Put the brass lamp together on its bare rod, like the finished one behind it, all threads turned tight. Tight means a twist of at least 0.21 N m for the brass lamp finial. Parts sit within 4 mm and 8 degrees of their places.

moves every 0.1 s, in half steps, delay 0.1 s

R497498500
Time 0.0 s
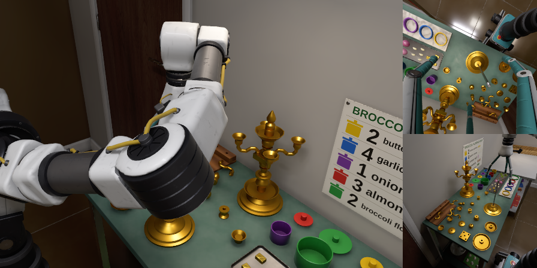C531 R486620430500600500443500582175t500404700i583548700m417548700e487563343

R493490498t500506500i495497500m505497500
R485478492t500512500i490494500m510494500
R463468479t500512500i490494500m510494500
R438464461t500511500i491495500m509495500
R414478468t500511500i490495500m510495500
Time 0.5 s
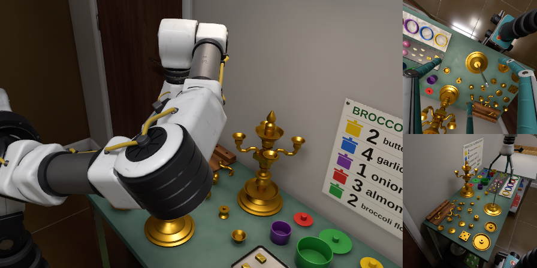C531 R483617428500600500443500582154t500417700i572542700m428542700e485562340

R400500491t500511500i491495500m509495500
R401526530t500511500i491495500m509495500e504474529
R413546564t500511500i491494500m509494500
R424558587t500511500i491494500m509494500
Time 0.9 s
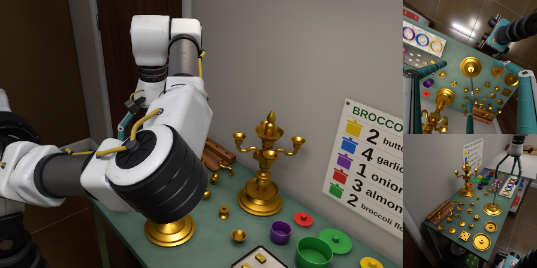C531 R469618428500600500443500582126t500432700i560535700m440535700e485558344

R433566597t500511500i490494500m510494500
R436568600t500511500i490495500m510495500
R436568600t500511500i490495500m510495500e521470622
R436566600t500512500i490494500m510494500e515472627
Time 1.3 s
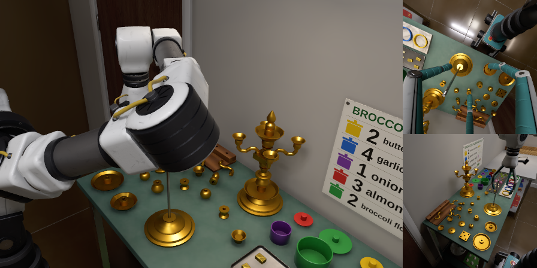C531 R458628443500600499443501582096t500447700i548528700m452528700e490552363

R436568600t500512500i490494500m510494500
R436568600t500512500i490494500m510494500
R436568600t500512500i489494500m511494500
R436568600t500505500i491495500m509495500e484486638
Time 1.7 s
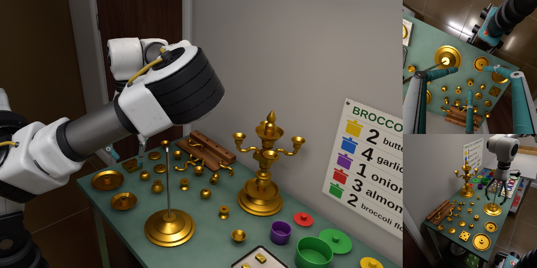C531 R449640459500600499443501582066t500463700i535520700m465520700e491548387

R437566599t500504500i495497500m505497500e463470635
R442560589t500505499i496498499m504498499e447458622
R449552578t500510498i490494498m510494498e444462606
R460540561t500499500i499499500m501499500e453474583
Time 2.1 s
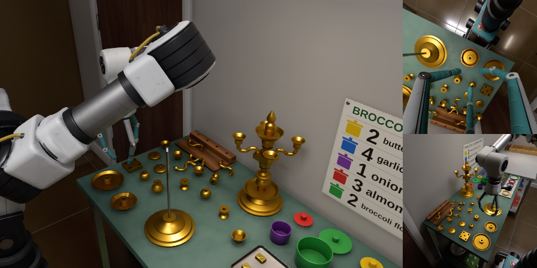C531 R439650475500600499443501582048t500471699i527516699m473516699e483542409

R471532546t500496501e466486561
R481520530i505503501m495503501
hold
R495502507502500499500
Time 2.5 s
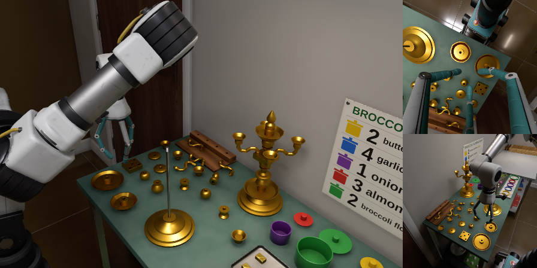C531 R435655482500600500443500582049t500469700i527515700m473515700e479540417

hold
R497498500
hold
hold
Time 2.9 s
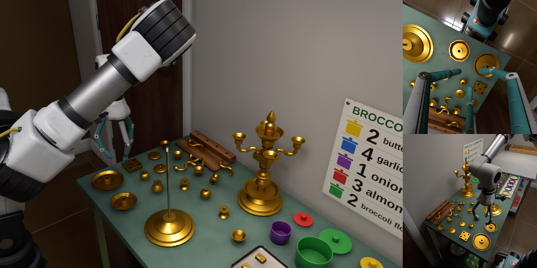C531 R435656482500600500443500582050t500469700i527516700m473516700e478540418

hold
R496498501
R493496501
hold
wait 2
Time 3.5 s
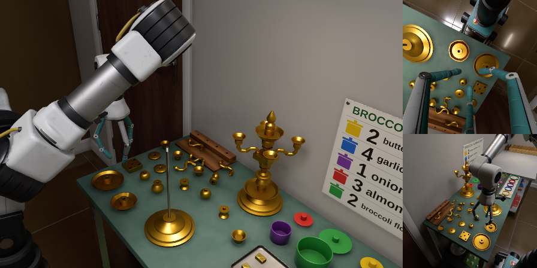C531 R434655482500600500443500582050t500469700i527516700m473516700e478540418

hold
B498504496
B495515485
B490530470
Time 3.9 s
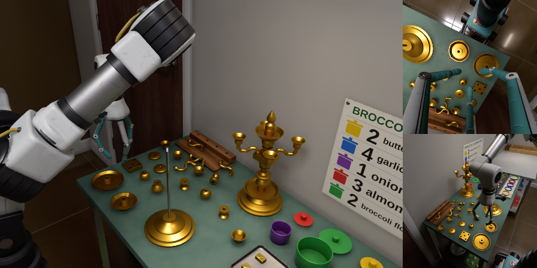C531 R434656482500600500443500582050t500469700i527516700m473516700e477540418

B486544458
B484553450
B483556446
B484553447
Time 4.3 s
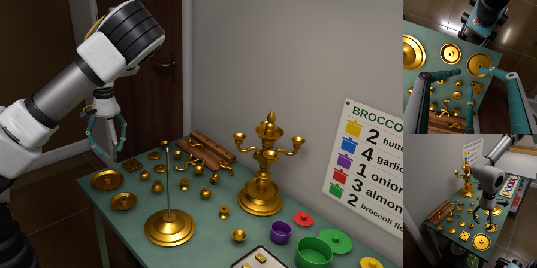C531 R424655487500600500456500590050t500469700i527516700m473516700e457540418

B485546454
B489534465
B493520479
hold
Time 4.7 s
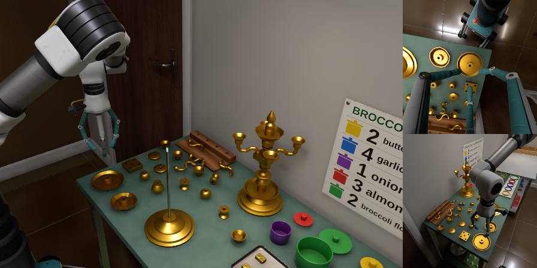C531 R418655492501600499466501594050t500469700i527516700m473516700e444540416

hold
hold
hold
hold
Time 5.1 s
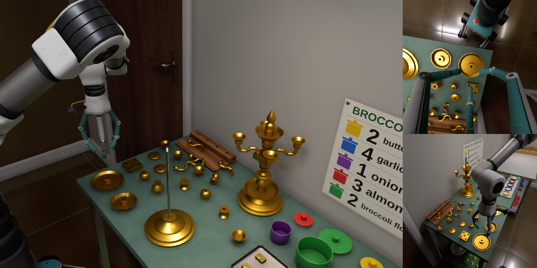C531 R419655489500600500466500594050t500469700i527516700m473516700e445540415

hold
hold
hold
hold
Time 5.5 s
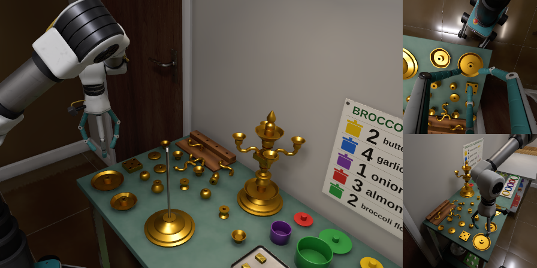C531 R419655490500600500466500594050t500469700i527516700m473516700e444540416

hold
R499504498504496502500t500499500i501501500m499501500
R500514497508492506500t500493500i506503500m494503500
R502528493518484511500t500491500i507504500m493504500
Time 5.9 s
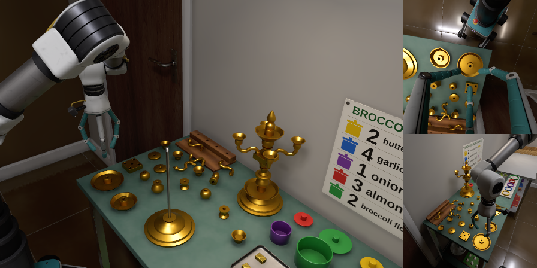C531 R419656490499600502464498593054t500466700i529517700m471517700e445541415

R505542490524478516500i506503500m494503500
R505550488531474518500
R505554488535472520500
R504558489536472517500
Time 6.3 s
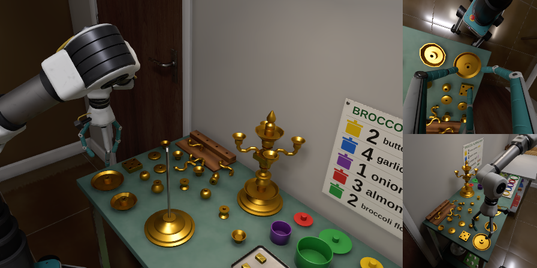C531 R419664489489598516454481586067t500460700i535520700m465520700e453552402

R503562492533476514500
R500560494523484509500
R499550498
R498532501504496502500
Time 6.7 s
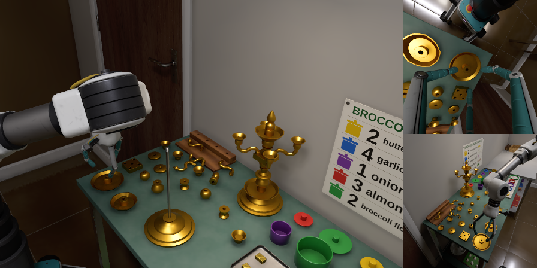C531 R419673489480594529447465577067t500460700i535520700m465520700e459566392

R497514503
hold
hold
hold
R497510503t500505500i496498500m504498500
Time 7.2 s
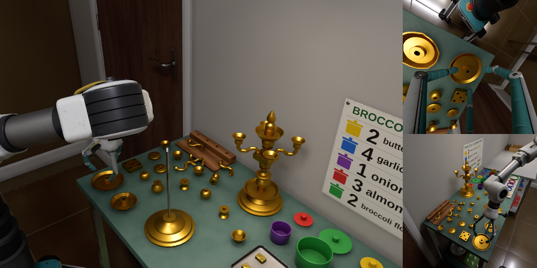C531 R419675489480594529446465576067t500460700i535520700m465520700e459567392

R497524505499500498500
R495540507t500505500i496498500m504498500
R494546508t500506500i496498500m504498500
R492544507i496497500m504497500
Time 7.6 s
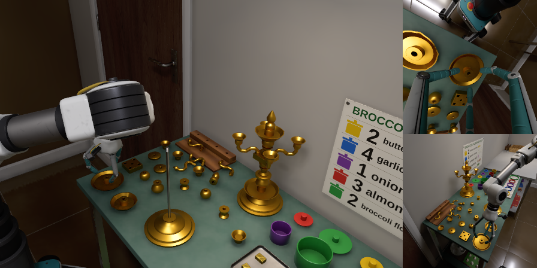C531 R419680490480594528446465577056t500467700i530517700m470517700e460570396

R494534505t500506500i495497500m505497500
R495520504t500506500i495497500m505497500
R497510503t500506500i495498500m505498500
Rt500505500i495498500m505498500
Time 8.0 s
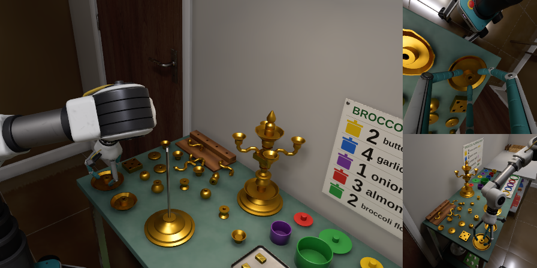C531 R419685490480594528446465577040t500475699i524514700m476514700e461572398

Rt500505500i495497500m505497500
Rt500505500i496497500m504497500
Rt500505500i496497500m504497500
Rt500499500i496497500m504497500
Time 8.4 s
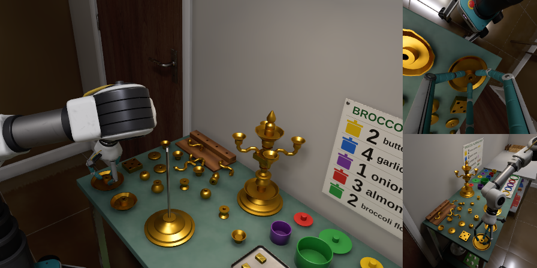C531 R419685490480594528446465577028t500481700i518510700m482510700e461572398

Rt500499500i495498500m505498500
Rt500501500i499500500m501500500
Rt500513496i486492494m514492494
Rt500524491i472484487m528484487
Rt500530487i463479480m538479480
Rt500528489i463479481
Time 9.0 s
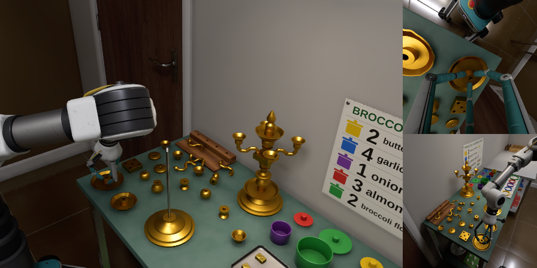C531 R419685490480594528446465577021t500484698i516509699m484509699e461572398

Rt500526490
Ri462479481m538479481
Rm538480481
R498496501
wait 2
R498476501
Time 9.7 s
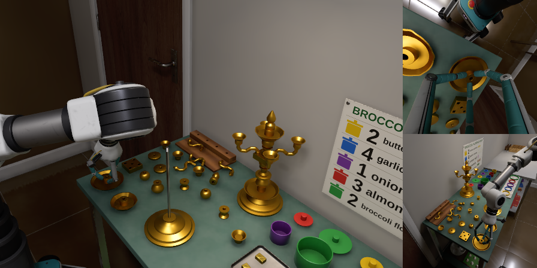C531 R419685490480594528446465577020t500486697i515509699m484509699e461572398

R502456499t500525491i462480481m539481481
R514428488
R526406475i461481480
R544392459e472464397
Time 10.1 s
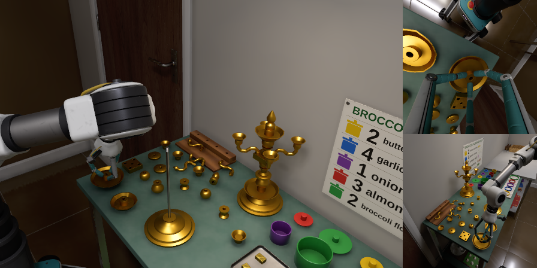C531 R420678489480594528446466577020t500486697i516508699m485509699e460568392

R555386447e466472390
R561384442t500524491i461482481m539480480
R565384441500500500500
R565384441
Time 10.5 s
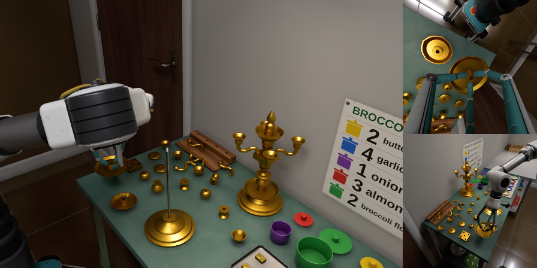C531 R429661481480594528446465577020t500486697i516509699m485509699e454564375

R565384441
R565384441i460483480m539481480
R567384440
R567384440
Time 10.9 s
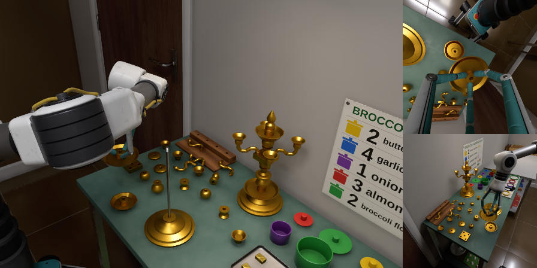C531 R440643471480594529446465577020t500486697i515509699m485510699e447562361

R567384440e464490446
R567384440e466488455
R567384440500500500500e470486465
R570388437t500523492i461484481m540482480
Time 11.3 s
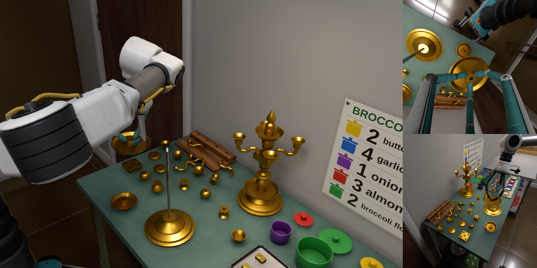C531 R452625461480594529446465577020t500486697i515509699m484510699e442560354

R573394435
R581414428
R585440421
R584466423
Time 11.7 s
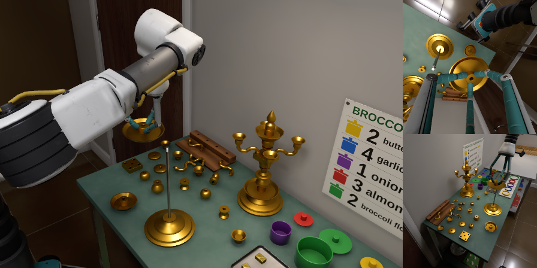C531 R464609450480594529446465577020t500487698i515510699m485510699e439560351

R576484432
R553502451t500522492i460484481m539482481e498512489
R532512470
R514512485
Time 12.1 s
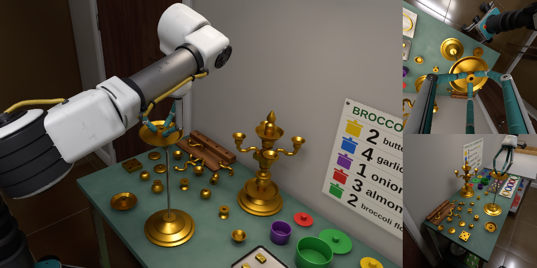C531 R476607439480594529446465577020t500487698i515510699m485510699e439562349

hold
R500500500
R497498503t500521492i460484480m540483480
hold
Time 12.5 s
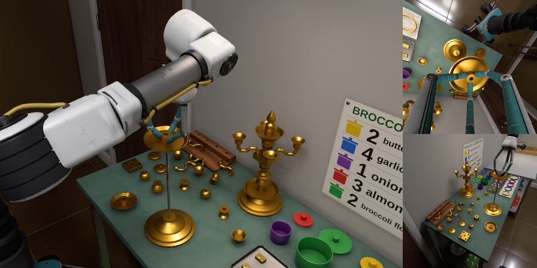C531 R477609438480594529446465577020t500487698i515510699m485510699e439562348

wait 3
R496496501
hold
hold
R497506503495500497500
R498514504490500495500t500520493i459485480
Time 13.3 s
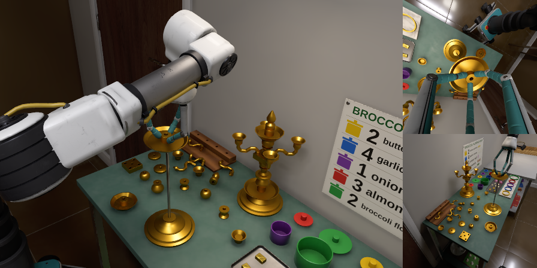C531 R477609438480594529446465577020t500487697i515510699m485510699e439562348

R497520505490500495500
R497522505
R497528503496500498500
R497538500
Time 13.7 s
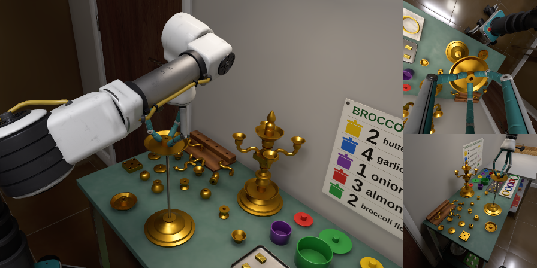C531 R477613439482595524446470578020t500487698i515510699m484510699e440562349

R496556501t500519493m541484480
R496574501
R496586501e503532485
R496590501
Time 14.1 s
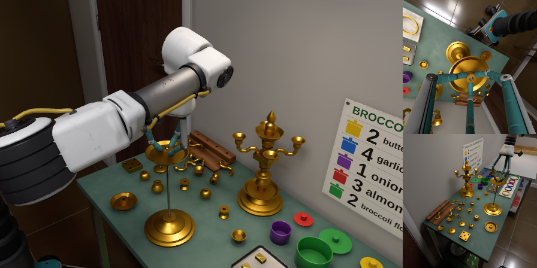C531 R478621438482596523445471579020t500486698i515510699m484510699e440565348

R497592503
R496592501
R495592504
R496592501
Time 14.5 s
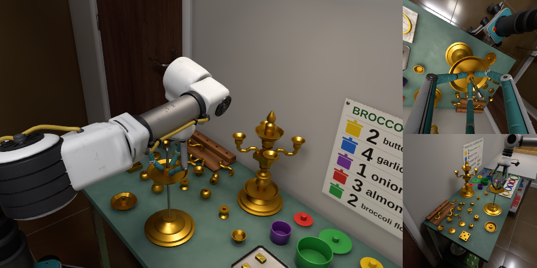C531 R478636438482596523446471579020t500486698i515510699m484510699e441570347

R496594501
R496594501t500518494i458485479m541485480e507532496
R494594502e508528501
R494592502i457484478
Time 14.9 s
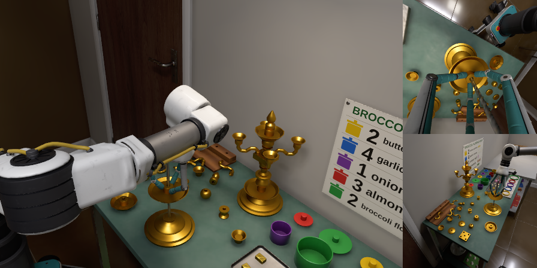C531 R478654438482596523445471579021t500486698i515510699m484510699e443576346

R494588502i459485479
R496582501e511548501
R496566501e511548501
R497548503
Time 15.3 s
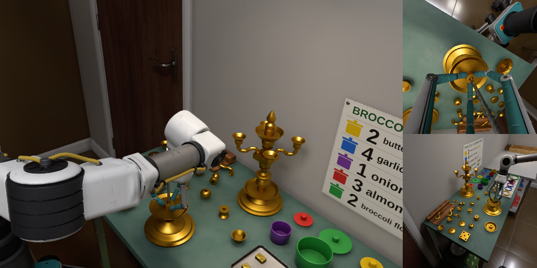C531 R478667438482596523445471579021t500486698i515510699m484510699e444580347

R496528501
hold
hold
hold
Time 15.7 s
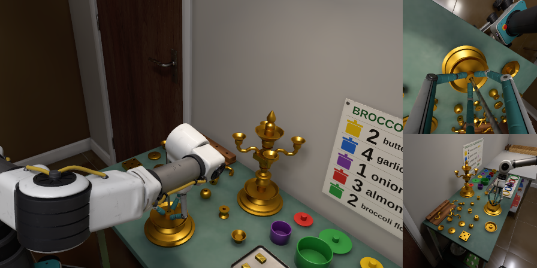C531 R478674438483596523446471579021t500486698i515510699m484510699e445585347

R497496503t500513496i469487486m532487486
Rt500504499i489496497m512496497
Rt500499500i500501500m499500500
Rt500499500i501501500m499501500
Rt500499500i501501500m499501500
Rt500499500i501501500m499501500
Rt500498500i502502500m498502500
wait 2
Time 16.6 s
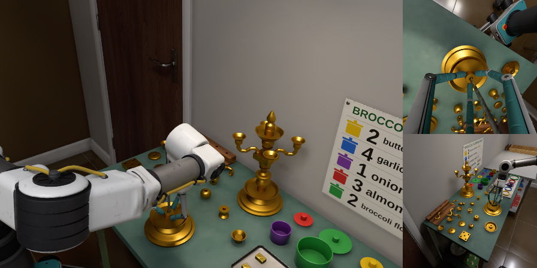C531 R477674439482596524445471578031t500481698i519512700m480513700e445585347

Rt500498500
R497496500t500497501i501500500m500499500
R502482493t500496501
R511468482
R530460455
R550460438t500499500
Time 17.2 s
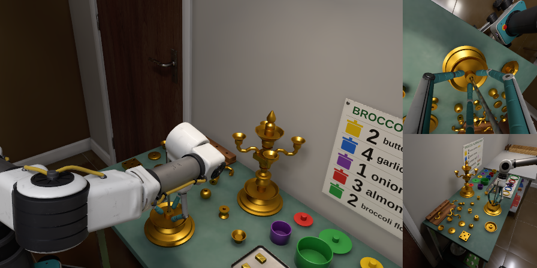C531 R478671437482596524445471578033t500477699i520512700m480512700e444584345

R566468464
R574476513500498500500
R569484570499494498500e556488584
R558490611499492498500e567482611
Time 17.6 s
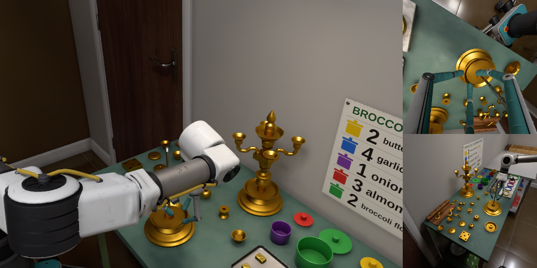C531 R489667433482595524445470578034t500476699i520512700m480512700e447583349

R547494631499492498500
R542496638499492498500
R538496642500492497500
R529498641500490497500
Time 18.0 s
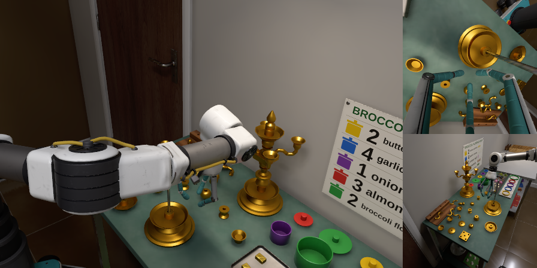C531 R497666450481596522442471576034t500476699i520512700m480512700e455581365

R497496635500490497500
R460496622500490497500
R415496592502490499500
R384496558502490499500
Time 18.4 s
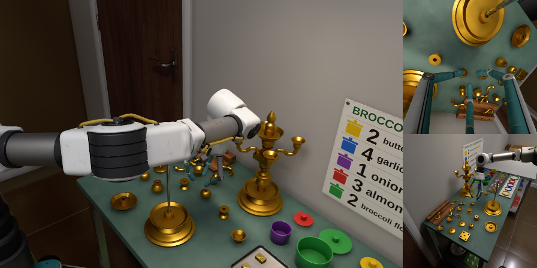C531 R497666474480596521437472572034t500476699i520512700m480512700e462581385

R365496527502492499500e491478474
R360498509502492499500
R375508502
R398522501500494500500
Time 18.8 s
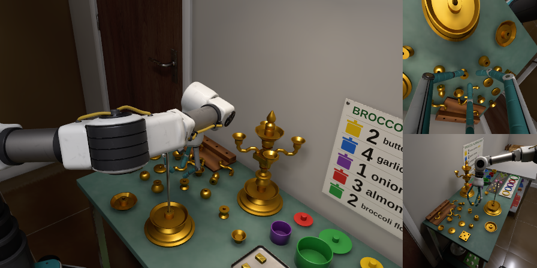C531 R477666479481596520433472569034t500476699i520512700m480512700e460578381

R433532499
R463534500
R482526500
hold
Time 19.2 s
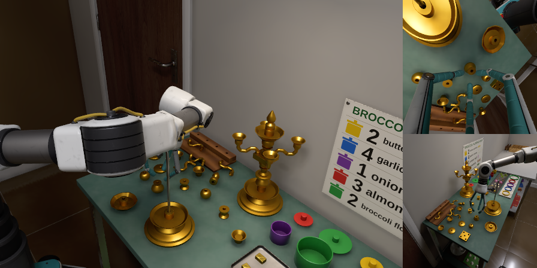C531 R467670479480596520432472568034t500476699i520512700m480512700e460578380

R496504501
hold
hold
hold
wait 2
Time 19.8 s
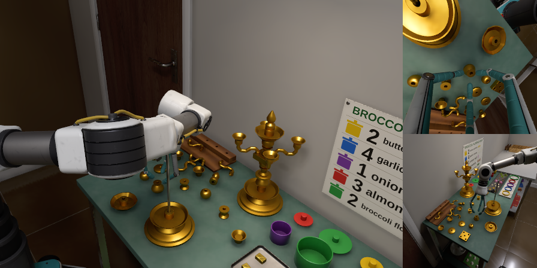C531 R466672479480596520432472568034t500476699i520512700m480512700e460579380

R498498501
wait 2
R498510501t500495500i505502500m495502500
R497524503
R495538504
R495544504m499501500
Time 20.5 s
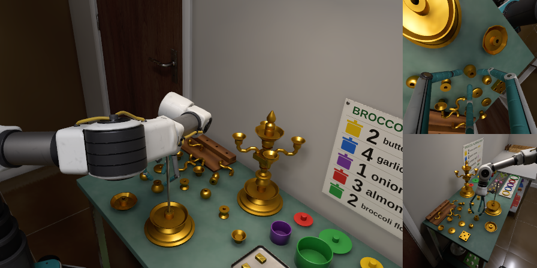C531 R466675479480596520432472568044t500472699i525514700m475514700e461581381

R494542502
R496534501
R496522501
hold
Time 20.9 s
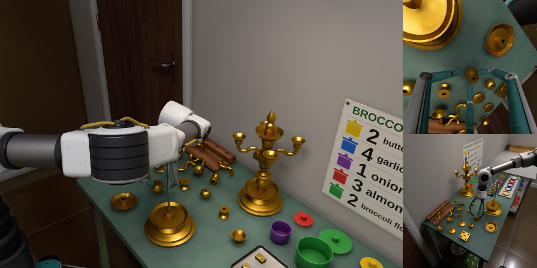C531 R465682479480596520432472568044t500471699i525514700m475514700e462584382

hold
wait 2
Ri497498501m503498501
hold
Ri497498501m503498501
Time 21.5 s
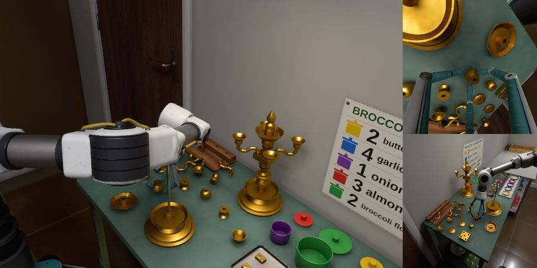C531 R465682479480596520432472568042t500471699i523514700m477513700e462584382

Ri496498501m504498501
Ri496498500m505498500
Ri495497500m505497500
Ri495497500m506497500
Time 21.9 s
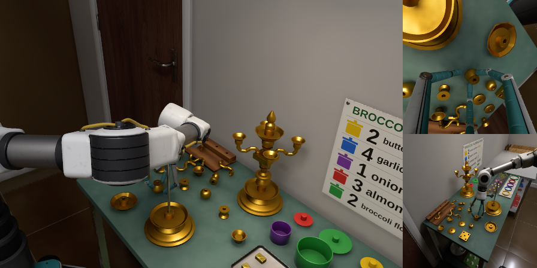C531 R465682479480596520432472568036t500471699i519511701m481511701e462584382

Ri495497500m506497500
Ri494497499m506497499
Ri493497499m507497498
hold
Ri494498499m506498499
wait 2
R498482501
R499462498
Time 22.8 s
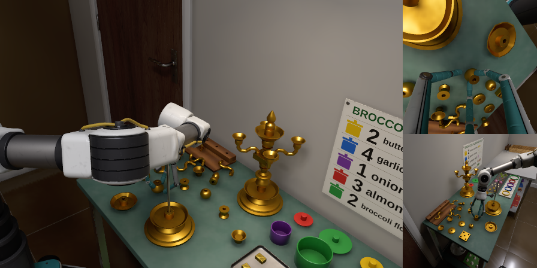C531 R465682479480596520432472568031t500471699i517509702m484508702e462584382

R500430494500502500500e489464481
R501402486
R503380476500504500500
R507370468500506500500
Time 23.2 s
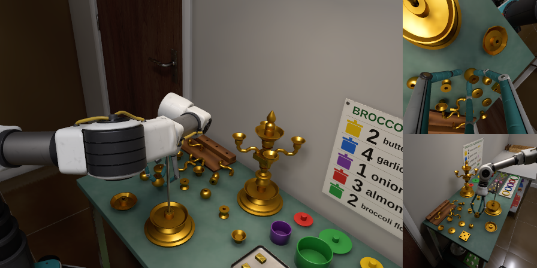C531 R466669477480596520433472569030t500471699i517508702m484507702e459577378

R508364464500506500500
R509362461500508500500
R507362459500508500500
R509362461500508500500e468452459
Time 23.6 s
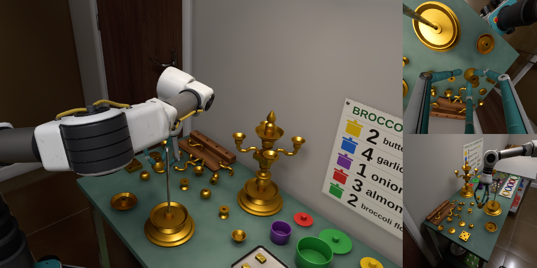C531 R468651472481596521435472571030t500471699i517508702m484507702e456571372

R510362460500508500500
R510362460500508500500
R509362461500510500500
R509364458500510500500
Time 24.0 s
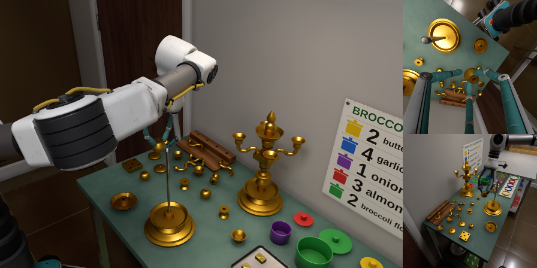C531 R470626464483596523439472574030t500471699i517508702m484507702e449562365

R512370447500508500500
R516382433498508501500
R524412411498506501500e469490455
R529442399500506500500e467502444
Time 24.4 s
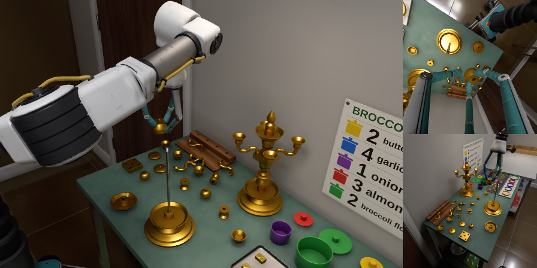C531 R473607454483596523443471577030t500471699i517508702m484507702e444558360

R529470396500506500500
R525488407
R518504435
R510514460
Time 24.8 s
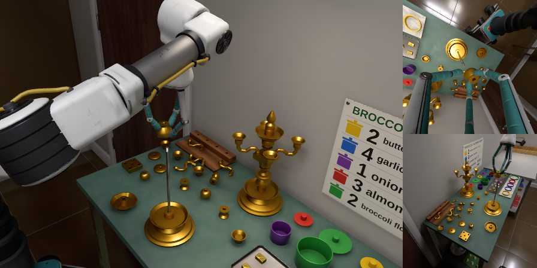C531 R477604440484596524445471578030t500471699i517508702m484507702e441559353

R503512482
hold
hold
hold
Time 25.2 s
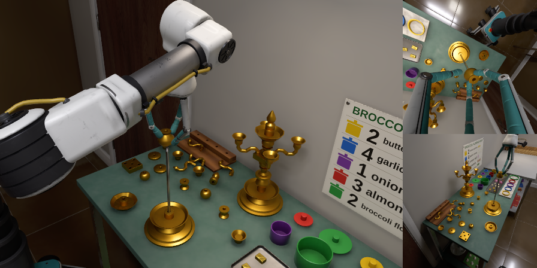C531 R478607436484596524445471578030t500471699i517508702m484507702e439562350

R500506503503500503500
R502516506502500506500
R502522506
R501524504503500503500
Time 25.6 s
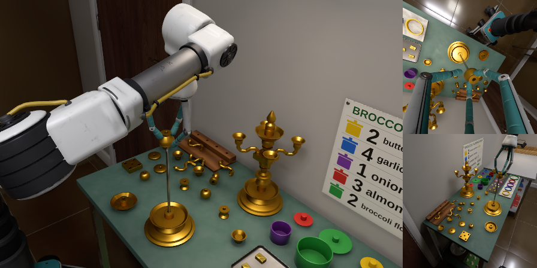C531 R479608437482595525445470578030t500471699i517508702m484507702e440562350

R497532503
R496546501
R497566500
R497580500e501534483
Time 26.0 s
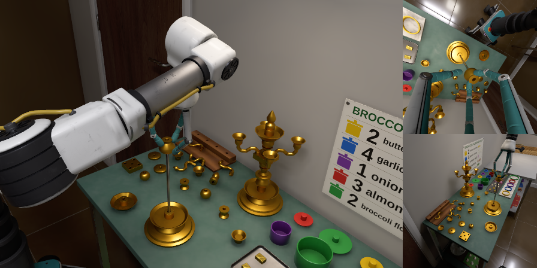C531 R479616437481595525446469578030t500471699i517508702m484507702e441566348

R497590500e500534482
R496592501e502532487
R497594503
R497594503
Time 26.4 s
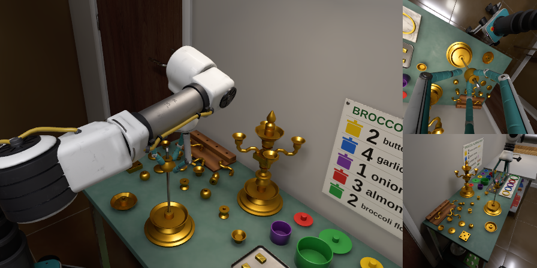C531 R479629437481595525446469578030t500471699i517507702m485507702e441570346

R497594503
R496594501
R496594501
R497594500
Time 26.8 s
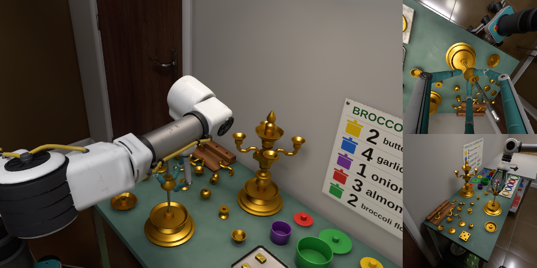C531 R479645437481595525446469578029t500471699i517507702m485507702e442575345

R497590500e509530498
R497584500e508526501
R497566503
R496550501
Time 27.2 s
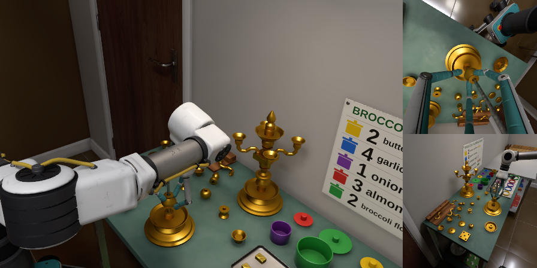C531 R479662437481595525446468578029t500471699i517507702m485507702e443581345

hold
R497510500
hold
hold
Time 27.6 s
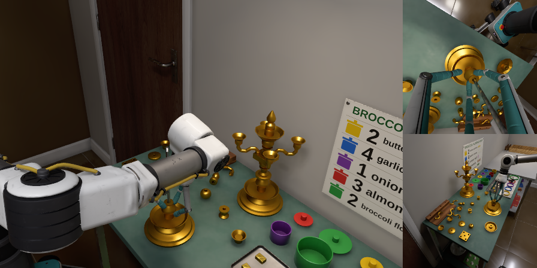C531 R479665437481595526446468578029t500471699i517507702m485507702e443582345

R497500503i496500499m504500499
Ri499500500m501500500
Ri501500500m499500500
Rt500498500i501501500m498501500
Rt500497500i501502500m498502500
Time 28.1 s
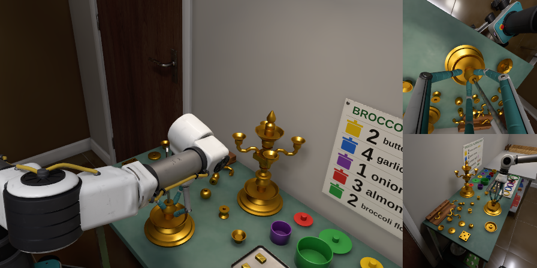C531 R479665437481595526446468578032t500470699i519507702m483507702e443582345

Rt500497500i502502500m498502500
Rt500495500i505504499m495504499
Rt500490500i512509498m488508498
Rt500485500i514511498m484511498
Rt500486500i513509499m485510499
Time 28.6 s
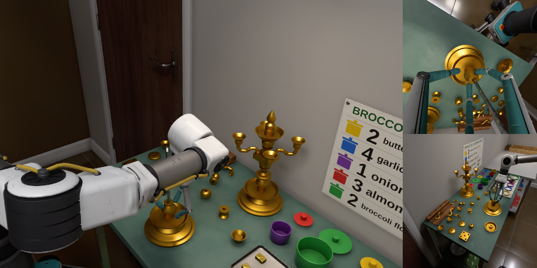C531 R479666437481595526446468578046t500464699i524512701m478512701e443582345

Rt500493500i507505499m492505499
Rt500499500
Rt500503500
Rt500504500
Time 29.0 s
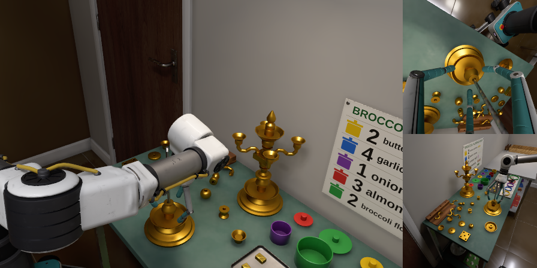C531 R479666437481595526446468578075t500452699i537521699m464521699e443582345

Rt500504500
Rt500504500
Rt500503500i499500500
hold
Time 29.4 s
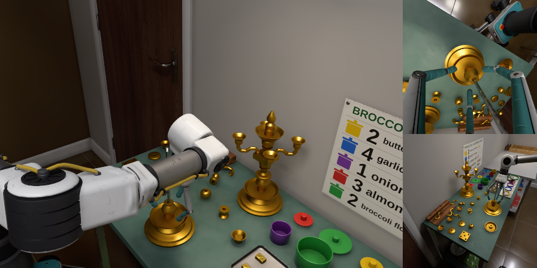C531 R479665437481595526446468578071t500458699i537521699m464521699e443582345

R499494498
R503482495
R508468485
R525460462
R540456439
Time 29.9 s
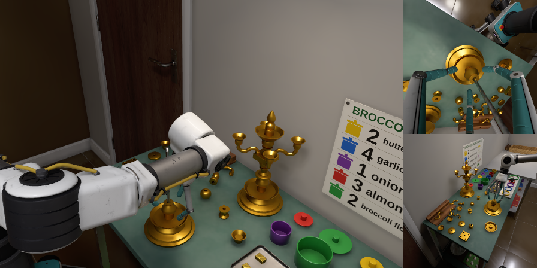C531 R480663436481595526446468578071t500458699i536521699m464521699e442582344

R540440442499502498500
R524420463497502500500e488478492
R494404508495504497500e497462508
R469402550492504497500e508452525
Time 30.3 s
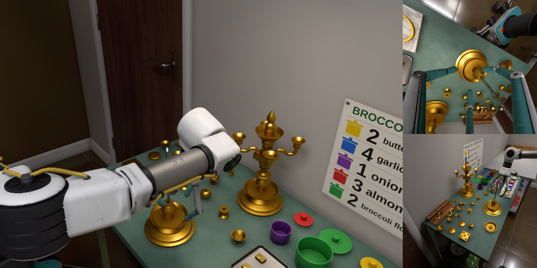C531 R486653427482595525446469578071t500458699i536521699m464521699e440579342

R453426586490506495500e522450547
R449454610489506496500
R453492623488506495500
R458522626489506494500
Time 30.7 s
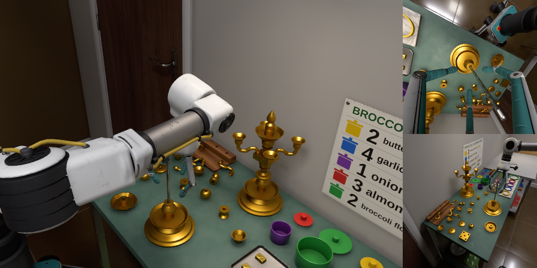C531 R481643438485596522448474581071t500458699i536521699m464521699e443573347

R464542626489508494500
R465552625491508492500e547478610
R467556627491508492500
R467558627489508491500
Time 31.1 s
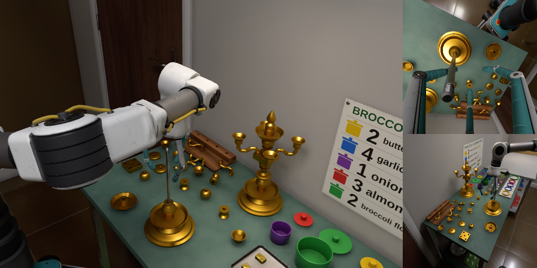C531 R475649460489598515451482585071t500458699i536521699m464521699e453566369

R467558627489508491500
R468558625489508494500
R468556625491508492500
R467558624492508494500
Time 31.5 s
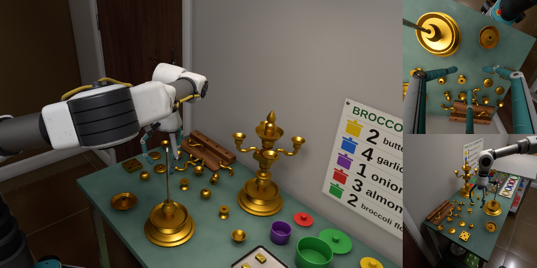C531 R470659480494599508454490588071t500458699i536521699m464521699e459565391

R468556622493506492500
R470556615495506494500
R476558597495504494500
R479558574e499530588
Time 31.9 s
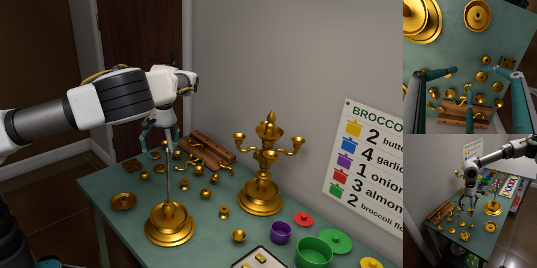C531 R466668499497600504457495590071t500458699i536521699m464521699e460569413

R487554546e500528558
R492542525
R495528510502502499500
hold
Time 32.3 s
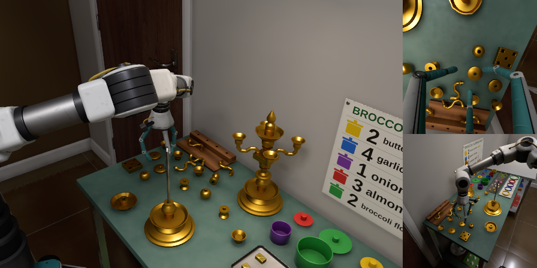C531 R464677506498600503457497590071t500458699i536521699m464521699e460572421

hold
hold
hold
R497510500
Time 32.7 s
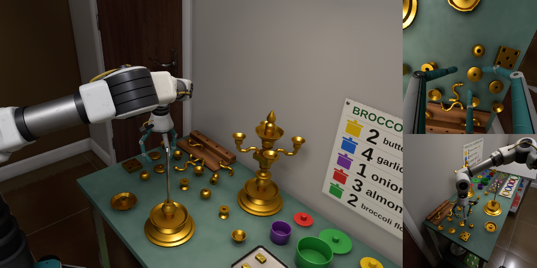C531 R464678507499600503458496591071t500458699i536521699m464521699e460572421

R497522500500498500500
R494536500
R496544501
R496542501
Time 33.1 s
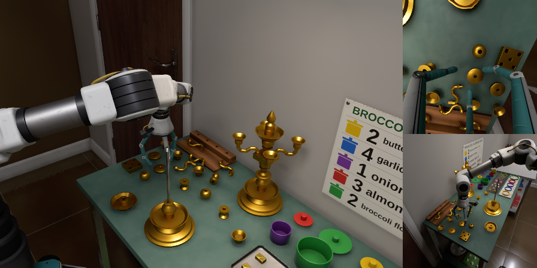C531 R464682506498600503458496590071t500458699i536521699m464521699e460574421

R497534500
R497520500
hold
hold
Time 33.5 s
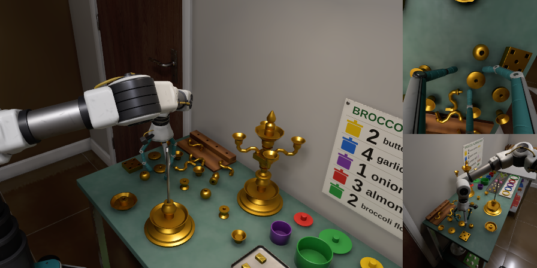C531 R464687506498600503458496590071t500458699i536521699m464521699e461577422

Ri490494500m510495500
Ri494496502m506497502
Ri494496502m506497502
R498502501500500500500i493496502m506496502
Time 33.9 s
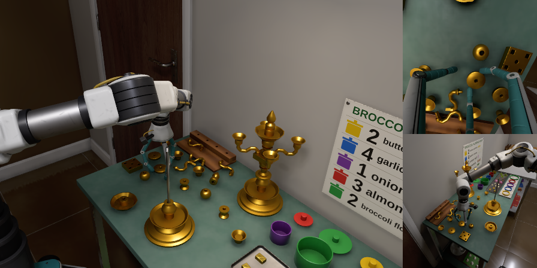C531 R464687506499600503458497590061t500458699i530517701m470517701e461577423

Rm508496501
Ri493497501
Ri490497500m510496500
Ri490497500m510497500
hold
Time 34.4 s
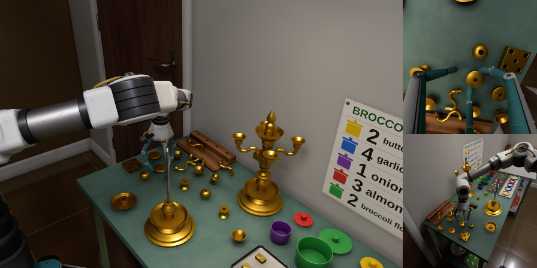C531 R464687507498600503457496590058t500458699i529515703m472515703e461577423

Rm509498499
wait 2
R497502497
R497500497
R499498498
hold
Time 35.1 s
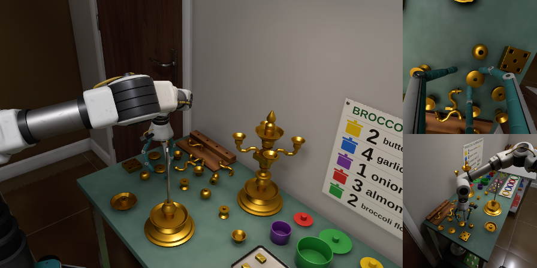C531 R464687507498600504458496590058t500458699i529515704m472515703e461577422

hold
Ri493497497m509496497
Ri485493497m514493497
Rm514494497
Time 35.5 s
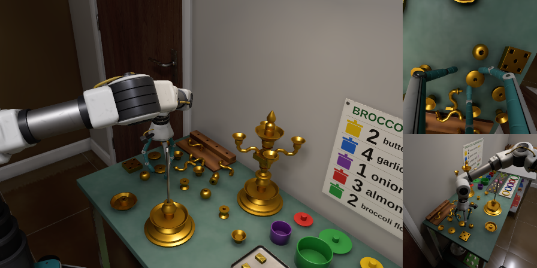C531 R464687506498600503458497590057t500458699i529514703m473513703e461577422

Ri485495498m513498498
R497498500i486497498m514500498
hold
hold
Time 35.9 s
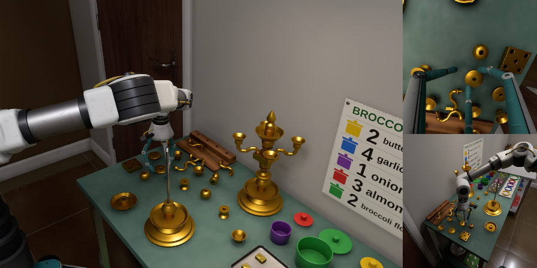C531 R464687506498600503458497590055t500458699i528512703m472511703e461577422

hold
hold
R497480500
R497460497
R501432486
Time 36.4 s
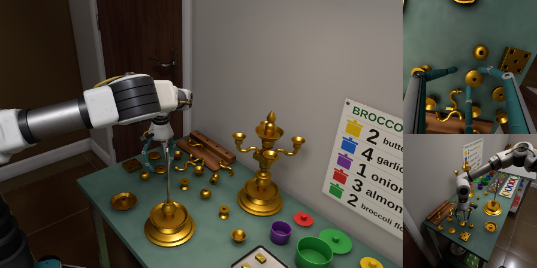C531 R464686506498600503458497590056t500458699i528512703m473512703e461576422

R504410468
R509394450500502500500
R512388431
R513386423500504500500
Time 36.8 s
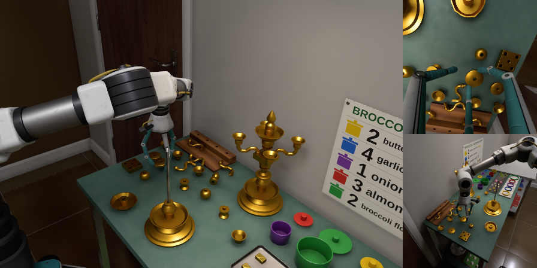C531 R465674502499600503458497591056t500458699i528512703m473512703e460570416

R515386419
R515384419500504500500e477446406
R515384419
R515384419498504501500
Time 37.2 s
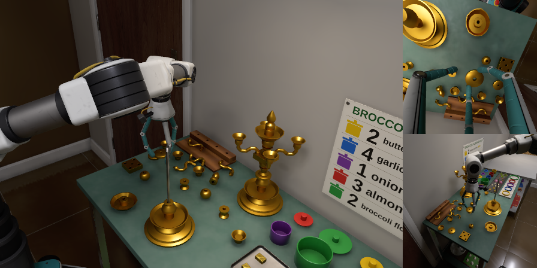C531 R468654488499600504460496591056t500458699i528512703m473512703e456558397

R515386419498504501500
R513386417498504501500
R513386417498504501500
R513384417
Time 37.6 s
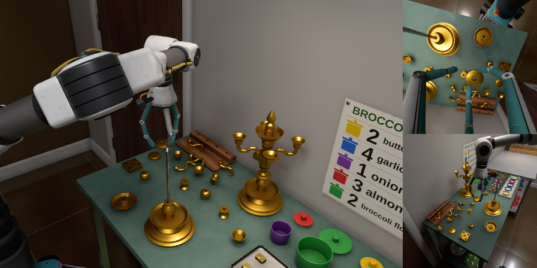C531 R470636474499600504462496592056t500458699i528512703m473512703e451553383

R515384419499504498500
R515388416499504498500
R516394412500504500500e461480433
R517414401498504501500
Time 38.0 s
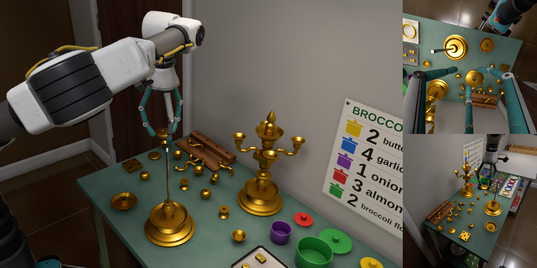C531 R473620462499600504463496593056t500458699i528512703m473512703e447550374

R521438392
R519466394
R517486406500502500500
R511502433
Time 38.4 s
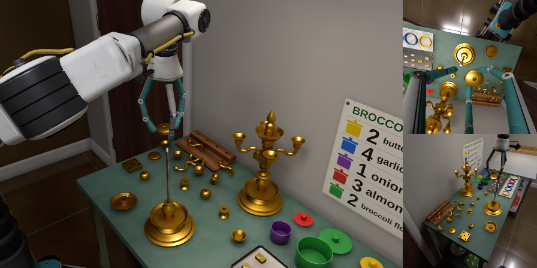C531 R476609446498600504465496594056t500458699i528512703m473512703e441549363

R506512458
R501512483
R500508494497500500500
hold
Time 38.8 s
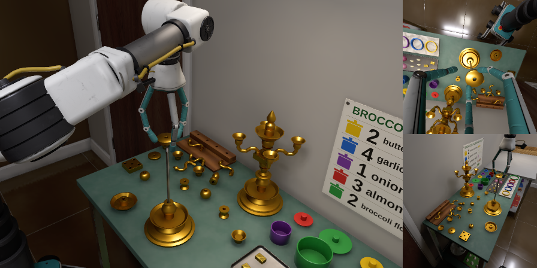C531 R478611436498600504466496594056t500458699i528512703m473512703e439553356

hold
hold
R497506500504500502500
R499516498507500502500
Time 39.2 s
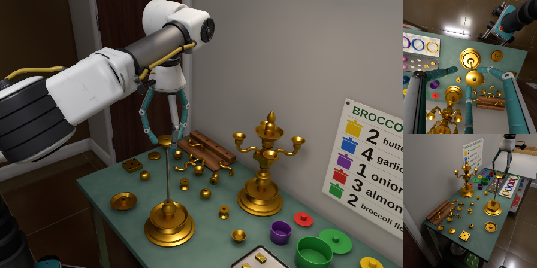C531 R478611436499600503465497594056t500458699i528512703m473512703e439553356

R499522498507500502500
R497524500504500502500
R497532503
R497544503501500502500
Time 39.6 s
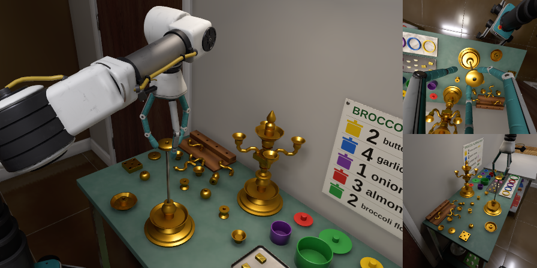C531 R478615436497600506465493594056t500458699i528512703m473512703e439556354

R498564501507500502500e503532479
R499578498511500504500
R499590496518500506500
R499594496519500507500
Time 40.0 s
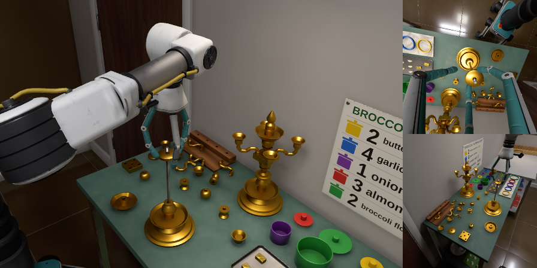C531 R479624436496600509466491593056t500458699i529512703m473512703e440559351

R499596496518500506500
R499594496515500505500
R499594498
R497594500e504536489
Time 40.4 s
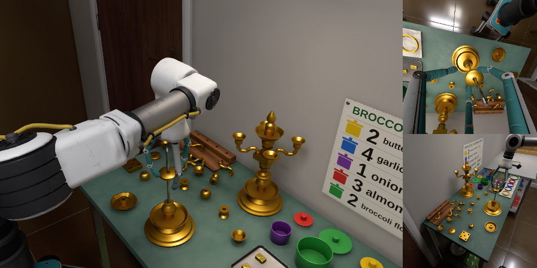C531 R479639436493598518466480592056t500458699i529512703m473512703e440569345

R497592503
R497586503
R497568503
R497550500
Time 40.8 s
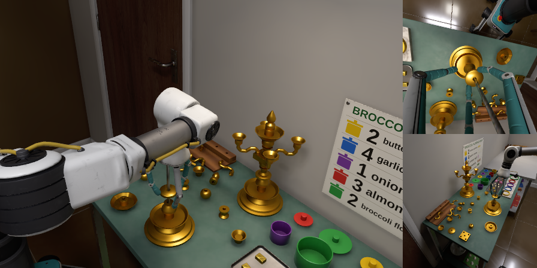C531 R479656436492598520466478592055t500458699i529511703m473512703e441575344

R496528501
hold
hold
hold
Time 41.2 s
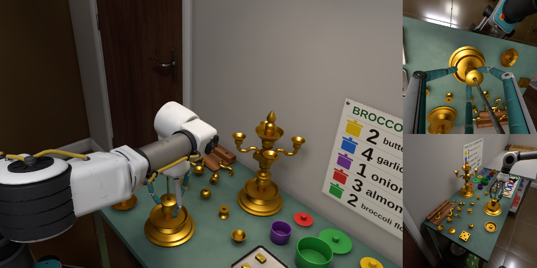C531 R479661436492598520466478592055t500458699i529512703m473512703e441577344

R498498501
hold
Ri493499499m507499499
Ri500499500m500499500
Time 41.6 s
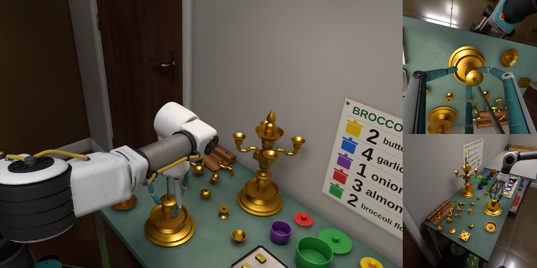C531 R479662436492598520466478592056t500458699i529512703m473512703e441577344

R499490496t500499500i501501500m499501500
R501476489t500498500i501501500m499501500
R511464467t500497500i501502500m498502500
R522460436t500496500i502502499m498502499
R543470431497502500500t500492500i506506497m493506497
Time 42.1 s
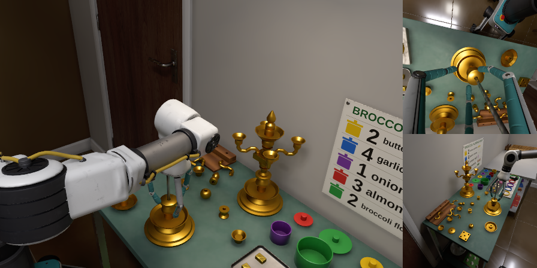C531 R480657432492598520466478592062t500455699i531513703m470514703e439577341

R570486453494506500500t500493500i509508497m490508497e507514502
R588504501490512498500t500497500i506507498m493506498
R594520551485516497500t500501500i502503499m498503499
R592528585480522496500t500503500i498501499
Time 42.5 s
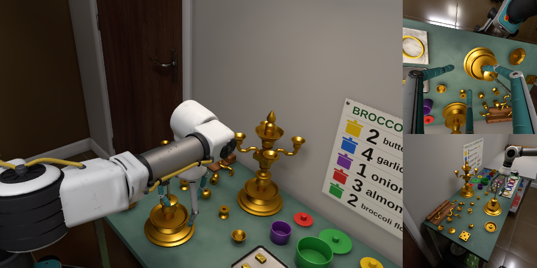C531 R491657426493598518470481593080t500449699i539521700m462521700e440578342

R589532603478524493500t500504500
R587532607479526491500t500504500
R584532607479524491500t500504500e565496655
R577536595483522493500t500504500e554508646
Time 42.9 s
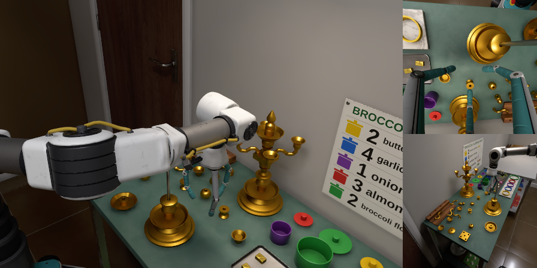C531 R506662441496600507482493598075t500453699i537521700m463521700e453575363

R564542580488516492500t500504500e541518621
R545546556492510494500e528526587
R525542532
R510534515
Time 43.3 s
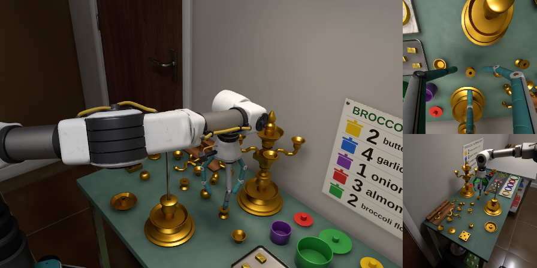C531 R517670453499600499491500600072t500458699i537521700m463521700e461578386

hold
hold
hold
hold
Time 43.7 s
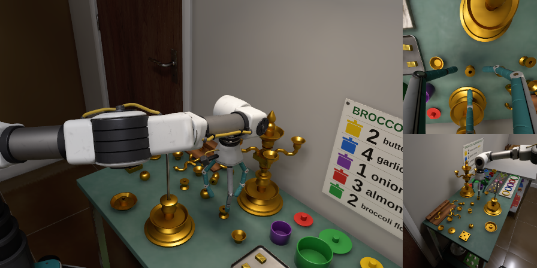C531 R518673454500600500491500600072t500458699i537521700m463521700e462579387

R497510500502502499500t500503500i498498500m503499500
R496522501t500505500i496497500m505497500
R496538501t500505500i496497500
R496544501t500505500i495498500m505497500
R496542501501500502500t500505500i495498500m505497500
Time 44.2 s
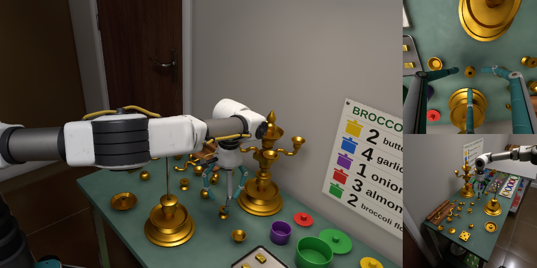C531 R518676454501600500492500600063t500462699i533519700m467519700e462580387

R496534501t500505500i495498500m505497500
Rt500505500i495497500m505497500
R496508501t500505500i495497500m505497500
Rt500505500i495497500m505497500
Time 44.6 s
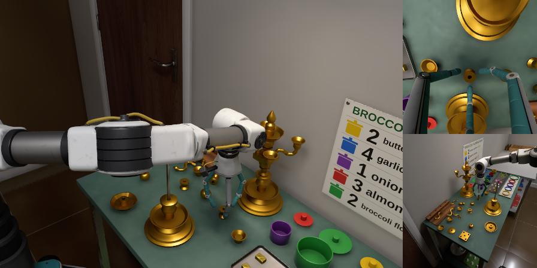C531 R517683454500600501492499600048t500470699i527516700m474515700e463584387

Rt500505500i495497500m505497500
R498498501t500505500i495497500m505497500
Rt500505500i495497500m505497500
Rt500505500i495497500m505497500
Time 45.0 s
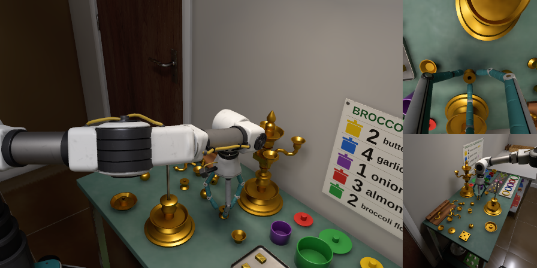C531 R517683454500600501492499600034t500476699i520512700m480511700e463584387

Rt500505500i495497500m505497500
Rt500501500i499499500m502499500
Rt500504498i494496497m507496497
Rt500507497i490494496m510494496
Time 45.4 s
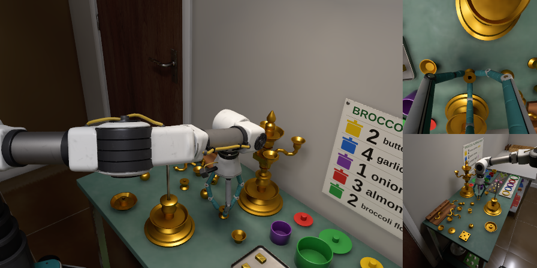C531 R517683454500600501492499600028t500479700i518510700m483510700e463584387

Rt500507498
Ri491496497
hold
R496486501i491495497
R496468501
R490440498
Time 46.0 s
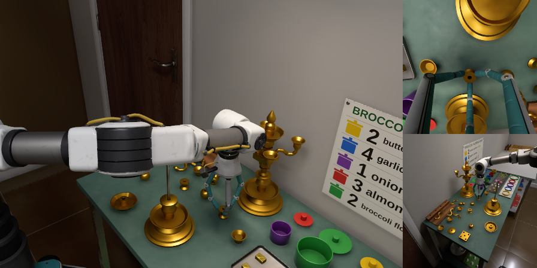C531 R517682454500600501492499600027t500480699i517510699m483510700e462583387

R479412494
R465390490
R453374485
R446368483
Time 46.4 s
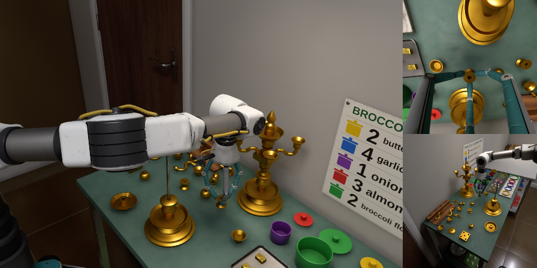C531 R513667453500600501492499600027t500480699i517510699m483510700e460575382

R442364482e468430459
R439364481e466434461
R438364480
R438364480497500500500
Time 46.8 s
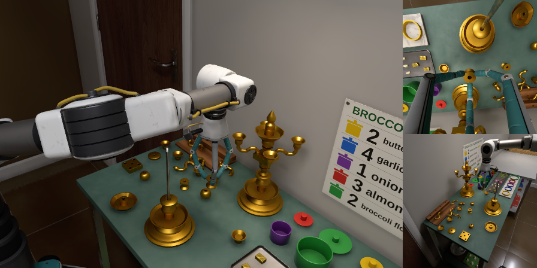C531 R506648450500600501492499600027t500480699i517510699m483510700e456567376

R439364481
R439362481
R439362481
R438366480
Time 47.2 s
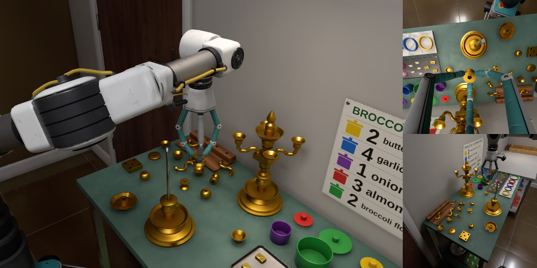C531 R496626447501600500492500600027t500480699i517510699m483510700e450558371

R432374477e462456475
R425396475e461464467
R418432473e463476460
R425470475
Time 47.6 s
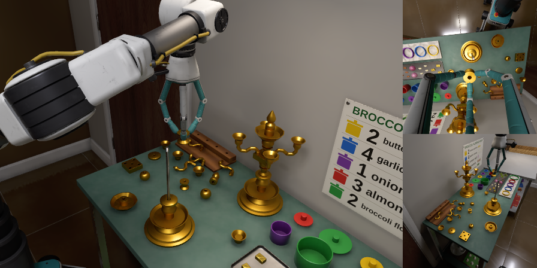C531 R486607443501600500492500600027t500480699i517510699m483510700e443550366

R445500482
R465512490
hold
hold
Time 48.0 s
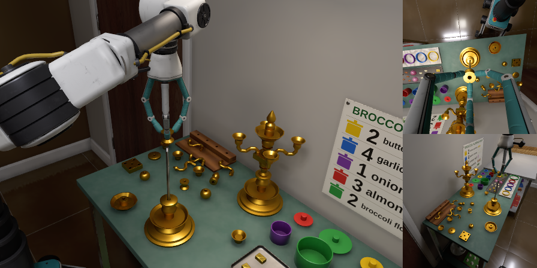C531 R477607440501600500492500600027t500480699i517510699m483510700e439549360

hold
hold
hold
R498508501
R500518500501500502500
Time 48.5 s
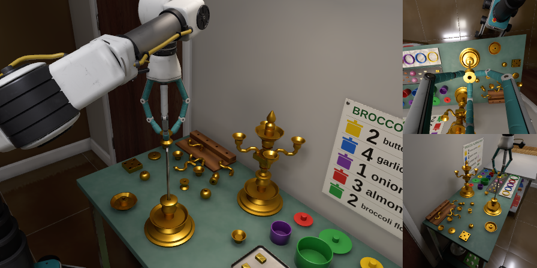C531 R477607440500600500492500600027t500480699i517510699m483510700e439550360

R500524500
R499524498
R497528500
R496534501
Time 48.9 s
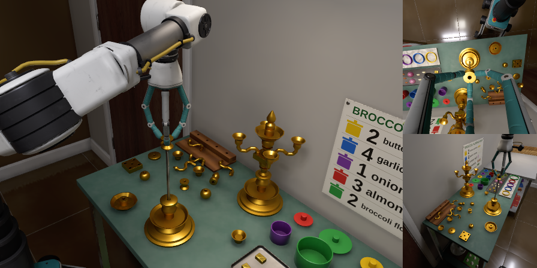C531 R477612439500600500492500600027t500480699i517510699m483510700e440552359

R497554503
R497570503
R497584503
R496588501e512532490
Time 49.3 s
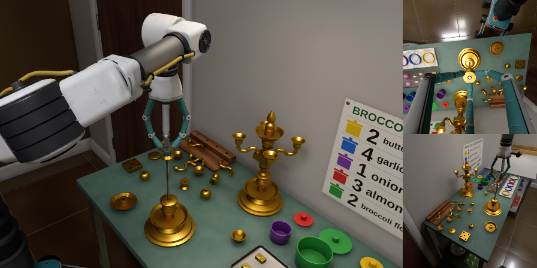C531 R477621440500600500492500600027t500480699i517510699m484510700e441554358

R496592501e513532494
R496592501e512532492
R496592501
R498590501
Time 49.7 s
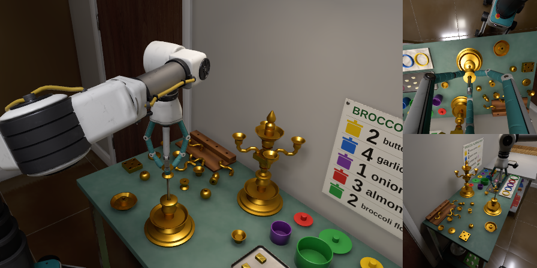C531 R477636440500600500492500600027t500479699i517510699m484510700e443559357

R496586501
R497580503
R496564501
R496548501
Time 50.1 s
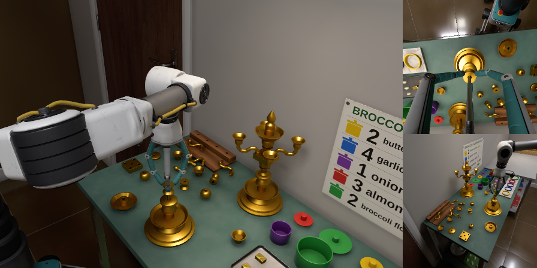C531 R477651440499600500492500600027t500479699i517510699m483509700e446566357

hold
hold
R498502501
hold
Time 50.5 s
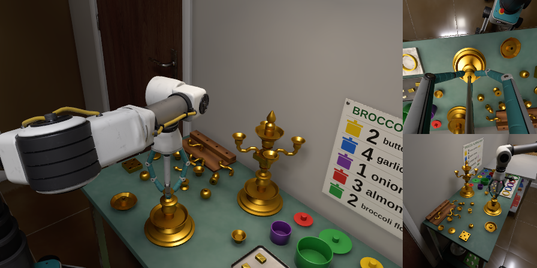C531 R477655440500600501492499600027t500479699i517510699m483509700e447567357

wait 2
Rt500503499i496497499m504497499
Rt500501500i500500501m500500501
Rt500499500i501501500m499501500
Rt500498500i501501500m499501500
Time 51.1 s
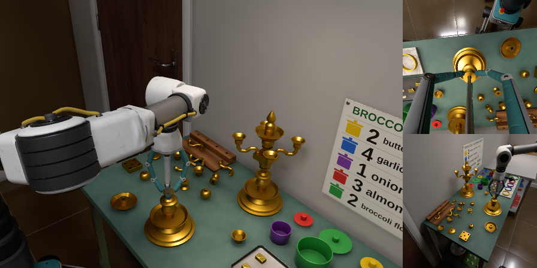C531 R477655440500600501492499600029t500478699i518510700m482510700e447567357

Rt500498500i502501499m498501499
Rt500497500
Rt500492500i507504500m492505500
Rt500487500i511507500m488507500
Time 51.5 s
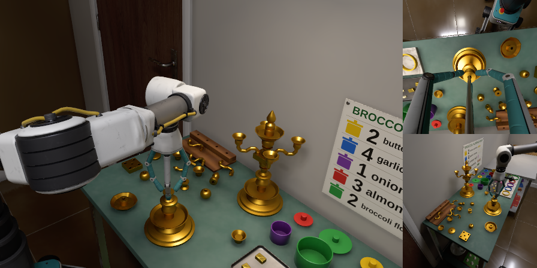C531 R477655440500600501492499600034t500475699i520512699m480511700e447567357

Rt500484500i515509500m485509500
Rt500487500i513507500m487507500
hold
hold
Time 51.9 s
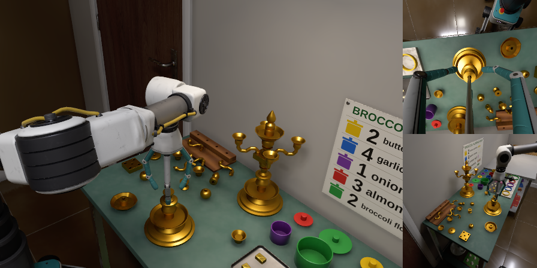C531 R477655440500600501492499600074t500456699i538521699m462521700e447567357

Ri501501500
hold
R494492502
R488476505
R469466513
R438462529e495476510
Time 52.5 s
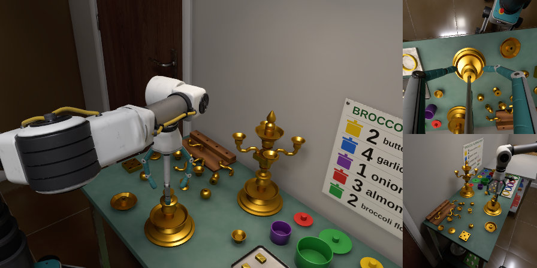C531 R476653440500600501492499600076t500456699i538522699m461522700e446566357

R415472552500496500500e502470527
R406488575500490500500e513468552
R416508596498482501500
R434530610498474501500
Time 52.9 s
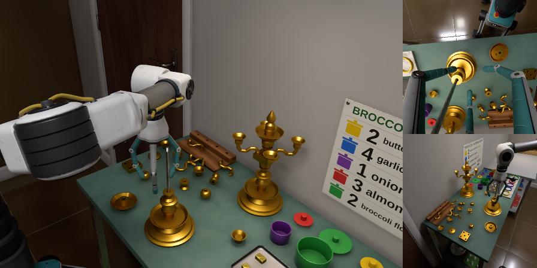C531 R464649448500600501489499599076t500456699i538522699m461522700e448561364

R452546618500466500500
R461554623500460500500
R465556625500458500500
R467556624500456500500
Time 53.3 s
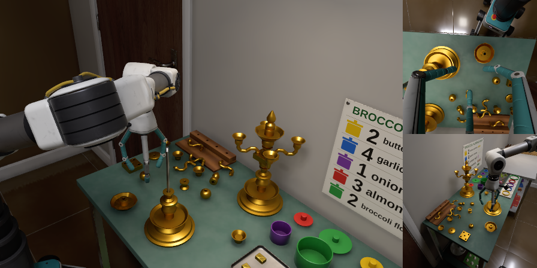C531 R457657467500600499471501596076t500456699i538522699m461522700e456561384

R467556624502458499500e528528624
R467554621503462500500e519532623
R471554607502468499500
R477558586502476499500
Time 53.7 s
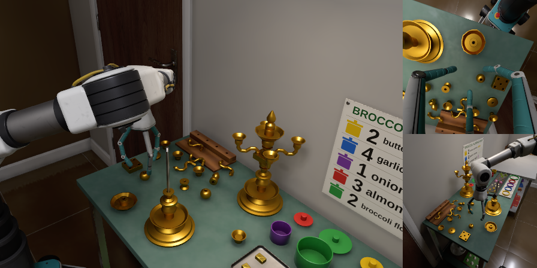C531 R452666487500600499450501587076t500456699i538522699m461522700e459566405

R483556560502484499500
R489550533
R493536517
hold
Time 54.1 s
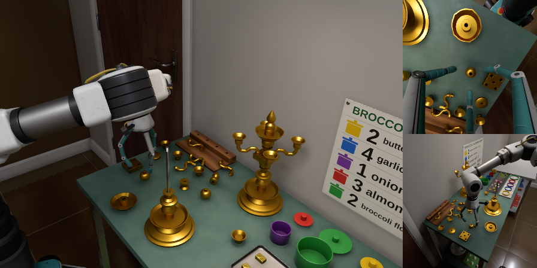C531 R450674496500600499442501582076t500456699i538522699m461522700e460570414

hold
hold
hold
hold
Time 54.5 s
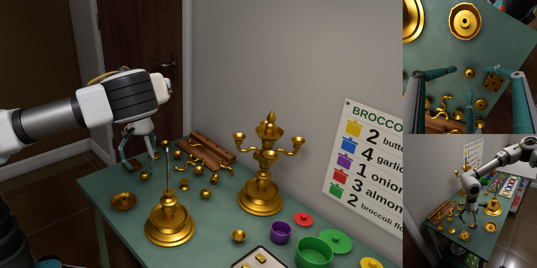C531 R449677497500600500442500582076t500456699i538522699m461522700e461571415

R498510501t500505500i496498500m505498500
R500524503
R500538503t500505500i496498500m505498500
R500546503t500505500i496497500m505497500
R498542501t500505500i496497500m505497500
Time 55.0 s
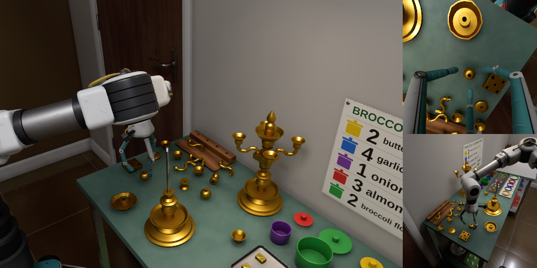C531 R450681497500600500442500582065t500461699i534520699m466520700e461574416

R498534501t500505500i496497500m505497500
R498520501t500505500i496498500m505497500
Rt500505500i496498500m505497500
R497502500t500505500i495498500m505497500
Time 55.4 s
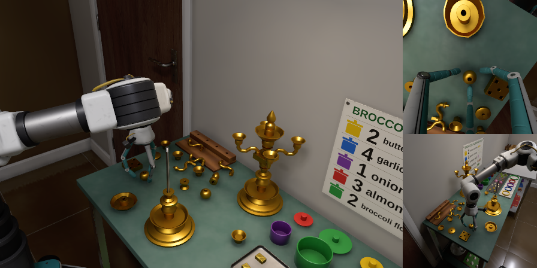C531 R450686497500600500442500582054t500467699i530517700m472516700e462576417

Rt500505500i496498500m505497500
Rt500505500i496497500m505497500
Rt500505500i496497500m505497500
Rt500505500i496498500m505497500
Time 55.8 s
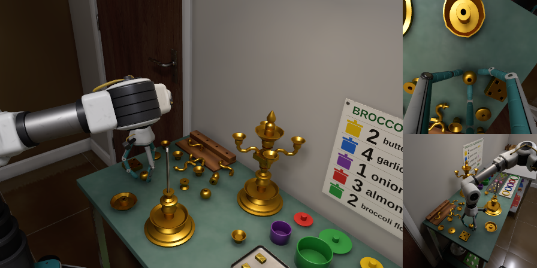C531 R450686497500600500442500582038t500475699i524514699m479512700e462577417

Rt500505500i496498500m505497500
Rt500499500i496498500m501499499
Rt500501500i499499500m503498499
Rt500507498i493496498m509494497
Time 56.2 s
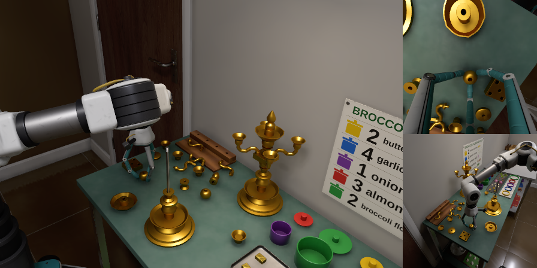C531 R450686497500600500442500582033t500476700i521512700m481511700e462577417

Rt500513496i488493496m515492495
hold
Rt500510497i488493496m513492496
R498488501
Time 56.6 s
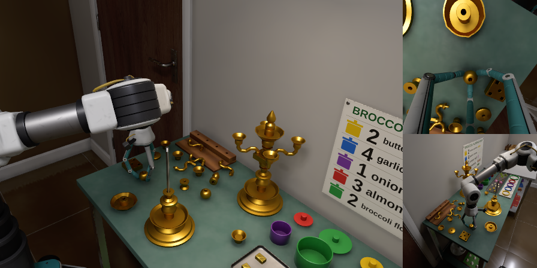C531 R450686497500600500442500582030t500479699i520512700m483511700e462577417

R499468498
R503442492
R510414478
R517394462i487492495m513491495
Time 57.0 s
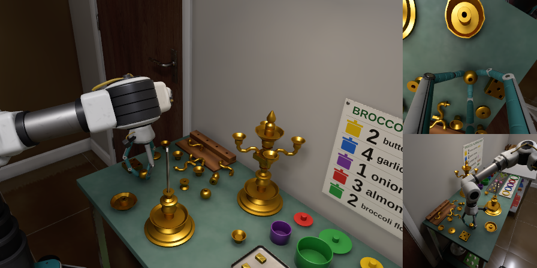C531 R450683496500600500442500582030t500479699i520512700m483511700e462575415

R524382445t500511497i485490494m515490494e486442417
R529378433t500513497i483489494m517489494e483444409
R531374429501502502500t500514496i483489494m518489493e478446400
R532374427
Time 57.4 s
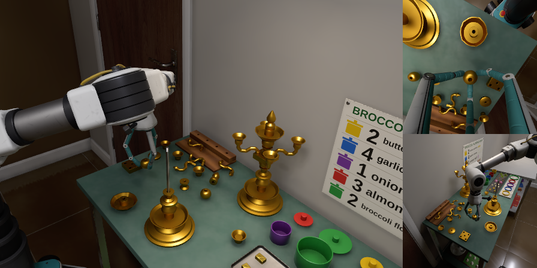C531 R454663487500600500442500582030t500479699i520511699m483510700e459564400

R534374426
R534376426
R532374427
R532374427
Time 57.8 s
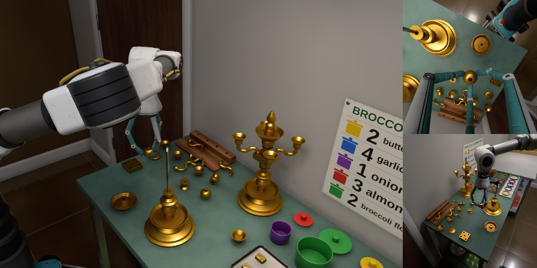C531 R460644475500600501443499582030t500479699i520511699m483510700e454557385

R532374427
R532376427
R532376427e465474441
R534386420e465478441
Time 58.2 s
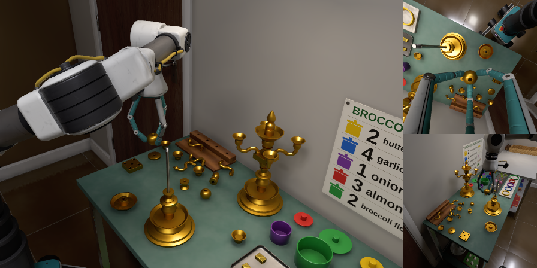C531 R466624463499600501443499582030t500479699i520511699m483510700e448553374

R541402409
R543432402
R544462404
R537488421
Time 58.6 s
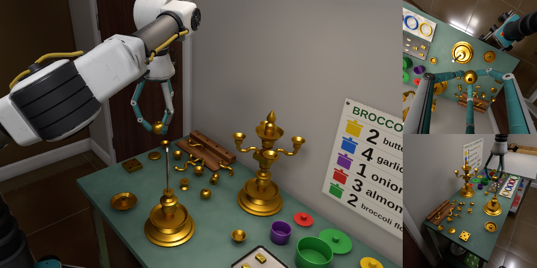C531 R472610451499600501443499582030t500479699i520511699m483510700e444552366

R525506447
R512512471
R504510489
hold
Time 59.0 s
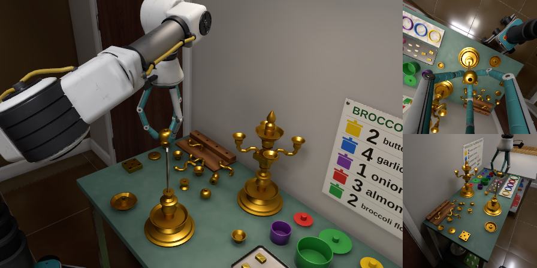C531 R477610440499600501443499582030t500479699i520511699m483510700e442555359

R496500501499500498500
R496498501
hold
R497498503
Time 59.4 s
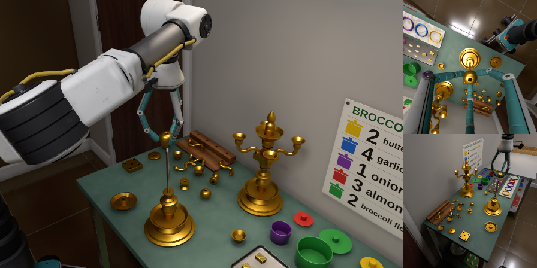C531 R477611439500600500443500582030t500479699i520511699m483510700e442555359

R498506504499500498500
R497516505497500497500
R497520505
R495522504
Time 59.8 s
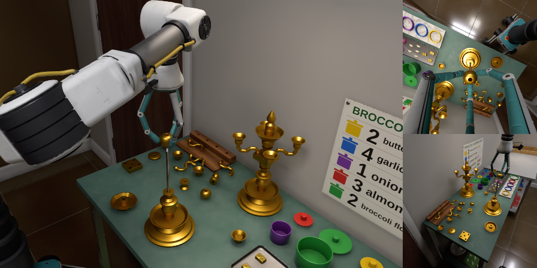C531 R477613440501600499443501582030t500479699i520511699m483510700e443556359

R497528503499500498500
R497540503e503512495
R498558501
R498574501
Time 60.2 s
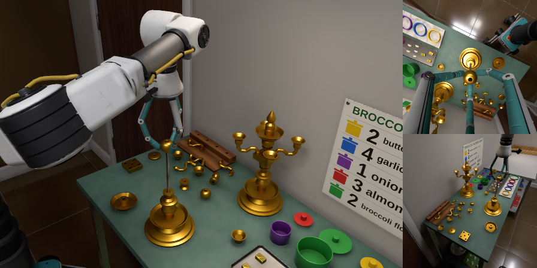C531 R477619440501600499443502582030t500479699i520511699m483510700e443557359

R497584500i483488493m517489493
R496590501
R498590501
R497590503
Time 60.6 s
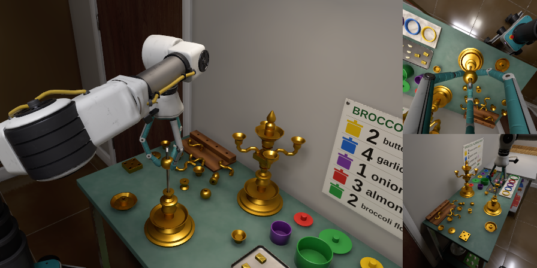C531 R477634440501600499443502582030t500479699i520511699m484510699e445563357

R498586501e510532494
R497580500m516488494
R497564500
R496546501
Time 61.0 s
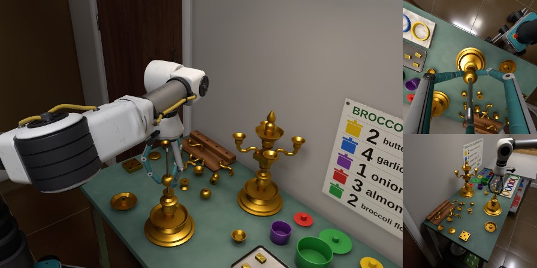C531 R478648440501600499443502582030t500479699i520511699m484510699e447567357

R496526501
R497510503
hold
hold
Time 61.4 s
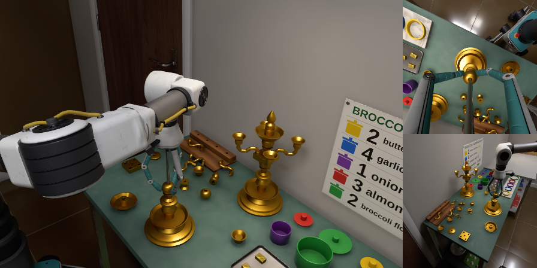C531 R477651440501600499443502582030t500478699i520511699m483510699e448569357

hold
R497498500t500507498i491495497m508494497
Rt500501500i500500501m500500501
Rt500499500i501500500m499500500
Rt500499500i501501500m499501500
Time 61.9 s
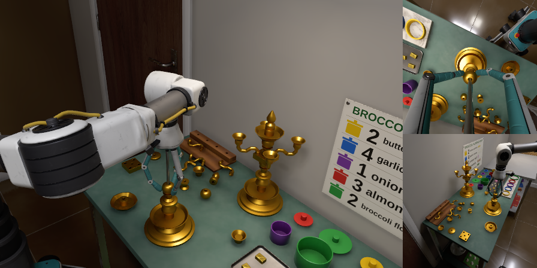C531 R477652440501600499443502582033t500477699i522512699m482511700e448569357

Rt500498499i502501499m499501499
Rt500498500i502501500m498501500
Rt500492500i507504500m491505500
Rt500487501i511507501m486508500
Rt500483500i515509500m484509499
Rt500483500i515509500m484509500
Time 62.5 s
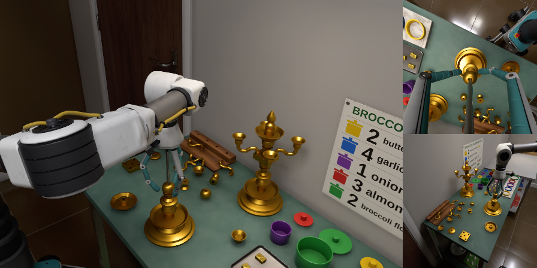C531 R477652440501600499443502582057t500465700i531518700m470517700e448569357

Rt500483500i515509500m485508500
Rt500488500i511506500m488507500
Ri505503500
hold
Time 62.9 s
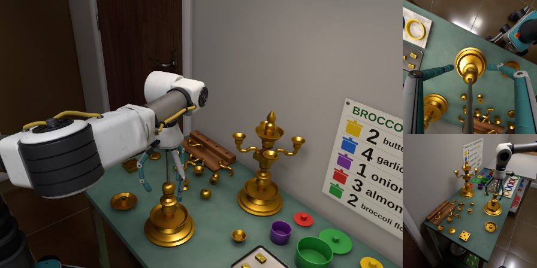C531 R477652440501600499443502582095t500446700i547527700m454527700e448569357

Rt500499500
hold
R498486501
R498468501
R507452520
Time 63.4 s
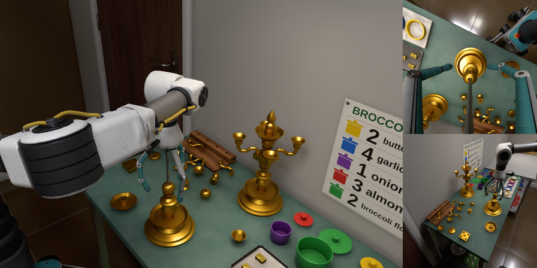C531 R478651440501600499443502582100t500444699i548528700m451528699e447569357

R519446550
R525454584
R520472615e536472603
R492496626500498500500
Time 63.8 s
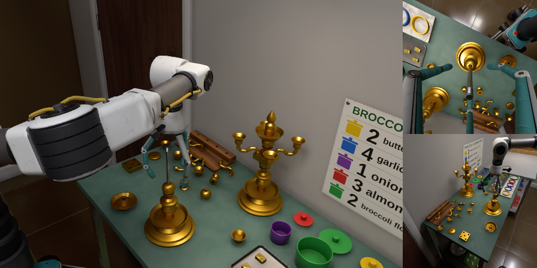C531 R481643450501600499443502582100t500444699i548528700m451528699e451564367

R460520622500496500500
R432538614
R417546606502494499500
R410550604503494500500
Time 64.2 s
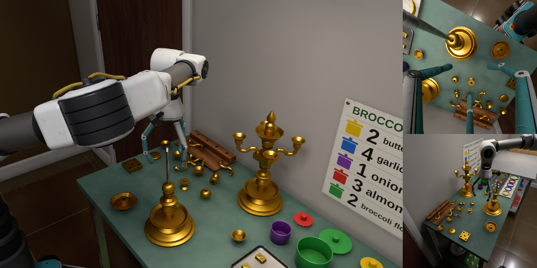C531 R475647467501600498442502581100t500444699i548528700m451528699e455562380

R407552604503494500500e517508591
R409554602501494502500e514508602
R409554602501494502500
R409554602501494502500
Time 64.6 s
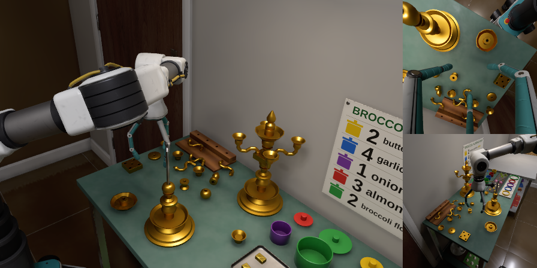C531 R459657486501600499438501579100t500444699i548528700m451528699e458563400

R407552604501494502500
R407552601501494502500
R410552601
R418554592503496500500
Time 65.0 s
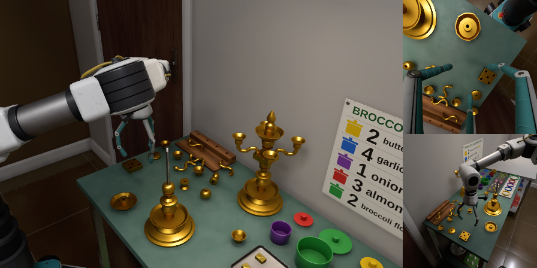C531 R447664500500600499436501577100t500444699i548528700m451528699e459565414

R431556576
R451556553
R471550530
R485538513
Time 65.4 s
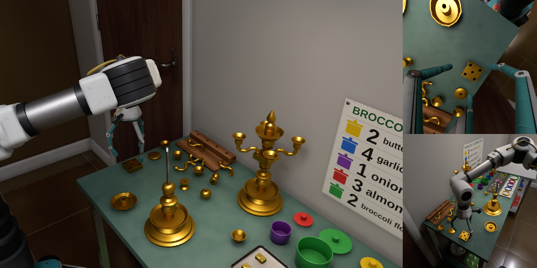C531 R436674512500600500435500576100t500444699i548528700m451528699e457571431

hold
R497508503
hold
hold
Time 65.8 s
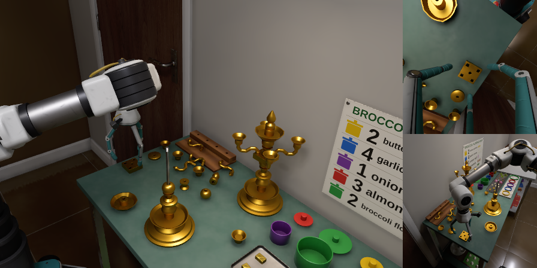C531 R435677513500600500435500576100t500444699i548528700m451528699e457573432

hold
R497508500t500503500i498499500m503498500
R497518500t500509500i496498500m507496500
R497526500t500505500m504497500
R498530501500498500500t500505500i496497500m504497500
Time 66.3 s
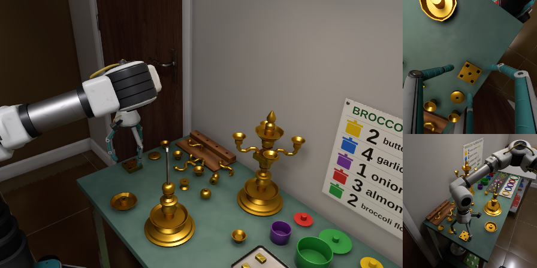C531 R435679513500600500435500576090t500450699i546527699m456526699e457574432

R497530503t500504500i496497500m504498500
R497532503i496497500m504498500
R497530500t500504500i495497500m505497500
R497526500t500510499i487493499m513493499
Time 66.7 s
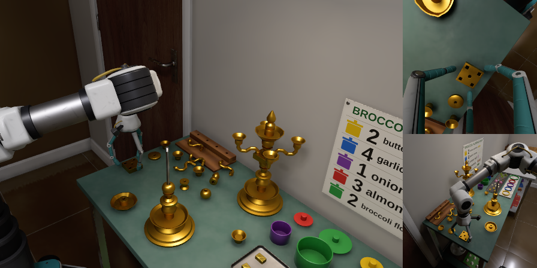C531 R435684513500600500435500576080t500454699i541523700m460523699e458577434

R497516500t500499500i499500500m499500500
Ri503502500m496502500
Rm493504500
Rm498502500
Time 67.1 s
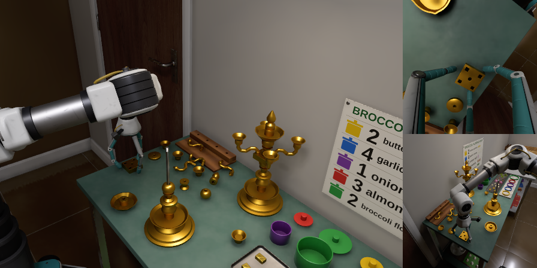C531 R435687513500600500435500576078t500454699i539522699m461522699e458579434

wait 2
Rt500505500i496498500m504497500
hold
Rt500505500i496498500m504497500
R498500501t500505500i496498500m504498500
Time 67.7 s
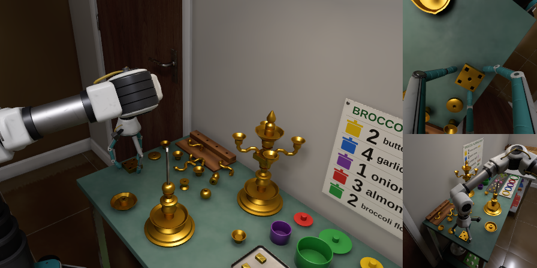C531 R435687513500600500435500576071t500458699i536521699m463521699e458579434

Rt500505500i496498500m504498500
Rt500505500i496498500m504498500
Rt500505500i496497500m504498500
Rt500505500i500500501m500501500
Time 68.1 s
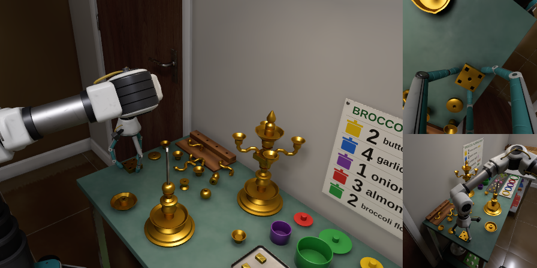C531 R435687513500600500435500576063t500464699i533519699m466519699e458579434

Rt500505500i501500500m500501500
Rt500505499i492496499m508496499
Rt500515496i478487494m522487495
Rt500525492i466480489m534480489
Rt500527492i463480488m537480488
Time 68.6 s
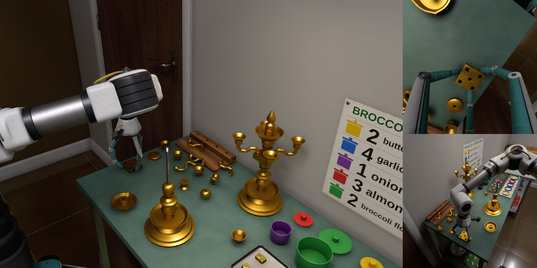C531 R435687513500600500435500576055t500470699i532516699m468517699e458579434

Rt500523493i463484488m537483488
Rt500517495i461486487m538486488
Ri461487487m539487487
Rt500515495i460487487m539488487
Ri461488487m540489487
R496494501t500515496i461489488
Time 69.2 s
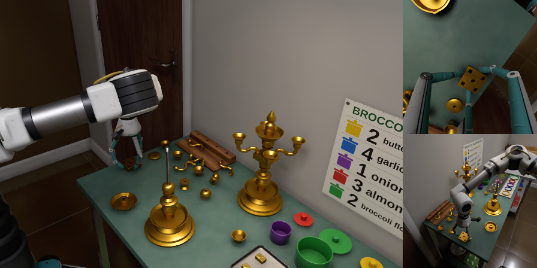C531 R435688513500600500435500576048t500477697i531514699m469514699e458579434

R497480500t500514496i462490488m539490488
R500460497
R508434485e499460472
R516412470t500512497i460490488m539490488
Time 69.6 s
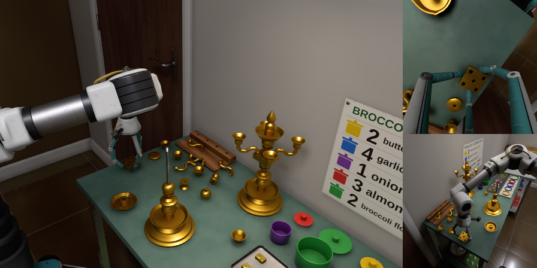C531 R435686513500600500434500576048t500479696i531515699m469515699e458578434

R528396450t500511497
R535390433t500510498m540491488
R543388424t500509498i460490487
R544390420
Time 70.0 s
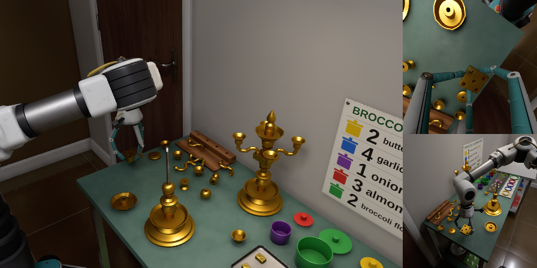C531 R440669505500600500435500576048t500479697i531516699m469516699e458567419

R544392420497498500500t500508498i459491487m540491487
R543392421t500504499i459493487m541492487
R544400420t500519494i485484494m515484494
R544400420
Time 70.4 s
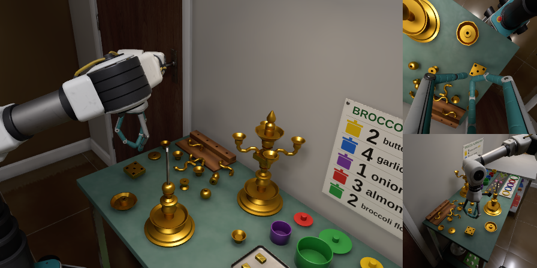C531 R448652491500600500434500575009t500487695i504509691m496510692e457560403

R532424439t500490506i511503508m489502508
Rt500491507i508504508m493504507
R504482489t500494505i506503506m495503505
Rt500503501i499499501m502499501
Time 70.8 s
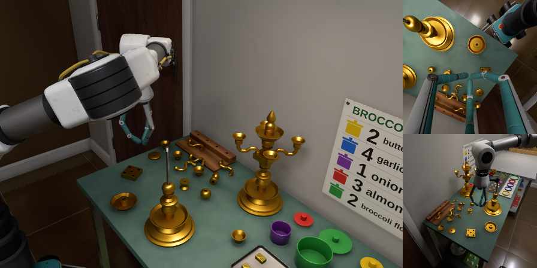C531 R453641482500600500434500575012t500486699i510506698m489506698e455557394

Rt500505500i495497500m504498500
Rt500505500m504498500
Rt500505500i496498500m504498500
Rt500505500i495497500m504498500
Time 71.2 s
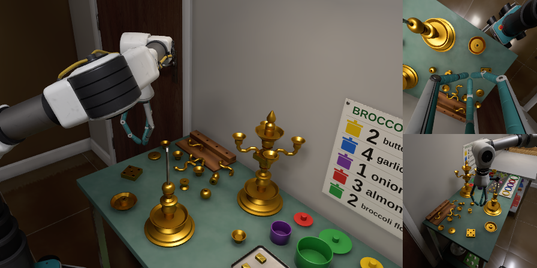C531 R453641482500600499434501575005t500491700i507504700m492505699e455557394

R495500504t500496500i504502500m496502500
R489502509500498500500t500489500i510506500m490505500
R481514521500492500500t500484500i514508500m486508500
R469542537500480500500t500483500i515509500m485509500
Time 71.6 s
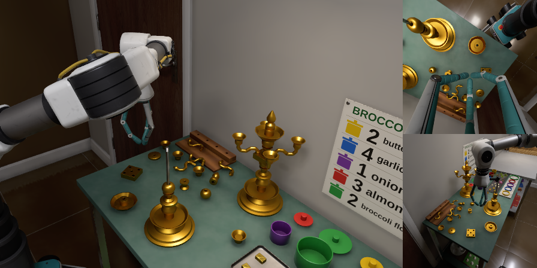C531 R453641483500600499434501575016t500485700i512507700m487507699e455557395

R458572552500468500500t500483500i515509500m485509500
R450592559500458500500t500483500i515509500m485509500
R446600563500452500500t500484500i515509500m485509500
R446602563502450499500t500484500i515509500m485509500
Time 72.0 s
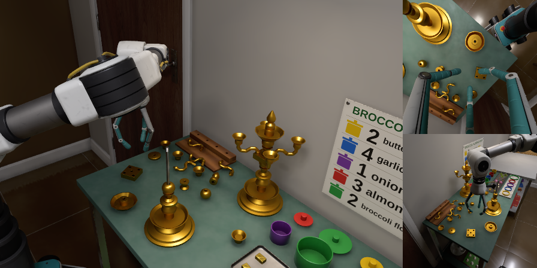C531 R448650489500600499424501565056t500465700i529517700m470517700e458561403

R447602561502454499500t500484500i515508500m486508500
R456598553503462500500
R466588540501472502500m495503500
R480572523e504536536
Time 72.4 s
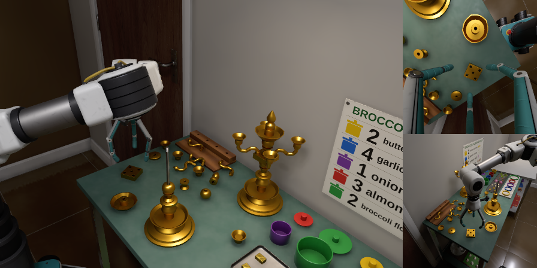C531 R440667499500600499410501543097t500445700i548527700m453527700e460570416

R489552512502492499500e503524521
R494530505
hold
R497502500500500500500
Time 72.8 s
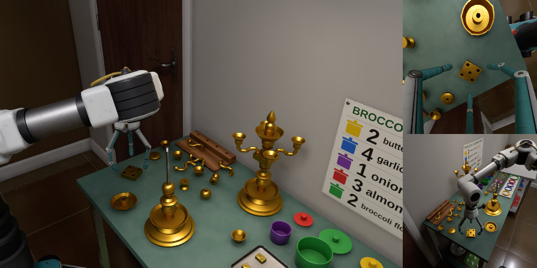C531 R437677502500600500407500536100t500444700i549528700m451528700e461574421

hold
hold
R498498501
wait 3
R499500498
hold
hold
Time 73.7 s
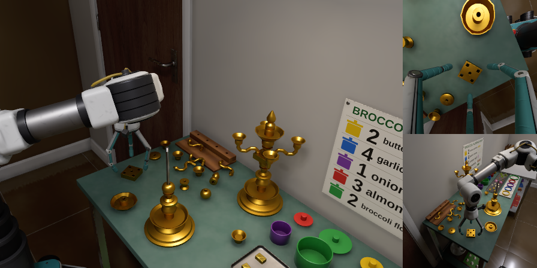C531 R437677502500600500407500536100t500444700i549528700m451528700e461575421

R498498501
hold
Ri499500500m501499500
R497506503t500504500i496498500m504498500
R497518503
R497534503t500504500i496498500m504498500
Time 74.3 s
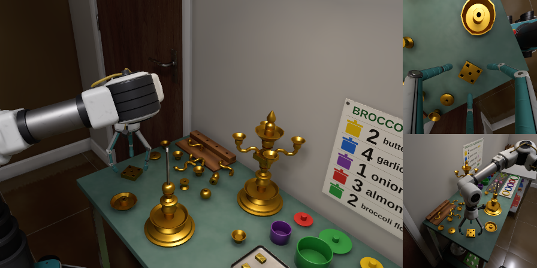C531 R437678502500600500407500536097t500444700i548527700m453527700e461575421

R497544503t500504500i496498500m504497500
R497544503t500504500i496498500m504497500
R496538501t500505500i496498500m504497500
R496524501t500505500i496498500m504498500
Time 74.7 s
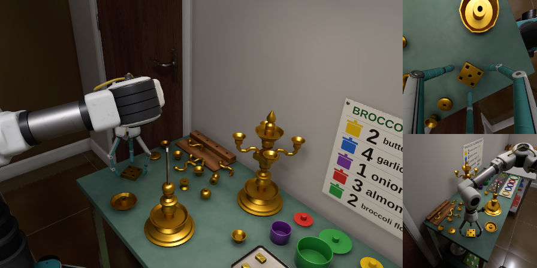C531 R437684502500600500407500536085t500450700i542525700m458524700e461579423

Rt500505500i496497500m504498500
R498504501t500505500i496497500m505498500
Rt500505500i496497500m504497500
Rt500505500i495498500m504497500
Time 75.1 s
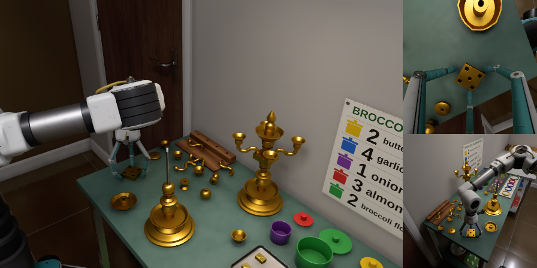C531 R437687502500600500407500536072t500458700i537521700m464521700e461580423

Rt500506500i495497500m504497500
Rt500506500i495497500m505498500
Rt500506500i495497500m505498500
Rt500506500i499500500m501500500
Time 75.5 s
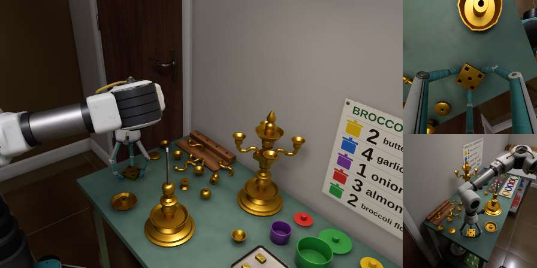C531 R437687502500600500407500536062t500465700i534519700m467519700e462580423

Rt500503499i497499499m503499499
Rt500513497i483490496m517490496
Rt500522493i470482491m530482491
Rt500528491i462479487m537479487
Rt500525492i462482487m537483487
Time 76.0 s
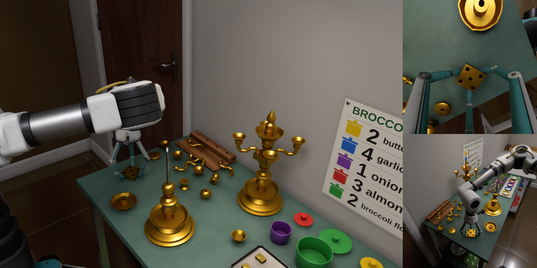C531 R437687502500600500407500536054t500470699i532516699m469516699e462581423

Rt500520494i461485487m538486487
Rt500516496i460486487m540487487
Ri460487487m540488487
hold
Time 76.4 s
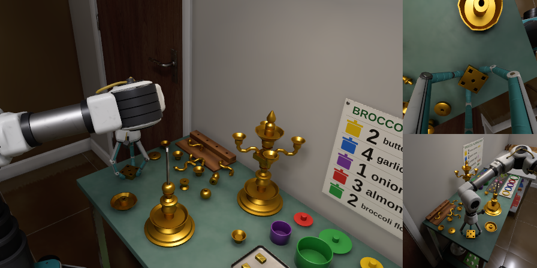C531 R437687502500600500407500536048t500477697i532514699m469513699e462581423

R496496501i460489487m539489487
Ri461490488m539490488
hold
Rt500513496i460490488
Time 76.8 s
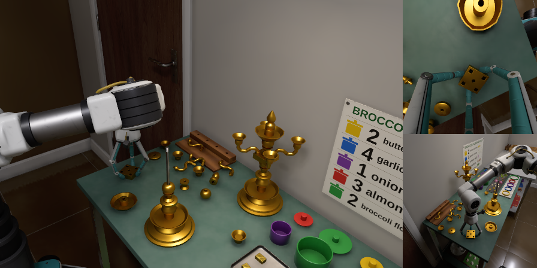C531 R437687502500600500407500536048t500478697i532515699m469515699e462581423

hold
Rt500512496m540490487
Rt500511497i460490487m540491487
R498492501m541491487
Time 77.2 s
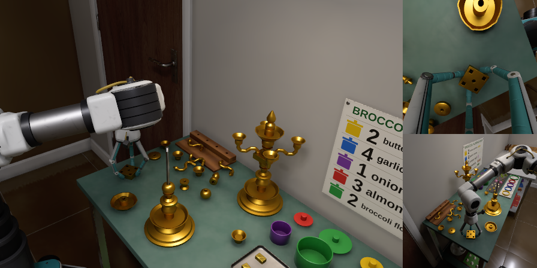C531 R437687502500600500407500536048t500479697i531516699m469515699e462580423

R499474498t500510497i459491487
R500452494500502500500m541491487
R510424481500504500500t500509498
R520402465500506500500t500508498i458491487m541491487
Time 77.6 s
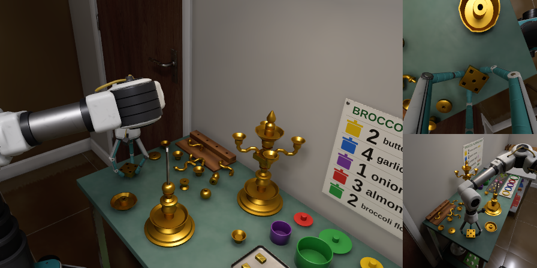C531 R437683502500600500407500537048t500479697i532516699m469516699e461579422

R532390448500510500500m542492487
R539384435500512500500t500507499i458492487
R544384428500516500500t500506499
R545382424500518500500m542492486e482446397
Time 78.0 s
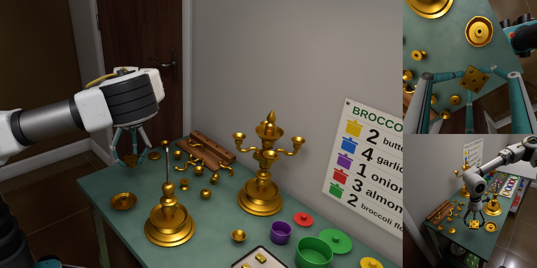C531 R443667493500600500409500542048t500479697i531517699m469516699e461571411

R545382424500518500500t500505498i457492486m543493486
R545384424498520501500i457493486
R545384427498520501500t500505499
R547384425498522501500
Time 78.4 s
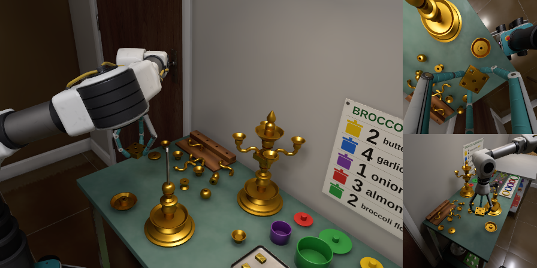C531 R452647479500600500415500552048t500479697i531517699m469517699e457561391

R547382425500520500500
R545382424499520498500
R545382424499520498500e466472427
R545384424499522498500e465472435
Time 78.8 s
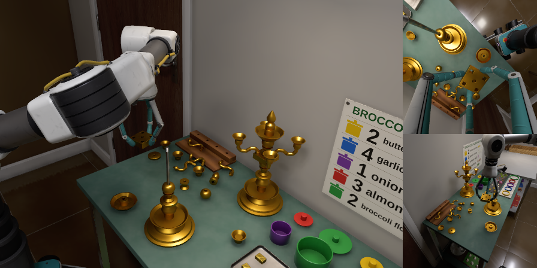C531 R459631468500600500420500560048t500479697i531517699m469517699e453558380

R548388421500520500500e465476438
R552398416500518500500m543492486
R558420408498516501500
R561446402498514501500t500504499
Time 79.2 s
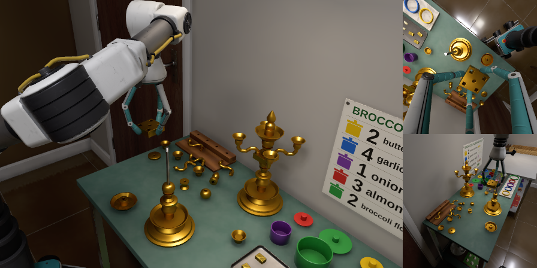C531 R467614455500600501427500569048t500479697i531518699m469517699e447553370

R557468406499512498500
R549488419499510498500
R533504443
R519512467
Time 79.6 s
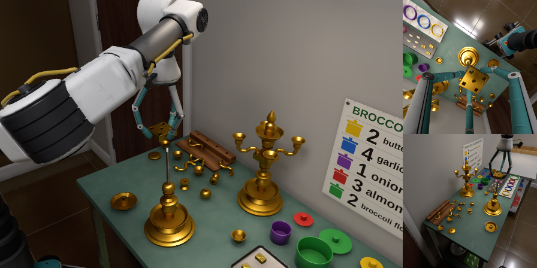C531 R477610439500600500432500574048t500479697i531517699m469516699e443557359

R507510486
R500504497i457492486
hold
hold
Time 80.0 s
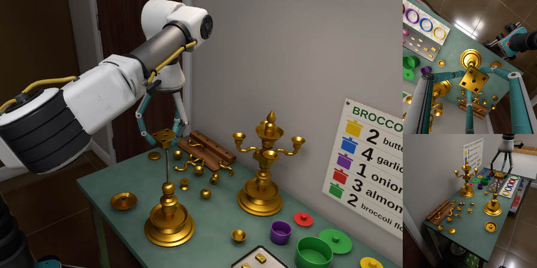C531 R478612437500600500433500574048t500479697i531517699m469516699e443558358

hold
R501506502503498503500
R504516502505498503500
R504522502507498505500
R503522500
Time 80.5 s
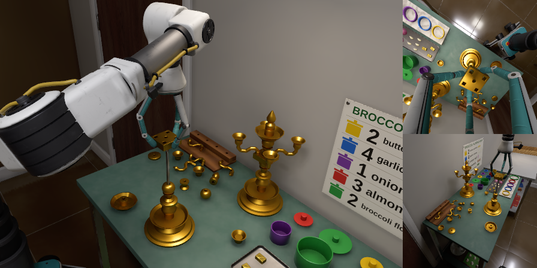C531 R479614437499600502432498573048t500479697i531517699m469516699e443560357

R498526501e501516489
R497534503e501516489
R496556501t500503499e504522489
R497572503e505528488
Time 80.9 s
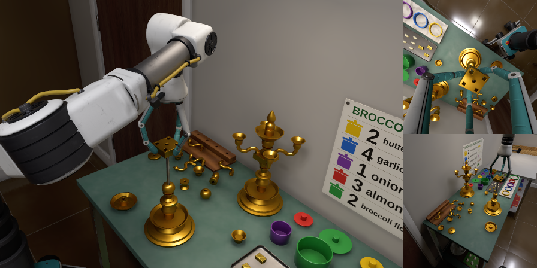C531 R479619438498600503432497573048t500479697i531517699m469516699e444561356

R497592500
R497594503
R496588501
R496582501
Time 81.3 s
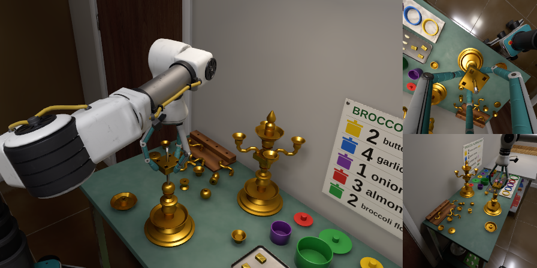C531 R479633437498600503432497573049t500478697i532517699m470516699e445566354

R497568503
R497548503
R497524503
R496510501
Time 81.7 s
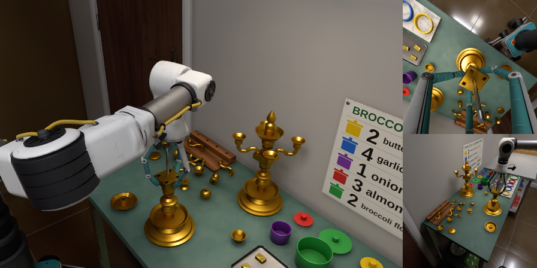C531 R479645438498600503432497573049t500478697i532518699m470516699e446571353

hold
hold
hold
R497496503t500502500i470488492m529489491
Rt500501500i489498498m511498498
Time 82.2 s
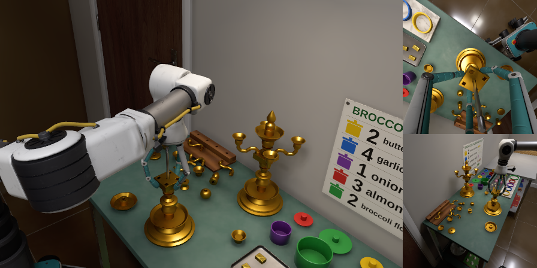C531 R479646437498600503432497573049t500478697i532517699m470516699e446572353

Rt500499500i500501500m500501500
Ri501502500m499502500
Rt500499500i501502500m499502500
Rt500498500i501502500m499502500
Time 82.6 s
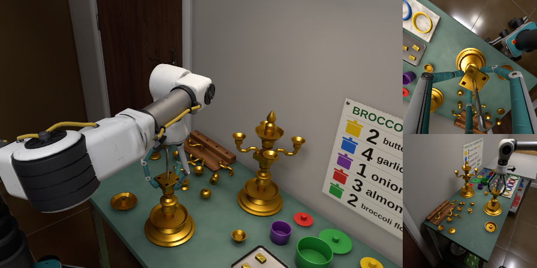C531 R479646438498600503432496573054t500476698i534518699m467517699e446572353

Rt500492500i504504500m496504500
R497498500t500482501i509506500m491507500
Rt500482501i509506500
Rt500488501i504503500m496503500
Ri499500500m501500500
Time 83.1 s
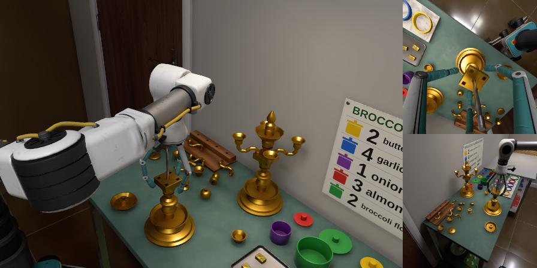C531 R479646438498600503432496573080t500457699i543525699m459523699e446572353

Rt500498500i497498500
R497494503t500499500i497498500
R498478504
R500460513
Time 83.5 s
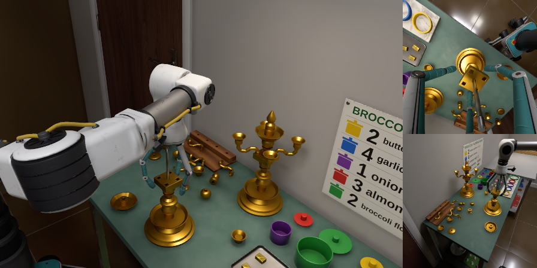C531 R479645438498600503432496573079t500454699i540523699m460523699e446571353

R511452543e514472541
R518456579500498500500
R524476614498492501500
R523498634498484501500
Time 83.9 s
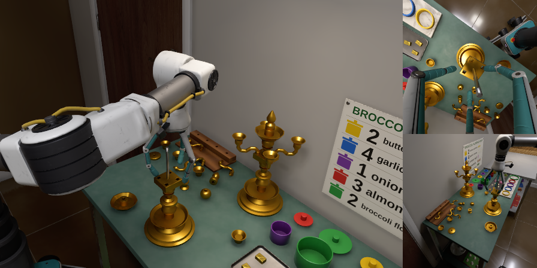C531 R482638447498600503431496572079t500454699i540523699m460523699e450567363

R514526639498474501500
R506548635501464502500
R499562630503456503500
R495566626503452503500e534534616
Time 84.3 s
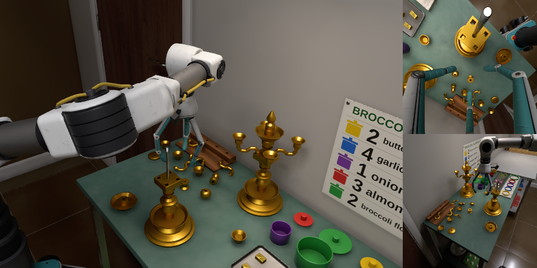C531 R484643466496600502422496562079t500454699i540523699m460523699e456567379

R494568621503450503500
R494566621503448503500
R494568621503448503500
R495568623503448503500
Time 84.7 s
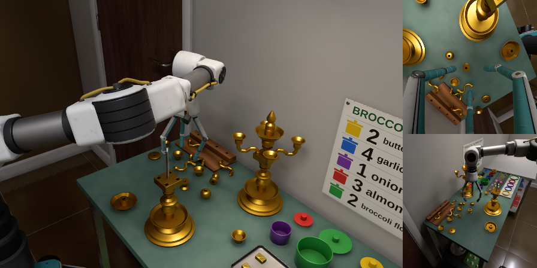C531 R483654486493600501408493538079t500454699i540523699m460523699e461572398

R495570626503452503500
R495570623504456502500
R494570606504466502500
R495568583504474502500
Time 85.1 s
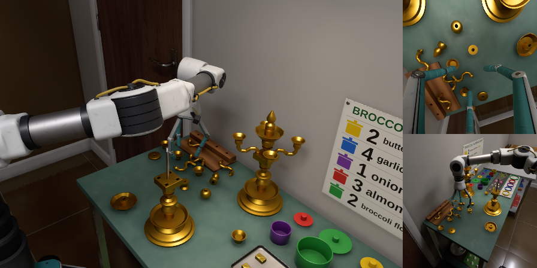C531 R483666506490599500401490512079t500454699i540523699m460523699e462581419

R496560551
R497550527
R498532510
hold
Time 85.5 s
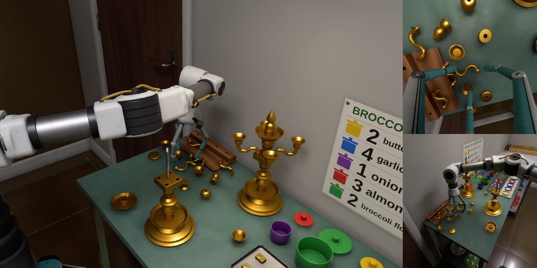C531 R483676514489599500401489503079t500454699i540523699m460523699e461590430

hold
hold
hold
Rt500512500i489494500m511494500
Rt500516500i488493502m512493502
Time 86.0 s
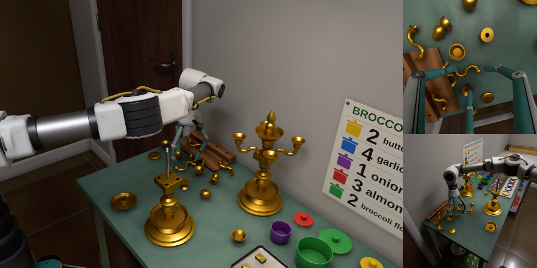C531 R483677514489599500401489503079t500454699i540523699m460523699e461590430

Rt500515500i489493502m511493502
Rt500508500i488493501m512493501
Ri486492500m514492500
Ri486492499m514492499
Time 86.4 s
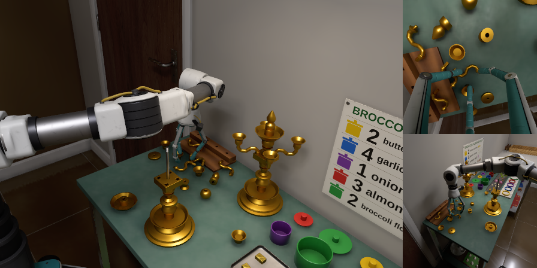C531 R483677514489599500401489503045t500472699i526514701m474514701e461590430

Ri487493498m513493498
hold
hold
hold
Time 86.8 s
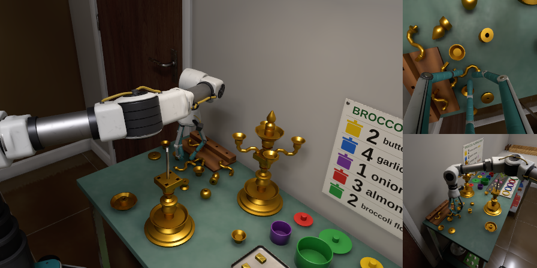C531 R483677514489599500401489503019t500473699i509505699m491505699e461590430

R496510501
R493524501
R493540501
R493546501
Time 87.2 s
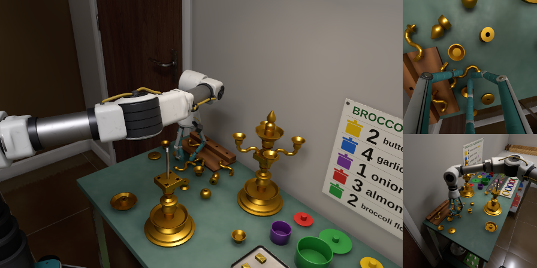C531 R482680514489599500401489503017t500473699i508505699m492505699e461592431

R493542501
R493534501
R496520501
hold
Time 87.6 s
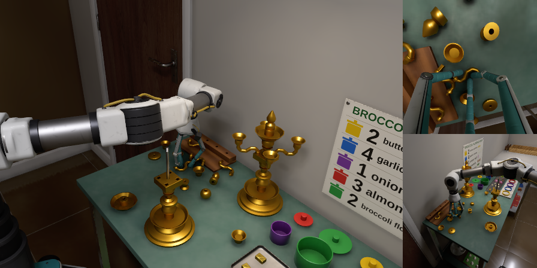C531 R482686514489599500401489503017t500473699i508505699m492505699e461595431

hold
R497500500
Rt500500501
hold
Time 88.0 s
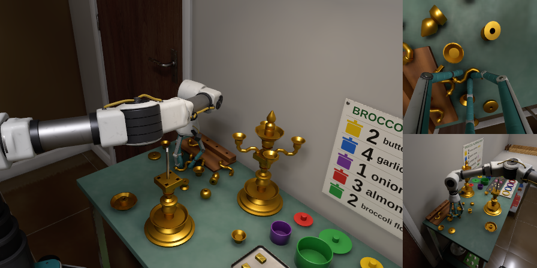C531 R482687515489599500401489503017t500473699i508505699m492505699e461596431

Rt500504500i497498500m503498500
Rt500506500
Ri497498501m503498501
Rt500505500i496498500m504498500
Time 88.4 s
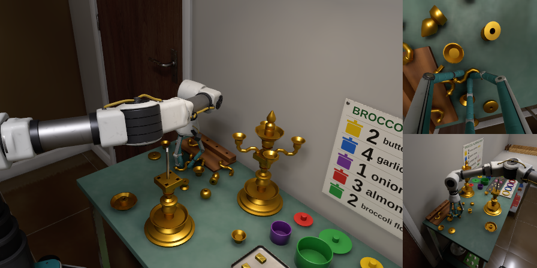C531 R482687514490599500401490503010t500478700i506503700m494503700e461596431

Rt500505500
Rt500501500i498499499m502499499
Rt500506498i491495496m510495496
Rt500512496i483491492m517490492
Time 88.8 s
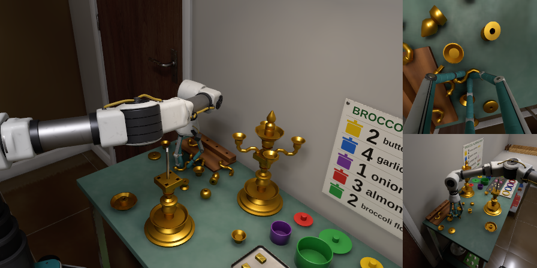C531 R482687514490599500401490503008t500480700i505502700m495503700e461596431

Rt500517494i478488489m522488489
hold
Rm522488489
hold
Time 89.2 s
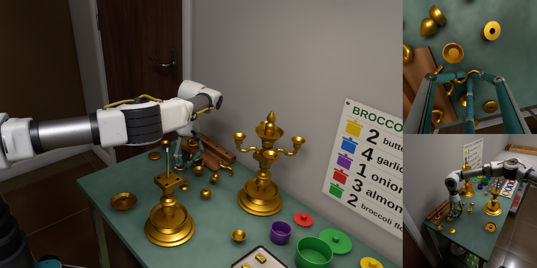C531 R482687514489599500401489503004t500483698i504501699m496502700e461596431

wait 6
R497480500
R496462498
R490436485504504499500
R481420469513510500500e515452429
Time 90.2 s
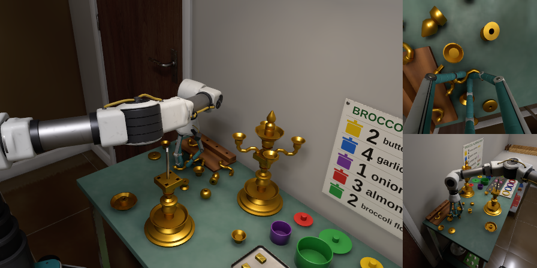C531 R482684514489599501401489503004t500483698i504501699m496502700e462593429

R466412442524518500500e521448368
R454410419535526504500e518456318
R443412404545532509500
R440412396553536512500
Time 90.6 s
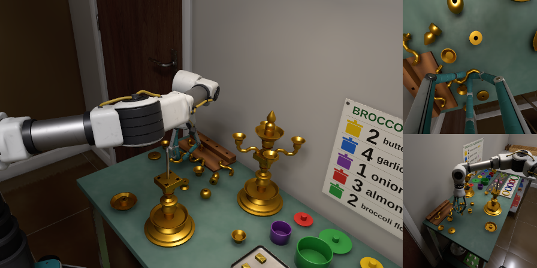C531 R478673508490599512401489510004t500483698i504501699m496502700e464586413

R435414395558540516500
R437416393562542520500i478492490
R435418395565542523500m522491490
R437420396569540528500t500497503i498503501m502503501
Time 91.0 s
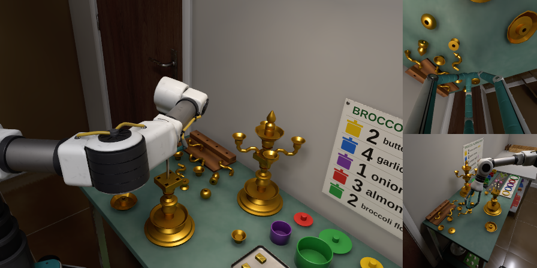C531 R468657491490587548407474527000t500490696i504498699m496498699e456589364

R437422396570538532500
R438422398570536535500t500499502
R442424396570532538500t500503501i497501499m503501499
R450432406563528536500
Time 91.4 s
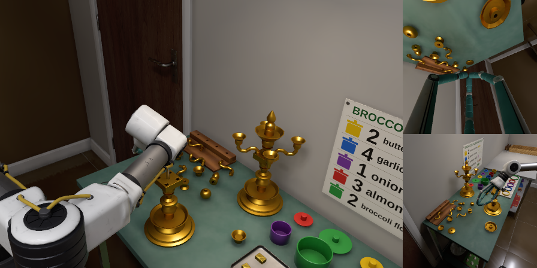C531 R459644478491565576419451532002t500487699i505501700m495501701e440598338

R469454434542518524500t500504500
Rt500505500
Rt500505500
Rt500506500
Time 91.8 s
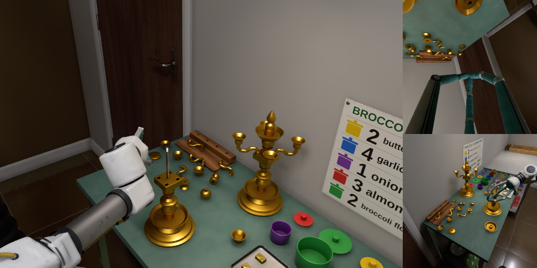C531 R453634467493540591431432525000t500492700i505502700m495502701e418603321

Rt500505498i492496497m508496497
Rt500505498
R497496508499498496500t500503498i493496497m507496497
R497494518497496490500t500499499i499500498m501499498
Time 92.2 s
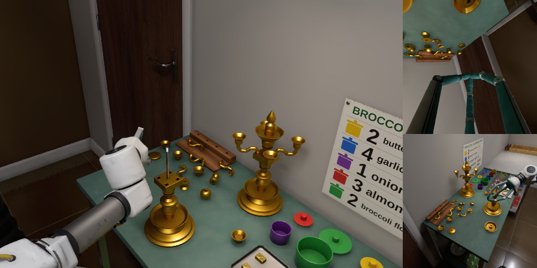C531 R453634467493540592431431524000t500494700i505502700m495503701e418603321

R496500538491488471500t500493500i506503499m494503499
R494518561483478443500t500492500i508505499m492505499
R494532576476466420500
R493540580472456406500t500498500
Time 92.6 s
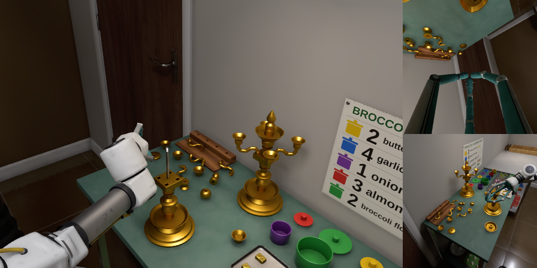C531 R453636473494546589418447522013t500486700i511506699m489506699e427603327

R497540576468448401500
R500538571465442404500e595466598
R505536567463438405500e589460603
R508536562461432409500e581456607
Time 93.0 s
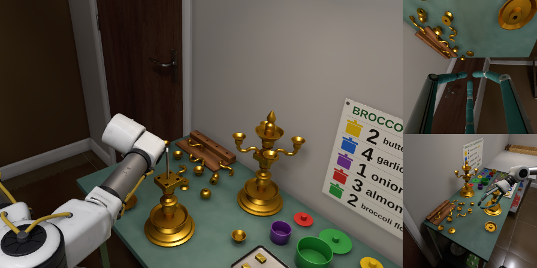C531 R453644484499563578400499499017t500485700i513507699m487508699e443598342

R514536556460428413500
R519536552458424417500
R526538549456422422500
R531538545456418427500
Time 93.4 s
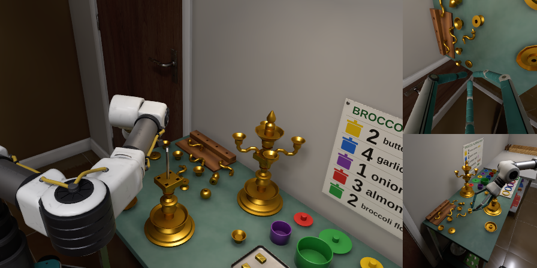C531 R456651492504578563419539457017t500485700i513507699m487508699e455592361

R535538541454414434500e541462612
R540536537452410438500e534466610
R547538533450408442500e529472610
R552538529450404448500e523480609
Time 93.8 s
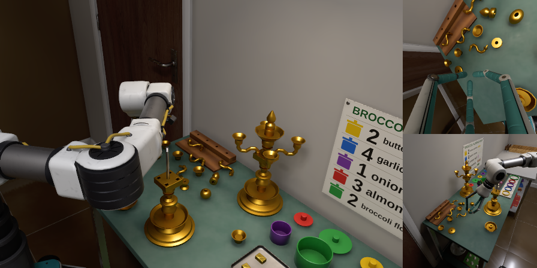C531 R461658497508588547459546421017t500485700i513507699m487508699e460587375

R559542528448402455500e517482609
R565544529448400461500
R563550527450408467500
R555558524457420474500
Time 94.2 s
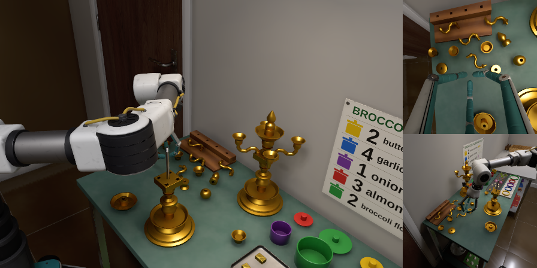C531 R471665500513596526518524404017t500485700i513507699m487508699e464584393

R541560517469442482500
R525552510482466492500
R511538504492484497500
R503520503
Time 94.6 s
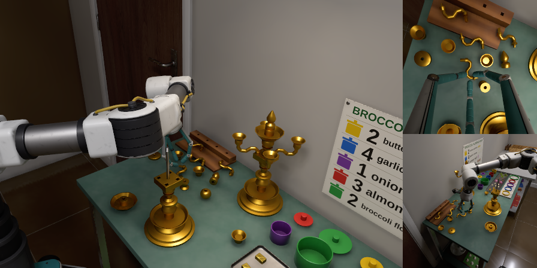C531 R479676502517598512554501416017t500485700i513507699m487508699e464587407

hold
hold
hold
hold
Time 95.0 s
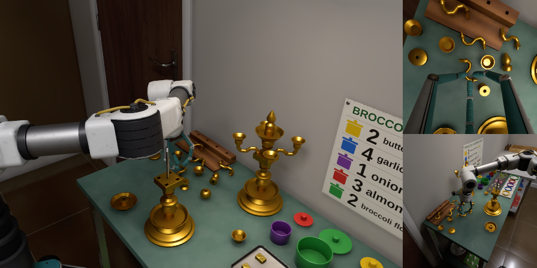C531 R480678502517598511555500417017t500485700i513507699m487508699e465587407

Rt500488500i495497500m505497500
hold
hold
hold
hold
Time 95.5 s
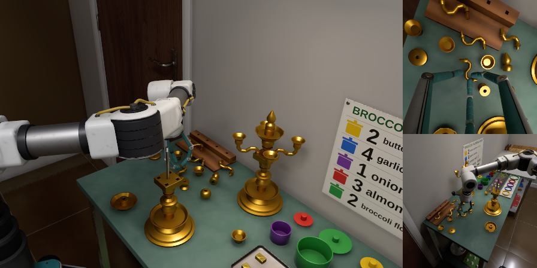C531 R480678502517598511555500417017t500474700i508505699m492505699e465587407

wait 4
R501510502
R503524503
R505540506
R505546506
R505542506500498497500
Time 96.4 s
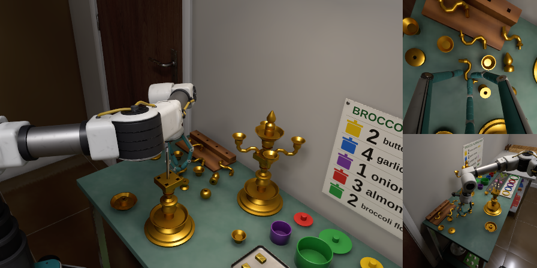C531 R481682503517598511555500416017t500473700i508504699m492505699e465590408

R504534505
R501520504
Rm498500502
R498504501m497501502
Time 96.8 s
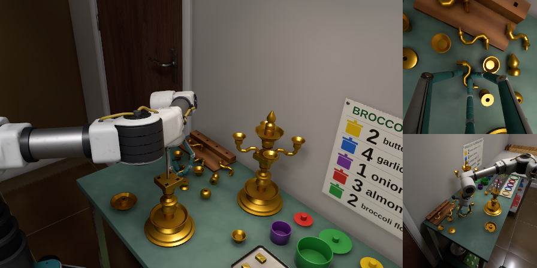C531 R481687503518598511556500417015t500473700i508504699m494504698e465593409

Rm495501503
Rm493503503
Rm491504503
Rt500505500i497498500m503498500
R498500501
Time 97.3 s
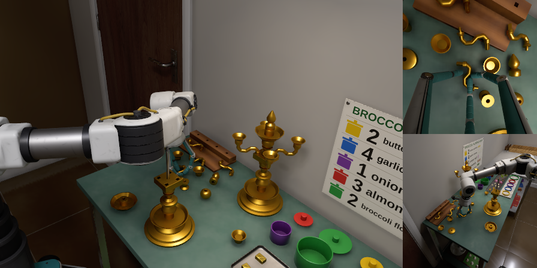C531 R482687504518598512556500417014t500475700i507504699m495503699e465593409

Rt500505500i497498500
R498498501t500505500i496498500
Rt500505500i495498500
Rt500501500i498500500
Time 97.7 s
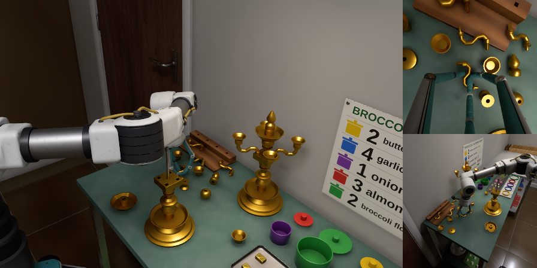C531 R482687504518598512556500417008t500480700i507503700m496502699e465593409

Rt500506497i491495495m509495496
Rt500513495i483491491m516491492
Rt500516494i479488489m521488489
Rt500512496i482491492m517491492
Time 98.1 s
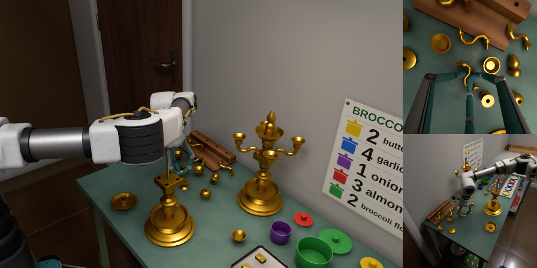C531 R482687503518598511556500417005t500482698i505502699m497501699e465593409

Rt500509498i486493494m514492494
hold
hold
Rt500510497
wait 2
R497480500
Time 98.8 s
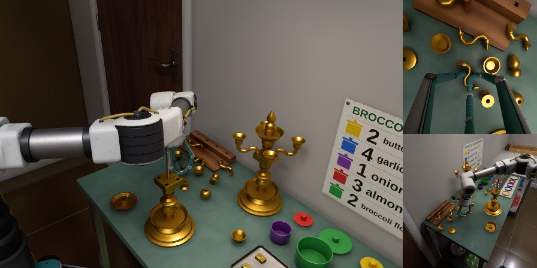C531 R482687504518598512556500417005t500482699i505502699m497501699e465593409

R500458497503504500500
R507432483511520504500
R514416467523540509500
R522412446536566517500t500511496i484491492m516491492e494482383
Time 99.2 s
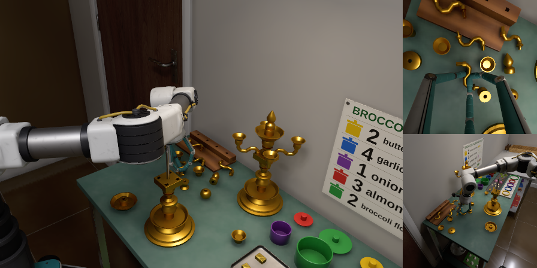C531 R483679502517597515548505413005t500482699i505502699m497501699e465590404

R530418434548586525500t500513496i482490491m518490491e486494359
R534426429553596534500t500515495i480489490m520489490
R532434430555600540500
R529440435553600546500
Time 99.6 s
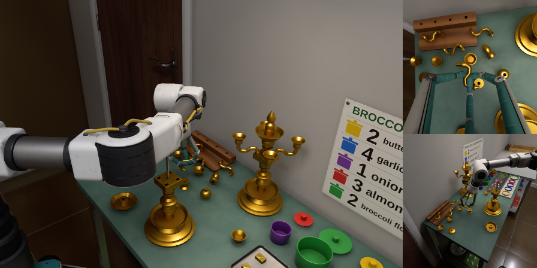C531 R488667492514593533499534406004t500483698i505502699m497501699e462589380

R527444440553598552500t500514496
R527446442552596558500
R527448442551592562500
R527450445549588569500t500511496i479490490m521490490e452532404
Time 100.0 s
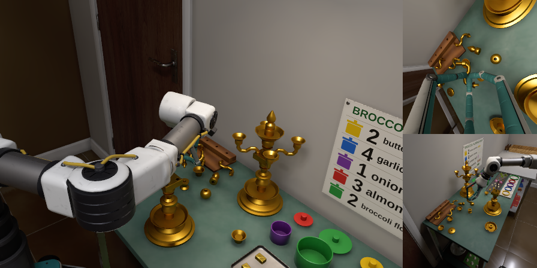C531 R492658484511584553441548435000t500490696i505499698m497498698e455595361

R525454447548586574500
R525456449547582579500t500495503i498503501m501503501
R525456449546578584500t500497503i497503501
R525456449546572587500t500499503m501503501
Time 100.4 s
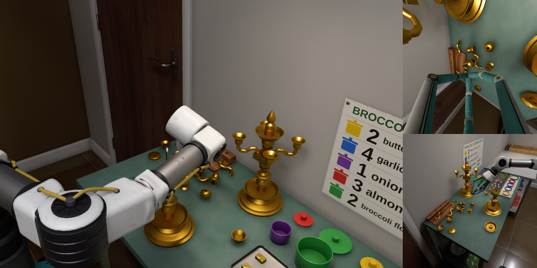C531 R496650476506571570405525483003t500487699i506501700m496500700e447600348

R525456449544568591500t500503501
R523460454539558585500t500504500
R515470469525538560500t500506500
Rt500505500
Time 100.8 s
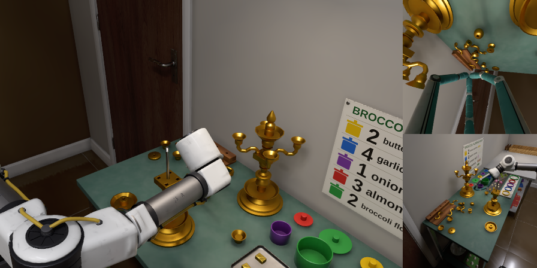C531 R500643469502556583404479517000t500491700i505502700m495501700e441604340

R500492497505506512500t500505500i497499499
Rt500503499i495497498m506498498
Rt500505498i492495497m508496497
hold
R497496503
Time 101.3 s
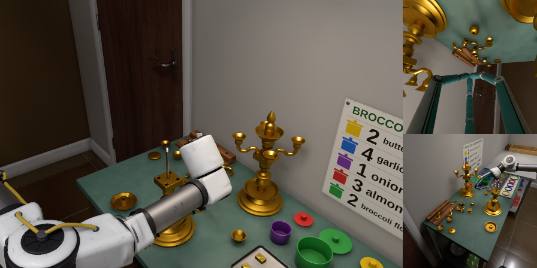C531 R500642469502554584405474519000t500493700i505502700m495502701e440604340

R495494512498502501500t500502499i496498498m504498498
R492492528494504505500t500496499i503502498m497502498
R489508557486512515500t500493500i507504499m493505499
R484526585476522524500t500493500i507504500m493505500
R479544610465536533500
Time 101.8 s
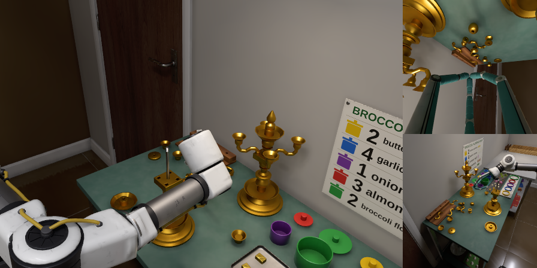C531 R500643474502558582407470523009t500488699i509505699m491505699e445602345

R478550625456548541500m498501500
R476554629450558543500i501501500e578406655
R478556630447566543500e571394687
R478556630446572539500
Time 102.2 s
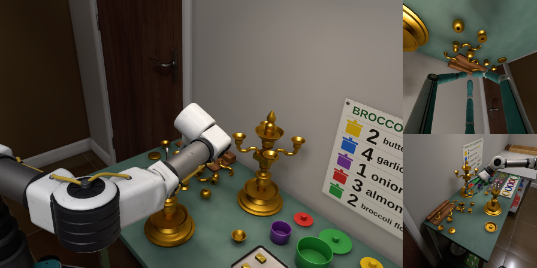C531 R497651490505573568422460548016t500485699i512507700m488507700e455593360

R479556629448576534500
R479556629451574526500
R480558623459566520500
R481558604468552512500
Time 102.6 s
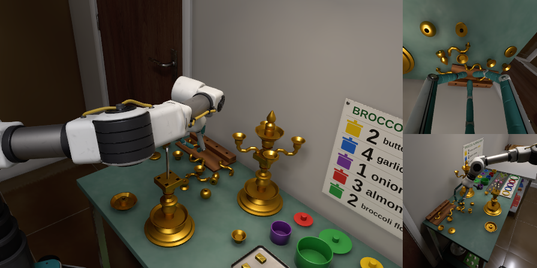C531 R494663511509592538461468586016t500485699i513507700m488507699e463577404

R483560578478538505500
R489554546487522503500
R494544524
R498528510
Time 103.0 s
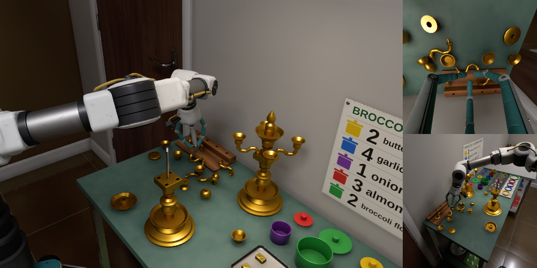C531 R492672522511596524480478595016t500485699i513507700m488507699e461578421

hold
hold
R496500501
hold
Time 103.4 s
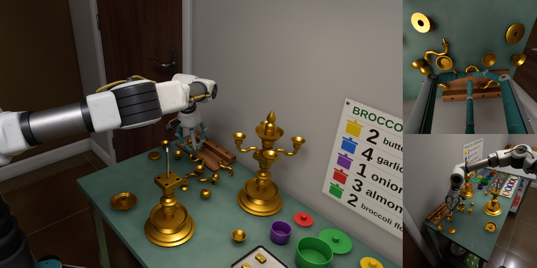C531 R492676523511597523481479596016t500485699i513507700m488507699e461580423

hold
hold
Rt500488500i495497500m505497500
hold
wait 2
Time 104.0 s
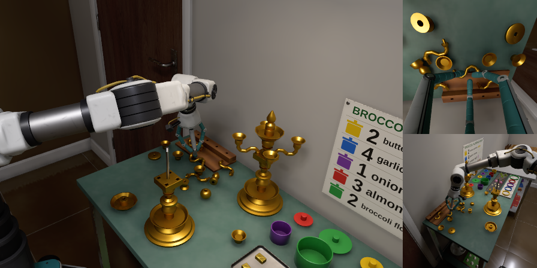C531 R492676523511597523481479596017t500474699i509505700m492505699e461580423

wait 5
R498510504
R501524507502502499500
R501538510
R503544510503500497500
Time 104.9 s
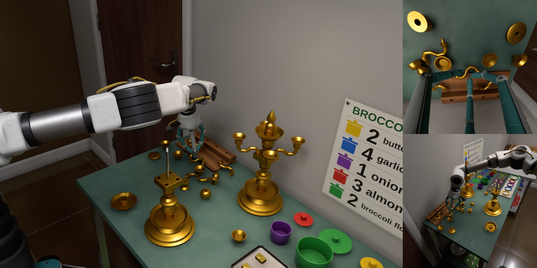C531 R492678524512596524481479596017t500473699i508505700m493504699e461581424

R503542510
R502536509
hold
R497510503
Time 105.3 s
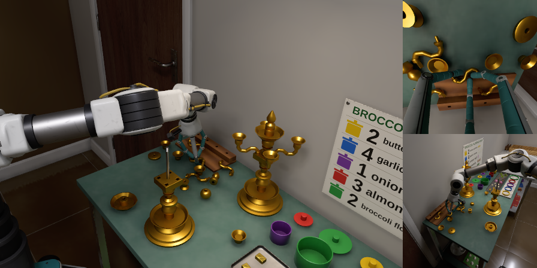C531 R493686525512596525481478596017t500473699i508505700m493504699e462586426

hold
Rm499501501
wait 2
R498500501t500505500i496497500m504498500
R498498501
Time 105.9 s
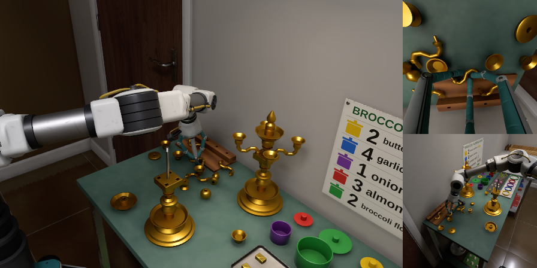C531 R493686525513596525481478596015t500475699i507504700m493504699e462586426

Rt500505500i495498500
Rt500505500i497499500m504497500
Rt500505500
Rt500505500
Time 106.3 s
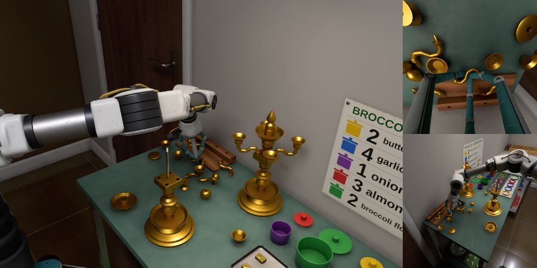C531 R493685526513596525481477596008t500481700i505502700m494503700e462586426

Rt500505498i491495496m508495496
Rt500511496i483491492m516491492
Rt500516494i477487488m522487488
Ri478488489
Rm521488490
hold
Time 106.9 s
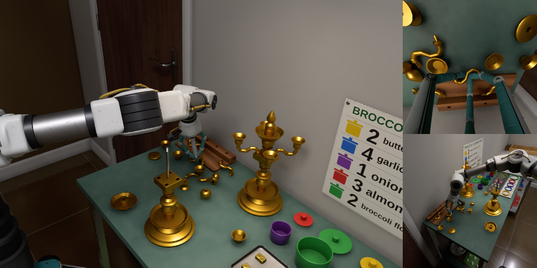C531 R493685526512596525481478596004t500483699i503501699m496503699e462586426

hold
R487498498
R480496496
R475490495
R478478496t500509498i484492493m515492494
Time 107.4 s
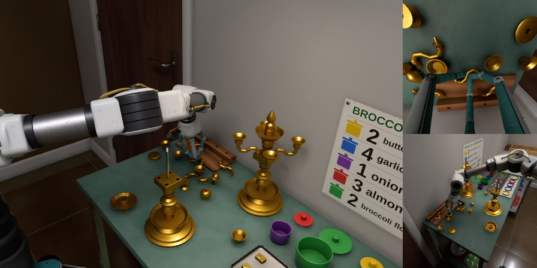C531 R492686525512596525481478596004t500483698i503501699m496502699e462585425

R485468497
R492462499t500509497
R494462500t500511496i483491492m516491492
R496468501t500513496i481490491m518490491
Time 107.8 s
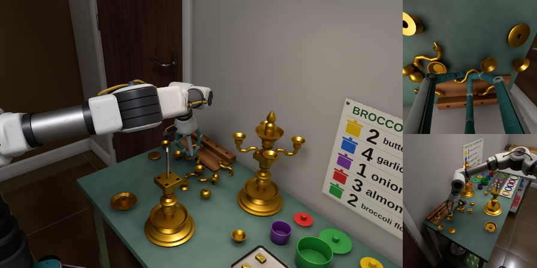C531 R490681525513596525481478596004t500483699i503501700m495502699e462581424

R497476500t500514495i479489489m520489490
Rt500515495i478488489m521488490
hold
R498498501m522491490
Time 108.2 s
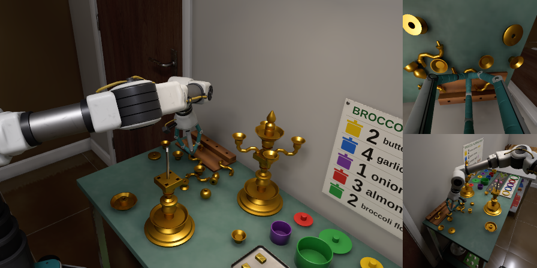C531 R490678524512596525481478596000t500490696i503497699m496499698e461580423

Rt500495503i499504501m502503501
Rt500497503
Rt500499502
Rt500503501
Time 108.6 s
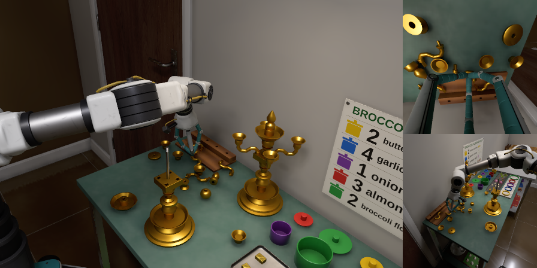C531 R490678525512596525481478596003t500486699i504500700m495501700e461580423

Rt500502500i505505499m495504499
R497490500499490496500t500499500i506506499m494504499
R497482500498474491500t500499500
R498480501493444482500t500499500
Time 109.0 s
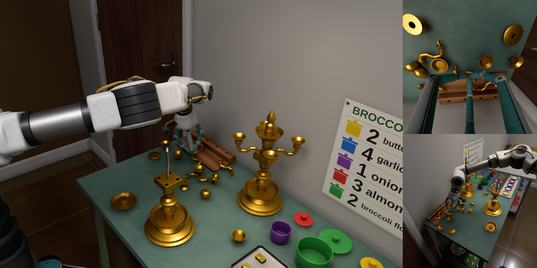C531 R490678525512596525480478595008t500488699i508505699m491505699e461580423

R498484501489414475500e502502496
R498490501485394471500
R499492498483384468500
R499494498484382466500
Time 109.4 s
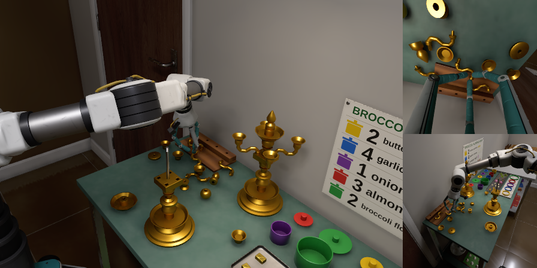C531 R490675525514596526436489576012t500487699i511506699m489506699e462580422

R497494500483380465500
R497494500483380465500
R497494500483380465500
R498494501483382465500
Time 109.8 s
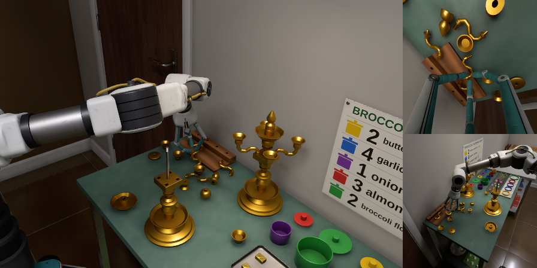C531 R490675524515595526405507529012t500487699i511506699m489506699e462581421

R500496500481382466500
R498494501480382464500e502510496
R497494500480380464500
R497494500481380463500
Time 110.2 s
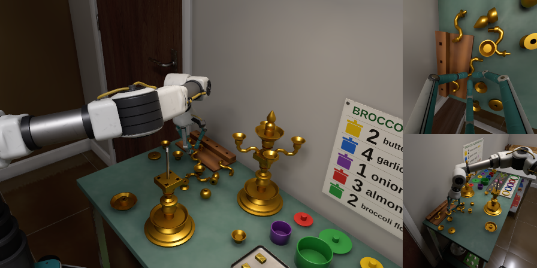C531 R490674524516595526410525464012t500487699i511506699m489506699e463583420

R499494498481380463500e502504493
R500496500480382464500
R500494500479382463500
R497494500479382463500
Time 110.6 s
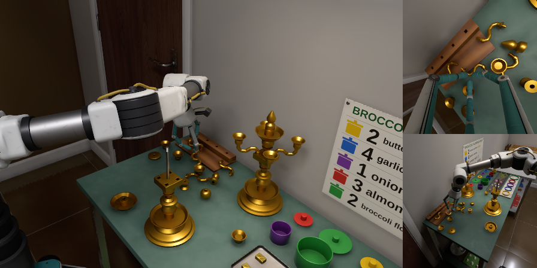C531 R491673524517595527465532412012t500487699i511506699m489506699e463583419

R497496500479382463500
R499496498479382463500
R498496501479382463500
R498494501477382461500
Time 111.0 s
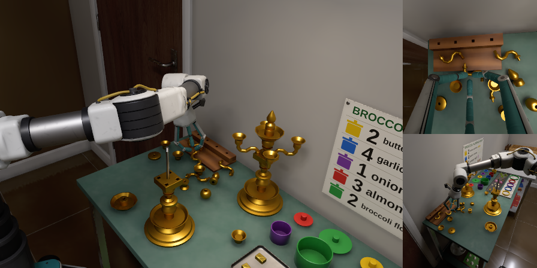C531 R491673524518594528524523406012t500487699i511506699m489506699e463584418

R497496500477382461500
R497494500476382463500e500502494
R499496498476382463500
R500494500476382463500
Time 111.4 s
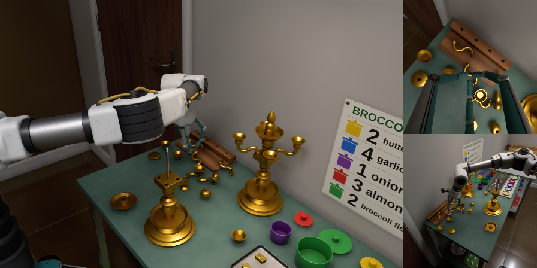C531 R491672524520594528584499446012t500487699i511506699m489506699e463585417

R500494500475382461500
R500494500475382461500
R500494500475384461500
R500496500475384461500e500502494
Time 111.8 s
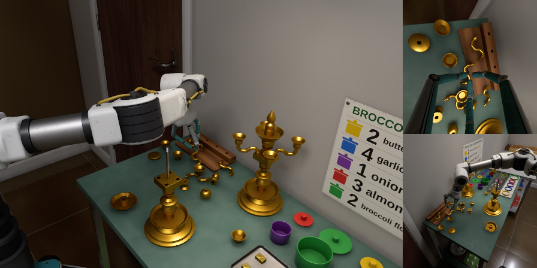C531 R491672524521593529598478501012t500487699i511506699m489506699e463585416

R502498499475386461500
R500504497477394464500
R499510498480408470500
R497522500485438479500
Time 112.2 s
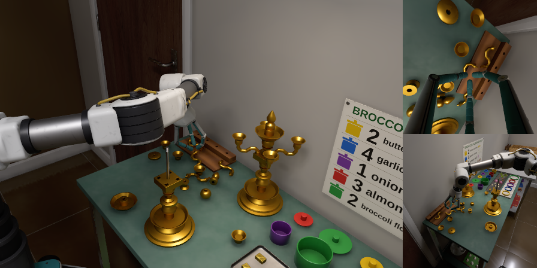C531 R492672523522593530566463565012t500487699i511506699m489506699e464585415

R498528501492466488500
R498524501
hold
hold
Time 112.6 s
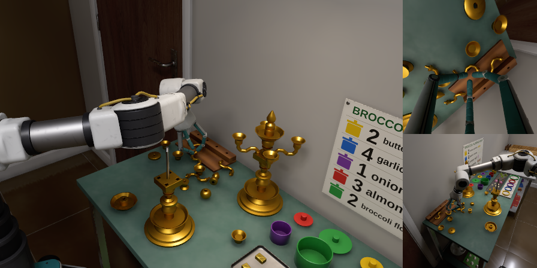C531 R492676523522593530549463579012t500487699i511506699m489506699e464587416

hold
R496498501
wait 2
Rt500488500i497498500m504498500
hold
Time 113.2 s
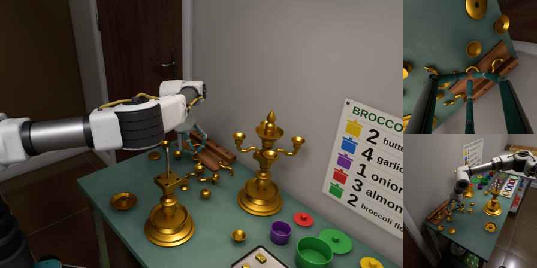C531 R492677523522593530548463579013t500484699i510506699m490506699e464588415

Rm503499500
hold
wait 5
R501510504
R505522509
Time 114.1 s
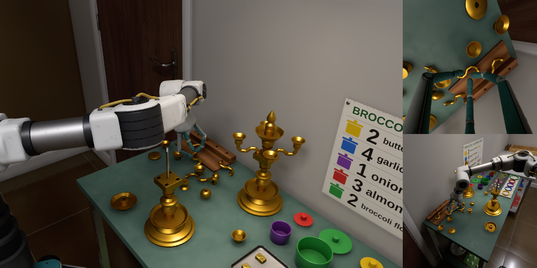C531 R492677524522593530548463579015t500475699i508505699m493505699e464588416

R507536515
R510542515498500501500
R507540515
R505534512
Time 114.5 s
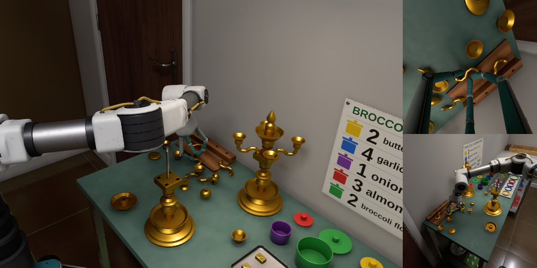C531 R494683525522593530549464579015t500475699i508505699m493505699e464592419

R502520509
hold
Ri501500501
hold
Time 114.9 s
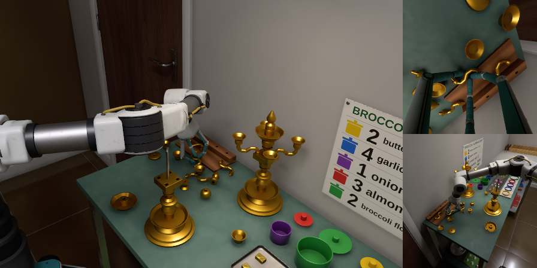C531 R494685526521593530549463579014t500476699i507504699m493504699e464594420

Rt500500501i502500502
hold
Ri503500502
hold
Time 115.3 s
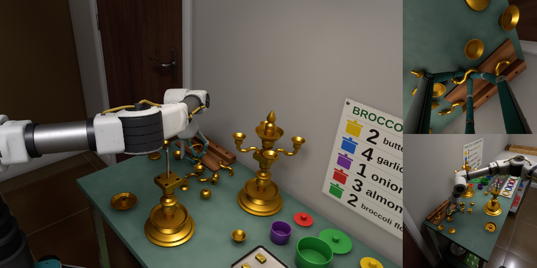C531 R494685526521593530549463579014t500476700i507504699m493505699e464594420

Rt500499500i504501502
Rt500505499i497499500m502498500
R498502501t500506499i496498500m504497500
R500500500t500506500
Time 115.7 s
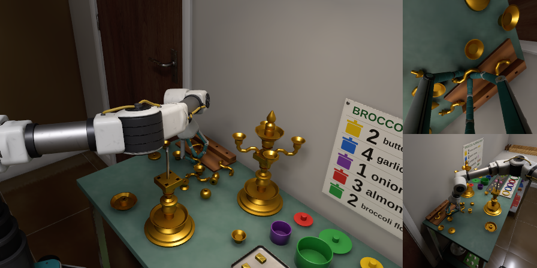C531 R494685527521593530549463579010t500479699i505504699m494503700e464594420

Rt500501499i499499499m502499499
Rt500507497i490494495m511494495
Rt500514494i482489490m519489490
Rt500518494i477487488m523487488
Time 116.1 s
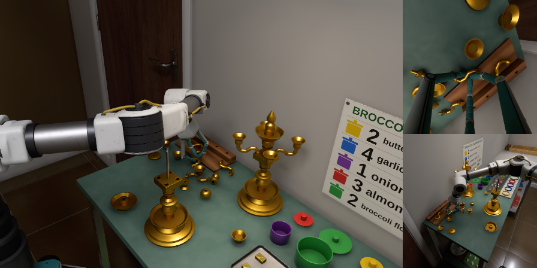C531 R494685527521593530549463579005t500483698i504502698m496502698e464594420

Rt500516495
Ri478488489
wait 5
Rt500494500i504502501m496502501
Rt500493500i504502502
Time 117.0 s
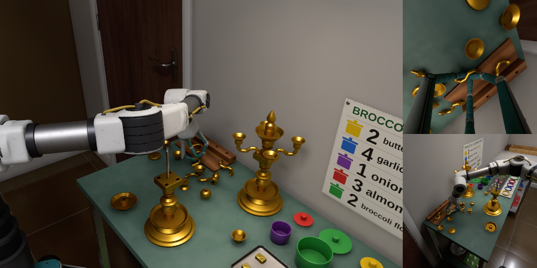C531 R494685526522593530549463579004t500483697i504502698m496502698e464594420

hold
Rt500497500i503502502
Rt500501500i505503502
Rt500502500i506503503
Ri507503503
Rt500501500i507502503
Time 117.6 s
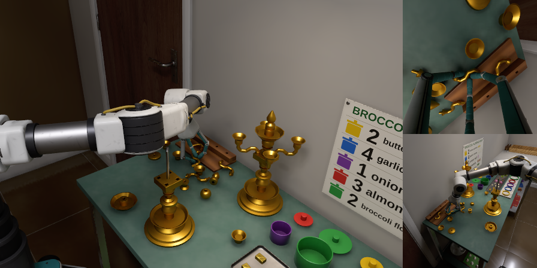C531 R494685526522593530549463579013t500478697i507505700m493504699e464594420

Ri507501502
hold
Ri506499501
Ri505498500
Ri503497499
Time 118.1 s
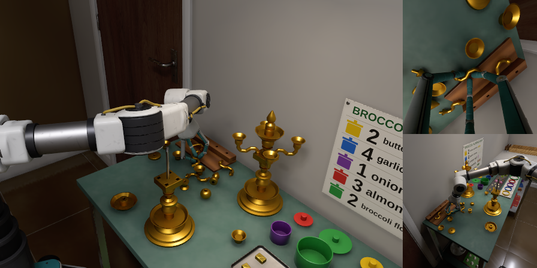C531 R495685526522593530549463579014t500479697i510505700m493504699e464594420

Ri500496499
Ri498496499
Ri496496500
R494498502504498502500i496497501
R493498504510498505500i495498501
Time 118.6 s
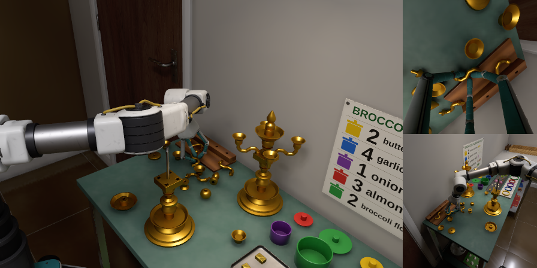C531 R494685527521593530549463579013t500479697i509504699m493504699e464594420

R493500504514500507500
R493502501514500507500i499500500
R494500502510500505500i502502500
Ri506503499
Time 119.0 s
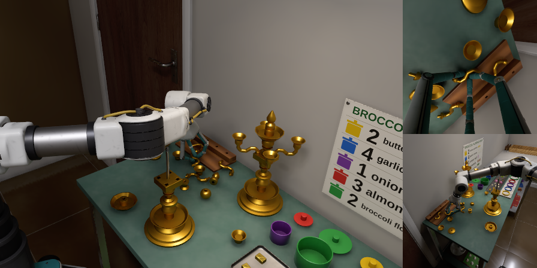C531 R493685527519592535549460577010t500479697i503503700m492504699e464596416

Ri506501499m501500500
Ri504501500m502500501
Ri501500501
Ri499500501
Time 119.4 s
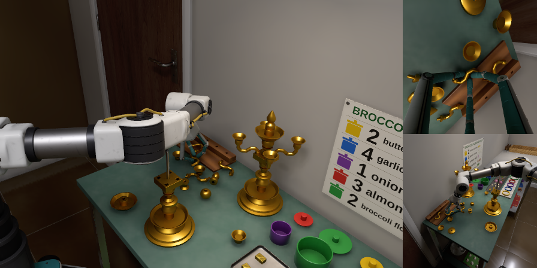C531 R493685528517591537550459576014t500479697i509505699m493505699e465597415

Rm501499500
Rt500500502i496498500m505496499
Ri496497500
Rt500501502i496497500
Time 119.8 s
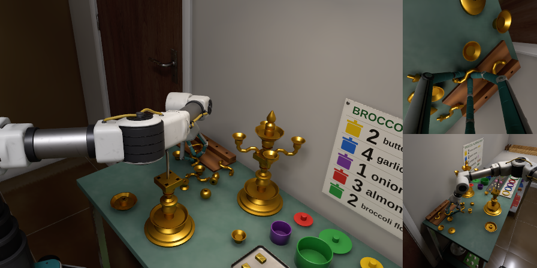C531 R493685528517591537550459576011t500479699i507504700m495504700e465597415

Rt500504501i496498500
Rt500505500
Rt500502499i496499499
Rt500507497i490495495m510494495
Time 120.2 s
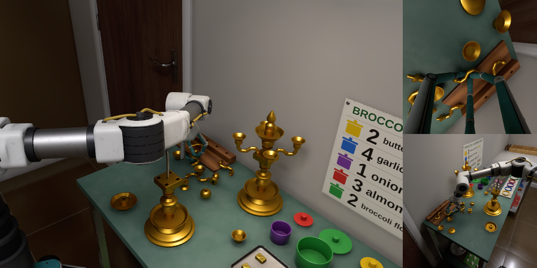C531 R493685528517591537550459576008t500481700i505503701m495503700e465597415

Rt500514495i481489491m519489491
Rt500519493i474486486m525485486
hold
Rm524486487
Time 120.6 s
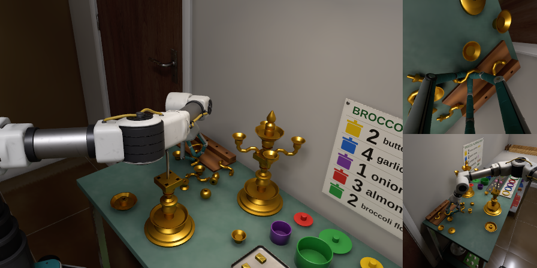C531 R493685528517591537550459576004t500484698i504502700m497502699e465597415

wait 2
R496492501
R496484501
R497474503
R498468501
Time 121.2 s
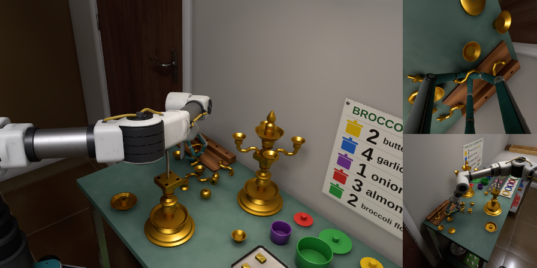C531 R493685528517591537550459576004t500484698i504502700m497502699e465597415

R498470501e500486497
R497474500e500486497
R497482500
hold
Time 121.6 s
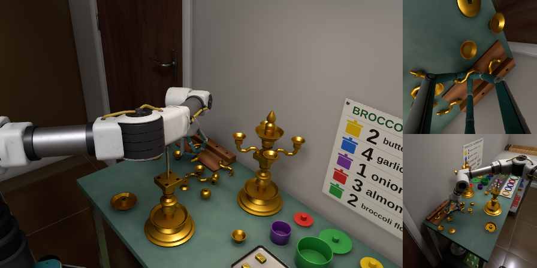C531 R493680528517591537550459576004t500484698i504502700m497502699e465594415

R497494500
hold
hold
R496478498
R492460491
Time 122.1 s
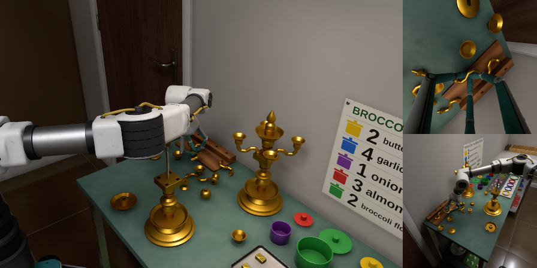C531 R493679528517591537550459576004t500484698i504502700m497502699e465593414

R480440467
R466428439
R454424416
R446420401
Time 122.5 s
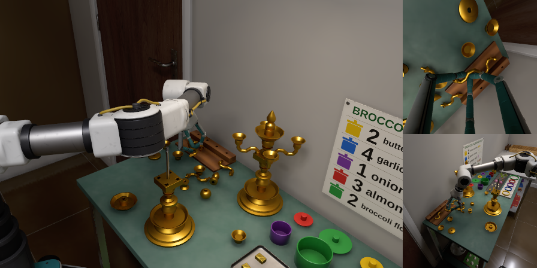C531 R490670522518591538550459576004t500484698i504502700m497502699e464586405

R444422395
R441422392e480456385
R441422392e474458387
R440420393e469462387
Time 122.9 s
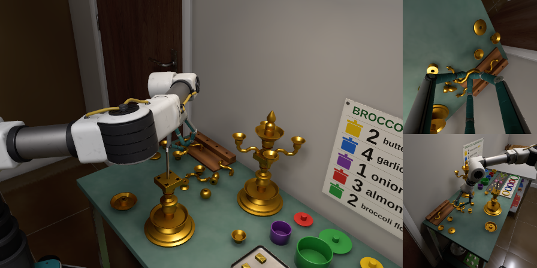C531 R481658505518591538550458576004t500484698i504502700m497502699e462578387

R442422396e465470392
R444426401501502504500e461476394
R451434410509518513500
R458444420518536524500
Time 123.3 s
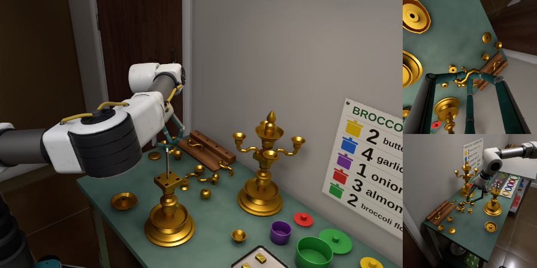C531 R473646488518591538550458576004t500484698i504502700m497502699e455573370

R465452432527554535500
R470460441532566544500
R474464448535570549500
R475468453534570555500
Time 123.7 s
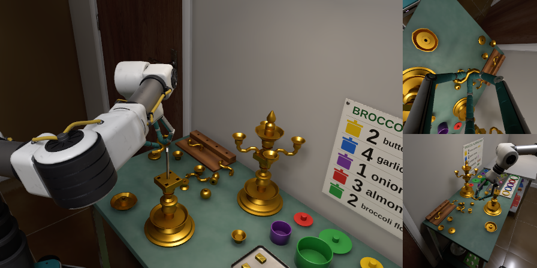C531 R467638477513587547577461551004t500484698i504502700m497502699e448577353

R478470456534570558500e446536412
R479472457531568560500
R479474460529566562500
R480474462529566565500
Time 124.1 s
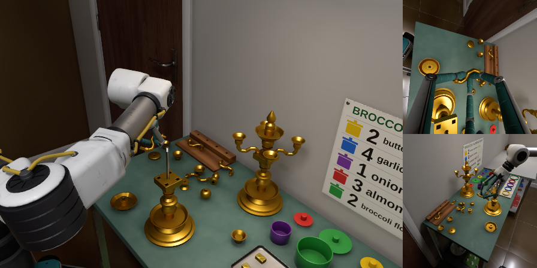C531 R463633471507580559598484510004t500484698i504502700m497502699e439583340

R481476463529564567500
R483478465528562569500
R483478465524558571500
R483478465524556574500
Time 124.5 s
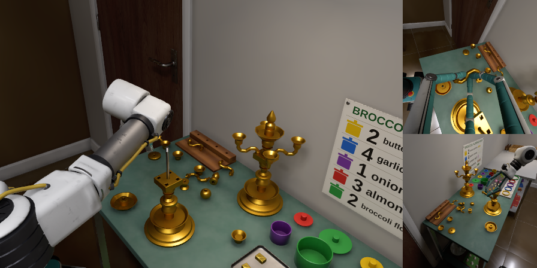C531 R460629465502572570595521475004t500484698i504502700m497502699e430589330

R484478466523554575500
R484478466523552578500
R484480469520550581500
R484480469518546582500
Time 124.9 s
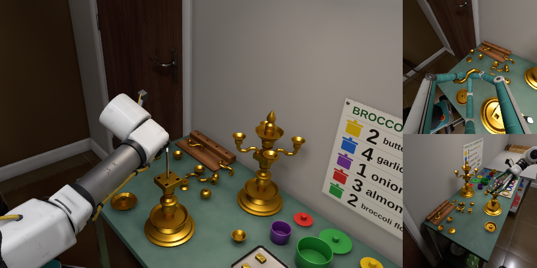C531 R458626461497563578571556457004t500484698i504502700m497502699e423593325

R484480469516544583500
R484480469516542583500
R484480469516538586500
R484482469515536588500
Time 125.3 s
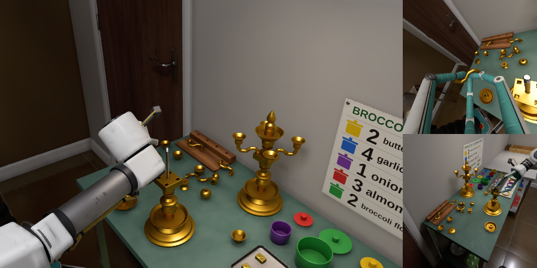C531 R455622455490550586519586452004t500484698i504502700m497502699e413598318

R484482469512532590500
R484482469510530592500
R484480469510526592500
R484480469509524593500
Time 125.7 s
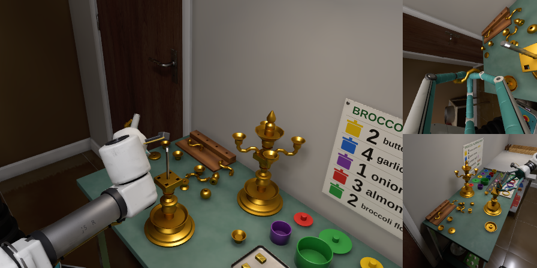C531 R452619450484537592467585460004t500484698i504502700m497502699e406600315

R485480468506520593500e463512487
R487482466504516594500e467512489
R491488465504514594500e472512492
R494492463503510595500e475508492
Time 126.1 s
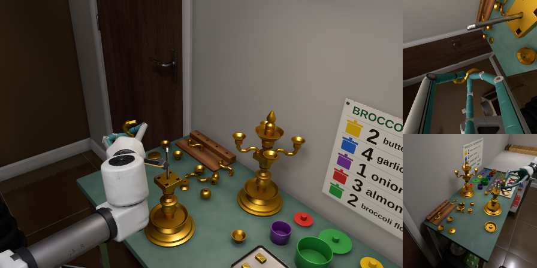C531 R450615445479524595424557469004t500484698i504502700m497502699e401601313

R500502463503508595500e486504496
R511512467501504597500i475486487e498502501
R520524475500502595500
R526532481499498596500
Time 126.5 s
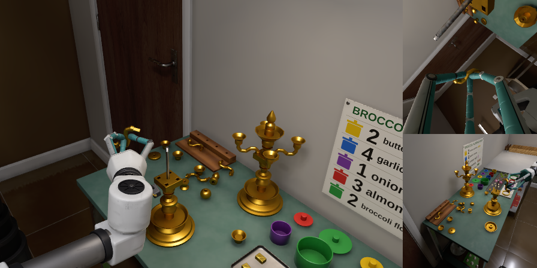C531 R450615440475511596405517473004t500484698i504502700m497502699e399602312

R529538488497494595500
R532542491497492595500
R536546496496488593500
R539548496494486595500
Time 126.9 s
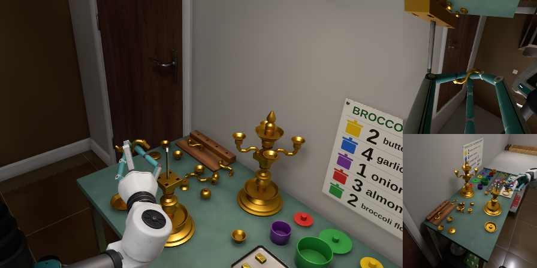C531 R455620437470497595410466471004t500484698i504502700m497502699e405602314

R539554496493482590500
R536556496494482585500
R526552499496486559500
R516544500497492537500e545508527
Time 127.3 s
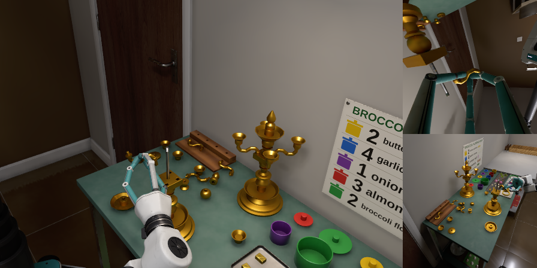C531 R461627436467483593441426466004t500484698i504502700m497502699e416604320

R506528500e528502518
Re512500508
hold
hold
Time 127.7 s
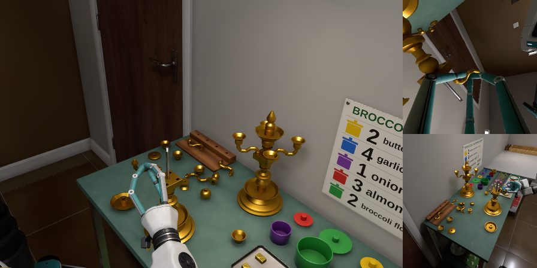C531 R464633435467479592455418465004t500484698i504502700m497502699e421605323

hold
hold
R492496507500508497500
R489498509503518495500
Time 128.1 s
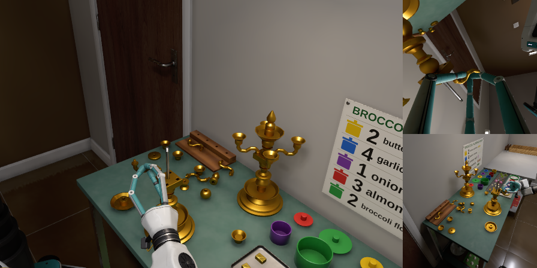C531 R463633435467479592455418465004t500484698i504502700m497502699e421605323

R486498512503524495500
R485498510503524495500
R489498509502516496500
hold
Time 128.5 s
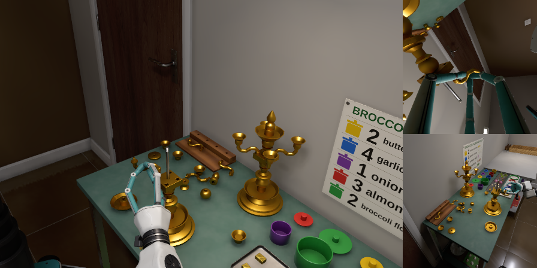C531 R462633437478478595449420470004t500484698i504502700m497502699e415605319

hold
hold
hold
R495502504501508502500
R492506507500516503500
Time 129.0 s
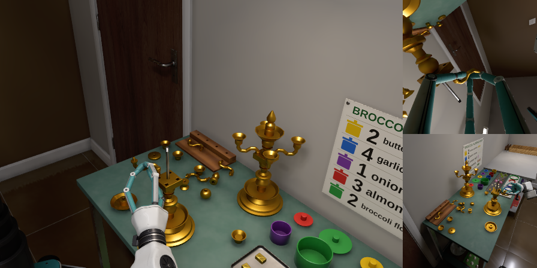C531 R462634438479478595448420470004t500484698i504502700m497502699e414605319

R492510507500516503500
R494510505
R497512503
R498512501
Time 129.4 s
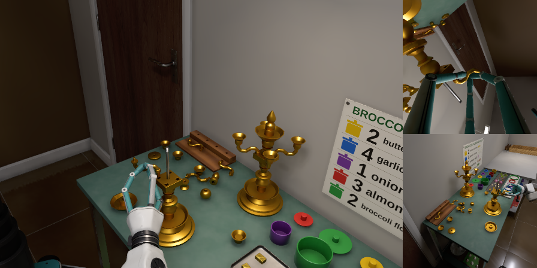C531 R462635438487478597447419474004t500484698i504502700m497502699e411605318

hold
R497502503
hold
hold
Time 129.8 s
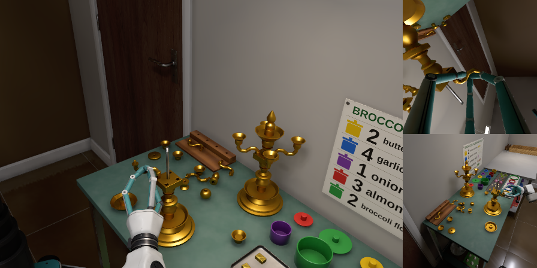C531 R462637438487478597447419474004t500484698i504502700m497502699e412605318

hold
R498502501
R498508501500500497500
R498512501500498494500
R498514501502498493500
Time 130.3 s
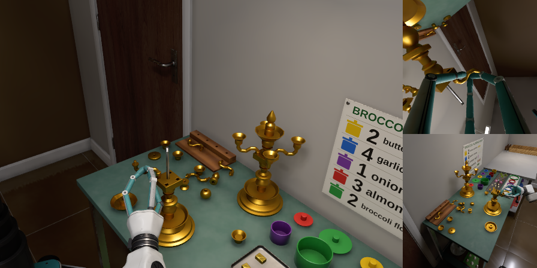C531 R463638438487478597446420474004t500484698i504502700m497502699e413605318

hold
hold
hold
hold
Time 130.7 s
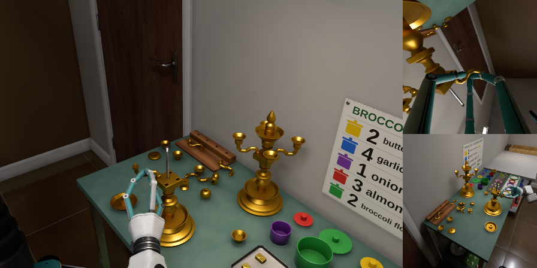C531 R462640438485477596445421473004t500484698i504502700m497502699e414606319

Rt500497500i503502500m496502501
Rt500495500
Rt500494500i503502500
Rm498501500
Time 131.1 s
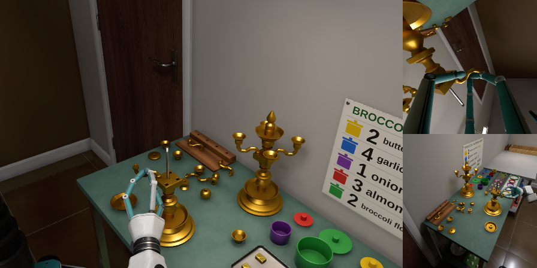C531 R463640438486477596444421473009t500480698i506503700m494503700e414606319

Rt500499500
Rt500502501
Rt500505501
Rt500506501
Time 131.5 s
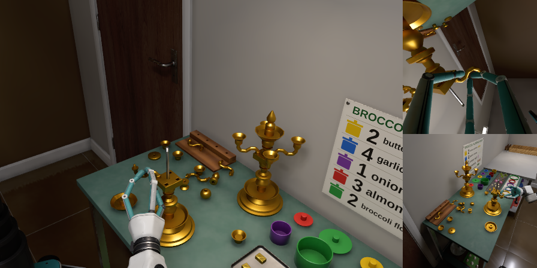C531 R463640438486477596444421473012t500480699i508504700m492504700e414606319

Rt500507499
Rt500506498
Rt500503498
Rt500499498
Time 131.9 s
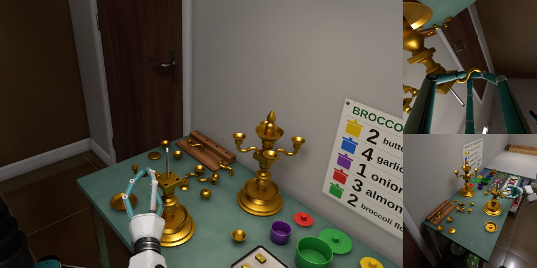C531 R463640438486477596444421473010t500484699i508504700m492505700e414606319

Rt500497498m500499500
R496498501t500496499
Rt500496500
Rt500500501
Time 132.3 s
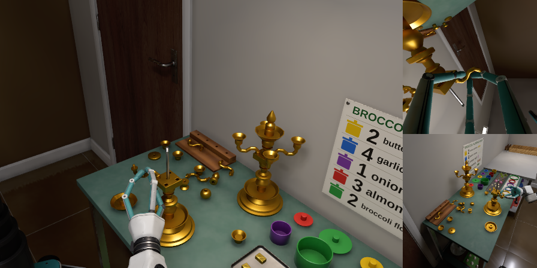C531 R462640438485477596444421473012t500481697i508504700m492504700e414606319

R498500501t500502502
Rt500504502
Rt500502501
hold
R496498501t500499499
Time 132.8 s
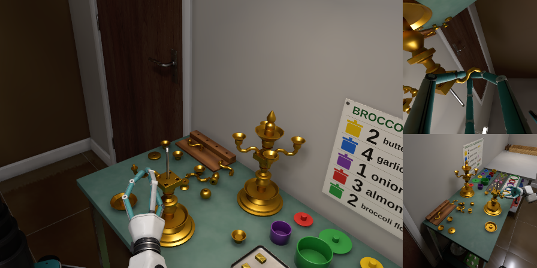C531 R463640438486477596444421473011t500482699i508504700m492504700e414606319

Rt500498498m501500499
Rt500499498
R499500493t500500499
R502502477t500501501
R504506465
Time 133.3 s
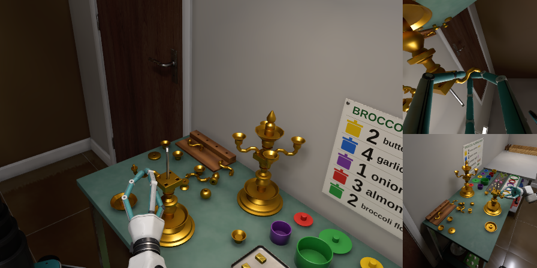C531 R462640438485477596444421473011t500481697i508504700m493505699e414606319

R504506459t500501502m499499501
R503506466t500499501
Rt500498501
Rt500497500
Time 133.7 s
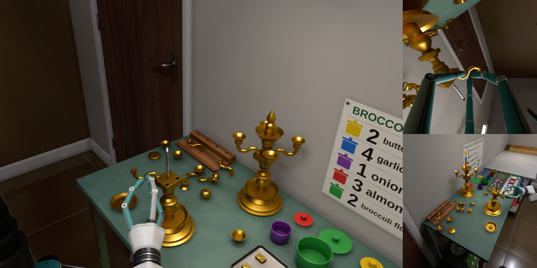C531 R463642432486477596444421473012t500481699i508504700m492504700e412606318

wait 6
R498496501
hold
hold
R496492493497500497500i511506500m490507500
R494484487489502491500t500499501i512507500m488507500
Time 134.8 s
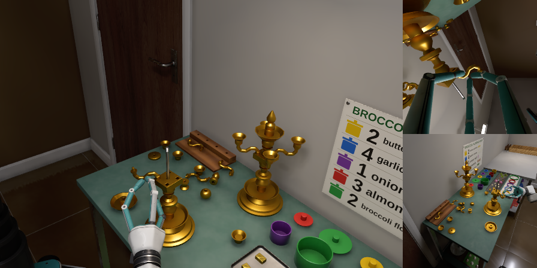C531 R464642431485477596444421473013t500478699i508504700m492504700e412606318

R489470494470502471500
R484456506447502451500
R482448518433498434500
R484446522423494426500
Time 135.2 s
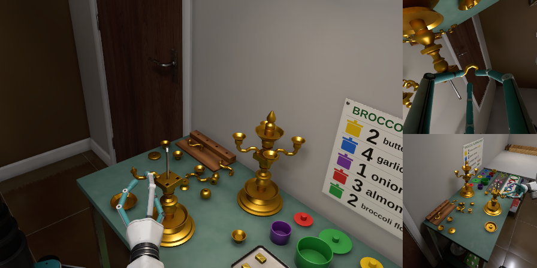C531 R462639430484492598435426483032t500477700i519511700m481511700e405603315

R487450525421486423500
R490454525418480423500
R490458525416472427500
R489460528414464431500
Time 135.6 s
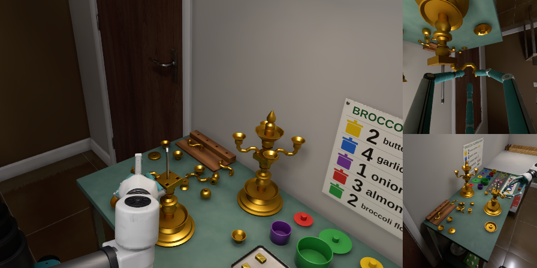C531 R459634434485546588408461505032t500477700i520511700m480511700e403600314

R492462528414458437500
R492462531414454443500e652442591
R489462533412448449500e662424617
R486462536412446457500e657404642
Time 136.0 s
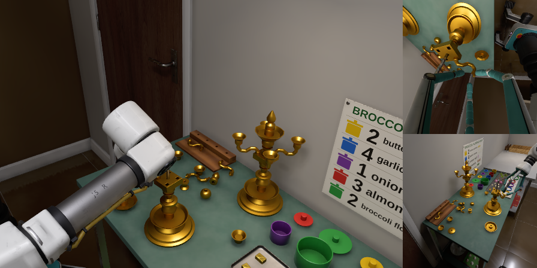C531 R458631436489580559401491495032t500477700i520511700m480511700e419595322

R483472541417446466500e639406655
R480482541428452475500e610414649
R481498533447464485500e571442616
R484510522467478492500
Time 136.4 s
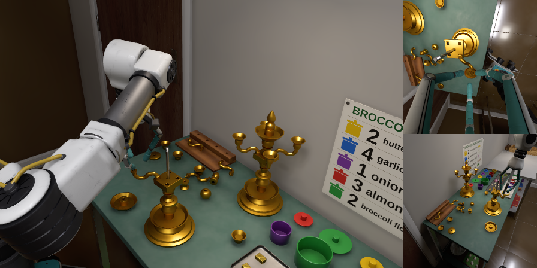C531 R456628440498599511407502464032t500477700i520511700m480511700e446577350

R491514511
hold
hold
R496498501500498500500
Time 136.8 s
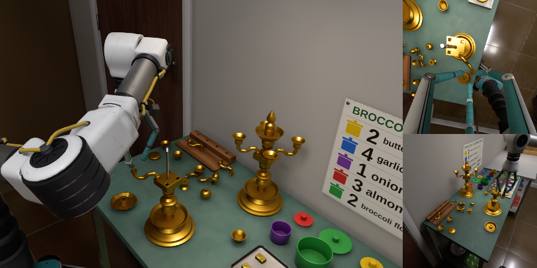C531 R455630441500600500409500458032t500477700i520511700m480511700e449576355

hold
hold
hold
R497516503t500495500i504502500m496503500
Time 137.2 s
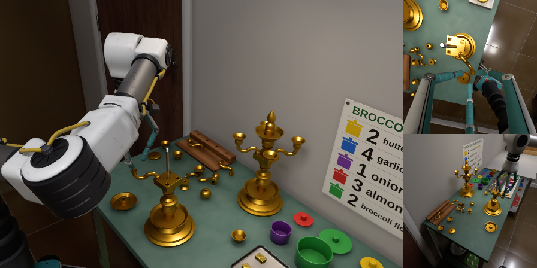C531 R455630441500600500410500457032t500477700i520511700m480511700e449576355

R495534504t500490500i509505500m491505500
R495548507t500488500i510506500m490506500
R496550511
R499536520
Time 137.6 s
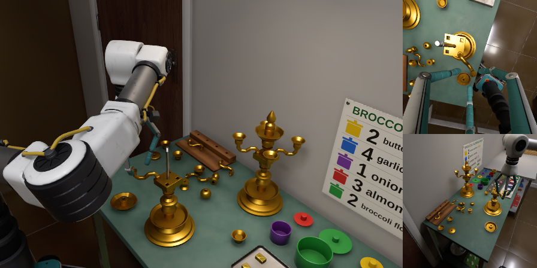C531 R455635442500600500410500457054t500466700i529517700m471516700e449578355

R499522527
R502508536499508498500
R504500541502518499500
R510498542502532499500
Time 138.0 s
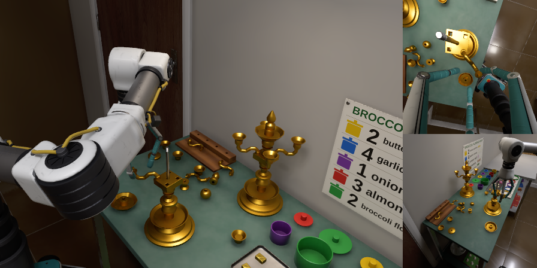C531 R455639447500600500408500460058t500464700i531518700m469517700e452579359

R514498541502540499500
R517498538500548500500e511488528
R519498537500550500500
R522496534500552500500
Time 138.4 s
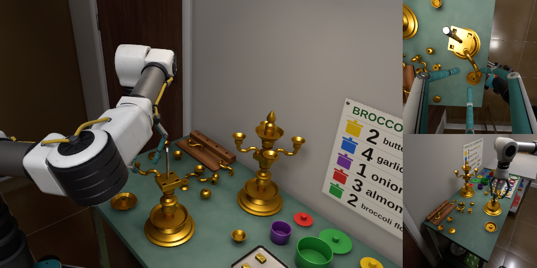C531 R458639453500600500401500483058t500464700i531518700m469517700e454577365

R525498532500552500500
R528496529500552500500
R529498528500550500500
R529498525500550497500
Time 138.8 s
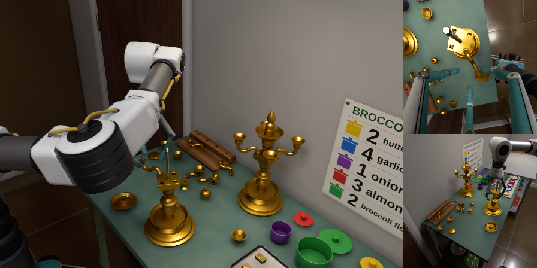C531 R462639457499600500400499509058t500464700i531518700m469517700e456576369

R531498524500550497500
R533498519500552497500
R534496518500552500500
R537496516500552500500
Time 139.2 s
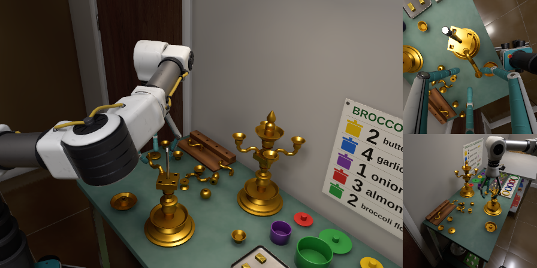C531 R468639460500600500407500536058t500464700i531518700m469517700e457575372

R537496513500552500500e503496513
R538498510500552500500e500492506
R538498507502552499500e501494507
R538498504502550499500
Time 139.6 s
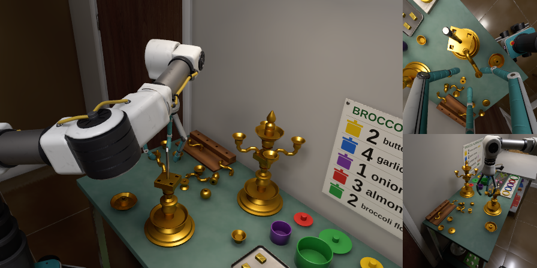C531 R475639462500600500423500564058t500464700i531518700m469517700e458574376

R537498500500550497500
R539498496499550498500
R537496494500552500500
R532496494500550500500
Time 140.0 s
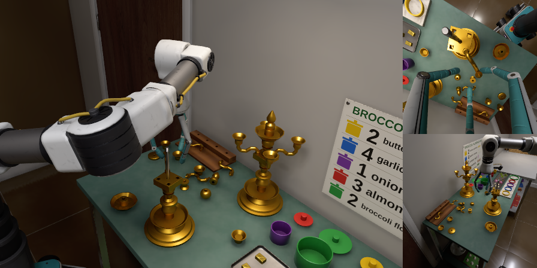C531 R481639462500600500441500581058t500464700i531518700m469517700e458573376

R523498493500544500500
R499498496
R477498501499506498500
R461498504502492499500
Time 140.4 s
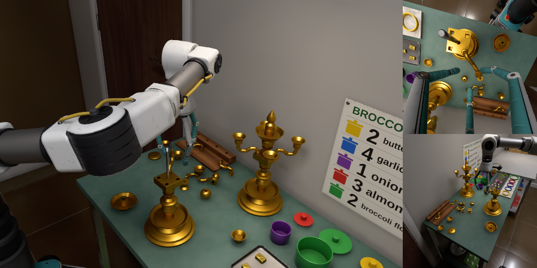C531 R484639461500600500460500592058t500464700i531518700m469517700e458573376

R460498506502486499500
R470498505500488500500
hold
hold
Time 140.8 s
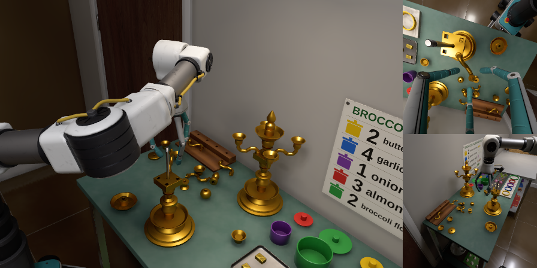C531 R479639462500600500455500589058t500464700i531518700m469517700e457573375

hold
hold
R497478503
R501462507500498500500
R518460530502482499500
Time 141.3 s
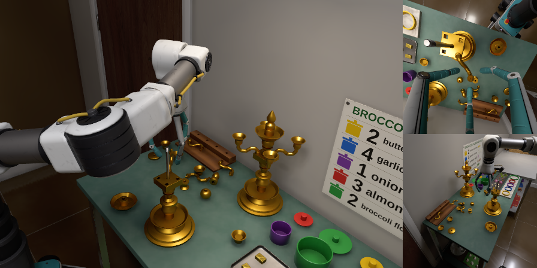C531 R478638462500600500454500589058t500464700i531518700m469517700e457572376

R539476554502460499500
R557504578503428497500e521508577
R566528589503404495500e522520581
R566538589505388493500
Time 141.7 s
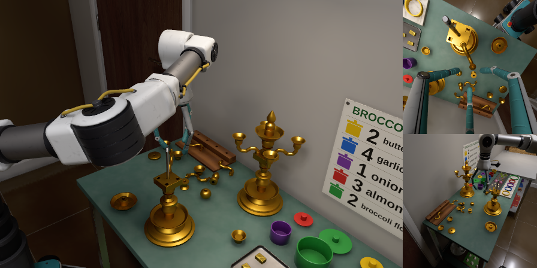C531 R483635468500600501439499579058t500464700i531518700m469517700e459572383

R562542584503382492500
R558540579503380492500
R554540575504380489500
R551538572504378489500
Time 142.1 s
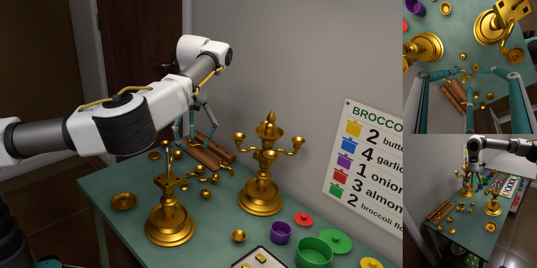C531 R494641482501600503404500528058t500464700i531518700m469517700e462576396

R552540569502378487500
R553544565502378487500
R555550564501378486500
R555558558500378484500
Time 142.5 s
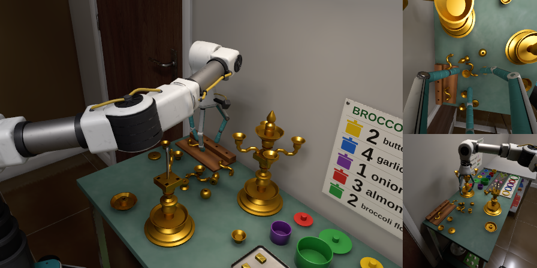C531 R503648494503600507407506462058t500464700i531518700m469517700e464582407

R557566557500380484500
R560576551500382484500
R562586550500388484500
R552588539500406484500
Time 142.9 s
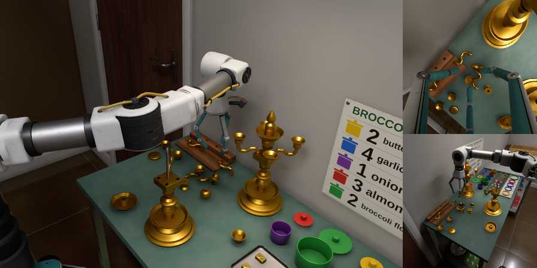C531 R514660504505599510458511410058t500464700i531518700m469517700e463592421

R540584531500428487500
R524568519499456490500
R512552511500478494500
R503530503
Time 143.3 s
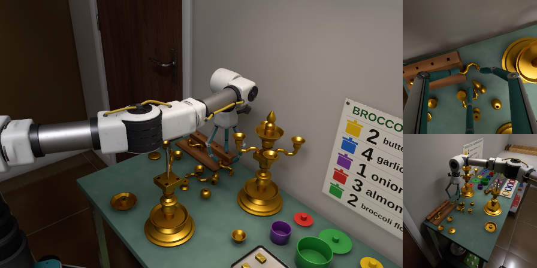C531 R521672509506599512494513401058t500464700i531518700m469517700e462598428

R500514500
hold
hold
hold
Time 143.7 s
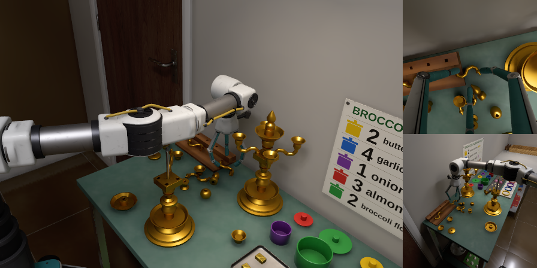C531 R522677509507599513498513401058t500464700i531518700m469517700e462600428

hold
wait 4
Rt500511499i488493501m512493501
hold
Ri488493501m513493501
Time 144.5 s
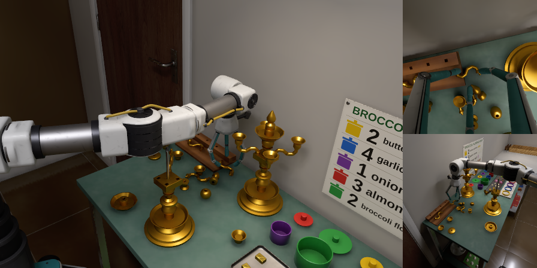C531 R522677509507599513497513401038t500473699i522513701m478512701e462600428

Rt500502500i486492499m514492499
hold
hold
hold
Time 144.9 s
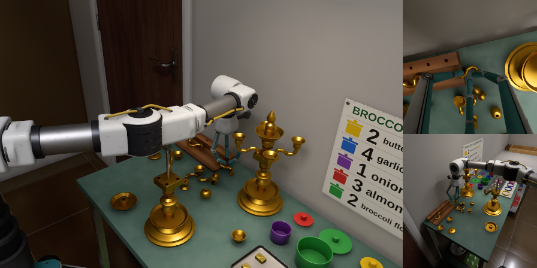C531 R522677509507599513497513401017t500475699i508505700m492505700e462600428

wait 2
R494510502500498497500
R493522504500498494500
R494536505499498493500
R498540507500498494500
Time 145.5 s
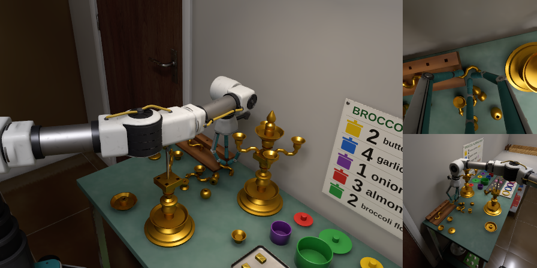C531 R521679509508599513498513401016t500475699i508505700m492504700e462601427

R498538507
R500532506500498497500
R498520504
hold
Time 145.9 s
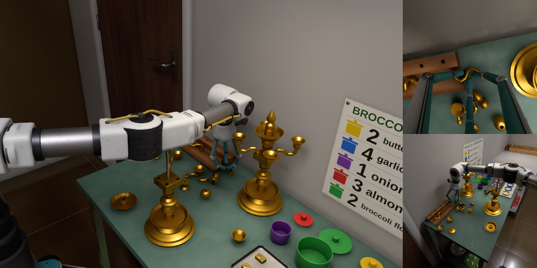C531 R522685510510599513500513401016t500475699i508505700m492504700e462604428

R498502501
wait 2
Rt500501501
hold
Rt500502500i497498500m503498500
Rt500506500i495497500m505497500
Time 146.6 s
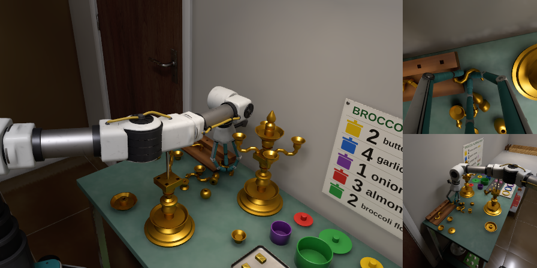C531 R522686510511599513500513401016t500476700i508505700m492504700e462604428

R497500500i495497500m505497500
Rt500506499m504498499
Rt500504498i494497497m506497497
Rt500511496i485492493m515492493
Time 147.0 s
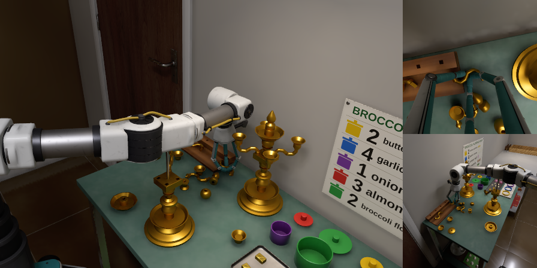C531 R522686510511599513500513401007t500481699i505502700m495502700e462605428

Rt500518494i477487488m523487488
Rt500519493i475486486m526486486
Rt500518494
Ri476487487
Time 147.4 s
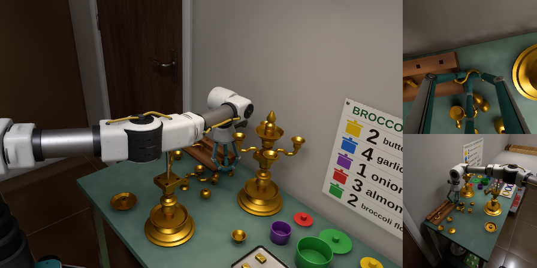C531 R522686510511599513500513401003t500484698i503501699m496502700e462605428

hold
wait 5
R497488500
R497480500
R497472500
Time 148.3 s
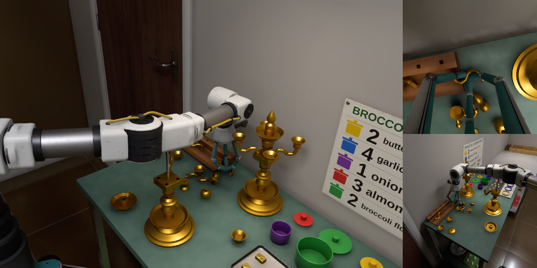C531 R522686510511599513500513401003t500484698i503501699m496502700e462604428

R496470501
R496470501
R496472501
R497478500
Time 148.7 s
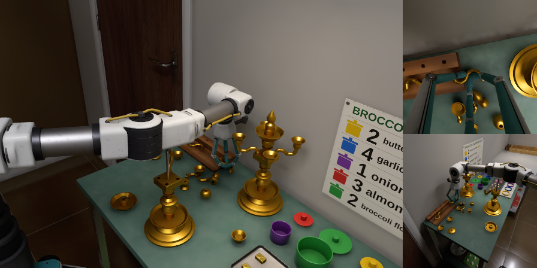C531 R522682510511599513500513401003t500484698i503501699m496502700e462602428

hold
hold
hold
hold
R494480500
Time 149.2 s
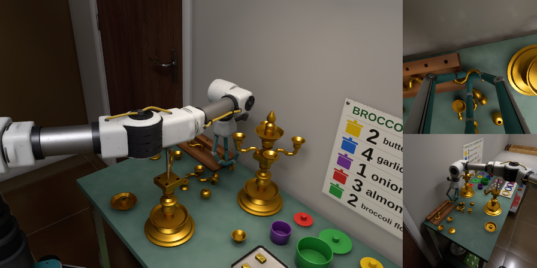C531 R522680510510599513500513401003t500484698i503501699m496502700e462601428

R487462498501504502500
R465440488508514503500
R441426474514526507500
R419418461520538511500e516462378
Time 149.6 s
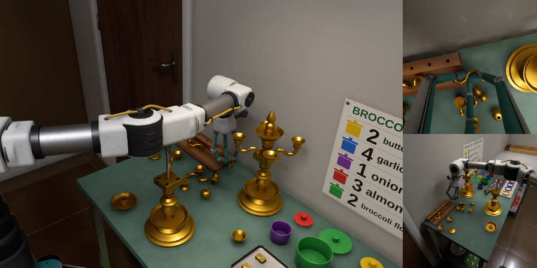C531 R520676510510599514498514401003t500484698i503501699m496502700e463599425

R404414456527548516500
R397414454532556522500
R393414452535562528500
R393414452537566534500
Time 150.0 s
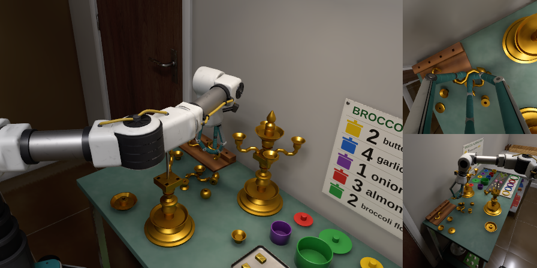C531 R507663504509596525473526407003t500484698i503502699m496502700e465593404

R393416452538570538500
R396418453538570544500
R398420456539570548500
R401422456537568552500
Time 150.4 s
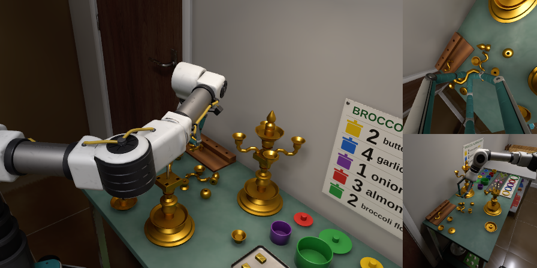C531 R490649498504590543436535431003t500484698i503502699m496502700e462592382

R402422457536566557500e456508382
R405424458535564559500
R405424458534562563500
R406426455533560566500
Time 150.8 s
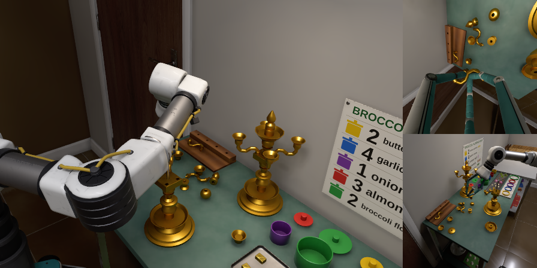C531 R473634491498578562406520472003t500484698i503502699m496502700e454594359

R407430448532556570500
R414438431531552573500
R426448414530548575500
R449468391528544576500
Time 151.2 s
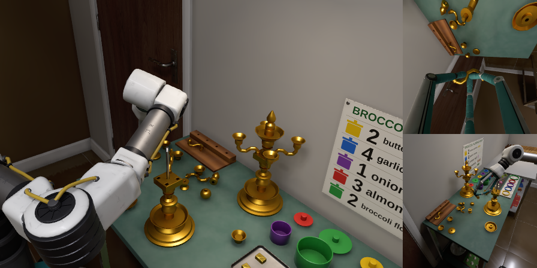C531 R458623483493563577401484504003t500484698i503501699m496502700e441597340

R472490376527540577500
R501516370526534576500
R521532371523530573500
R533540376519524565500
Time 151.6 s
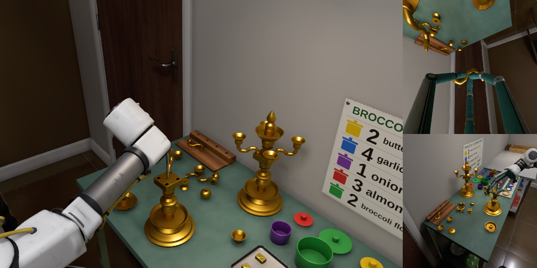C531 R454621464488547588419444519003t500484698i503501699m496502700e418601321

R536542382517520559500
R532542396515516548500
R526540414511512538500
R517538443
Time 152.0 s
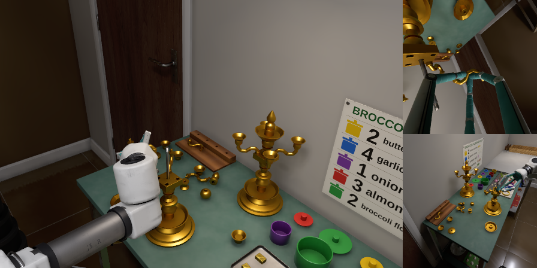C531 R460627445485534593444420520003t500484698i503501699m496502700e405599315

R508534469
R502524487501500504500
hold
hold
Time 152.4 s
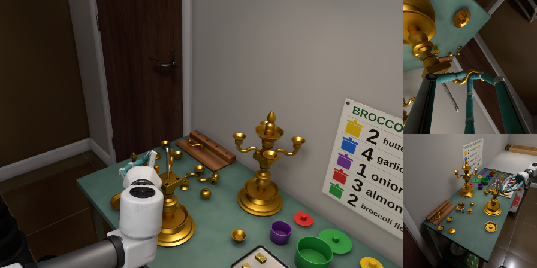C531 R461632440484530594450415519003t500484698i503501699m496502700e404599314

hold
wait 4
R498496504
hold
hold
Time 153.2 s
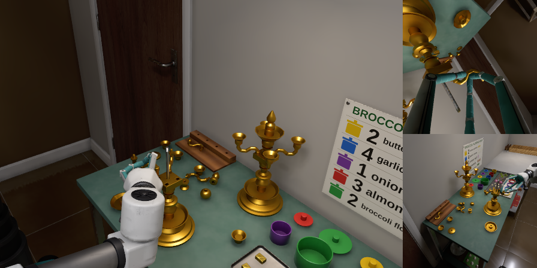C531 R461632440484530594450415519003t500484698i503501699m496502700e404599314

hold
hold
R502504499498494501500
R505510496496488501500
R505514496
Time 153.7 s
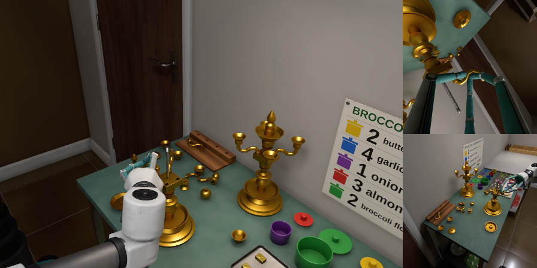C531 R462633439482531593450415518003t500484698i503501699m496502700e406600315

R502514499
R497512500498496501500
R497512500
hold
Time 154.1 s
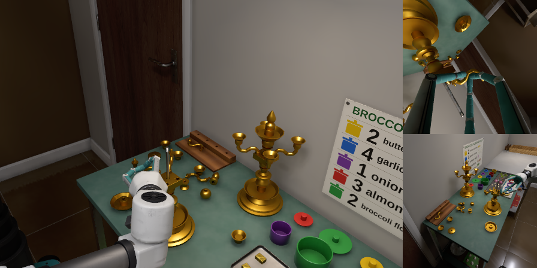C531 R462636439478532592450415518003t500484698i503501699m496502700e408601316

hold
hold
hold
hold
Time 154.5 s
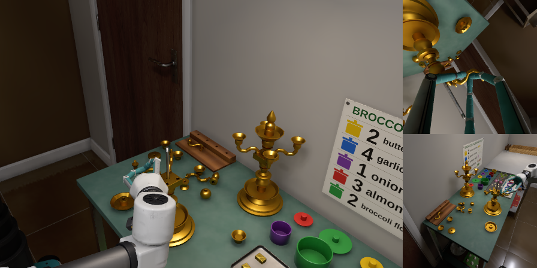C531 R462637439478532592450415518003t500484698i503501699m496502700e408601316

R496502501500500497500
R496508501499500496500
R496512501
R498512501498500494500
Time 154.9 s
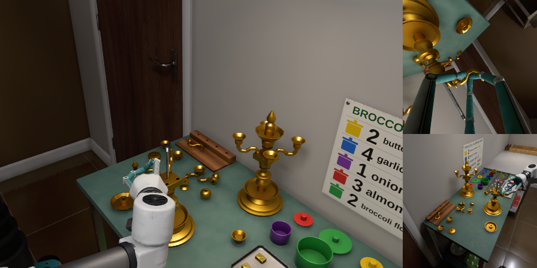C531 R462638439478532592449416518003t500484698i503501699m496502700e408601316

R498508501
hold
hold
hold
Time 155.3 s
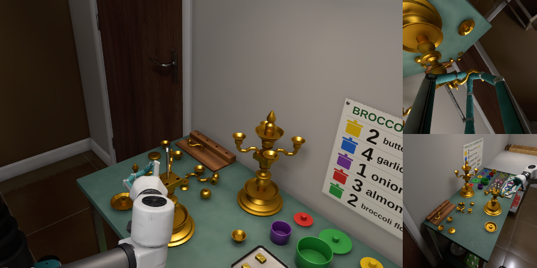C531 R462639439479533592448417518003t500484698i503501699m496502700e408601316

hold
Rt500497500i504503500m496502500
Rt500495500
Rt500494500m497502500
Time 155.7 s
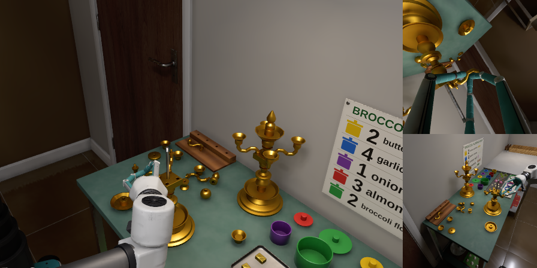C531 R462639439479533592448417518009t500480698i506503699m494504700e408601316

Rt500496500m498501500
Rt500501500
Rt500502501
Rt500501501
hold
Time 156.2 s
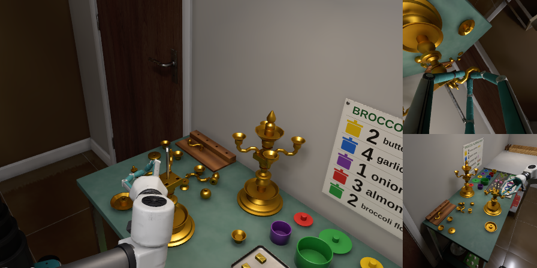C531 R462639439479533592448417518013t500479699i507504699m492504700e408601316

Rm501500500
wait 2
R501492486
R504488470t500499500
R506484461
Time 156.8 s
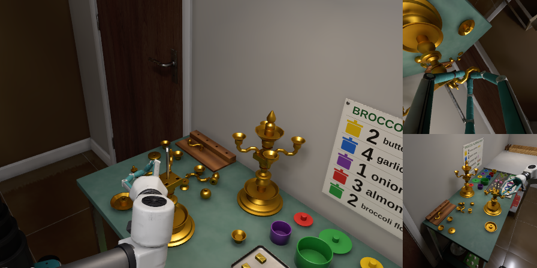C531 R462639438479533592448417518013t500479699i507504699m493504700e407601315

R506484464
R503488476
hold
hold
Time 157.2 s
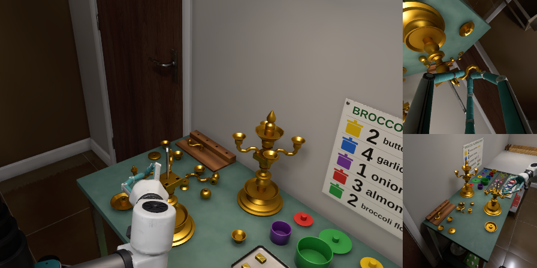C531 R464637433479533592448417518013t500478699i507504699m493504700e405599314

R497496500
hold
hold
R499484496498500501500t500501500i511506500m489506500
R497470497494500502500t500500501i512507500m488507500
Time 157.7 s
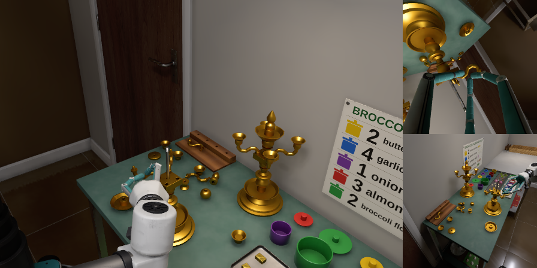C531 R464637432479533592448417518017t500478699i510506699m491506700e405599314

R492452515481502506500t500500501
R484440537467504510500t500499500
R480436554457506511500t500500499
R482438558452508512500
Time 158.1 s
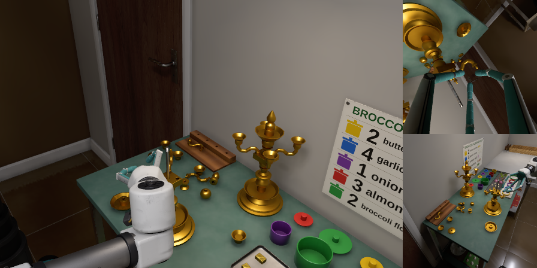C531 R462629435479545587452418531032t500477700i519511699m481511700e408599316

R485442556451510511500e578498538
R486446554451512511500e583492547
R488450553450514509500
R489454554450516509500
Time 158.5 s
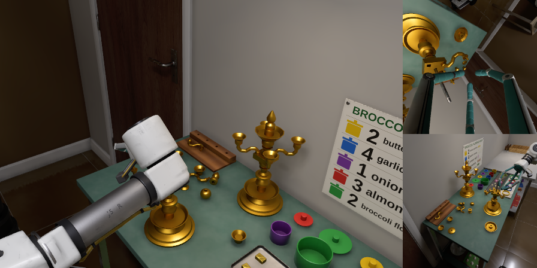C531 R460623442479563575458425551032t500478699i519511699m481511700e417599321

R492460555451516508500
R494466558451516508500
R497474558451516505500
R500482561451518505500
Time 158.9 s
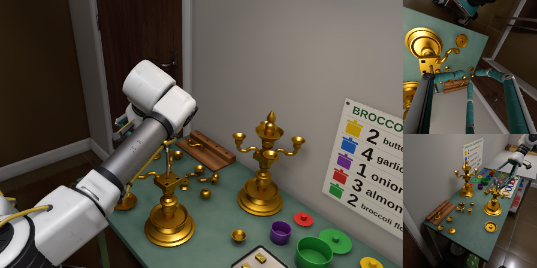C531 R460618451481582554468443575032t500478699i519511699m481511700e438593337

R505492561452520502500e577442605
R510500560453520501500
R514508556453520498500
R514514554452520496500
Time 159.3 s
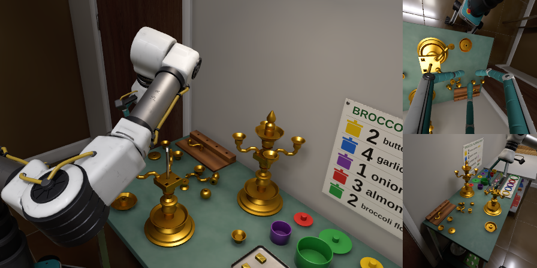C531 R461618458484592536476461589032t500478699i519511699m481511700e448586351

R517522551452520496500
R519526550454522495500
R522532547454522492500e526442613
R522536547455522491500
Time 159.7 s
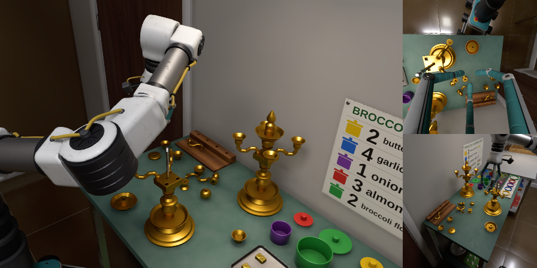C531 R465623465488599509488490599032t500478699i519511699m481511700e458576375

R525538547454520489500e501418618
R526542549455520488500e492414623
R530546553456522485500e484416635
R534554558459520486500e482438648
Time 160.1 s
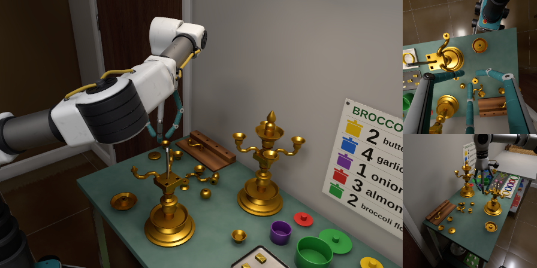C531 R469629470493599488497512599032t500478699i519511699m481511700e458566389

R546566566465516488500e486472649
R554578575478510490500e493506638
R561586580489506494500e502544622
R563592583
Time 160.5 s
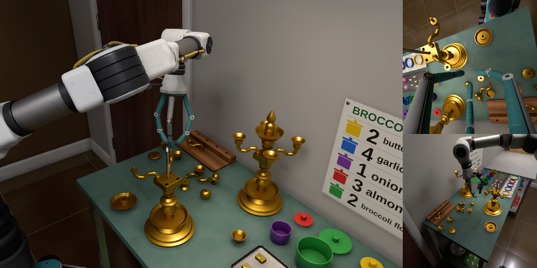C531 R478642482496595469508531595032t500478699i519511699m481511700e456560418

R565594584
R565594584
R562590584
R559590581
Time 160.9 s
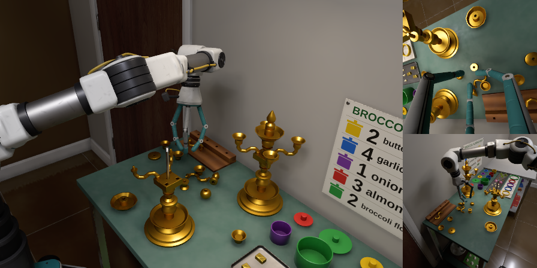C531 R489657495496595469508531595032t500478699i519511699m481511700e456574436

R549588569
R537582552
R522566531
R510550515
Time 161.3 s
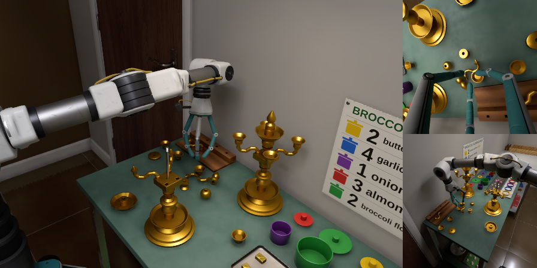C531 R497671504496595469508531595032t500478699i519511699m481511700e453588451

R502530506
hold
hold
hold
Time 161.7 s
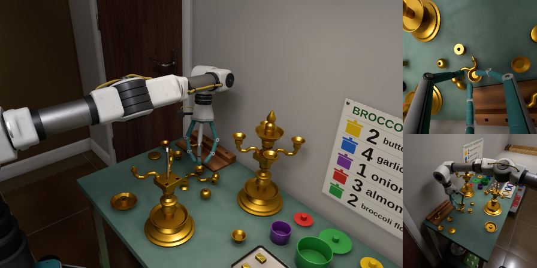C531 R497675505497595469508531595032t500478699i519511699m481511700e452591452

hold
R497498500
hold
R494504500t500494500i505503500m495503500
R493516498499500498500t500488500i510506500m490506500
R493530495t500489500i510506500m490506500
R495542494
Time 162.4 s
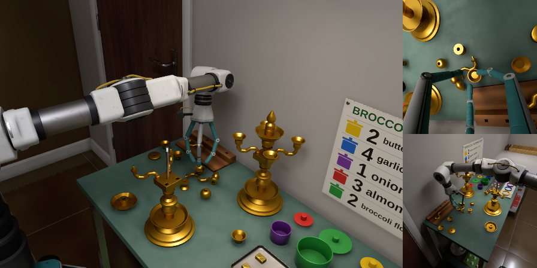C531 R497677505497595469508531595049t500468699i526515699m474516700e452592452

R495544494t500498500
R495540494m499500500
R495528497
R496516498
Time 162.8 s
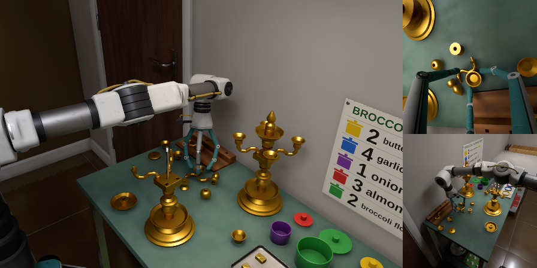C531 R497684504497595469508531595057t500465699i530518699m470518700e453595451

hold
hold
hold
hold
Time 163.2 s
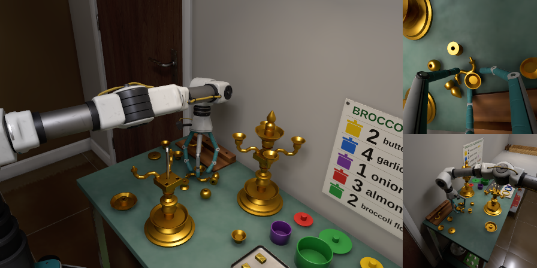C531 R497685504497595469508531595057t500465699i530518699m470517700e453596451

hold
hold
R496498498
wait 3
Ri496497500m505497500
Ri497498501m503498501
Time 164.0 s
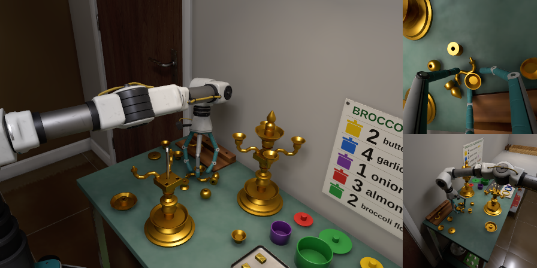C531 R497686504497595469508531595057t500465699i530518699m470517700e453596451

Rm503498501
Ri497499501m503498501
Ri497499501m503499501
Ri497498501m503498501
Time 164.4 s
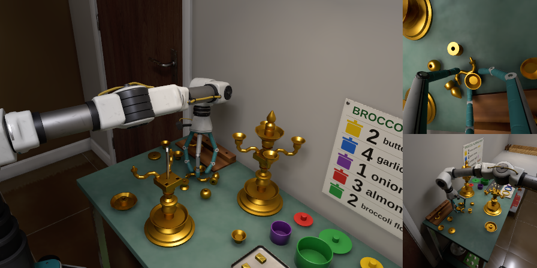C531 R497685504497595469508531595049t500465699i526515701m475514701e453596451

Ri497498501m504498501
Ri496498500m505497500
Ri495497500m505497499
Ri495497500m506497499
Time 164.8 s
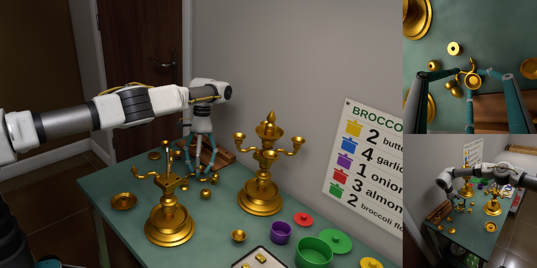C531 R497685504497595469508531595043t500465699i522513701m479512702e453596451

Ri495497500m505497500
Ri495497500m505497500
Ri495497499m505497499
Ri493497499m506497499
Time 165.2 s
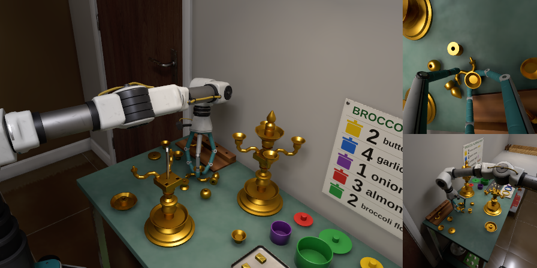C531 R497686504497595469508531595036t500465699i517510702m484509702e453596451

R497490503
R499480511m505499499
R495460510500498500500i496499499
R484442503
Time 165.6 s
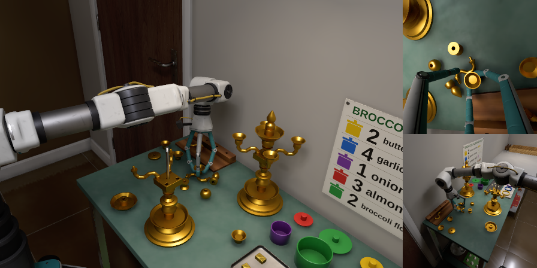C531 R497684504497595469508531595034t500465699i516508702m484507702e453596451

R464428483500494497500
R438422461500488497500
R413422445500482497500
R401422437500476497500
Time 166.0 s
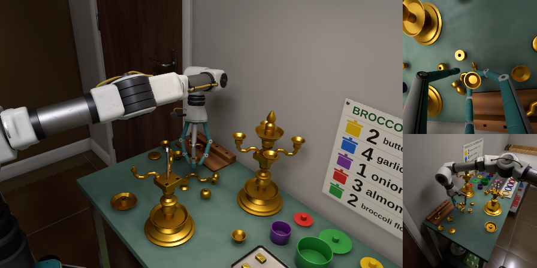C531 R490672500501595469503531595034t500465699i516508702m485508702e456582441

R397422433500474497500
R399422432497470497500
R402422426497468497500
R408420421496466498500
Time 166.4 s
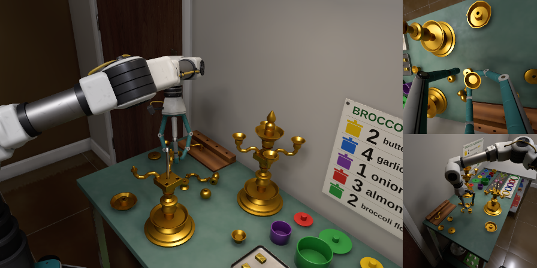C531 R475660490508595470489531594034t500465699i516508702m485508702e457567426

R416420414495466497500
R426420408495466497500
R436420402495468497500
R447420395493468495500
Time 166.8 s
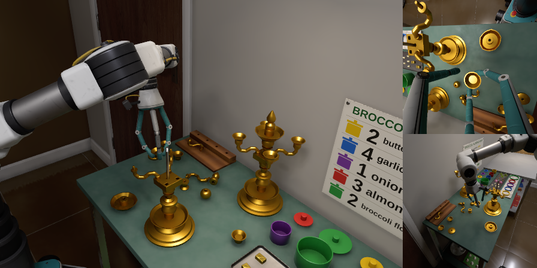C531 R464649477516594470474533591034t500465699i516508702m485508702e455558415

R457422392493468495500
R466422390493470495500
R470424389492472497500
R474426390492476497500
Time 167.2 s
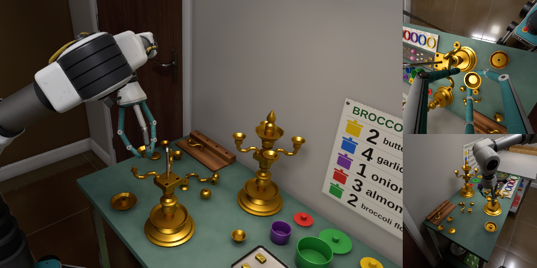C531 R458637460524593471460537584034t500465699i516508702m485508702e451549397

R478434398493480498500
R480444409495484497500
R485464431496488498500
R489488454
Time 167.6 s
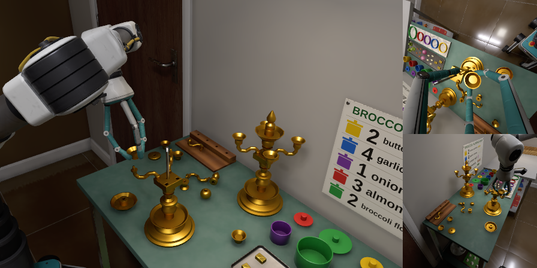C531 R455626442529591472450540577034t500465699i516508702m485508702e444546375

R493506477
hold
hold
hold
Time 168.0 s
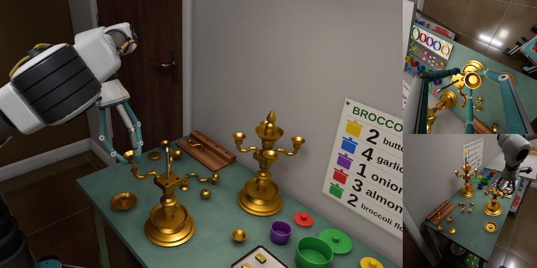C531 R454627439530591471449540576034t500465699i516508702m485508702e444547373

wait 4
R500498503
hold
hold
R497498503
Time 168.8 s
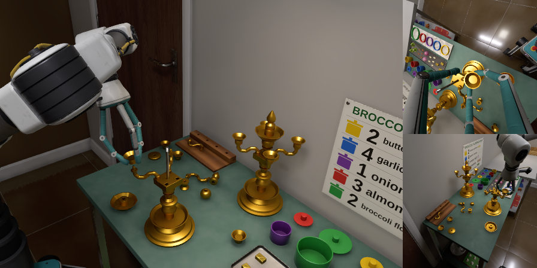C531 R455627439530591471449541576034t500465699i516508702m485508702e444547373

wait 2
R496504501498500501500
R496512501498500504500e504506502
R496518501497502505500e505504503
R498518501e506506500
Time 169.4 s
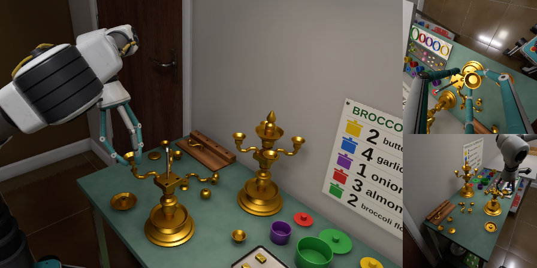C531 R454628439528591470449540576034t500465699i516508702m485508702e445547373

R498516501
R500514500
R500514500
R498512501
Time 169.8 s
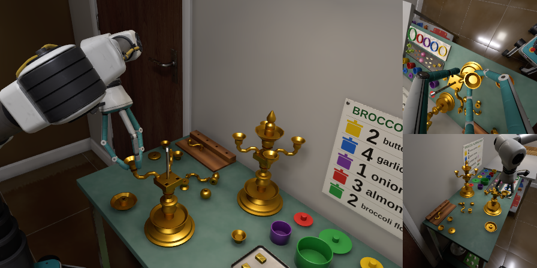C531 R455631439527591469449540576034t500465699i516508702m485508702e445548374

R498508501
hold
hold
hold
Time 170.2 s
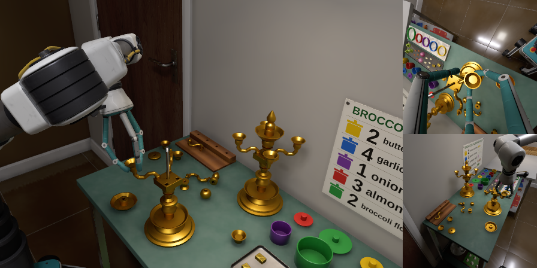C531 R455633439527591470449540576034t500465699i516508702m485508702e446549375

hold
hold
hold
hold
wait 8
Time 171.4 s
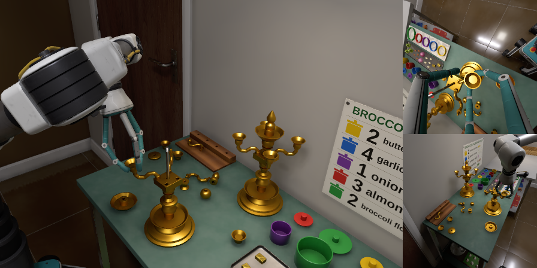C531 R455633439527591470449540576034t500465699i516508702m485508702e446549375

hold
hold
hold
hold
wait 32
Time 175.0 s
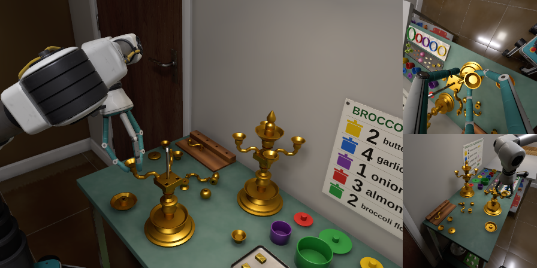C531 R455633439527591470449540576034t500465699i516508702m485508702e446549375

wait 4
Ri497499499m504499499
Ri499500500m501500500
Ri500501500m499500500
Rt500498500i501501500m499501500
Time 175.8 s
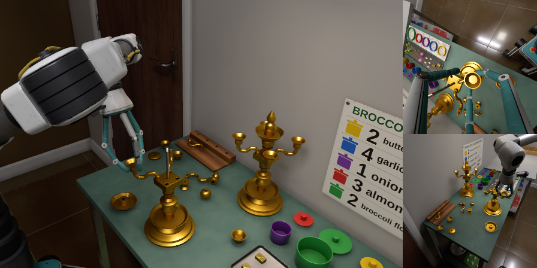C531 R455633439527591470449540576035t500465699i517508702m484508702e446549375

Rt500497500i502501500m498501500
Rt500497500i502501500m498501500
Rt500495500i504503499m495503499
Rt500490500i511507498m489507498
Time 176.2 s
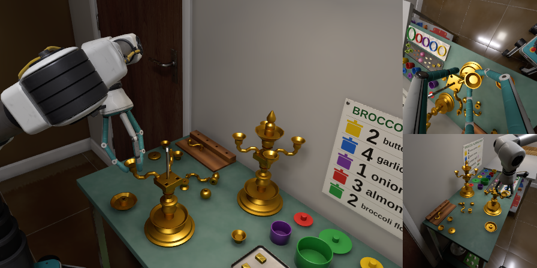C531 R455633439527591470449540576040t500462699i519510702m482509702e446549375

Rt500490500i515510498m484510498
Rt500495500i511507499m488508499
Rt500500501
R497482503t500503500
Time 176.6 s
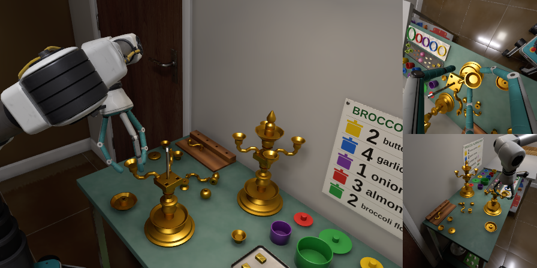C531 R455633439527591470449540576069t500452699i533519700m467518700e446549375

R495466510500498500500t500504500m501500500
R490454538500492503500t500504500m501500500
R483456573499484508500t500504500
R484472604497472515500t500504500
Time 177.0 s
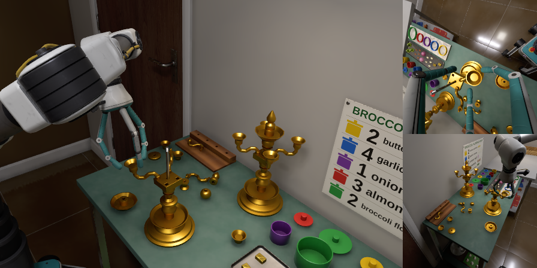C531 R454628441527592470447540575068t500457700i534519700m467519700e446546378

R487492620500464521500t500504500
R500514616500458524500
R518528603502456524500e531532566
R535542583502456524500
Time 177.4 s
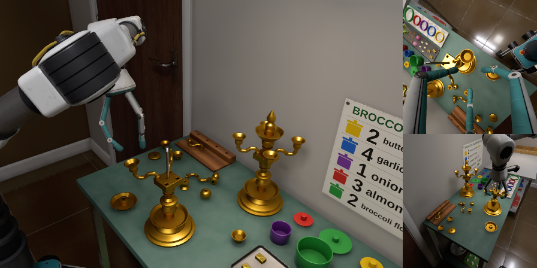C531 R453627458522594474432534565065t500461700i534519700m467519700e449547390

R547550567504454523500
R555556555505454522500
R559558550507454520500
R559558547507454520500
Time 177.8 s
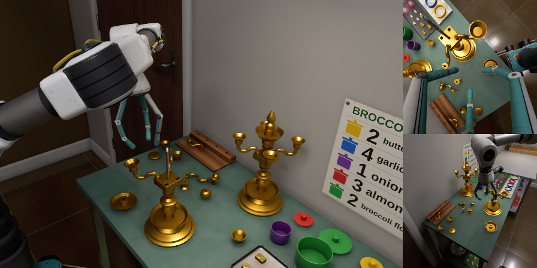C531 R459635470515597480414523546065t500461700i534519700m467519700e454554397

R558558545506454519500
R559558544507452518500
R559558544509452516500
R560558546509452516500
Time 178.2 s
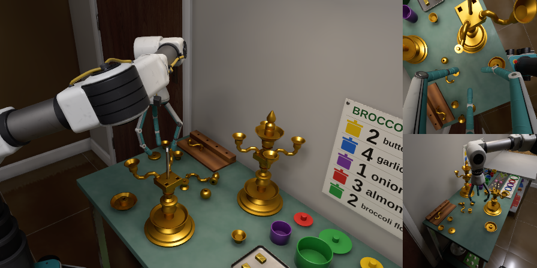C531 R469644478508599486403511523065t500461700i534519700m467519700e459564399

R562560547510452515500
R564564550512452516500
R568566552513454515500
R571572555512454514500
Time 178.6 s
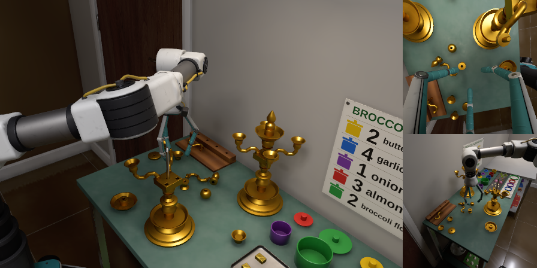C531 R480656487500600493400499493065t500461700i534519700m467519700e463577405

R574576558512456511500
R566578552511462509500
R552576542511470506500
R533566527
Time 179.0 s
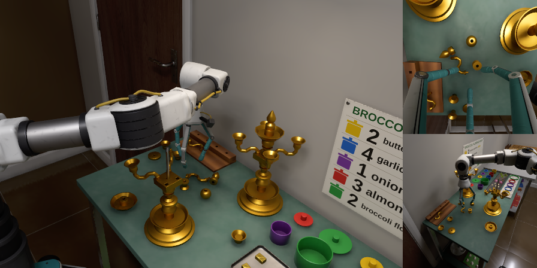C531 R491668496493600498405493470065t500461700i534519700m467519700e464588414

R517552514
R505532506502496499500
R500516503
hold
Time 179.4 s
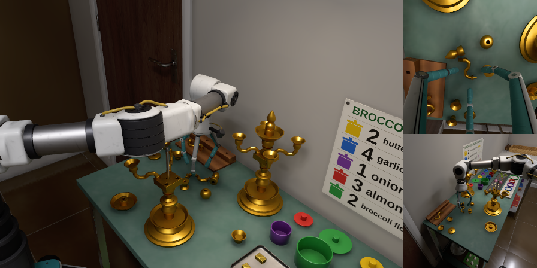C531 R494677498492600501407493465065t500461700i534519700m467519700e464593416

hold
hold
hold
Rt500514500i486492500m514492500
Ri487493501m512493501
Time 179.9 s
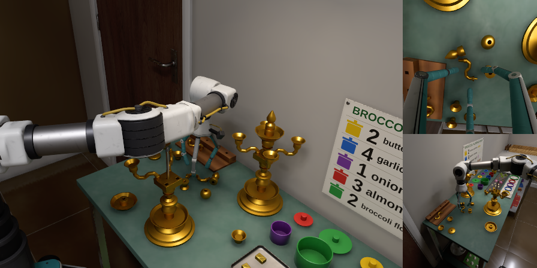C531 R494677498492600501407493464063t500462700i533519700m467519700e464593416

Ri487493501m512493501
Rt500503500i487492500m513493500
Ri487492499m514492499
hold
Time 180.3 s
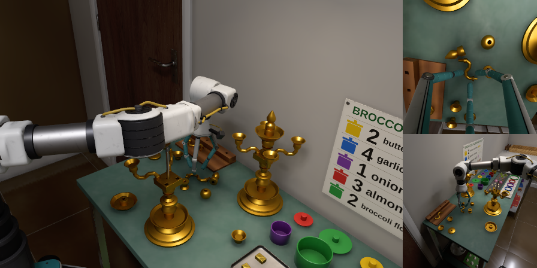C531 R495677498492600501407493464026t500475700i514508701m486509701e464593416

Rm504497499
hold
hold
R497510500
R497524500
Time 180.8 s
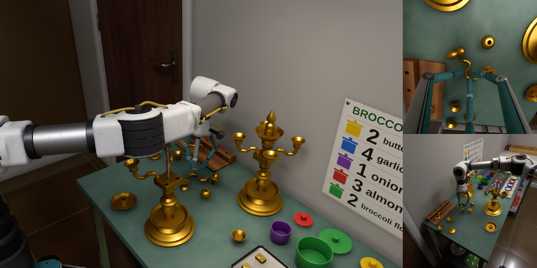C531 R495677498492600501407493464015t500476700i508504700m492504699e464593416

R494536500
R494542500
R494538500e500518503
R494534500
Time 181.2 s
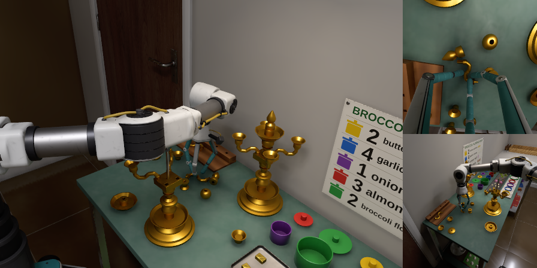C531 R494684498492600501407493465015t500476700i508504700m492504699e464596416

R494522500
hold
hold
hold
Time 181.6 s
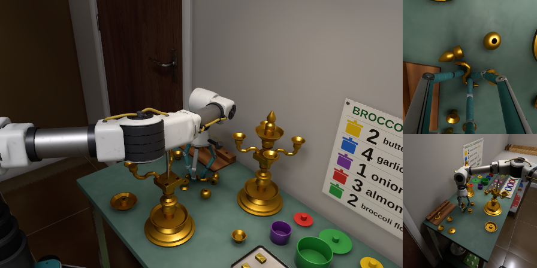C531 R494687498492600501407493464015t500476700i508504700m493504699e464597417

Rt500503500i497498500m502499501
Rt500505500i495497500m503498501
Rt500505500i495497500m504498501
R498496501t500501500i498499499m502499499
Rt500506498i491495496m509496496
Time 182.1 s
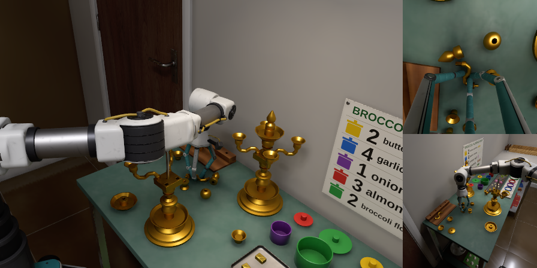C531 R494687498492600501407493464009t500480700i505502701m495503700e464597416

Rt500510496i486492493m514493493
Rt500510496i485492493m514493493
Rt500511496i483491491m516492492
Rt500511497i482491491m516491492
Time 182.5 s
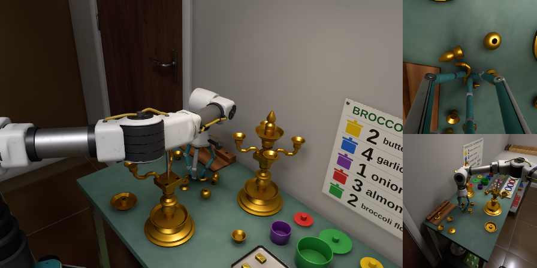C531 R494687498492600501407493465005t500482698i505502700m496501699e464597417

Ri482490491m517491492
Rt500512497i481490491
Rm518491491
Rt500513496i480490490
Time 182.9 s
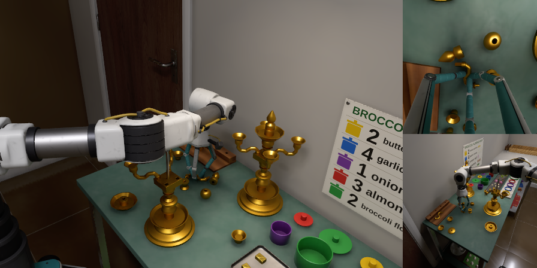C531 R494687498492600501407493465005t500482698i504501699m496501699e464597417

Rm519490491
Ri479489490
Rt500514495m520490490
Ri479489489m520489490
Ri478488489m521489490
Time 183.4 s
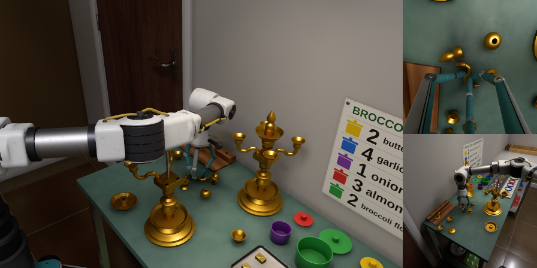C531 R494687498492600501407493464004t500483698i504502699m497501699e464597417

Rt500514496
Rt500515495i477488488m521488489
Rm522488489
Ri476487488
Rt500516495m523488488
R497492500i476487487
R497484500
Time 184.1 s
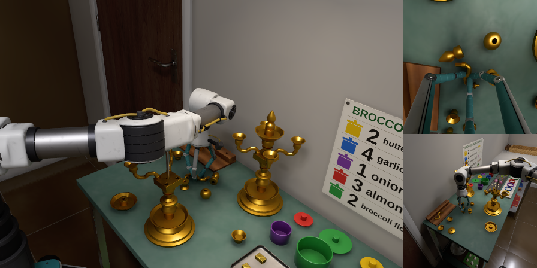C531 R494687498492600501407493464004t500483698i504502699m497501699e464597417

R497476500
R498472501
R498470501
R498472501
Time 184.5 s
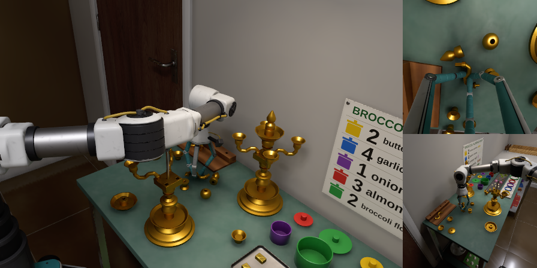C531 R494684498493600501407493464004t500483698i504502699m497501699e464596416

R497476500
hold
hold
hold
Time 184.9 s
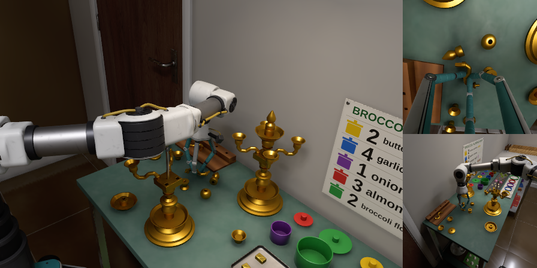C531 R494681498493600501407493464004t500483698i504502699m497501699e464594416

hold
R499478498503502500500
R504460489504506499500
R514440464514526501500
R524432439524550500500
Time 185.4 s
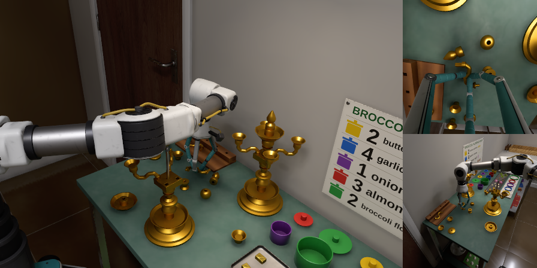C531 R495676497493600503405494468004t500483698i504502699m497501699e465592412

R533432419535570504500
R535436415541580507500
R532444417546584513500
R528448423547584518500
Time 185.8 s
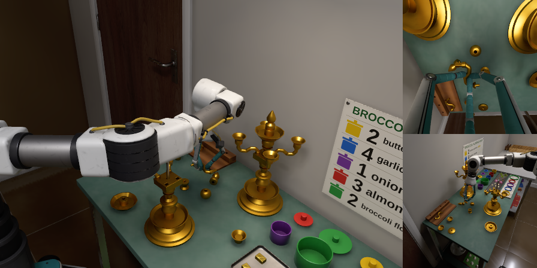C531 R500667486496597523400495502004t500483698i504502699m497501699e464590393

R523452425548584525500e459522351
R518454429547582530500e449528359
R512454431548578535500
R508456433550574539500
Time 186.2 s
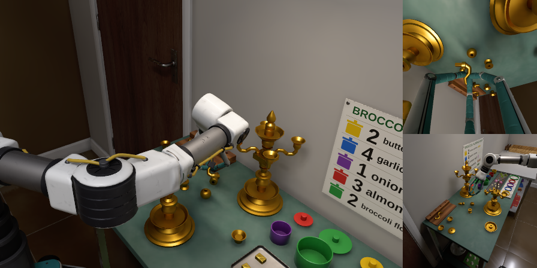C531 R505658475501586552416473546004t500483698i504502699m497501699e456595362

R502458432551572543500
R497458432552568548500
R492458433554564554500
R487458432554558556500
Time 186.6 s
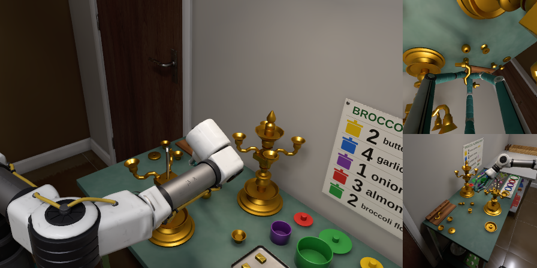C531 R505652466505571571444444561004t500483698i504501699m497501699e447600348

R482460433555554561500
R475460434555550564500
R468458435557546567500
R464458434557540569500
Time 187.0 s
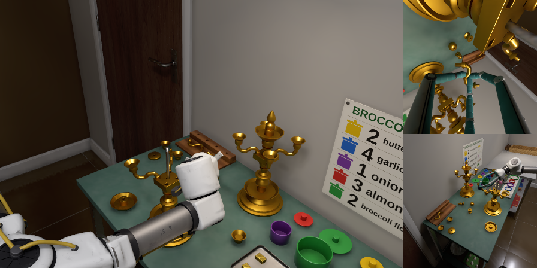C531 R502643456509546589491412546004t500483698i504501699m497501699e430606329

R458454430559534571500
R456452427559528571500
R454452429555522566500
R457456432547516557500
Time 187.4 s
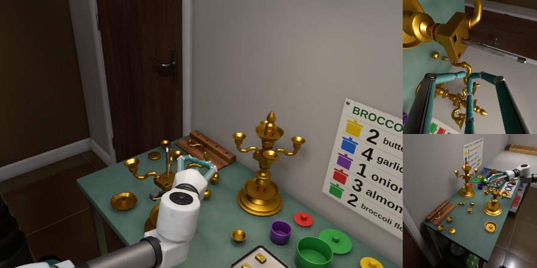C531 R496635445513520597533407515004t500483698i504501699m497501699e415605319

R467476449531510539500
R477498467518506521500
R487508485508502509500
hold
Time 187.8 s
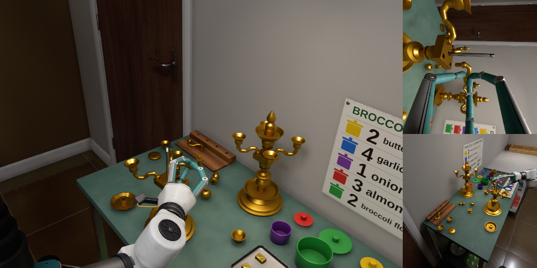C531 R492632438515509599549413500004t500483698i504501699m497501699e408602316

hold
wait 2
R500504503499502498500
R500510503500502497500
R500514503500502497500
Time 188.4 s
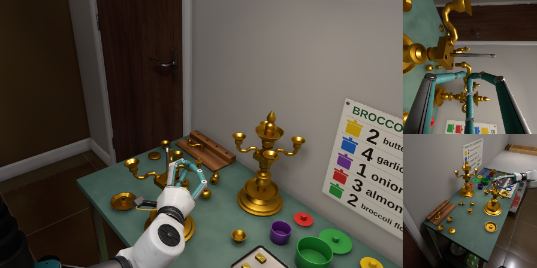C531 R492633437515508598549413500004t500483698i504501699m497501699e408602316

R497512503
R497510503
R497510503
hold
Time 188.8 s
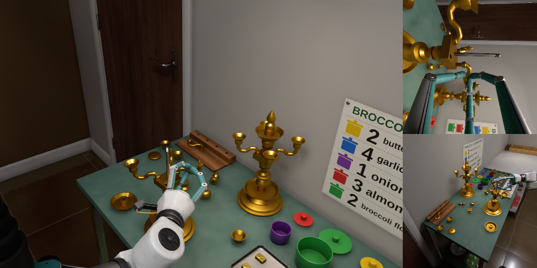C531 R492635438516508598548413499004t500483698i504501699m497501699e409603316

hold
hold
hold
R498502501500502500500
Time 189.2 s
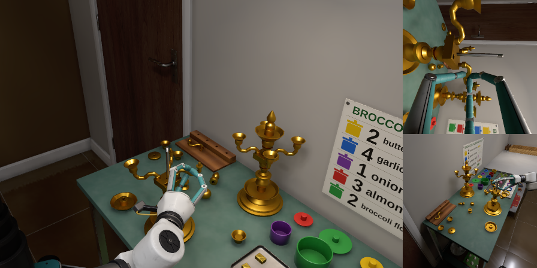C531 R492636438516508598549413499004t500483698i504501699m497501699e409603316

R497506500
R497510500
R497512500501502502500
hold
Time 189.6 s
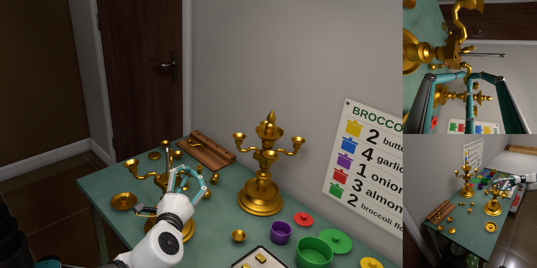C531 R492638438517508598549413499004t500483698i504501699m497501699e409603316

hold
hold
hold
hold
hold
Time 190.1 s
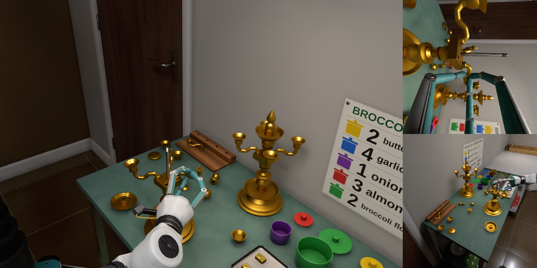C531 R492639437517508598549413498004t500483698i504502699m497501699e409603316

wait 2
Rt500497500i495498497m504499498
Rt500495500i504503500m496503501
Rt500494500
hold
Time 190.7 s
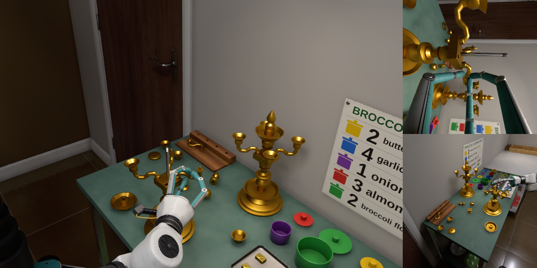C531 R492638437517508598549413498010t500479698i506503699m494503699e409603316

Rt500500501
Rt500502501
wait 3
R495496485
R492496470t500499500
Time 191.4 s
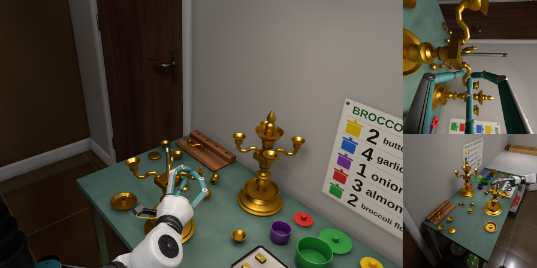C531 R492638437517508598549413498013t500478699i508504699m493504700e409603316

R490494458
R489494459
R492494472
hold
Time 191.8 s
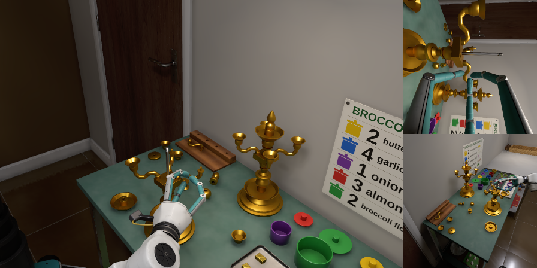C531 R491638431517508598549413498014t500478699i508504699m493504700e405600314

hold
R497498500
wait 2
R496490493496500495500t500501500i511506500m488507500
R495482488491498487500t500500501i511507500
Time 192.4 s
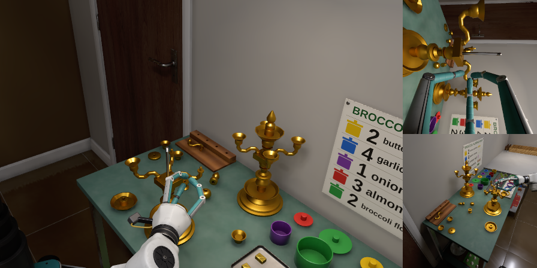C531 R491638430517508598549413498014t500478699i508504699m493504700e405600314

R496470495476494463500
R498462507458488439500
R501460520444480419500
R501462523439474410500i501500500
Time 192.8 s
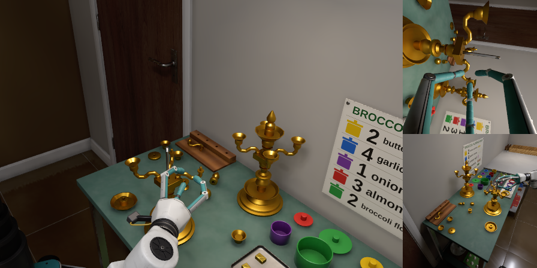C531 R490635429516515597535407509031t500477700i519511699m481511700e403598314

R502466524437466409500t500500499
R503468521437460409500
R503470521437454412500
R504472520435448416500
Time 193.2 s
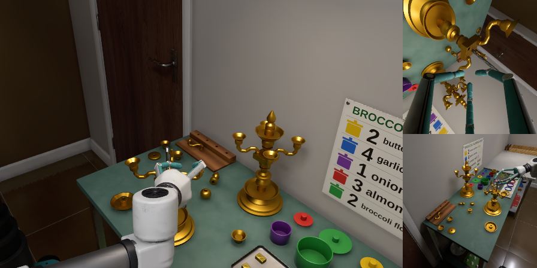C531 R491631433514543589476414545032t500478699i520511699m481511700e408599316

R504472520436442420500e575510538
R507472520438436424500e583504547
R505472522439430429500e593494559
R504472523440424433500
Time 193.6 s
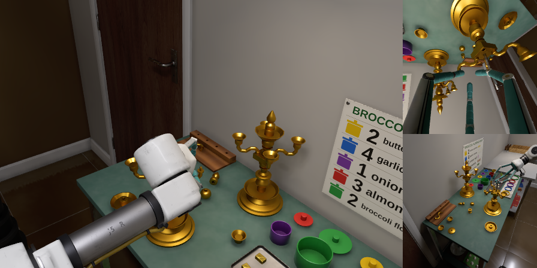C531 R491629435512563576434448554032t500477699i520511699m481511700e417601321

R502474524439420439500
R501474526440416443500
R499474527441410450500
R498474528442406457500
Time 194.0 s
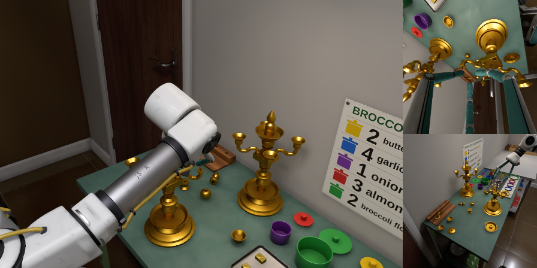C531 R492626437509584554403496522032t500477699i520511699m481511700e437598335

R496476532445404463500
R495478534445402470500e574454605
R493480535448398476500e566448607
R490482540449396483500e555430606
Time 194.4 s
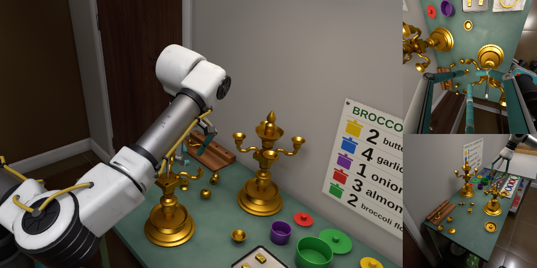C531 R492623441504596529407514467032t500477699i520511699m481511700e450591352

R484488548451400489500e541420599
R474492559456410495500e528404597
R458506573469436498500e515414579
R443520581e511446562
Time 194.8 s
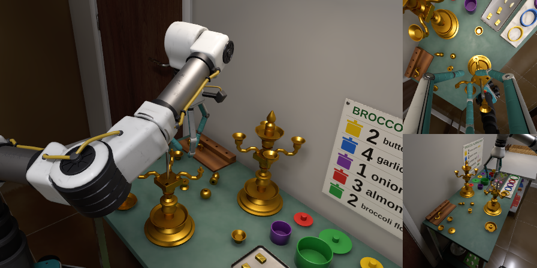C531 R489622447500600504438503421032t500477699i520511699m481511700e456577368

R437532580e509476545
R441534569
R458534549
R472530529
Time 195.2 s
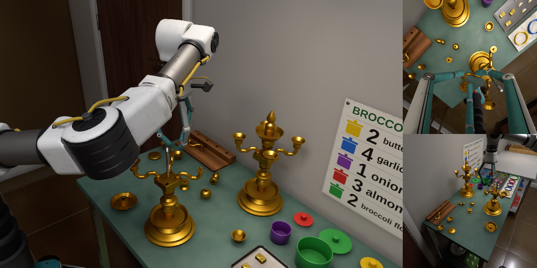C531 R481626458500600499447500415032t500477699i520511699m481511700e457573375

R486522515
hold
hold
hold
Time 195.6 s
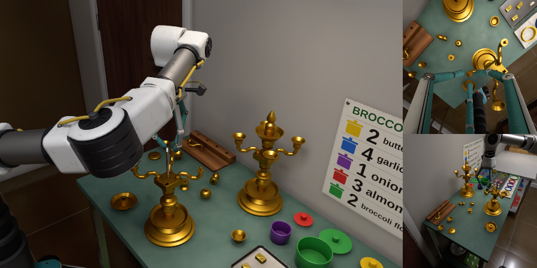C531 R478631461500600499447500415032t500477699i520511699m481511700e458575377

R496498501
hold
R496506501t500494500i505503500m494503500
R496524501t500488500i510506500m490506500
R500540500t500489500i510506500m490506500
R506548500501500502500
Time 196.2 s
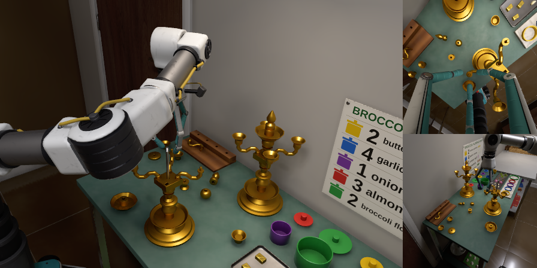C531 R478633462500600500447500415049t500468699i527515699m473515700e458576376

R514542501
R520526501
R528512499500504500500
R534502497499514498500
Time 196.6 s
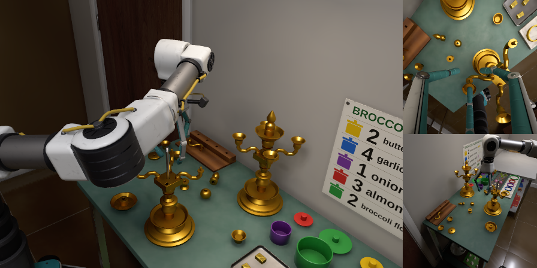C531 R480639461499600500447500415057t500465699i531518699m470517700e459579376

R538500491499526498500
R538498489502538499500
R537498484502546499500
R534496481500550500500
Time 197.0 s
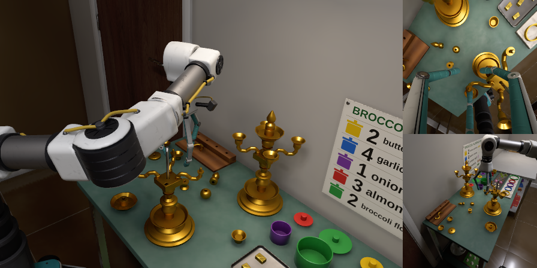C531 R486640460500600500437500422058t500465699i531518699m469518700e459579376

R531496478500552500500
R530496477499552498500
R527498474499552498500
R525498471499552498500
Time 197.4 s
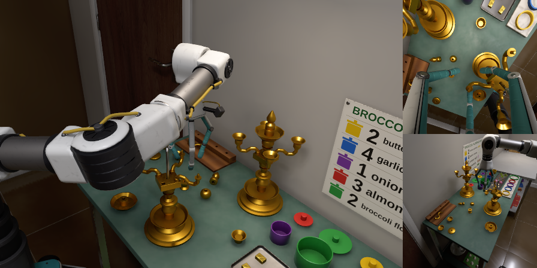C531 R491640457499600500418500443058t500465699i531518699m469518700e459580375

R524498469500552500500e492500478
R522498468500552500500e490498477
R518498466500552500500m501500499
R515498466500552500500
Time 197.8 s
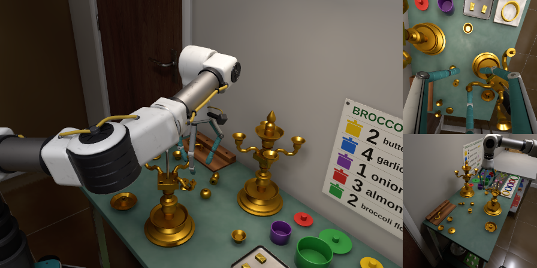C531 R496640452500600500405500469058t500465699i531518699m469518700e458579372

R514498464500552500500
R511496461499552498500
R509496461499552498500
R503498461499552498500m501499500
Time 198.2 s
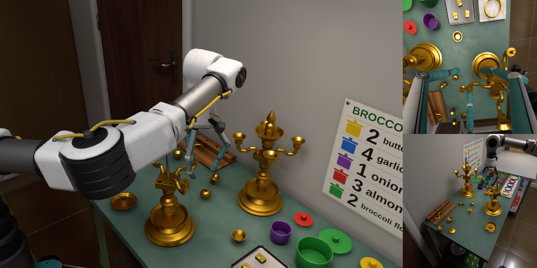C531 R499640445500600500400500501058t500465699i531518699m469518699e456579367

R500498460500552500500
R497498460500552500500
R497498460500552500500
R493498461500552500500m502499501
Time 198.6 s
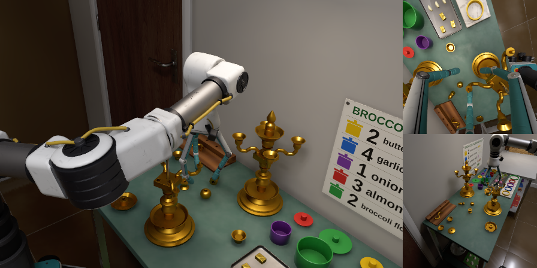C531 R499640439500600500405500530058t500465699i531518699m469518699e454580362

R490498464500552500500
R488496471500550500500e486496475
R491496487500536500500
R496496511500516500500
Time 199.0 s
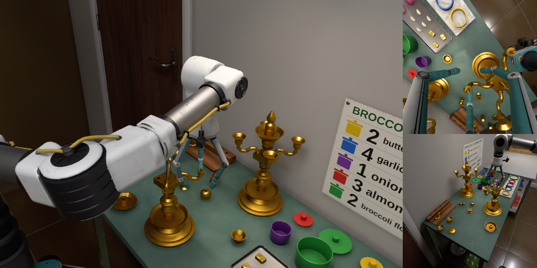C531 R498640433500600500417500555057t500465699i531518699m470517700e451580357

R499498530500498500500
R501498541498488501500m500500499
R500498537500486500500m499501499
Rm499501500
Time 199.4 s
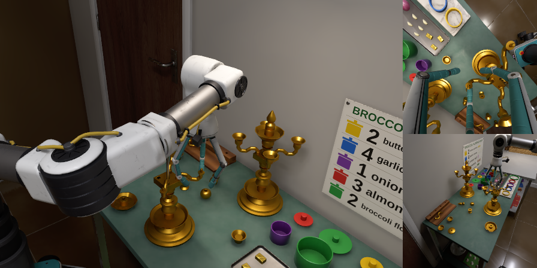C531 R499640437500600500417499556057t500465699i531518699m471517699e453579362

hold
hold
hold
R498478501
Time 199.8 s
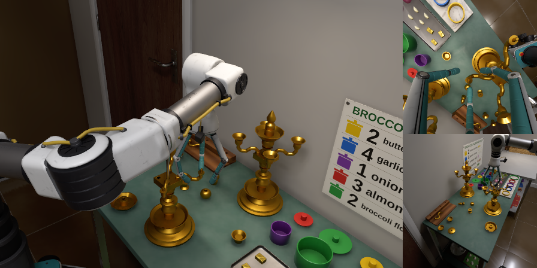C531 R499640439500600501416499553058t500465699i531518699m470518700e453579362

R498458507
R502438530500504500500
R507430560502508499500
R509442596503512497500
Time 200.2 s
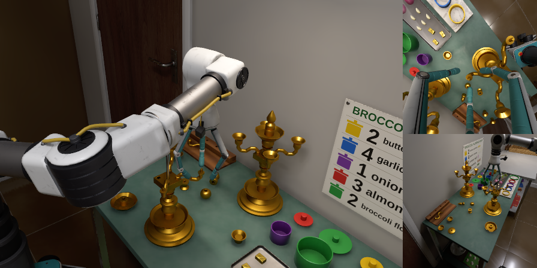C531 R499635440500600501416499554058t500465699i531518699m470518700e454577364

R508464620506518498500
R500494632506522498500
R494520634509524498500
R487540632510526497500
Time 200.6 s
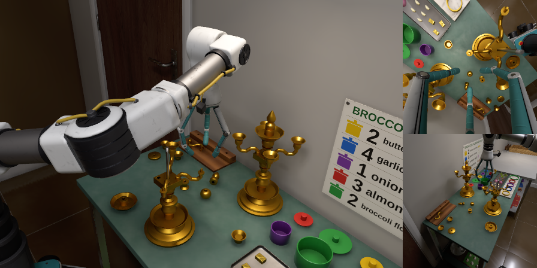C531 R501629456501600503421499561058t500465699i531518699m470518700e458573378

R483552631511530498500e517518572
R479556629513532500500
R478560627513532500500
R479560629514532498500
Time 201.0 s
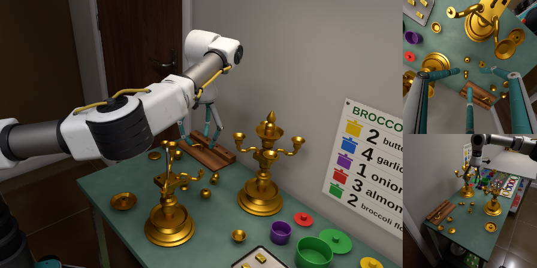C531 R499637480502600509433495574058t500465699i531518699m470518700e462576394

R479558629514534498500
R479558629514534501500
R479558629514534501500
R478560627514532501500
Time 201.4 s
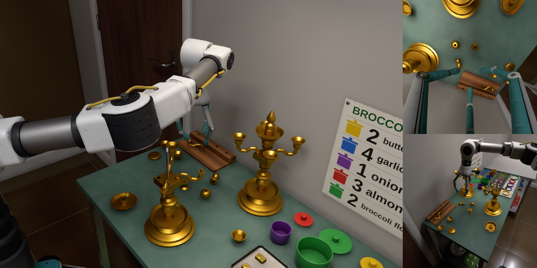C531 R497646499504599514446490583058t500465699i531518699m470518700e463579404

R479560629514530501500
R479558629514528501500
R479558629513526502500
R479558626511524501500
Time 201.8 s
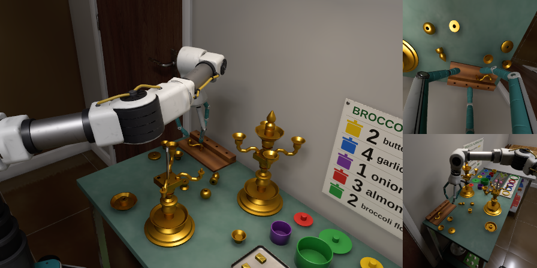C531 R494656520506598520461484591058t500465699i531518699m470518700e463585420

R481558622510522502500
R484560604508518501500
R485560581
R491554550504506499500
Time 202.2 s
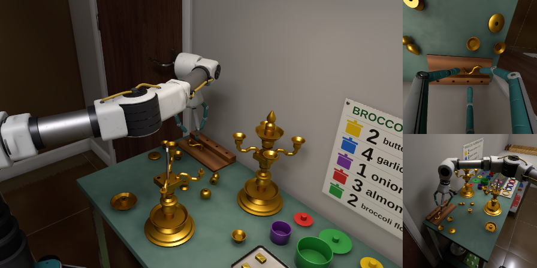C531 R491665540507597524473478594058t500465699i531518699m470518700e459592436

R492546525
R496528511
R497514503
hold
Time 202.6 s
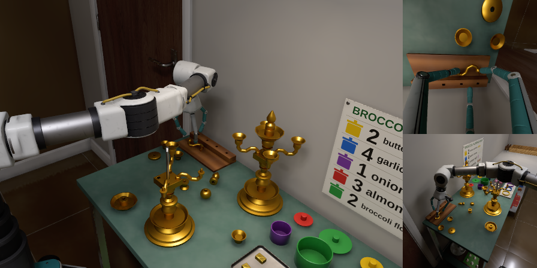C531 R490674546508596526476477594058t500465699i531518699m470518700e457597442

R497500500
hold
hold
hold
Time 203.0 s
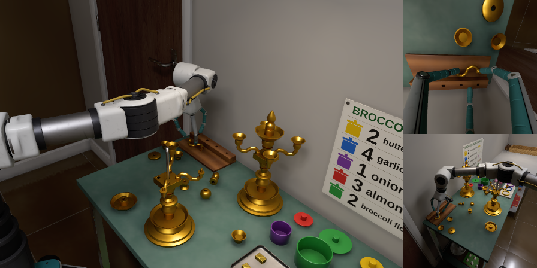C531 R490674546508596526476477594058t500465699i531518699m470518700e458597442

Rt500511500i489493500m511493500
Ri489494501m512493501
Ri489494501m512493501
Ri488493500m513493499
Ri488493499m511493499
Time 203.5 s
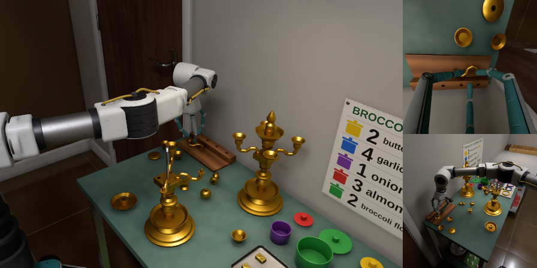C531 R490674546508596526476477594033t500476699i520512700m481511701e458597442

Ri491495499
Rm503498500
hold
hold
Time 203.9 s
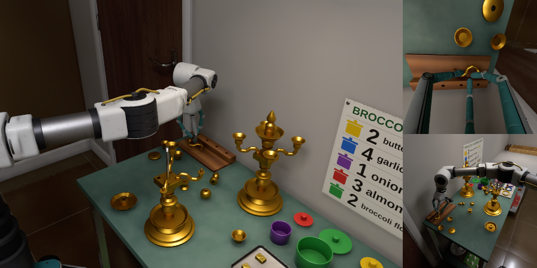C531 R490674546508596526476477594015t500476699i508505699m492504700e458597442

R498508504500502500500
R499520508
R500532513500504500500
R500536513
R500536513
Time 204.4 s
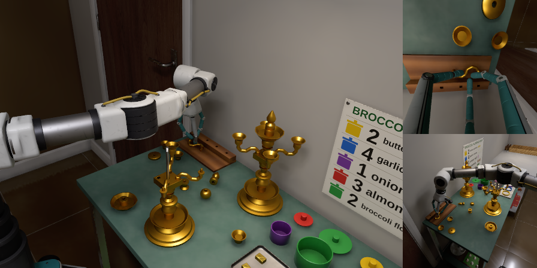C531 R491678547508596526477476594015t500476699i508505699m492504700e457599443

R501532510
R501524504496500501500
R503516495490502501500
R504508489484502500500
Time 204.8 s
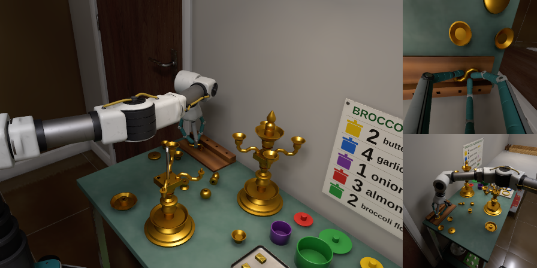C531 R492683548508597524478478595015t500476699i508505699m492504700e455602447

R503502485480502501500
R504502483480502501500
R503502485481502503500
R501500489487502500500m500499499
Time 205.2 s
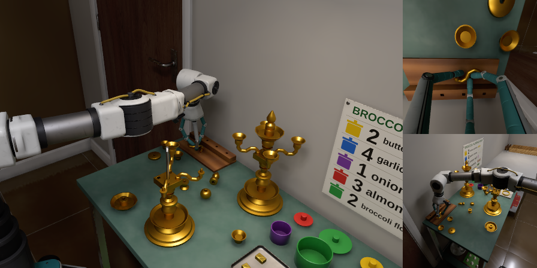C531 R492684546507599515479487597015t500476699i507505699m492505700e453602452

Rt500498501m501498499
hold
Rt500498501m500499500
Rt500498501m500500501
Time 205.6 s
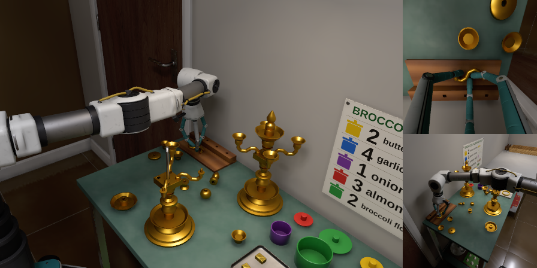C531 R493684544507599511479491597015t500476700i508505699m493504699e451602455

hold
Rt500506499i496497500m504498500
Rm505498499
Rt500506499i496497500
R497496500t500504500i496498500m503499500
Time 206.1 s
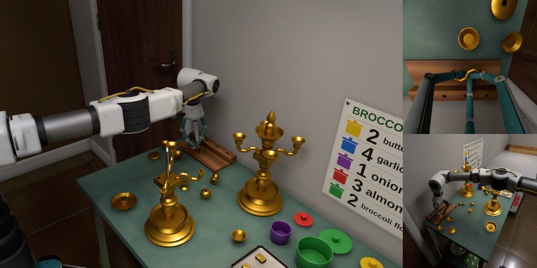C531 R493685544507599511479491597008t500481699i505503700m495503700e451602455

Rt500505498i491496496m509495496
Rt500512495i483490491m518490491
Rt500518493i476486486m525486486
Rm524487487
Ri477488488
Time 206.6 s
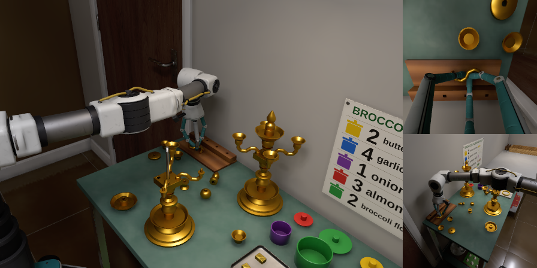C531 R493684544507599511479491597004t500483698i504501699m496501699e451602455

hold
hold
Rt500516495
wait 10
R496496498
hold
hold
hold
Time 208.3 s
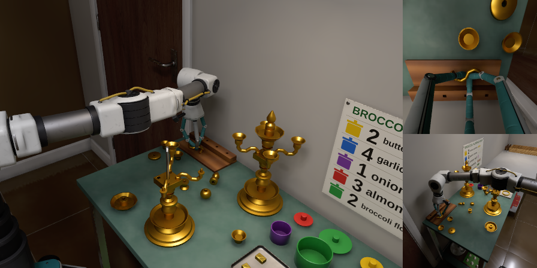C531 R493684544507599511479491597004t500483698i504501699m496501699e451602455

R497490500
R497480500
R497472500
R496470501
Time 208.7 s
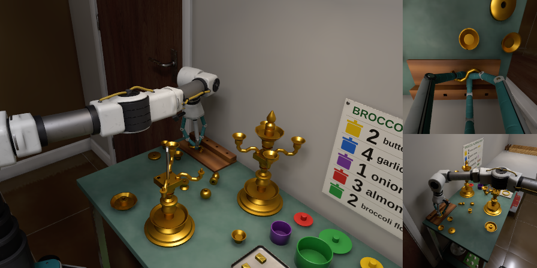C531 R493682544507599511479491597004t500483698i504501699m496501699e451601454

R496470501
R497472500
R497480500
hold
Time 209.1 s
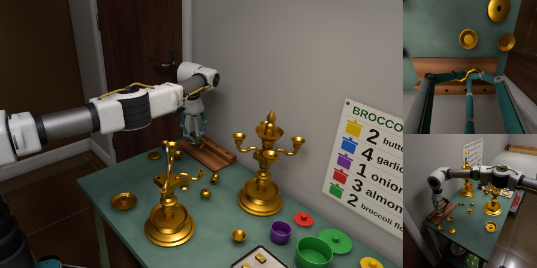C531 R493678544507599511479491597004t500483698i504501699m496501699e451598454

hold
hold
Re494496511
Re492486512
Re492476512
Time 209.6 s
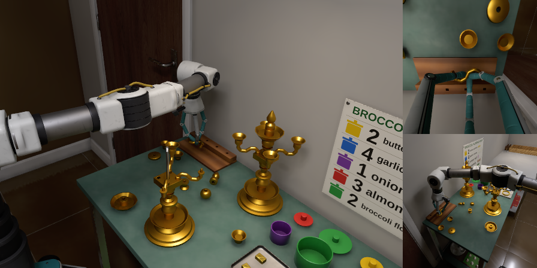C531 R493678544507599511479491597004t500483698i504501699m496501699e451598454

Re492470512
Re490470513
Re490470513
R499496498500500500500e489472518
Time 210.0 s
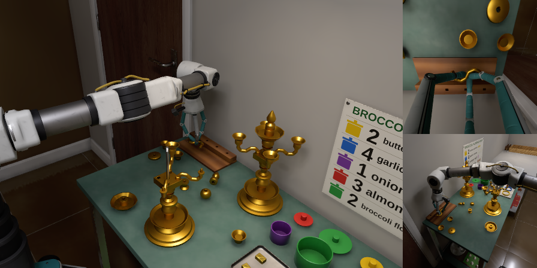C531 R492678544507599511479491597004t500483698i504501699m496501699e450591456

Re489476515
Re487476516
Re486476517
Re486478517
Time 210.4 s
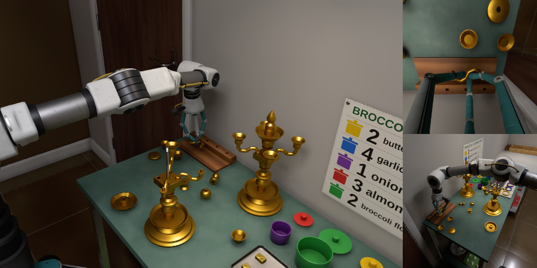C531 R492678544507599511479491597004t500483698i504501699m496501699e448586457

hold
hold
hold
hold
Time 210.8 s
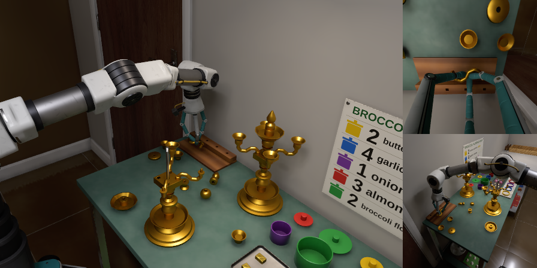C531 R493678544507599511479491597004t500483698i504501699m496501699e447583458

hold
R495480494
R491462487e510484481
R477442461e527460445
R461434433e539442414
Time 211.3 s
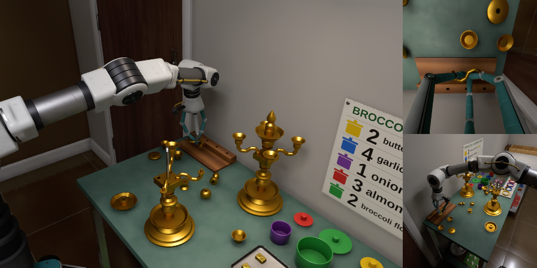C531 R492675543507599511479491597004t500483698i504501699m496501699e448579455

R450428408e540422387
R441424395e529408380
R439424389
R436426386t500512496i476490488
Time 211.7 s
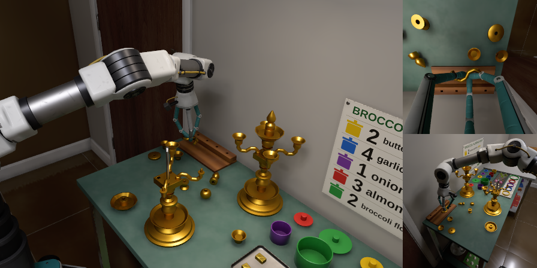C531 R485664529508599511479491597000t500490696i504498698m496498698e453564436

R435432385m524490489
R436432386500500503500t500494504i499503502m501504502
R436432386507498502500t500497504
R439434386517496501500i498503501m502503501
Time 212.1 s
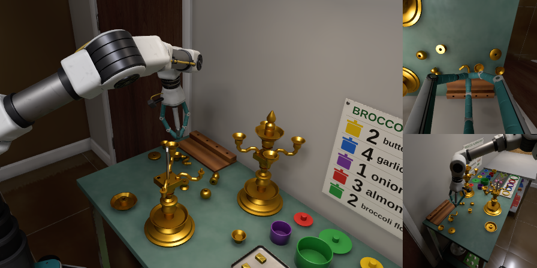C531 R476654513508599512479490597001t500489697i504498699m496498699e453554421

R443440391530492501500t500504500
R456456419530492501500t500506500m503500499
R472474453
Rt500505500
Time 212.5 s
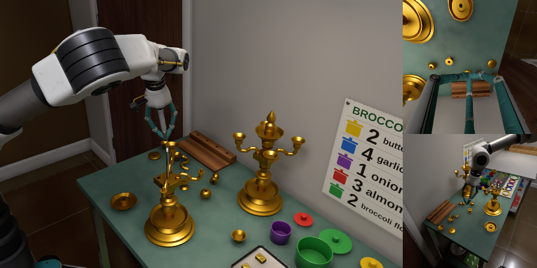C531 R468645496508597525476478595001t500490699i505502701m495501701e450547394

Rt500506500
Rt500506498i491495496m510495496
Ri492495496m509495496
R498498501500500500500
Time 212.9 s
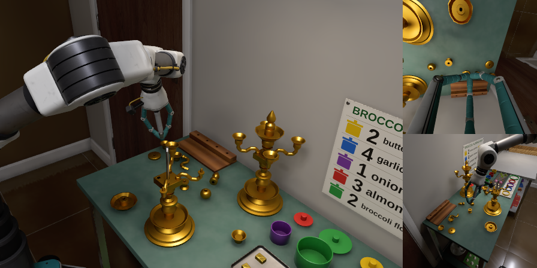C531 R466643494507596528475474593000t500494700i505503701m495503701e450548389

R498498501t500505498i492496497
Rm508496497
R499496508499496498500t500498499i499500498m501500498
R503498521496490495500t500484500i513508499m486508499
R508516546490472485500t500474500i525514499m475515499
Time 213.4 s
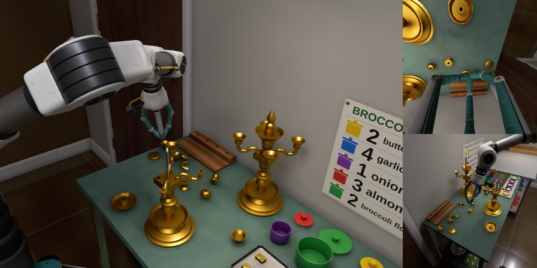C531 R467643495507596528473475593006t500488699i507504699m493504699e450548390

R513540568481450474500t500476500i523514500m477514500
R516558583471428467500
R517566591465412462500t500496500
R517566591460404463500
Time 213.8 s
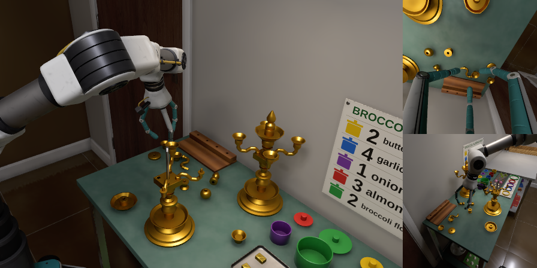C531 R470651506514597518441493581057t500465699i530517699m470517699e452550409

R516566589456402464500i501500500
R517568591454402468500
R517572591452406472500
R515572579459422480500
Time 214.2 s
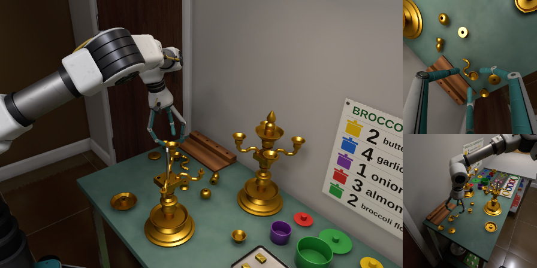C531 R474663519525597504409522537058t500464699i531517699m470518699e451558434

R511572562469444485500e476556607
R506562537481466490500e485546568
R503548519
R499530508
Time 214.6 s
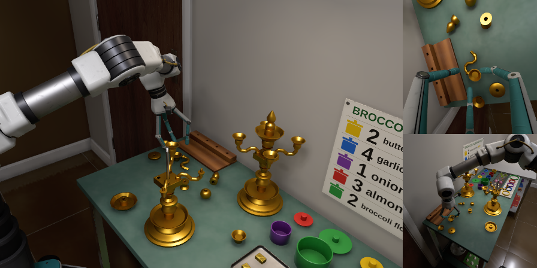C531 R476672527530595497405530510058t500464699i531517699m470518699e448565446

hold
hold
hold
R497498500
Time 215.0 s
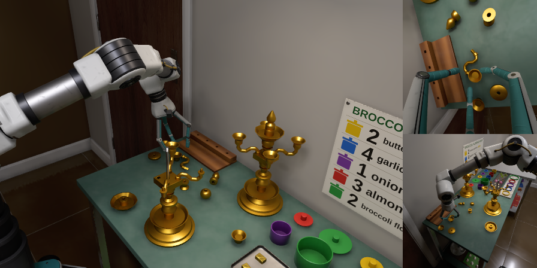C531 R476675527531595497405531508058t500464699i531517699m470518699e448567448

hold
R499504498
R500516500
R500530500
R501540502
R503542500e513542502
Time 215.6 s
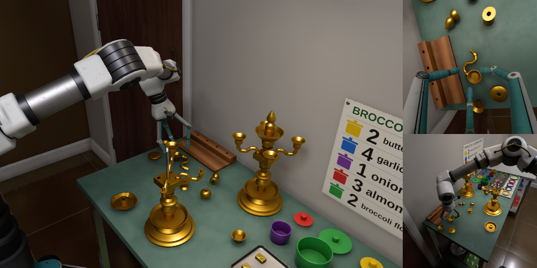C531 R477678527531595497405531508058t500464699i531517699m470518699e449568449

R501538502e516548500
R500530500
R500518500
hold
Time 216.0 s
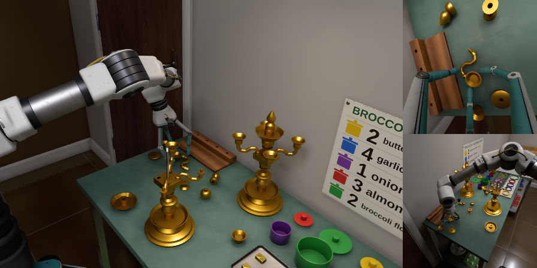C531 R477685527531595497405531509058t500464699i531517699m470518699e451575449

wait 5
R498498501
hold
hold
hold
Ri497499501m503498501
hold
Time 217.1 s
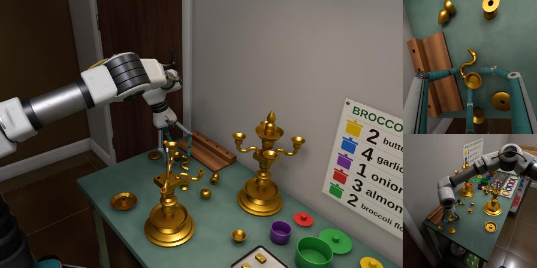C531 R478685527531595497405531509058t500464699i531517699m470518699e451575449

Ri497499501
Ri497498501m503498501
hold
Ri497498501m503498501
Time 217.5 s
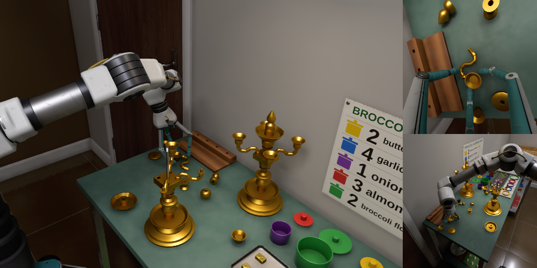C531 R478685527531595497405531509052t500464699i527516701m474515701e451575449

Ri497498501m503498501
Ri496498500m504498500
Ri495497500m505498500
Ri495497500m505497500
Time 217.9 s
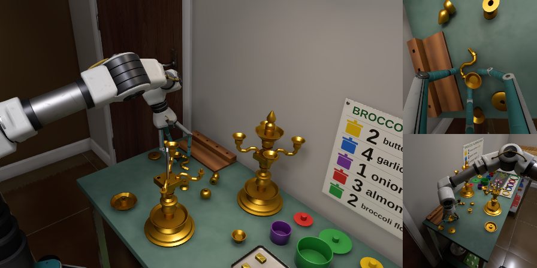C531 R478685527531595497405531509046t500464699i523514702m477513701e451575449

Ri495497500m505497500
Ri495497499m505497499
Ri495497499m505497499
Ri495497499m505497499
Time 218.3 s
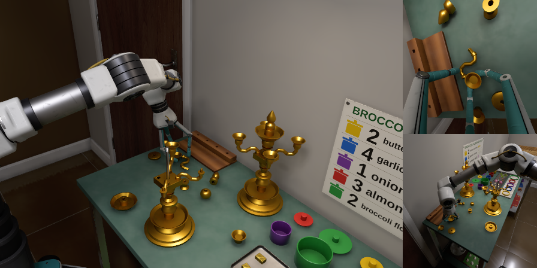C531 R478685527531595497405531509038t500464699i518510701m483510701e451575449

R498488501
R497472500
R504450489i496500499m504500499
R509428471
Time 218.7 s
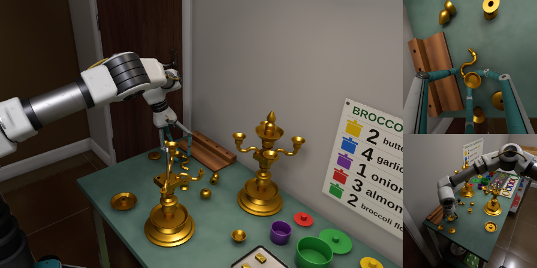C531 R478684527531595497405531509035t500464699i516508701m484508701e451575449

R521416448500502503500
R528410426
R534410410498504504500
R537412402498506504500
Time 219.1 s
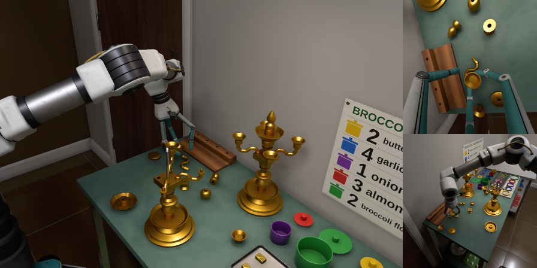C531 R481672520530595497405530509035t500464699i516509701m484509701e452567440

R539412401498506504500
R539412401498506504500
R539412401498506504500
R539412401498508504500e497462408
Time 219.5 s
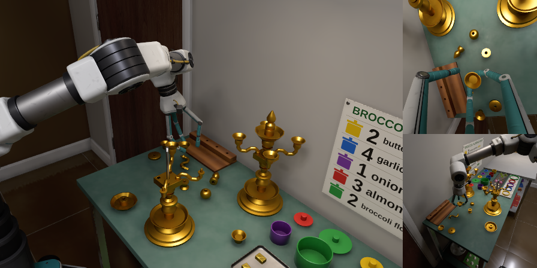C531 R488657502528596496405528512035t500464699i516509701m484509701e455557419

R539412401498508504500
R540412402497508505500
R539412401497508505500
R540412402497508505500
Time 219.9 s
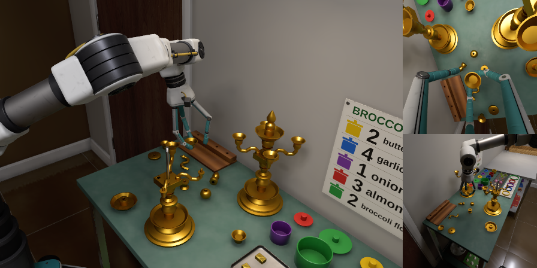C531 R493645488526596495405526515035t500464699i516509701m484509701e453552407

R539412401498508504500
R539412401497508503500
R537414399497506503500
R535420393497506503500e478486429
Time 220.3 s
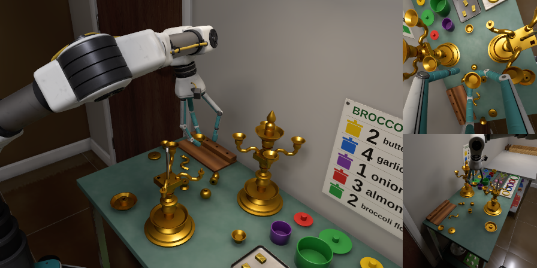C531 R501630469523597492405524520035t500464699i516509701m484509701e450548391

R525440388498506504500e477492422
R510466383
R497494386497504503500
R489514401498504501500
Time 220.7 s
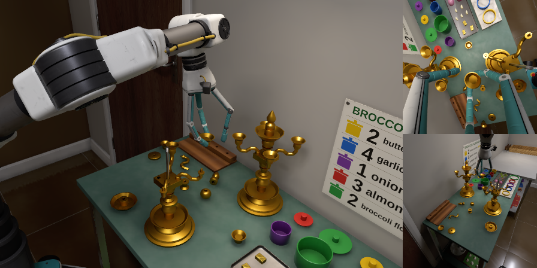C531 R505621451521597491405522522035t500464699i516509701m484509701e446547377

R487526427e495534433
R489532457498502501500e504538452
R493528480e510534475
hold
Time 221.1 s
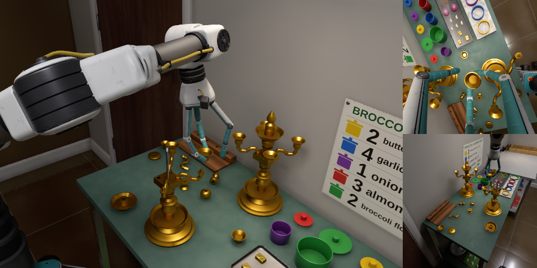C531 R503625440520598491405522524035t500464699i516509701m484509701e445551369

hold
hold
hold
R494504502498500501500
R494510502495500504500
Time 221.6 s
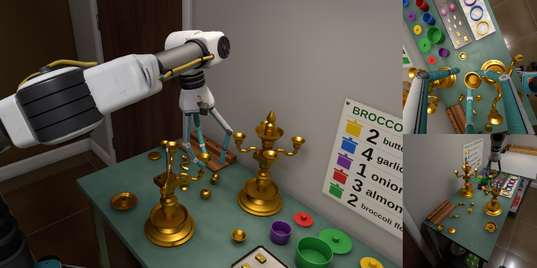C531 R503627439520598490405522524035t500464699i516509701m484509701e446553368

R491516502
R494516502
R494514500
R494514500
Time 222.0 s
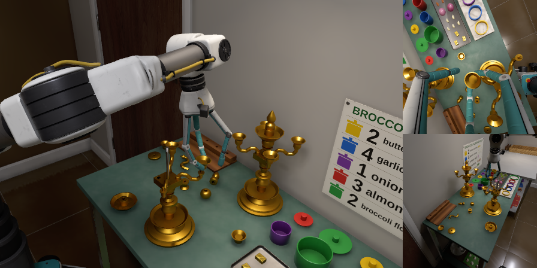C531 R502630439518598488405520523035t500464699i516509701m484509701e447554369

R494514500
R496514501
R496508501
hold
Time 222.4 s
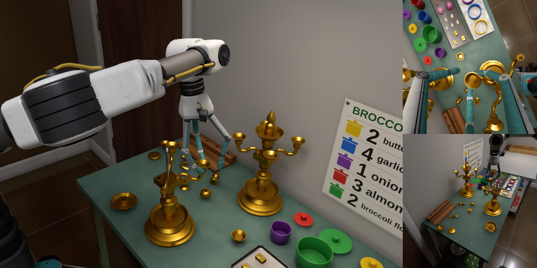C531 R502632439518598488405520523035t500464699i516509701m484509701e447555368

hold
hold
hold
hold
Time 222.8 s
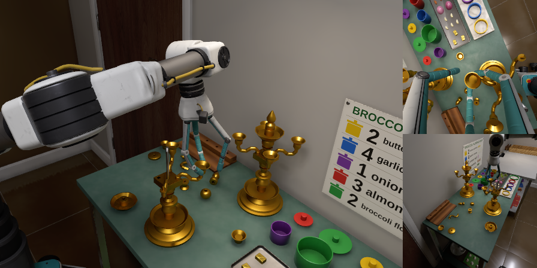C531 R502633439518598488405520523035t500464699i516509701m484509701e447555368

hold
Ri498500500m502500500
Ri501500500m499500500
R497498503t500499500i501501500m499501500
Rt500498500i502501500m499501500
Rt500497500i502501500m498501500
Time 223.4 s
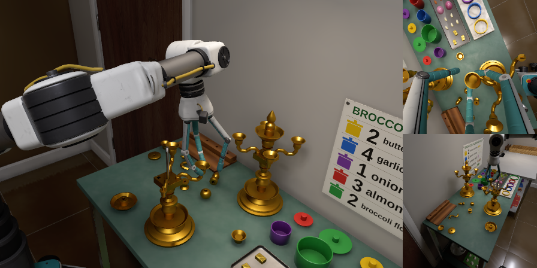C531 R502633439518598488405520523037t500464699i518509701m483509701e447555368

Rt500496500i503502500m497502500
Rt500491500i509506499m490506499
Rt500490500i515509498m485509498
Rt500494500
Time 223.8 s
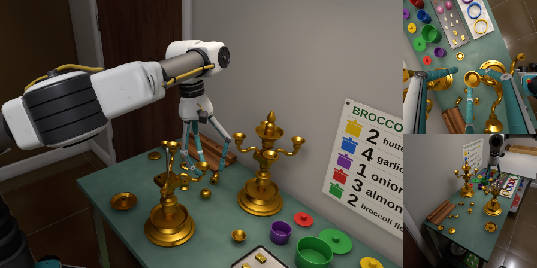C531 R502633439518598488405520523048t500458699i522512701m479512701e447555368

Rt500500501i506504499
R497488500t500503500
R496472498t500504500
R481460487503510500500t500504500
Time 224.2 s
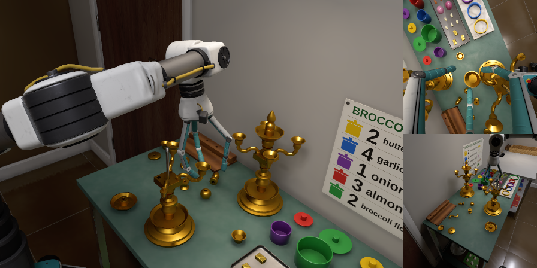C531 R502632439518598488405520523069t500455700i534519700m466519699e447555368

R461454470507524502500t500504500
R438462450514548507500t500504500
R424474436519572510500t500504500
R416490430522588513500e454522407
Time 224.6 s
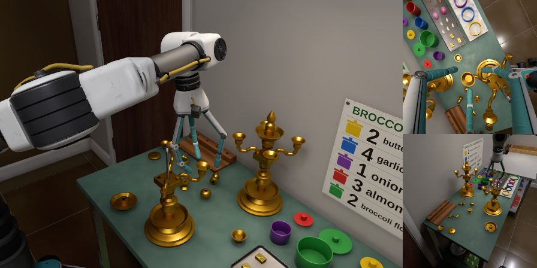C531 R496626434515598490409517539065t500460700i533519700m466519699e442554360

R415498428522594516500t500501500e456542403
R420502434519586516500e461554409
R429504442513572515500
R447508456506550510500
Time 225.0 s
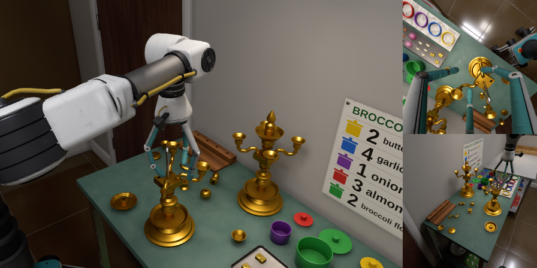C531 R482626423504600498438504578064t500462700i533519700m466519699e435561345

R462516472504530507500
R478516487
hold
hold
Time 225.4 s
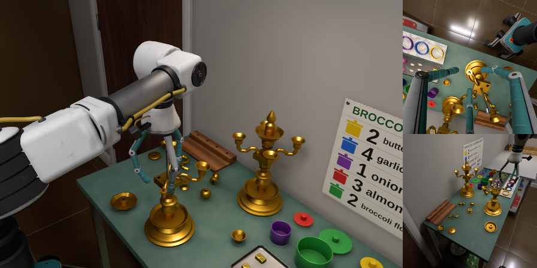C531 R477628418500600500452500588064t500462700i533519700m466519699e433564341

hold
hold
R496516501t500503500i497499500m503499500
R498532501t500507499i492496499m508496499
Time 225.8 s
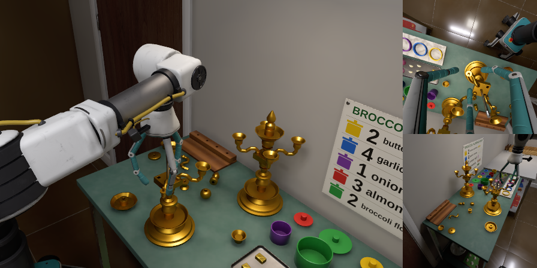C531 R476629418500600500453500588064t500462700i533519700m466519699e433565341

R503546500t500502500i498499500m502499500
R510548499
R516536500
R523520502499498498500m499500500
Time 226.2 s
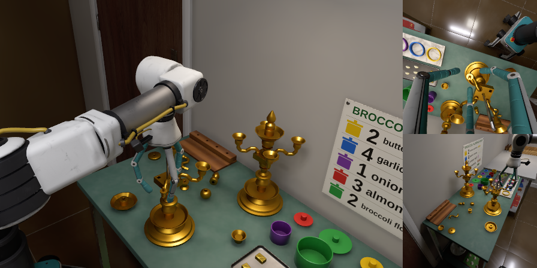C531 R477636418500600500453500588058t500465700i530518700m470518699e434567340

R531506502499492498500
R536500506499482498500e512492516
R538498510500468500500
R537496513500458500500
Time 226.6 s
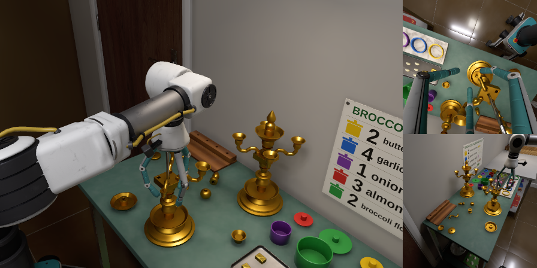C531 R483638418500600499448500585058t500464700i531518700m469518699e436567342

R536496517500452500500
R533498519500450500500i499499500
R531498524500448500500
R529498525502448499500i498499500
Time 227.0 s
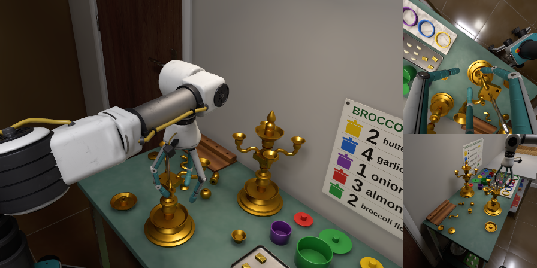C531 R489638421499600500425500566059t500464700i532518700m469518699e440566347

R528498526500448497500
R528496529500450497500
R525496532499450498500i498499499
R522498534500448500500
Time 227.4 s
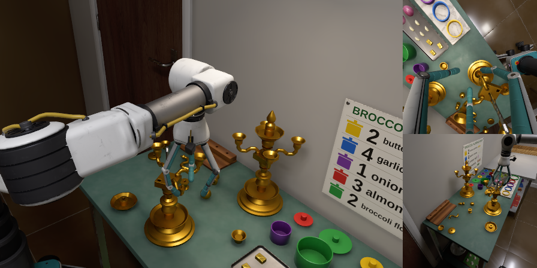C531 R494638425500600500411500546059t500464700i531518700m469518699e442566351

R519498534500448500500e518496530
R517498535500448500500
R513496536500450500500i498499500
R511498541500450500500
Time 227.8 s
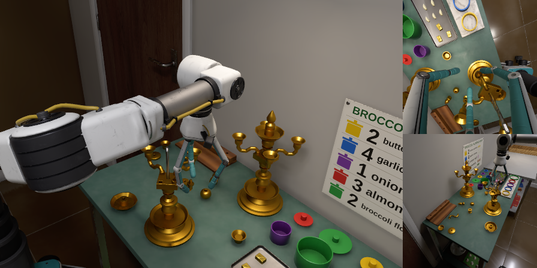C531 R497638430500600499402500518058t500464700i531518699m469518699e446565356

R508498540502448499500
R506498540502448499500i499499500
R503496540502448499500
R501498541500448500500
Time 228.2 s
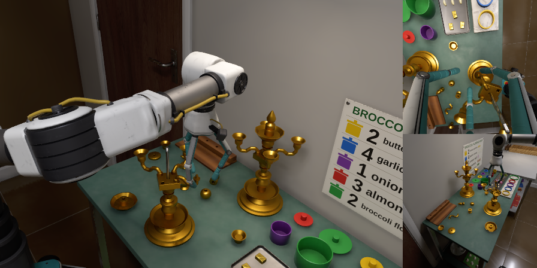C531 R499638437500600500401500486058t500464700i530517699m469518699e449566362

R498498541500450500500
R496498541500450500500
R493498541500450500500i500500501
R489498539500448500500e512502526
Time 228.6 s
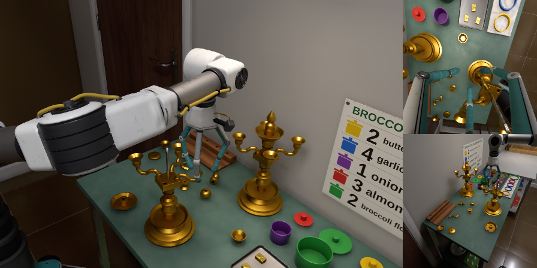C531 R499638443500600500409500459058t500464700i530517700m469518699e452566367

R486496541500448500500e510500523
R483496538500448500500e507498520
R480498538500448500500i498499499
R479498537500448500500
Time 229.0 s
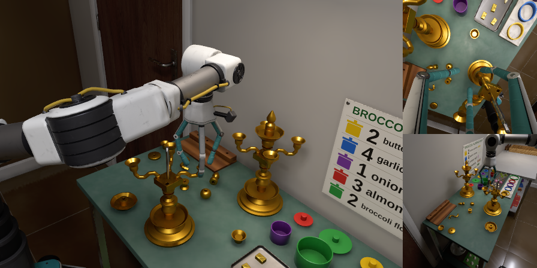C531 R497638448500600499422499437059t500464700i532518700m469518699e453565371

R475498535500448500500
R473498533500450500500
R471498530500450500500
R469496529500450500500
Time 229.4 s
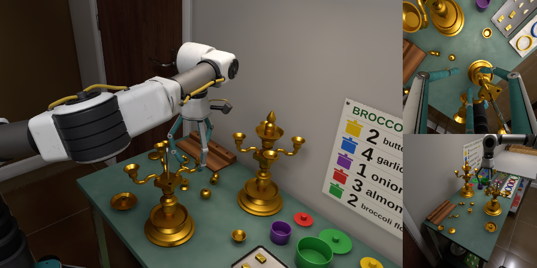C531 R494638454500600499443499418058t500464700i531517700m469518699e454566374

R467496526500448500500
R464496526500448500500
R463498524500448500500
R463498521500448500500e503504503
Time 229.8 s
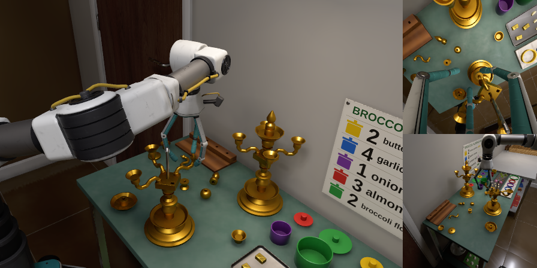C531 R489638458500600499469499405058t500464700i531518700m469518699e455566376

R460498518500448500500
R461498516500450500500
R459498511500450500500
R460498508500450500500
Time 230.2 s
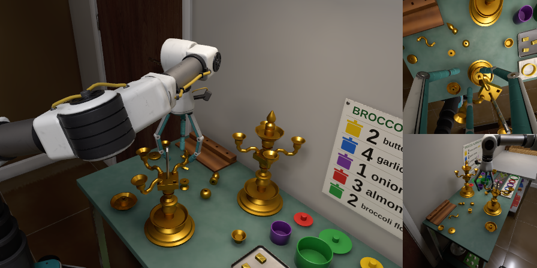C531 R483638461500600499497499400058t500464700i531518700m469518699e455566377

R457498505500448500500e498502491
R456498504500448500500
R456498501498448501500
R459498498500450503500i499500500
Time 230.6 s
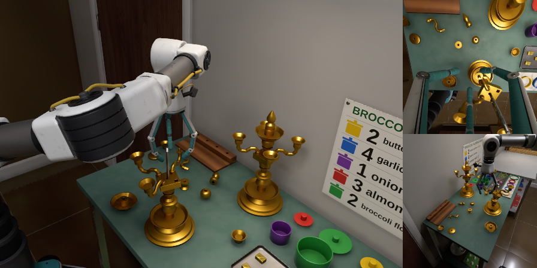C531 R476638462501600499529499404058t500464700i531517699m469518699e455566375

R465498496500450503500
R472498495501456502500
R495496497500474500500
R517498498500494500500
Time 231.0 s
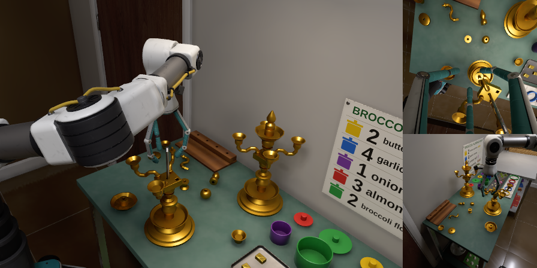C531 R472638461500600500550500414058t500464700i531518700m469518699e455567374

R534498503500508500500
R535498504500514500500i501500500
R524498503
hold
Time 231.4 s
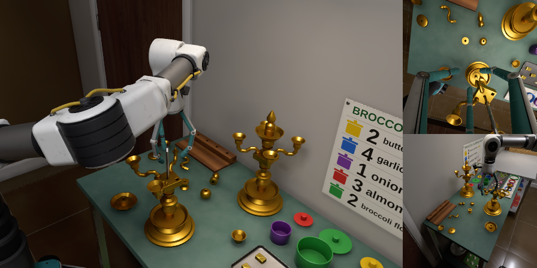C531 R477638461500600500547500412058t500464700i531518700m469518699e456568375

hold
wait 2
R489498502
R477496501
R471496504e496494495
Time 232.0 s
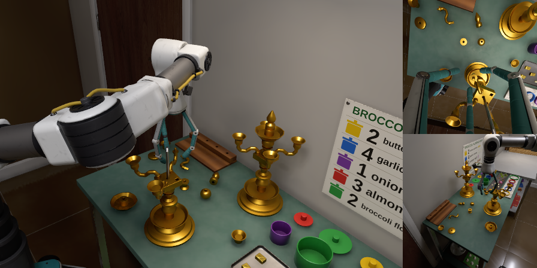C531 R478638461500600500547500412058t500464700i531518700m469518699e456568375

R471496504
R476498502
R480498501
R483498502i499500500
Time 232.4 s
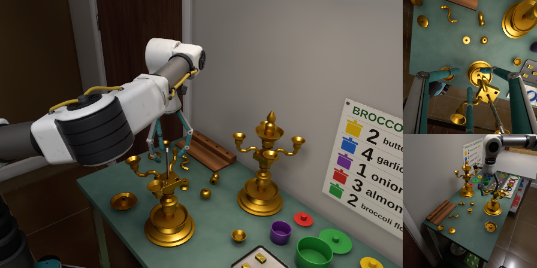C531 R473638461500600500547500412059t500464700i532518700m469518699e455567374

R486498502
R489498502
R496498501
R506498500i498499500
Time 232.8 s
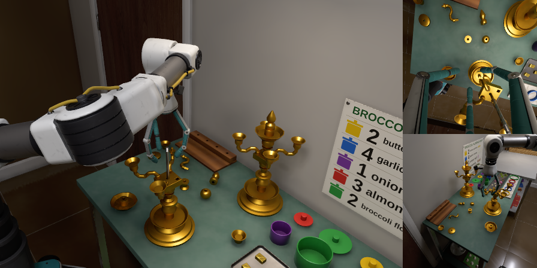C531 R472638461500600500547500412059t500464700i532518700m469518699e455567374

R516498500
R524498500
R527498501
R521496500i501500500
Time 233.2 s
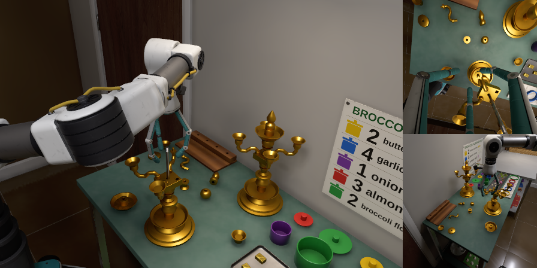C531 R474638461500600500547500412058t500464700i530517700m469518699e455567375

hold
hold
hold
hold
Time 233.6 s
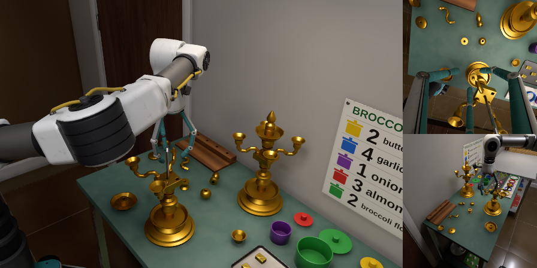C531 R477638461500600500547500412058t500464700i531517700m469518699e455568375

R497480503
R498466507500504500500
R499468533500522500500
R501488560500544500500
R504516581500572500500e515488572
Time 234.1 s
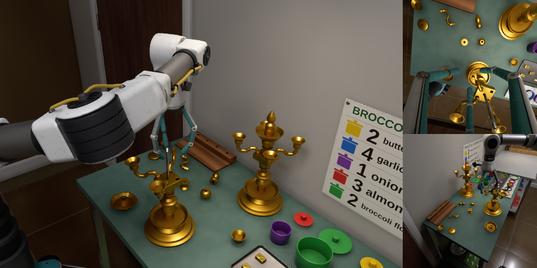C531 R477634463500600500541500409058t500464700i531517700m469518699e456566379

R506540590503594500500e516496576
R506548587503608500500
R505552583503614500500
R506550577504616502500
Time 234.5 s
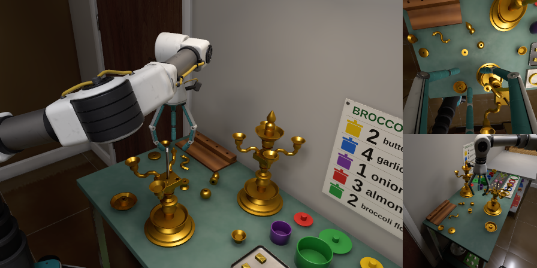C531 R478639475499600500500500400058t500464700i531517700m469518699e458565388

R503548571504618502500
R503544568504618502500e507508557
R505544567504618502500e506504559
R505544567503618503500
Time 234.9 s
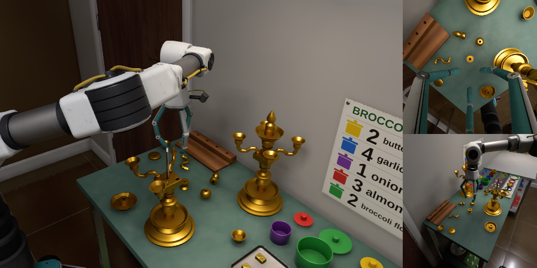C531 R479647487499600502440501420058t500464700i531517700m469518699e459566399

R502544567503618503500
R503544568501618504500
R503544568502618506500
R503546571502618506500
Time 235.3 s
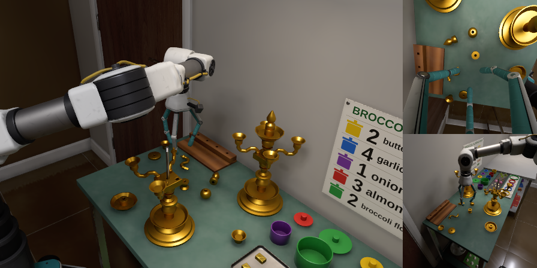C531 R480655498499600504404500473058t500464700i531517700m469518699e460567410

R506550574502618506500
R507554581502616506500e492526583
R507558584502612506500
R504562575502594506500
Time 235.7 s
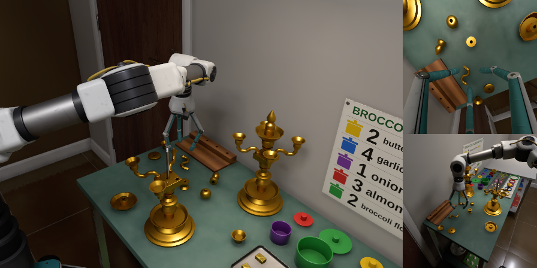C531 R482664512498600506410496544058t500464700i531517700m469518699e459571425

R503564561503572503500
R501558538501544502500
R500546521
R498528507
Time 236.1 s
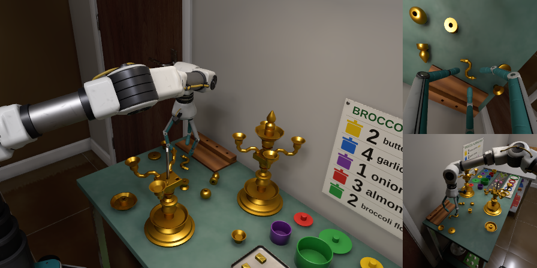C531 R483673521498600507433493574058t500464700i531517700m469518699e458576433

hold
hold
hold
hold
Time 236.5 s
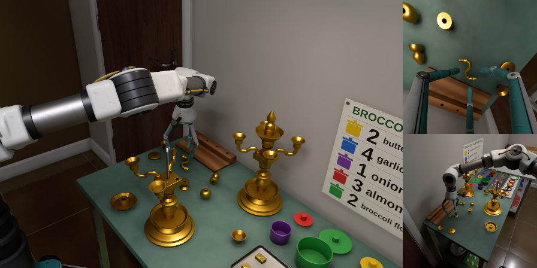C531 R483677522498600507435493576058t500464700i531517700m469518699e458578434

Rt500511500i488494502m511494502
hold
R498498501500502500500i487493501m512493501
Ri485491498m514492499
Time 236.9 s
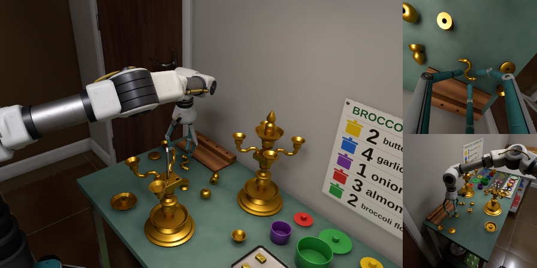C531 R483677522498600508435493576034t500475700i519511702m480511701e458578434

Rm513493498
hold
Rm503498499
hold
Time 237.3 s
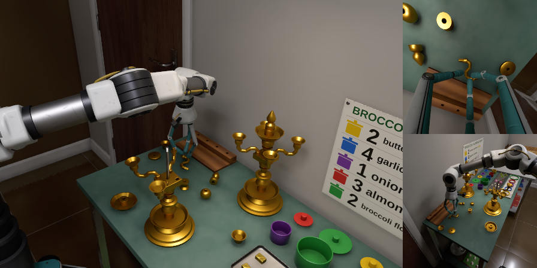C531 R483677522498600508436493576015t500475700i508504700m492504699e458578434

hold
R494510502
R494524502
R493538504500498500500
R494542502
R494540502
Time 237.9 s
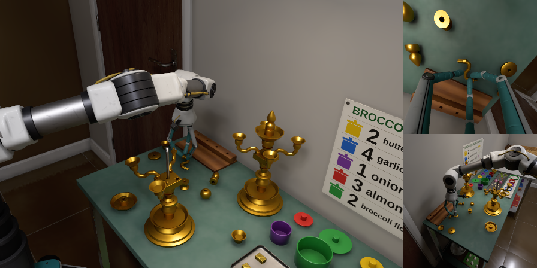C531 R482680522498600508436493576015t500475700i508504700m492504699e458580435

R495534504
R497524503
hold
hold
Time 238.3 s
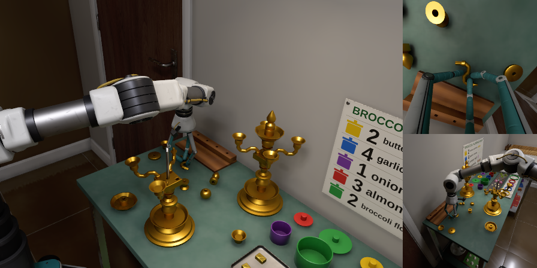C531 R482687522498600508435493576015t500475700i508504700m492504699e459584436

hold
Rt500503500i497499500m502499500
Rt500505500i495497500m504498500
Rt500505500
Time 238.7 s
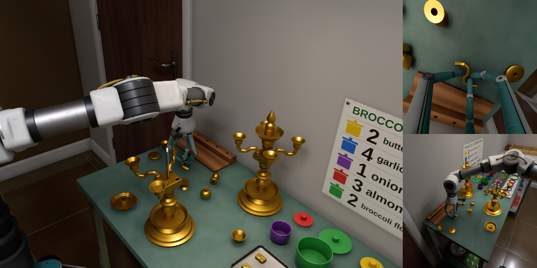C531 R482687522498600508435493576014t500476700i507504700m493504699e459584436

Rt500505500m504498500
Rt500501500m502500500
Rt500508498i489494495m510495496
Rt500515495i480489490m519490491
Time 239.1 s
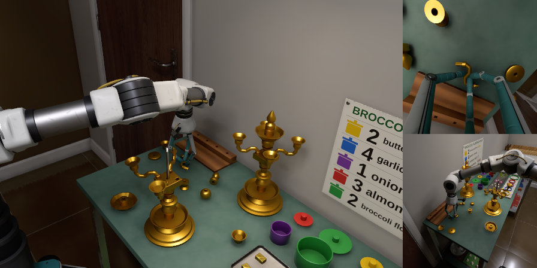C531 R482687522498600508435493576008t500480700i505503700m495503700e459584436

Rt500519493i474486486m524487487
hold
Rt500518494i474485487m524487488
hold
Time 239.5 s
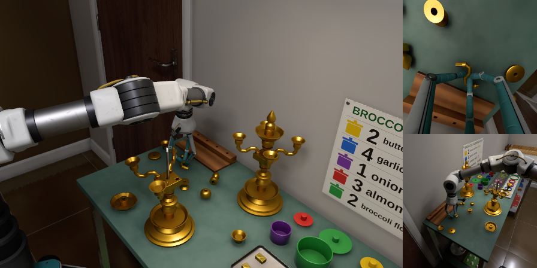C531 R482687522498600508435493576004t500483698i504502700m496502699e459584436

hold
hold
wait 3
R497488500
R497480500
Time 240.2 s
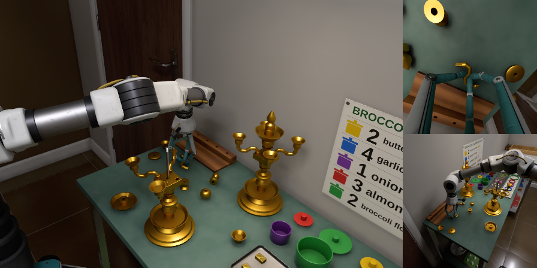C531 R482687522498600508435493576004t500483699i503502700m496502699e459584436

R496472501
R496470501
R496470501
R498474501
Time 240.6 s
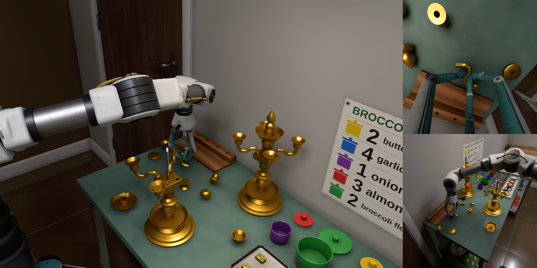C531 R482684522498600508435493576004t500483699i503502700m496502699e458582435

R498480501
hold
hold
hold
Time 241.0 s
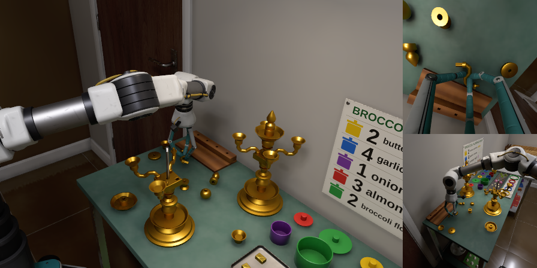C531 R482681522498600508435493576004t500483699i503502700m496502699e458581435

hold
R497480497
R501460489
R509436468
R518422442
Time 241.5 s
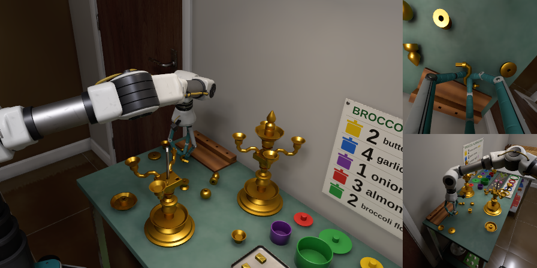C531 R482677522498600508435493576004t500483699i503502700m496502699e458578433

R529412417
R536408403
R536406398
R537406396e498452406
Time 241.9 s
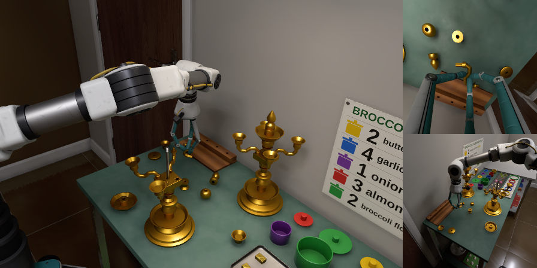C531 R487664509499600508435493576004t500483699i503502700m496502699e460569418

R536406395
R536408395503504500500
R534408392518520500500
R532412390538540499500
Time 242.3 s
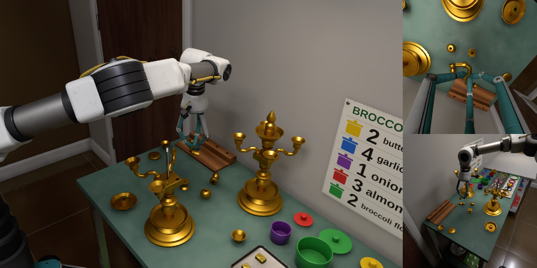C531 R493651494499600508436493576004t500483699i503502700m496502699e459563406

R529420393555554500500
R526428401566562504500
R521438411569562509500
R519442418573562514500
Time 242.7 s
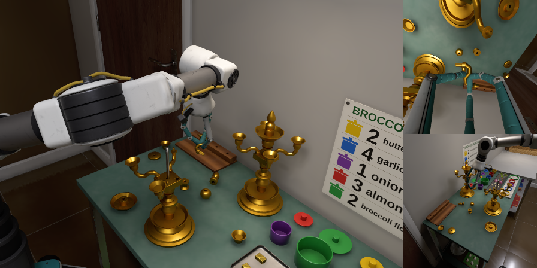C531 R499638478504594533456472585004t500483699i503502700m496502699e454563375

R516448420574558521500e425588324
R510456420576554527500e418602341
R502466416577550531500e409612354
R492476414580546534500e398618366
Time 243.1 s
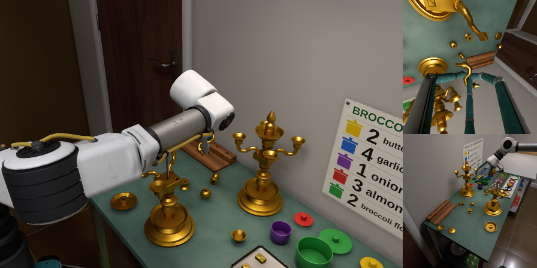C531 R502629467513575565488436576004t500483699i503502700m496502699e442575346

R480490409581540539500e380618376
R469502408582534540500
R460516408578528541500
R456526412575522541500
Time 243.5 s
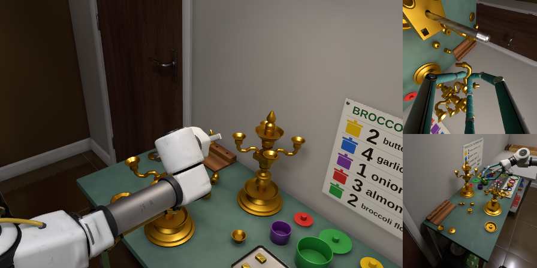C531 R500624455518543588519410540004t500483699i503502700m496502699e425594326

R454534416567518538500
R455538423558514534500
R463538439542510524500
R477536461527506513500
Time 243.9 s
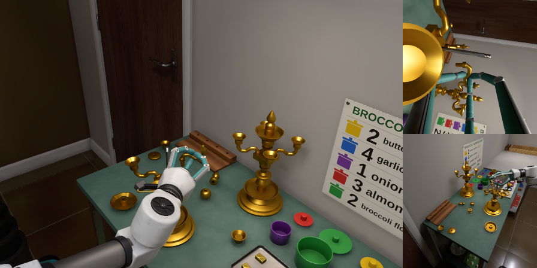C531 R492628440522509597543410498004t500483699i503502700m496502699e405602314

R487526482514502507500
R495514494
hold
hold
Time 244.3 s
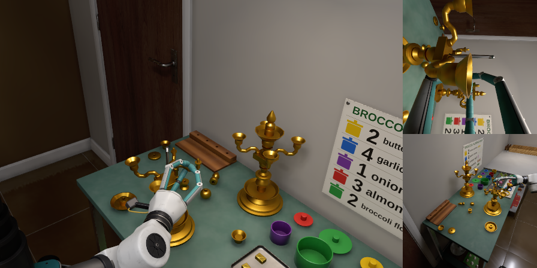C531 R491632436524501597547412490004t500483699i503502700m496502699e403602314

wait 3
R497496503
hold
hold
R501504502500500497500
R503510500502502496500
R503514500
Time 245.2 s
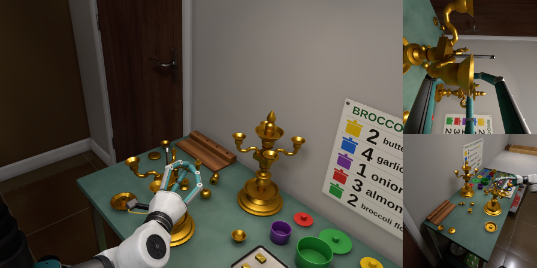C531 R491633436524501597546412490004t500483699i503502700m496502699e404602314

R500514500
R498512501
R498512501
R497508503
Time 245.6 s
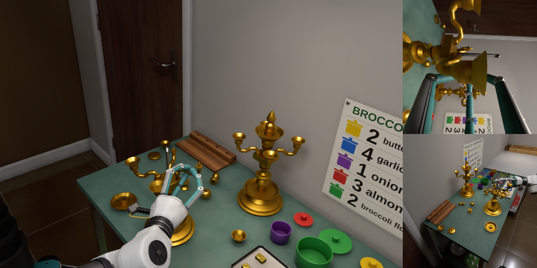C531 R492635436525500597545411489004t500483699i503502700m496502699e405602314

hold
hold
hold
hold
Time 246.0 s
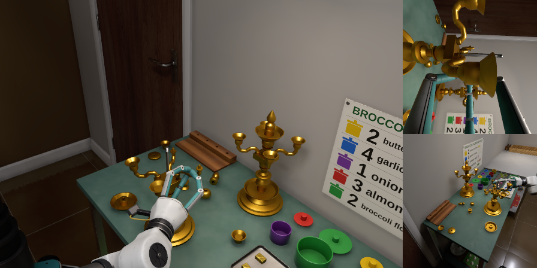C531 R492636436525500597545411489004t500483699i503502700m496502699e405602315

hold
hold
hold
hold
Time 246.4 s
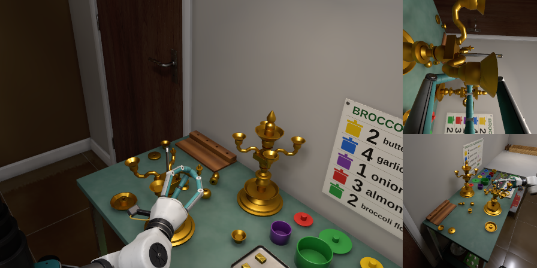C531 R492636436525500597545411489004t500483699i503502700m496502699e405602315

R498502501
R498508501498498501500
R498512501
R498512501
R497508503498500501500
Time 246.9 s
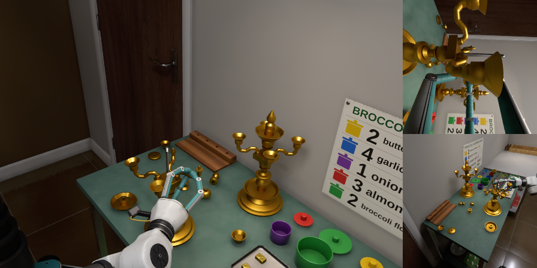C531 R492638436524501597546412490004t500483699i503502700m496502699e406602315

hold
hold
hold
hold
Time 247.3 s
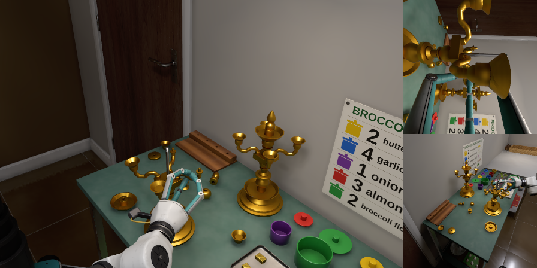C531 R492639436524501597546412490004t500484699i503502700m496502699e406603315

Rm524487487
Rt500493500i504502500m497503500
Rt500494500
Rt500494499
Rt500497500
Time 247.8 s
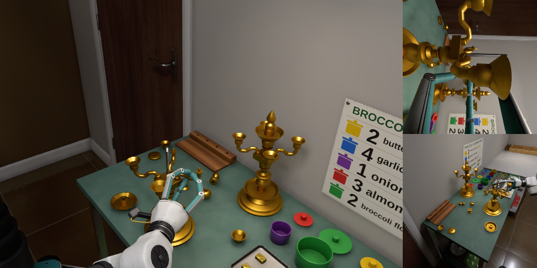C531 R492639436524501597546412490012t500478698i506504700m493504699e406603315

Rt500500501
hold
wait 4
R494498484
R490498469
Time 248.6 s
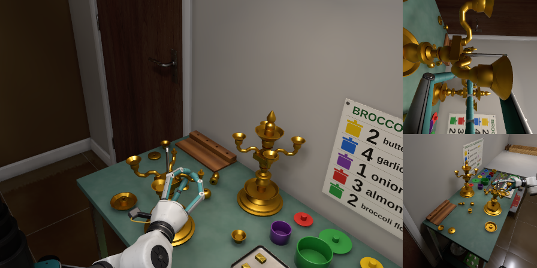C531 R492639436524501597546412490013t500477699i507504700m493505699e406603315

R488498458
R487496461
R491496474
hold
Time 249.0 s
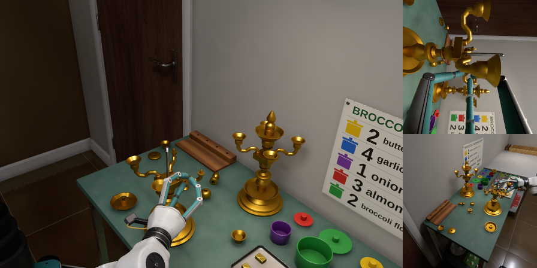C531 R490639431524502597546412490013t500477699i507504700m493505699e402602313

hold
R497498500
hold
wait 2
R501502489t500504500i509505499m491505500
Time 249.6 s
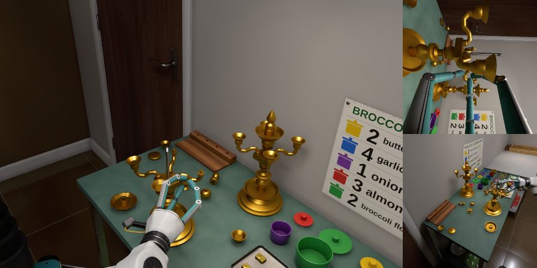C531 R490639429524501597546412490013t500477699i507504700m493505699e401602313

R509508479492500499500t500500501i512507499m488507500
R532520483469498498500t500499500i511506500
R558530497445496497500t500498500
R574534510427494495500
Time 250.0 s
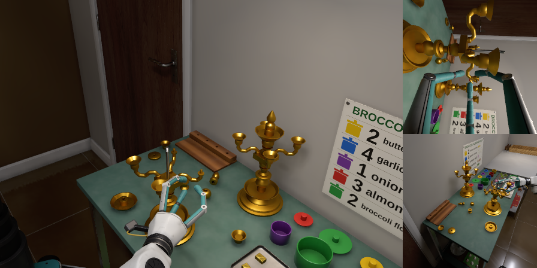C531 R492642426523509597546411498031t500478700i519511699m482511699e401602313

R578534514420494495500
R576532514412492496500e599486547
R577534516404488499500e625466572
R584538518395484501500
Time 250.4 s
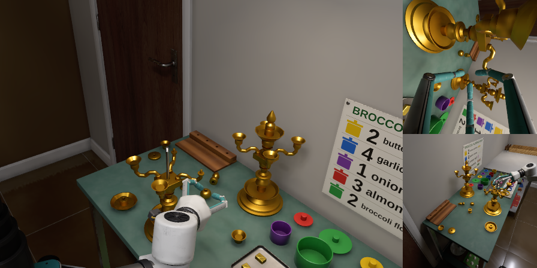C531 R505651429518554582542420543032t500478699i520511699m481511699e417600320

R592542518388480502500
R594546520386478503500
R591554522387474507500
R581562523397474509500
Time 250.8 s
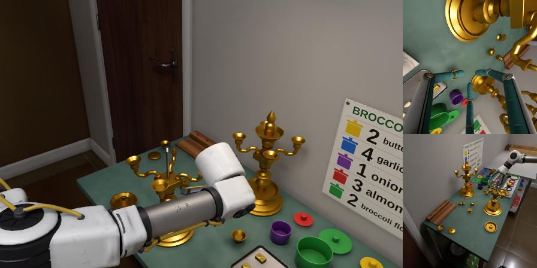C531 R518660429509588546536454581032t500478699i520511699m481511699e437591336

R558568521417478511500
R533570514441484508500
R512562508e539506591
R503546503e519514544
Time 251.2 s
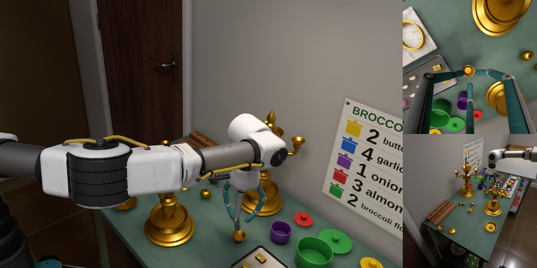C531 R527673429500600503527497596032t500478699i520511699m481511699e458584371

R497528500494498500500
hold
hold
hold
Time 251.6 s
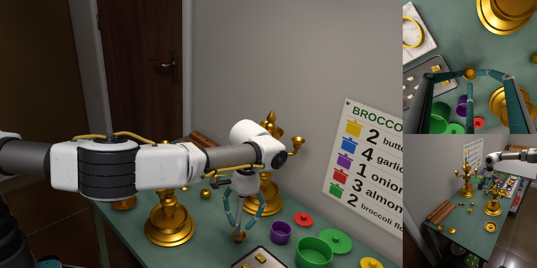C531 R527677429500600500526500597032t500478699i520511699m481511699e459585373

hold
hold
R497510503t500499500i501501500m499500500
R497524503t500493500i506504500m494503500
R496538501t500490500i508505500m491505500
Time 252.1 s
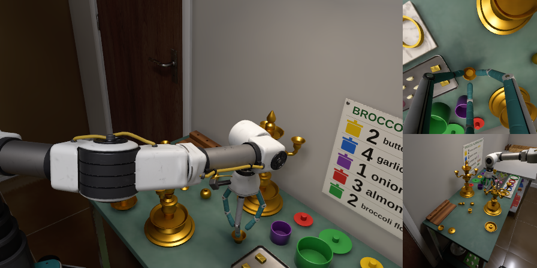C531 R527679429500600500526500597036t500475699i521512700m479512699e459586373

R497544500
R496540501
R496534501
R496520501498500501500
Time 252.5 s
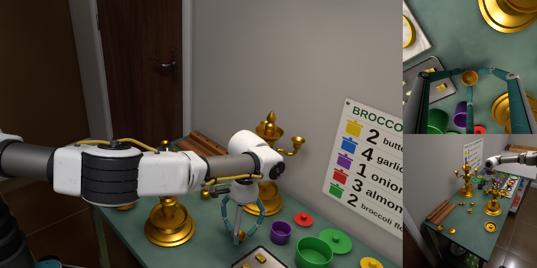C531 R527685429500600500526500597052t500468699i528516700m472516699e460588373

hold
hold
R498498501500500500500
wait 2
Rt500505500i496497500m504497500
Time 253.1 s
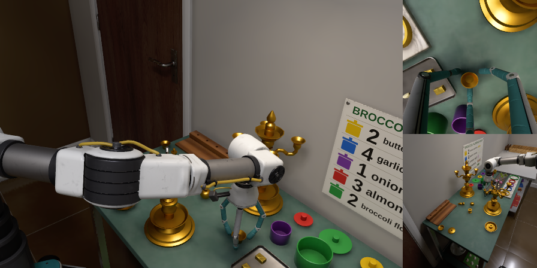C531 R527687429499600500526500597052t500468699i528516700m472516699e460590374

hold
R496496501t500505500i496497500m504498500
Rt500505500i496498500m504498500
Rt500505500i495498500m504498500
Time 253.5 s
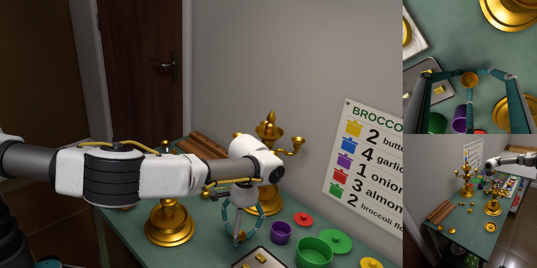C531 R527687429499600500526500597040t500474699i523513699m477513699e460590374

Rt500505500i496498500m504498500
Rt500505500i496498500m504498500
Rt500505500i496497500m504498500
Rt500505500i496497500m504498500
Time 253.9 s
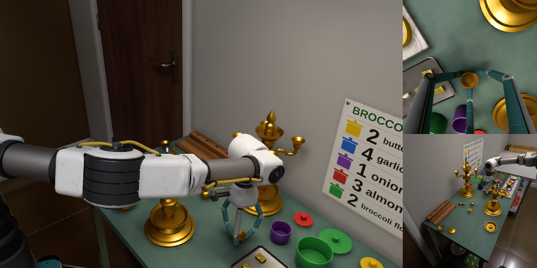C531 R527687429499600500526500597027t500481699i517510699m482511699e460590374

Rt500505500i496498500m504498500
Rt500505500i496498500m504498500
Rt500505500i496498500m500499500
Rt500502499i496498499m503498499
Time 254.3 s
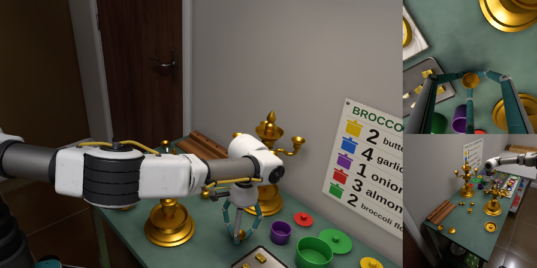C531 R527687429499600500526500597020t500486700i514508700m484509700e460590374

Rt500506498i492495497m509494497
Rt500509496i487493494m515491494
Rt500510496i486493494m515491494
Ri487494495
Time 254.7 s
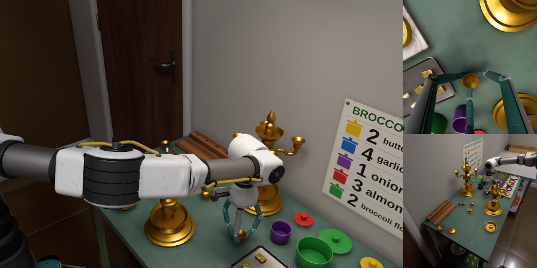C531 R527687429499600500526500597017t500487699i512507699m485509699e460590374

hold
Rm514492495
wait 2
R498478501
R496458501
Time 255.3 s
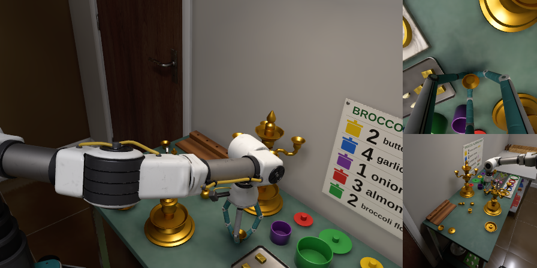C531 R527687429499600500526500597016t500488698i512507699m485509699e460590374

R491428502500498500500
R484406503
R477384507501494502500
R470372508500492503500
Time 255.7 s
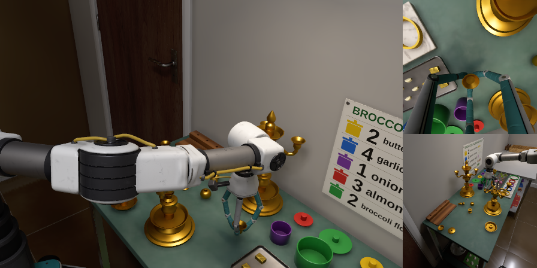C531 R525674429499600500525500597016t500488698i512507699m485509699e458584372

R465364509501490504500e484440490
R464360510500490506500t500508498i487495496m515493495e483442496
R464360510500488506500e484444500
R464360510500488506500e486450502
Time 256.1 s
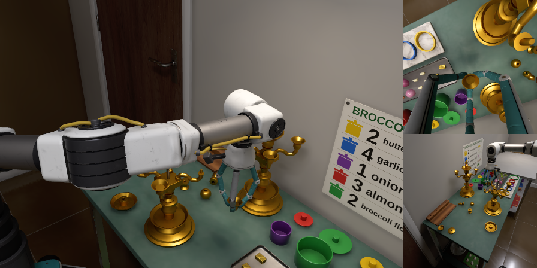C531 R520652431497600501519500598017t500488699i512507699m485509699e456574370

R464362510501488504500e488450508
R459364511502488506500
R442382516501488504500
R425406520501490504500
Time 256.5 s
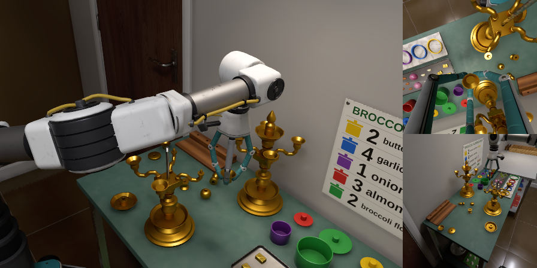C531 R514631433495600501513499599017t500488699i512507699m485509699e453566370

R415444523500492503500
R416476522500494503500
R438504517
R461520510500498503500
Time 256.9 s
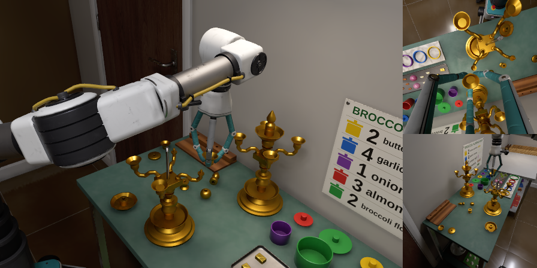C531 R502625436494600501509499600017t500488699i512507699m485509699e450563367

R481518506i486495495m515492494
hold
hold
hold
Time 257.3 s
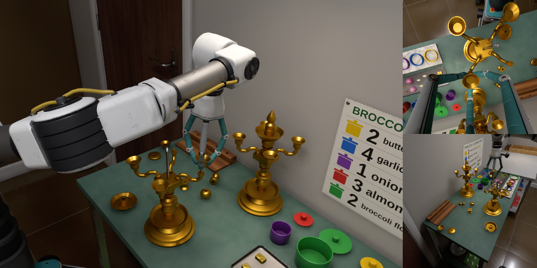C531 R499628436492600501508500600017t500488699i512508699m485509699e450564365

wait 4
R497498500
hold
hold
R496504498509500498500
R495512497517502496500t499507498
R495516497519502497500
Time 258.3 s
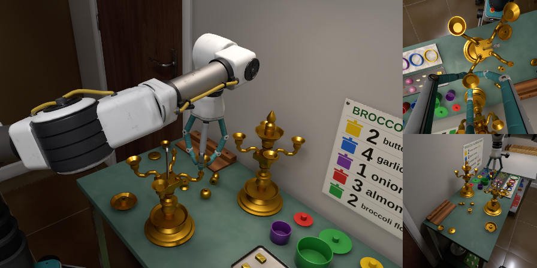C531 R499628436493600502508499600017t500488699i512508699m485509699e450564364

R495516497514502498500
R496514501
R496514501
R494514502502500499500
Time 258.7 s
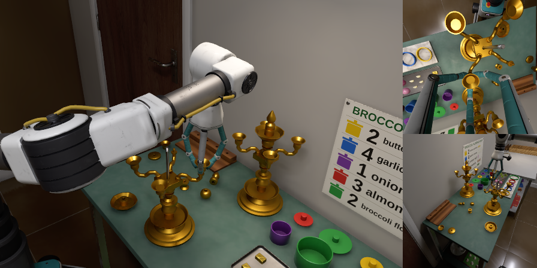C531 R499631436494599511509490599017t500488699i512508699m485509699e448568358

R496514501
hold
R498504501t499506498m516493494
hold
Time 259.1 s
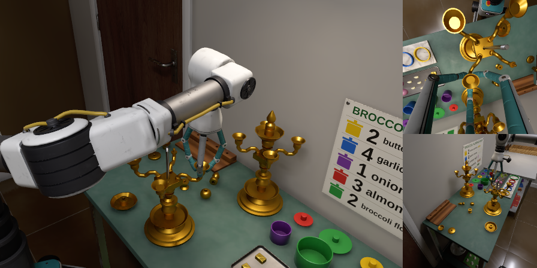C531 R499634436494599511509489599017t500488699i512508699m485509699e448569358

hold
R496498501
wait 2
Rt500503499i493497498m508496497
Rt500500501i500500501m501500500
Rt500499500i501501500m499500500
Rt500498500i501501500m499501500
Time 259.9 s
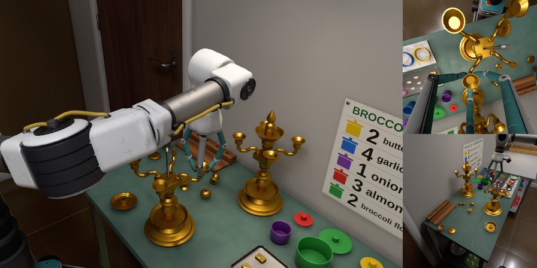C531 R499634436494599511509489599019t500487699i513508700m484510700e448569358

Rt500498499i502501499m499501499
Rt500497500i502501500m498501500
Rt500490500i507504500m493504500
Rt500485500i512506500m489506500
Rt500482500i515508500m486508500
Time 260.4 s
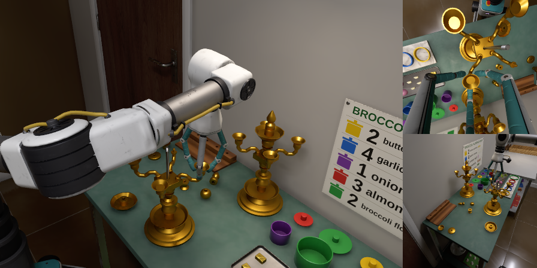C531 R499634436494599511509489599038t500475699i521513699m476514699e448569358

Rt500483501i516509500m485508500
Rt500484501i514508500m486508500
Rm492504500
hold
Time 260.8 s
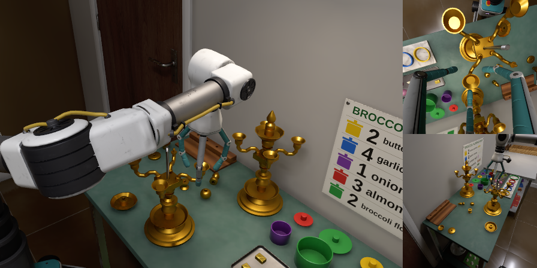C531 R499634436494599511509489599079t500454700i539522699m459524699e448569358

Ri502501500
R497488503
R498470504
R501452523500498500500
R506440553499494498500e516470552
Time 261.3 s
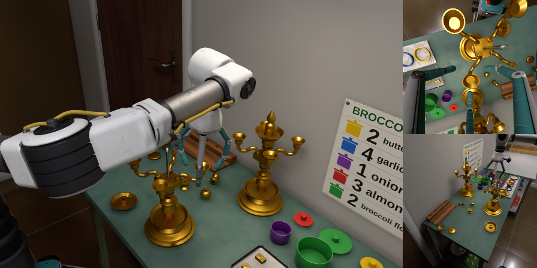C531 R499633436494599511509489599081t500453700i540523699m459524699e448569358

R508444588499488498500e525464581
R503460616497484497500
R490488630499480496500
R475516633499476496500
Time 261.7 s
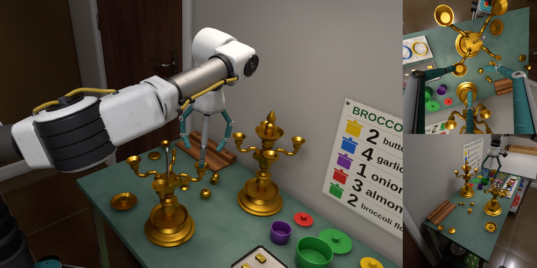C531 R500624450494599510503490599081t500453700i540523699m459524699e453562373

R461540629499474496500
R451554624498472494500
R447558622498470494500
R444560619498468494500
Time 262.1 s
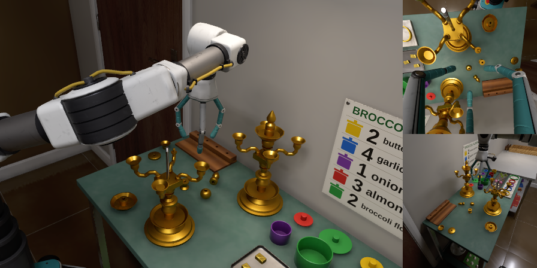C531 R495631470495600508488492599081t500453700i540523699m459524699e457563387

R444560619499466496500e516514592
R444562619499466496500e514518596
R446560621499466496500
R446560621496466495500
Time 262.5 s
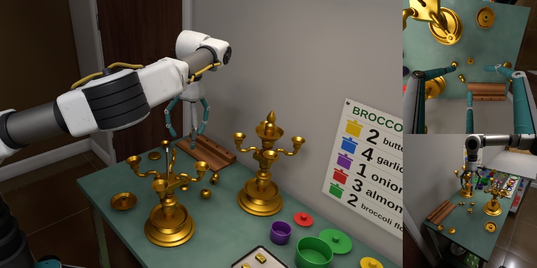C531 R488639487496600506472493596081t500453700i540523699m459524699e459565399

R446560621496466495500
R443562621496466495500
R444560619499468496500
R446560621499468496500
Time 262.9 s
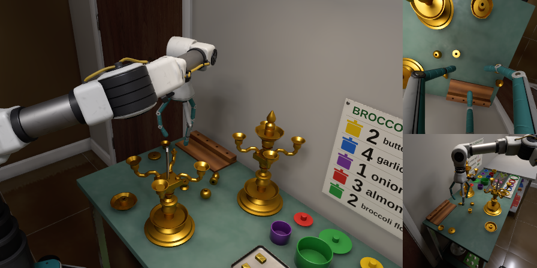C531 R479650506497600503454496589081t500453700i540523699m459524699e460569418

R447560619497470497500
R446562621497472497500
R444562619497474497500
R446560618497476497500
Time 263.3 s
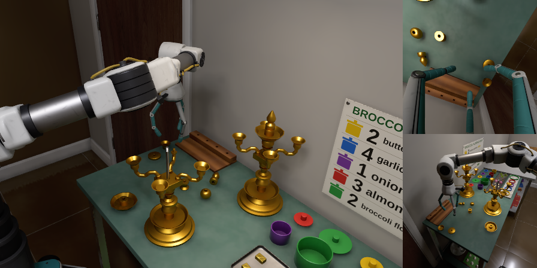C531 R471660525499600501440498580081t500453700i540523699m459524699e456576437

R451560606500480497500
R460562585500486497500
R472558559500490497500
R483550533
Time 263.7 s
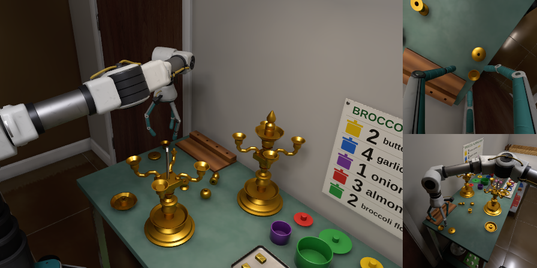C531 R464670543499600500431500572081t500453700i540523699m459524699e449584455

R490536516
R495520507
hold
R499502498
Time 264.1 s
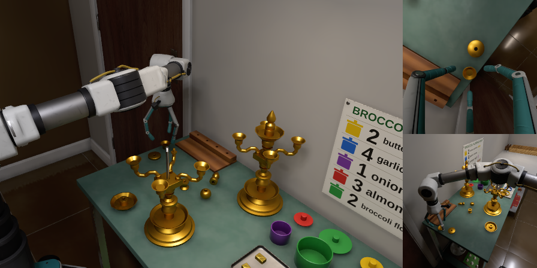C531 R462677547500600499429500571081t500453700i540523699m459524699e447589460

R499500498
hold
hold
hold
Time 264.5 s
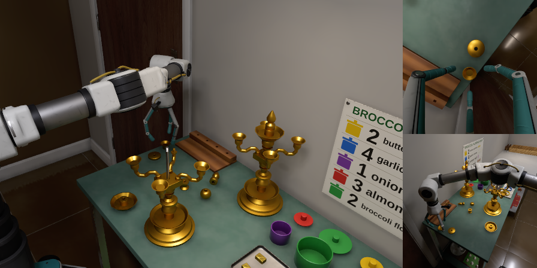C531 R462678547500600500429500571081t500453700i540523699m459524699e447589460

R497508500t500505500i496498500m504498500
R499522498501500502500
R499536498t500505500i496497500m504498500
R499544498t500505500i496497500m504497500
R497542500t500505500i496497500m504497500
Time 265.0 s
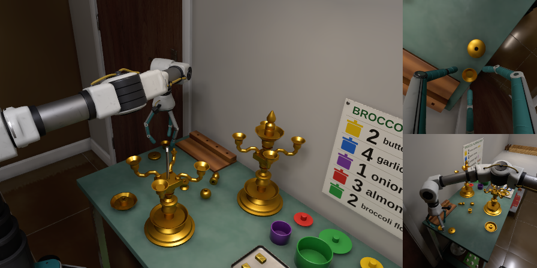C531 R462682547499600500429499571069t500460700i536520700m464521699e447592460

R497534500t500506500i496498500m504497500
R497520500t500506500i495498500m504498500
Rt500506500i495498500m504498500
Rt500506500i496498500m504498500
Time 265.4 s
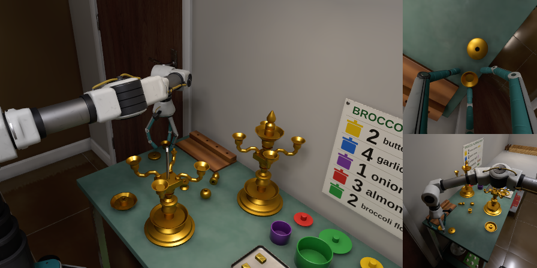C531 R462687547499600500429499571056t500468700i530518700m469518700e447595460

Rt500506500i496497500m504498500
Rt500506500i496497500m504498500
Rt500506500i496497500m504498500
Rt500506500i495498500m504498500
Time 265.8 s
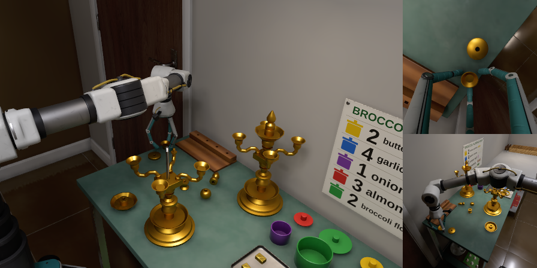C531 R462687547499600500429499571043t500476700i525514700m474515700e447595460

Rt500506500i495498500m504497500
Rt500506500i495498500m504497500
Rt500506500i496497500m504498500
Rt500506500i496497500m505498500
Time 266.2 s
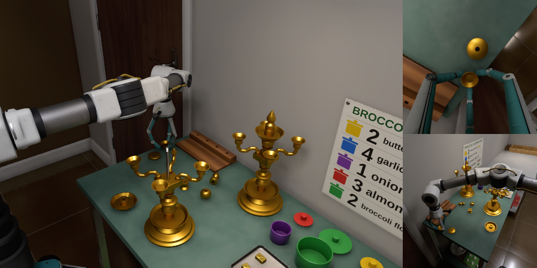C531 R462687547499600500429499571029t500483700i519511700m479512699e447595460

Rt500506500i496497500m504498500
Rt500506500i496498500m504497500
Rt500506499i496498500m504497500
Rt500506499i495497500m504498500
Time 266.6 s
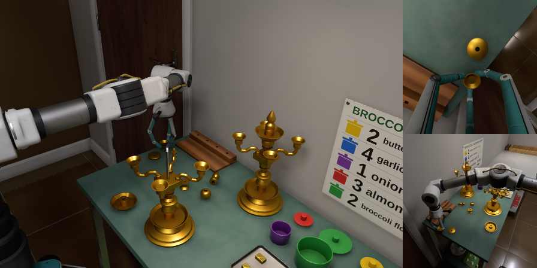C531 R462687547499600500429499571018t500491700i515509700m483509700e447595460

Rt500503499i496498499m504499499
Rt500506497i491495496m509496496
Rt500509496i486493494m515492494
Rt500509496i485493494
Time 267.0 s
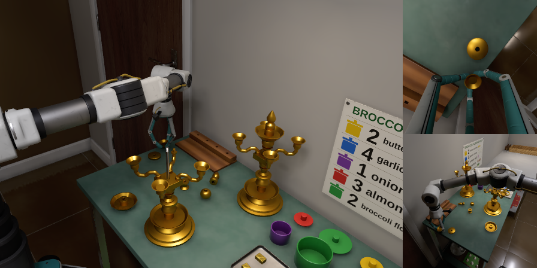C531 R462687547499600500429499571014t500493699i514508699m484509699e447595460

Rt500508497
R497488500m515493495
R499472498
R501450486
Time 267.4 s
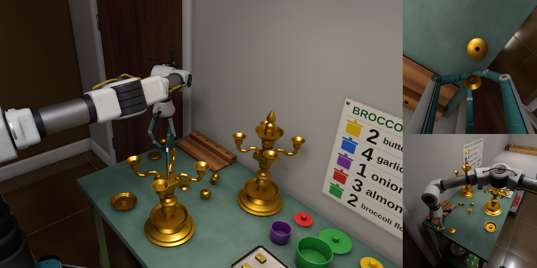C531 R462686547499600500429499571013t500494698i514507699m484508699e447595460

R504432465
R510422438499498498500
R516418412497496500500
R519420396497494500500t500507498i485495495m515494495e541434404
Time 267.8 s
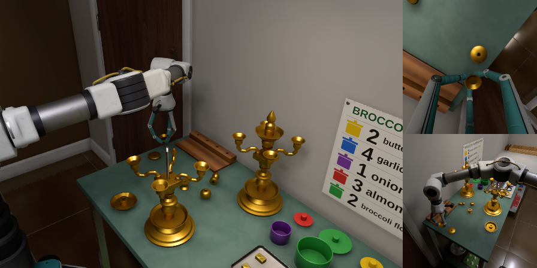C531 R463676541500600500429500570013t500494698i514507699m484508699e450588455

R522422388497494500500e537434396
R521422387496494501500
R523424385496494501500
R521424387496492501500
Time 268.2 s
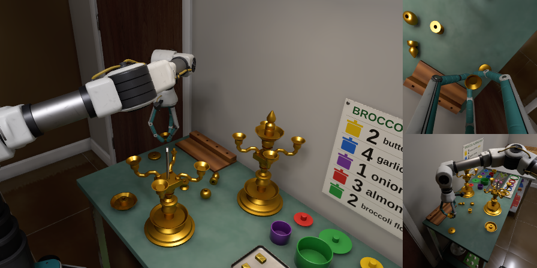C531 R468663521500600499426501567013t500494698i514508699m484509699e457575434

R521424387496492501500i484495494m516494494
R521422387496492501500
R521424387496492501500
R521424387496492501500t500506498i485495495m516495495
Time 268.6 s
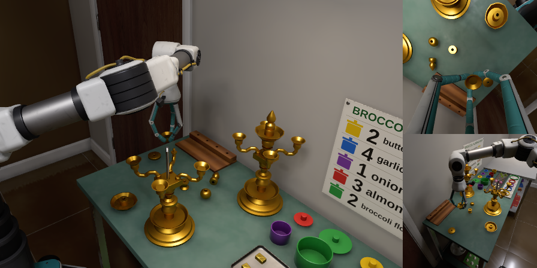C531 R472651502500600497423502564013t500495698i513508699m484509699e459567416

R521424387494492500500
R522422388494492500500
R521424390494492500500
R521424390496492501500
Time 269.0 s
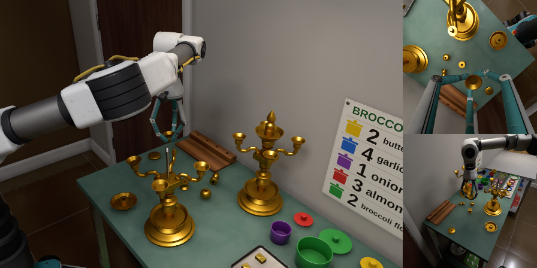C531 R476639484501600495420504560013t500495698i514508699m484509699e458562399

R519426391496494501500e480476409
R518432398e478478416
R518442411497496500500
R512464431
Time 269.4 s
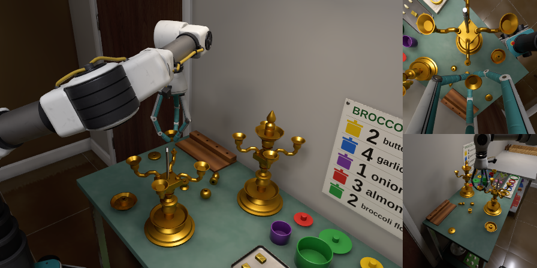C531 R479628467501600494419504558013t500495698i514508699m484509699e454558385

R507490457t500505499m516495495
R502506477
R501508492i484495494
hold
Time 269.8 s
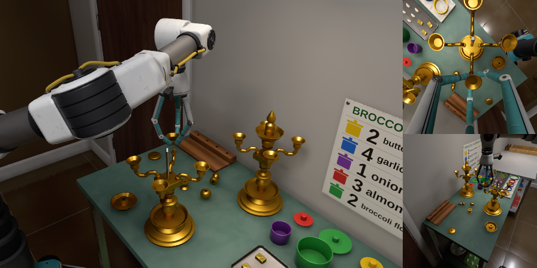C531 R480628461501600493418504557013t500495699i513508699m484509699e453559380

hold
hold
R498506501501500504500
R501514502504500507500
R501518502505502509500
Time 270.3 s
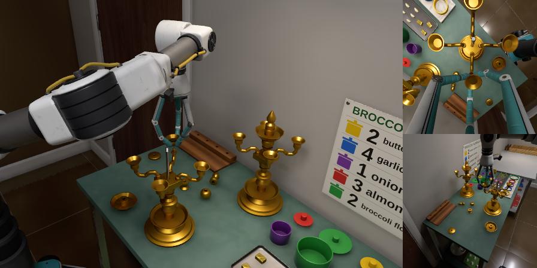C531 R481629461499600494418503557013t500495699i513508699m484509699e454560380

R501518502504502507500
R500516500t500504498i483496494m517496494
R497516500
R497516500
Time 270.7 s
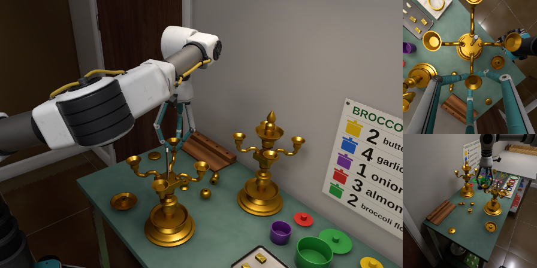C531 R481632461496600496418499558013t500495698i514508699m485509699e455562380

R497516500t500503499
R497510500
hold
hold
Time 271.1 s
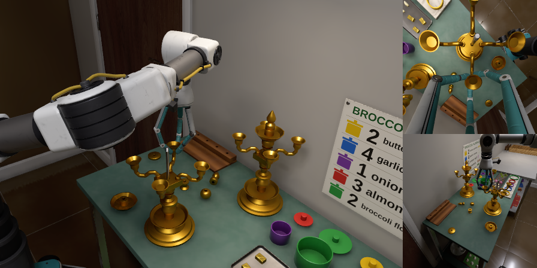C531 R481634460496600496418499558013t500494699i513508699m485509699e455563379

Rt500503499i487497496m513496496
Rt500501500i496499499m504499499
Rt500499500i501500500m499500500
Rt500498500i501501500m499501500
Rt500498500i501501500m499501500
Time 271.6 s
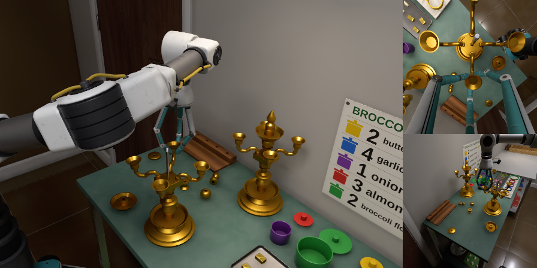C531 R481634460496600496418499558016t500493699i515509699m483510699e455563379

Rt500497500i502501500m499501500
Rt500493500i505503500m496503500
Rt500484500i509505500m491505500
Rt500480501i513507500m486507500
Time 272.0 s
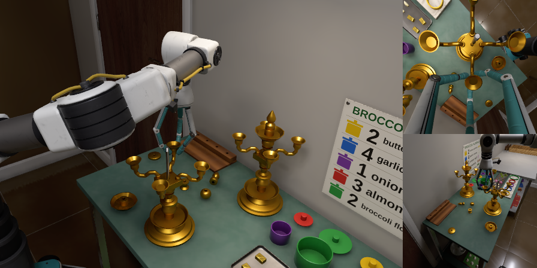C531 R481634460496600496418499558026t500487699i519511699m480512699e455563379

Rt500480501i515508500m484508500
Rt500482500i515509500m485509500
Ri508505500m491505500
Ri502502500m498502500
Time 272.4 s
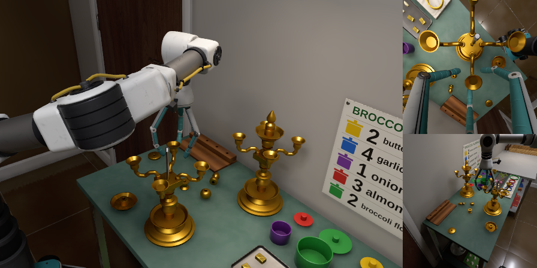C531 R481634460496600496418499558067t500463700i535520699m463521699e455563379

Rt500499500i499499500m502499500
R497496503m503498500
R498480504m503498500
R499470511
R502494533
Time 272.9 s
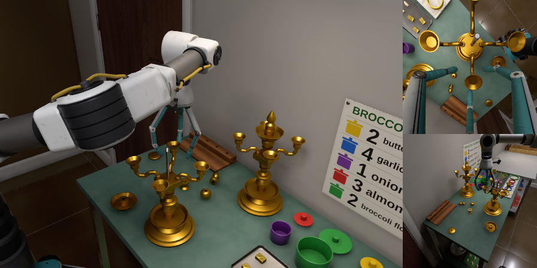C531 R481634460496600496418499558073t500458699i537521699m462522699e455563379

R504536557
R508576577500498500500
R511596583500494500500
R508594577502482499500e525542568
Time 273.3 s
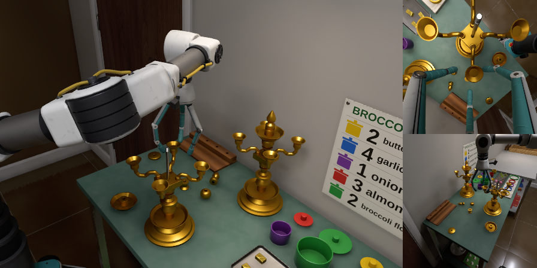C531 R482639469495600495418499557072t500458699i537521699m463521699e458566389

R505586567506468498500e519538552
R504572557507456496500e516538539
R504564547507452496500
R501564541506450495500
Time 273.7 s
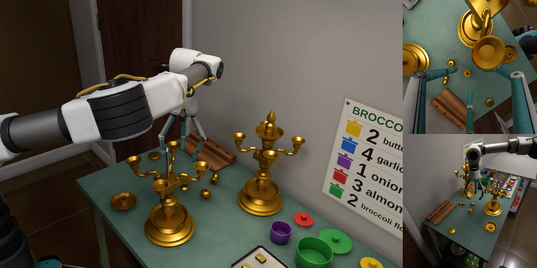C531 R484653480497600497410498543072t500458699i537521699m463521699e461572398

R502566536506450495500
R501572528505454496500
R500574521505460496500
R499568511503474497500
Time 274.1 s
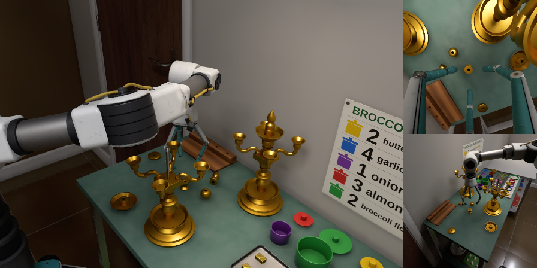C531 R485662485499600499402499520072t500458699i537521699m463521699e463576400

R498554507
R497532503
hold
hold
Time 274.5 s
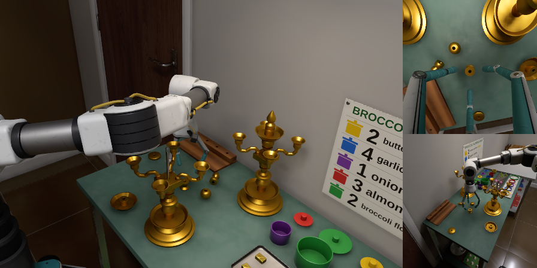C531 R485673487500600500400500508072t500458699i537521699m463521699e464582402

R497500500
hold
hold
R497510500t500505500i496498500m504498500
R497524500
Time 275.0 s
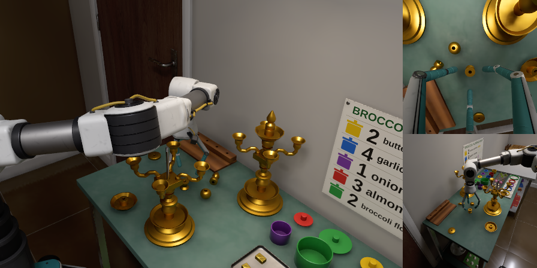C531 R485673487500600500400500508072t500458699i537521699m463521699e464582401

R497538500t500505500i496498500m504498500
R497546500t500505500i496498500m504497500
R497542500i496498500m504497500
R497534500t500505500i496498500m504497500
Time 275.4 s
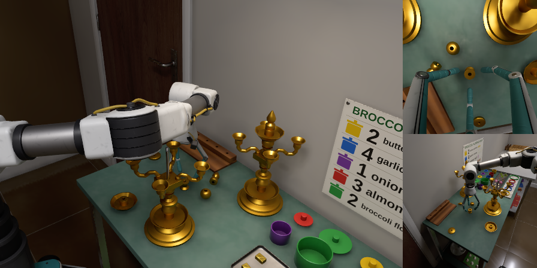C531 R485679486500600500400500508058t500465699i532518700m469518699e464586402

R497520500t500505500i496497500m504498500
Rt500505500i496497500m505498500
Rt500505500i496497500m505498500
Rt500504500i495498500m504498500
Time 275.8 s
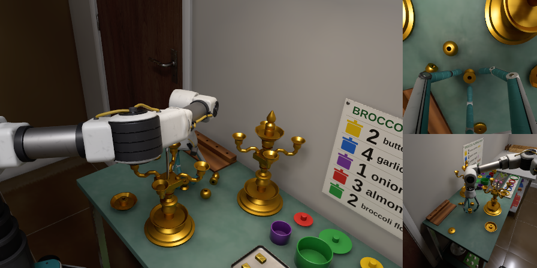C531 R485683486500600500400500508046t500472699i527515700m474515700e465587402

Rt500504500i495498500m504497500
R498498501t500504500i495498500m504497500
Rt500504500i496497500m504497500
Rt500504500i496497500m504498500
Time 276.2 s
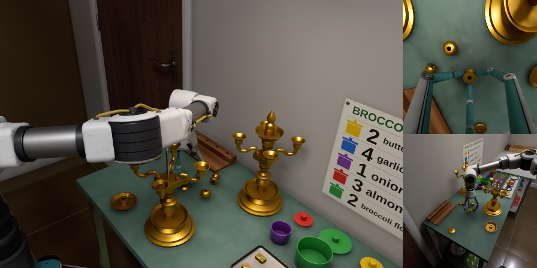C531 R485683486500600500400500508035t500477699i521513700m479512699e465587402

Rt500504500i496497500m504498500
Rt500500501i496498500m504498500
Rt500502499i497498499m503498499
Rt500507498i492495497m508495497
Ri491495497m508495497
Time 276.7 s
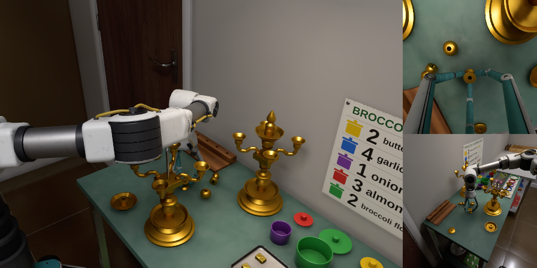C531 R485683486500600500400500508027t500480699i518510700m483510699e465587402

Rt500507498
R496488501
R496470501
R494442500498502501500
R487416498e492454491
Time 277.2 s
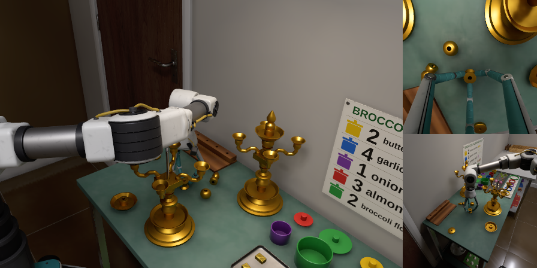C531 R485681486500600500400500508027t500480699i517510700m483510699e464586402

R481392493498506501500e490444485
R470376489500508500500
R464366486500510500500
R462362483500512500500
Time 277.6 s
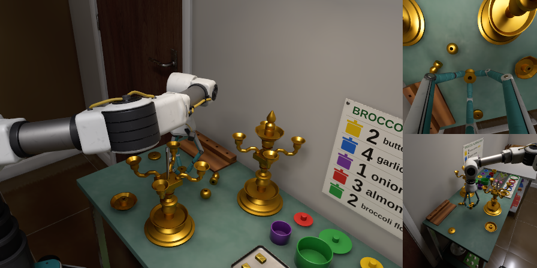C531 R483667486500600500401500511027t500480699i517510700m483510699e463578400

R460360484500514500500
R460360484498514501500
R460360484498516501500i492494497m508496497
R460362484497516500500e474436488
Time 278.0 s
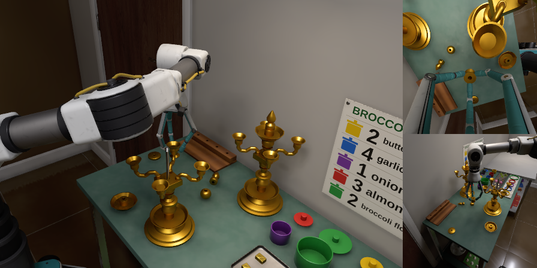C531 R477645483500600500402500518027t500480699i517510700m483510699e460568395

R462362483500516500500e471436485
R462362477500516500500e469436482
R470370460500516500500
R481382435498516501500
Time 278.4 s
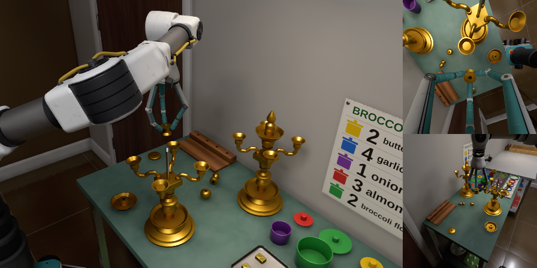C531 R471621479500600500404500528027t500480699i518510700m483510699e454555391

R495404409498516501500
R510432389498514501500
R522460375500514500500
R531478370500512500500
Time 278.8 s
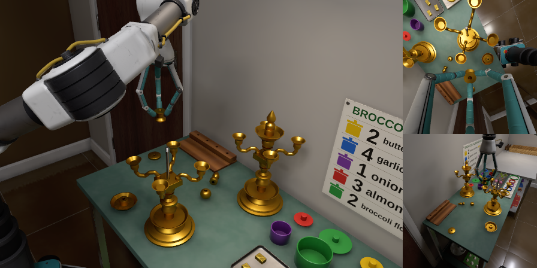C531 R470607467500600500406500535027t500480699i518510700m483510699e450552382

R532490378497510500500m507495498e475524403
R529496393497508500500e475520419
R520502419497506500500
R512512447
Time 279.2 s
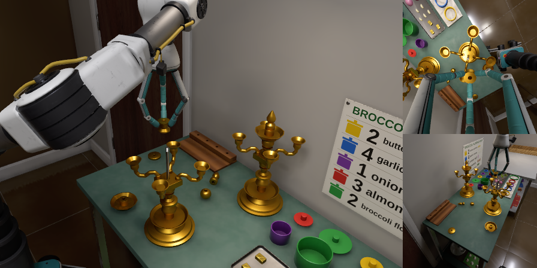C531 R475605447500600500409500541027t500480699i517510699m483510699e446555366

R505514472
R501512489
hold
hold
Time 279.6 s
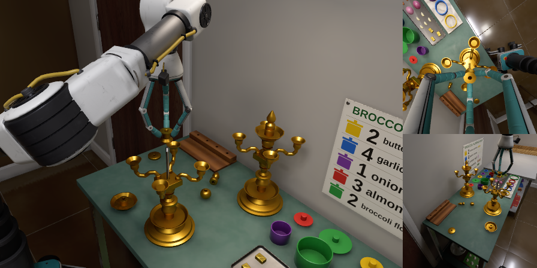C531 R477607440500600499409500542027t500480699i517510699m483510699e444557361

hold
R497506500
R497516497502500499500
R497522497
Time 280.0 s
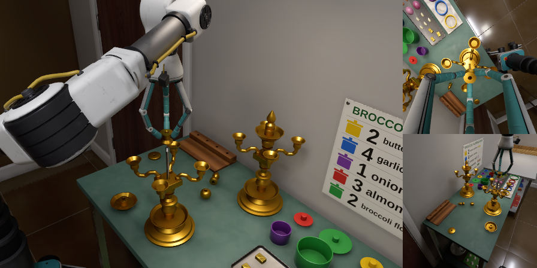C531 R477608440500600499409500542027t500480699i517510699m483510699e444557361

R497522497
R497524500503500500500
R497528503
R497544503
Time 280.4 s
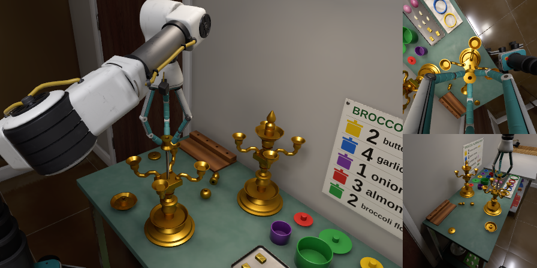C531 R477612439500600500409500542027t500480699i517510699m483510699e445559359

R496560501
R496576501
R497582500
R496580501e504530486
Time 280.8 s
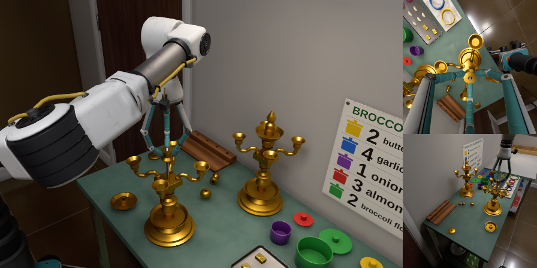C531 R477624439500600501409499542027t500480699i517510699m483510699e446565356

R497572503
R497558503
R497542503i492494497m506494498
R497524500
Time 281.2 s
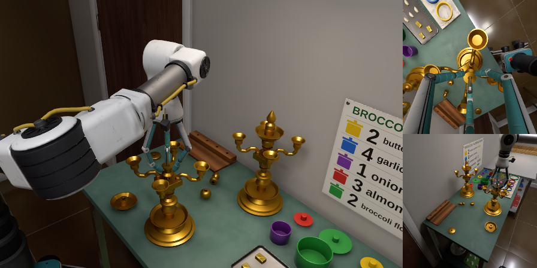C531 R477635439500600501409499542027t500480699i517510699m483509699e446568355

hold
hold
Ri493494497m508496498
hold
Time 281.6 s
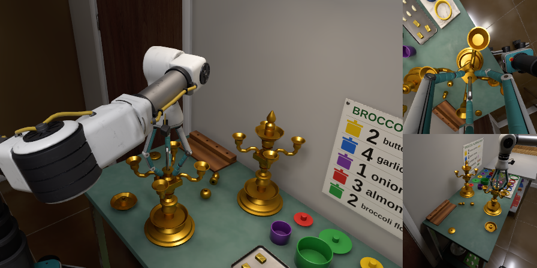C531 R477636439500600501409499542027t500480699i517509699m482509699e447569355

hold
Rt500503499i496497499m503498499
Rt500499500i499500500m499500500
Ri500501500
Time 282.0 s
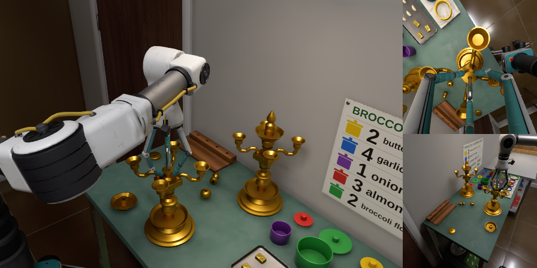C531 R477636439500600501409499542027t500480699i518510699m483510699e447569355

Rt500499500i501501500m498500500
Rt500498500i502501500m498501500
Rt500497500i502501500m497501500
Rt500494500i506503500m494504500
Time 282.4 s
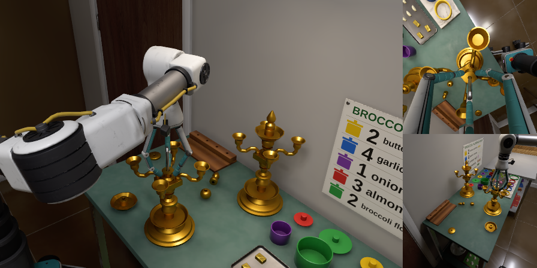C531 R477636439500600501409499542032t500477699i519511700m480510700e446569355

Rt500495500
Rm497503500
Rt500499500i501501500
R500490500
R504476499
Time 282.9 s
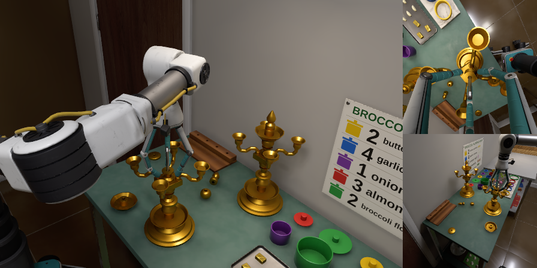C531 R477636439500600501409499542044t500472699i525514700m475514700e447569355

R525464489
R554462477
R584460472
R606456482499502498500
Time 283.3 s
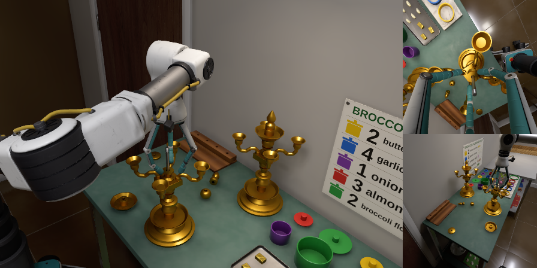C531 R482631437500600501409499542044t500472699i525514700m475514700e446568355

R612448507499504498500
R606440538499506498500e533470588
R597444564499506498500
R590456583499506498500
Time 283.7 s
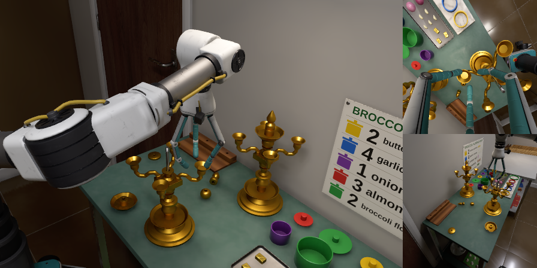C531 R498625437499600501410499544044t500472699i525514700m475514700e450566363

R571488592499508498500
R547534591499508498500
R516574583499510496500
R495600571499510496500
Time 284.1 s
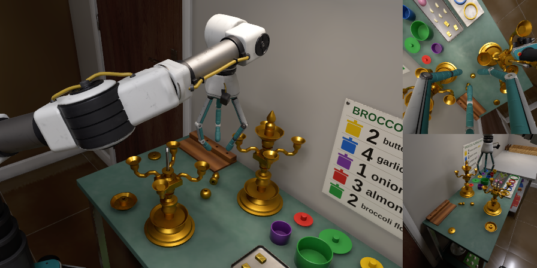C531 R511623452499600500412499548044t500471699i525514700m475514700e457565384

R480614562500510497500
R473618558502510499500
R472622556500508500500e519546528
R470622557500508500500
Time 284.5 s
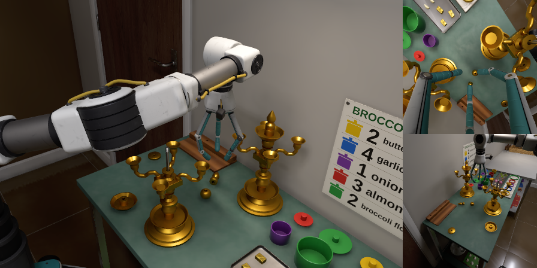C531 R509642462500600500415500553044t500472699i525514700m475514700e460572388

R470620557500508500500
R470618555
R475608548502506499500
R479598537
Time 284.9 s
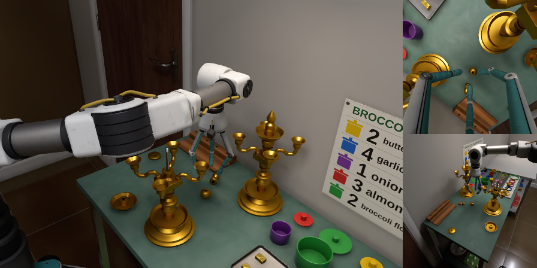C531 R505661471500600499417500556044t500472699i525514700m475514700e463579394

R484580524
R490562513500502500500
R495540507
R497522503
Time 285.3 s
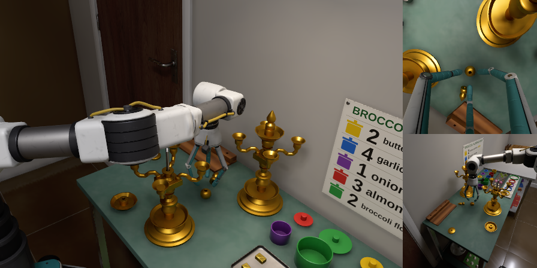C531 R503674475500600499418500557044t500472699i525514700m475514700e464585397

hold
hold
hold
R497510500t500497500i503501500m498501500
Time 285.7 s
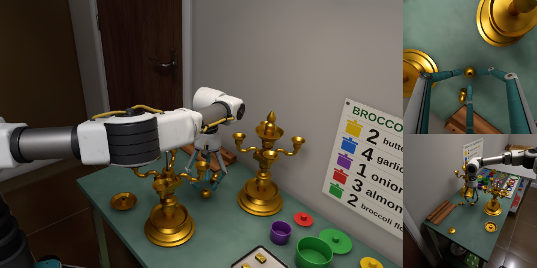C531 R503677475500600500418500558044t500471699i525514700m475514700e464585397

R497522500
R497536500i502501500
R498544501
R497542503
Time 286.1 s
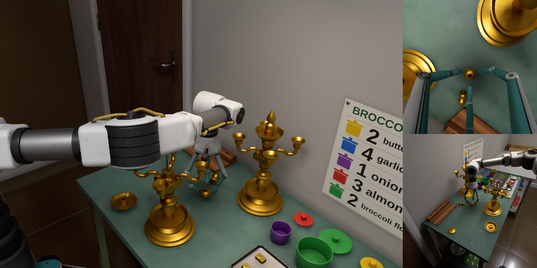C531 R503680475500600499418500558049t500469699i527515700m473515700e464587397

R498534501502498499500
R497520500
hold
hold
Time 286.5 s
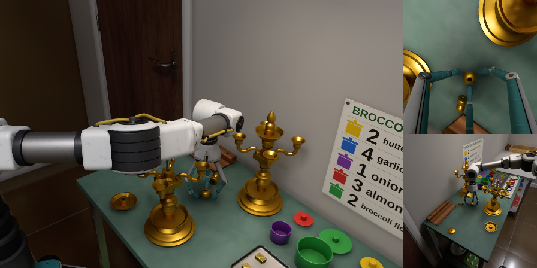C531 R503686475500600500418500557050t500469699i527515700m473515700e465590397

R497498503
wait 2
Rt500505500i495498500m505497500
hold
Rt500505500i495497500m505497500
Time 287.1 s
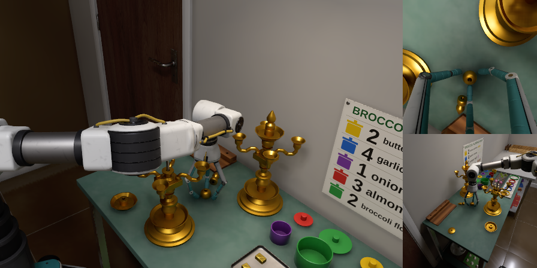C531 R503686475500600500418500557041t500473699i523514700m477513700e465590397

Rt500505500i496497500m505497500
Rt500505500i496497500m505497500
Rt500505500i495497500m505497500
Rt500501499i498499499m502499499
Rt500506498i492496497m508495497
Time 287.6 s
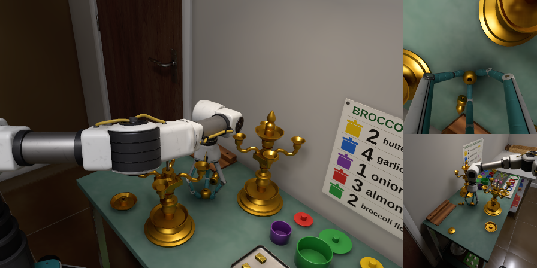C531 R503686475500600500418500557032t500477699i519511699m481511700e465590397

Rt500511497i486492495m515491495
Rt500514496i482490494m519489493
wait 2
R497478500
R499458498
R500428494500502500500
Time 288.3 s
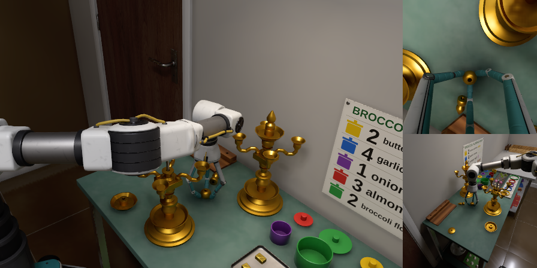C531 R503686475500600500418500557030t500478699i518511699m481511699e465590397

R502404487500504500500e493452485
R506384479500508500500e490444479
R508370472499510498500
R509364468500512500500
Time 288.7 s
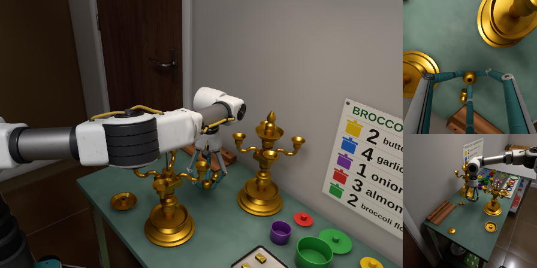C531 R504673474500600500419500558030t500478699i518511699m481511699e464583395

R511362464500512500500
R511362464498514501500
R511360464498516501500
R510360465498516501500
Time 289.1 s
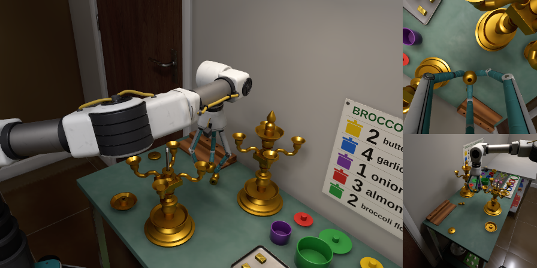C531 R507649467500600500424500565030t500478699i518511699m481511699e460572389

R510362465500516500500
R507362462499516498500m517488493
R500364460499516498500
R478372453499516498500e472446474
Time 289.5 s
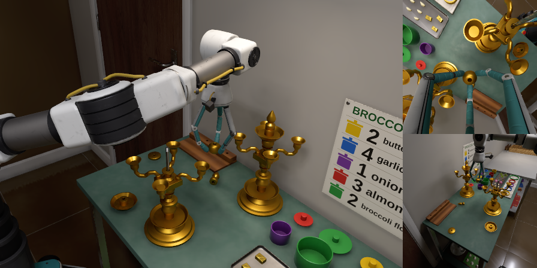C531 R508630462500600500429500570030t500478699i518511699m481511699e458565388

R456386446500516500500e468450454
R424412439500516500500
R401440435500516500500
R387468436498514501500
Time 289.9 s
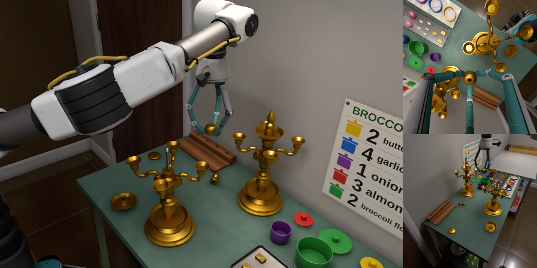C531 R503612454501600500436500577030t500478699i518511699m481510699e453557381

R382484440498512501500
R390494449498508501500
R405498458500506503500i485490494m518489493
R433506471500504503500
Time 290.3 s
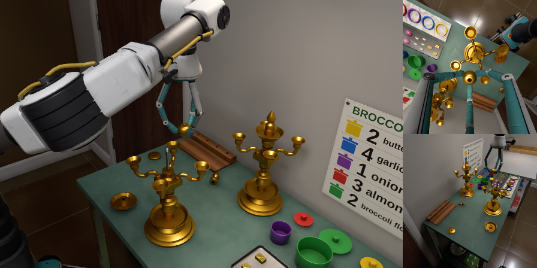C531 R484608443501600500442501581030t500478699i518511699m481510699e445556363

R459514483
R478514493
hold
hold
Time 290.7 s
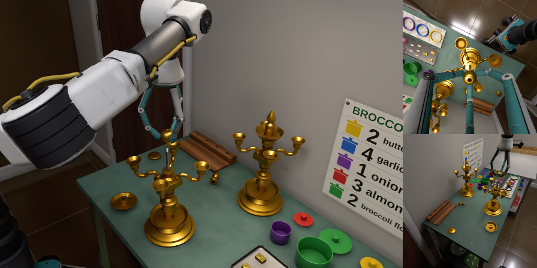C531 R477610440500600500443500582030t500478699i518510699m481511699e444558359

hold
hold
R497506503497500497500e496498495
R497516503496500495500
R497522503496500495500
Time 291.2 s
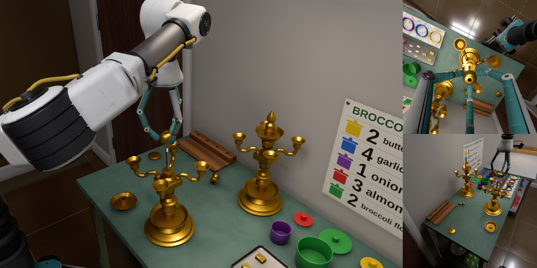C531 R477611440500600499443501582030t500478699i518510699m481511699e444557359

R497522503
R498524501
R498528501499500498500
R498544501
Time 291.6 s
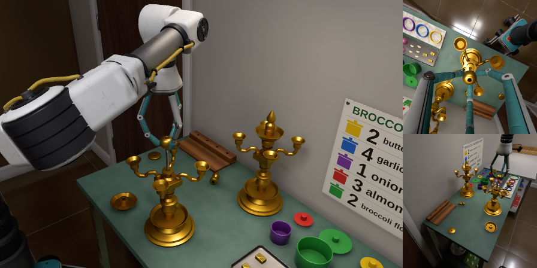C531 R477616440502600498443503582030t500478699i518510699m481511699e444558359

R497562500i484490494m517488493
R497572500
R498570501
R498558501
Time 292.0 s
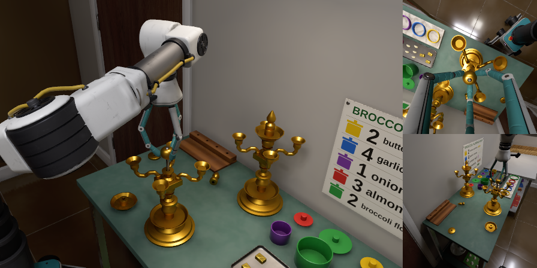C531 R477625439502600497443503582030t500478699i519510699m482511699e446563358

R497542503
R498524501
R498510501
hold
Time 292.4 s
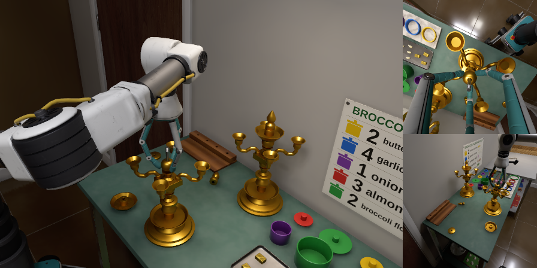C531 R477633440502600497443503582030t500478699i519510699m482511699e446565357

Rm516487493
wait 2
Rt500507498i491495497m508493497
Rt500501500i500500501m500501500
Rt500499500i501500500m499501500
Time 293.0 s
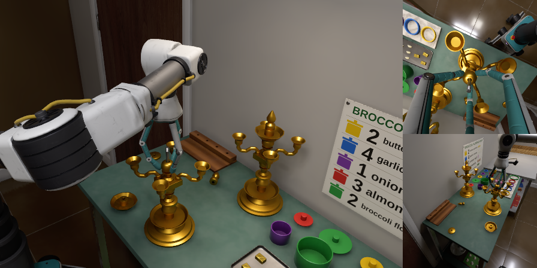C531 R477633440502600497443503582031t500477699i519511699m481511699e447565357

Rt500498500i501501500m499501500
R496498501t500498500i501501499m498500500
Rt500497500i502501500m498501500
Rt500492500i508504500m492504500
Rt500487500i511507500m488506500
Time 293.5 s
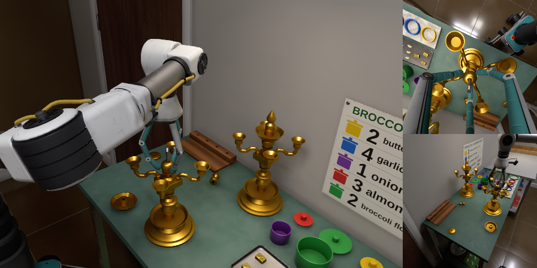C531 R477633440502600497443503582037t500475699i521512699m479512699e446565357

Rt500491500
Rm495503500
Rt500499500
hold
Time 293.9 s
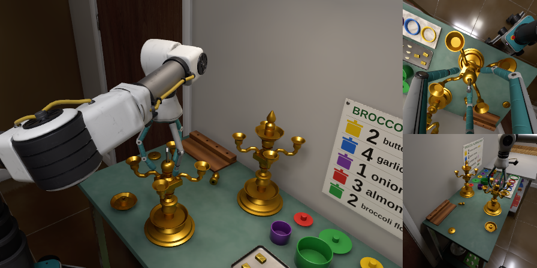C531 R477633440502600497443503582062t500463699i532519699m468519699e446565357

R498488501
R498472501e494488500
R504454517
R518446545
R527448580
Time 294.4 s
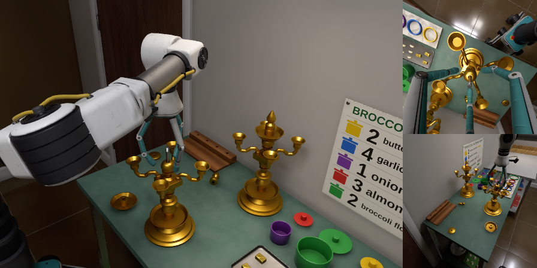C531 R478629440502600498443503582062t500462699i532519699m468519699e446563358

R529458610
R513472626
R489484634
R467500634e522482608
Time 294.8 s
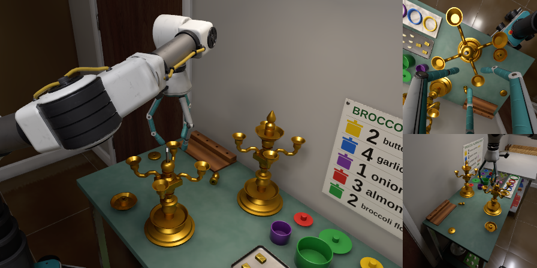C531 R481622460502600497443503582062t500462699i532519699m467519699e452557378

R454518630e518490601
R450540622503500500500e517500596
R450562614
R455576607
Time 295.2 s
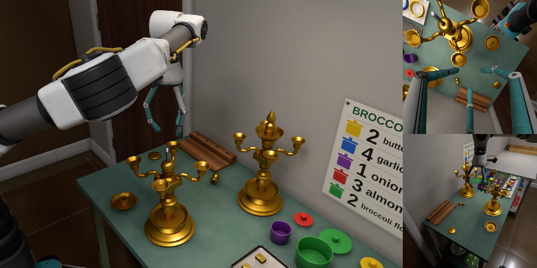C531 R475628480502600497443503582062t500462699i532519699m467519699e455556395

R455584604
R454586603503500500500
R454588603
R456588602504500502500
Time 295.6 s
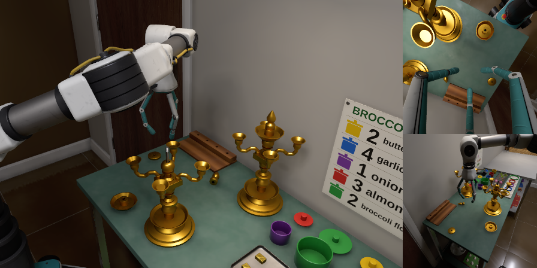C531 R468642497501600498443502582062t500462699i532519699m467519699e457561410

R456588602
R456588602
R456586602
R456586602
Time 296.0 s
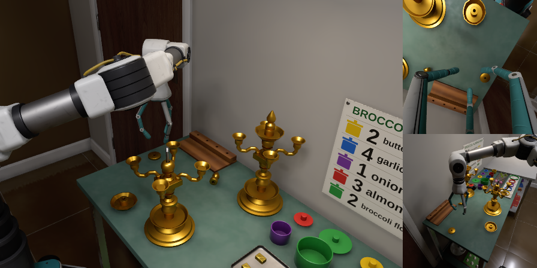C531 R461656513500600499443501582062t500462699i532519699m467519699e458569426

R454586600
R459584588
R468580570503500500500
R478570548
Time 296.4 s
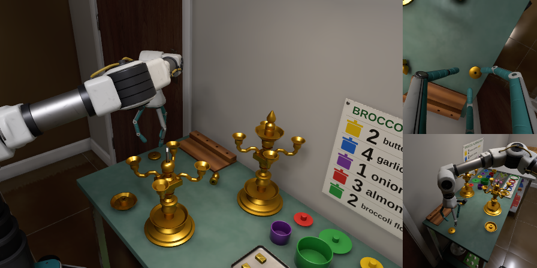C531 R456668526500600499443501582062t500462699i532519699m467519699e456575438

R487556527
R492540512
hold
hold
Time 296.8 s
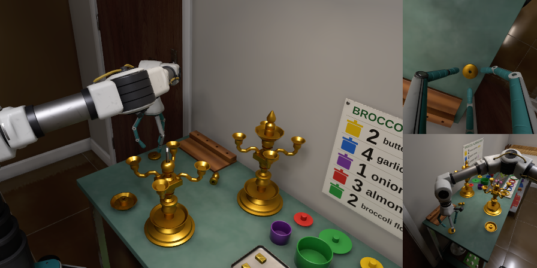C531 R454677531500600500443500582062t500462699i532519699m467519699e455582444

hold
hold
R497512500
R497524500
R497538500
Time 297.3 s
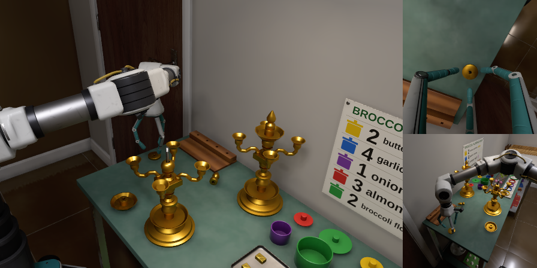C531 R454679531500600500443500582062t500462699i532519699m467519699e455583444

R496544501
R496542501
R496536501
hold
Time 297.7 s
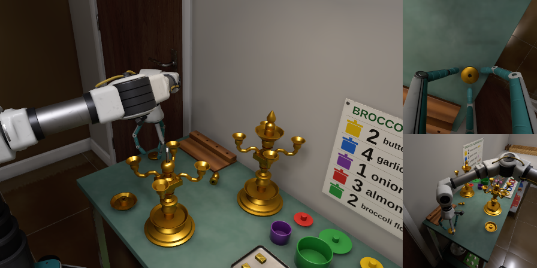C531 R453685531500600500443500582062t500462699i532519699m467519699e455586445

R497510500
hold
hold
R498502501t500504500i496498500m504498500
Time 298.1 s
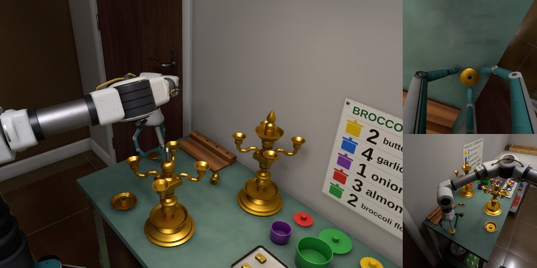C531 R453687531500600500443500582062t500462699i532519699m467519699e455588445

R498500501
Rt500504500
R497498500t500504500i496498500m504498500
Rt500504500m504498500
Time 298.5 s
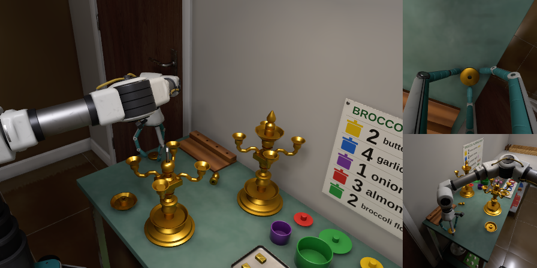C531 R453687531500600500443500582055t500467699i530517699m470517699e455588445

Rt500504500i496498500m504498500
Rt500499500i496498500m504498500
Ri497498500m504498500
Ri501500500m504498500
Rt500504499i495497499m505497499
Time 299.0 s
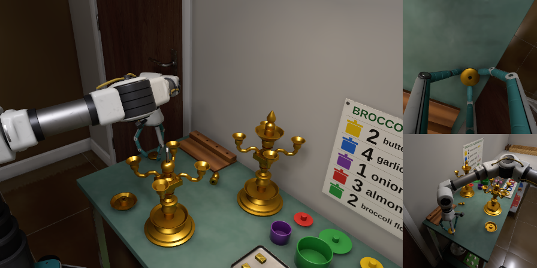C531 R453687531500600500443500582048t500468699i525515699m474515699e455588445

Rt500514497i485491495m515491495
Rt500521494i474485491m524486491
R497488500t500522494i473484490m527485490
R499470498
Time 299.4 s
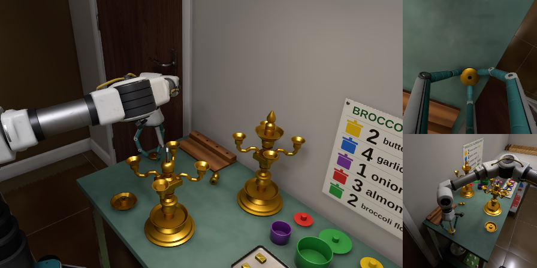C531 R453688531500600500443500582043t500472698i524514699m476514699e455588445

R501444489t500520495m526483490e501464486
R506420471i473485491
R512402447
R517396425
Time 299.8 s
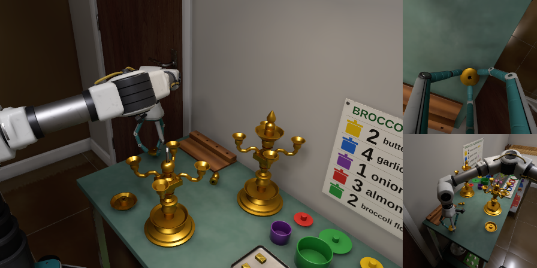C531 R454677527500600500443500582042t500472698i523514699m476514699e456580440

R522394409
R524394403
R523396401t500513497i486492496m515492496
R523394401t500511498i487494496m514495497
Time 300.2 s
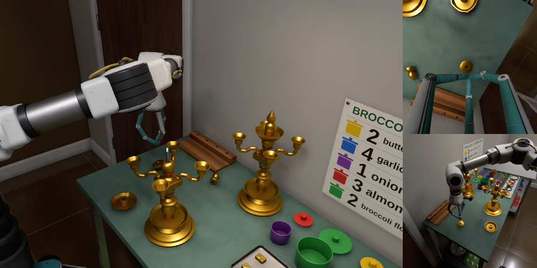C531 R459660512500600501443500582000t500491694i504501693m495500692e459570424

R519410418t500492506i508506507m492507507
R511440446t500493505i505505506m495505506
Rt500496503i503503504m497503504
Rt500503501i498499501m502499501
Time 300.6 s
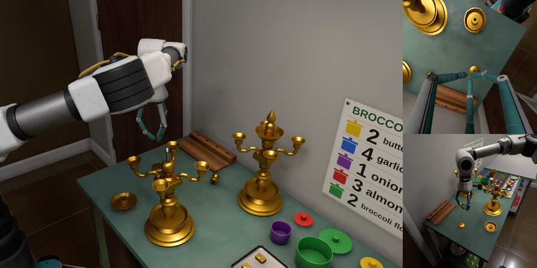C531 R461649501500600501443499582011t500485699i509505699m491505699e459564413

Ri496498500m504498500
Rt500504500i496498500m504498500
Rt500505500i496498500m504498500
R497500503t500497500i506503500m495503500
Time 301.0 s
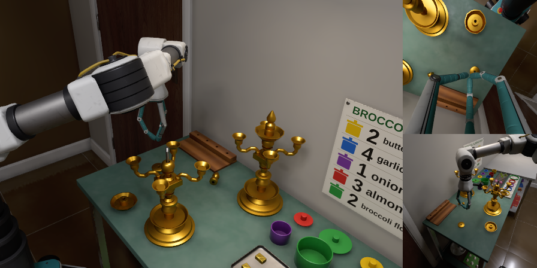C531 R461649501500600500443500582001t500491699i505503700m494503700e458564413

R497504508t500490500i511506500m489507500
R496516517t500485500i515509500m485509500
R494546529t500484500i515509500m484509500
R491576539t500483500i515509500m485509500
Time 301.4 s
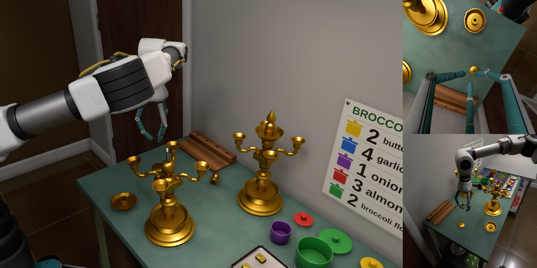C531 R461650503500600500443500582029t500478700i518510700m482510700e458564414

R491598548t500486500i512507500m488507500
R491606548t500492500
R493600541
R494588529
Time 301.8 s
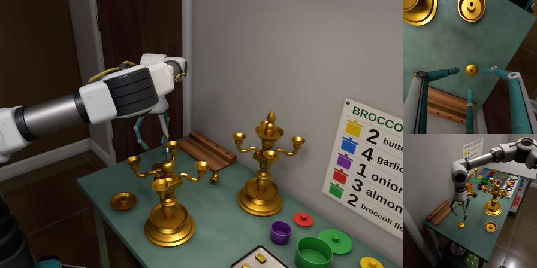C531 R460668510500600500443500582062t500462700i532519700m468519700e460574424

R495568515
R495548507
R497526503
hold
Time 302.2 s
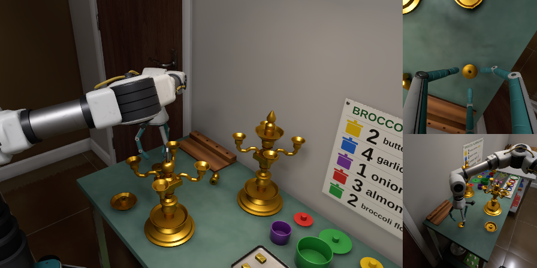C531 R460677512500600500443500582062t500462700i532519700m468519700e460579426

hold
hold
R497510500
R498524501
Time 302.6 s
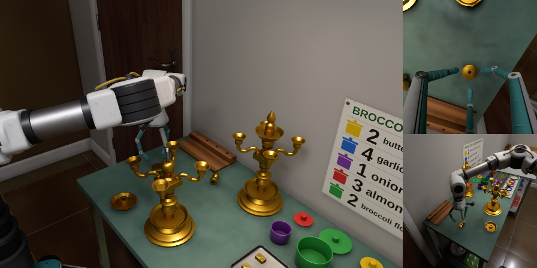C531 R460678512500600500443500582062t500462700i532519700m468519700e461580427

R497538500
R498546501
R497542500500498500500
R498536501
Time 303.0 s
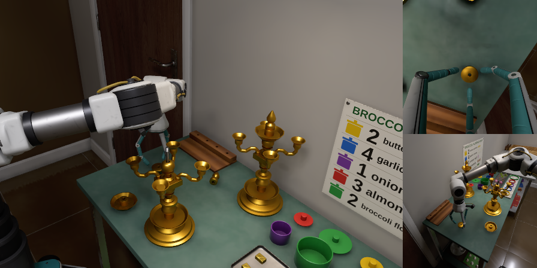C531 R460684512500600500443500582062t500462700i532519700m468519700e461582427

R498520501
hold
hold
R497502500t500503500i497499500m502499500
Rt500505500i496498500m504498500
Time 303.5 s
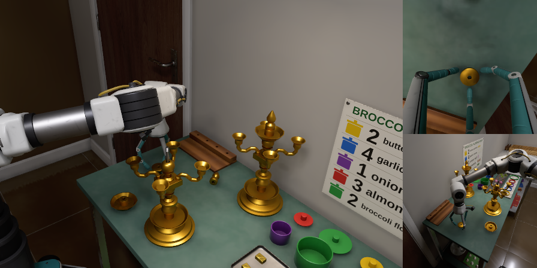C531 R460687512500600500442500582062t500462700i532518700m468519699e461585428

R497500500t500505500
Rt500505500i496498500m504498500
Rt500505500i496497500m504498500
Rt500505500i496497500m504498500
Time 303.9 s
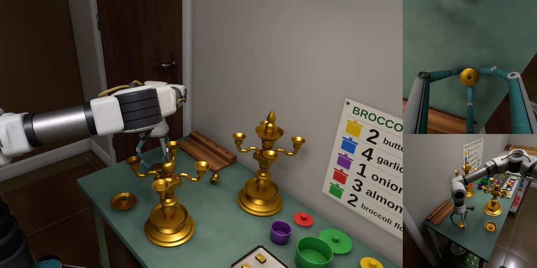C531 R459687512500600500442499581053t500469700i530517700m471517700e461585428

R498500501t500501500i496497500m504497500
Ri495498500m504497500
Ri495498500m504497500
Rt500501500i499500500m501500500
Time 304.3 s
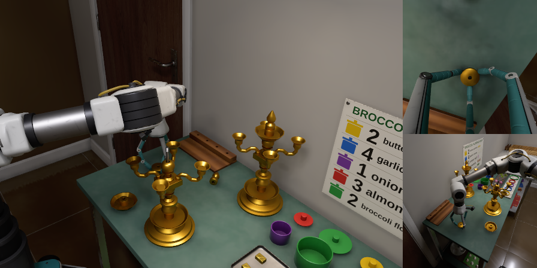C531 R459687513500600500442499581047t500470700i526514700m474515700e461585428

Rt500510498i489494497m511494497
Rt500518495i479488493m521488493
Rt500523492i471484489m529483489
Rt500521494
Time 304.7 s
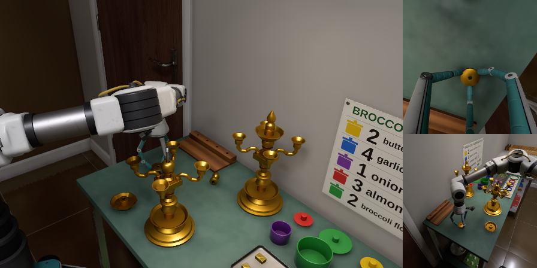C531 R460687512500600500442500582042t500474698i525514699m475514699e461585428

hold
Rm528484490
Rt500519494
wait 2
R497486500
R497472500
R498462501i471484490m529484490
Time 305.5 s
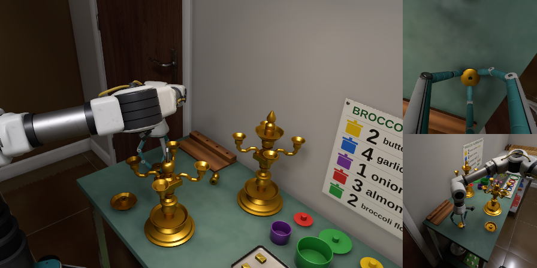C531 R460687512500600500442500582042t500475698i524514699m475514699e461585428

R497460503
R498470501
R498482501
hold
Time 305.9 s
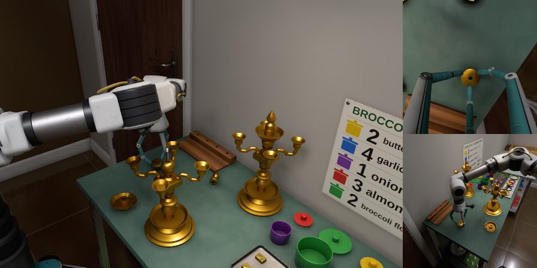C531 R460682512500600500442500582042t500475698i524514699m475514699e461582427

hold
Ri471485490m530485490
hold
R497488497
R498472494
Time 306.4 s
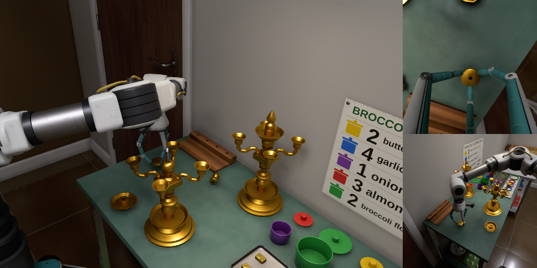C531 R460681512500600500442500582042t500475698i524514699m475515699e461582427

R500450479
R502426456e501454452
R506408437
R507396423
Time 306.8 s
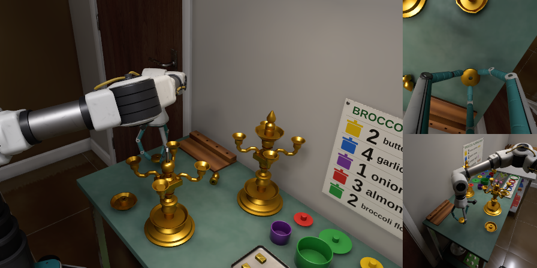C531 R460674508500600500442500582042t500475698i524515699m475515699e461578423

R508390417
R508386414
R508386414t500518495i470485489m530485489
R508386414
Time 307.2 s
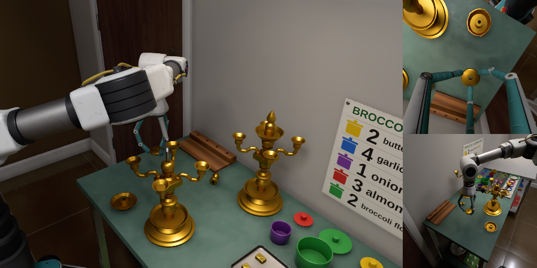C531 R462656495500600501442500582042t500475698i524515699m475515699e460568408

R508386414
R508386414
R508386414
R508386414497502500500i470486490e469464418
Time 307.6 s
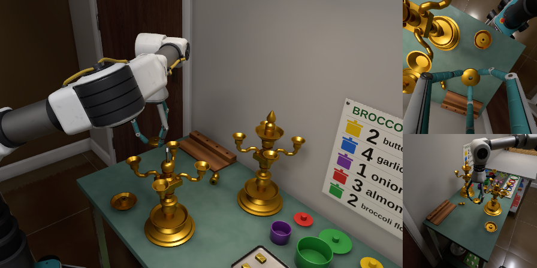C531 R464636479500600501442499582042t500475698i524515699m475515699e456559390

R508386414e465462422
R508386414
R508386414
R511390411
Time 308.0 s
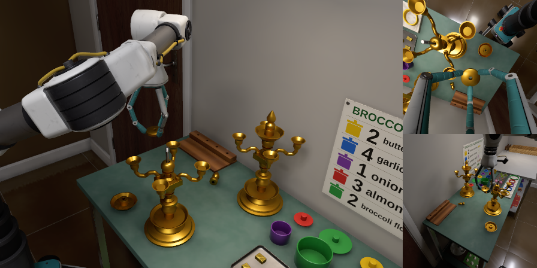C531 R466618465500600500443500582042t500475698i524515699m475515699e450553377

R521410405
R536440398
R547474399
R551498409t500517495i470486489m530486489
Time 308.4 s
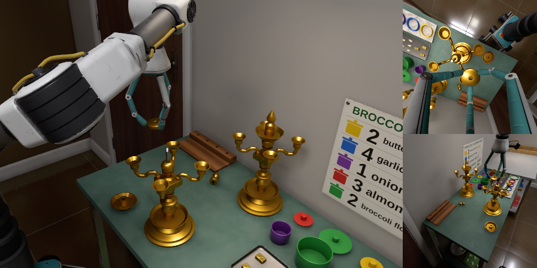C531 R470607451500600500443500582042t500475698i524515699m475515699e446553368

R542514432
R527524458
R513522478
R503514492
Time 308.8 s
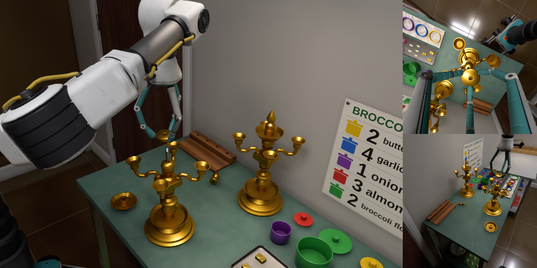C531 R477611439500600500443500582042t500475698i524515699m475515699e444558359

hold
hold
hold
R498508501501500502500t500517496m531487489e497504490
R500516500504500502500
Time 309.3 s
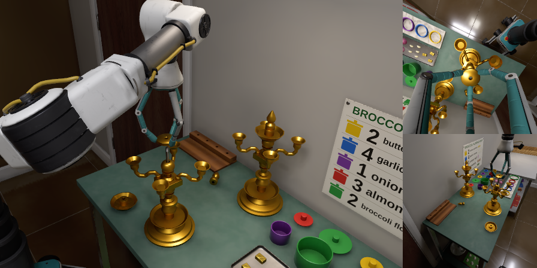C531 R477612439500600500443500582042t500475698i524515699m475515699e444558359

R500522500
R500522500504500502500
R498524501
R498528501
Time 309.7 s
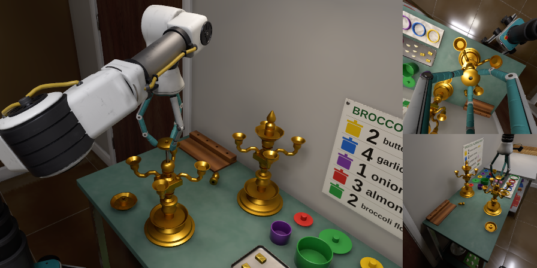C531 R477615439499600502443498582042t500475698i524515699m476516699e444560357

R497542500
R497552503
R496552501
R497542503i470487489m532486488
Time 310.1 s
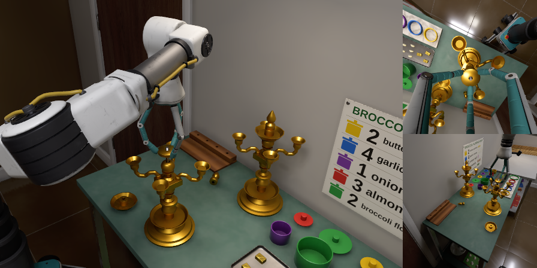C531 R477623439499600502443498582042t500475698i524515699m476516699e445564356

R497524503m531486489
hold
hold
hold
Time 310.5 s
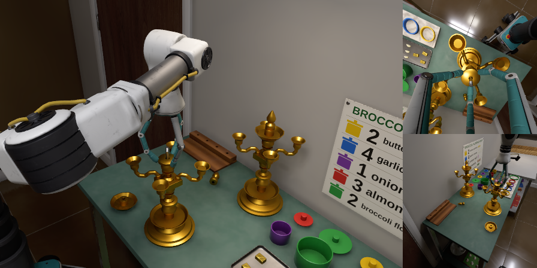C531 R477627439499600502443498582042t500475698i524515699m476516699e445565355

hold
Rt500513497i477491493m524490493
Rt500504499i492497498m508496498
Rt500499500i501500500m499500500
Rt500499500i501500500m499501500
Rt500498500i501501500m499501500
Rt500498500i501501500m498501500
Rt500493500i504503500m495503500
Rt500489500i508505500m492504500
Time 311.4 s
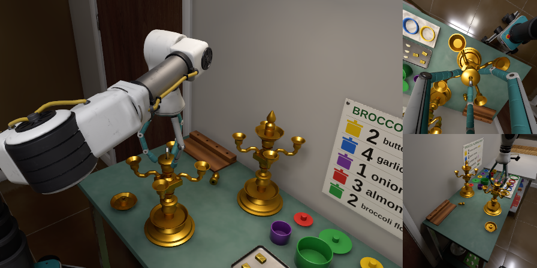C531 R477627439499600502443497582049t500471699i527516699m473517699e445565355

R497498500i507504500
Rt500495501i504502500m496501500
R497496500t500498501
R493482501
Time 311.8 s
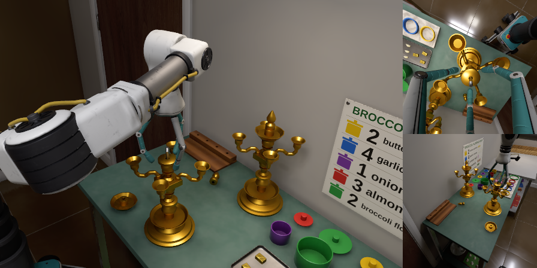C531 R477627439499600502443497582067t500460699i535521699m466520699e445565355

R484466500
R452458499
R419464498e479486479
R402488518500498500500
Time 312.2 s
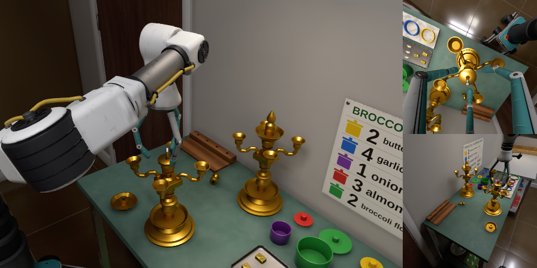C531 R474623439499600502443497582067t500460700i535520699m465520699e444564355

R402516542500496500500
R428546573498494501500
R453568593498492501500
R473582603498490501500
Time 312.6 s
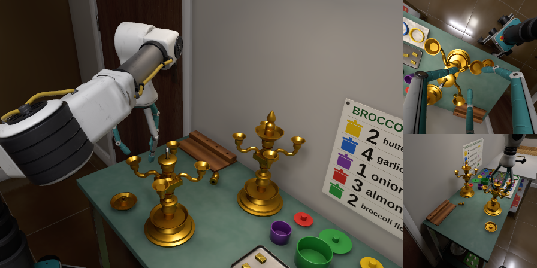C531 R459627448499600502441498580067t500460700i535520699m465520699e446561359

R477590605500488500500e546508587
R469598593499488498500
R457604576500488497500
R442610550500488497500
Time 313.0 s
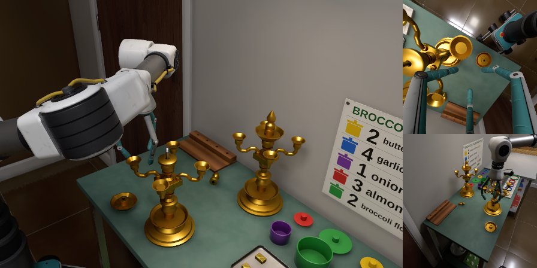C531 R455643463499600500436499576067t500460700i535520699m465520699e453562374

R432612525502488499500
R422610504500488500500
R421606491500490500500
R433598489500492500500e516538515
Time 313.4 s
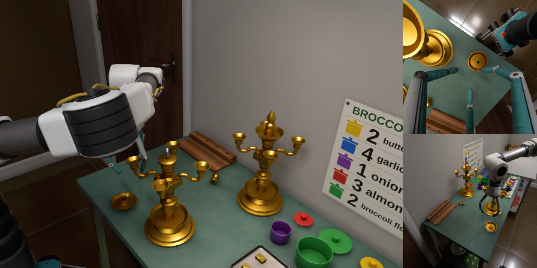C531 R446659466500600500431500573067t500460700i535520699m465520699e456567379

R448586489e513536512
R468570493e511528509
R482552497500498500500
R492532499
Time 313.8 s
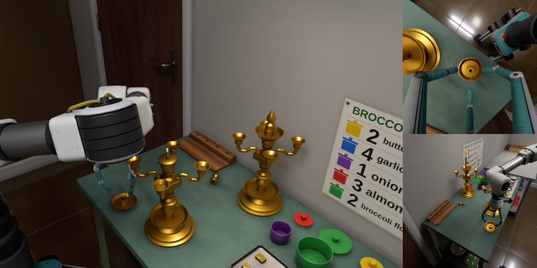C531 R438674464500600500429500571067t500460700i535520699m465520699e459573383

hold
hold
hold
hold
R498510501t500505500i496497500m504498500
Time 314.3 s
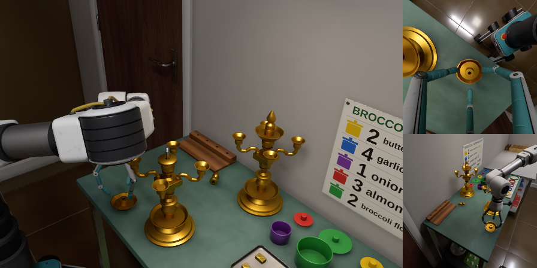C531 R438676464500600500429500570067t500460700i535520699m465520699e460574383

R498524501
R498540501t500505500m504498500
R498546501t500505500i496498500m504497500
R498542501t500505500i496498500m504497500
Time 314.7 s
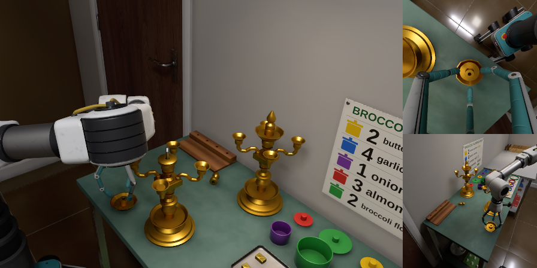C531 R438680464500600500429500570057t500466700i531518699m469518699e461577384

R497534503t500505500i496498500m504498500
R497520503t500505500i496498500m504498500
Rt500505500i496498500m504498500
Rt500505500i496498500m504498500
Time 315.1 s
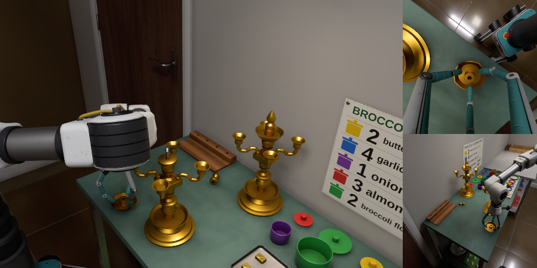C531 R438685464500600500429500570045t500473700i526515699m475515699e461579385

R497500500t500505500i496498500m504498500
Rt500505500i496498500m504498500
Rt500505500i497498500m504498500
Rt500505500i497498500m504498500
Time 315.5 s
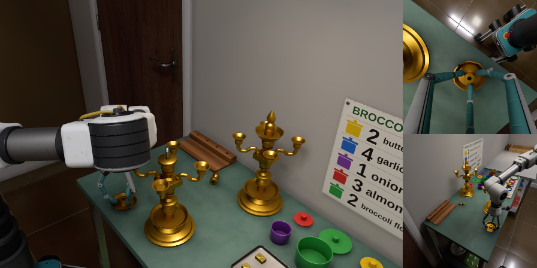C531 R438686464500600500429500570033t500479700i521512699m480512699e461580385

Rt500501500i497498500m504498500
Ri497498500m504497500
Ri497498500m504497500
Rt500499500i497498501m499500500
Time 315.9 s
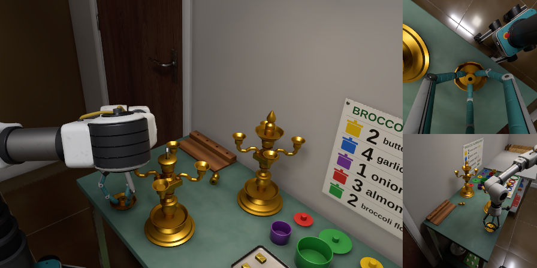C531 R438686464500600500429500570026t500481700i517510699m484509700e461580385

Ri501500500
Rt500507498i493496497m508495497
Rt500512496i488493495m515492495
Ri487493496
R498486501t500513496i484490494m517490494
R498468501t500513496i482489493m518489493
R505440503500502500500t500514496
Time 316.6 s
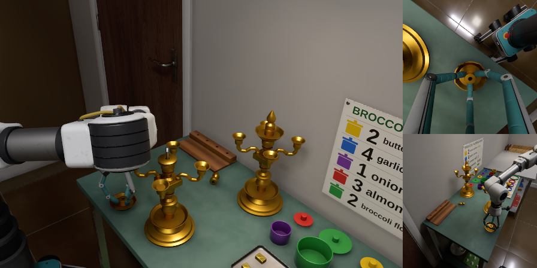C531 R438685464500600500429500570022t500483699i516509699m485509699e461579385

R515412503i481489493m518489493e484456472
R528386505500504500500t500515495i480488492m520488492
R541370504500504500500t500517494i477486490m523487490
R546362505500506500500t500519493i475485489m525485489
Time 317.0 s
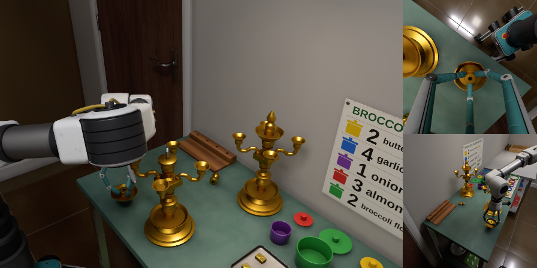C531 R440674464500600500430500571022t500483699i516509699m485509699e459574382

R552360505500508500500
R552358505500508500500
R552358505500508500500e474450482
R552358505499508498500
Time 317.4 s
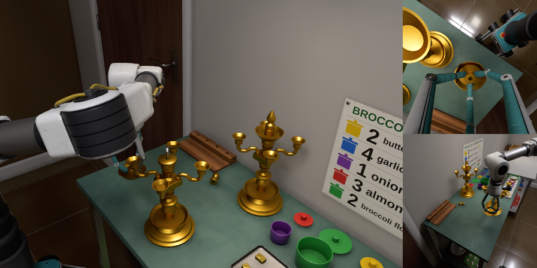C531 R449653465500600500433500574021t500484698i515510699m486509699e456566377

R553358507499508498500
R553358507499510498500
R554358504500510500500
R556366486502510499500
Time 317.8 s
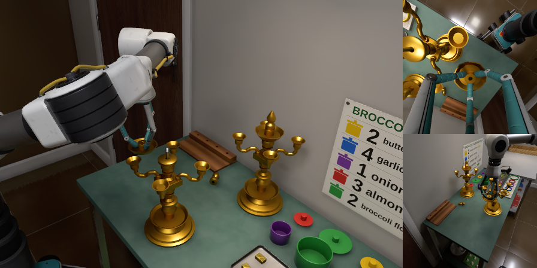C531 R458630466500600500436500577021t500484698i515510699m486509699e452557377

R560380459502508499500
R559408428500508497500e475488450
R559440399499508498500e473504426
R551468387e474516417
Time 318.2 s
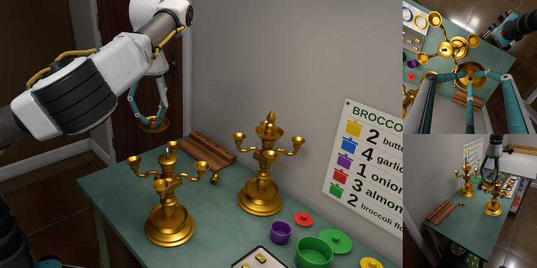C531 R467611461500600501440499580021t500484698i515510699m486509699e448553374

R544486391e475524419
R532498414500504500500t500518494i476484489m525486489
R518510442
R509516468
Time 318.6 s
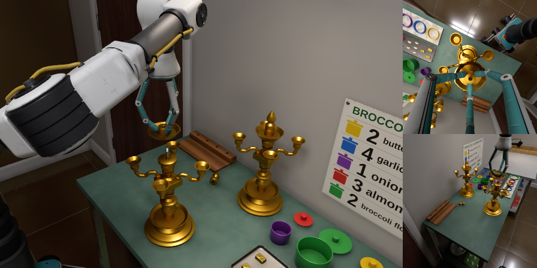C531 R476608442500600501442499582021t500484698i516509699m486509699e444556360

hold
hold
hold
hold
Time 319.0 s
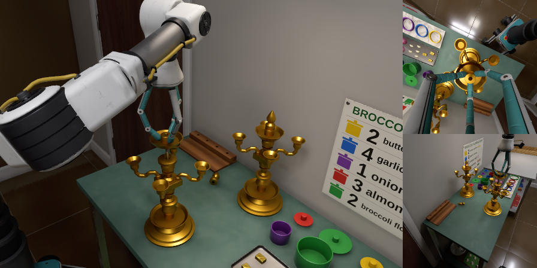C531 R477610439500600501443500582021t500484698i516509699m486509699e443557359

R498506504
R500514503
R500520503500500503500
R500520503
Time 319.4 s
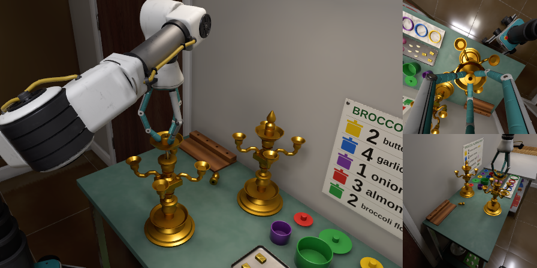C531 R477612439500600500443500582021t500484698i516509699m486509699e444558359

R497518503
R497520503
R496530501
R497540500
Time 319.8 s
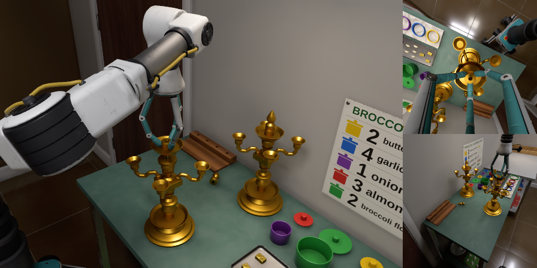C531 R477616439499600500443499582021t500484698i516509699m486509699e444559359

R497540500
R498532501
R497518503
hold
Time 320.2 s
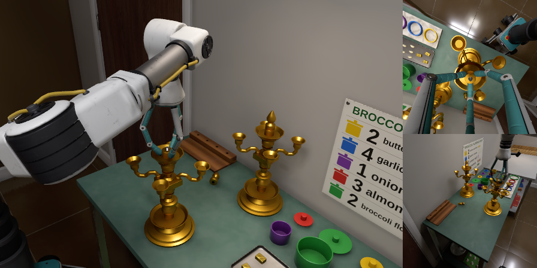C531 R477622439499600500443499582021t500484698i516509699m486509699e445563357

hold
hold
R496498501t501513496i481488492m519489492
Rt500504499i493496498m507496498
Rt500499500i501500500m499500500
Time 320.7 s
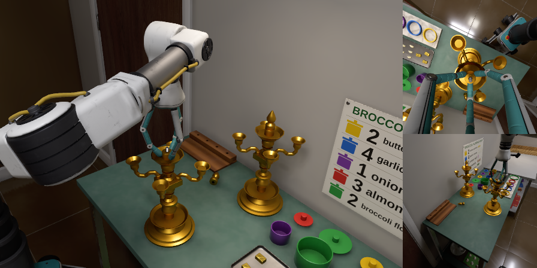C531 R477623439499600500443499582022t500483699i516509699m486509699e445563357

Rt500499500i501501500m499501500
Rt500499500i501501500m499501500
R498498501t500498500i502501500m499501500
Rt500494500i505503500m494503500
Rt500493500i506503500m493503500
Ri504502500
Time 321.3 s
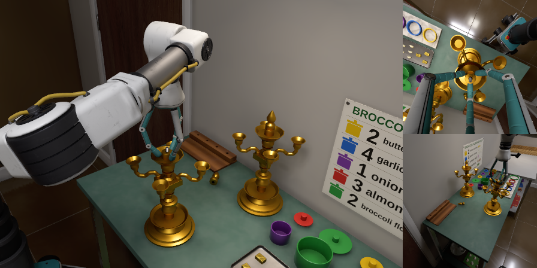C531 R477623439499600500443499582030t500479699i520512699m482511699e445563357

Rt500497500
R496494501
R497478503
R501460504
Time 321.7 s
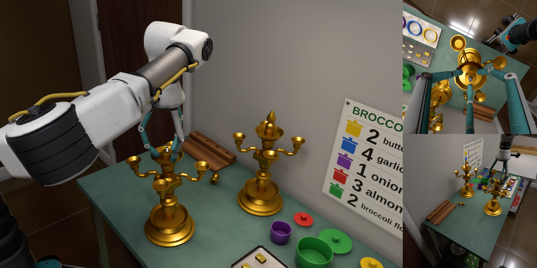C531 R477623439499600500443499582041t500473699i524514699m477513699e445563357

R521440519500504500500e502472527
R545434537500510500500
R571448561499520498500
R584478579499528498500
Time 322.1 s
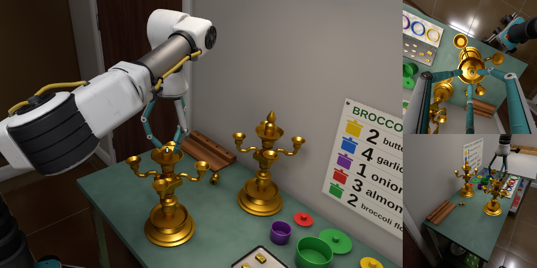C531 R480615441498600501445499583041t500473699i524514699m477513699e446559361

R576524588499536498500
R561562590499540498500
R544590588496544498500
R538602586497546497500
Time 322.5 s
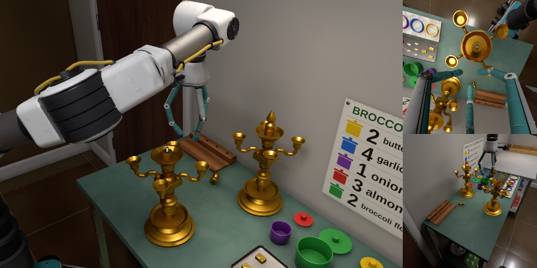C531 R493616454498600500460499592041t500473699i524514699m477513699e452557377

R532608586497548497500
R532610586497550497500
R531610585497550497500e529546589
R531612585497550497500e526550594
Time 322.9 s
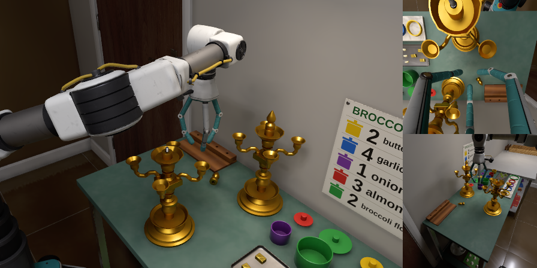C531 R500636469498600498489502599041t500473699i524514699m477513699e459565394

R531610585497546497500e521554598
R531610585499544496500e518562598
R531608585500540497500e514570599
R530606580500536497500e508574598
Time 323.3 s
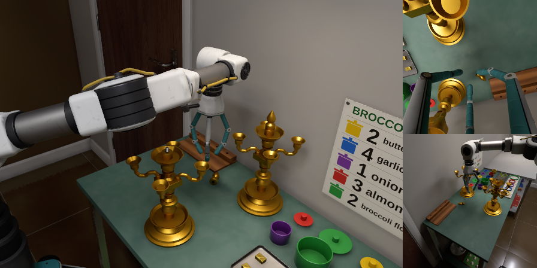C531 R505652481498600496512504599041t500473699i524514699m477513699e461571406

R523598567500528497500
R517588551500520497500
R509572529
R505554515
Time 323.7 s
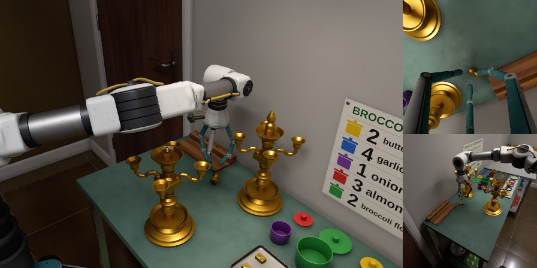C531 R510670493498600496530504595041t500473699i524514699m477513699e462583422

R500532506
R497514503
hold
hold
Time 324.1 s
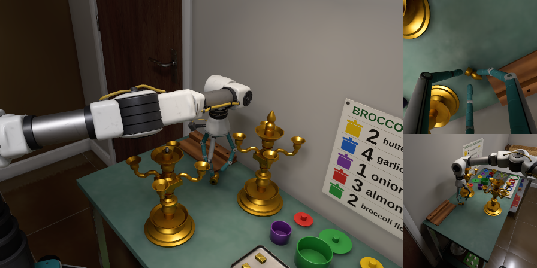C531 R510676494499600496531504595041t500473699i524514699m477513699e462586423

hold
R497510500
R497524500
R496538498
R496544498502498499500
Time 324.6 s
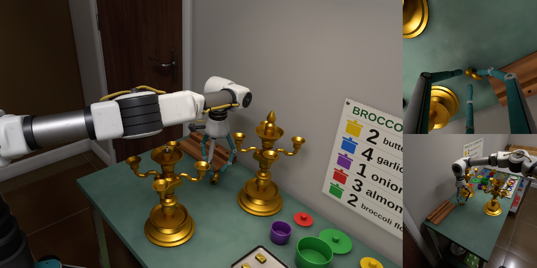C531 R510678494499600496531504595041t500473699i524514699m477513699e463588423

R496542498
R496534498
R497520500
R497510500
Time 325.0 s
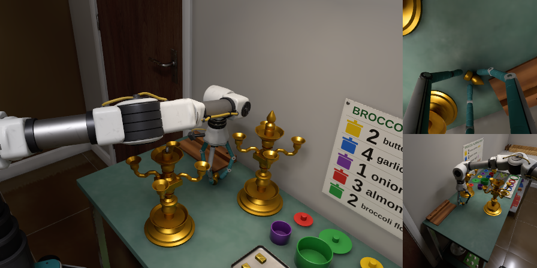C531 R510685494499600497530503595041t500473699i524514699m477513699e463591423

hold
hold
hold
hold
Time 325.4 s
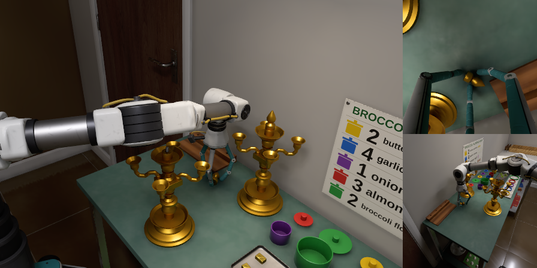C531 R510686494499600497530503595041t500473699i524514699m477513699e463591423

Ri496498502m504498502
hold
hold
Ri494496500m506496500
Ri494496500m507496500
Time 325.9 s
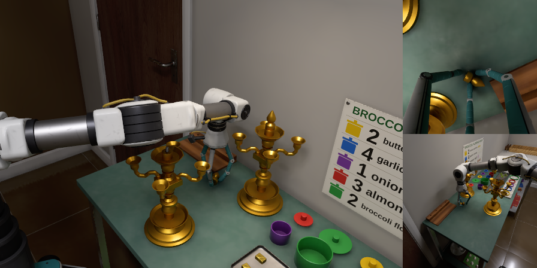C531 R510686494499600497530503595035t500473699i520511701m481511701e463591423

Ri493496499m507496499
Ri493496499m507496499
Ri492496499m508495498
Rm508496498
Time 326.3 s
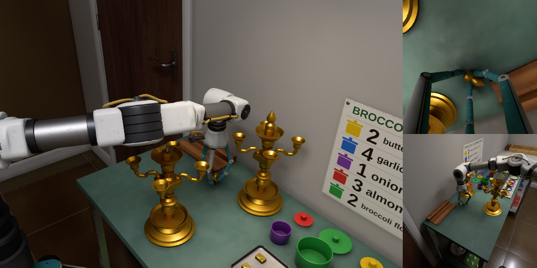C531 R510686494499600497530503595025t500473699i514507701m486506701e463591423

Ri493498498m507498498
Ri493499498m507500498
hold
hold
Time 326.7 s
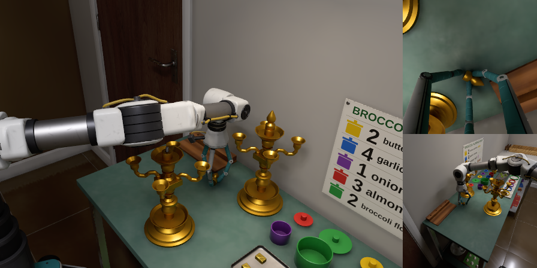C531 R510686494499600497530503595025t500473699i513506701m486506701e463591423

R493484501500492500500
R487474503500480500500
R481472506500450497500
R476478505500420497500
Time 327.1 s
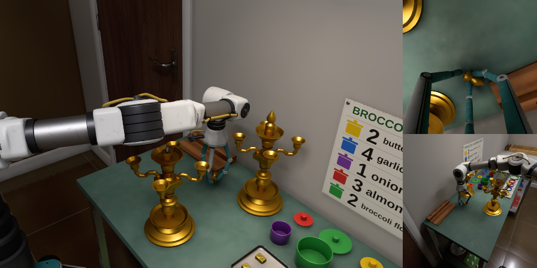C531 R509684494500600497520503598025t500473699i513506701m486506701e463589422

R474486507500394497500
R476492505499382498500
R476494505497378497500
R476496505497378497500
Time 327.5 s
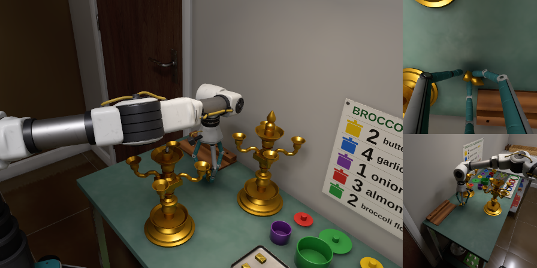C531 R506682495502600498469503595025t500473699i513506701m486506701e463588419

R476496505495378497500
R476498505495378497500e501498489
R476500505495386497500e502498493
R478504505495398497500
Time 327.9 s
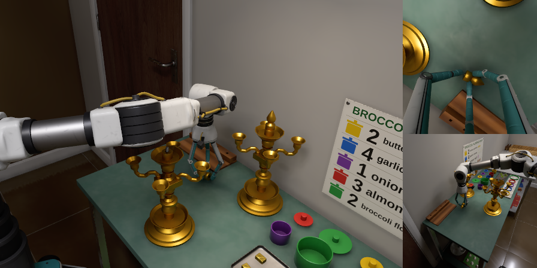C531 R503683496506600498416506555025t500473699i513506701m486506701e464588417

R480510504495426497500
R484516503497452497500
hold
R493508501
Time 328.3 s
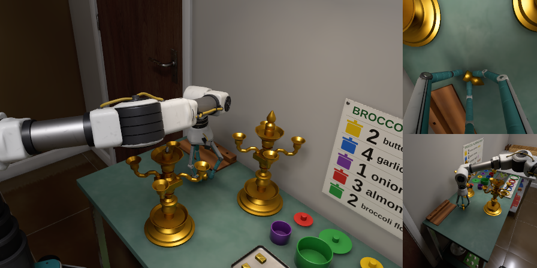C531 R500685496508600499402508516025t500473699i513506701m486506701e464588416

hold
hold
hold
R498496501i505503500m494503500
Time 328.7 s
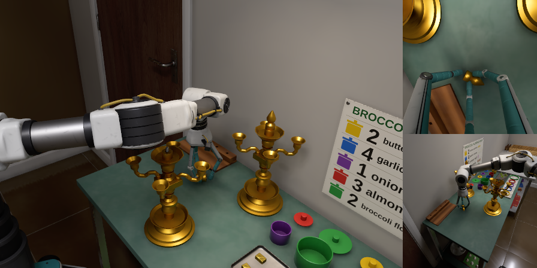C531 R500686496508600499401508515025t500473699i513506701m486506701e464588416

Ri504502499m495503499
Ri504502499
R497498500i505503499m494504500
Ri505504500m494504500
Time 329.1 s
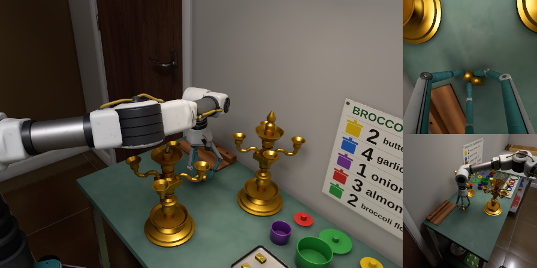C531 R500685496508600499401508515033t500473699i518509700m481510700e464588416

Ri505504500m495504500
Ri505504499m497503499
hold
hold
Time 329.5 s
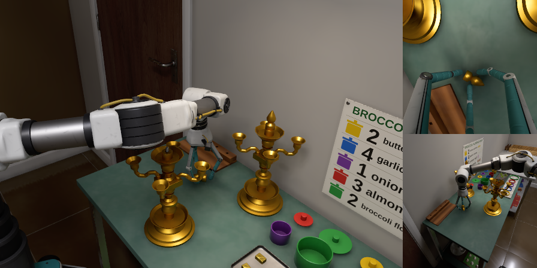C531 R500686496508600499401508515042t500473699i524513700m475514700e464588416

hold
hold
R494498502496498483500
R487498503494498466500
R481498506491498447500
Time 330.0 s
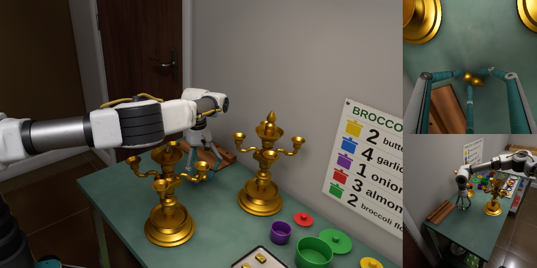C531 R500686496512599498402512515044t500473699i525514699m475514700e464588416

R478498505490498437500
R478502505491498431500
R479502503491498428500
R481504503490498427500
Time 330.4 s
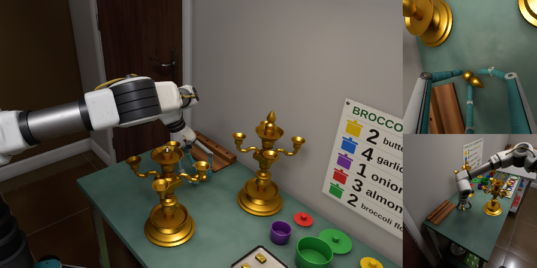C531 R499686496549587493414550512044t500473699i525514699m475514700e460576425

R481504503491500428500e470506600
R485504505490500437500e475528590
R488502505494500447500m500501500e483546570
R493500504497500466500
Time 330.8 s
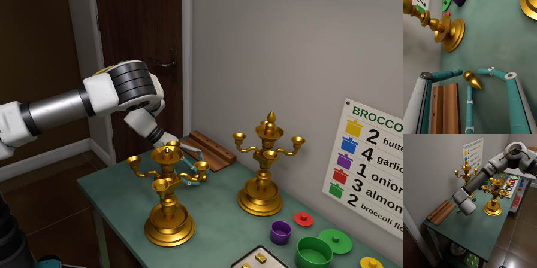C531 R499685496574566490434575508044t500473699i525514699m475514699e456576437

hold
R496496501499500493500
hold
hold
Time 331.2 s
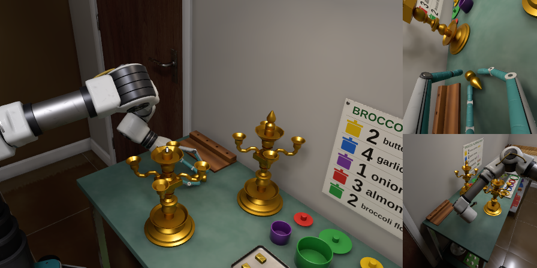C531 R499685497581557489443582507044t500473699i525514699m475515699e455579443

R498498501
Ri496498502m504497502
hold
Ri496498502
Ri494497500m506496500
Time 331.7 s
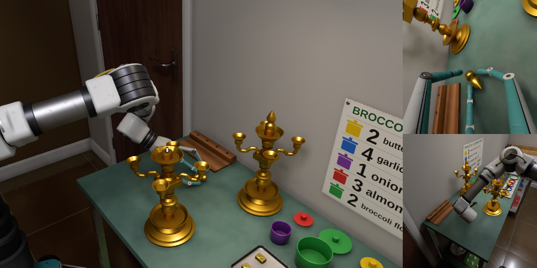C531 R499685497581557489443582507039t500473699i522512701m479512701e455580443

Ri493496500m507496500
Ri493496499m507496499
Ri493496499m507496499
Ri492496498m508496498
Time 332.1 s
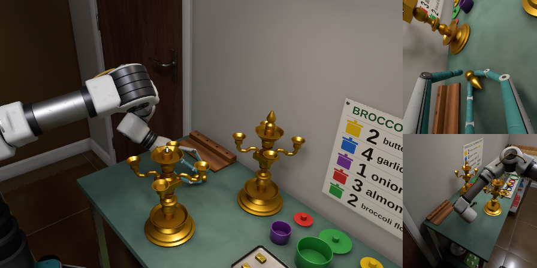C531 R499685497581557489443582507029t500473699i516509701m485509701e455580443

Ri492496498m508496498
hold
Ri492497498
hold
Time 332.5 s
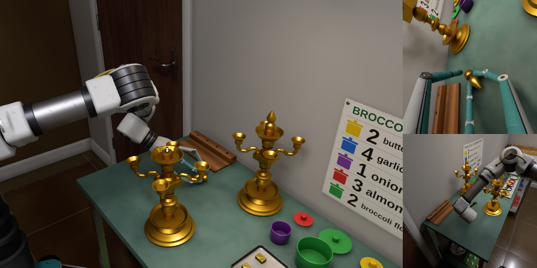C531 R499685497581557489443582507026t500473699i514507701m486507701e455580443

hold
R497478500
R495454497
R487422488508500506500
R477398480516502513500
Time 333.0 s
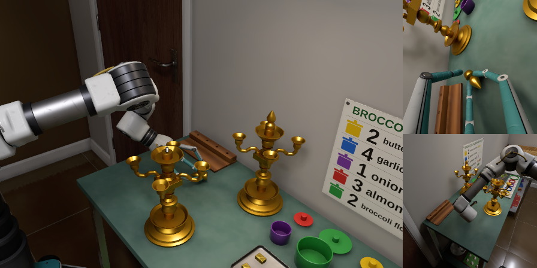C531 R499681496581557489443582507026t500473699i514507701m486507701e455578442

R468382469527504522500e513412383
R462376462532506528500e509414357
R462378459536508532500e505424343
R460386460537508537500e499442340
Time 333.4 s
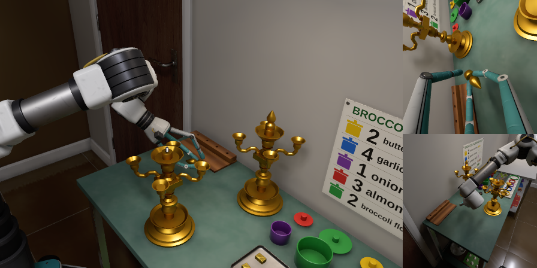C531 R494664492574568496434573520026t500473699i514507701m486507701e456565426

R465394462537510537500
R467400465535510538500
R470404468533512538500
R471406469531512539500
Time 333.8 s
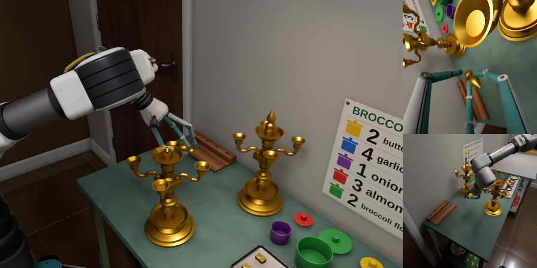C531 R487648486558581508423552536026t500473699i514507701m487506701e456557401

R472410471531512539500
R474412470530514540500
R474414470528514542500
R474414470527514543500e481520411
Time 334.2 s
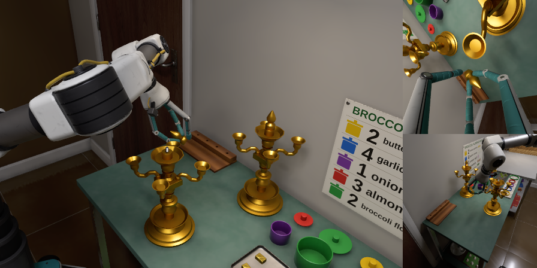C531 R482635482541589519417527549025t500473699i514507701m487506701e453558382

R475414468525514544500
R476414466524516546500
R478418459521516545500
R479422452519516547500
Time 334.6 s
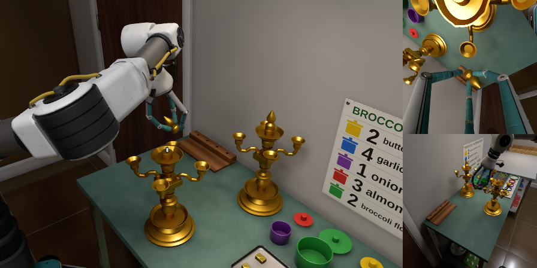C531 R477622477520593529419499558025t500473699i514506701m487506701e450560369

R486432438516516547500
R493438427516514547500
R501452412515514548500
R510464401513514549500
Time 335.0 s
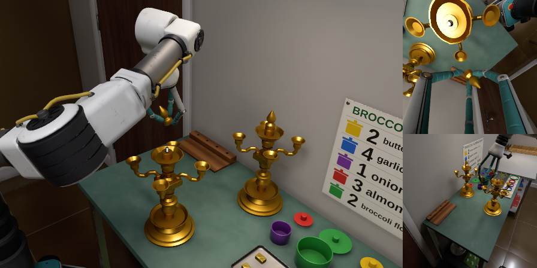C531 R474610466496592539429470564025t500473699i514506701m487505701e447567357

R518480389511514549500e475548434
R524490381509514547500e473546438
R523496385507512542500
R522500397504508536500
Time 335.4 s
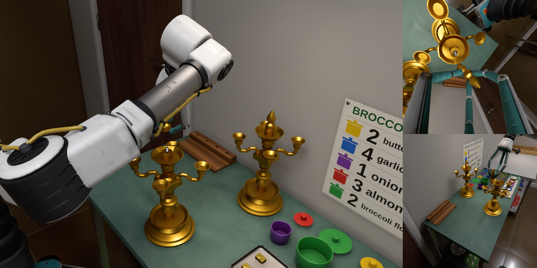C531 R476608448476586545445449566025t500473699i514506701m487505701e443574347

R515508426502506524500
R508516454
R502514477500502506500
hold
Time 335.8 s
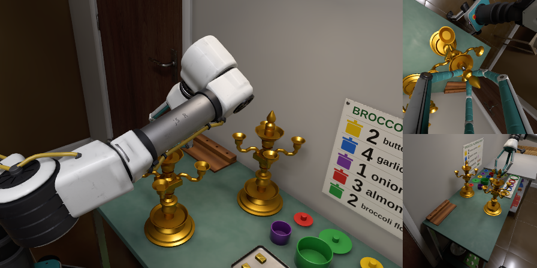C531 R478610438468582547453443567025t500473699i514505701m486505701e441578343

R496502498498500501500
hold
hold
hold
R498504504501500502500
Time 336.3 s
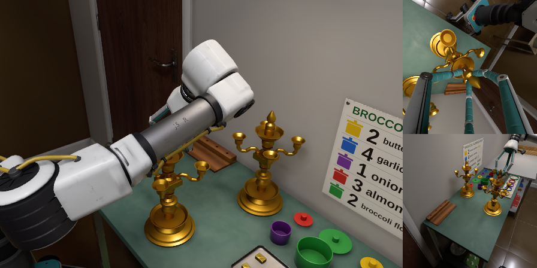C531 R478610437467582547453443567025t500473699i514505701m486505701e441578343

R500510506505500503500
R500516506
R500516503
R498514501
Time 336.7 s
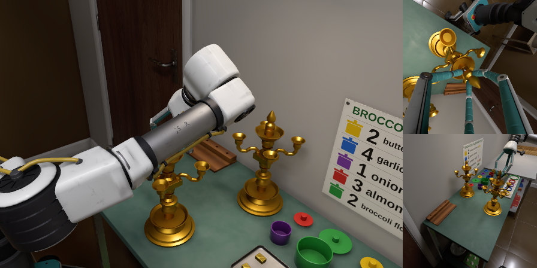C531 R478612438466580549454441566025t500473699i514505701m486505701e441580343

R497514503
R496510501
hold
hold
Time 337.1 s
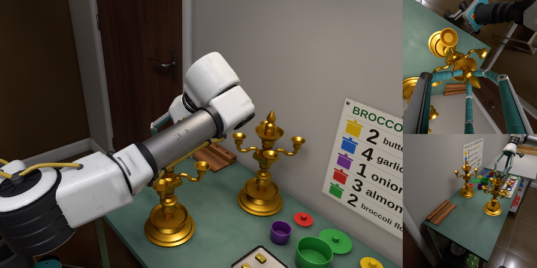C531 R478615438466580549454440566024t500473699i514505701m487505701e441581342

hold
Ri505503499m496503499
Ri504502499m496502499
Ri504502499m496502499
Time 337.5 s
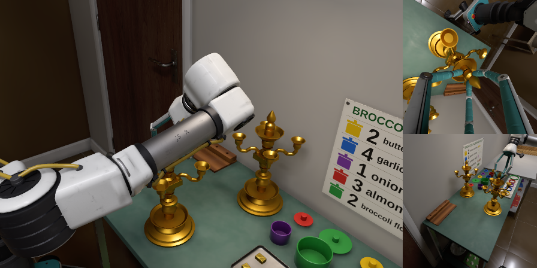C531 R478615438466580549454440566027t500473699i515507700m485506700e441581342

Ri506504500m494504500
Ri505505500m495505500
R498498501i505505500m495505500
Ri504504500m496504500
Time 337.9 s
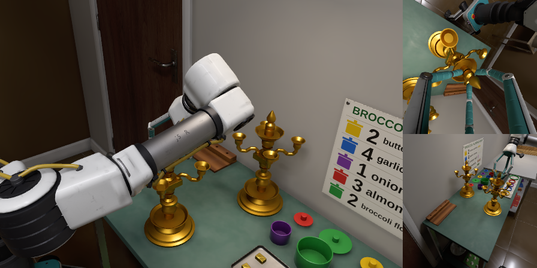C531 R478615438466580549454440566038t500473699i522512700m479511700e441581342

hold
hold
hold
R492496507491482481500t500501501i498499500m502499500
R491496511484464463500t500503499i493496498m507497498
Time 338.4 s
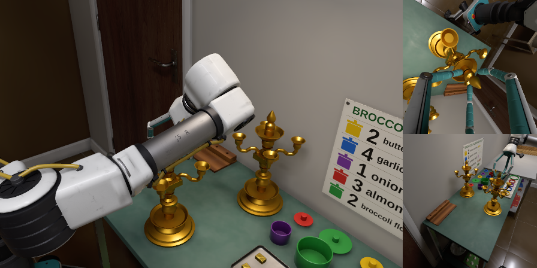C531 R478615438466580549454441566043t500473699i525514700m475514700e441581342

R489496515483440449500t500501500i498499499m502500499
R490496513487424445500m499501500e515464532
R491496511492410448500
R492498507495404451500
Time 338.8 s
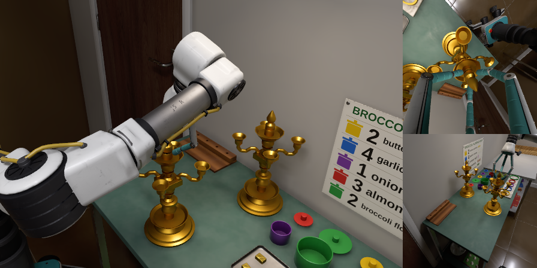C531 R478616439476591533422462549039t500474699i522513699m478513699e443576346

R492498507497400457500
R494498505499398462500
R495498507501396467500
R494498505502394472500e509494516
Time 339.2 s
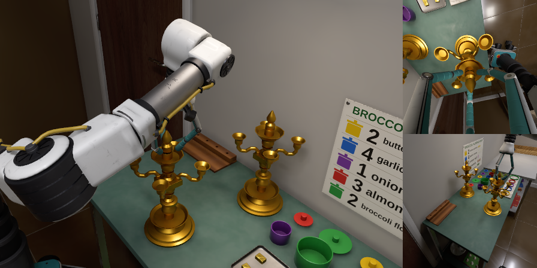C531 R478616438484597520401484499040t500474699i523513699m477513699e445573351

R494498505502392475500
R494498505502392477500
R494498505502392477500
R494498505502392477500
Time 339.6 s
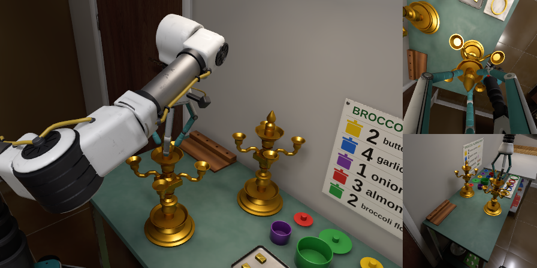C531 R477617439489599512422499437040t500474699i523513699m477513699e447572355

R494498505503392479500
R494498505503392482500e504504505
R495500504501390486500e505504506
R497498503501390489500
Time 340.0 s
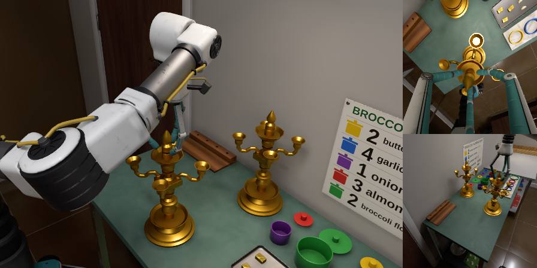C531 R477617439493599508464505407040t500474699i523513699m477513699e448573356

R497498503501390492500
R495498504501390492500
R495500504501390492500e507510508
R495498504501390492500
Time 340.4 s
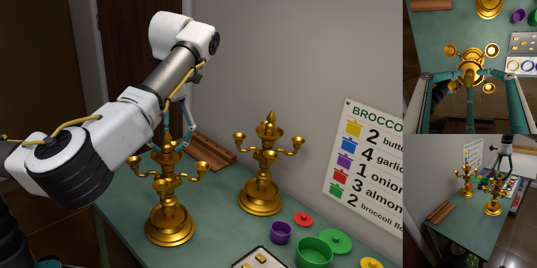C531 R477617439495600505532506405040t500474699i523513699m477513699e450574358

R494498502501390492500e498496501
R494498502501390492500e495488497
R494498502501390492500
R494498502500390494500
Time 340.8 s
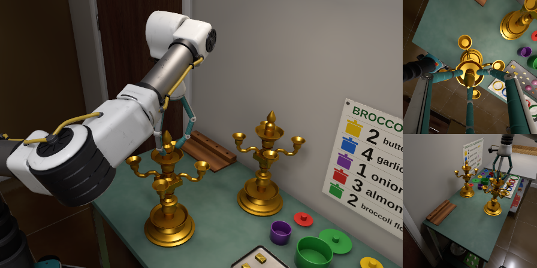C531 R477617439497600503576504435040t500474699i523513699m477513699e450573358

R497500503500390494500e501506502
R498500504500390497500
R497500503500390497500e496496495
R494498502500388497500e495490497
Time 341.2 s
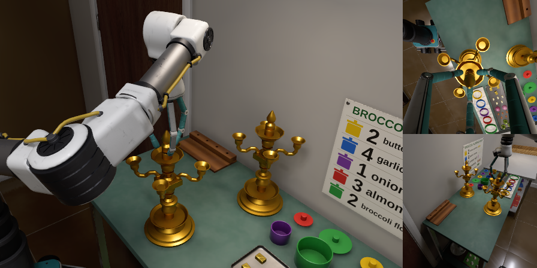C531 R477617439498600502600502490040t500474699i523513699m477513699e450573359

R494498502500388497500
R495498504499390498500
R497500503499390498500
R497500503499396498500e503508500
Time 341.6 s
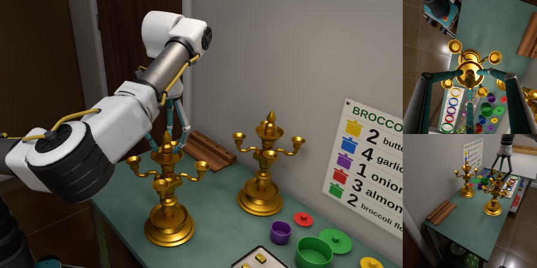C531 R477618439499600501587501549040t500474699i523513699m477513699e450572359

R497498503499424498500
R496498501499456498500
hold
hold
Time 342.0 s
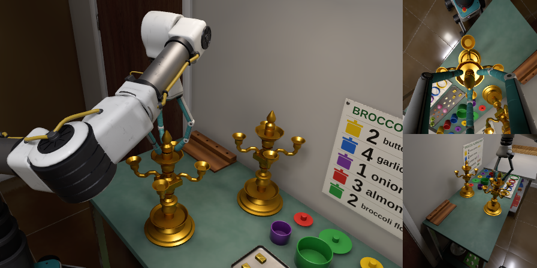C531 R477618440500600500560500580040t500474699i523513699m477513699e450573359

hold
hold
R497496503500502500500t500504500i496498500m504497500
R497496503500510500500
R497496503500548500500t500504500m504498500
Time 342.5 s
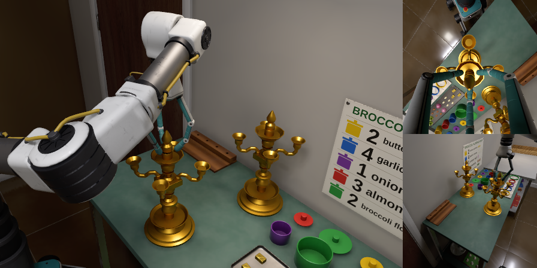C531 R477618440500600500561500580033t500477699i520511699m480511699e450572360

R496498501500590500500t500504500i497498500m504498500
R496498501500622500500t500504500i497498500m504498500
R497498500500636500500t500504500i497498500m504498500e491490489
R497498500500642500500t500504500i497498500m499500500
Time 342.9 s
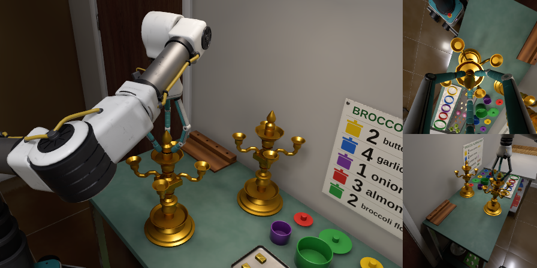C531 R477618440499600500594501535025t500482699i516509699m483512700e450572359

R496496501500644500500t500499500i497498500
R497496503499646498500t500502499i496499499m505496498
R498498501499646498500t500508497i488496496m513492496e492486494
R497498503500644500500t500514495i482491493m519488493
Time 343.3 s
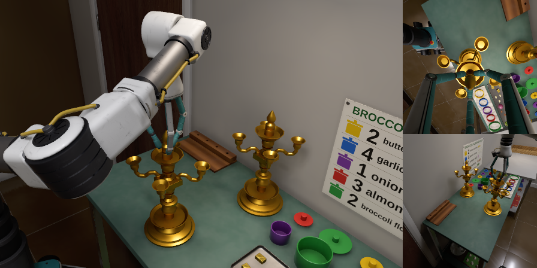C531 R477618440499600500594501467024t500483699i516508699m483511699e449570359

R496496501502644499500t500513496
R496496501500644500500e492488494
R496496501500646500500t500511497i482493494
R496496501500646500500m515488494
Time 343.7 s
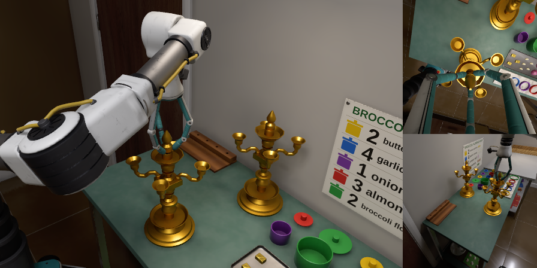C531 R477618440499600500542500409022t500484698i517506699m485511699e448568358

R496496501500644500500e492486497
R496496501500644500500t500513496i478493493m517486493
R496496501500644500500t500515495i476492491m520485491
R496496501500644500500t500517494i473491490m522484490e489484494
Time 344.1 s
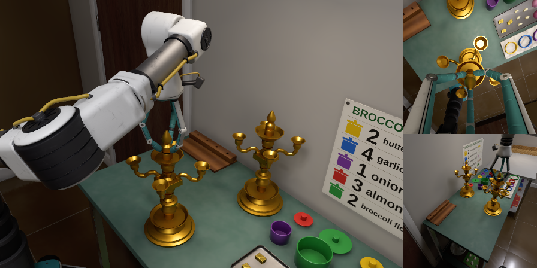C531 R477618440500600501464500407021t500484698i517507699m486510699e447565358

R494496502500644500500
R494496502498646501500
R494496502498646501500e490482498
R494496502500646500500
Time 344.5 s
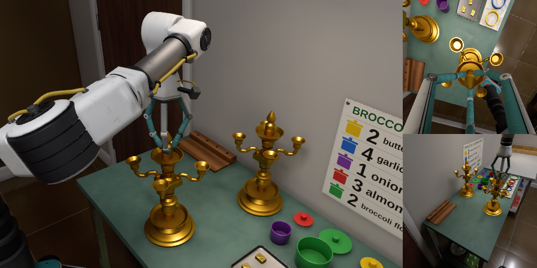C531 R477618439500600500405500470021t500484698i516506699m485510699e445561358

R493496504500644500500
R493496504500644500500
R493496504500644500500e489480499
R493496504500644500500
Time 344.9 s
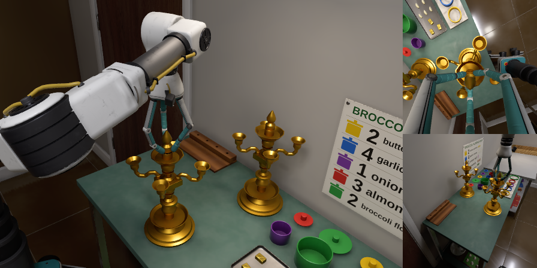C531 R477618439500600500408500538021t500484698i516506699m485509699e444559358

R494496505500644500500
R495496504500644500500i475493490
R495496504500644500500e489480499
R495496504500644500500
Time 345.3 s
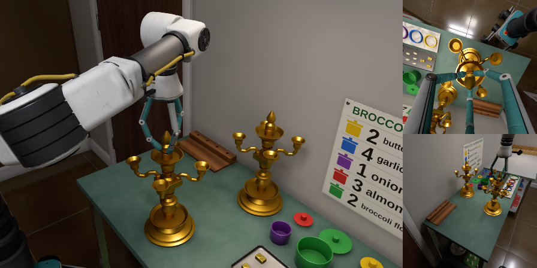C531 R477618439500600500472500596021t500484698i515506699m484509699e442555358

R495496504500638500500
R495496504501602502500
hold
Rt500518494i476491491m525487490
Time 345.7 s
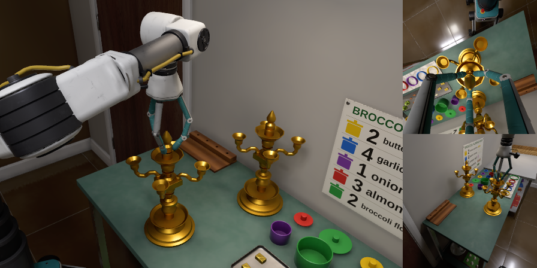C531 R477618439500600500530500595021t500484698i514507699m484508699e440552358

hold
hold
hold
R495496504500494500500t500509497i488495496m513493495
R495496504500486500500t500499500i499500500m500499500
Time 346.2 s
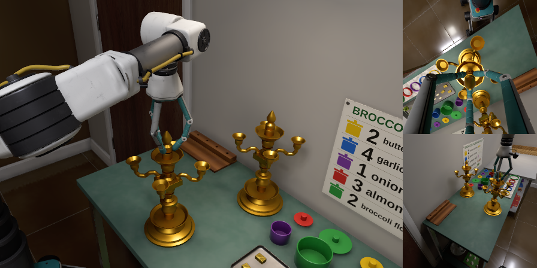C531 R477618439500600500536500593021t500484698i515507699m484509699e440552358

R495496504500464500500i501500500m499500500e500504497
R497496503500438500500t500499500i501501500m499501500
R497496503500404500500t500499500i502501500
R498498501500378500500t500498500i503502500m499502500
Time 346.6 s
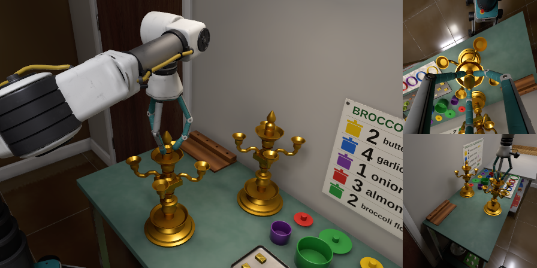C531 R476618440499600500515500599026t500481699i516508699m481510700e441553358

R498498501502360499500t500498500
R498498501502354499500e512526495
R496498501502350499500
R497498500499350498500
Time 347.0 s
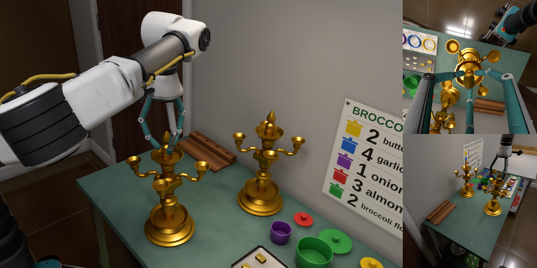C531 R477618440499600501452499588031t500478699i518510699m480511700e442556358

R497498500499350498500
R498498501499350498500e509522495
R497498503500350500500
R497496503500350500500i501501500
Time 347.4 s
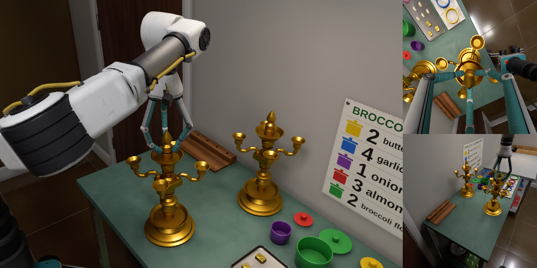C531 R477618439500600500401500514031t500478699i519510699m480511700e444560358

R497498503500350500500t500499500i502502500e510522499
R498498501500350500500
R497498500500350500500
R496496501500350500500t500499500e506520495
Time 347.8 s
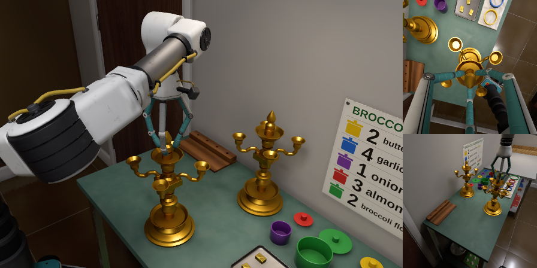C531 R477618440500600500423500436033t500477699i520511699m480511700e446563358

R496498501500348500500
R497496503502348499500
R497498503502350499500e506518498
R498498501500350500500
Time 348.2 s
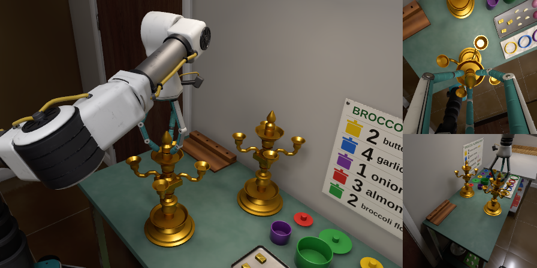C531 R477618440500600500496500400034t500477699i520511699m480511700e447566358

R497498500500350500500
R496498501500350500500
R497498503500350500500e506518498
R497498500500350500500
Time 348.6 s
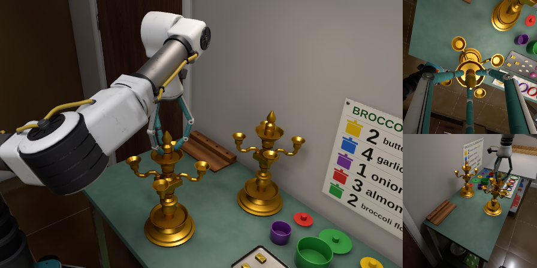C531 R477618440500600500563500422034t500477699i520511699m480511700e448568358

R496496501500350500500
R496498501500350500500e506520498
R498498501500350500500
R498498501500350500500e504514499
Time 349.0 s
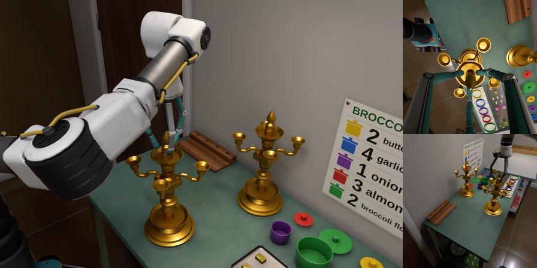C531 R477618440500600500600500504034t500477699i520511699m480511700e450571359

R497496503500350500500
R497496503500356500500
R497498503500394500500
hold
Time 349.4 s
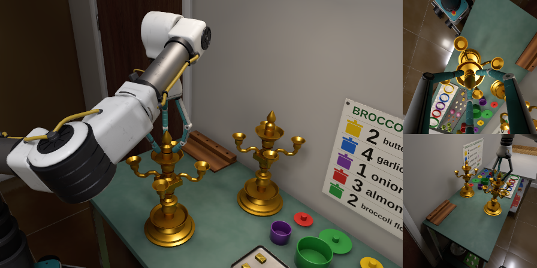C531 R477618440499600500566500575034t500477699i520511699m480511700e451573360

hold
hold
hold
hold
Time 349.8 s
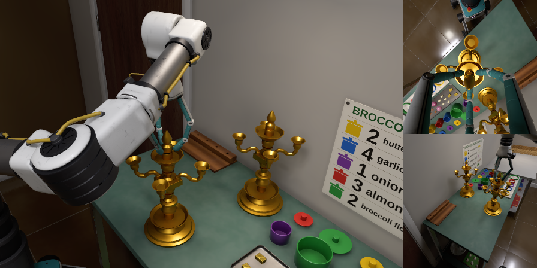C531 R477618440499600500552500585034t500477699i520511699m480511700e451574360

Rt500504501i496498501m505498500
R496496501500510500500
R496496501500548500500t500504500i496498500m505497500
R496496501500592500500t500506500i494497500m501499500e492492491
R496498501499624498500m500499499
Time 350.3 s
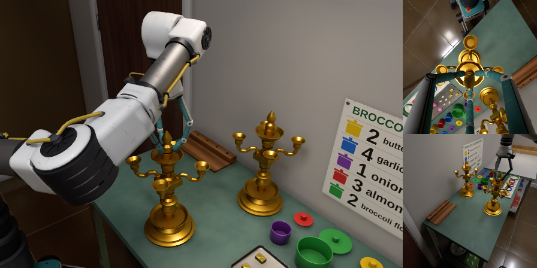C531 R477618440499600500558500582027t500480700i517510700m483511700e451574360

R497498500499640498500t500500499i495497500
R498498501500644500500t500506497i491496496m511492496e492490491
R498498501500646500500t500511496i484493493m519489494
R497498500500646500500t500514496i480494492m521488493
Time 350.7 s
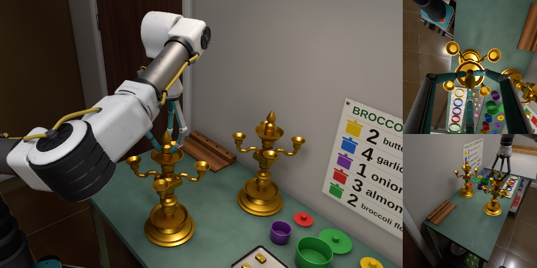C531 R477618440499600500599501514022t500483699i515506700m483510700e450571359

R497496500500646500500i479494492e491486492
R498496501500648500500i478495492m518488493
R497496500499648498500t500514496i475494491m521486492
R497496500499648498500t500516494i473493489m523485490e491486492
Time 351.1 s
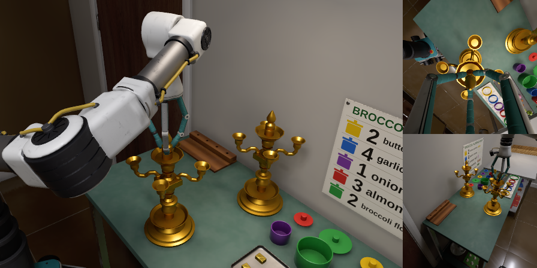C531 R477618440499600500578501438021t500485699i516506700m484510700e448568359

R494496500500646500500t500518494i470492488m526484489
R494496500500646500500
R494496500500646500500t500517494i470493488e492488494
R494496500500648500500m525484489
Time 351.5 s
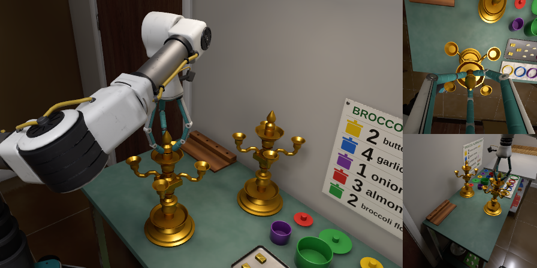C531 R477618440500600500519500402020t500485699i516506700m485510699e448567358

R492496499500648500500e490484495
R492496499500648500500
R492496499500646500500i469494488e490482498
R491496502498646501500
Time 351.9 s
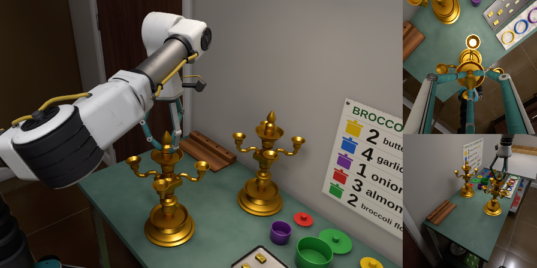C531 R477618440500600501442500419021t500485699i516506700m485510699e446564358

R491496502498646501500
R491496502500646500500e490482498
R490496503500646500500e489482496
R491496505500646500500t500517494i469495487m526486489e487478498
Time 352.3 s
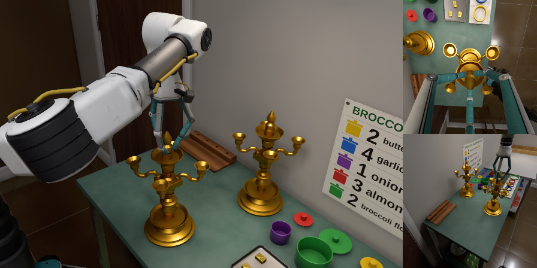C531 R477618439500600500401500486021t500485699i515507700m484509700e445561358

R491496505500646500500
R492496507500646500500
R492494507500646500500i470494488m528488489
R494494508500648500500e490482501
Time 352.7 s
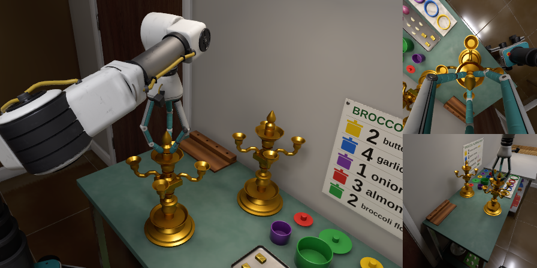C531 R477618439500600500428500570020t500485699i513508699m483508700e443557358

R495494507500648500500e487478500
R497494508500648500500e487478500
R498494507500640500500t500516495i471493488m529489489e486480496
R498494507502602499500
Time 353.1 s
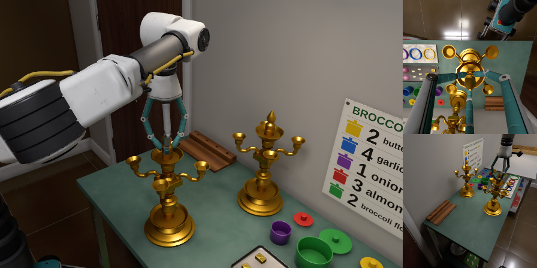C531 R476618439500600499501501600021t500485699i513508699m483509700e441553359

hold
hold
hold
Rt500515495m529490489
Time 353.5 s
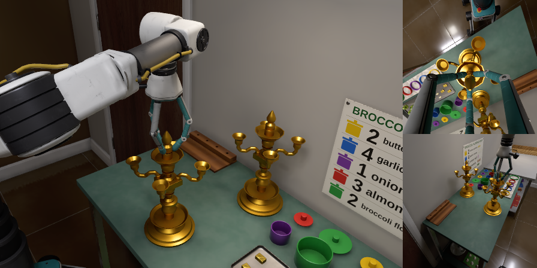C531 R476618439500600500535500594021t500485699i514508699m483509700e440552359

hold
R498496504501498502500t500508498i485496495m515495496
R500496506501492502500t500501500i499500500m500499500
R500496506500476500500t500499500i501501500m499500500
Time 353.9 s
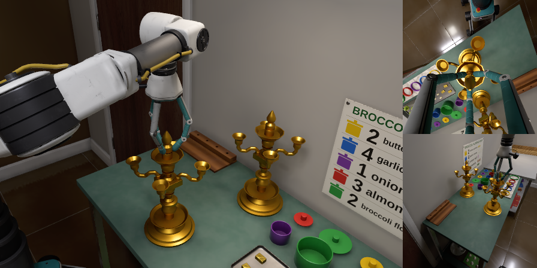C531 R476618439499600500535500594022t500484699i514508700m482509700e440552359

R498498504502450499500t500499500i501501500m499501500
R498498504502420499500t500499500i501501500m499502500
R498498501500390500500t500499500i502502500m498502500e509522492
R498498501500368500500t500496500i505503500m498502500
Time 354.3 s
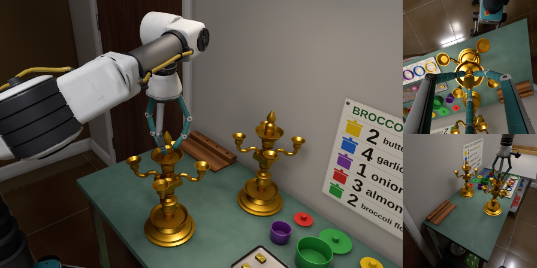C531 R477618440500600500499500600028t500480700i516509700m480511700e441554358

R498496501500356500500t500495500
R497498503500352500500m500501500e512526495
R497498500500350500500t500499500m501500499
R496498501500350500500
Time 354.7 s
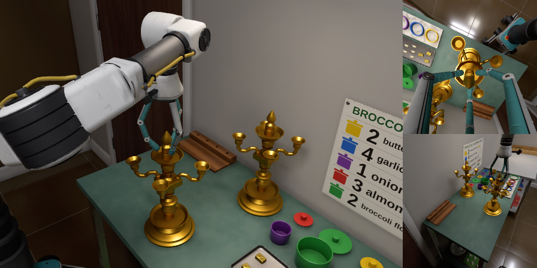C531 R477618440499600500427499569035t500476700i520512700m479512700e443557358

R496496501500350500500e509522495
R496498501502350499500
R498498501502350499500
R497498503502348499500
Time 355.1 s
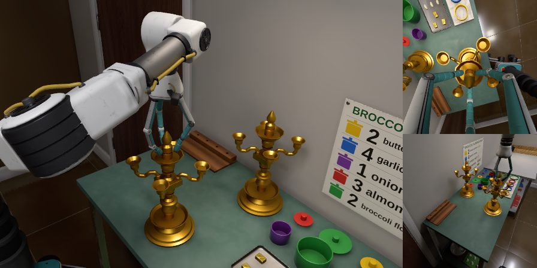C531 R477618440499600501400499493034t500476700i520512700m480512699e445561358

R498498501499350498500e507520496
R497498500499350498500
R496496501499350498500
R497498503500350500500e509522498
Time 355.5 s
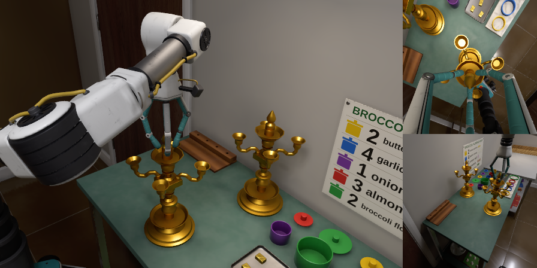C531 R477618439500600500430500428034t500476700i520512700m480512699e446563358

R497498503500350500500
R497498503500350500500
R496496501500350500500e506518498
R497498500500348500500
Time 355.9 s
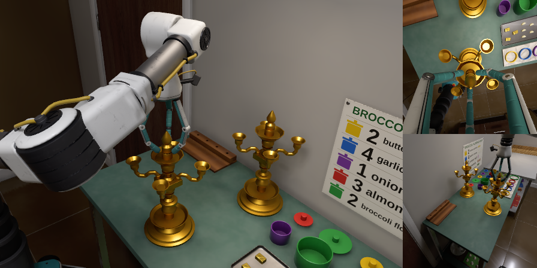C531 R477618440500600500506500400034t500476700i520512700m480512699e447566358

R497496500500350500500
R498498501500350500500e507520499
R497498503500350500500
R497498503500350500500e506516500
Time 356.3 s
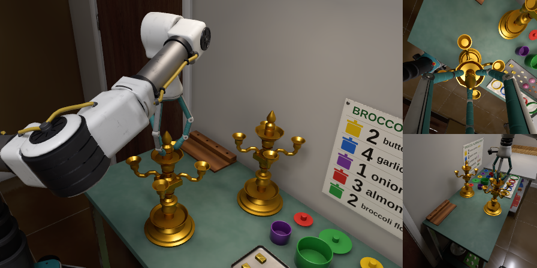C531 R477618440500600500577500437034t500476700i520512700m480512699e449569358

R496498501500350500500
R498496501500350500500
R498498501500348500500e504514499
R498498501500348500500
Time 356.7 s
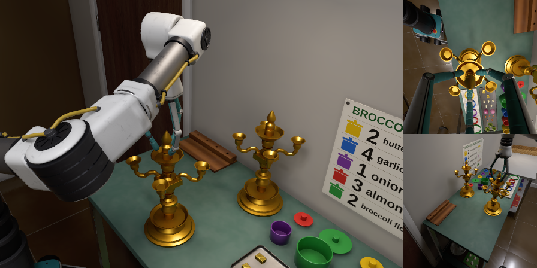C531 R477618440500600500597500525034t500476700i520512700m480512699e450572359

R496498501500350500500
R496498501500374500500
R497498503500418500500
hold
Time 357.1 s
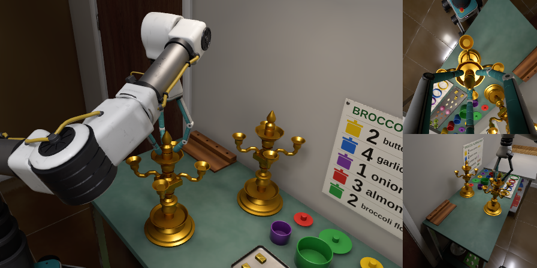C531 R477618440499600500561500579034t500476700i520512700m480512699e451573359

hold
hold
hold
R497498500500502500500t500503500i497499500m502499500
R497498500500512500500t500505500i495497500m504498500
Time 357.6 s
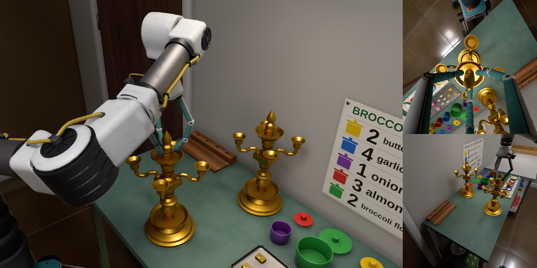C531 R477618440499600500552500586034t500476700i520512700m480512699e451574360

R497498500500550500500t500505500m504498500
R497496503499592498500t500505500i495497500m504498500e495490497
R497496503499624498500t500505500i495497500m499500500
R497496503500638500500t500501499i498499499m501498499
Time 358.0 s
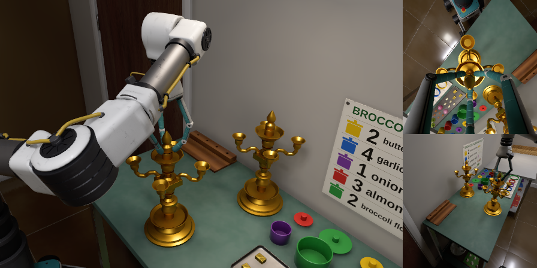C531 R477618440500600500575500566024t500482700i515508700m483511700e450573359

R496498501500644500500t500508497i490495496m510492496e492490491
R497498500500646500500t500513495i482493493m519488493
R497498500500646500500t500513496i481493493
R497496500500648500500i480493493e492488494
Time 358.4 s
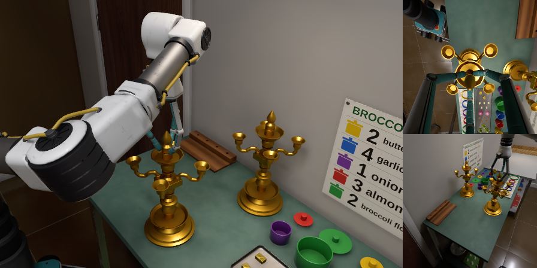C531 R477618440500600500600500504022t500484699i515507699m484510699e450571359

R497496500500648500500i479493492m518488493
R497496500500648500500t500514495i477492491m520487492
R496496501500646500500t500516495i474491490m522486491e491486492
R494496500500646500500t500517494i472490489m524485490
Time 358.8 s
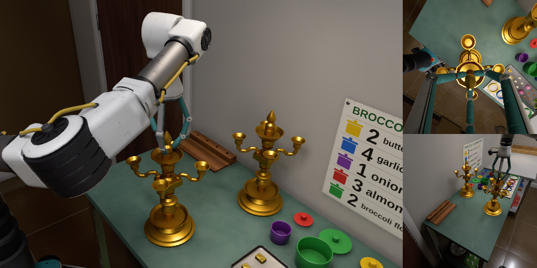C531 R477618440499600500564501423021t500484698i515507699m484510699e448569358

R494496500500646500500i472491489
R494496500500648500500e490484495
R494496500500648500500i472492489
R493496501498648501500
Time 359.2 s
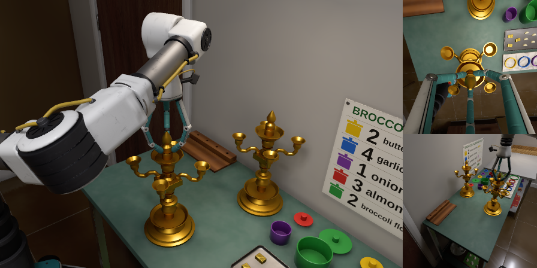C531 R477618440500600501489501401021t500484698i515507699m485510699e447566358

R493496501498646501500
R493496501498646501500e493486498
R491496502500646500500i471493489
R491496502500648500500e489480496
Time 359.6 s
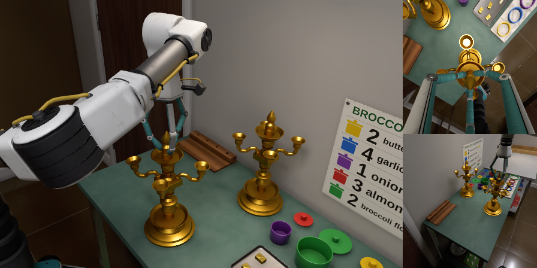C531 R477618439500600500420500440021t500484698i515507699m485510699e446563358

R491496502500648500500e488480495
R493496504500646500500
R491496505500646500500
R492496507500646500500
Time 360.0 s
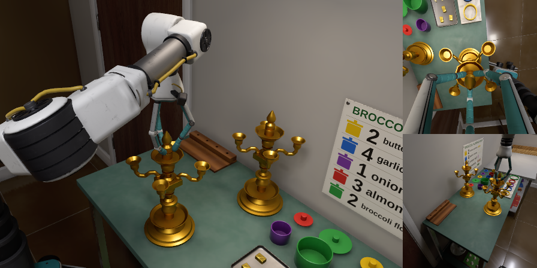C531 R477618439500600500401500517021t500484698i515507699m484509699e444560357

R492496507500646500500i471493488m525488490e491482502
R494496505500646500500e489480499
R495494507500646500500e489478502
R495494507500648500500e489480499
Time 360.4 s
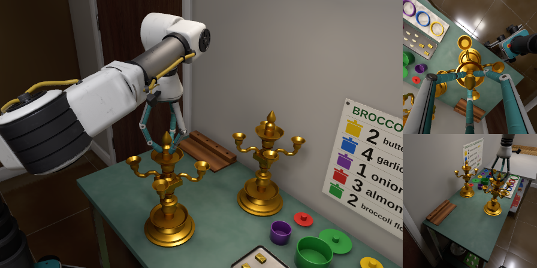C531 R477619439500600500444500583021t500484698i514507699m484509699e442556358

R495494507500648500500e487480498
R497494505500640500500e487482498
R497494505502602499500
Rt500516495m526488490
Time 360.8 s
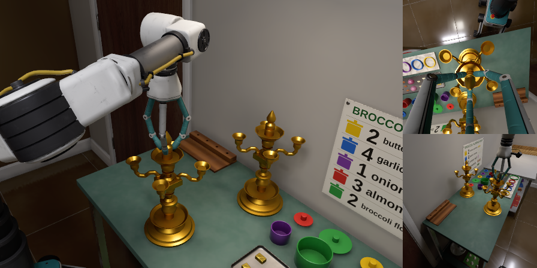C531 R477618439500600500519500598021t500484698i514508699m483509699e441553358

R498494504502524499500
hold
hold
R498494504500500500500
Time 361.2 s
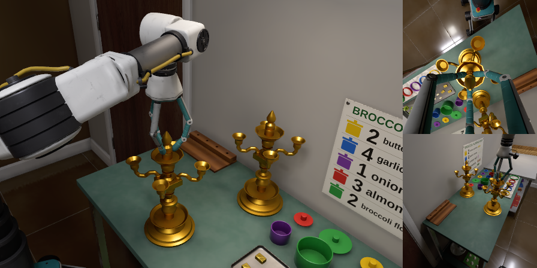C531 R476618439500600500536500593021t500485698i514508699m483509699e440552358

hold
R498496504500496500500t500508498i485496496m514494496
R498496504500492500500t500499500i500499500m501500500
R498498504500476500500i501500500m499500500
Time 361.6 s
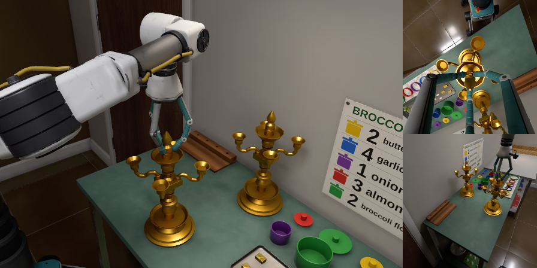C531 R476618439500600500536500593022t500484699i514508699m483510700e440552358

R498498504500452500500t500499500i501501500m499501500
R498498504500420500500t500499500i501502500m499502500
R498498501500390500500t500498500i502502500m499502500e510520497
R498498501500368500500t500497499i503502499m498502499
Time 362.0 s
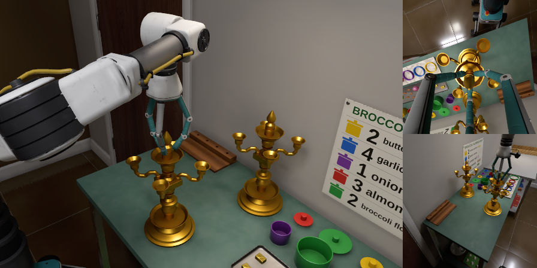C531 R477618440500600500499500600028t500480699i516510700m481511700e442555358

R497498503500356500500m499500499
R497498503500350500500i502501500e512526495
R497498500500350500500t500499501i502501501
R497496500500350500500m500500501
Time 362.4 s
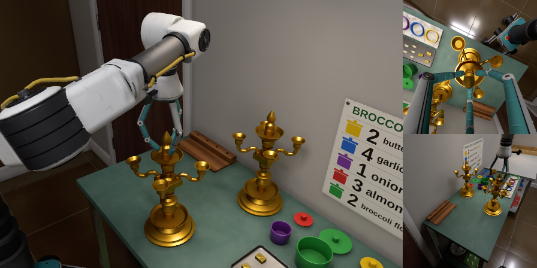C531 R477619440500600500435500576032t500478698i519511699m480511699e443557358

R496496501500350500500t500499501e510524497
R496498501502350499500
R497498503500350500500
R496498501500348500500e507520496
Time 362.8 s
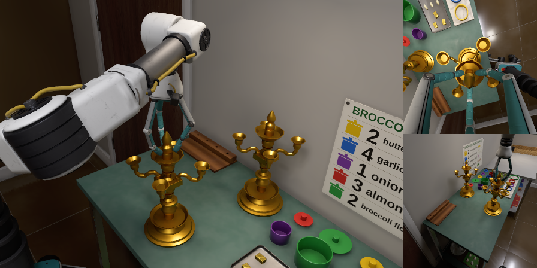C531 R477618440500600500400500503034t500477699i520512700m479511700e445561358

R498498501500348500500
R497496503502348499500
R497498503500350500500
R497498500500350500500e506520495
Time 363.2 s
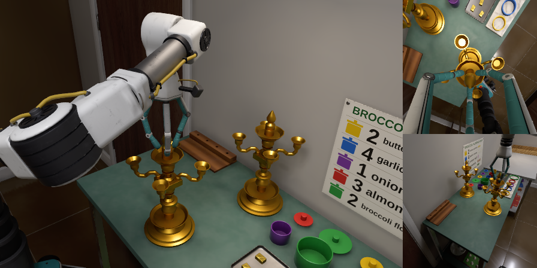C531 R477618440500600500431500428034t500477699i520512700m479511700e446564358

R497498500500350500500
R498496501502350499500
R496496501500350500500e506518498
R497498503500350500500
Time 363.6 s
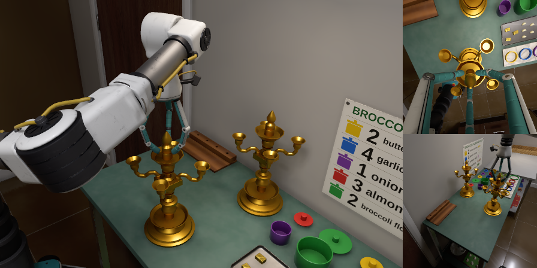C531 R477618440500600500516500401034t500477699i520512700m479511700e448567358

R497498503500350500500
R497498503500350500500e506518498
R497498500500348500500
R497498500500348500500
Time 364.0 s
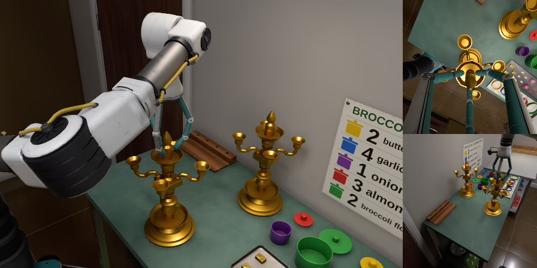C531 R477618440500600500578500437034t500477699i520512700m479511700e449569359

R496498501500348500500e505518496
R498498501500350500500
R497498503500350500500
R497496503500350500500e504514499
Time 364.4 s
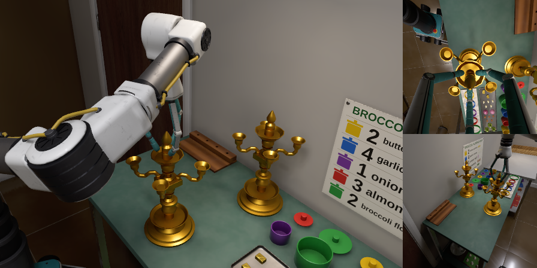C531 R477618439500600500599500515034t500477699i520512700m479511700e450571359

R497498503500350500500
R498496501500374500500
R496498501500418500500e504522502
hold
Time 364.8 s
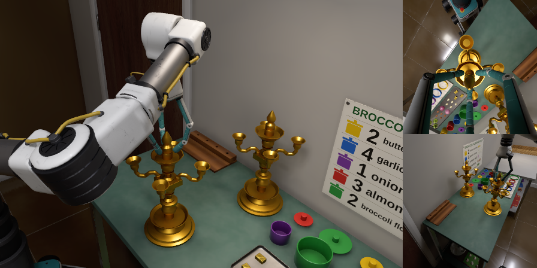C531 R477618440500600500556500583034t500477699i520512700m479511700e451574360

hold
hold
hold
R498498501500502500500t500503500i497498500m503499500
R498498501500512500500t500505500i495497500m505497500
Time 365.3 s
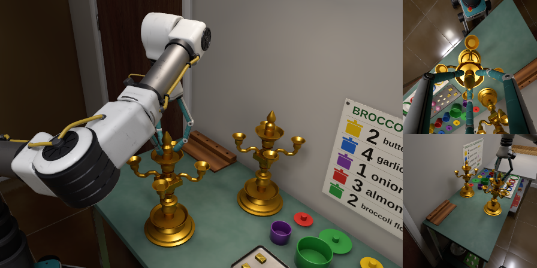C531 R476618440499600500551500586034t500477699i520512700m479511700e451575360

R498498501500548500500t500505500m505497500
R496496501500590500500t500505500i495497500m505497500
R496496501499624498500t500500499i495497500m501500500e489482491
R496496501499640498500t500502499i498499499m503497498e485470489
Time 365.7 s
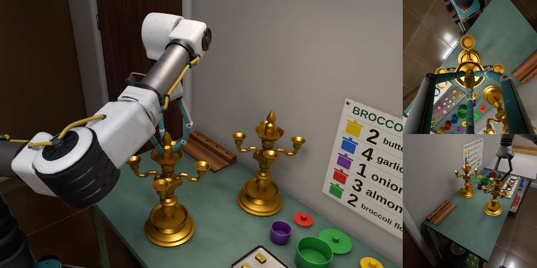C531 R477618440499600500574500567024t500482700i515508700m484511701e451574360

R496498501499644498500t500509497i489495496m512490495
R497498500500646500500t500516495i480490491m521485491e487476490
R497498500500646500500t500519493i475486488m526482488
R497496500500648500500i475486489
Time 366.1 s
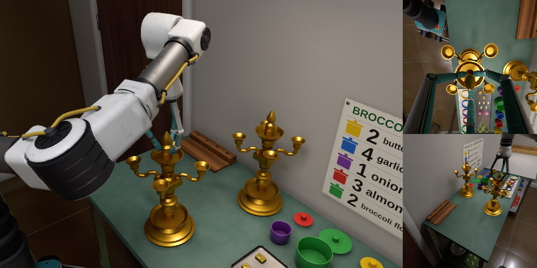C531 R477619440500600500600500505022t500484699i515507700m485512700e449570359

R496496501500648500500i474488489m524481489
R494496500500648500500m523481489e492488494
R494496500500646500500i474489489
R494496500500646500500
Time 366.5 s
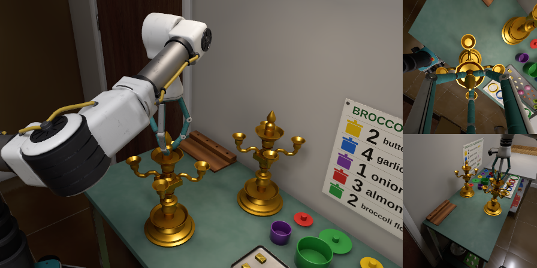C531 R477619440499600500572501431021t500484698i515506699m487513699e448568359

R493496501500646500500e490484495
R493496501500648500500i474490489m522480489
R493496501500648500500
R493496501500648500500
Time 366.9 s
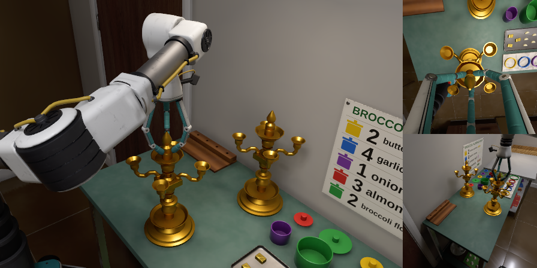C531 R477619440500600500489500401021t500484698i515506699m487512699e446565358

R493496501500646500500e492486497
R493496504498646501500i473491489m521480490
R493494504498646501500e489476499
R493496504500646500500
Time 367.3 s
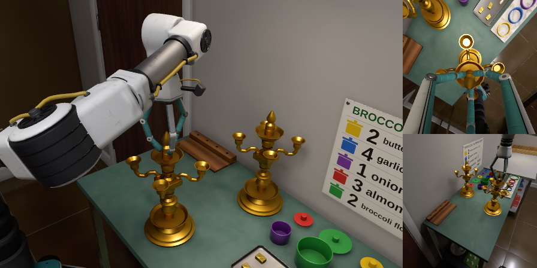C531 R477619439500600500421500439021t500483698i515506699m486511699e445562358

R493494504500646500500
R494494505500646500500
R494494505500648500500e491482502
R494494505500648500500e489480499
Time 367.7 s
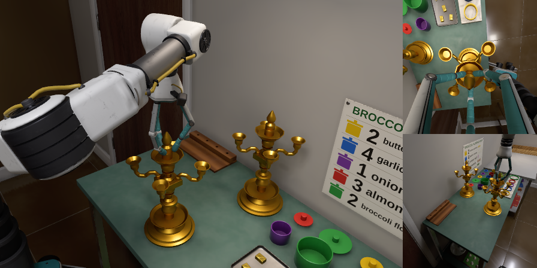C531 R477619439500600500400500505021t500483698i514506699m486511699e444560357

R494494505500648500500e489478502
R497494505500646500500e493490498
R497494505500646500500i475492490
R497494505500646500500
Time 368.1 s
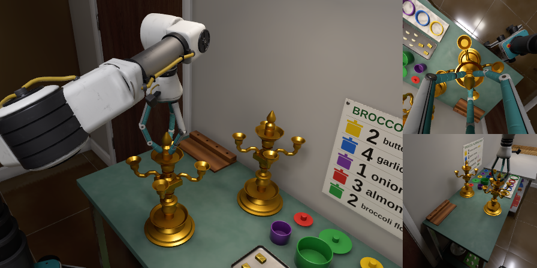C531 R477619439500600500443500582021t500483698i514506699m485510700e442556358

R498494504500648500500
R498494504500640500500e489482499
R497494503500602500500t500513496i483495494m517486493
R497494503500558500500t500515495i481493493m519485491
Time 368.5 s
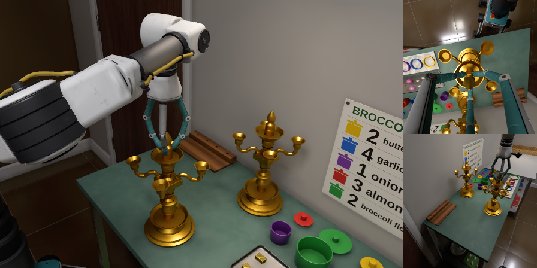C531 R477619439500600500510500600021t500483698i513507699m485510700e441554358

Rt500514496i483494494m517487492
hold
Rm518487493
hold
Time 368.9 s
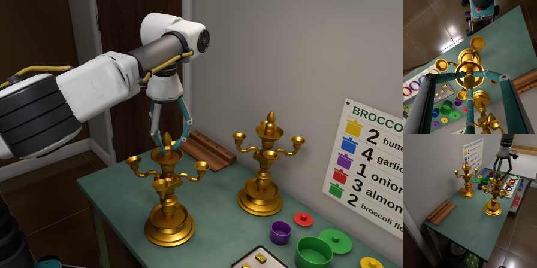C531 R477619440499600500535500594021t500483699i513507699m484511700e440552358

R498496501500498500500t500507498i491497497m509493497
R498496501500494500500t500500499i499500500m500499500
R498498501500476500500t500499500i501500500m499500500
R498498501500452500500t500499500i501501500m499501500
R498498501500422500500t500499500i501501499m499501499
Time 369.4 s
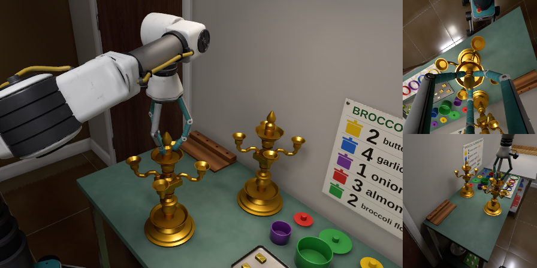C531 R477619440499600500528500596025t500481699i515508700m483511700e441553358

R498498501500394500500t500498500i502501500m498502500e509520495
R496498501499374498500t500497500i503501500m497502500
R496498501500362500500i502501500
R496498501500358500500t500499500i503502500m499500500
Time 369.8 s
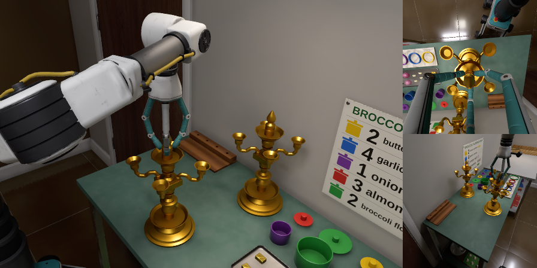C531 R477619440499600500472500596031t500478699i518509699m480513700e442556358

R498498501500356500500e510524494
R497498500502356499500
R496498501502356499500t500499500i501501500m500499499
R496498501500356500500t500499501m500499500e508522493
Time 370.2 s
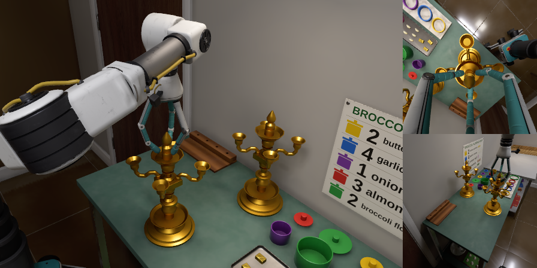C531 R477619440499600500412499547033t500477699i520511699m480513700e444560358

R497498503499356498500
R497496503500356500500
R497496503500356500500e507520496
R497498500500356500500
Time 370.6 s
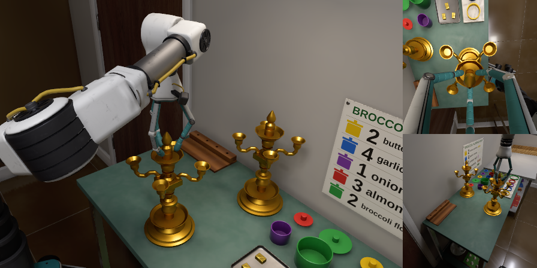C531 R477619440500600500402500479034t500476700i521512699m480512700e445562358

R498498501502356499500
R497498503502356499500
R496496501500356500500e507518499
R497498500500356500500
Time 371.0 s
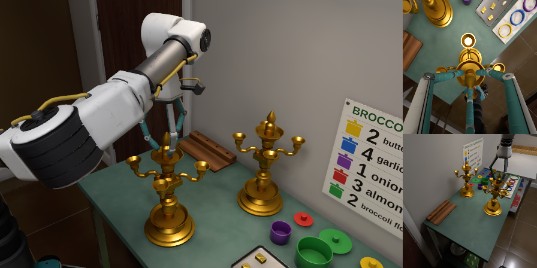C531 R477619440500600501455500411034t500476700i521512699m480512700e447566358

R497496503500356500500
R497498503500356500500e505516496
R498498501500356500500
R497498500502356499500
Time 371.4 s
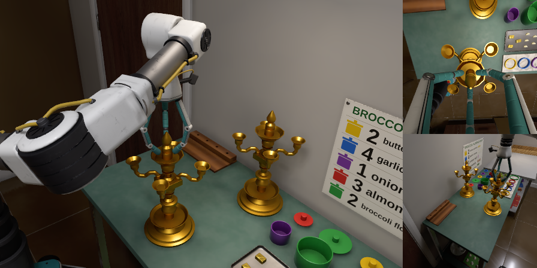C531 R477619440499600500532500405034t500476700i521512699m480512700e448568358

R496498501502356499500
R497498500500356500500e505518496
R497498503500356500500
R497496503500356500500
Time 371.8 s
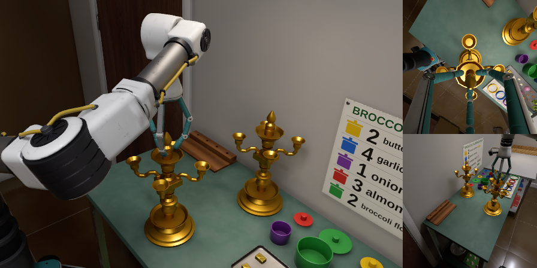C531 R477619439500600501585501448034t500476700i521512699m480512700e449570358

R497496503500356500500e506516500
R497498500500356500500
R497498500499356498500
R497498503500380500500e503512497
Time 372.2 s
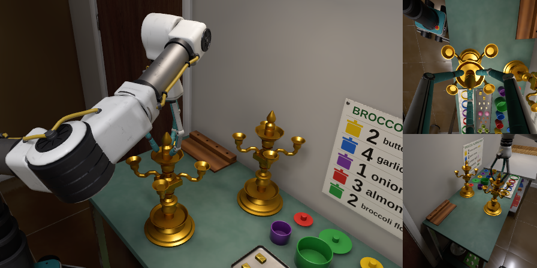C531 R477619440499600500594500534034t500476700i521512699m480512700e450573359

R497498503500422500500
R497496503500462500500
hold
hold
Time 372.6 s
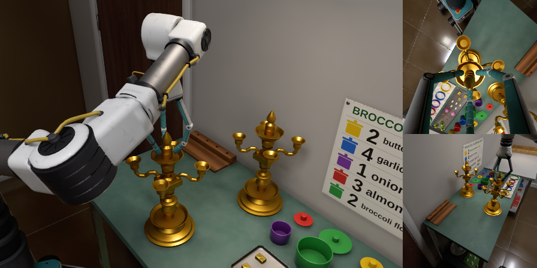C531 R477619440499600500571500570034t500476700i521512699m480512700e450573359

hold
R496498501500502500500t500504500i498499500m503498500
R496498501500512500500t500506500i496498500m505497500
R497498500500550500500t500506500i496498500m505497500
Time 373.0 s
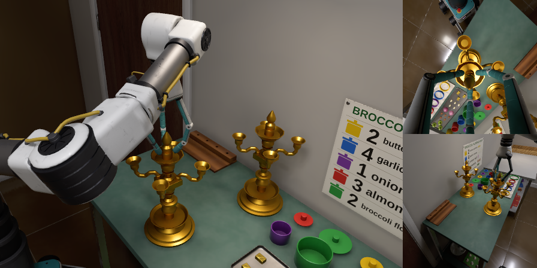C531 R477619440499600500571500570029t500480700i519511699m482511700e450573359

R498498501500592500500t500506500i496498500m501499500
R497498503500626500500t500501499i496498500e495494494
R497498503500642500500t500500499i496498500
R497498503499648498500t500507498i494498498m508495497e493488495
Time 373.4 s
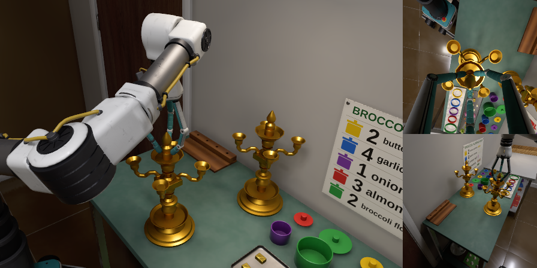C531 R477619440499600500598500520025t500482699i516508700m482511700e450572359

R497498500499650498500t500515496i486494494m518490493
R497496500500650500500t500520493i477488490m525483489e489484491
R497496500500652500500t500520492i475487489m524482489
R497496500500652500500t500519493m522481489
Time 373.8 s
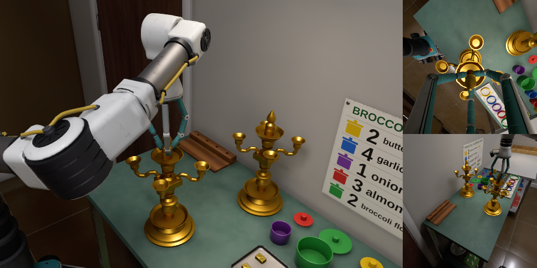C531 R477619440500600500586500450021t500485699i515507699m486513699e449570359

R496496501500652500500i474489489
R496496501500650500500m521480490e491486492
R494496500500650500500
R494496500500650500500
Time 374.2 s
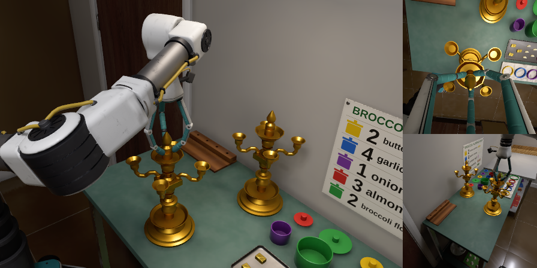C531 R477619440500600501521501402021t500485699i516507699m486512699e448568358

R493496501500642500500
R493496501500604500500e494488500
R493494501500560500500i474490490m520479490
hold
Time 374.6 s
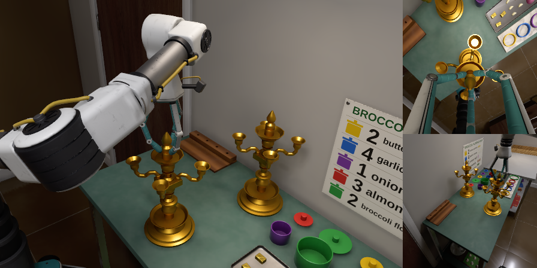C531 R477619440500600501449501414021t500485699i515507699m486512699e447565358

hold
hold
Rt500520493i474491490
R491496502498518501500
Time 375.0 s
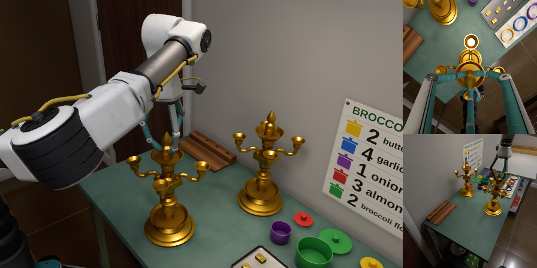C531 R477619439500600501446501416021t500484699i515507699m485511699e446565358

R491496502498554501500
R491496502498588501500
R491494502500610500500e493488498
R493494504500618500500e492486497
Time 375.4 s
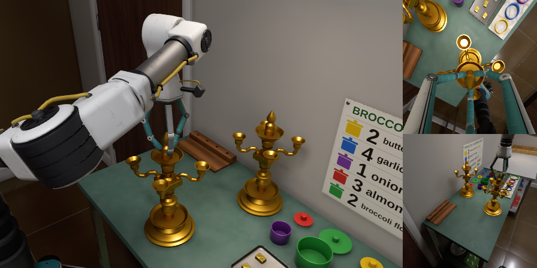C531 R477619439500600500423500436021t500484699i515507699m485511699e446564358

R493494504500620500500e493488498
R493496504500602500500e494490500
R493494504500566500500
hold
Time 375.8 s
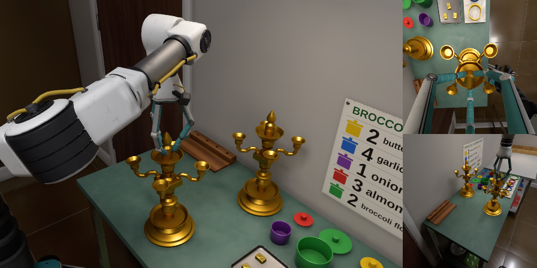C531 R477619439500600500400500492021t500484699i514507699m485510699e445562358

Rt501521492i475492490m521480490
hold
hold
R492494507500546500500i477491491
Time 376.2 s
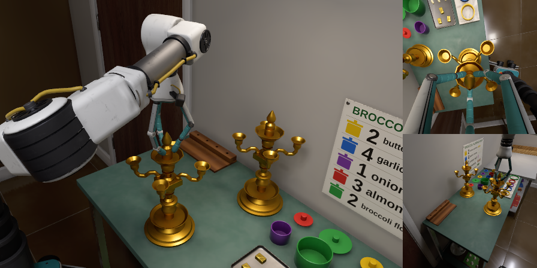C531 R477619439500600500400500501021t500484699i513507699m484509700e445561357

R492494507500584500500
R492494507500582500500
R495494507500552500500
Rm522482490
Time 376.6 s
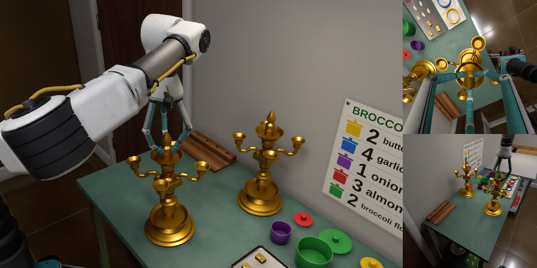C531 R477619439500600500408500538021t500484699i514507699m484509699e444560358

hold
hold
hold
R495494507500546500500e495492497
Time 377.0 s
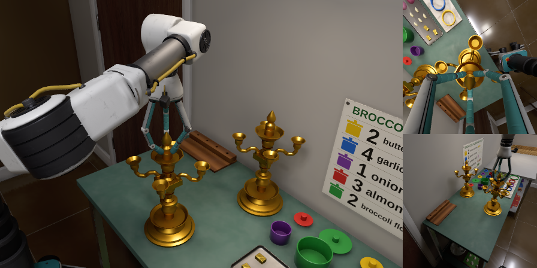C531 R477619439500600500409500541021t500484699i514507699m484510699e444560358

R495494507500586500500e492488497
R494494505500584500500e492488497
hold
R497494505500522500500
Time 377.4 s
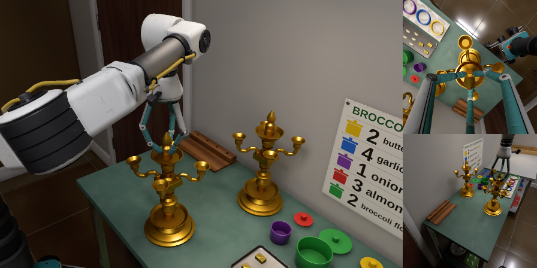C531 R477619439500600500431500572021t500484699i514506699m485510699e443558358

hold
hold
hold
R494494505502546499500m520479490
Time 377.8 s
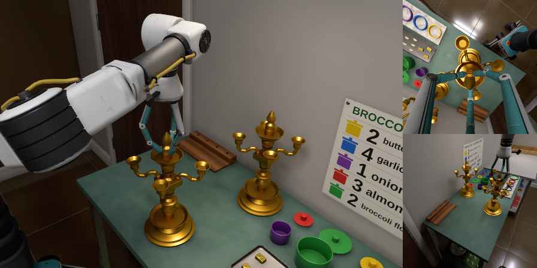C531 R477619439499600500434500575021t500484699i515506699m485511699e443557358

R494494505502586499500
R495494504502584499500
R497494505500554500500
hold
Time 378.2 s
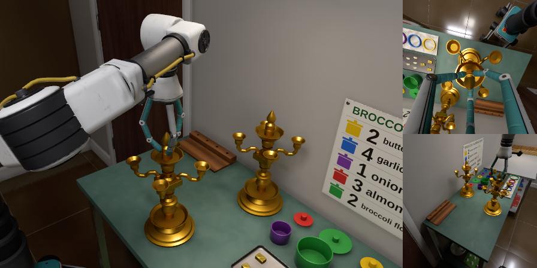C531 R477619439500600500464500593021t500484699i515506699m485511699e442557358

Rt501522492i475494491m519478490
hold
R495494504
R495494504500526500500
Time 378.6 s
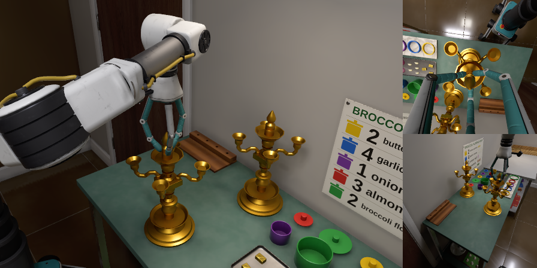C531 R477619439500600500470500595021t500484699i515505699m485511699e442556358

R495494504500570500500t501522492i474495491m518477490e492488497
R495494504500586500500
R495494504500568500500
Rt501522493i474496491m518475490
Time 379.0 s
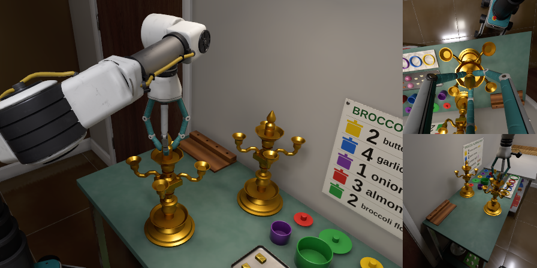C531 R477619439500600500501500600021t500484699i515505699m485510699e442555358

Rt501521492i473497490m521481490
hold
hold
R495494507502528499500t501520493m522482490
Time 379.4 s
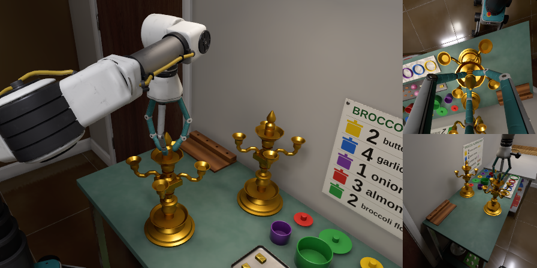C531 R477619439499600500511500599020t500485698i516505699m483508699e441554358

R495494507502550499500
R495494507500550500500t501520493i472498490m522483490
hold
hold
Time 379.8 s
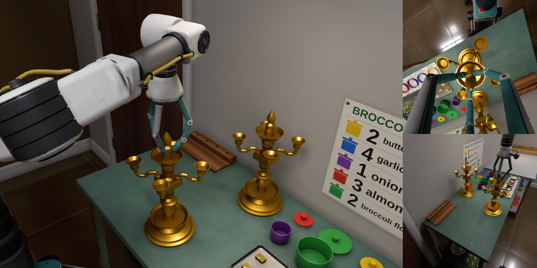C531 R477619439499600500533500595020t500485698i516505699m484510699e441553358

Rt501520493i471500490m521480490
hold
hold
Rt501510497i486498496m511490496
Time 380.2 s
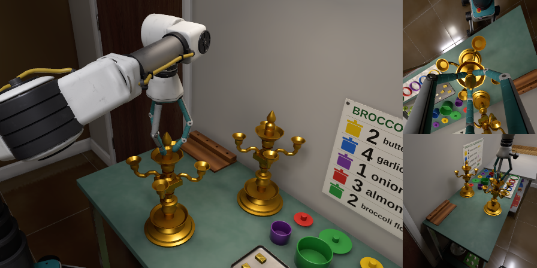C531 R477619439499600500534500594020t500485698i516505699m484509699e441553358

Rt500500499i500499500m501500500
Rt500499500i501501500m499500500
Rt500499500i501502500m498501500
Rt500500499i501503500
Rt500499500i502502500m499501500
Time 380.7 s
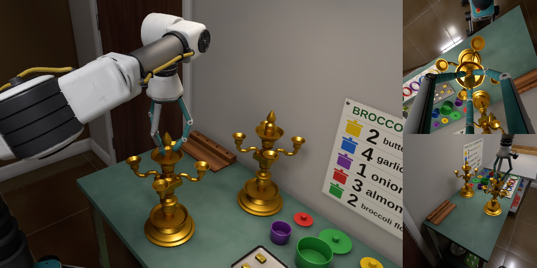C531 R477619439499600500535500594026t500481699i518505699m482510700e441553359

Rt500493500i507506500m494504500
Rt500491500i506506500
Rt500493500i504505500m496502499
Rt500498500i500503500
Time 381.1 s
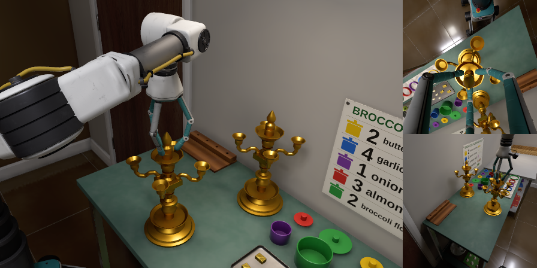C531 R477619440499600500535500594039t500474699i523511699m477514700e441553359

Rt500501501
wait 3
R497500500500496500500t500503500i498499500m502499500
R497500500500486500500t500503499i497498499
R496500501500464500500t500509497i489494497m510494497
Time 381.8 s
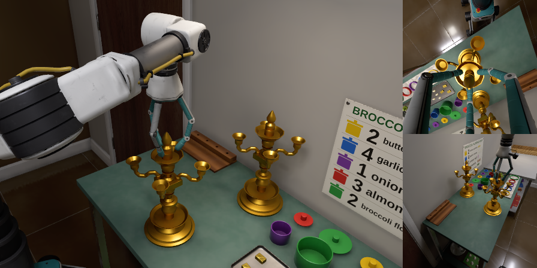C531 R477619440499600500534500594041t500474700i523513699m476514699e441553358

R497498503502438499500t500501500i498499500m502499500e503512495
R497498503502406499500t500505499i494497499m506496499
R497498503500382500500t500497502i504502502m497502502
R496498501499368498500
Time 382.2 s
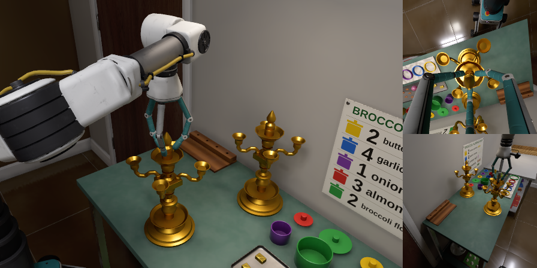C531 R477619440500600501506499600028t500479699i517510698m482511698e441554358

R498498501499360498500t500496501e510522497
R497498500500358500500t500499500
R497496500500356500500
R497496503500356500500e509522495
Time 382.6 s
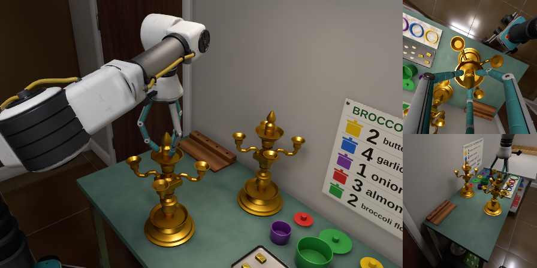C531 R477619440500600500437500577034t500476700i520511700m479512700e443558358

R497498503500356500500
R497498503500356500500
R496498501500364500500
R498498501502400499500e503514495
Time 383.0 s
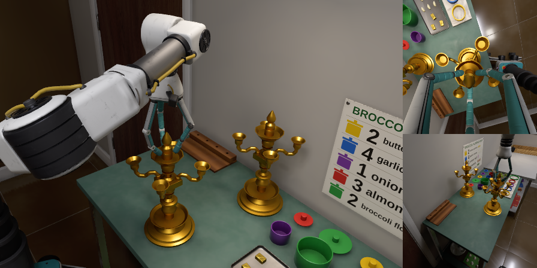C531 R477619440499600500400499499034t500476700i520511700m479512700e445562358

hold
hold
hold
hold
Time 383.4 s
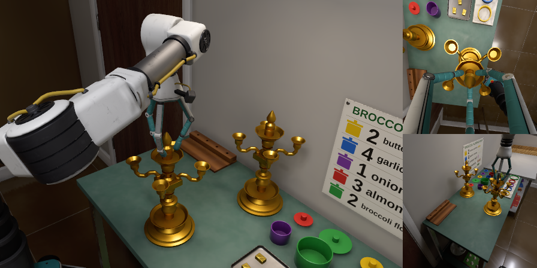C531 R477619440500600501406500466034t500476700i520511700m479512700e445562358

hold
R496496501500502500500t500505500i495497500m505497500
R496496501500508500500
R496498501500538500500t500505500i495497500m505497500
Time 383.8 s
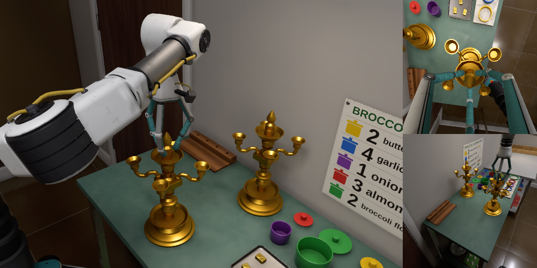C531 R477619440500600501406500466029t500479700i518510700m482511700e445562358

R496498501500568500500t500501500i500500499m505497500
R497498503498594501500m505497500
R497498503498600501500t500503499i496499499m502499499
R498498501500576500500t500512496i487493496m510494495
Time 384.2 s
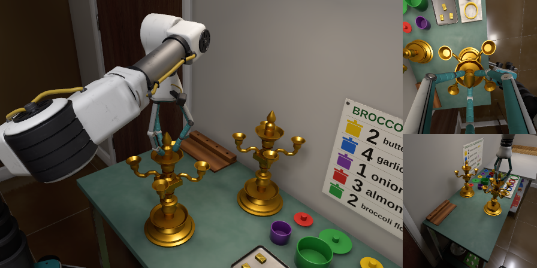C531 R477619440499600500400499509024t500480700i517509699m486509700e445561358

Rt500517494i482490494m515490493
Rt500518494i479489493m516487493
Rt500519494i477488491m518484492
Rt500521493i474487490m521482490
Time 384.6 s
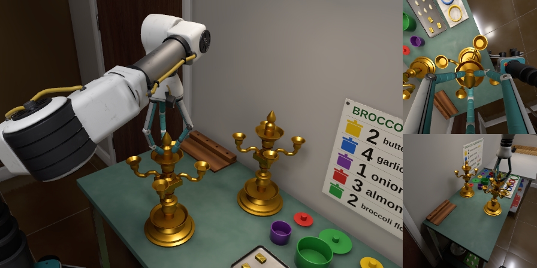C531 R477619440500600501404499527021t500481699i515507699m488510699e445561357

Rt500524492i472486488m523480488
R496496501500526500500t500525491i470485487m524479487e496494498
R496496501498570501500
R496496501497588500500i470486487m524478487
R496496501499568498500
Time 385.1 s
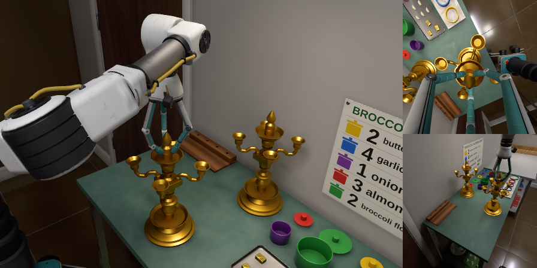C531 R477619440499600501411499545021t500482699i516505699m489511699e444559358

Rt500524491i468491487m521474487
Ri467494487m518471488
Ri466496487m516470488
Ri465496487m516468487
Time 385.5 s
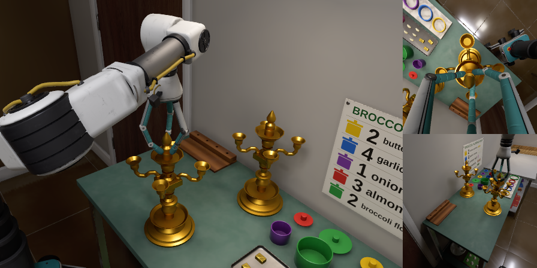C531 R477619440500600500423500564021t500482699i517502699m491513699e444559358

R496496501500508500500
R496496501500548500500i465498487m515466487e496494498
R496496501500586500500
R496496501500582500500i465499487m515465486
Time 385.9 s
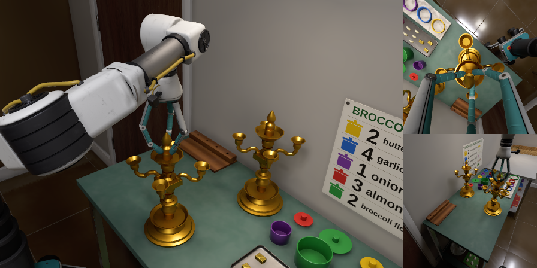C531 R477619440500600500427500568021t500481699i516503699m491512699e443558358

R496496501500554500500
Rt501524491i465501487m516465486
hold
R503496503t501524492i468504489
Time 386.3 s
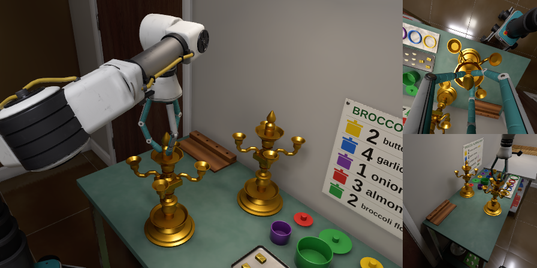C531 R476619439500600500455500589019t500482699i513502698m489513699e443557358

hold
R503496503500526500500t501524492i468506489
R503496503500570500500e493490498
R503496503500588500500
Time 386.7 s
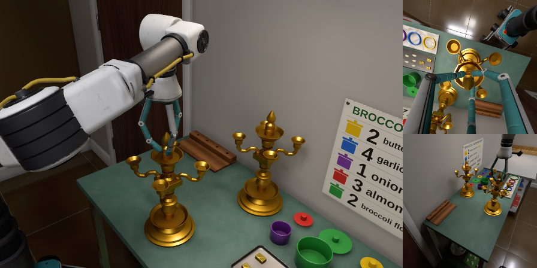C531 R476619439500600500458500591019t500482699i513502698m489514699e443557358

R503496500500570500500t501524492i474495489
R496498498t501525491i494477494m517469487
Rt501525491i501482498m522478487
Rt500521492i504482499m520508495
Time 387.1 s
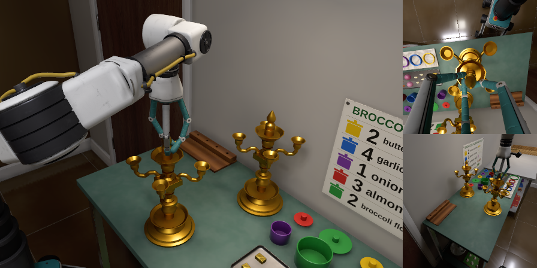C531 R477619439499600500495500600021t500485698i484511689m493484692e442555358

hold
R491496505i502486499m518504495
Rt500513495i508489502m511507498
Rt500499499i523498507m495516504
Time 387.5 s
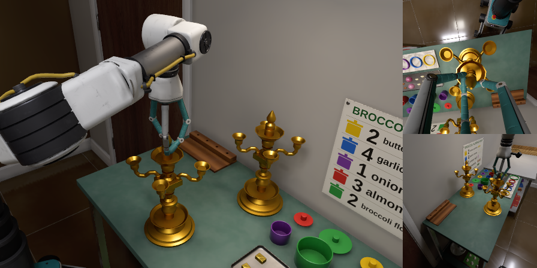C531 R477619439500600500497500600020t500485698i485512689m493486693e442555358

Rt500489501i535504509m483523506
R490496506500498500500t500487501i539506510m482524506
Rt500489502i543508511m485521504
Rt500497501i540505508m496509501
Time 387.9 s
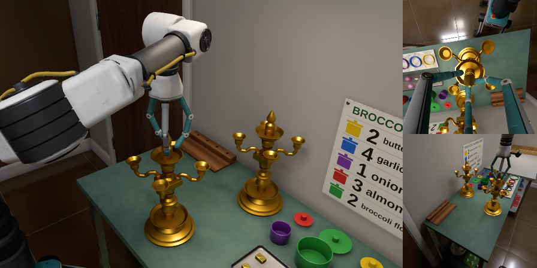C531 R477618440500600500497500600036t500473699i513516697m476509699e442554358

Ri509498501m502503500
Ri495495499m503499500
Ri490495499m502498500
Ri493498499
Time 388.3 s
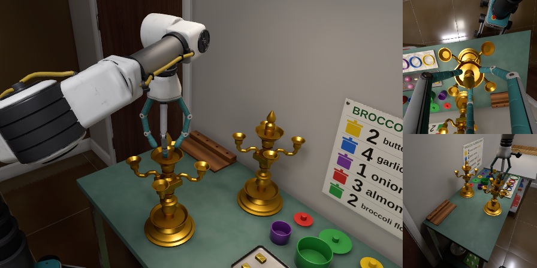C531 R477619440500600500496500600045t500472700i527514700m476514699e442555358

hold
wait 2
R497498500500496500500t500501500
R497498500500486500500t500507498i492495498m508495498
R498498501500464500500t500503500i498499500m502499500
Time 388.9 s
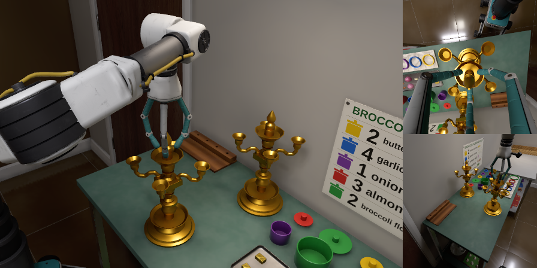C531 R477619439499600500495500600042t500473700i524514699m476514699e442555358

R497498503500438500500t500504499i496498499m504498499
R497498503500406500500t500511497i487493496m513492496e507514499
R497498503500382500500t500500501i501500501m499500501
R497498500502366499500t500496502
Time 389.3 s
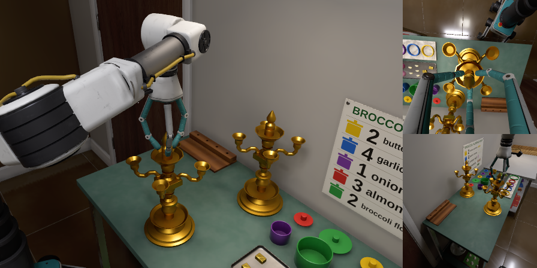C531 R477619440499600500460500592023t500481698i514509697m484509698e443557358

R497496503502360499500t500495502i507503503m495504502
R496498501502356499500t500498500m498502500e508522493
R497498503499356498500i500501500m500501500
R496498501499354498500t500501500
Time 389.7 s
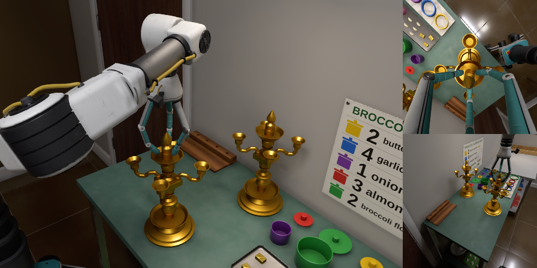C531 R477619440499600501412499547036t500476700i521512700m479512700e444560357

R497498503499362498500t500501500
R498498501500400500500
R497496500500442500500
hold
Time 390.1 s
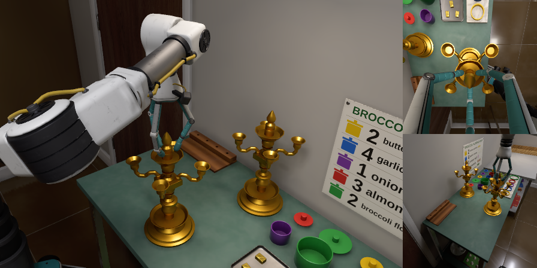C531 R477619440500600500404500471035t500476700i520512700m479512700e446563358

hold
R497498503
hold
R497498503500502500500t500506500i495497500m504497500
R498498501500504500500
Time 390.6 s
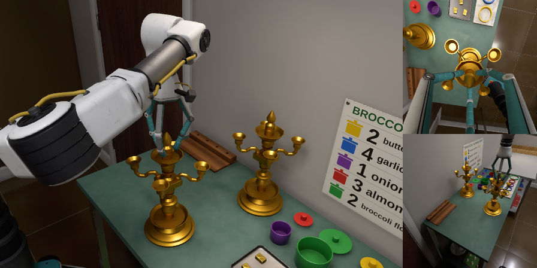C531 R477619440500600500406500465034t500477700i520512700m479512700e446563358

R498498501500522500500t500506500i495497500m505497500
R497498500500554500500t500500499i499499500m505497500e493492495
R496498501500582500500m505497500
R496498501500600500500t500502499i498499499m501500499
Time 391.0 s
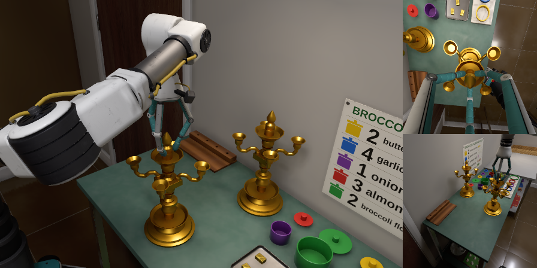C531 R477619440499600500403500475025t500481700i517510700m485509700e446563358

R496496501499590498500t500514497i486492495m511493495
R498498501500560500500t500524492i474485489m523484489
Rt500526490i470483486m527479486
R496496501500510500500t500528489i466482484m527476485
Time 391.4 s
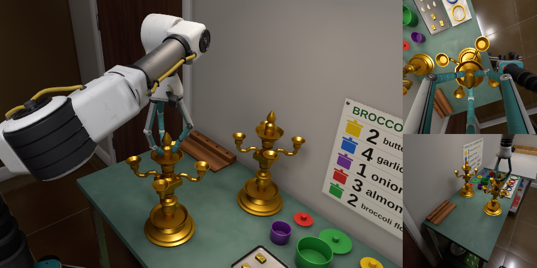C531 R477619440500600500403500523022t500482699i516508699m488511699e445561358

Rt500529489i465482483m526474484
Rt500528489m525473484
R497496500500508500500m525472484
R497496500500546500500e496494498
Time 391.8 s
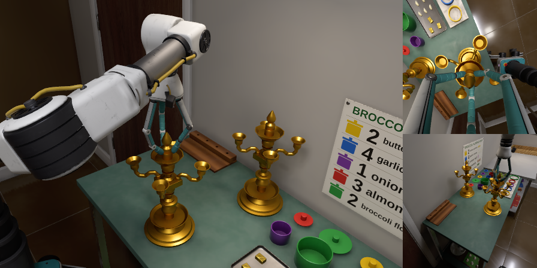C531 R477619440500600500404500527021t500482699i515508699m490511698e445561358

R497496500500584500500m524471484
R497496500500582500500
R496496498500554500500i462486483m522470485
Ri460490483m520470486
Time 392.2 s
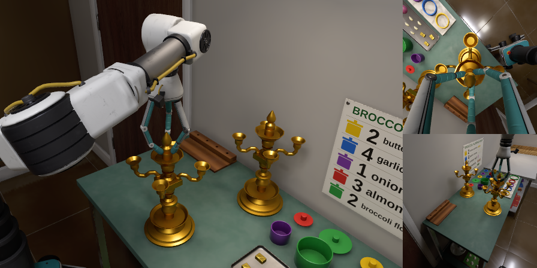C531 R477619440499600500420499561020t500482699i517503699m491512698e444559358

Ri462492484m521467485
Ri463493484m522466483
R497496503t501528489i463493484m522464483
Rt501528489i463494484
R497496503499526498500i463495485m521463483
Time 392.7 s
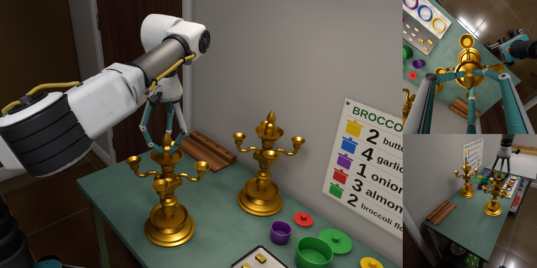C531 R477619439500600501423499563020t500482699i515503699m490512699e444559357

R497496503500572500500e494490500
R497496503500588500500t501528489i462497485m521461482
R498496501500570500500
Rt501528489i463501485
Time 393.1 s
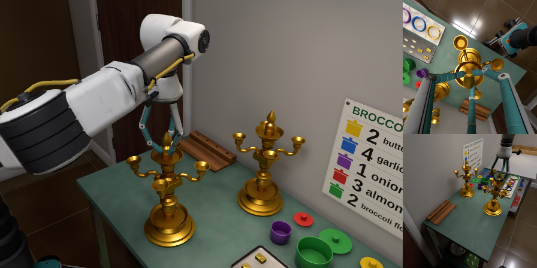C531 R477619439500600500442500581020t500482699i515502699m492514698e443558357

R501496504t501528489i465504486
Rt501528489i465506487
hold
Rt501521492i474500490m518469487
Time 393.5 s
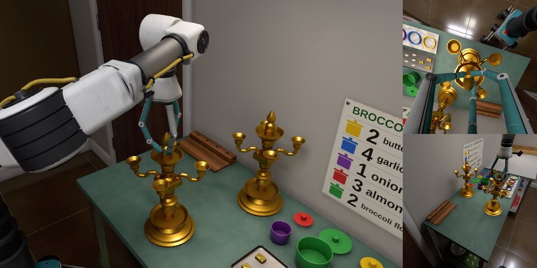C531 R476619439500600500455500590018t500484698i512500698m492515698e443557357

Rt500507498i491501498m506490497
Rt500499500i500501500m499500500
Rt500499500i500502500m498500500
Rt500499499i500502499m497500500
Rt500499499i500502499m497500500
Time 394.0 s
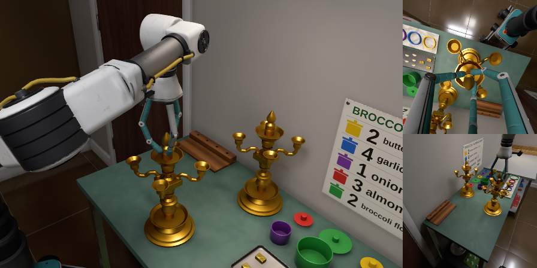C531 R476619439500600500456500590023t500481699i516500699m492517698e443557358

Rt500495500i503506500m492502500
Rt500490501i508512501m489500501
Ri509513501m490498501
Rt500497501i505508501m494497501
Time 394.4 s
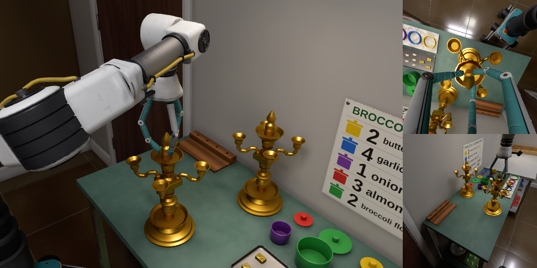C531 R477619440500600500456500590034t500475698i520507699m483518699e443557358

Rt500502500i500502500m497498500
Rt500502500i498500500m498499500
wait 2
Rt500504500i496498500m504497500
hold
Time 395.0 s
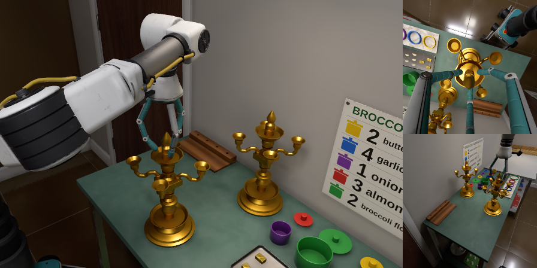C531 R477619440500600500456500590042t500473699i524514699m477514699e443557358

Rt500504500i496498500m504497500
Rt500504500i496498500m504497500
Ri496498500m504497500
Rt500504500i496498500m504498500
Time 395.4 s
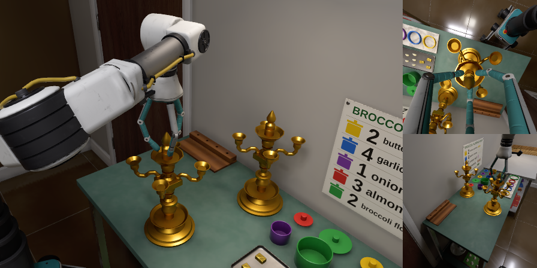C531 R477619440500600500456500590031t500478699i519511699m482511699e443557358

Rt500504500i497498500m504498500
Rt500499501i497498501m500501500
Rt500498500i497498500
Rt500501499i499499499m502498499
Rt500514496i485491494m517490494
Rt500521493i476486489m526485489
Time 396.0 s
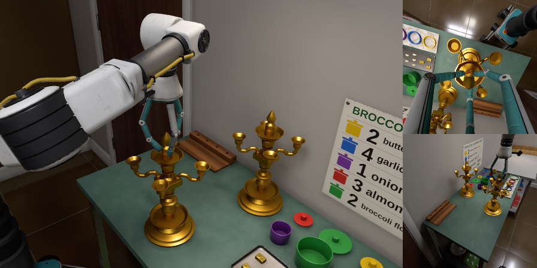C531 R477619440500600500456500590025t500479699i514509700m483510700e443557358

Rt500523492i473484487m529483487
Rt500523491i472483486m530482485
Rt500523492
Rt500524491i470482485m532480484
Rt500527489i466480482m536478481
Rt500531487i463478479m539476478
R497496503500506500500t500532487i461477478m541475477
R497496503500542500500
R497496503500576500500m541474477
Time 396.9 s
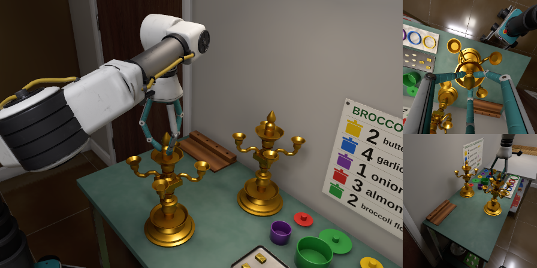C531 R477619439500600500458499591020t500483698i512508698m486510699e442557357

R497496503500574500500e493488501
Rt500525491i466485484m529476484
Ri464488484m527473484
Rt500529489i459487481m529469482
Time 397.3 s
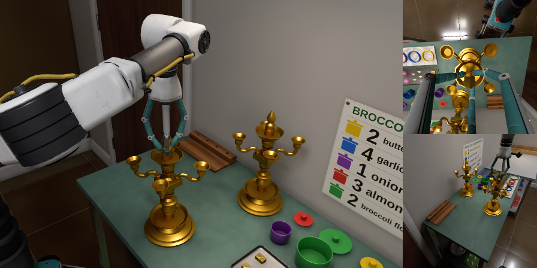C531 R477619440500600501491499600020t500483698i515503698m490513699e442555358

Rt500532487i455486477m533466478
R496496501500502500500m532466478
Ri454487478m532465478
Ri454488478m531464478
Rt500516494i476492491m518483491
Rt500499500i500499500m501500500
Ri501500500m499500500
Rt500499500i501501500m499500500
Rt500499500i501501500m499500500
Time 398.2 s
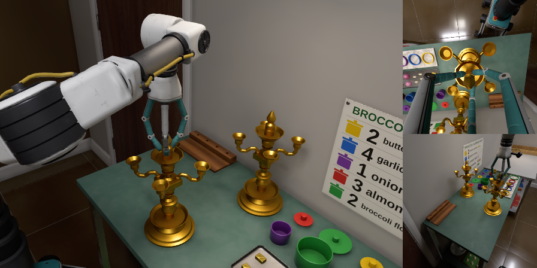C531 R477619440500600501492499600025t500480698i517504699m488515699e441555358

Rt500498500i502502500m498500500
Rt500492500i507506500m490502499
Rt500492501i506507500m489500500
Rt500496501i504506500
Rm497499501
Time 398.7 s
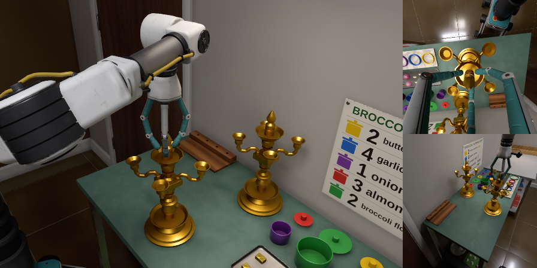C531 R477619440500600501492499600041t500472699i523511699m478515699e441555358

Ri500502500m499499500
hold
hold
R497480503t500494500i505504500m495503500
R496460501t500491500i508505500m492504500
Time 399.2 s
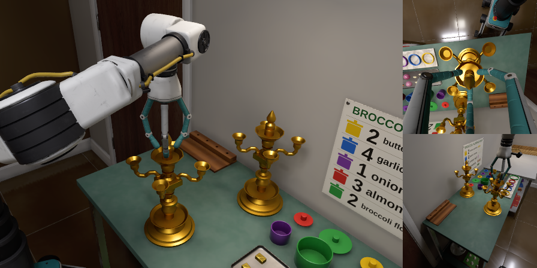C531 R477619439500600501492499600044t500471699i525514699m475515699e441555358

R489432499
R478414496499498498500
R450414488499490498500
R424428479499478498500
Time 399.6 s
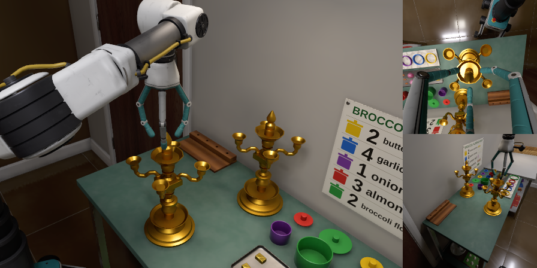C531 R474607439500600500491500600059t500464699i531518699m469518699e439551358

R403454470500466500500
R393476465498458501500e468508448
R392492464498454501500e470516447
R395498467498454501500e471516451
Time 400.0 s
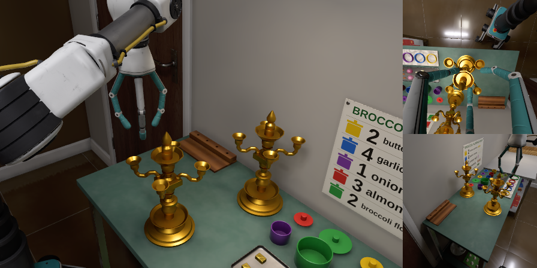C531 R458602434500600500471500596059t500464699i531518699m469518699e434551351

R393500468498452501500
R395498467498454501500
R400498470498460501500
R410498472498466501500
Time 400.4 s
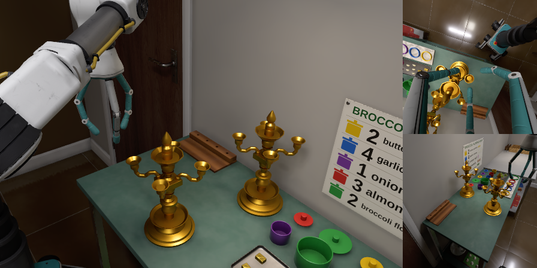C531 R442602428500600500448500585059t500464699i531518699m469518699e430554344

R428500478498476501500
R446500483498484501500
R467500492
R482498497
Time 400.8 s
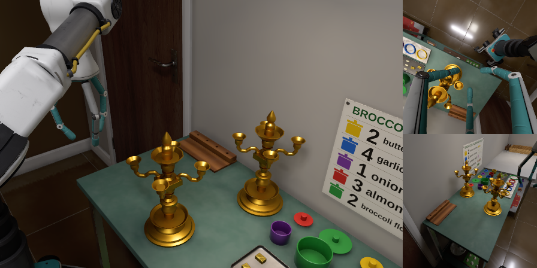C531 R432602425501600499438501579059t500464699i531518699m469518699e428555341

hold
hold
hold
hold
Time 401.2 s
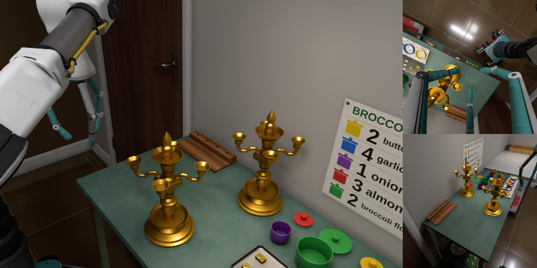C531 R432602425500600499438501579059t500464699i531518699m469518699e428555341

hold
hold
hold
hold
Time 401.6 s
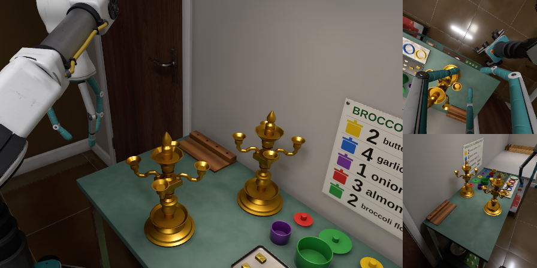C531 R432602425500600499438501579059t500464699i531518699m469518699e428555341

done
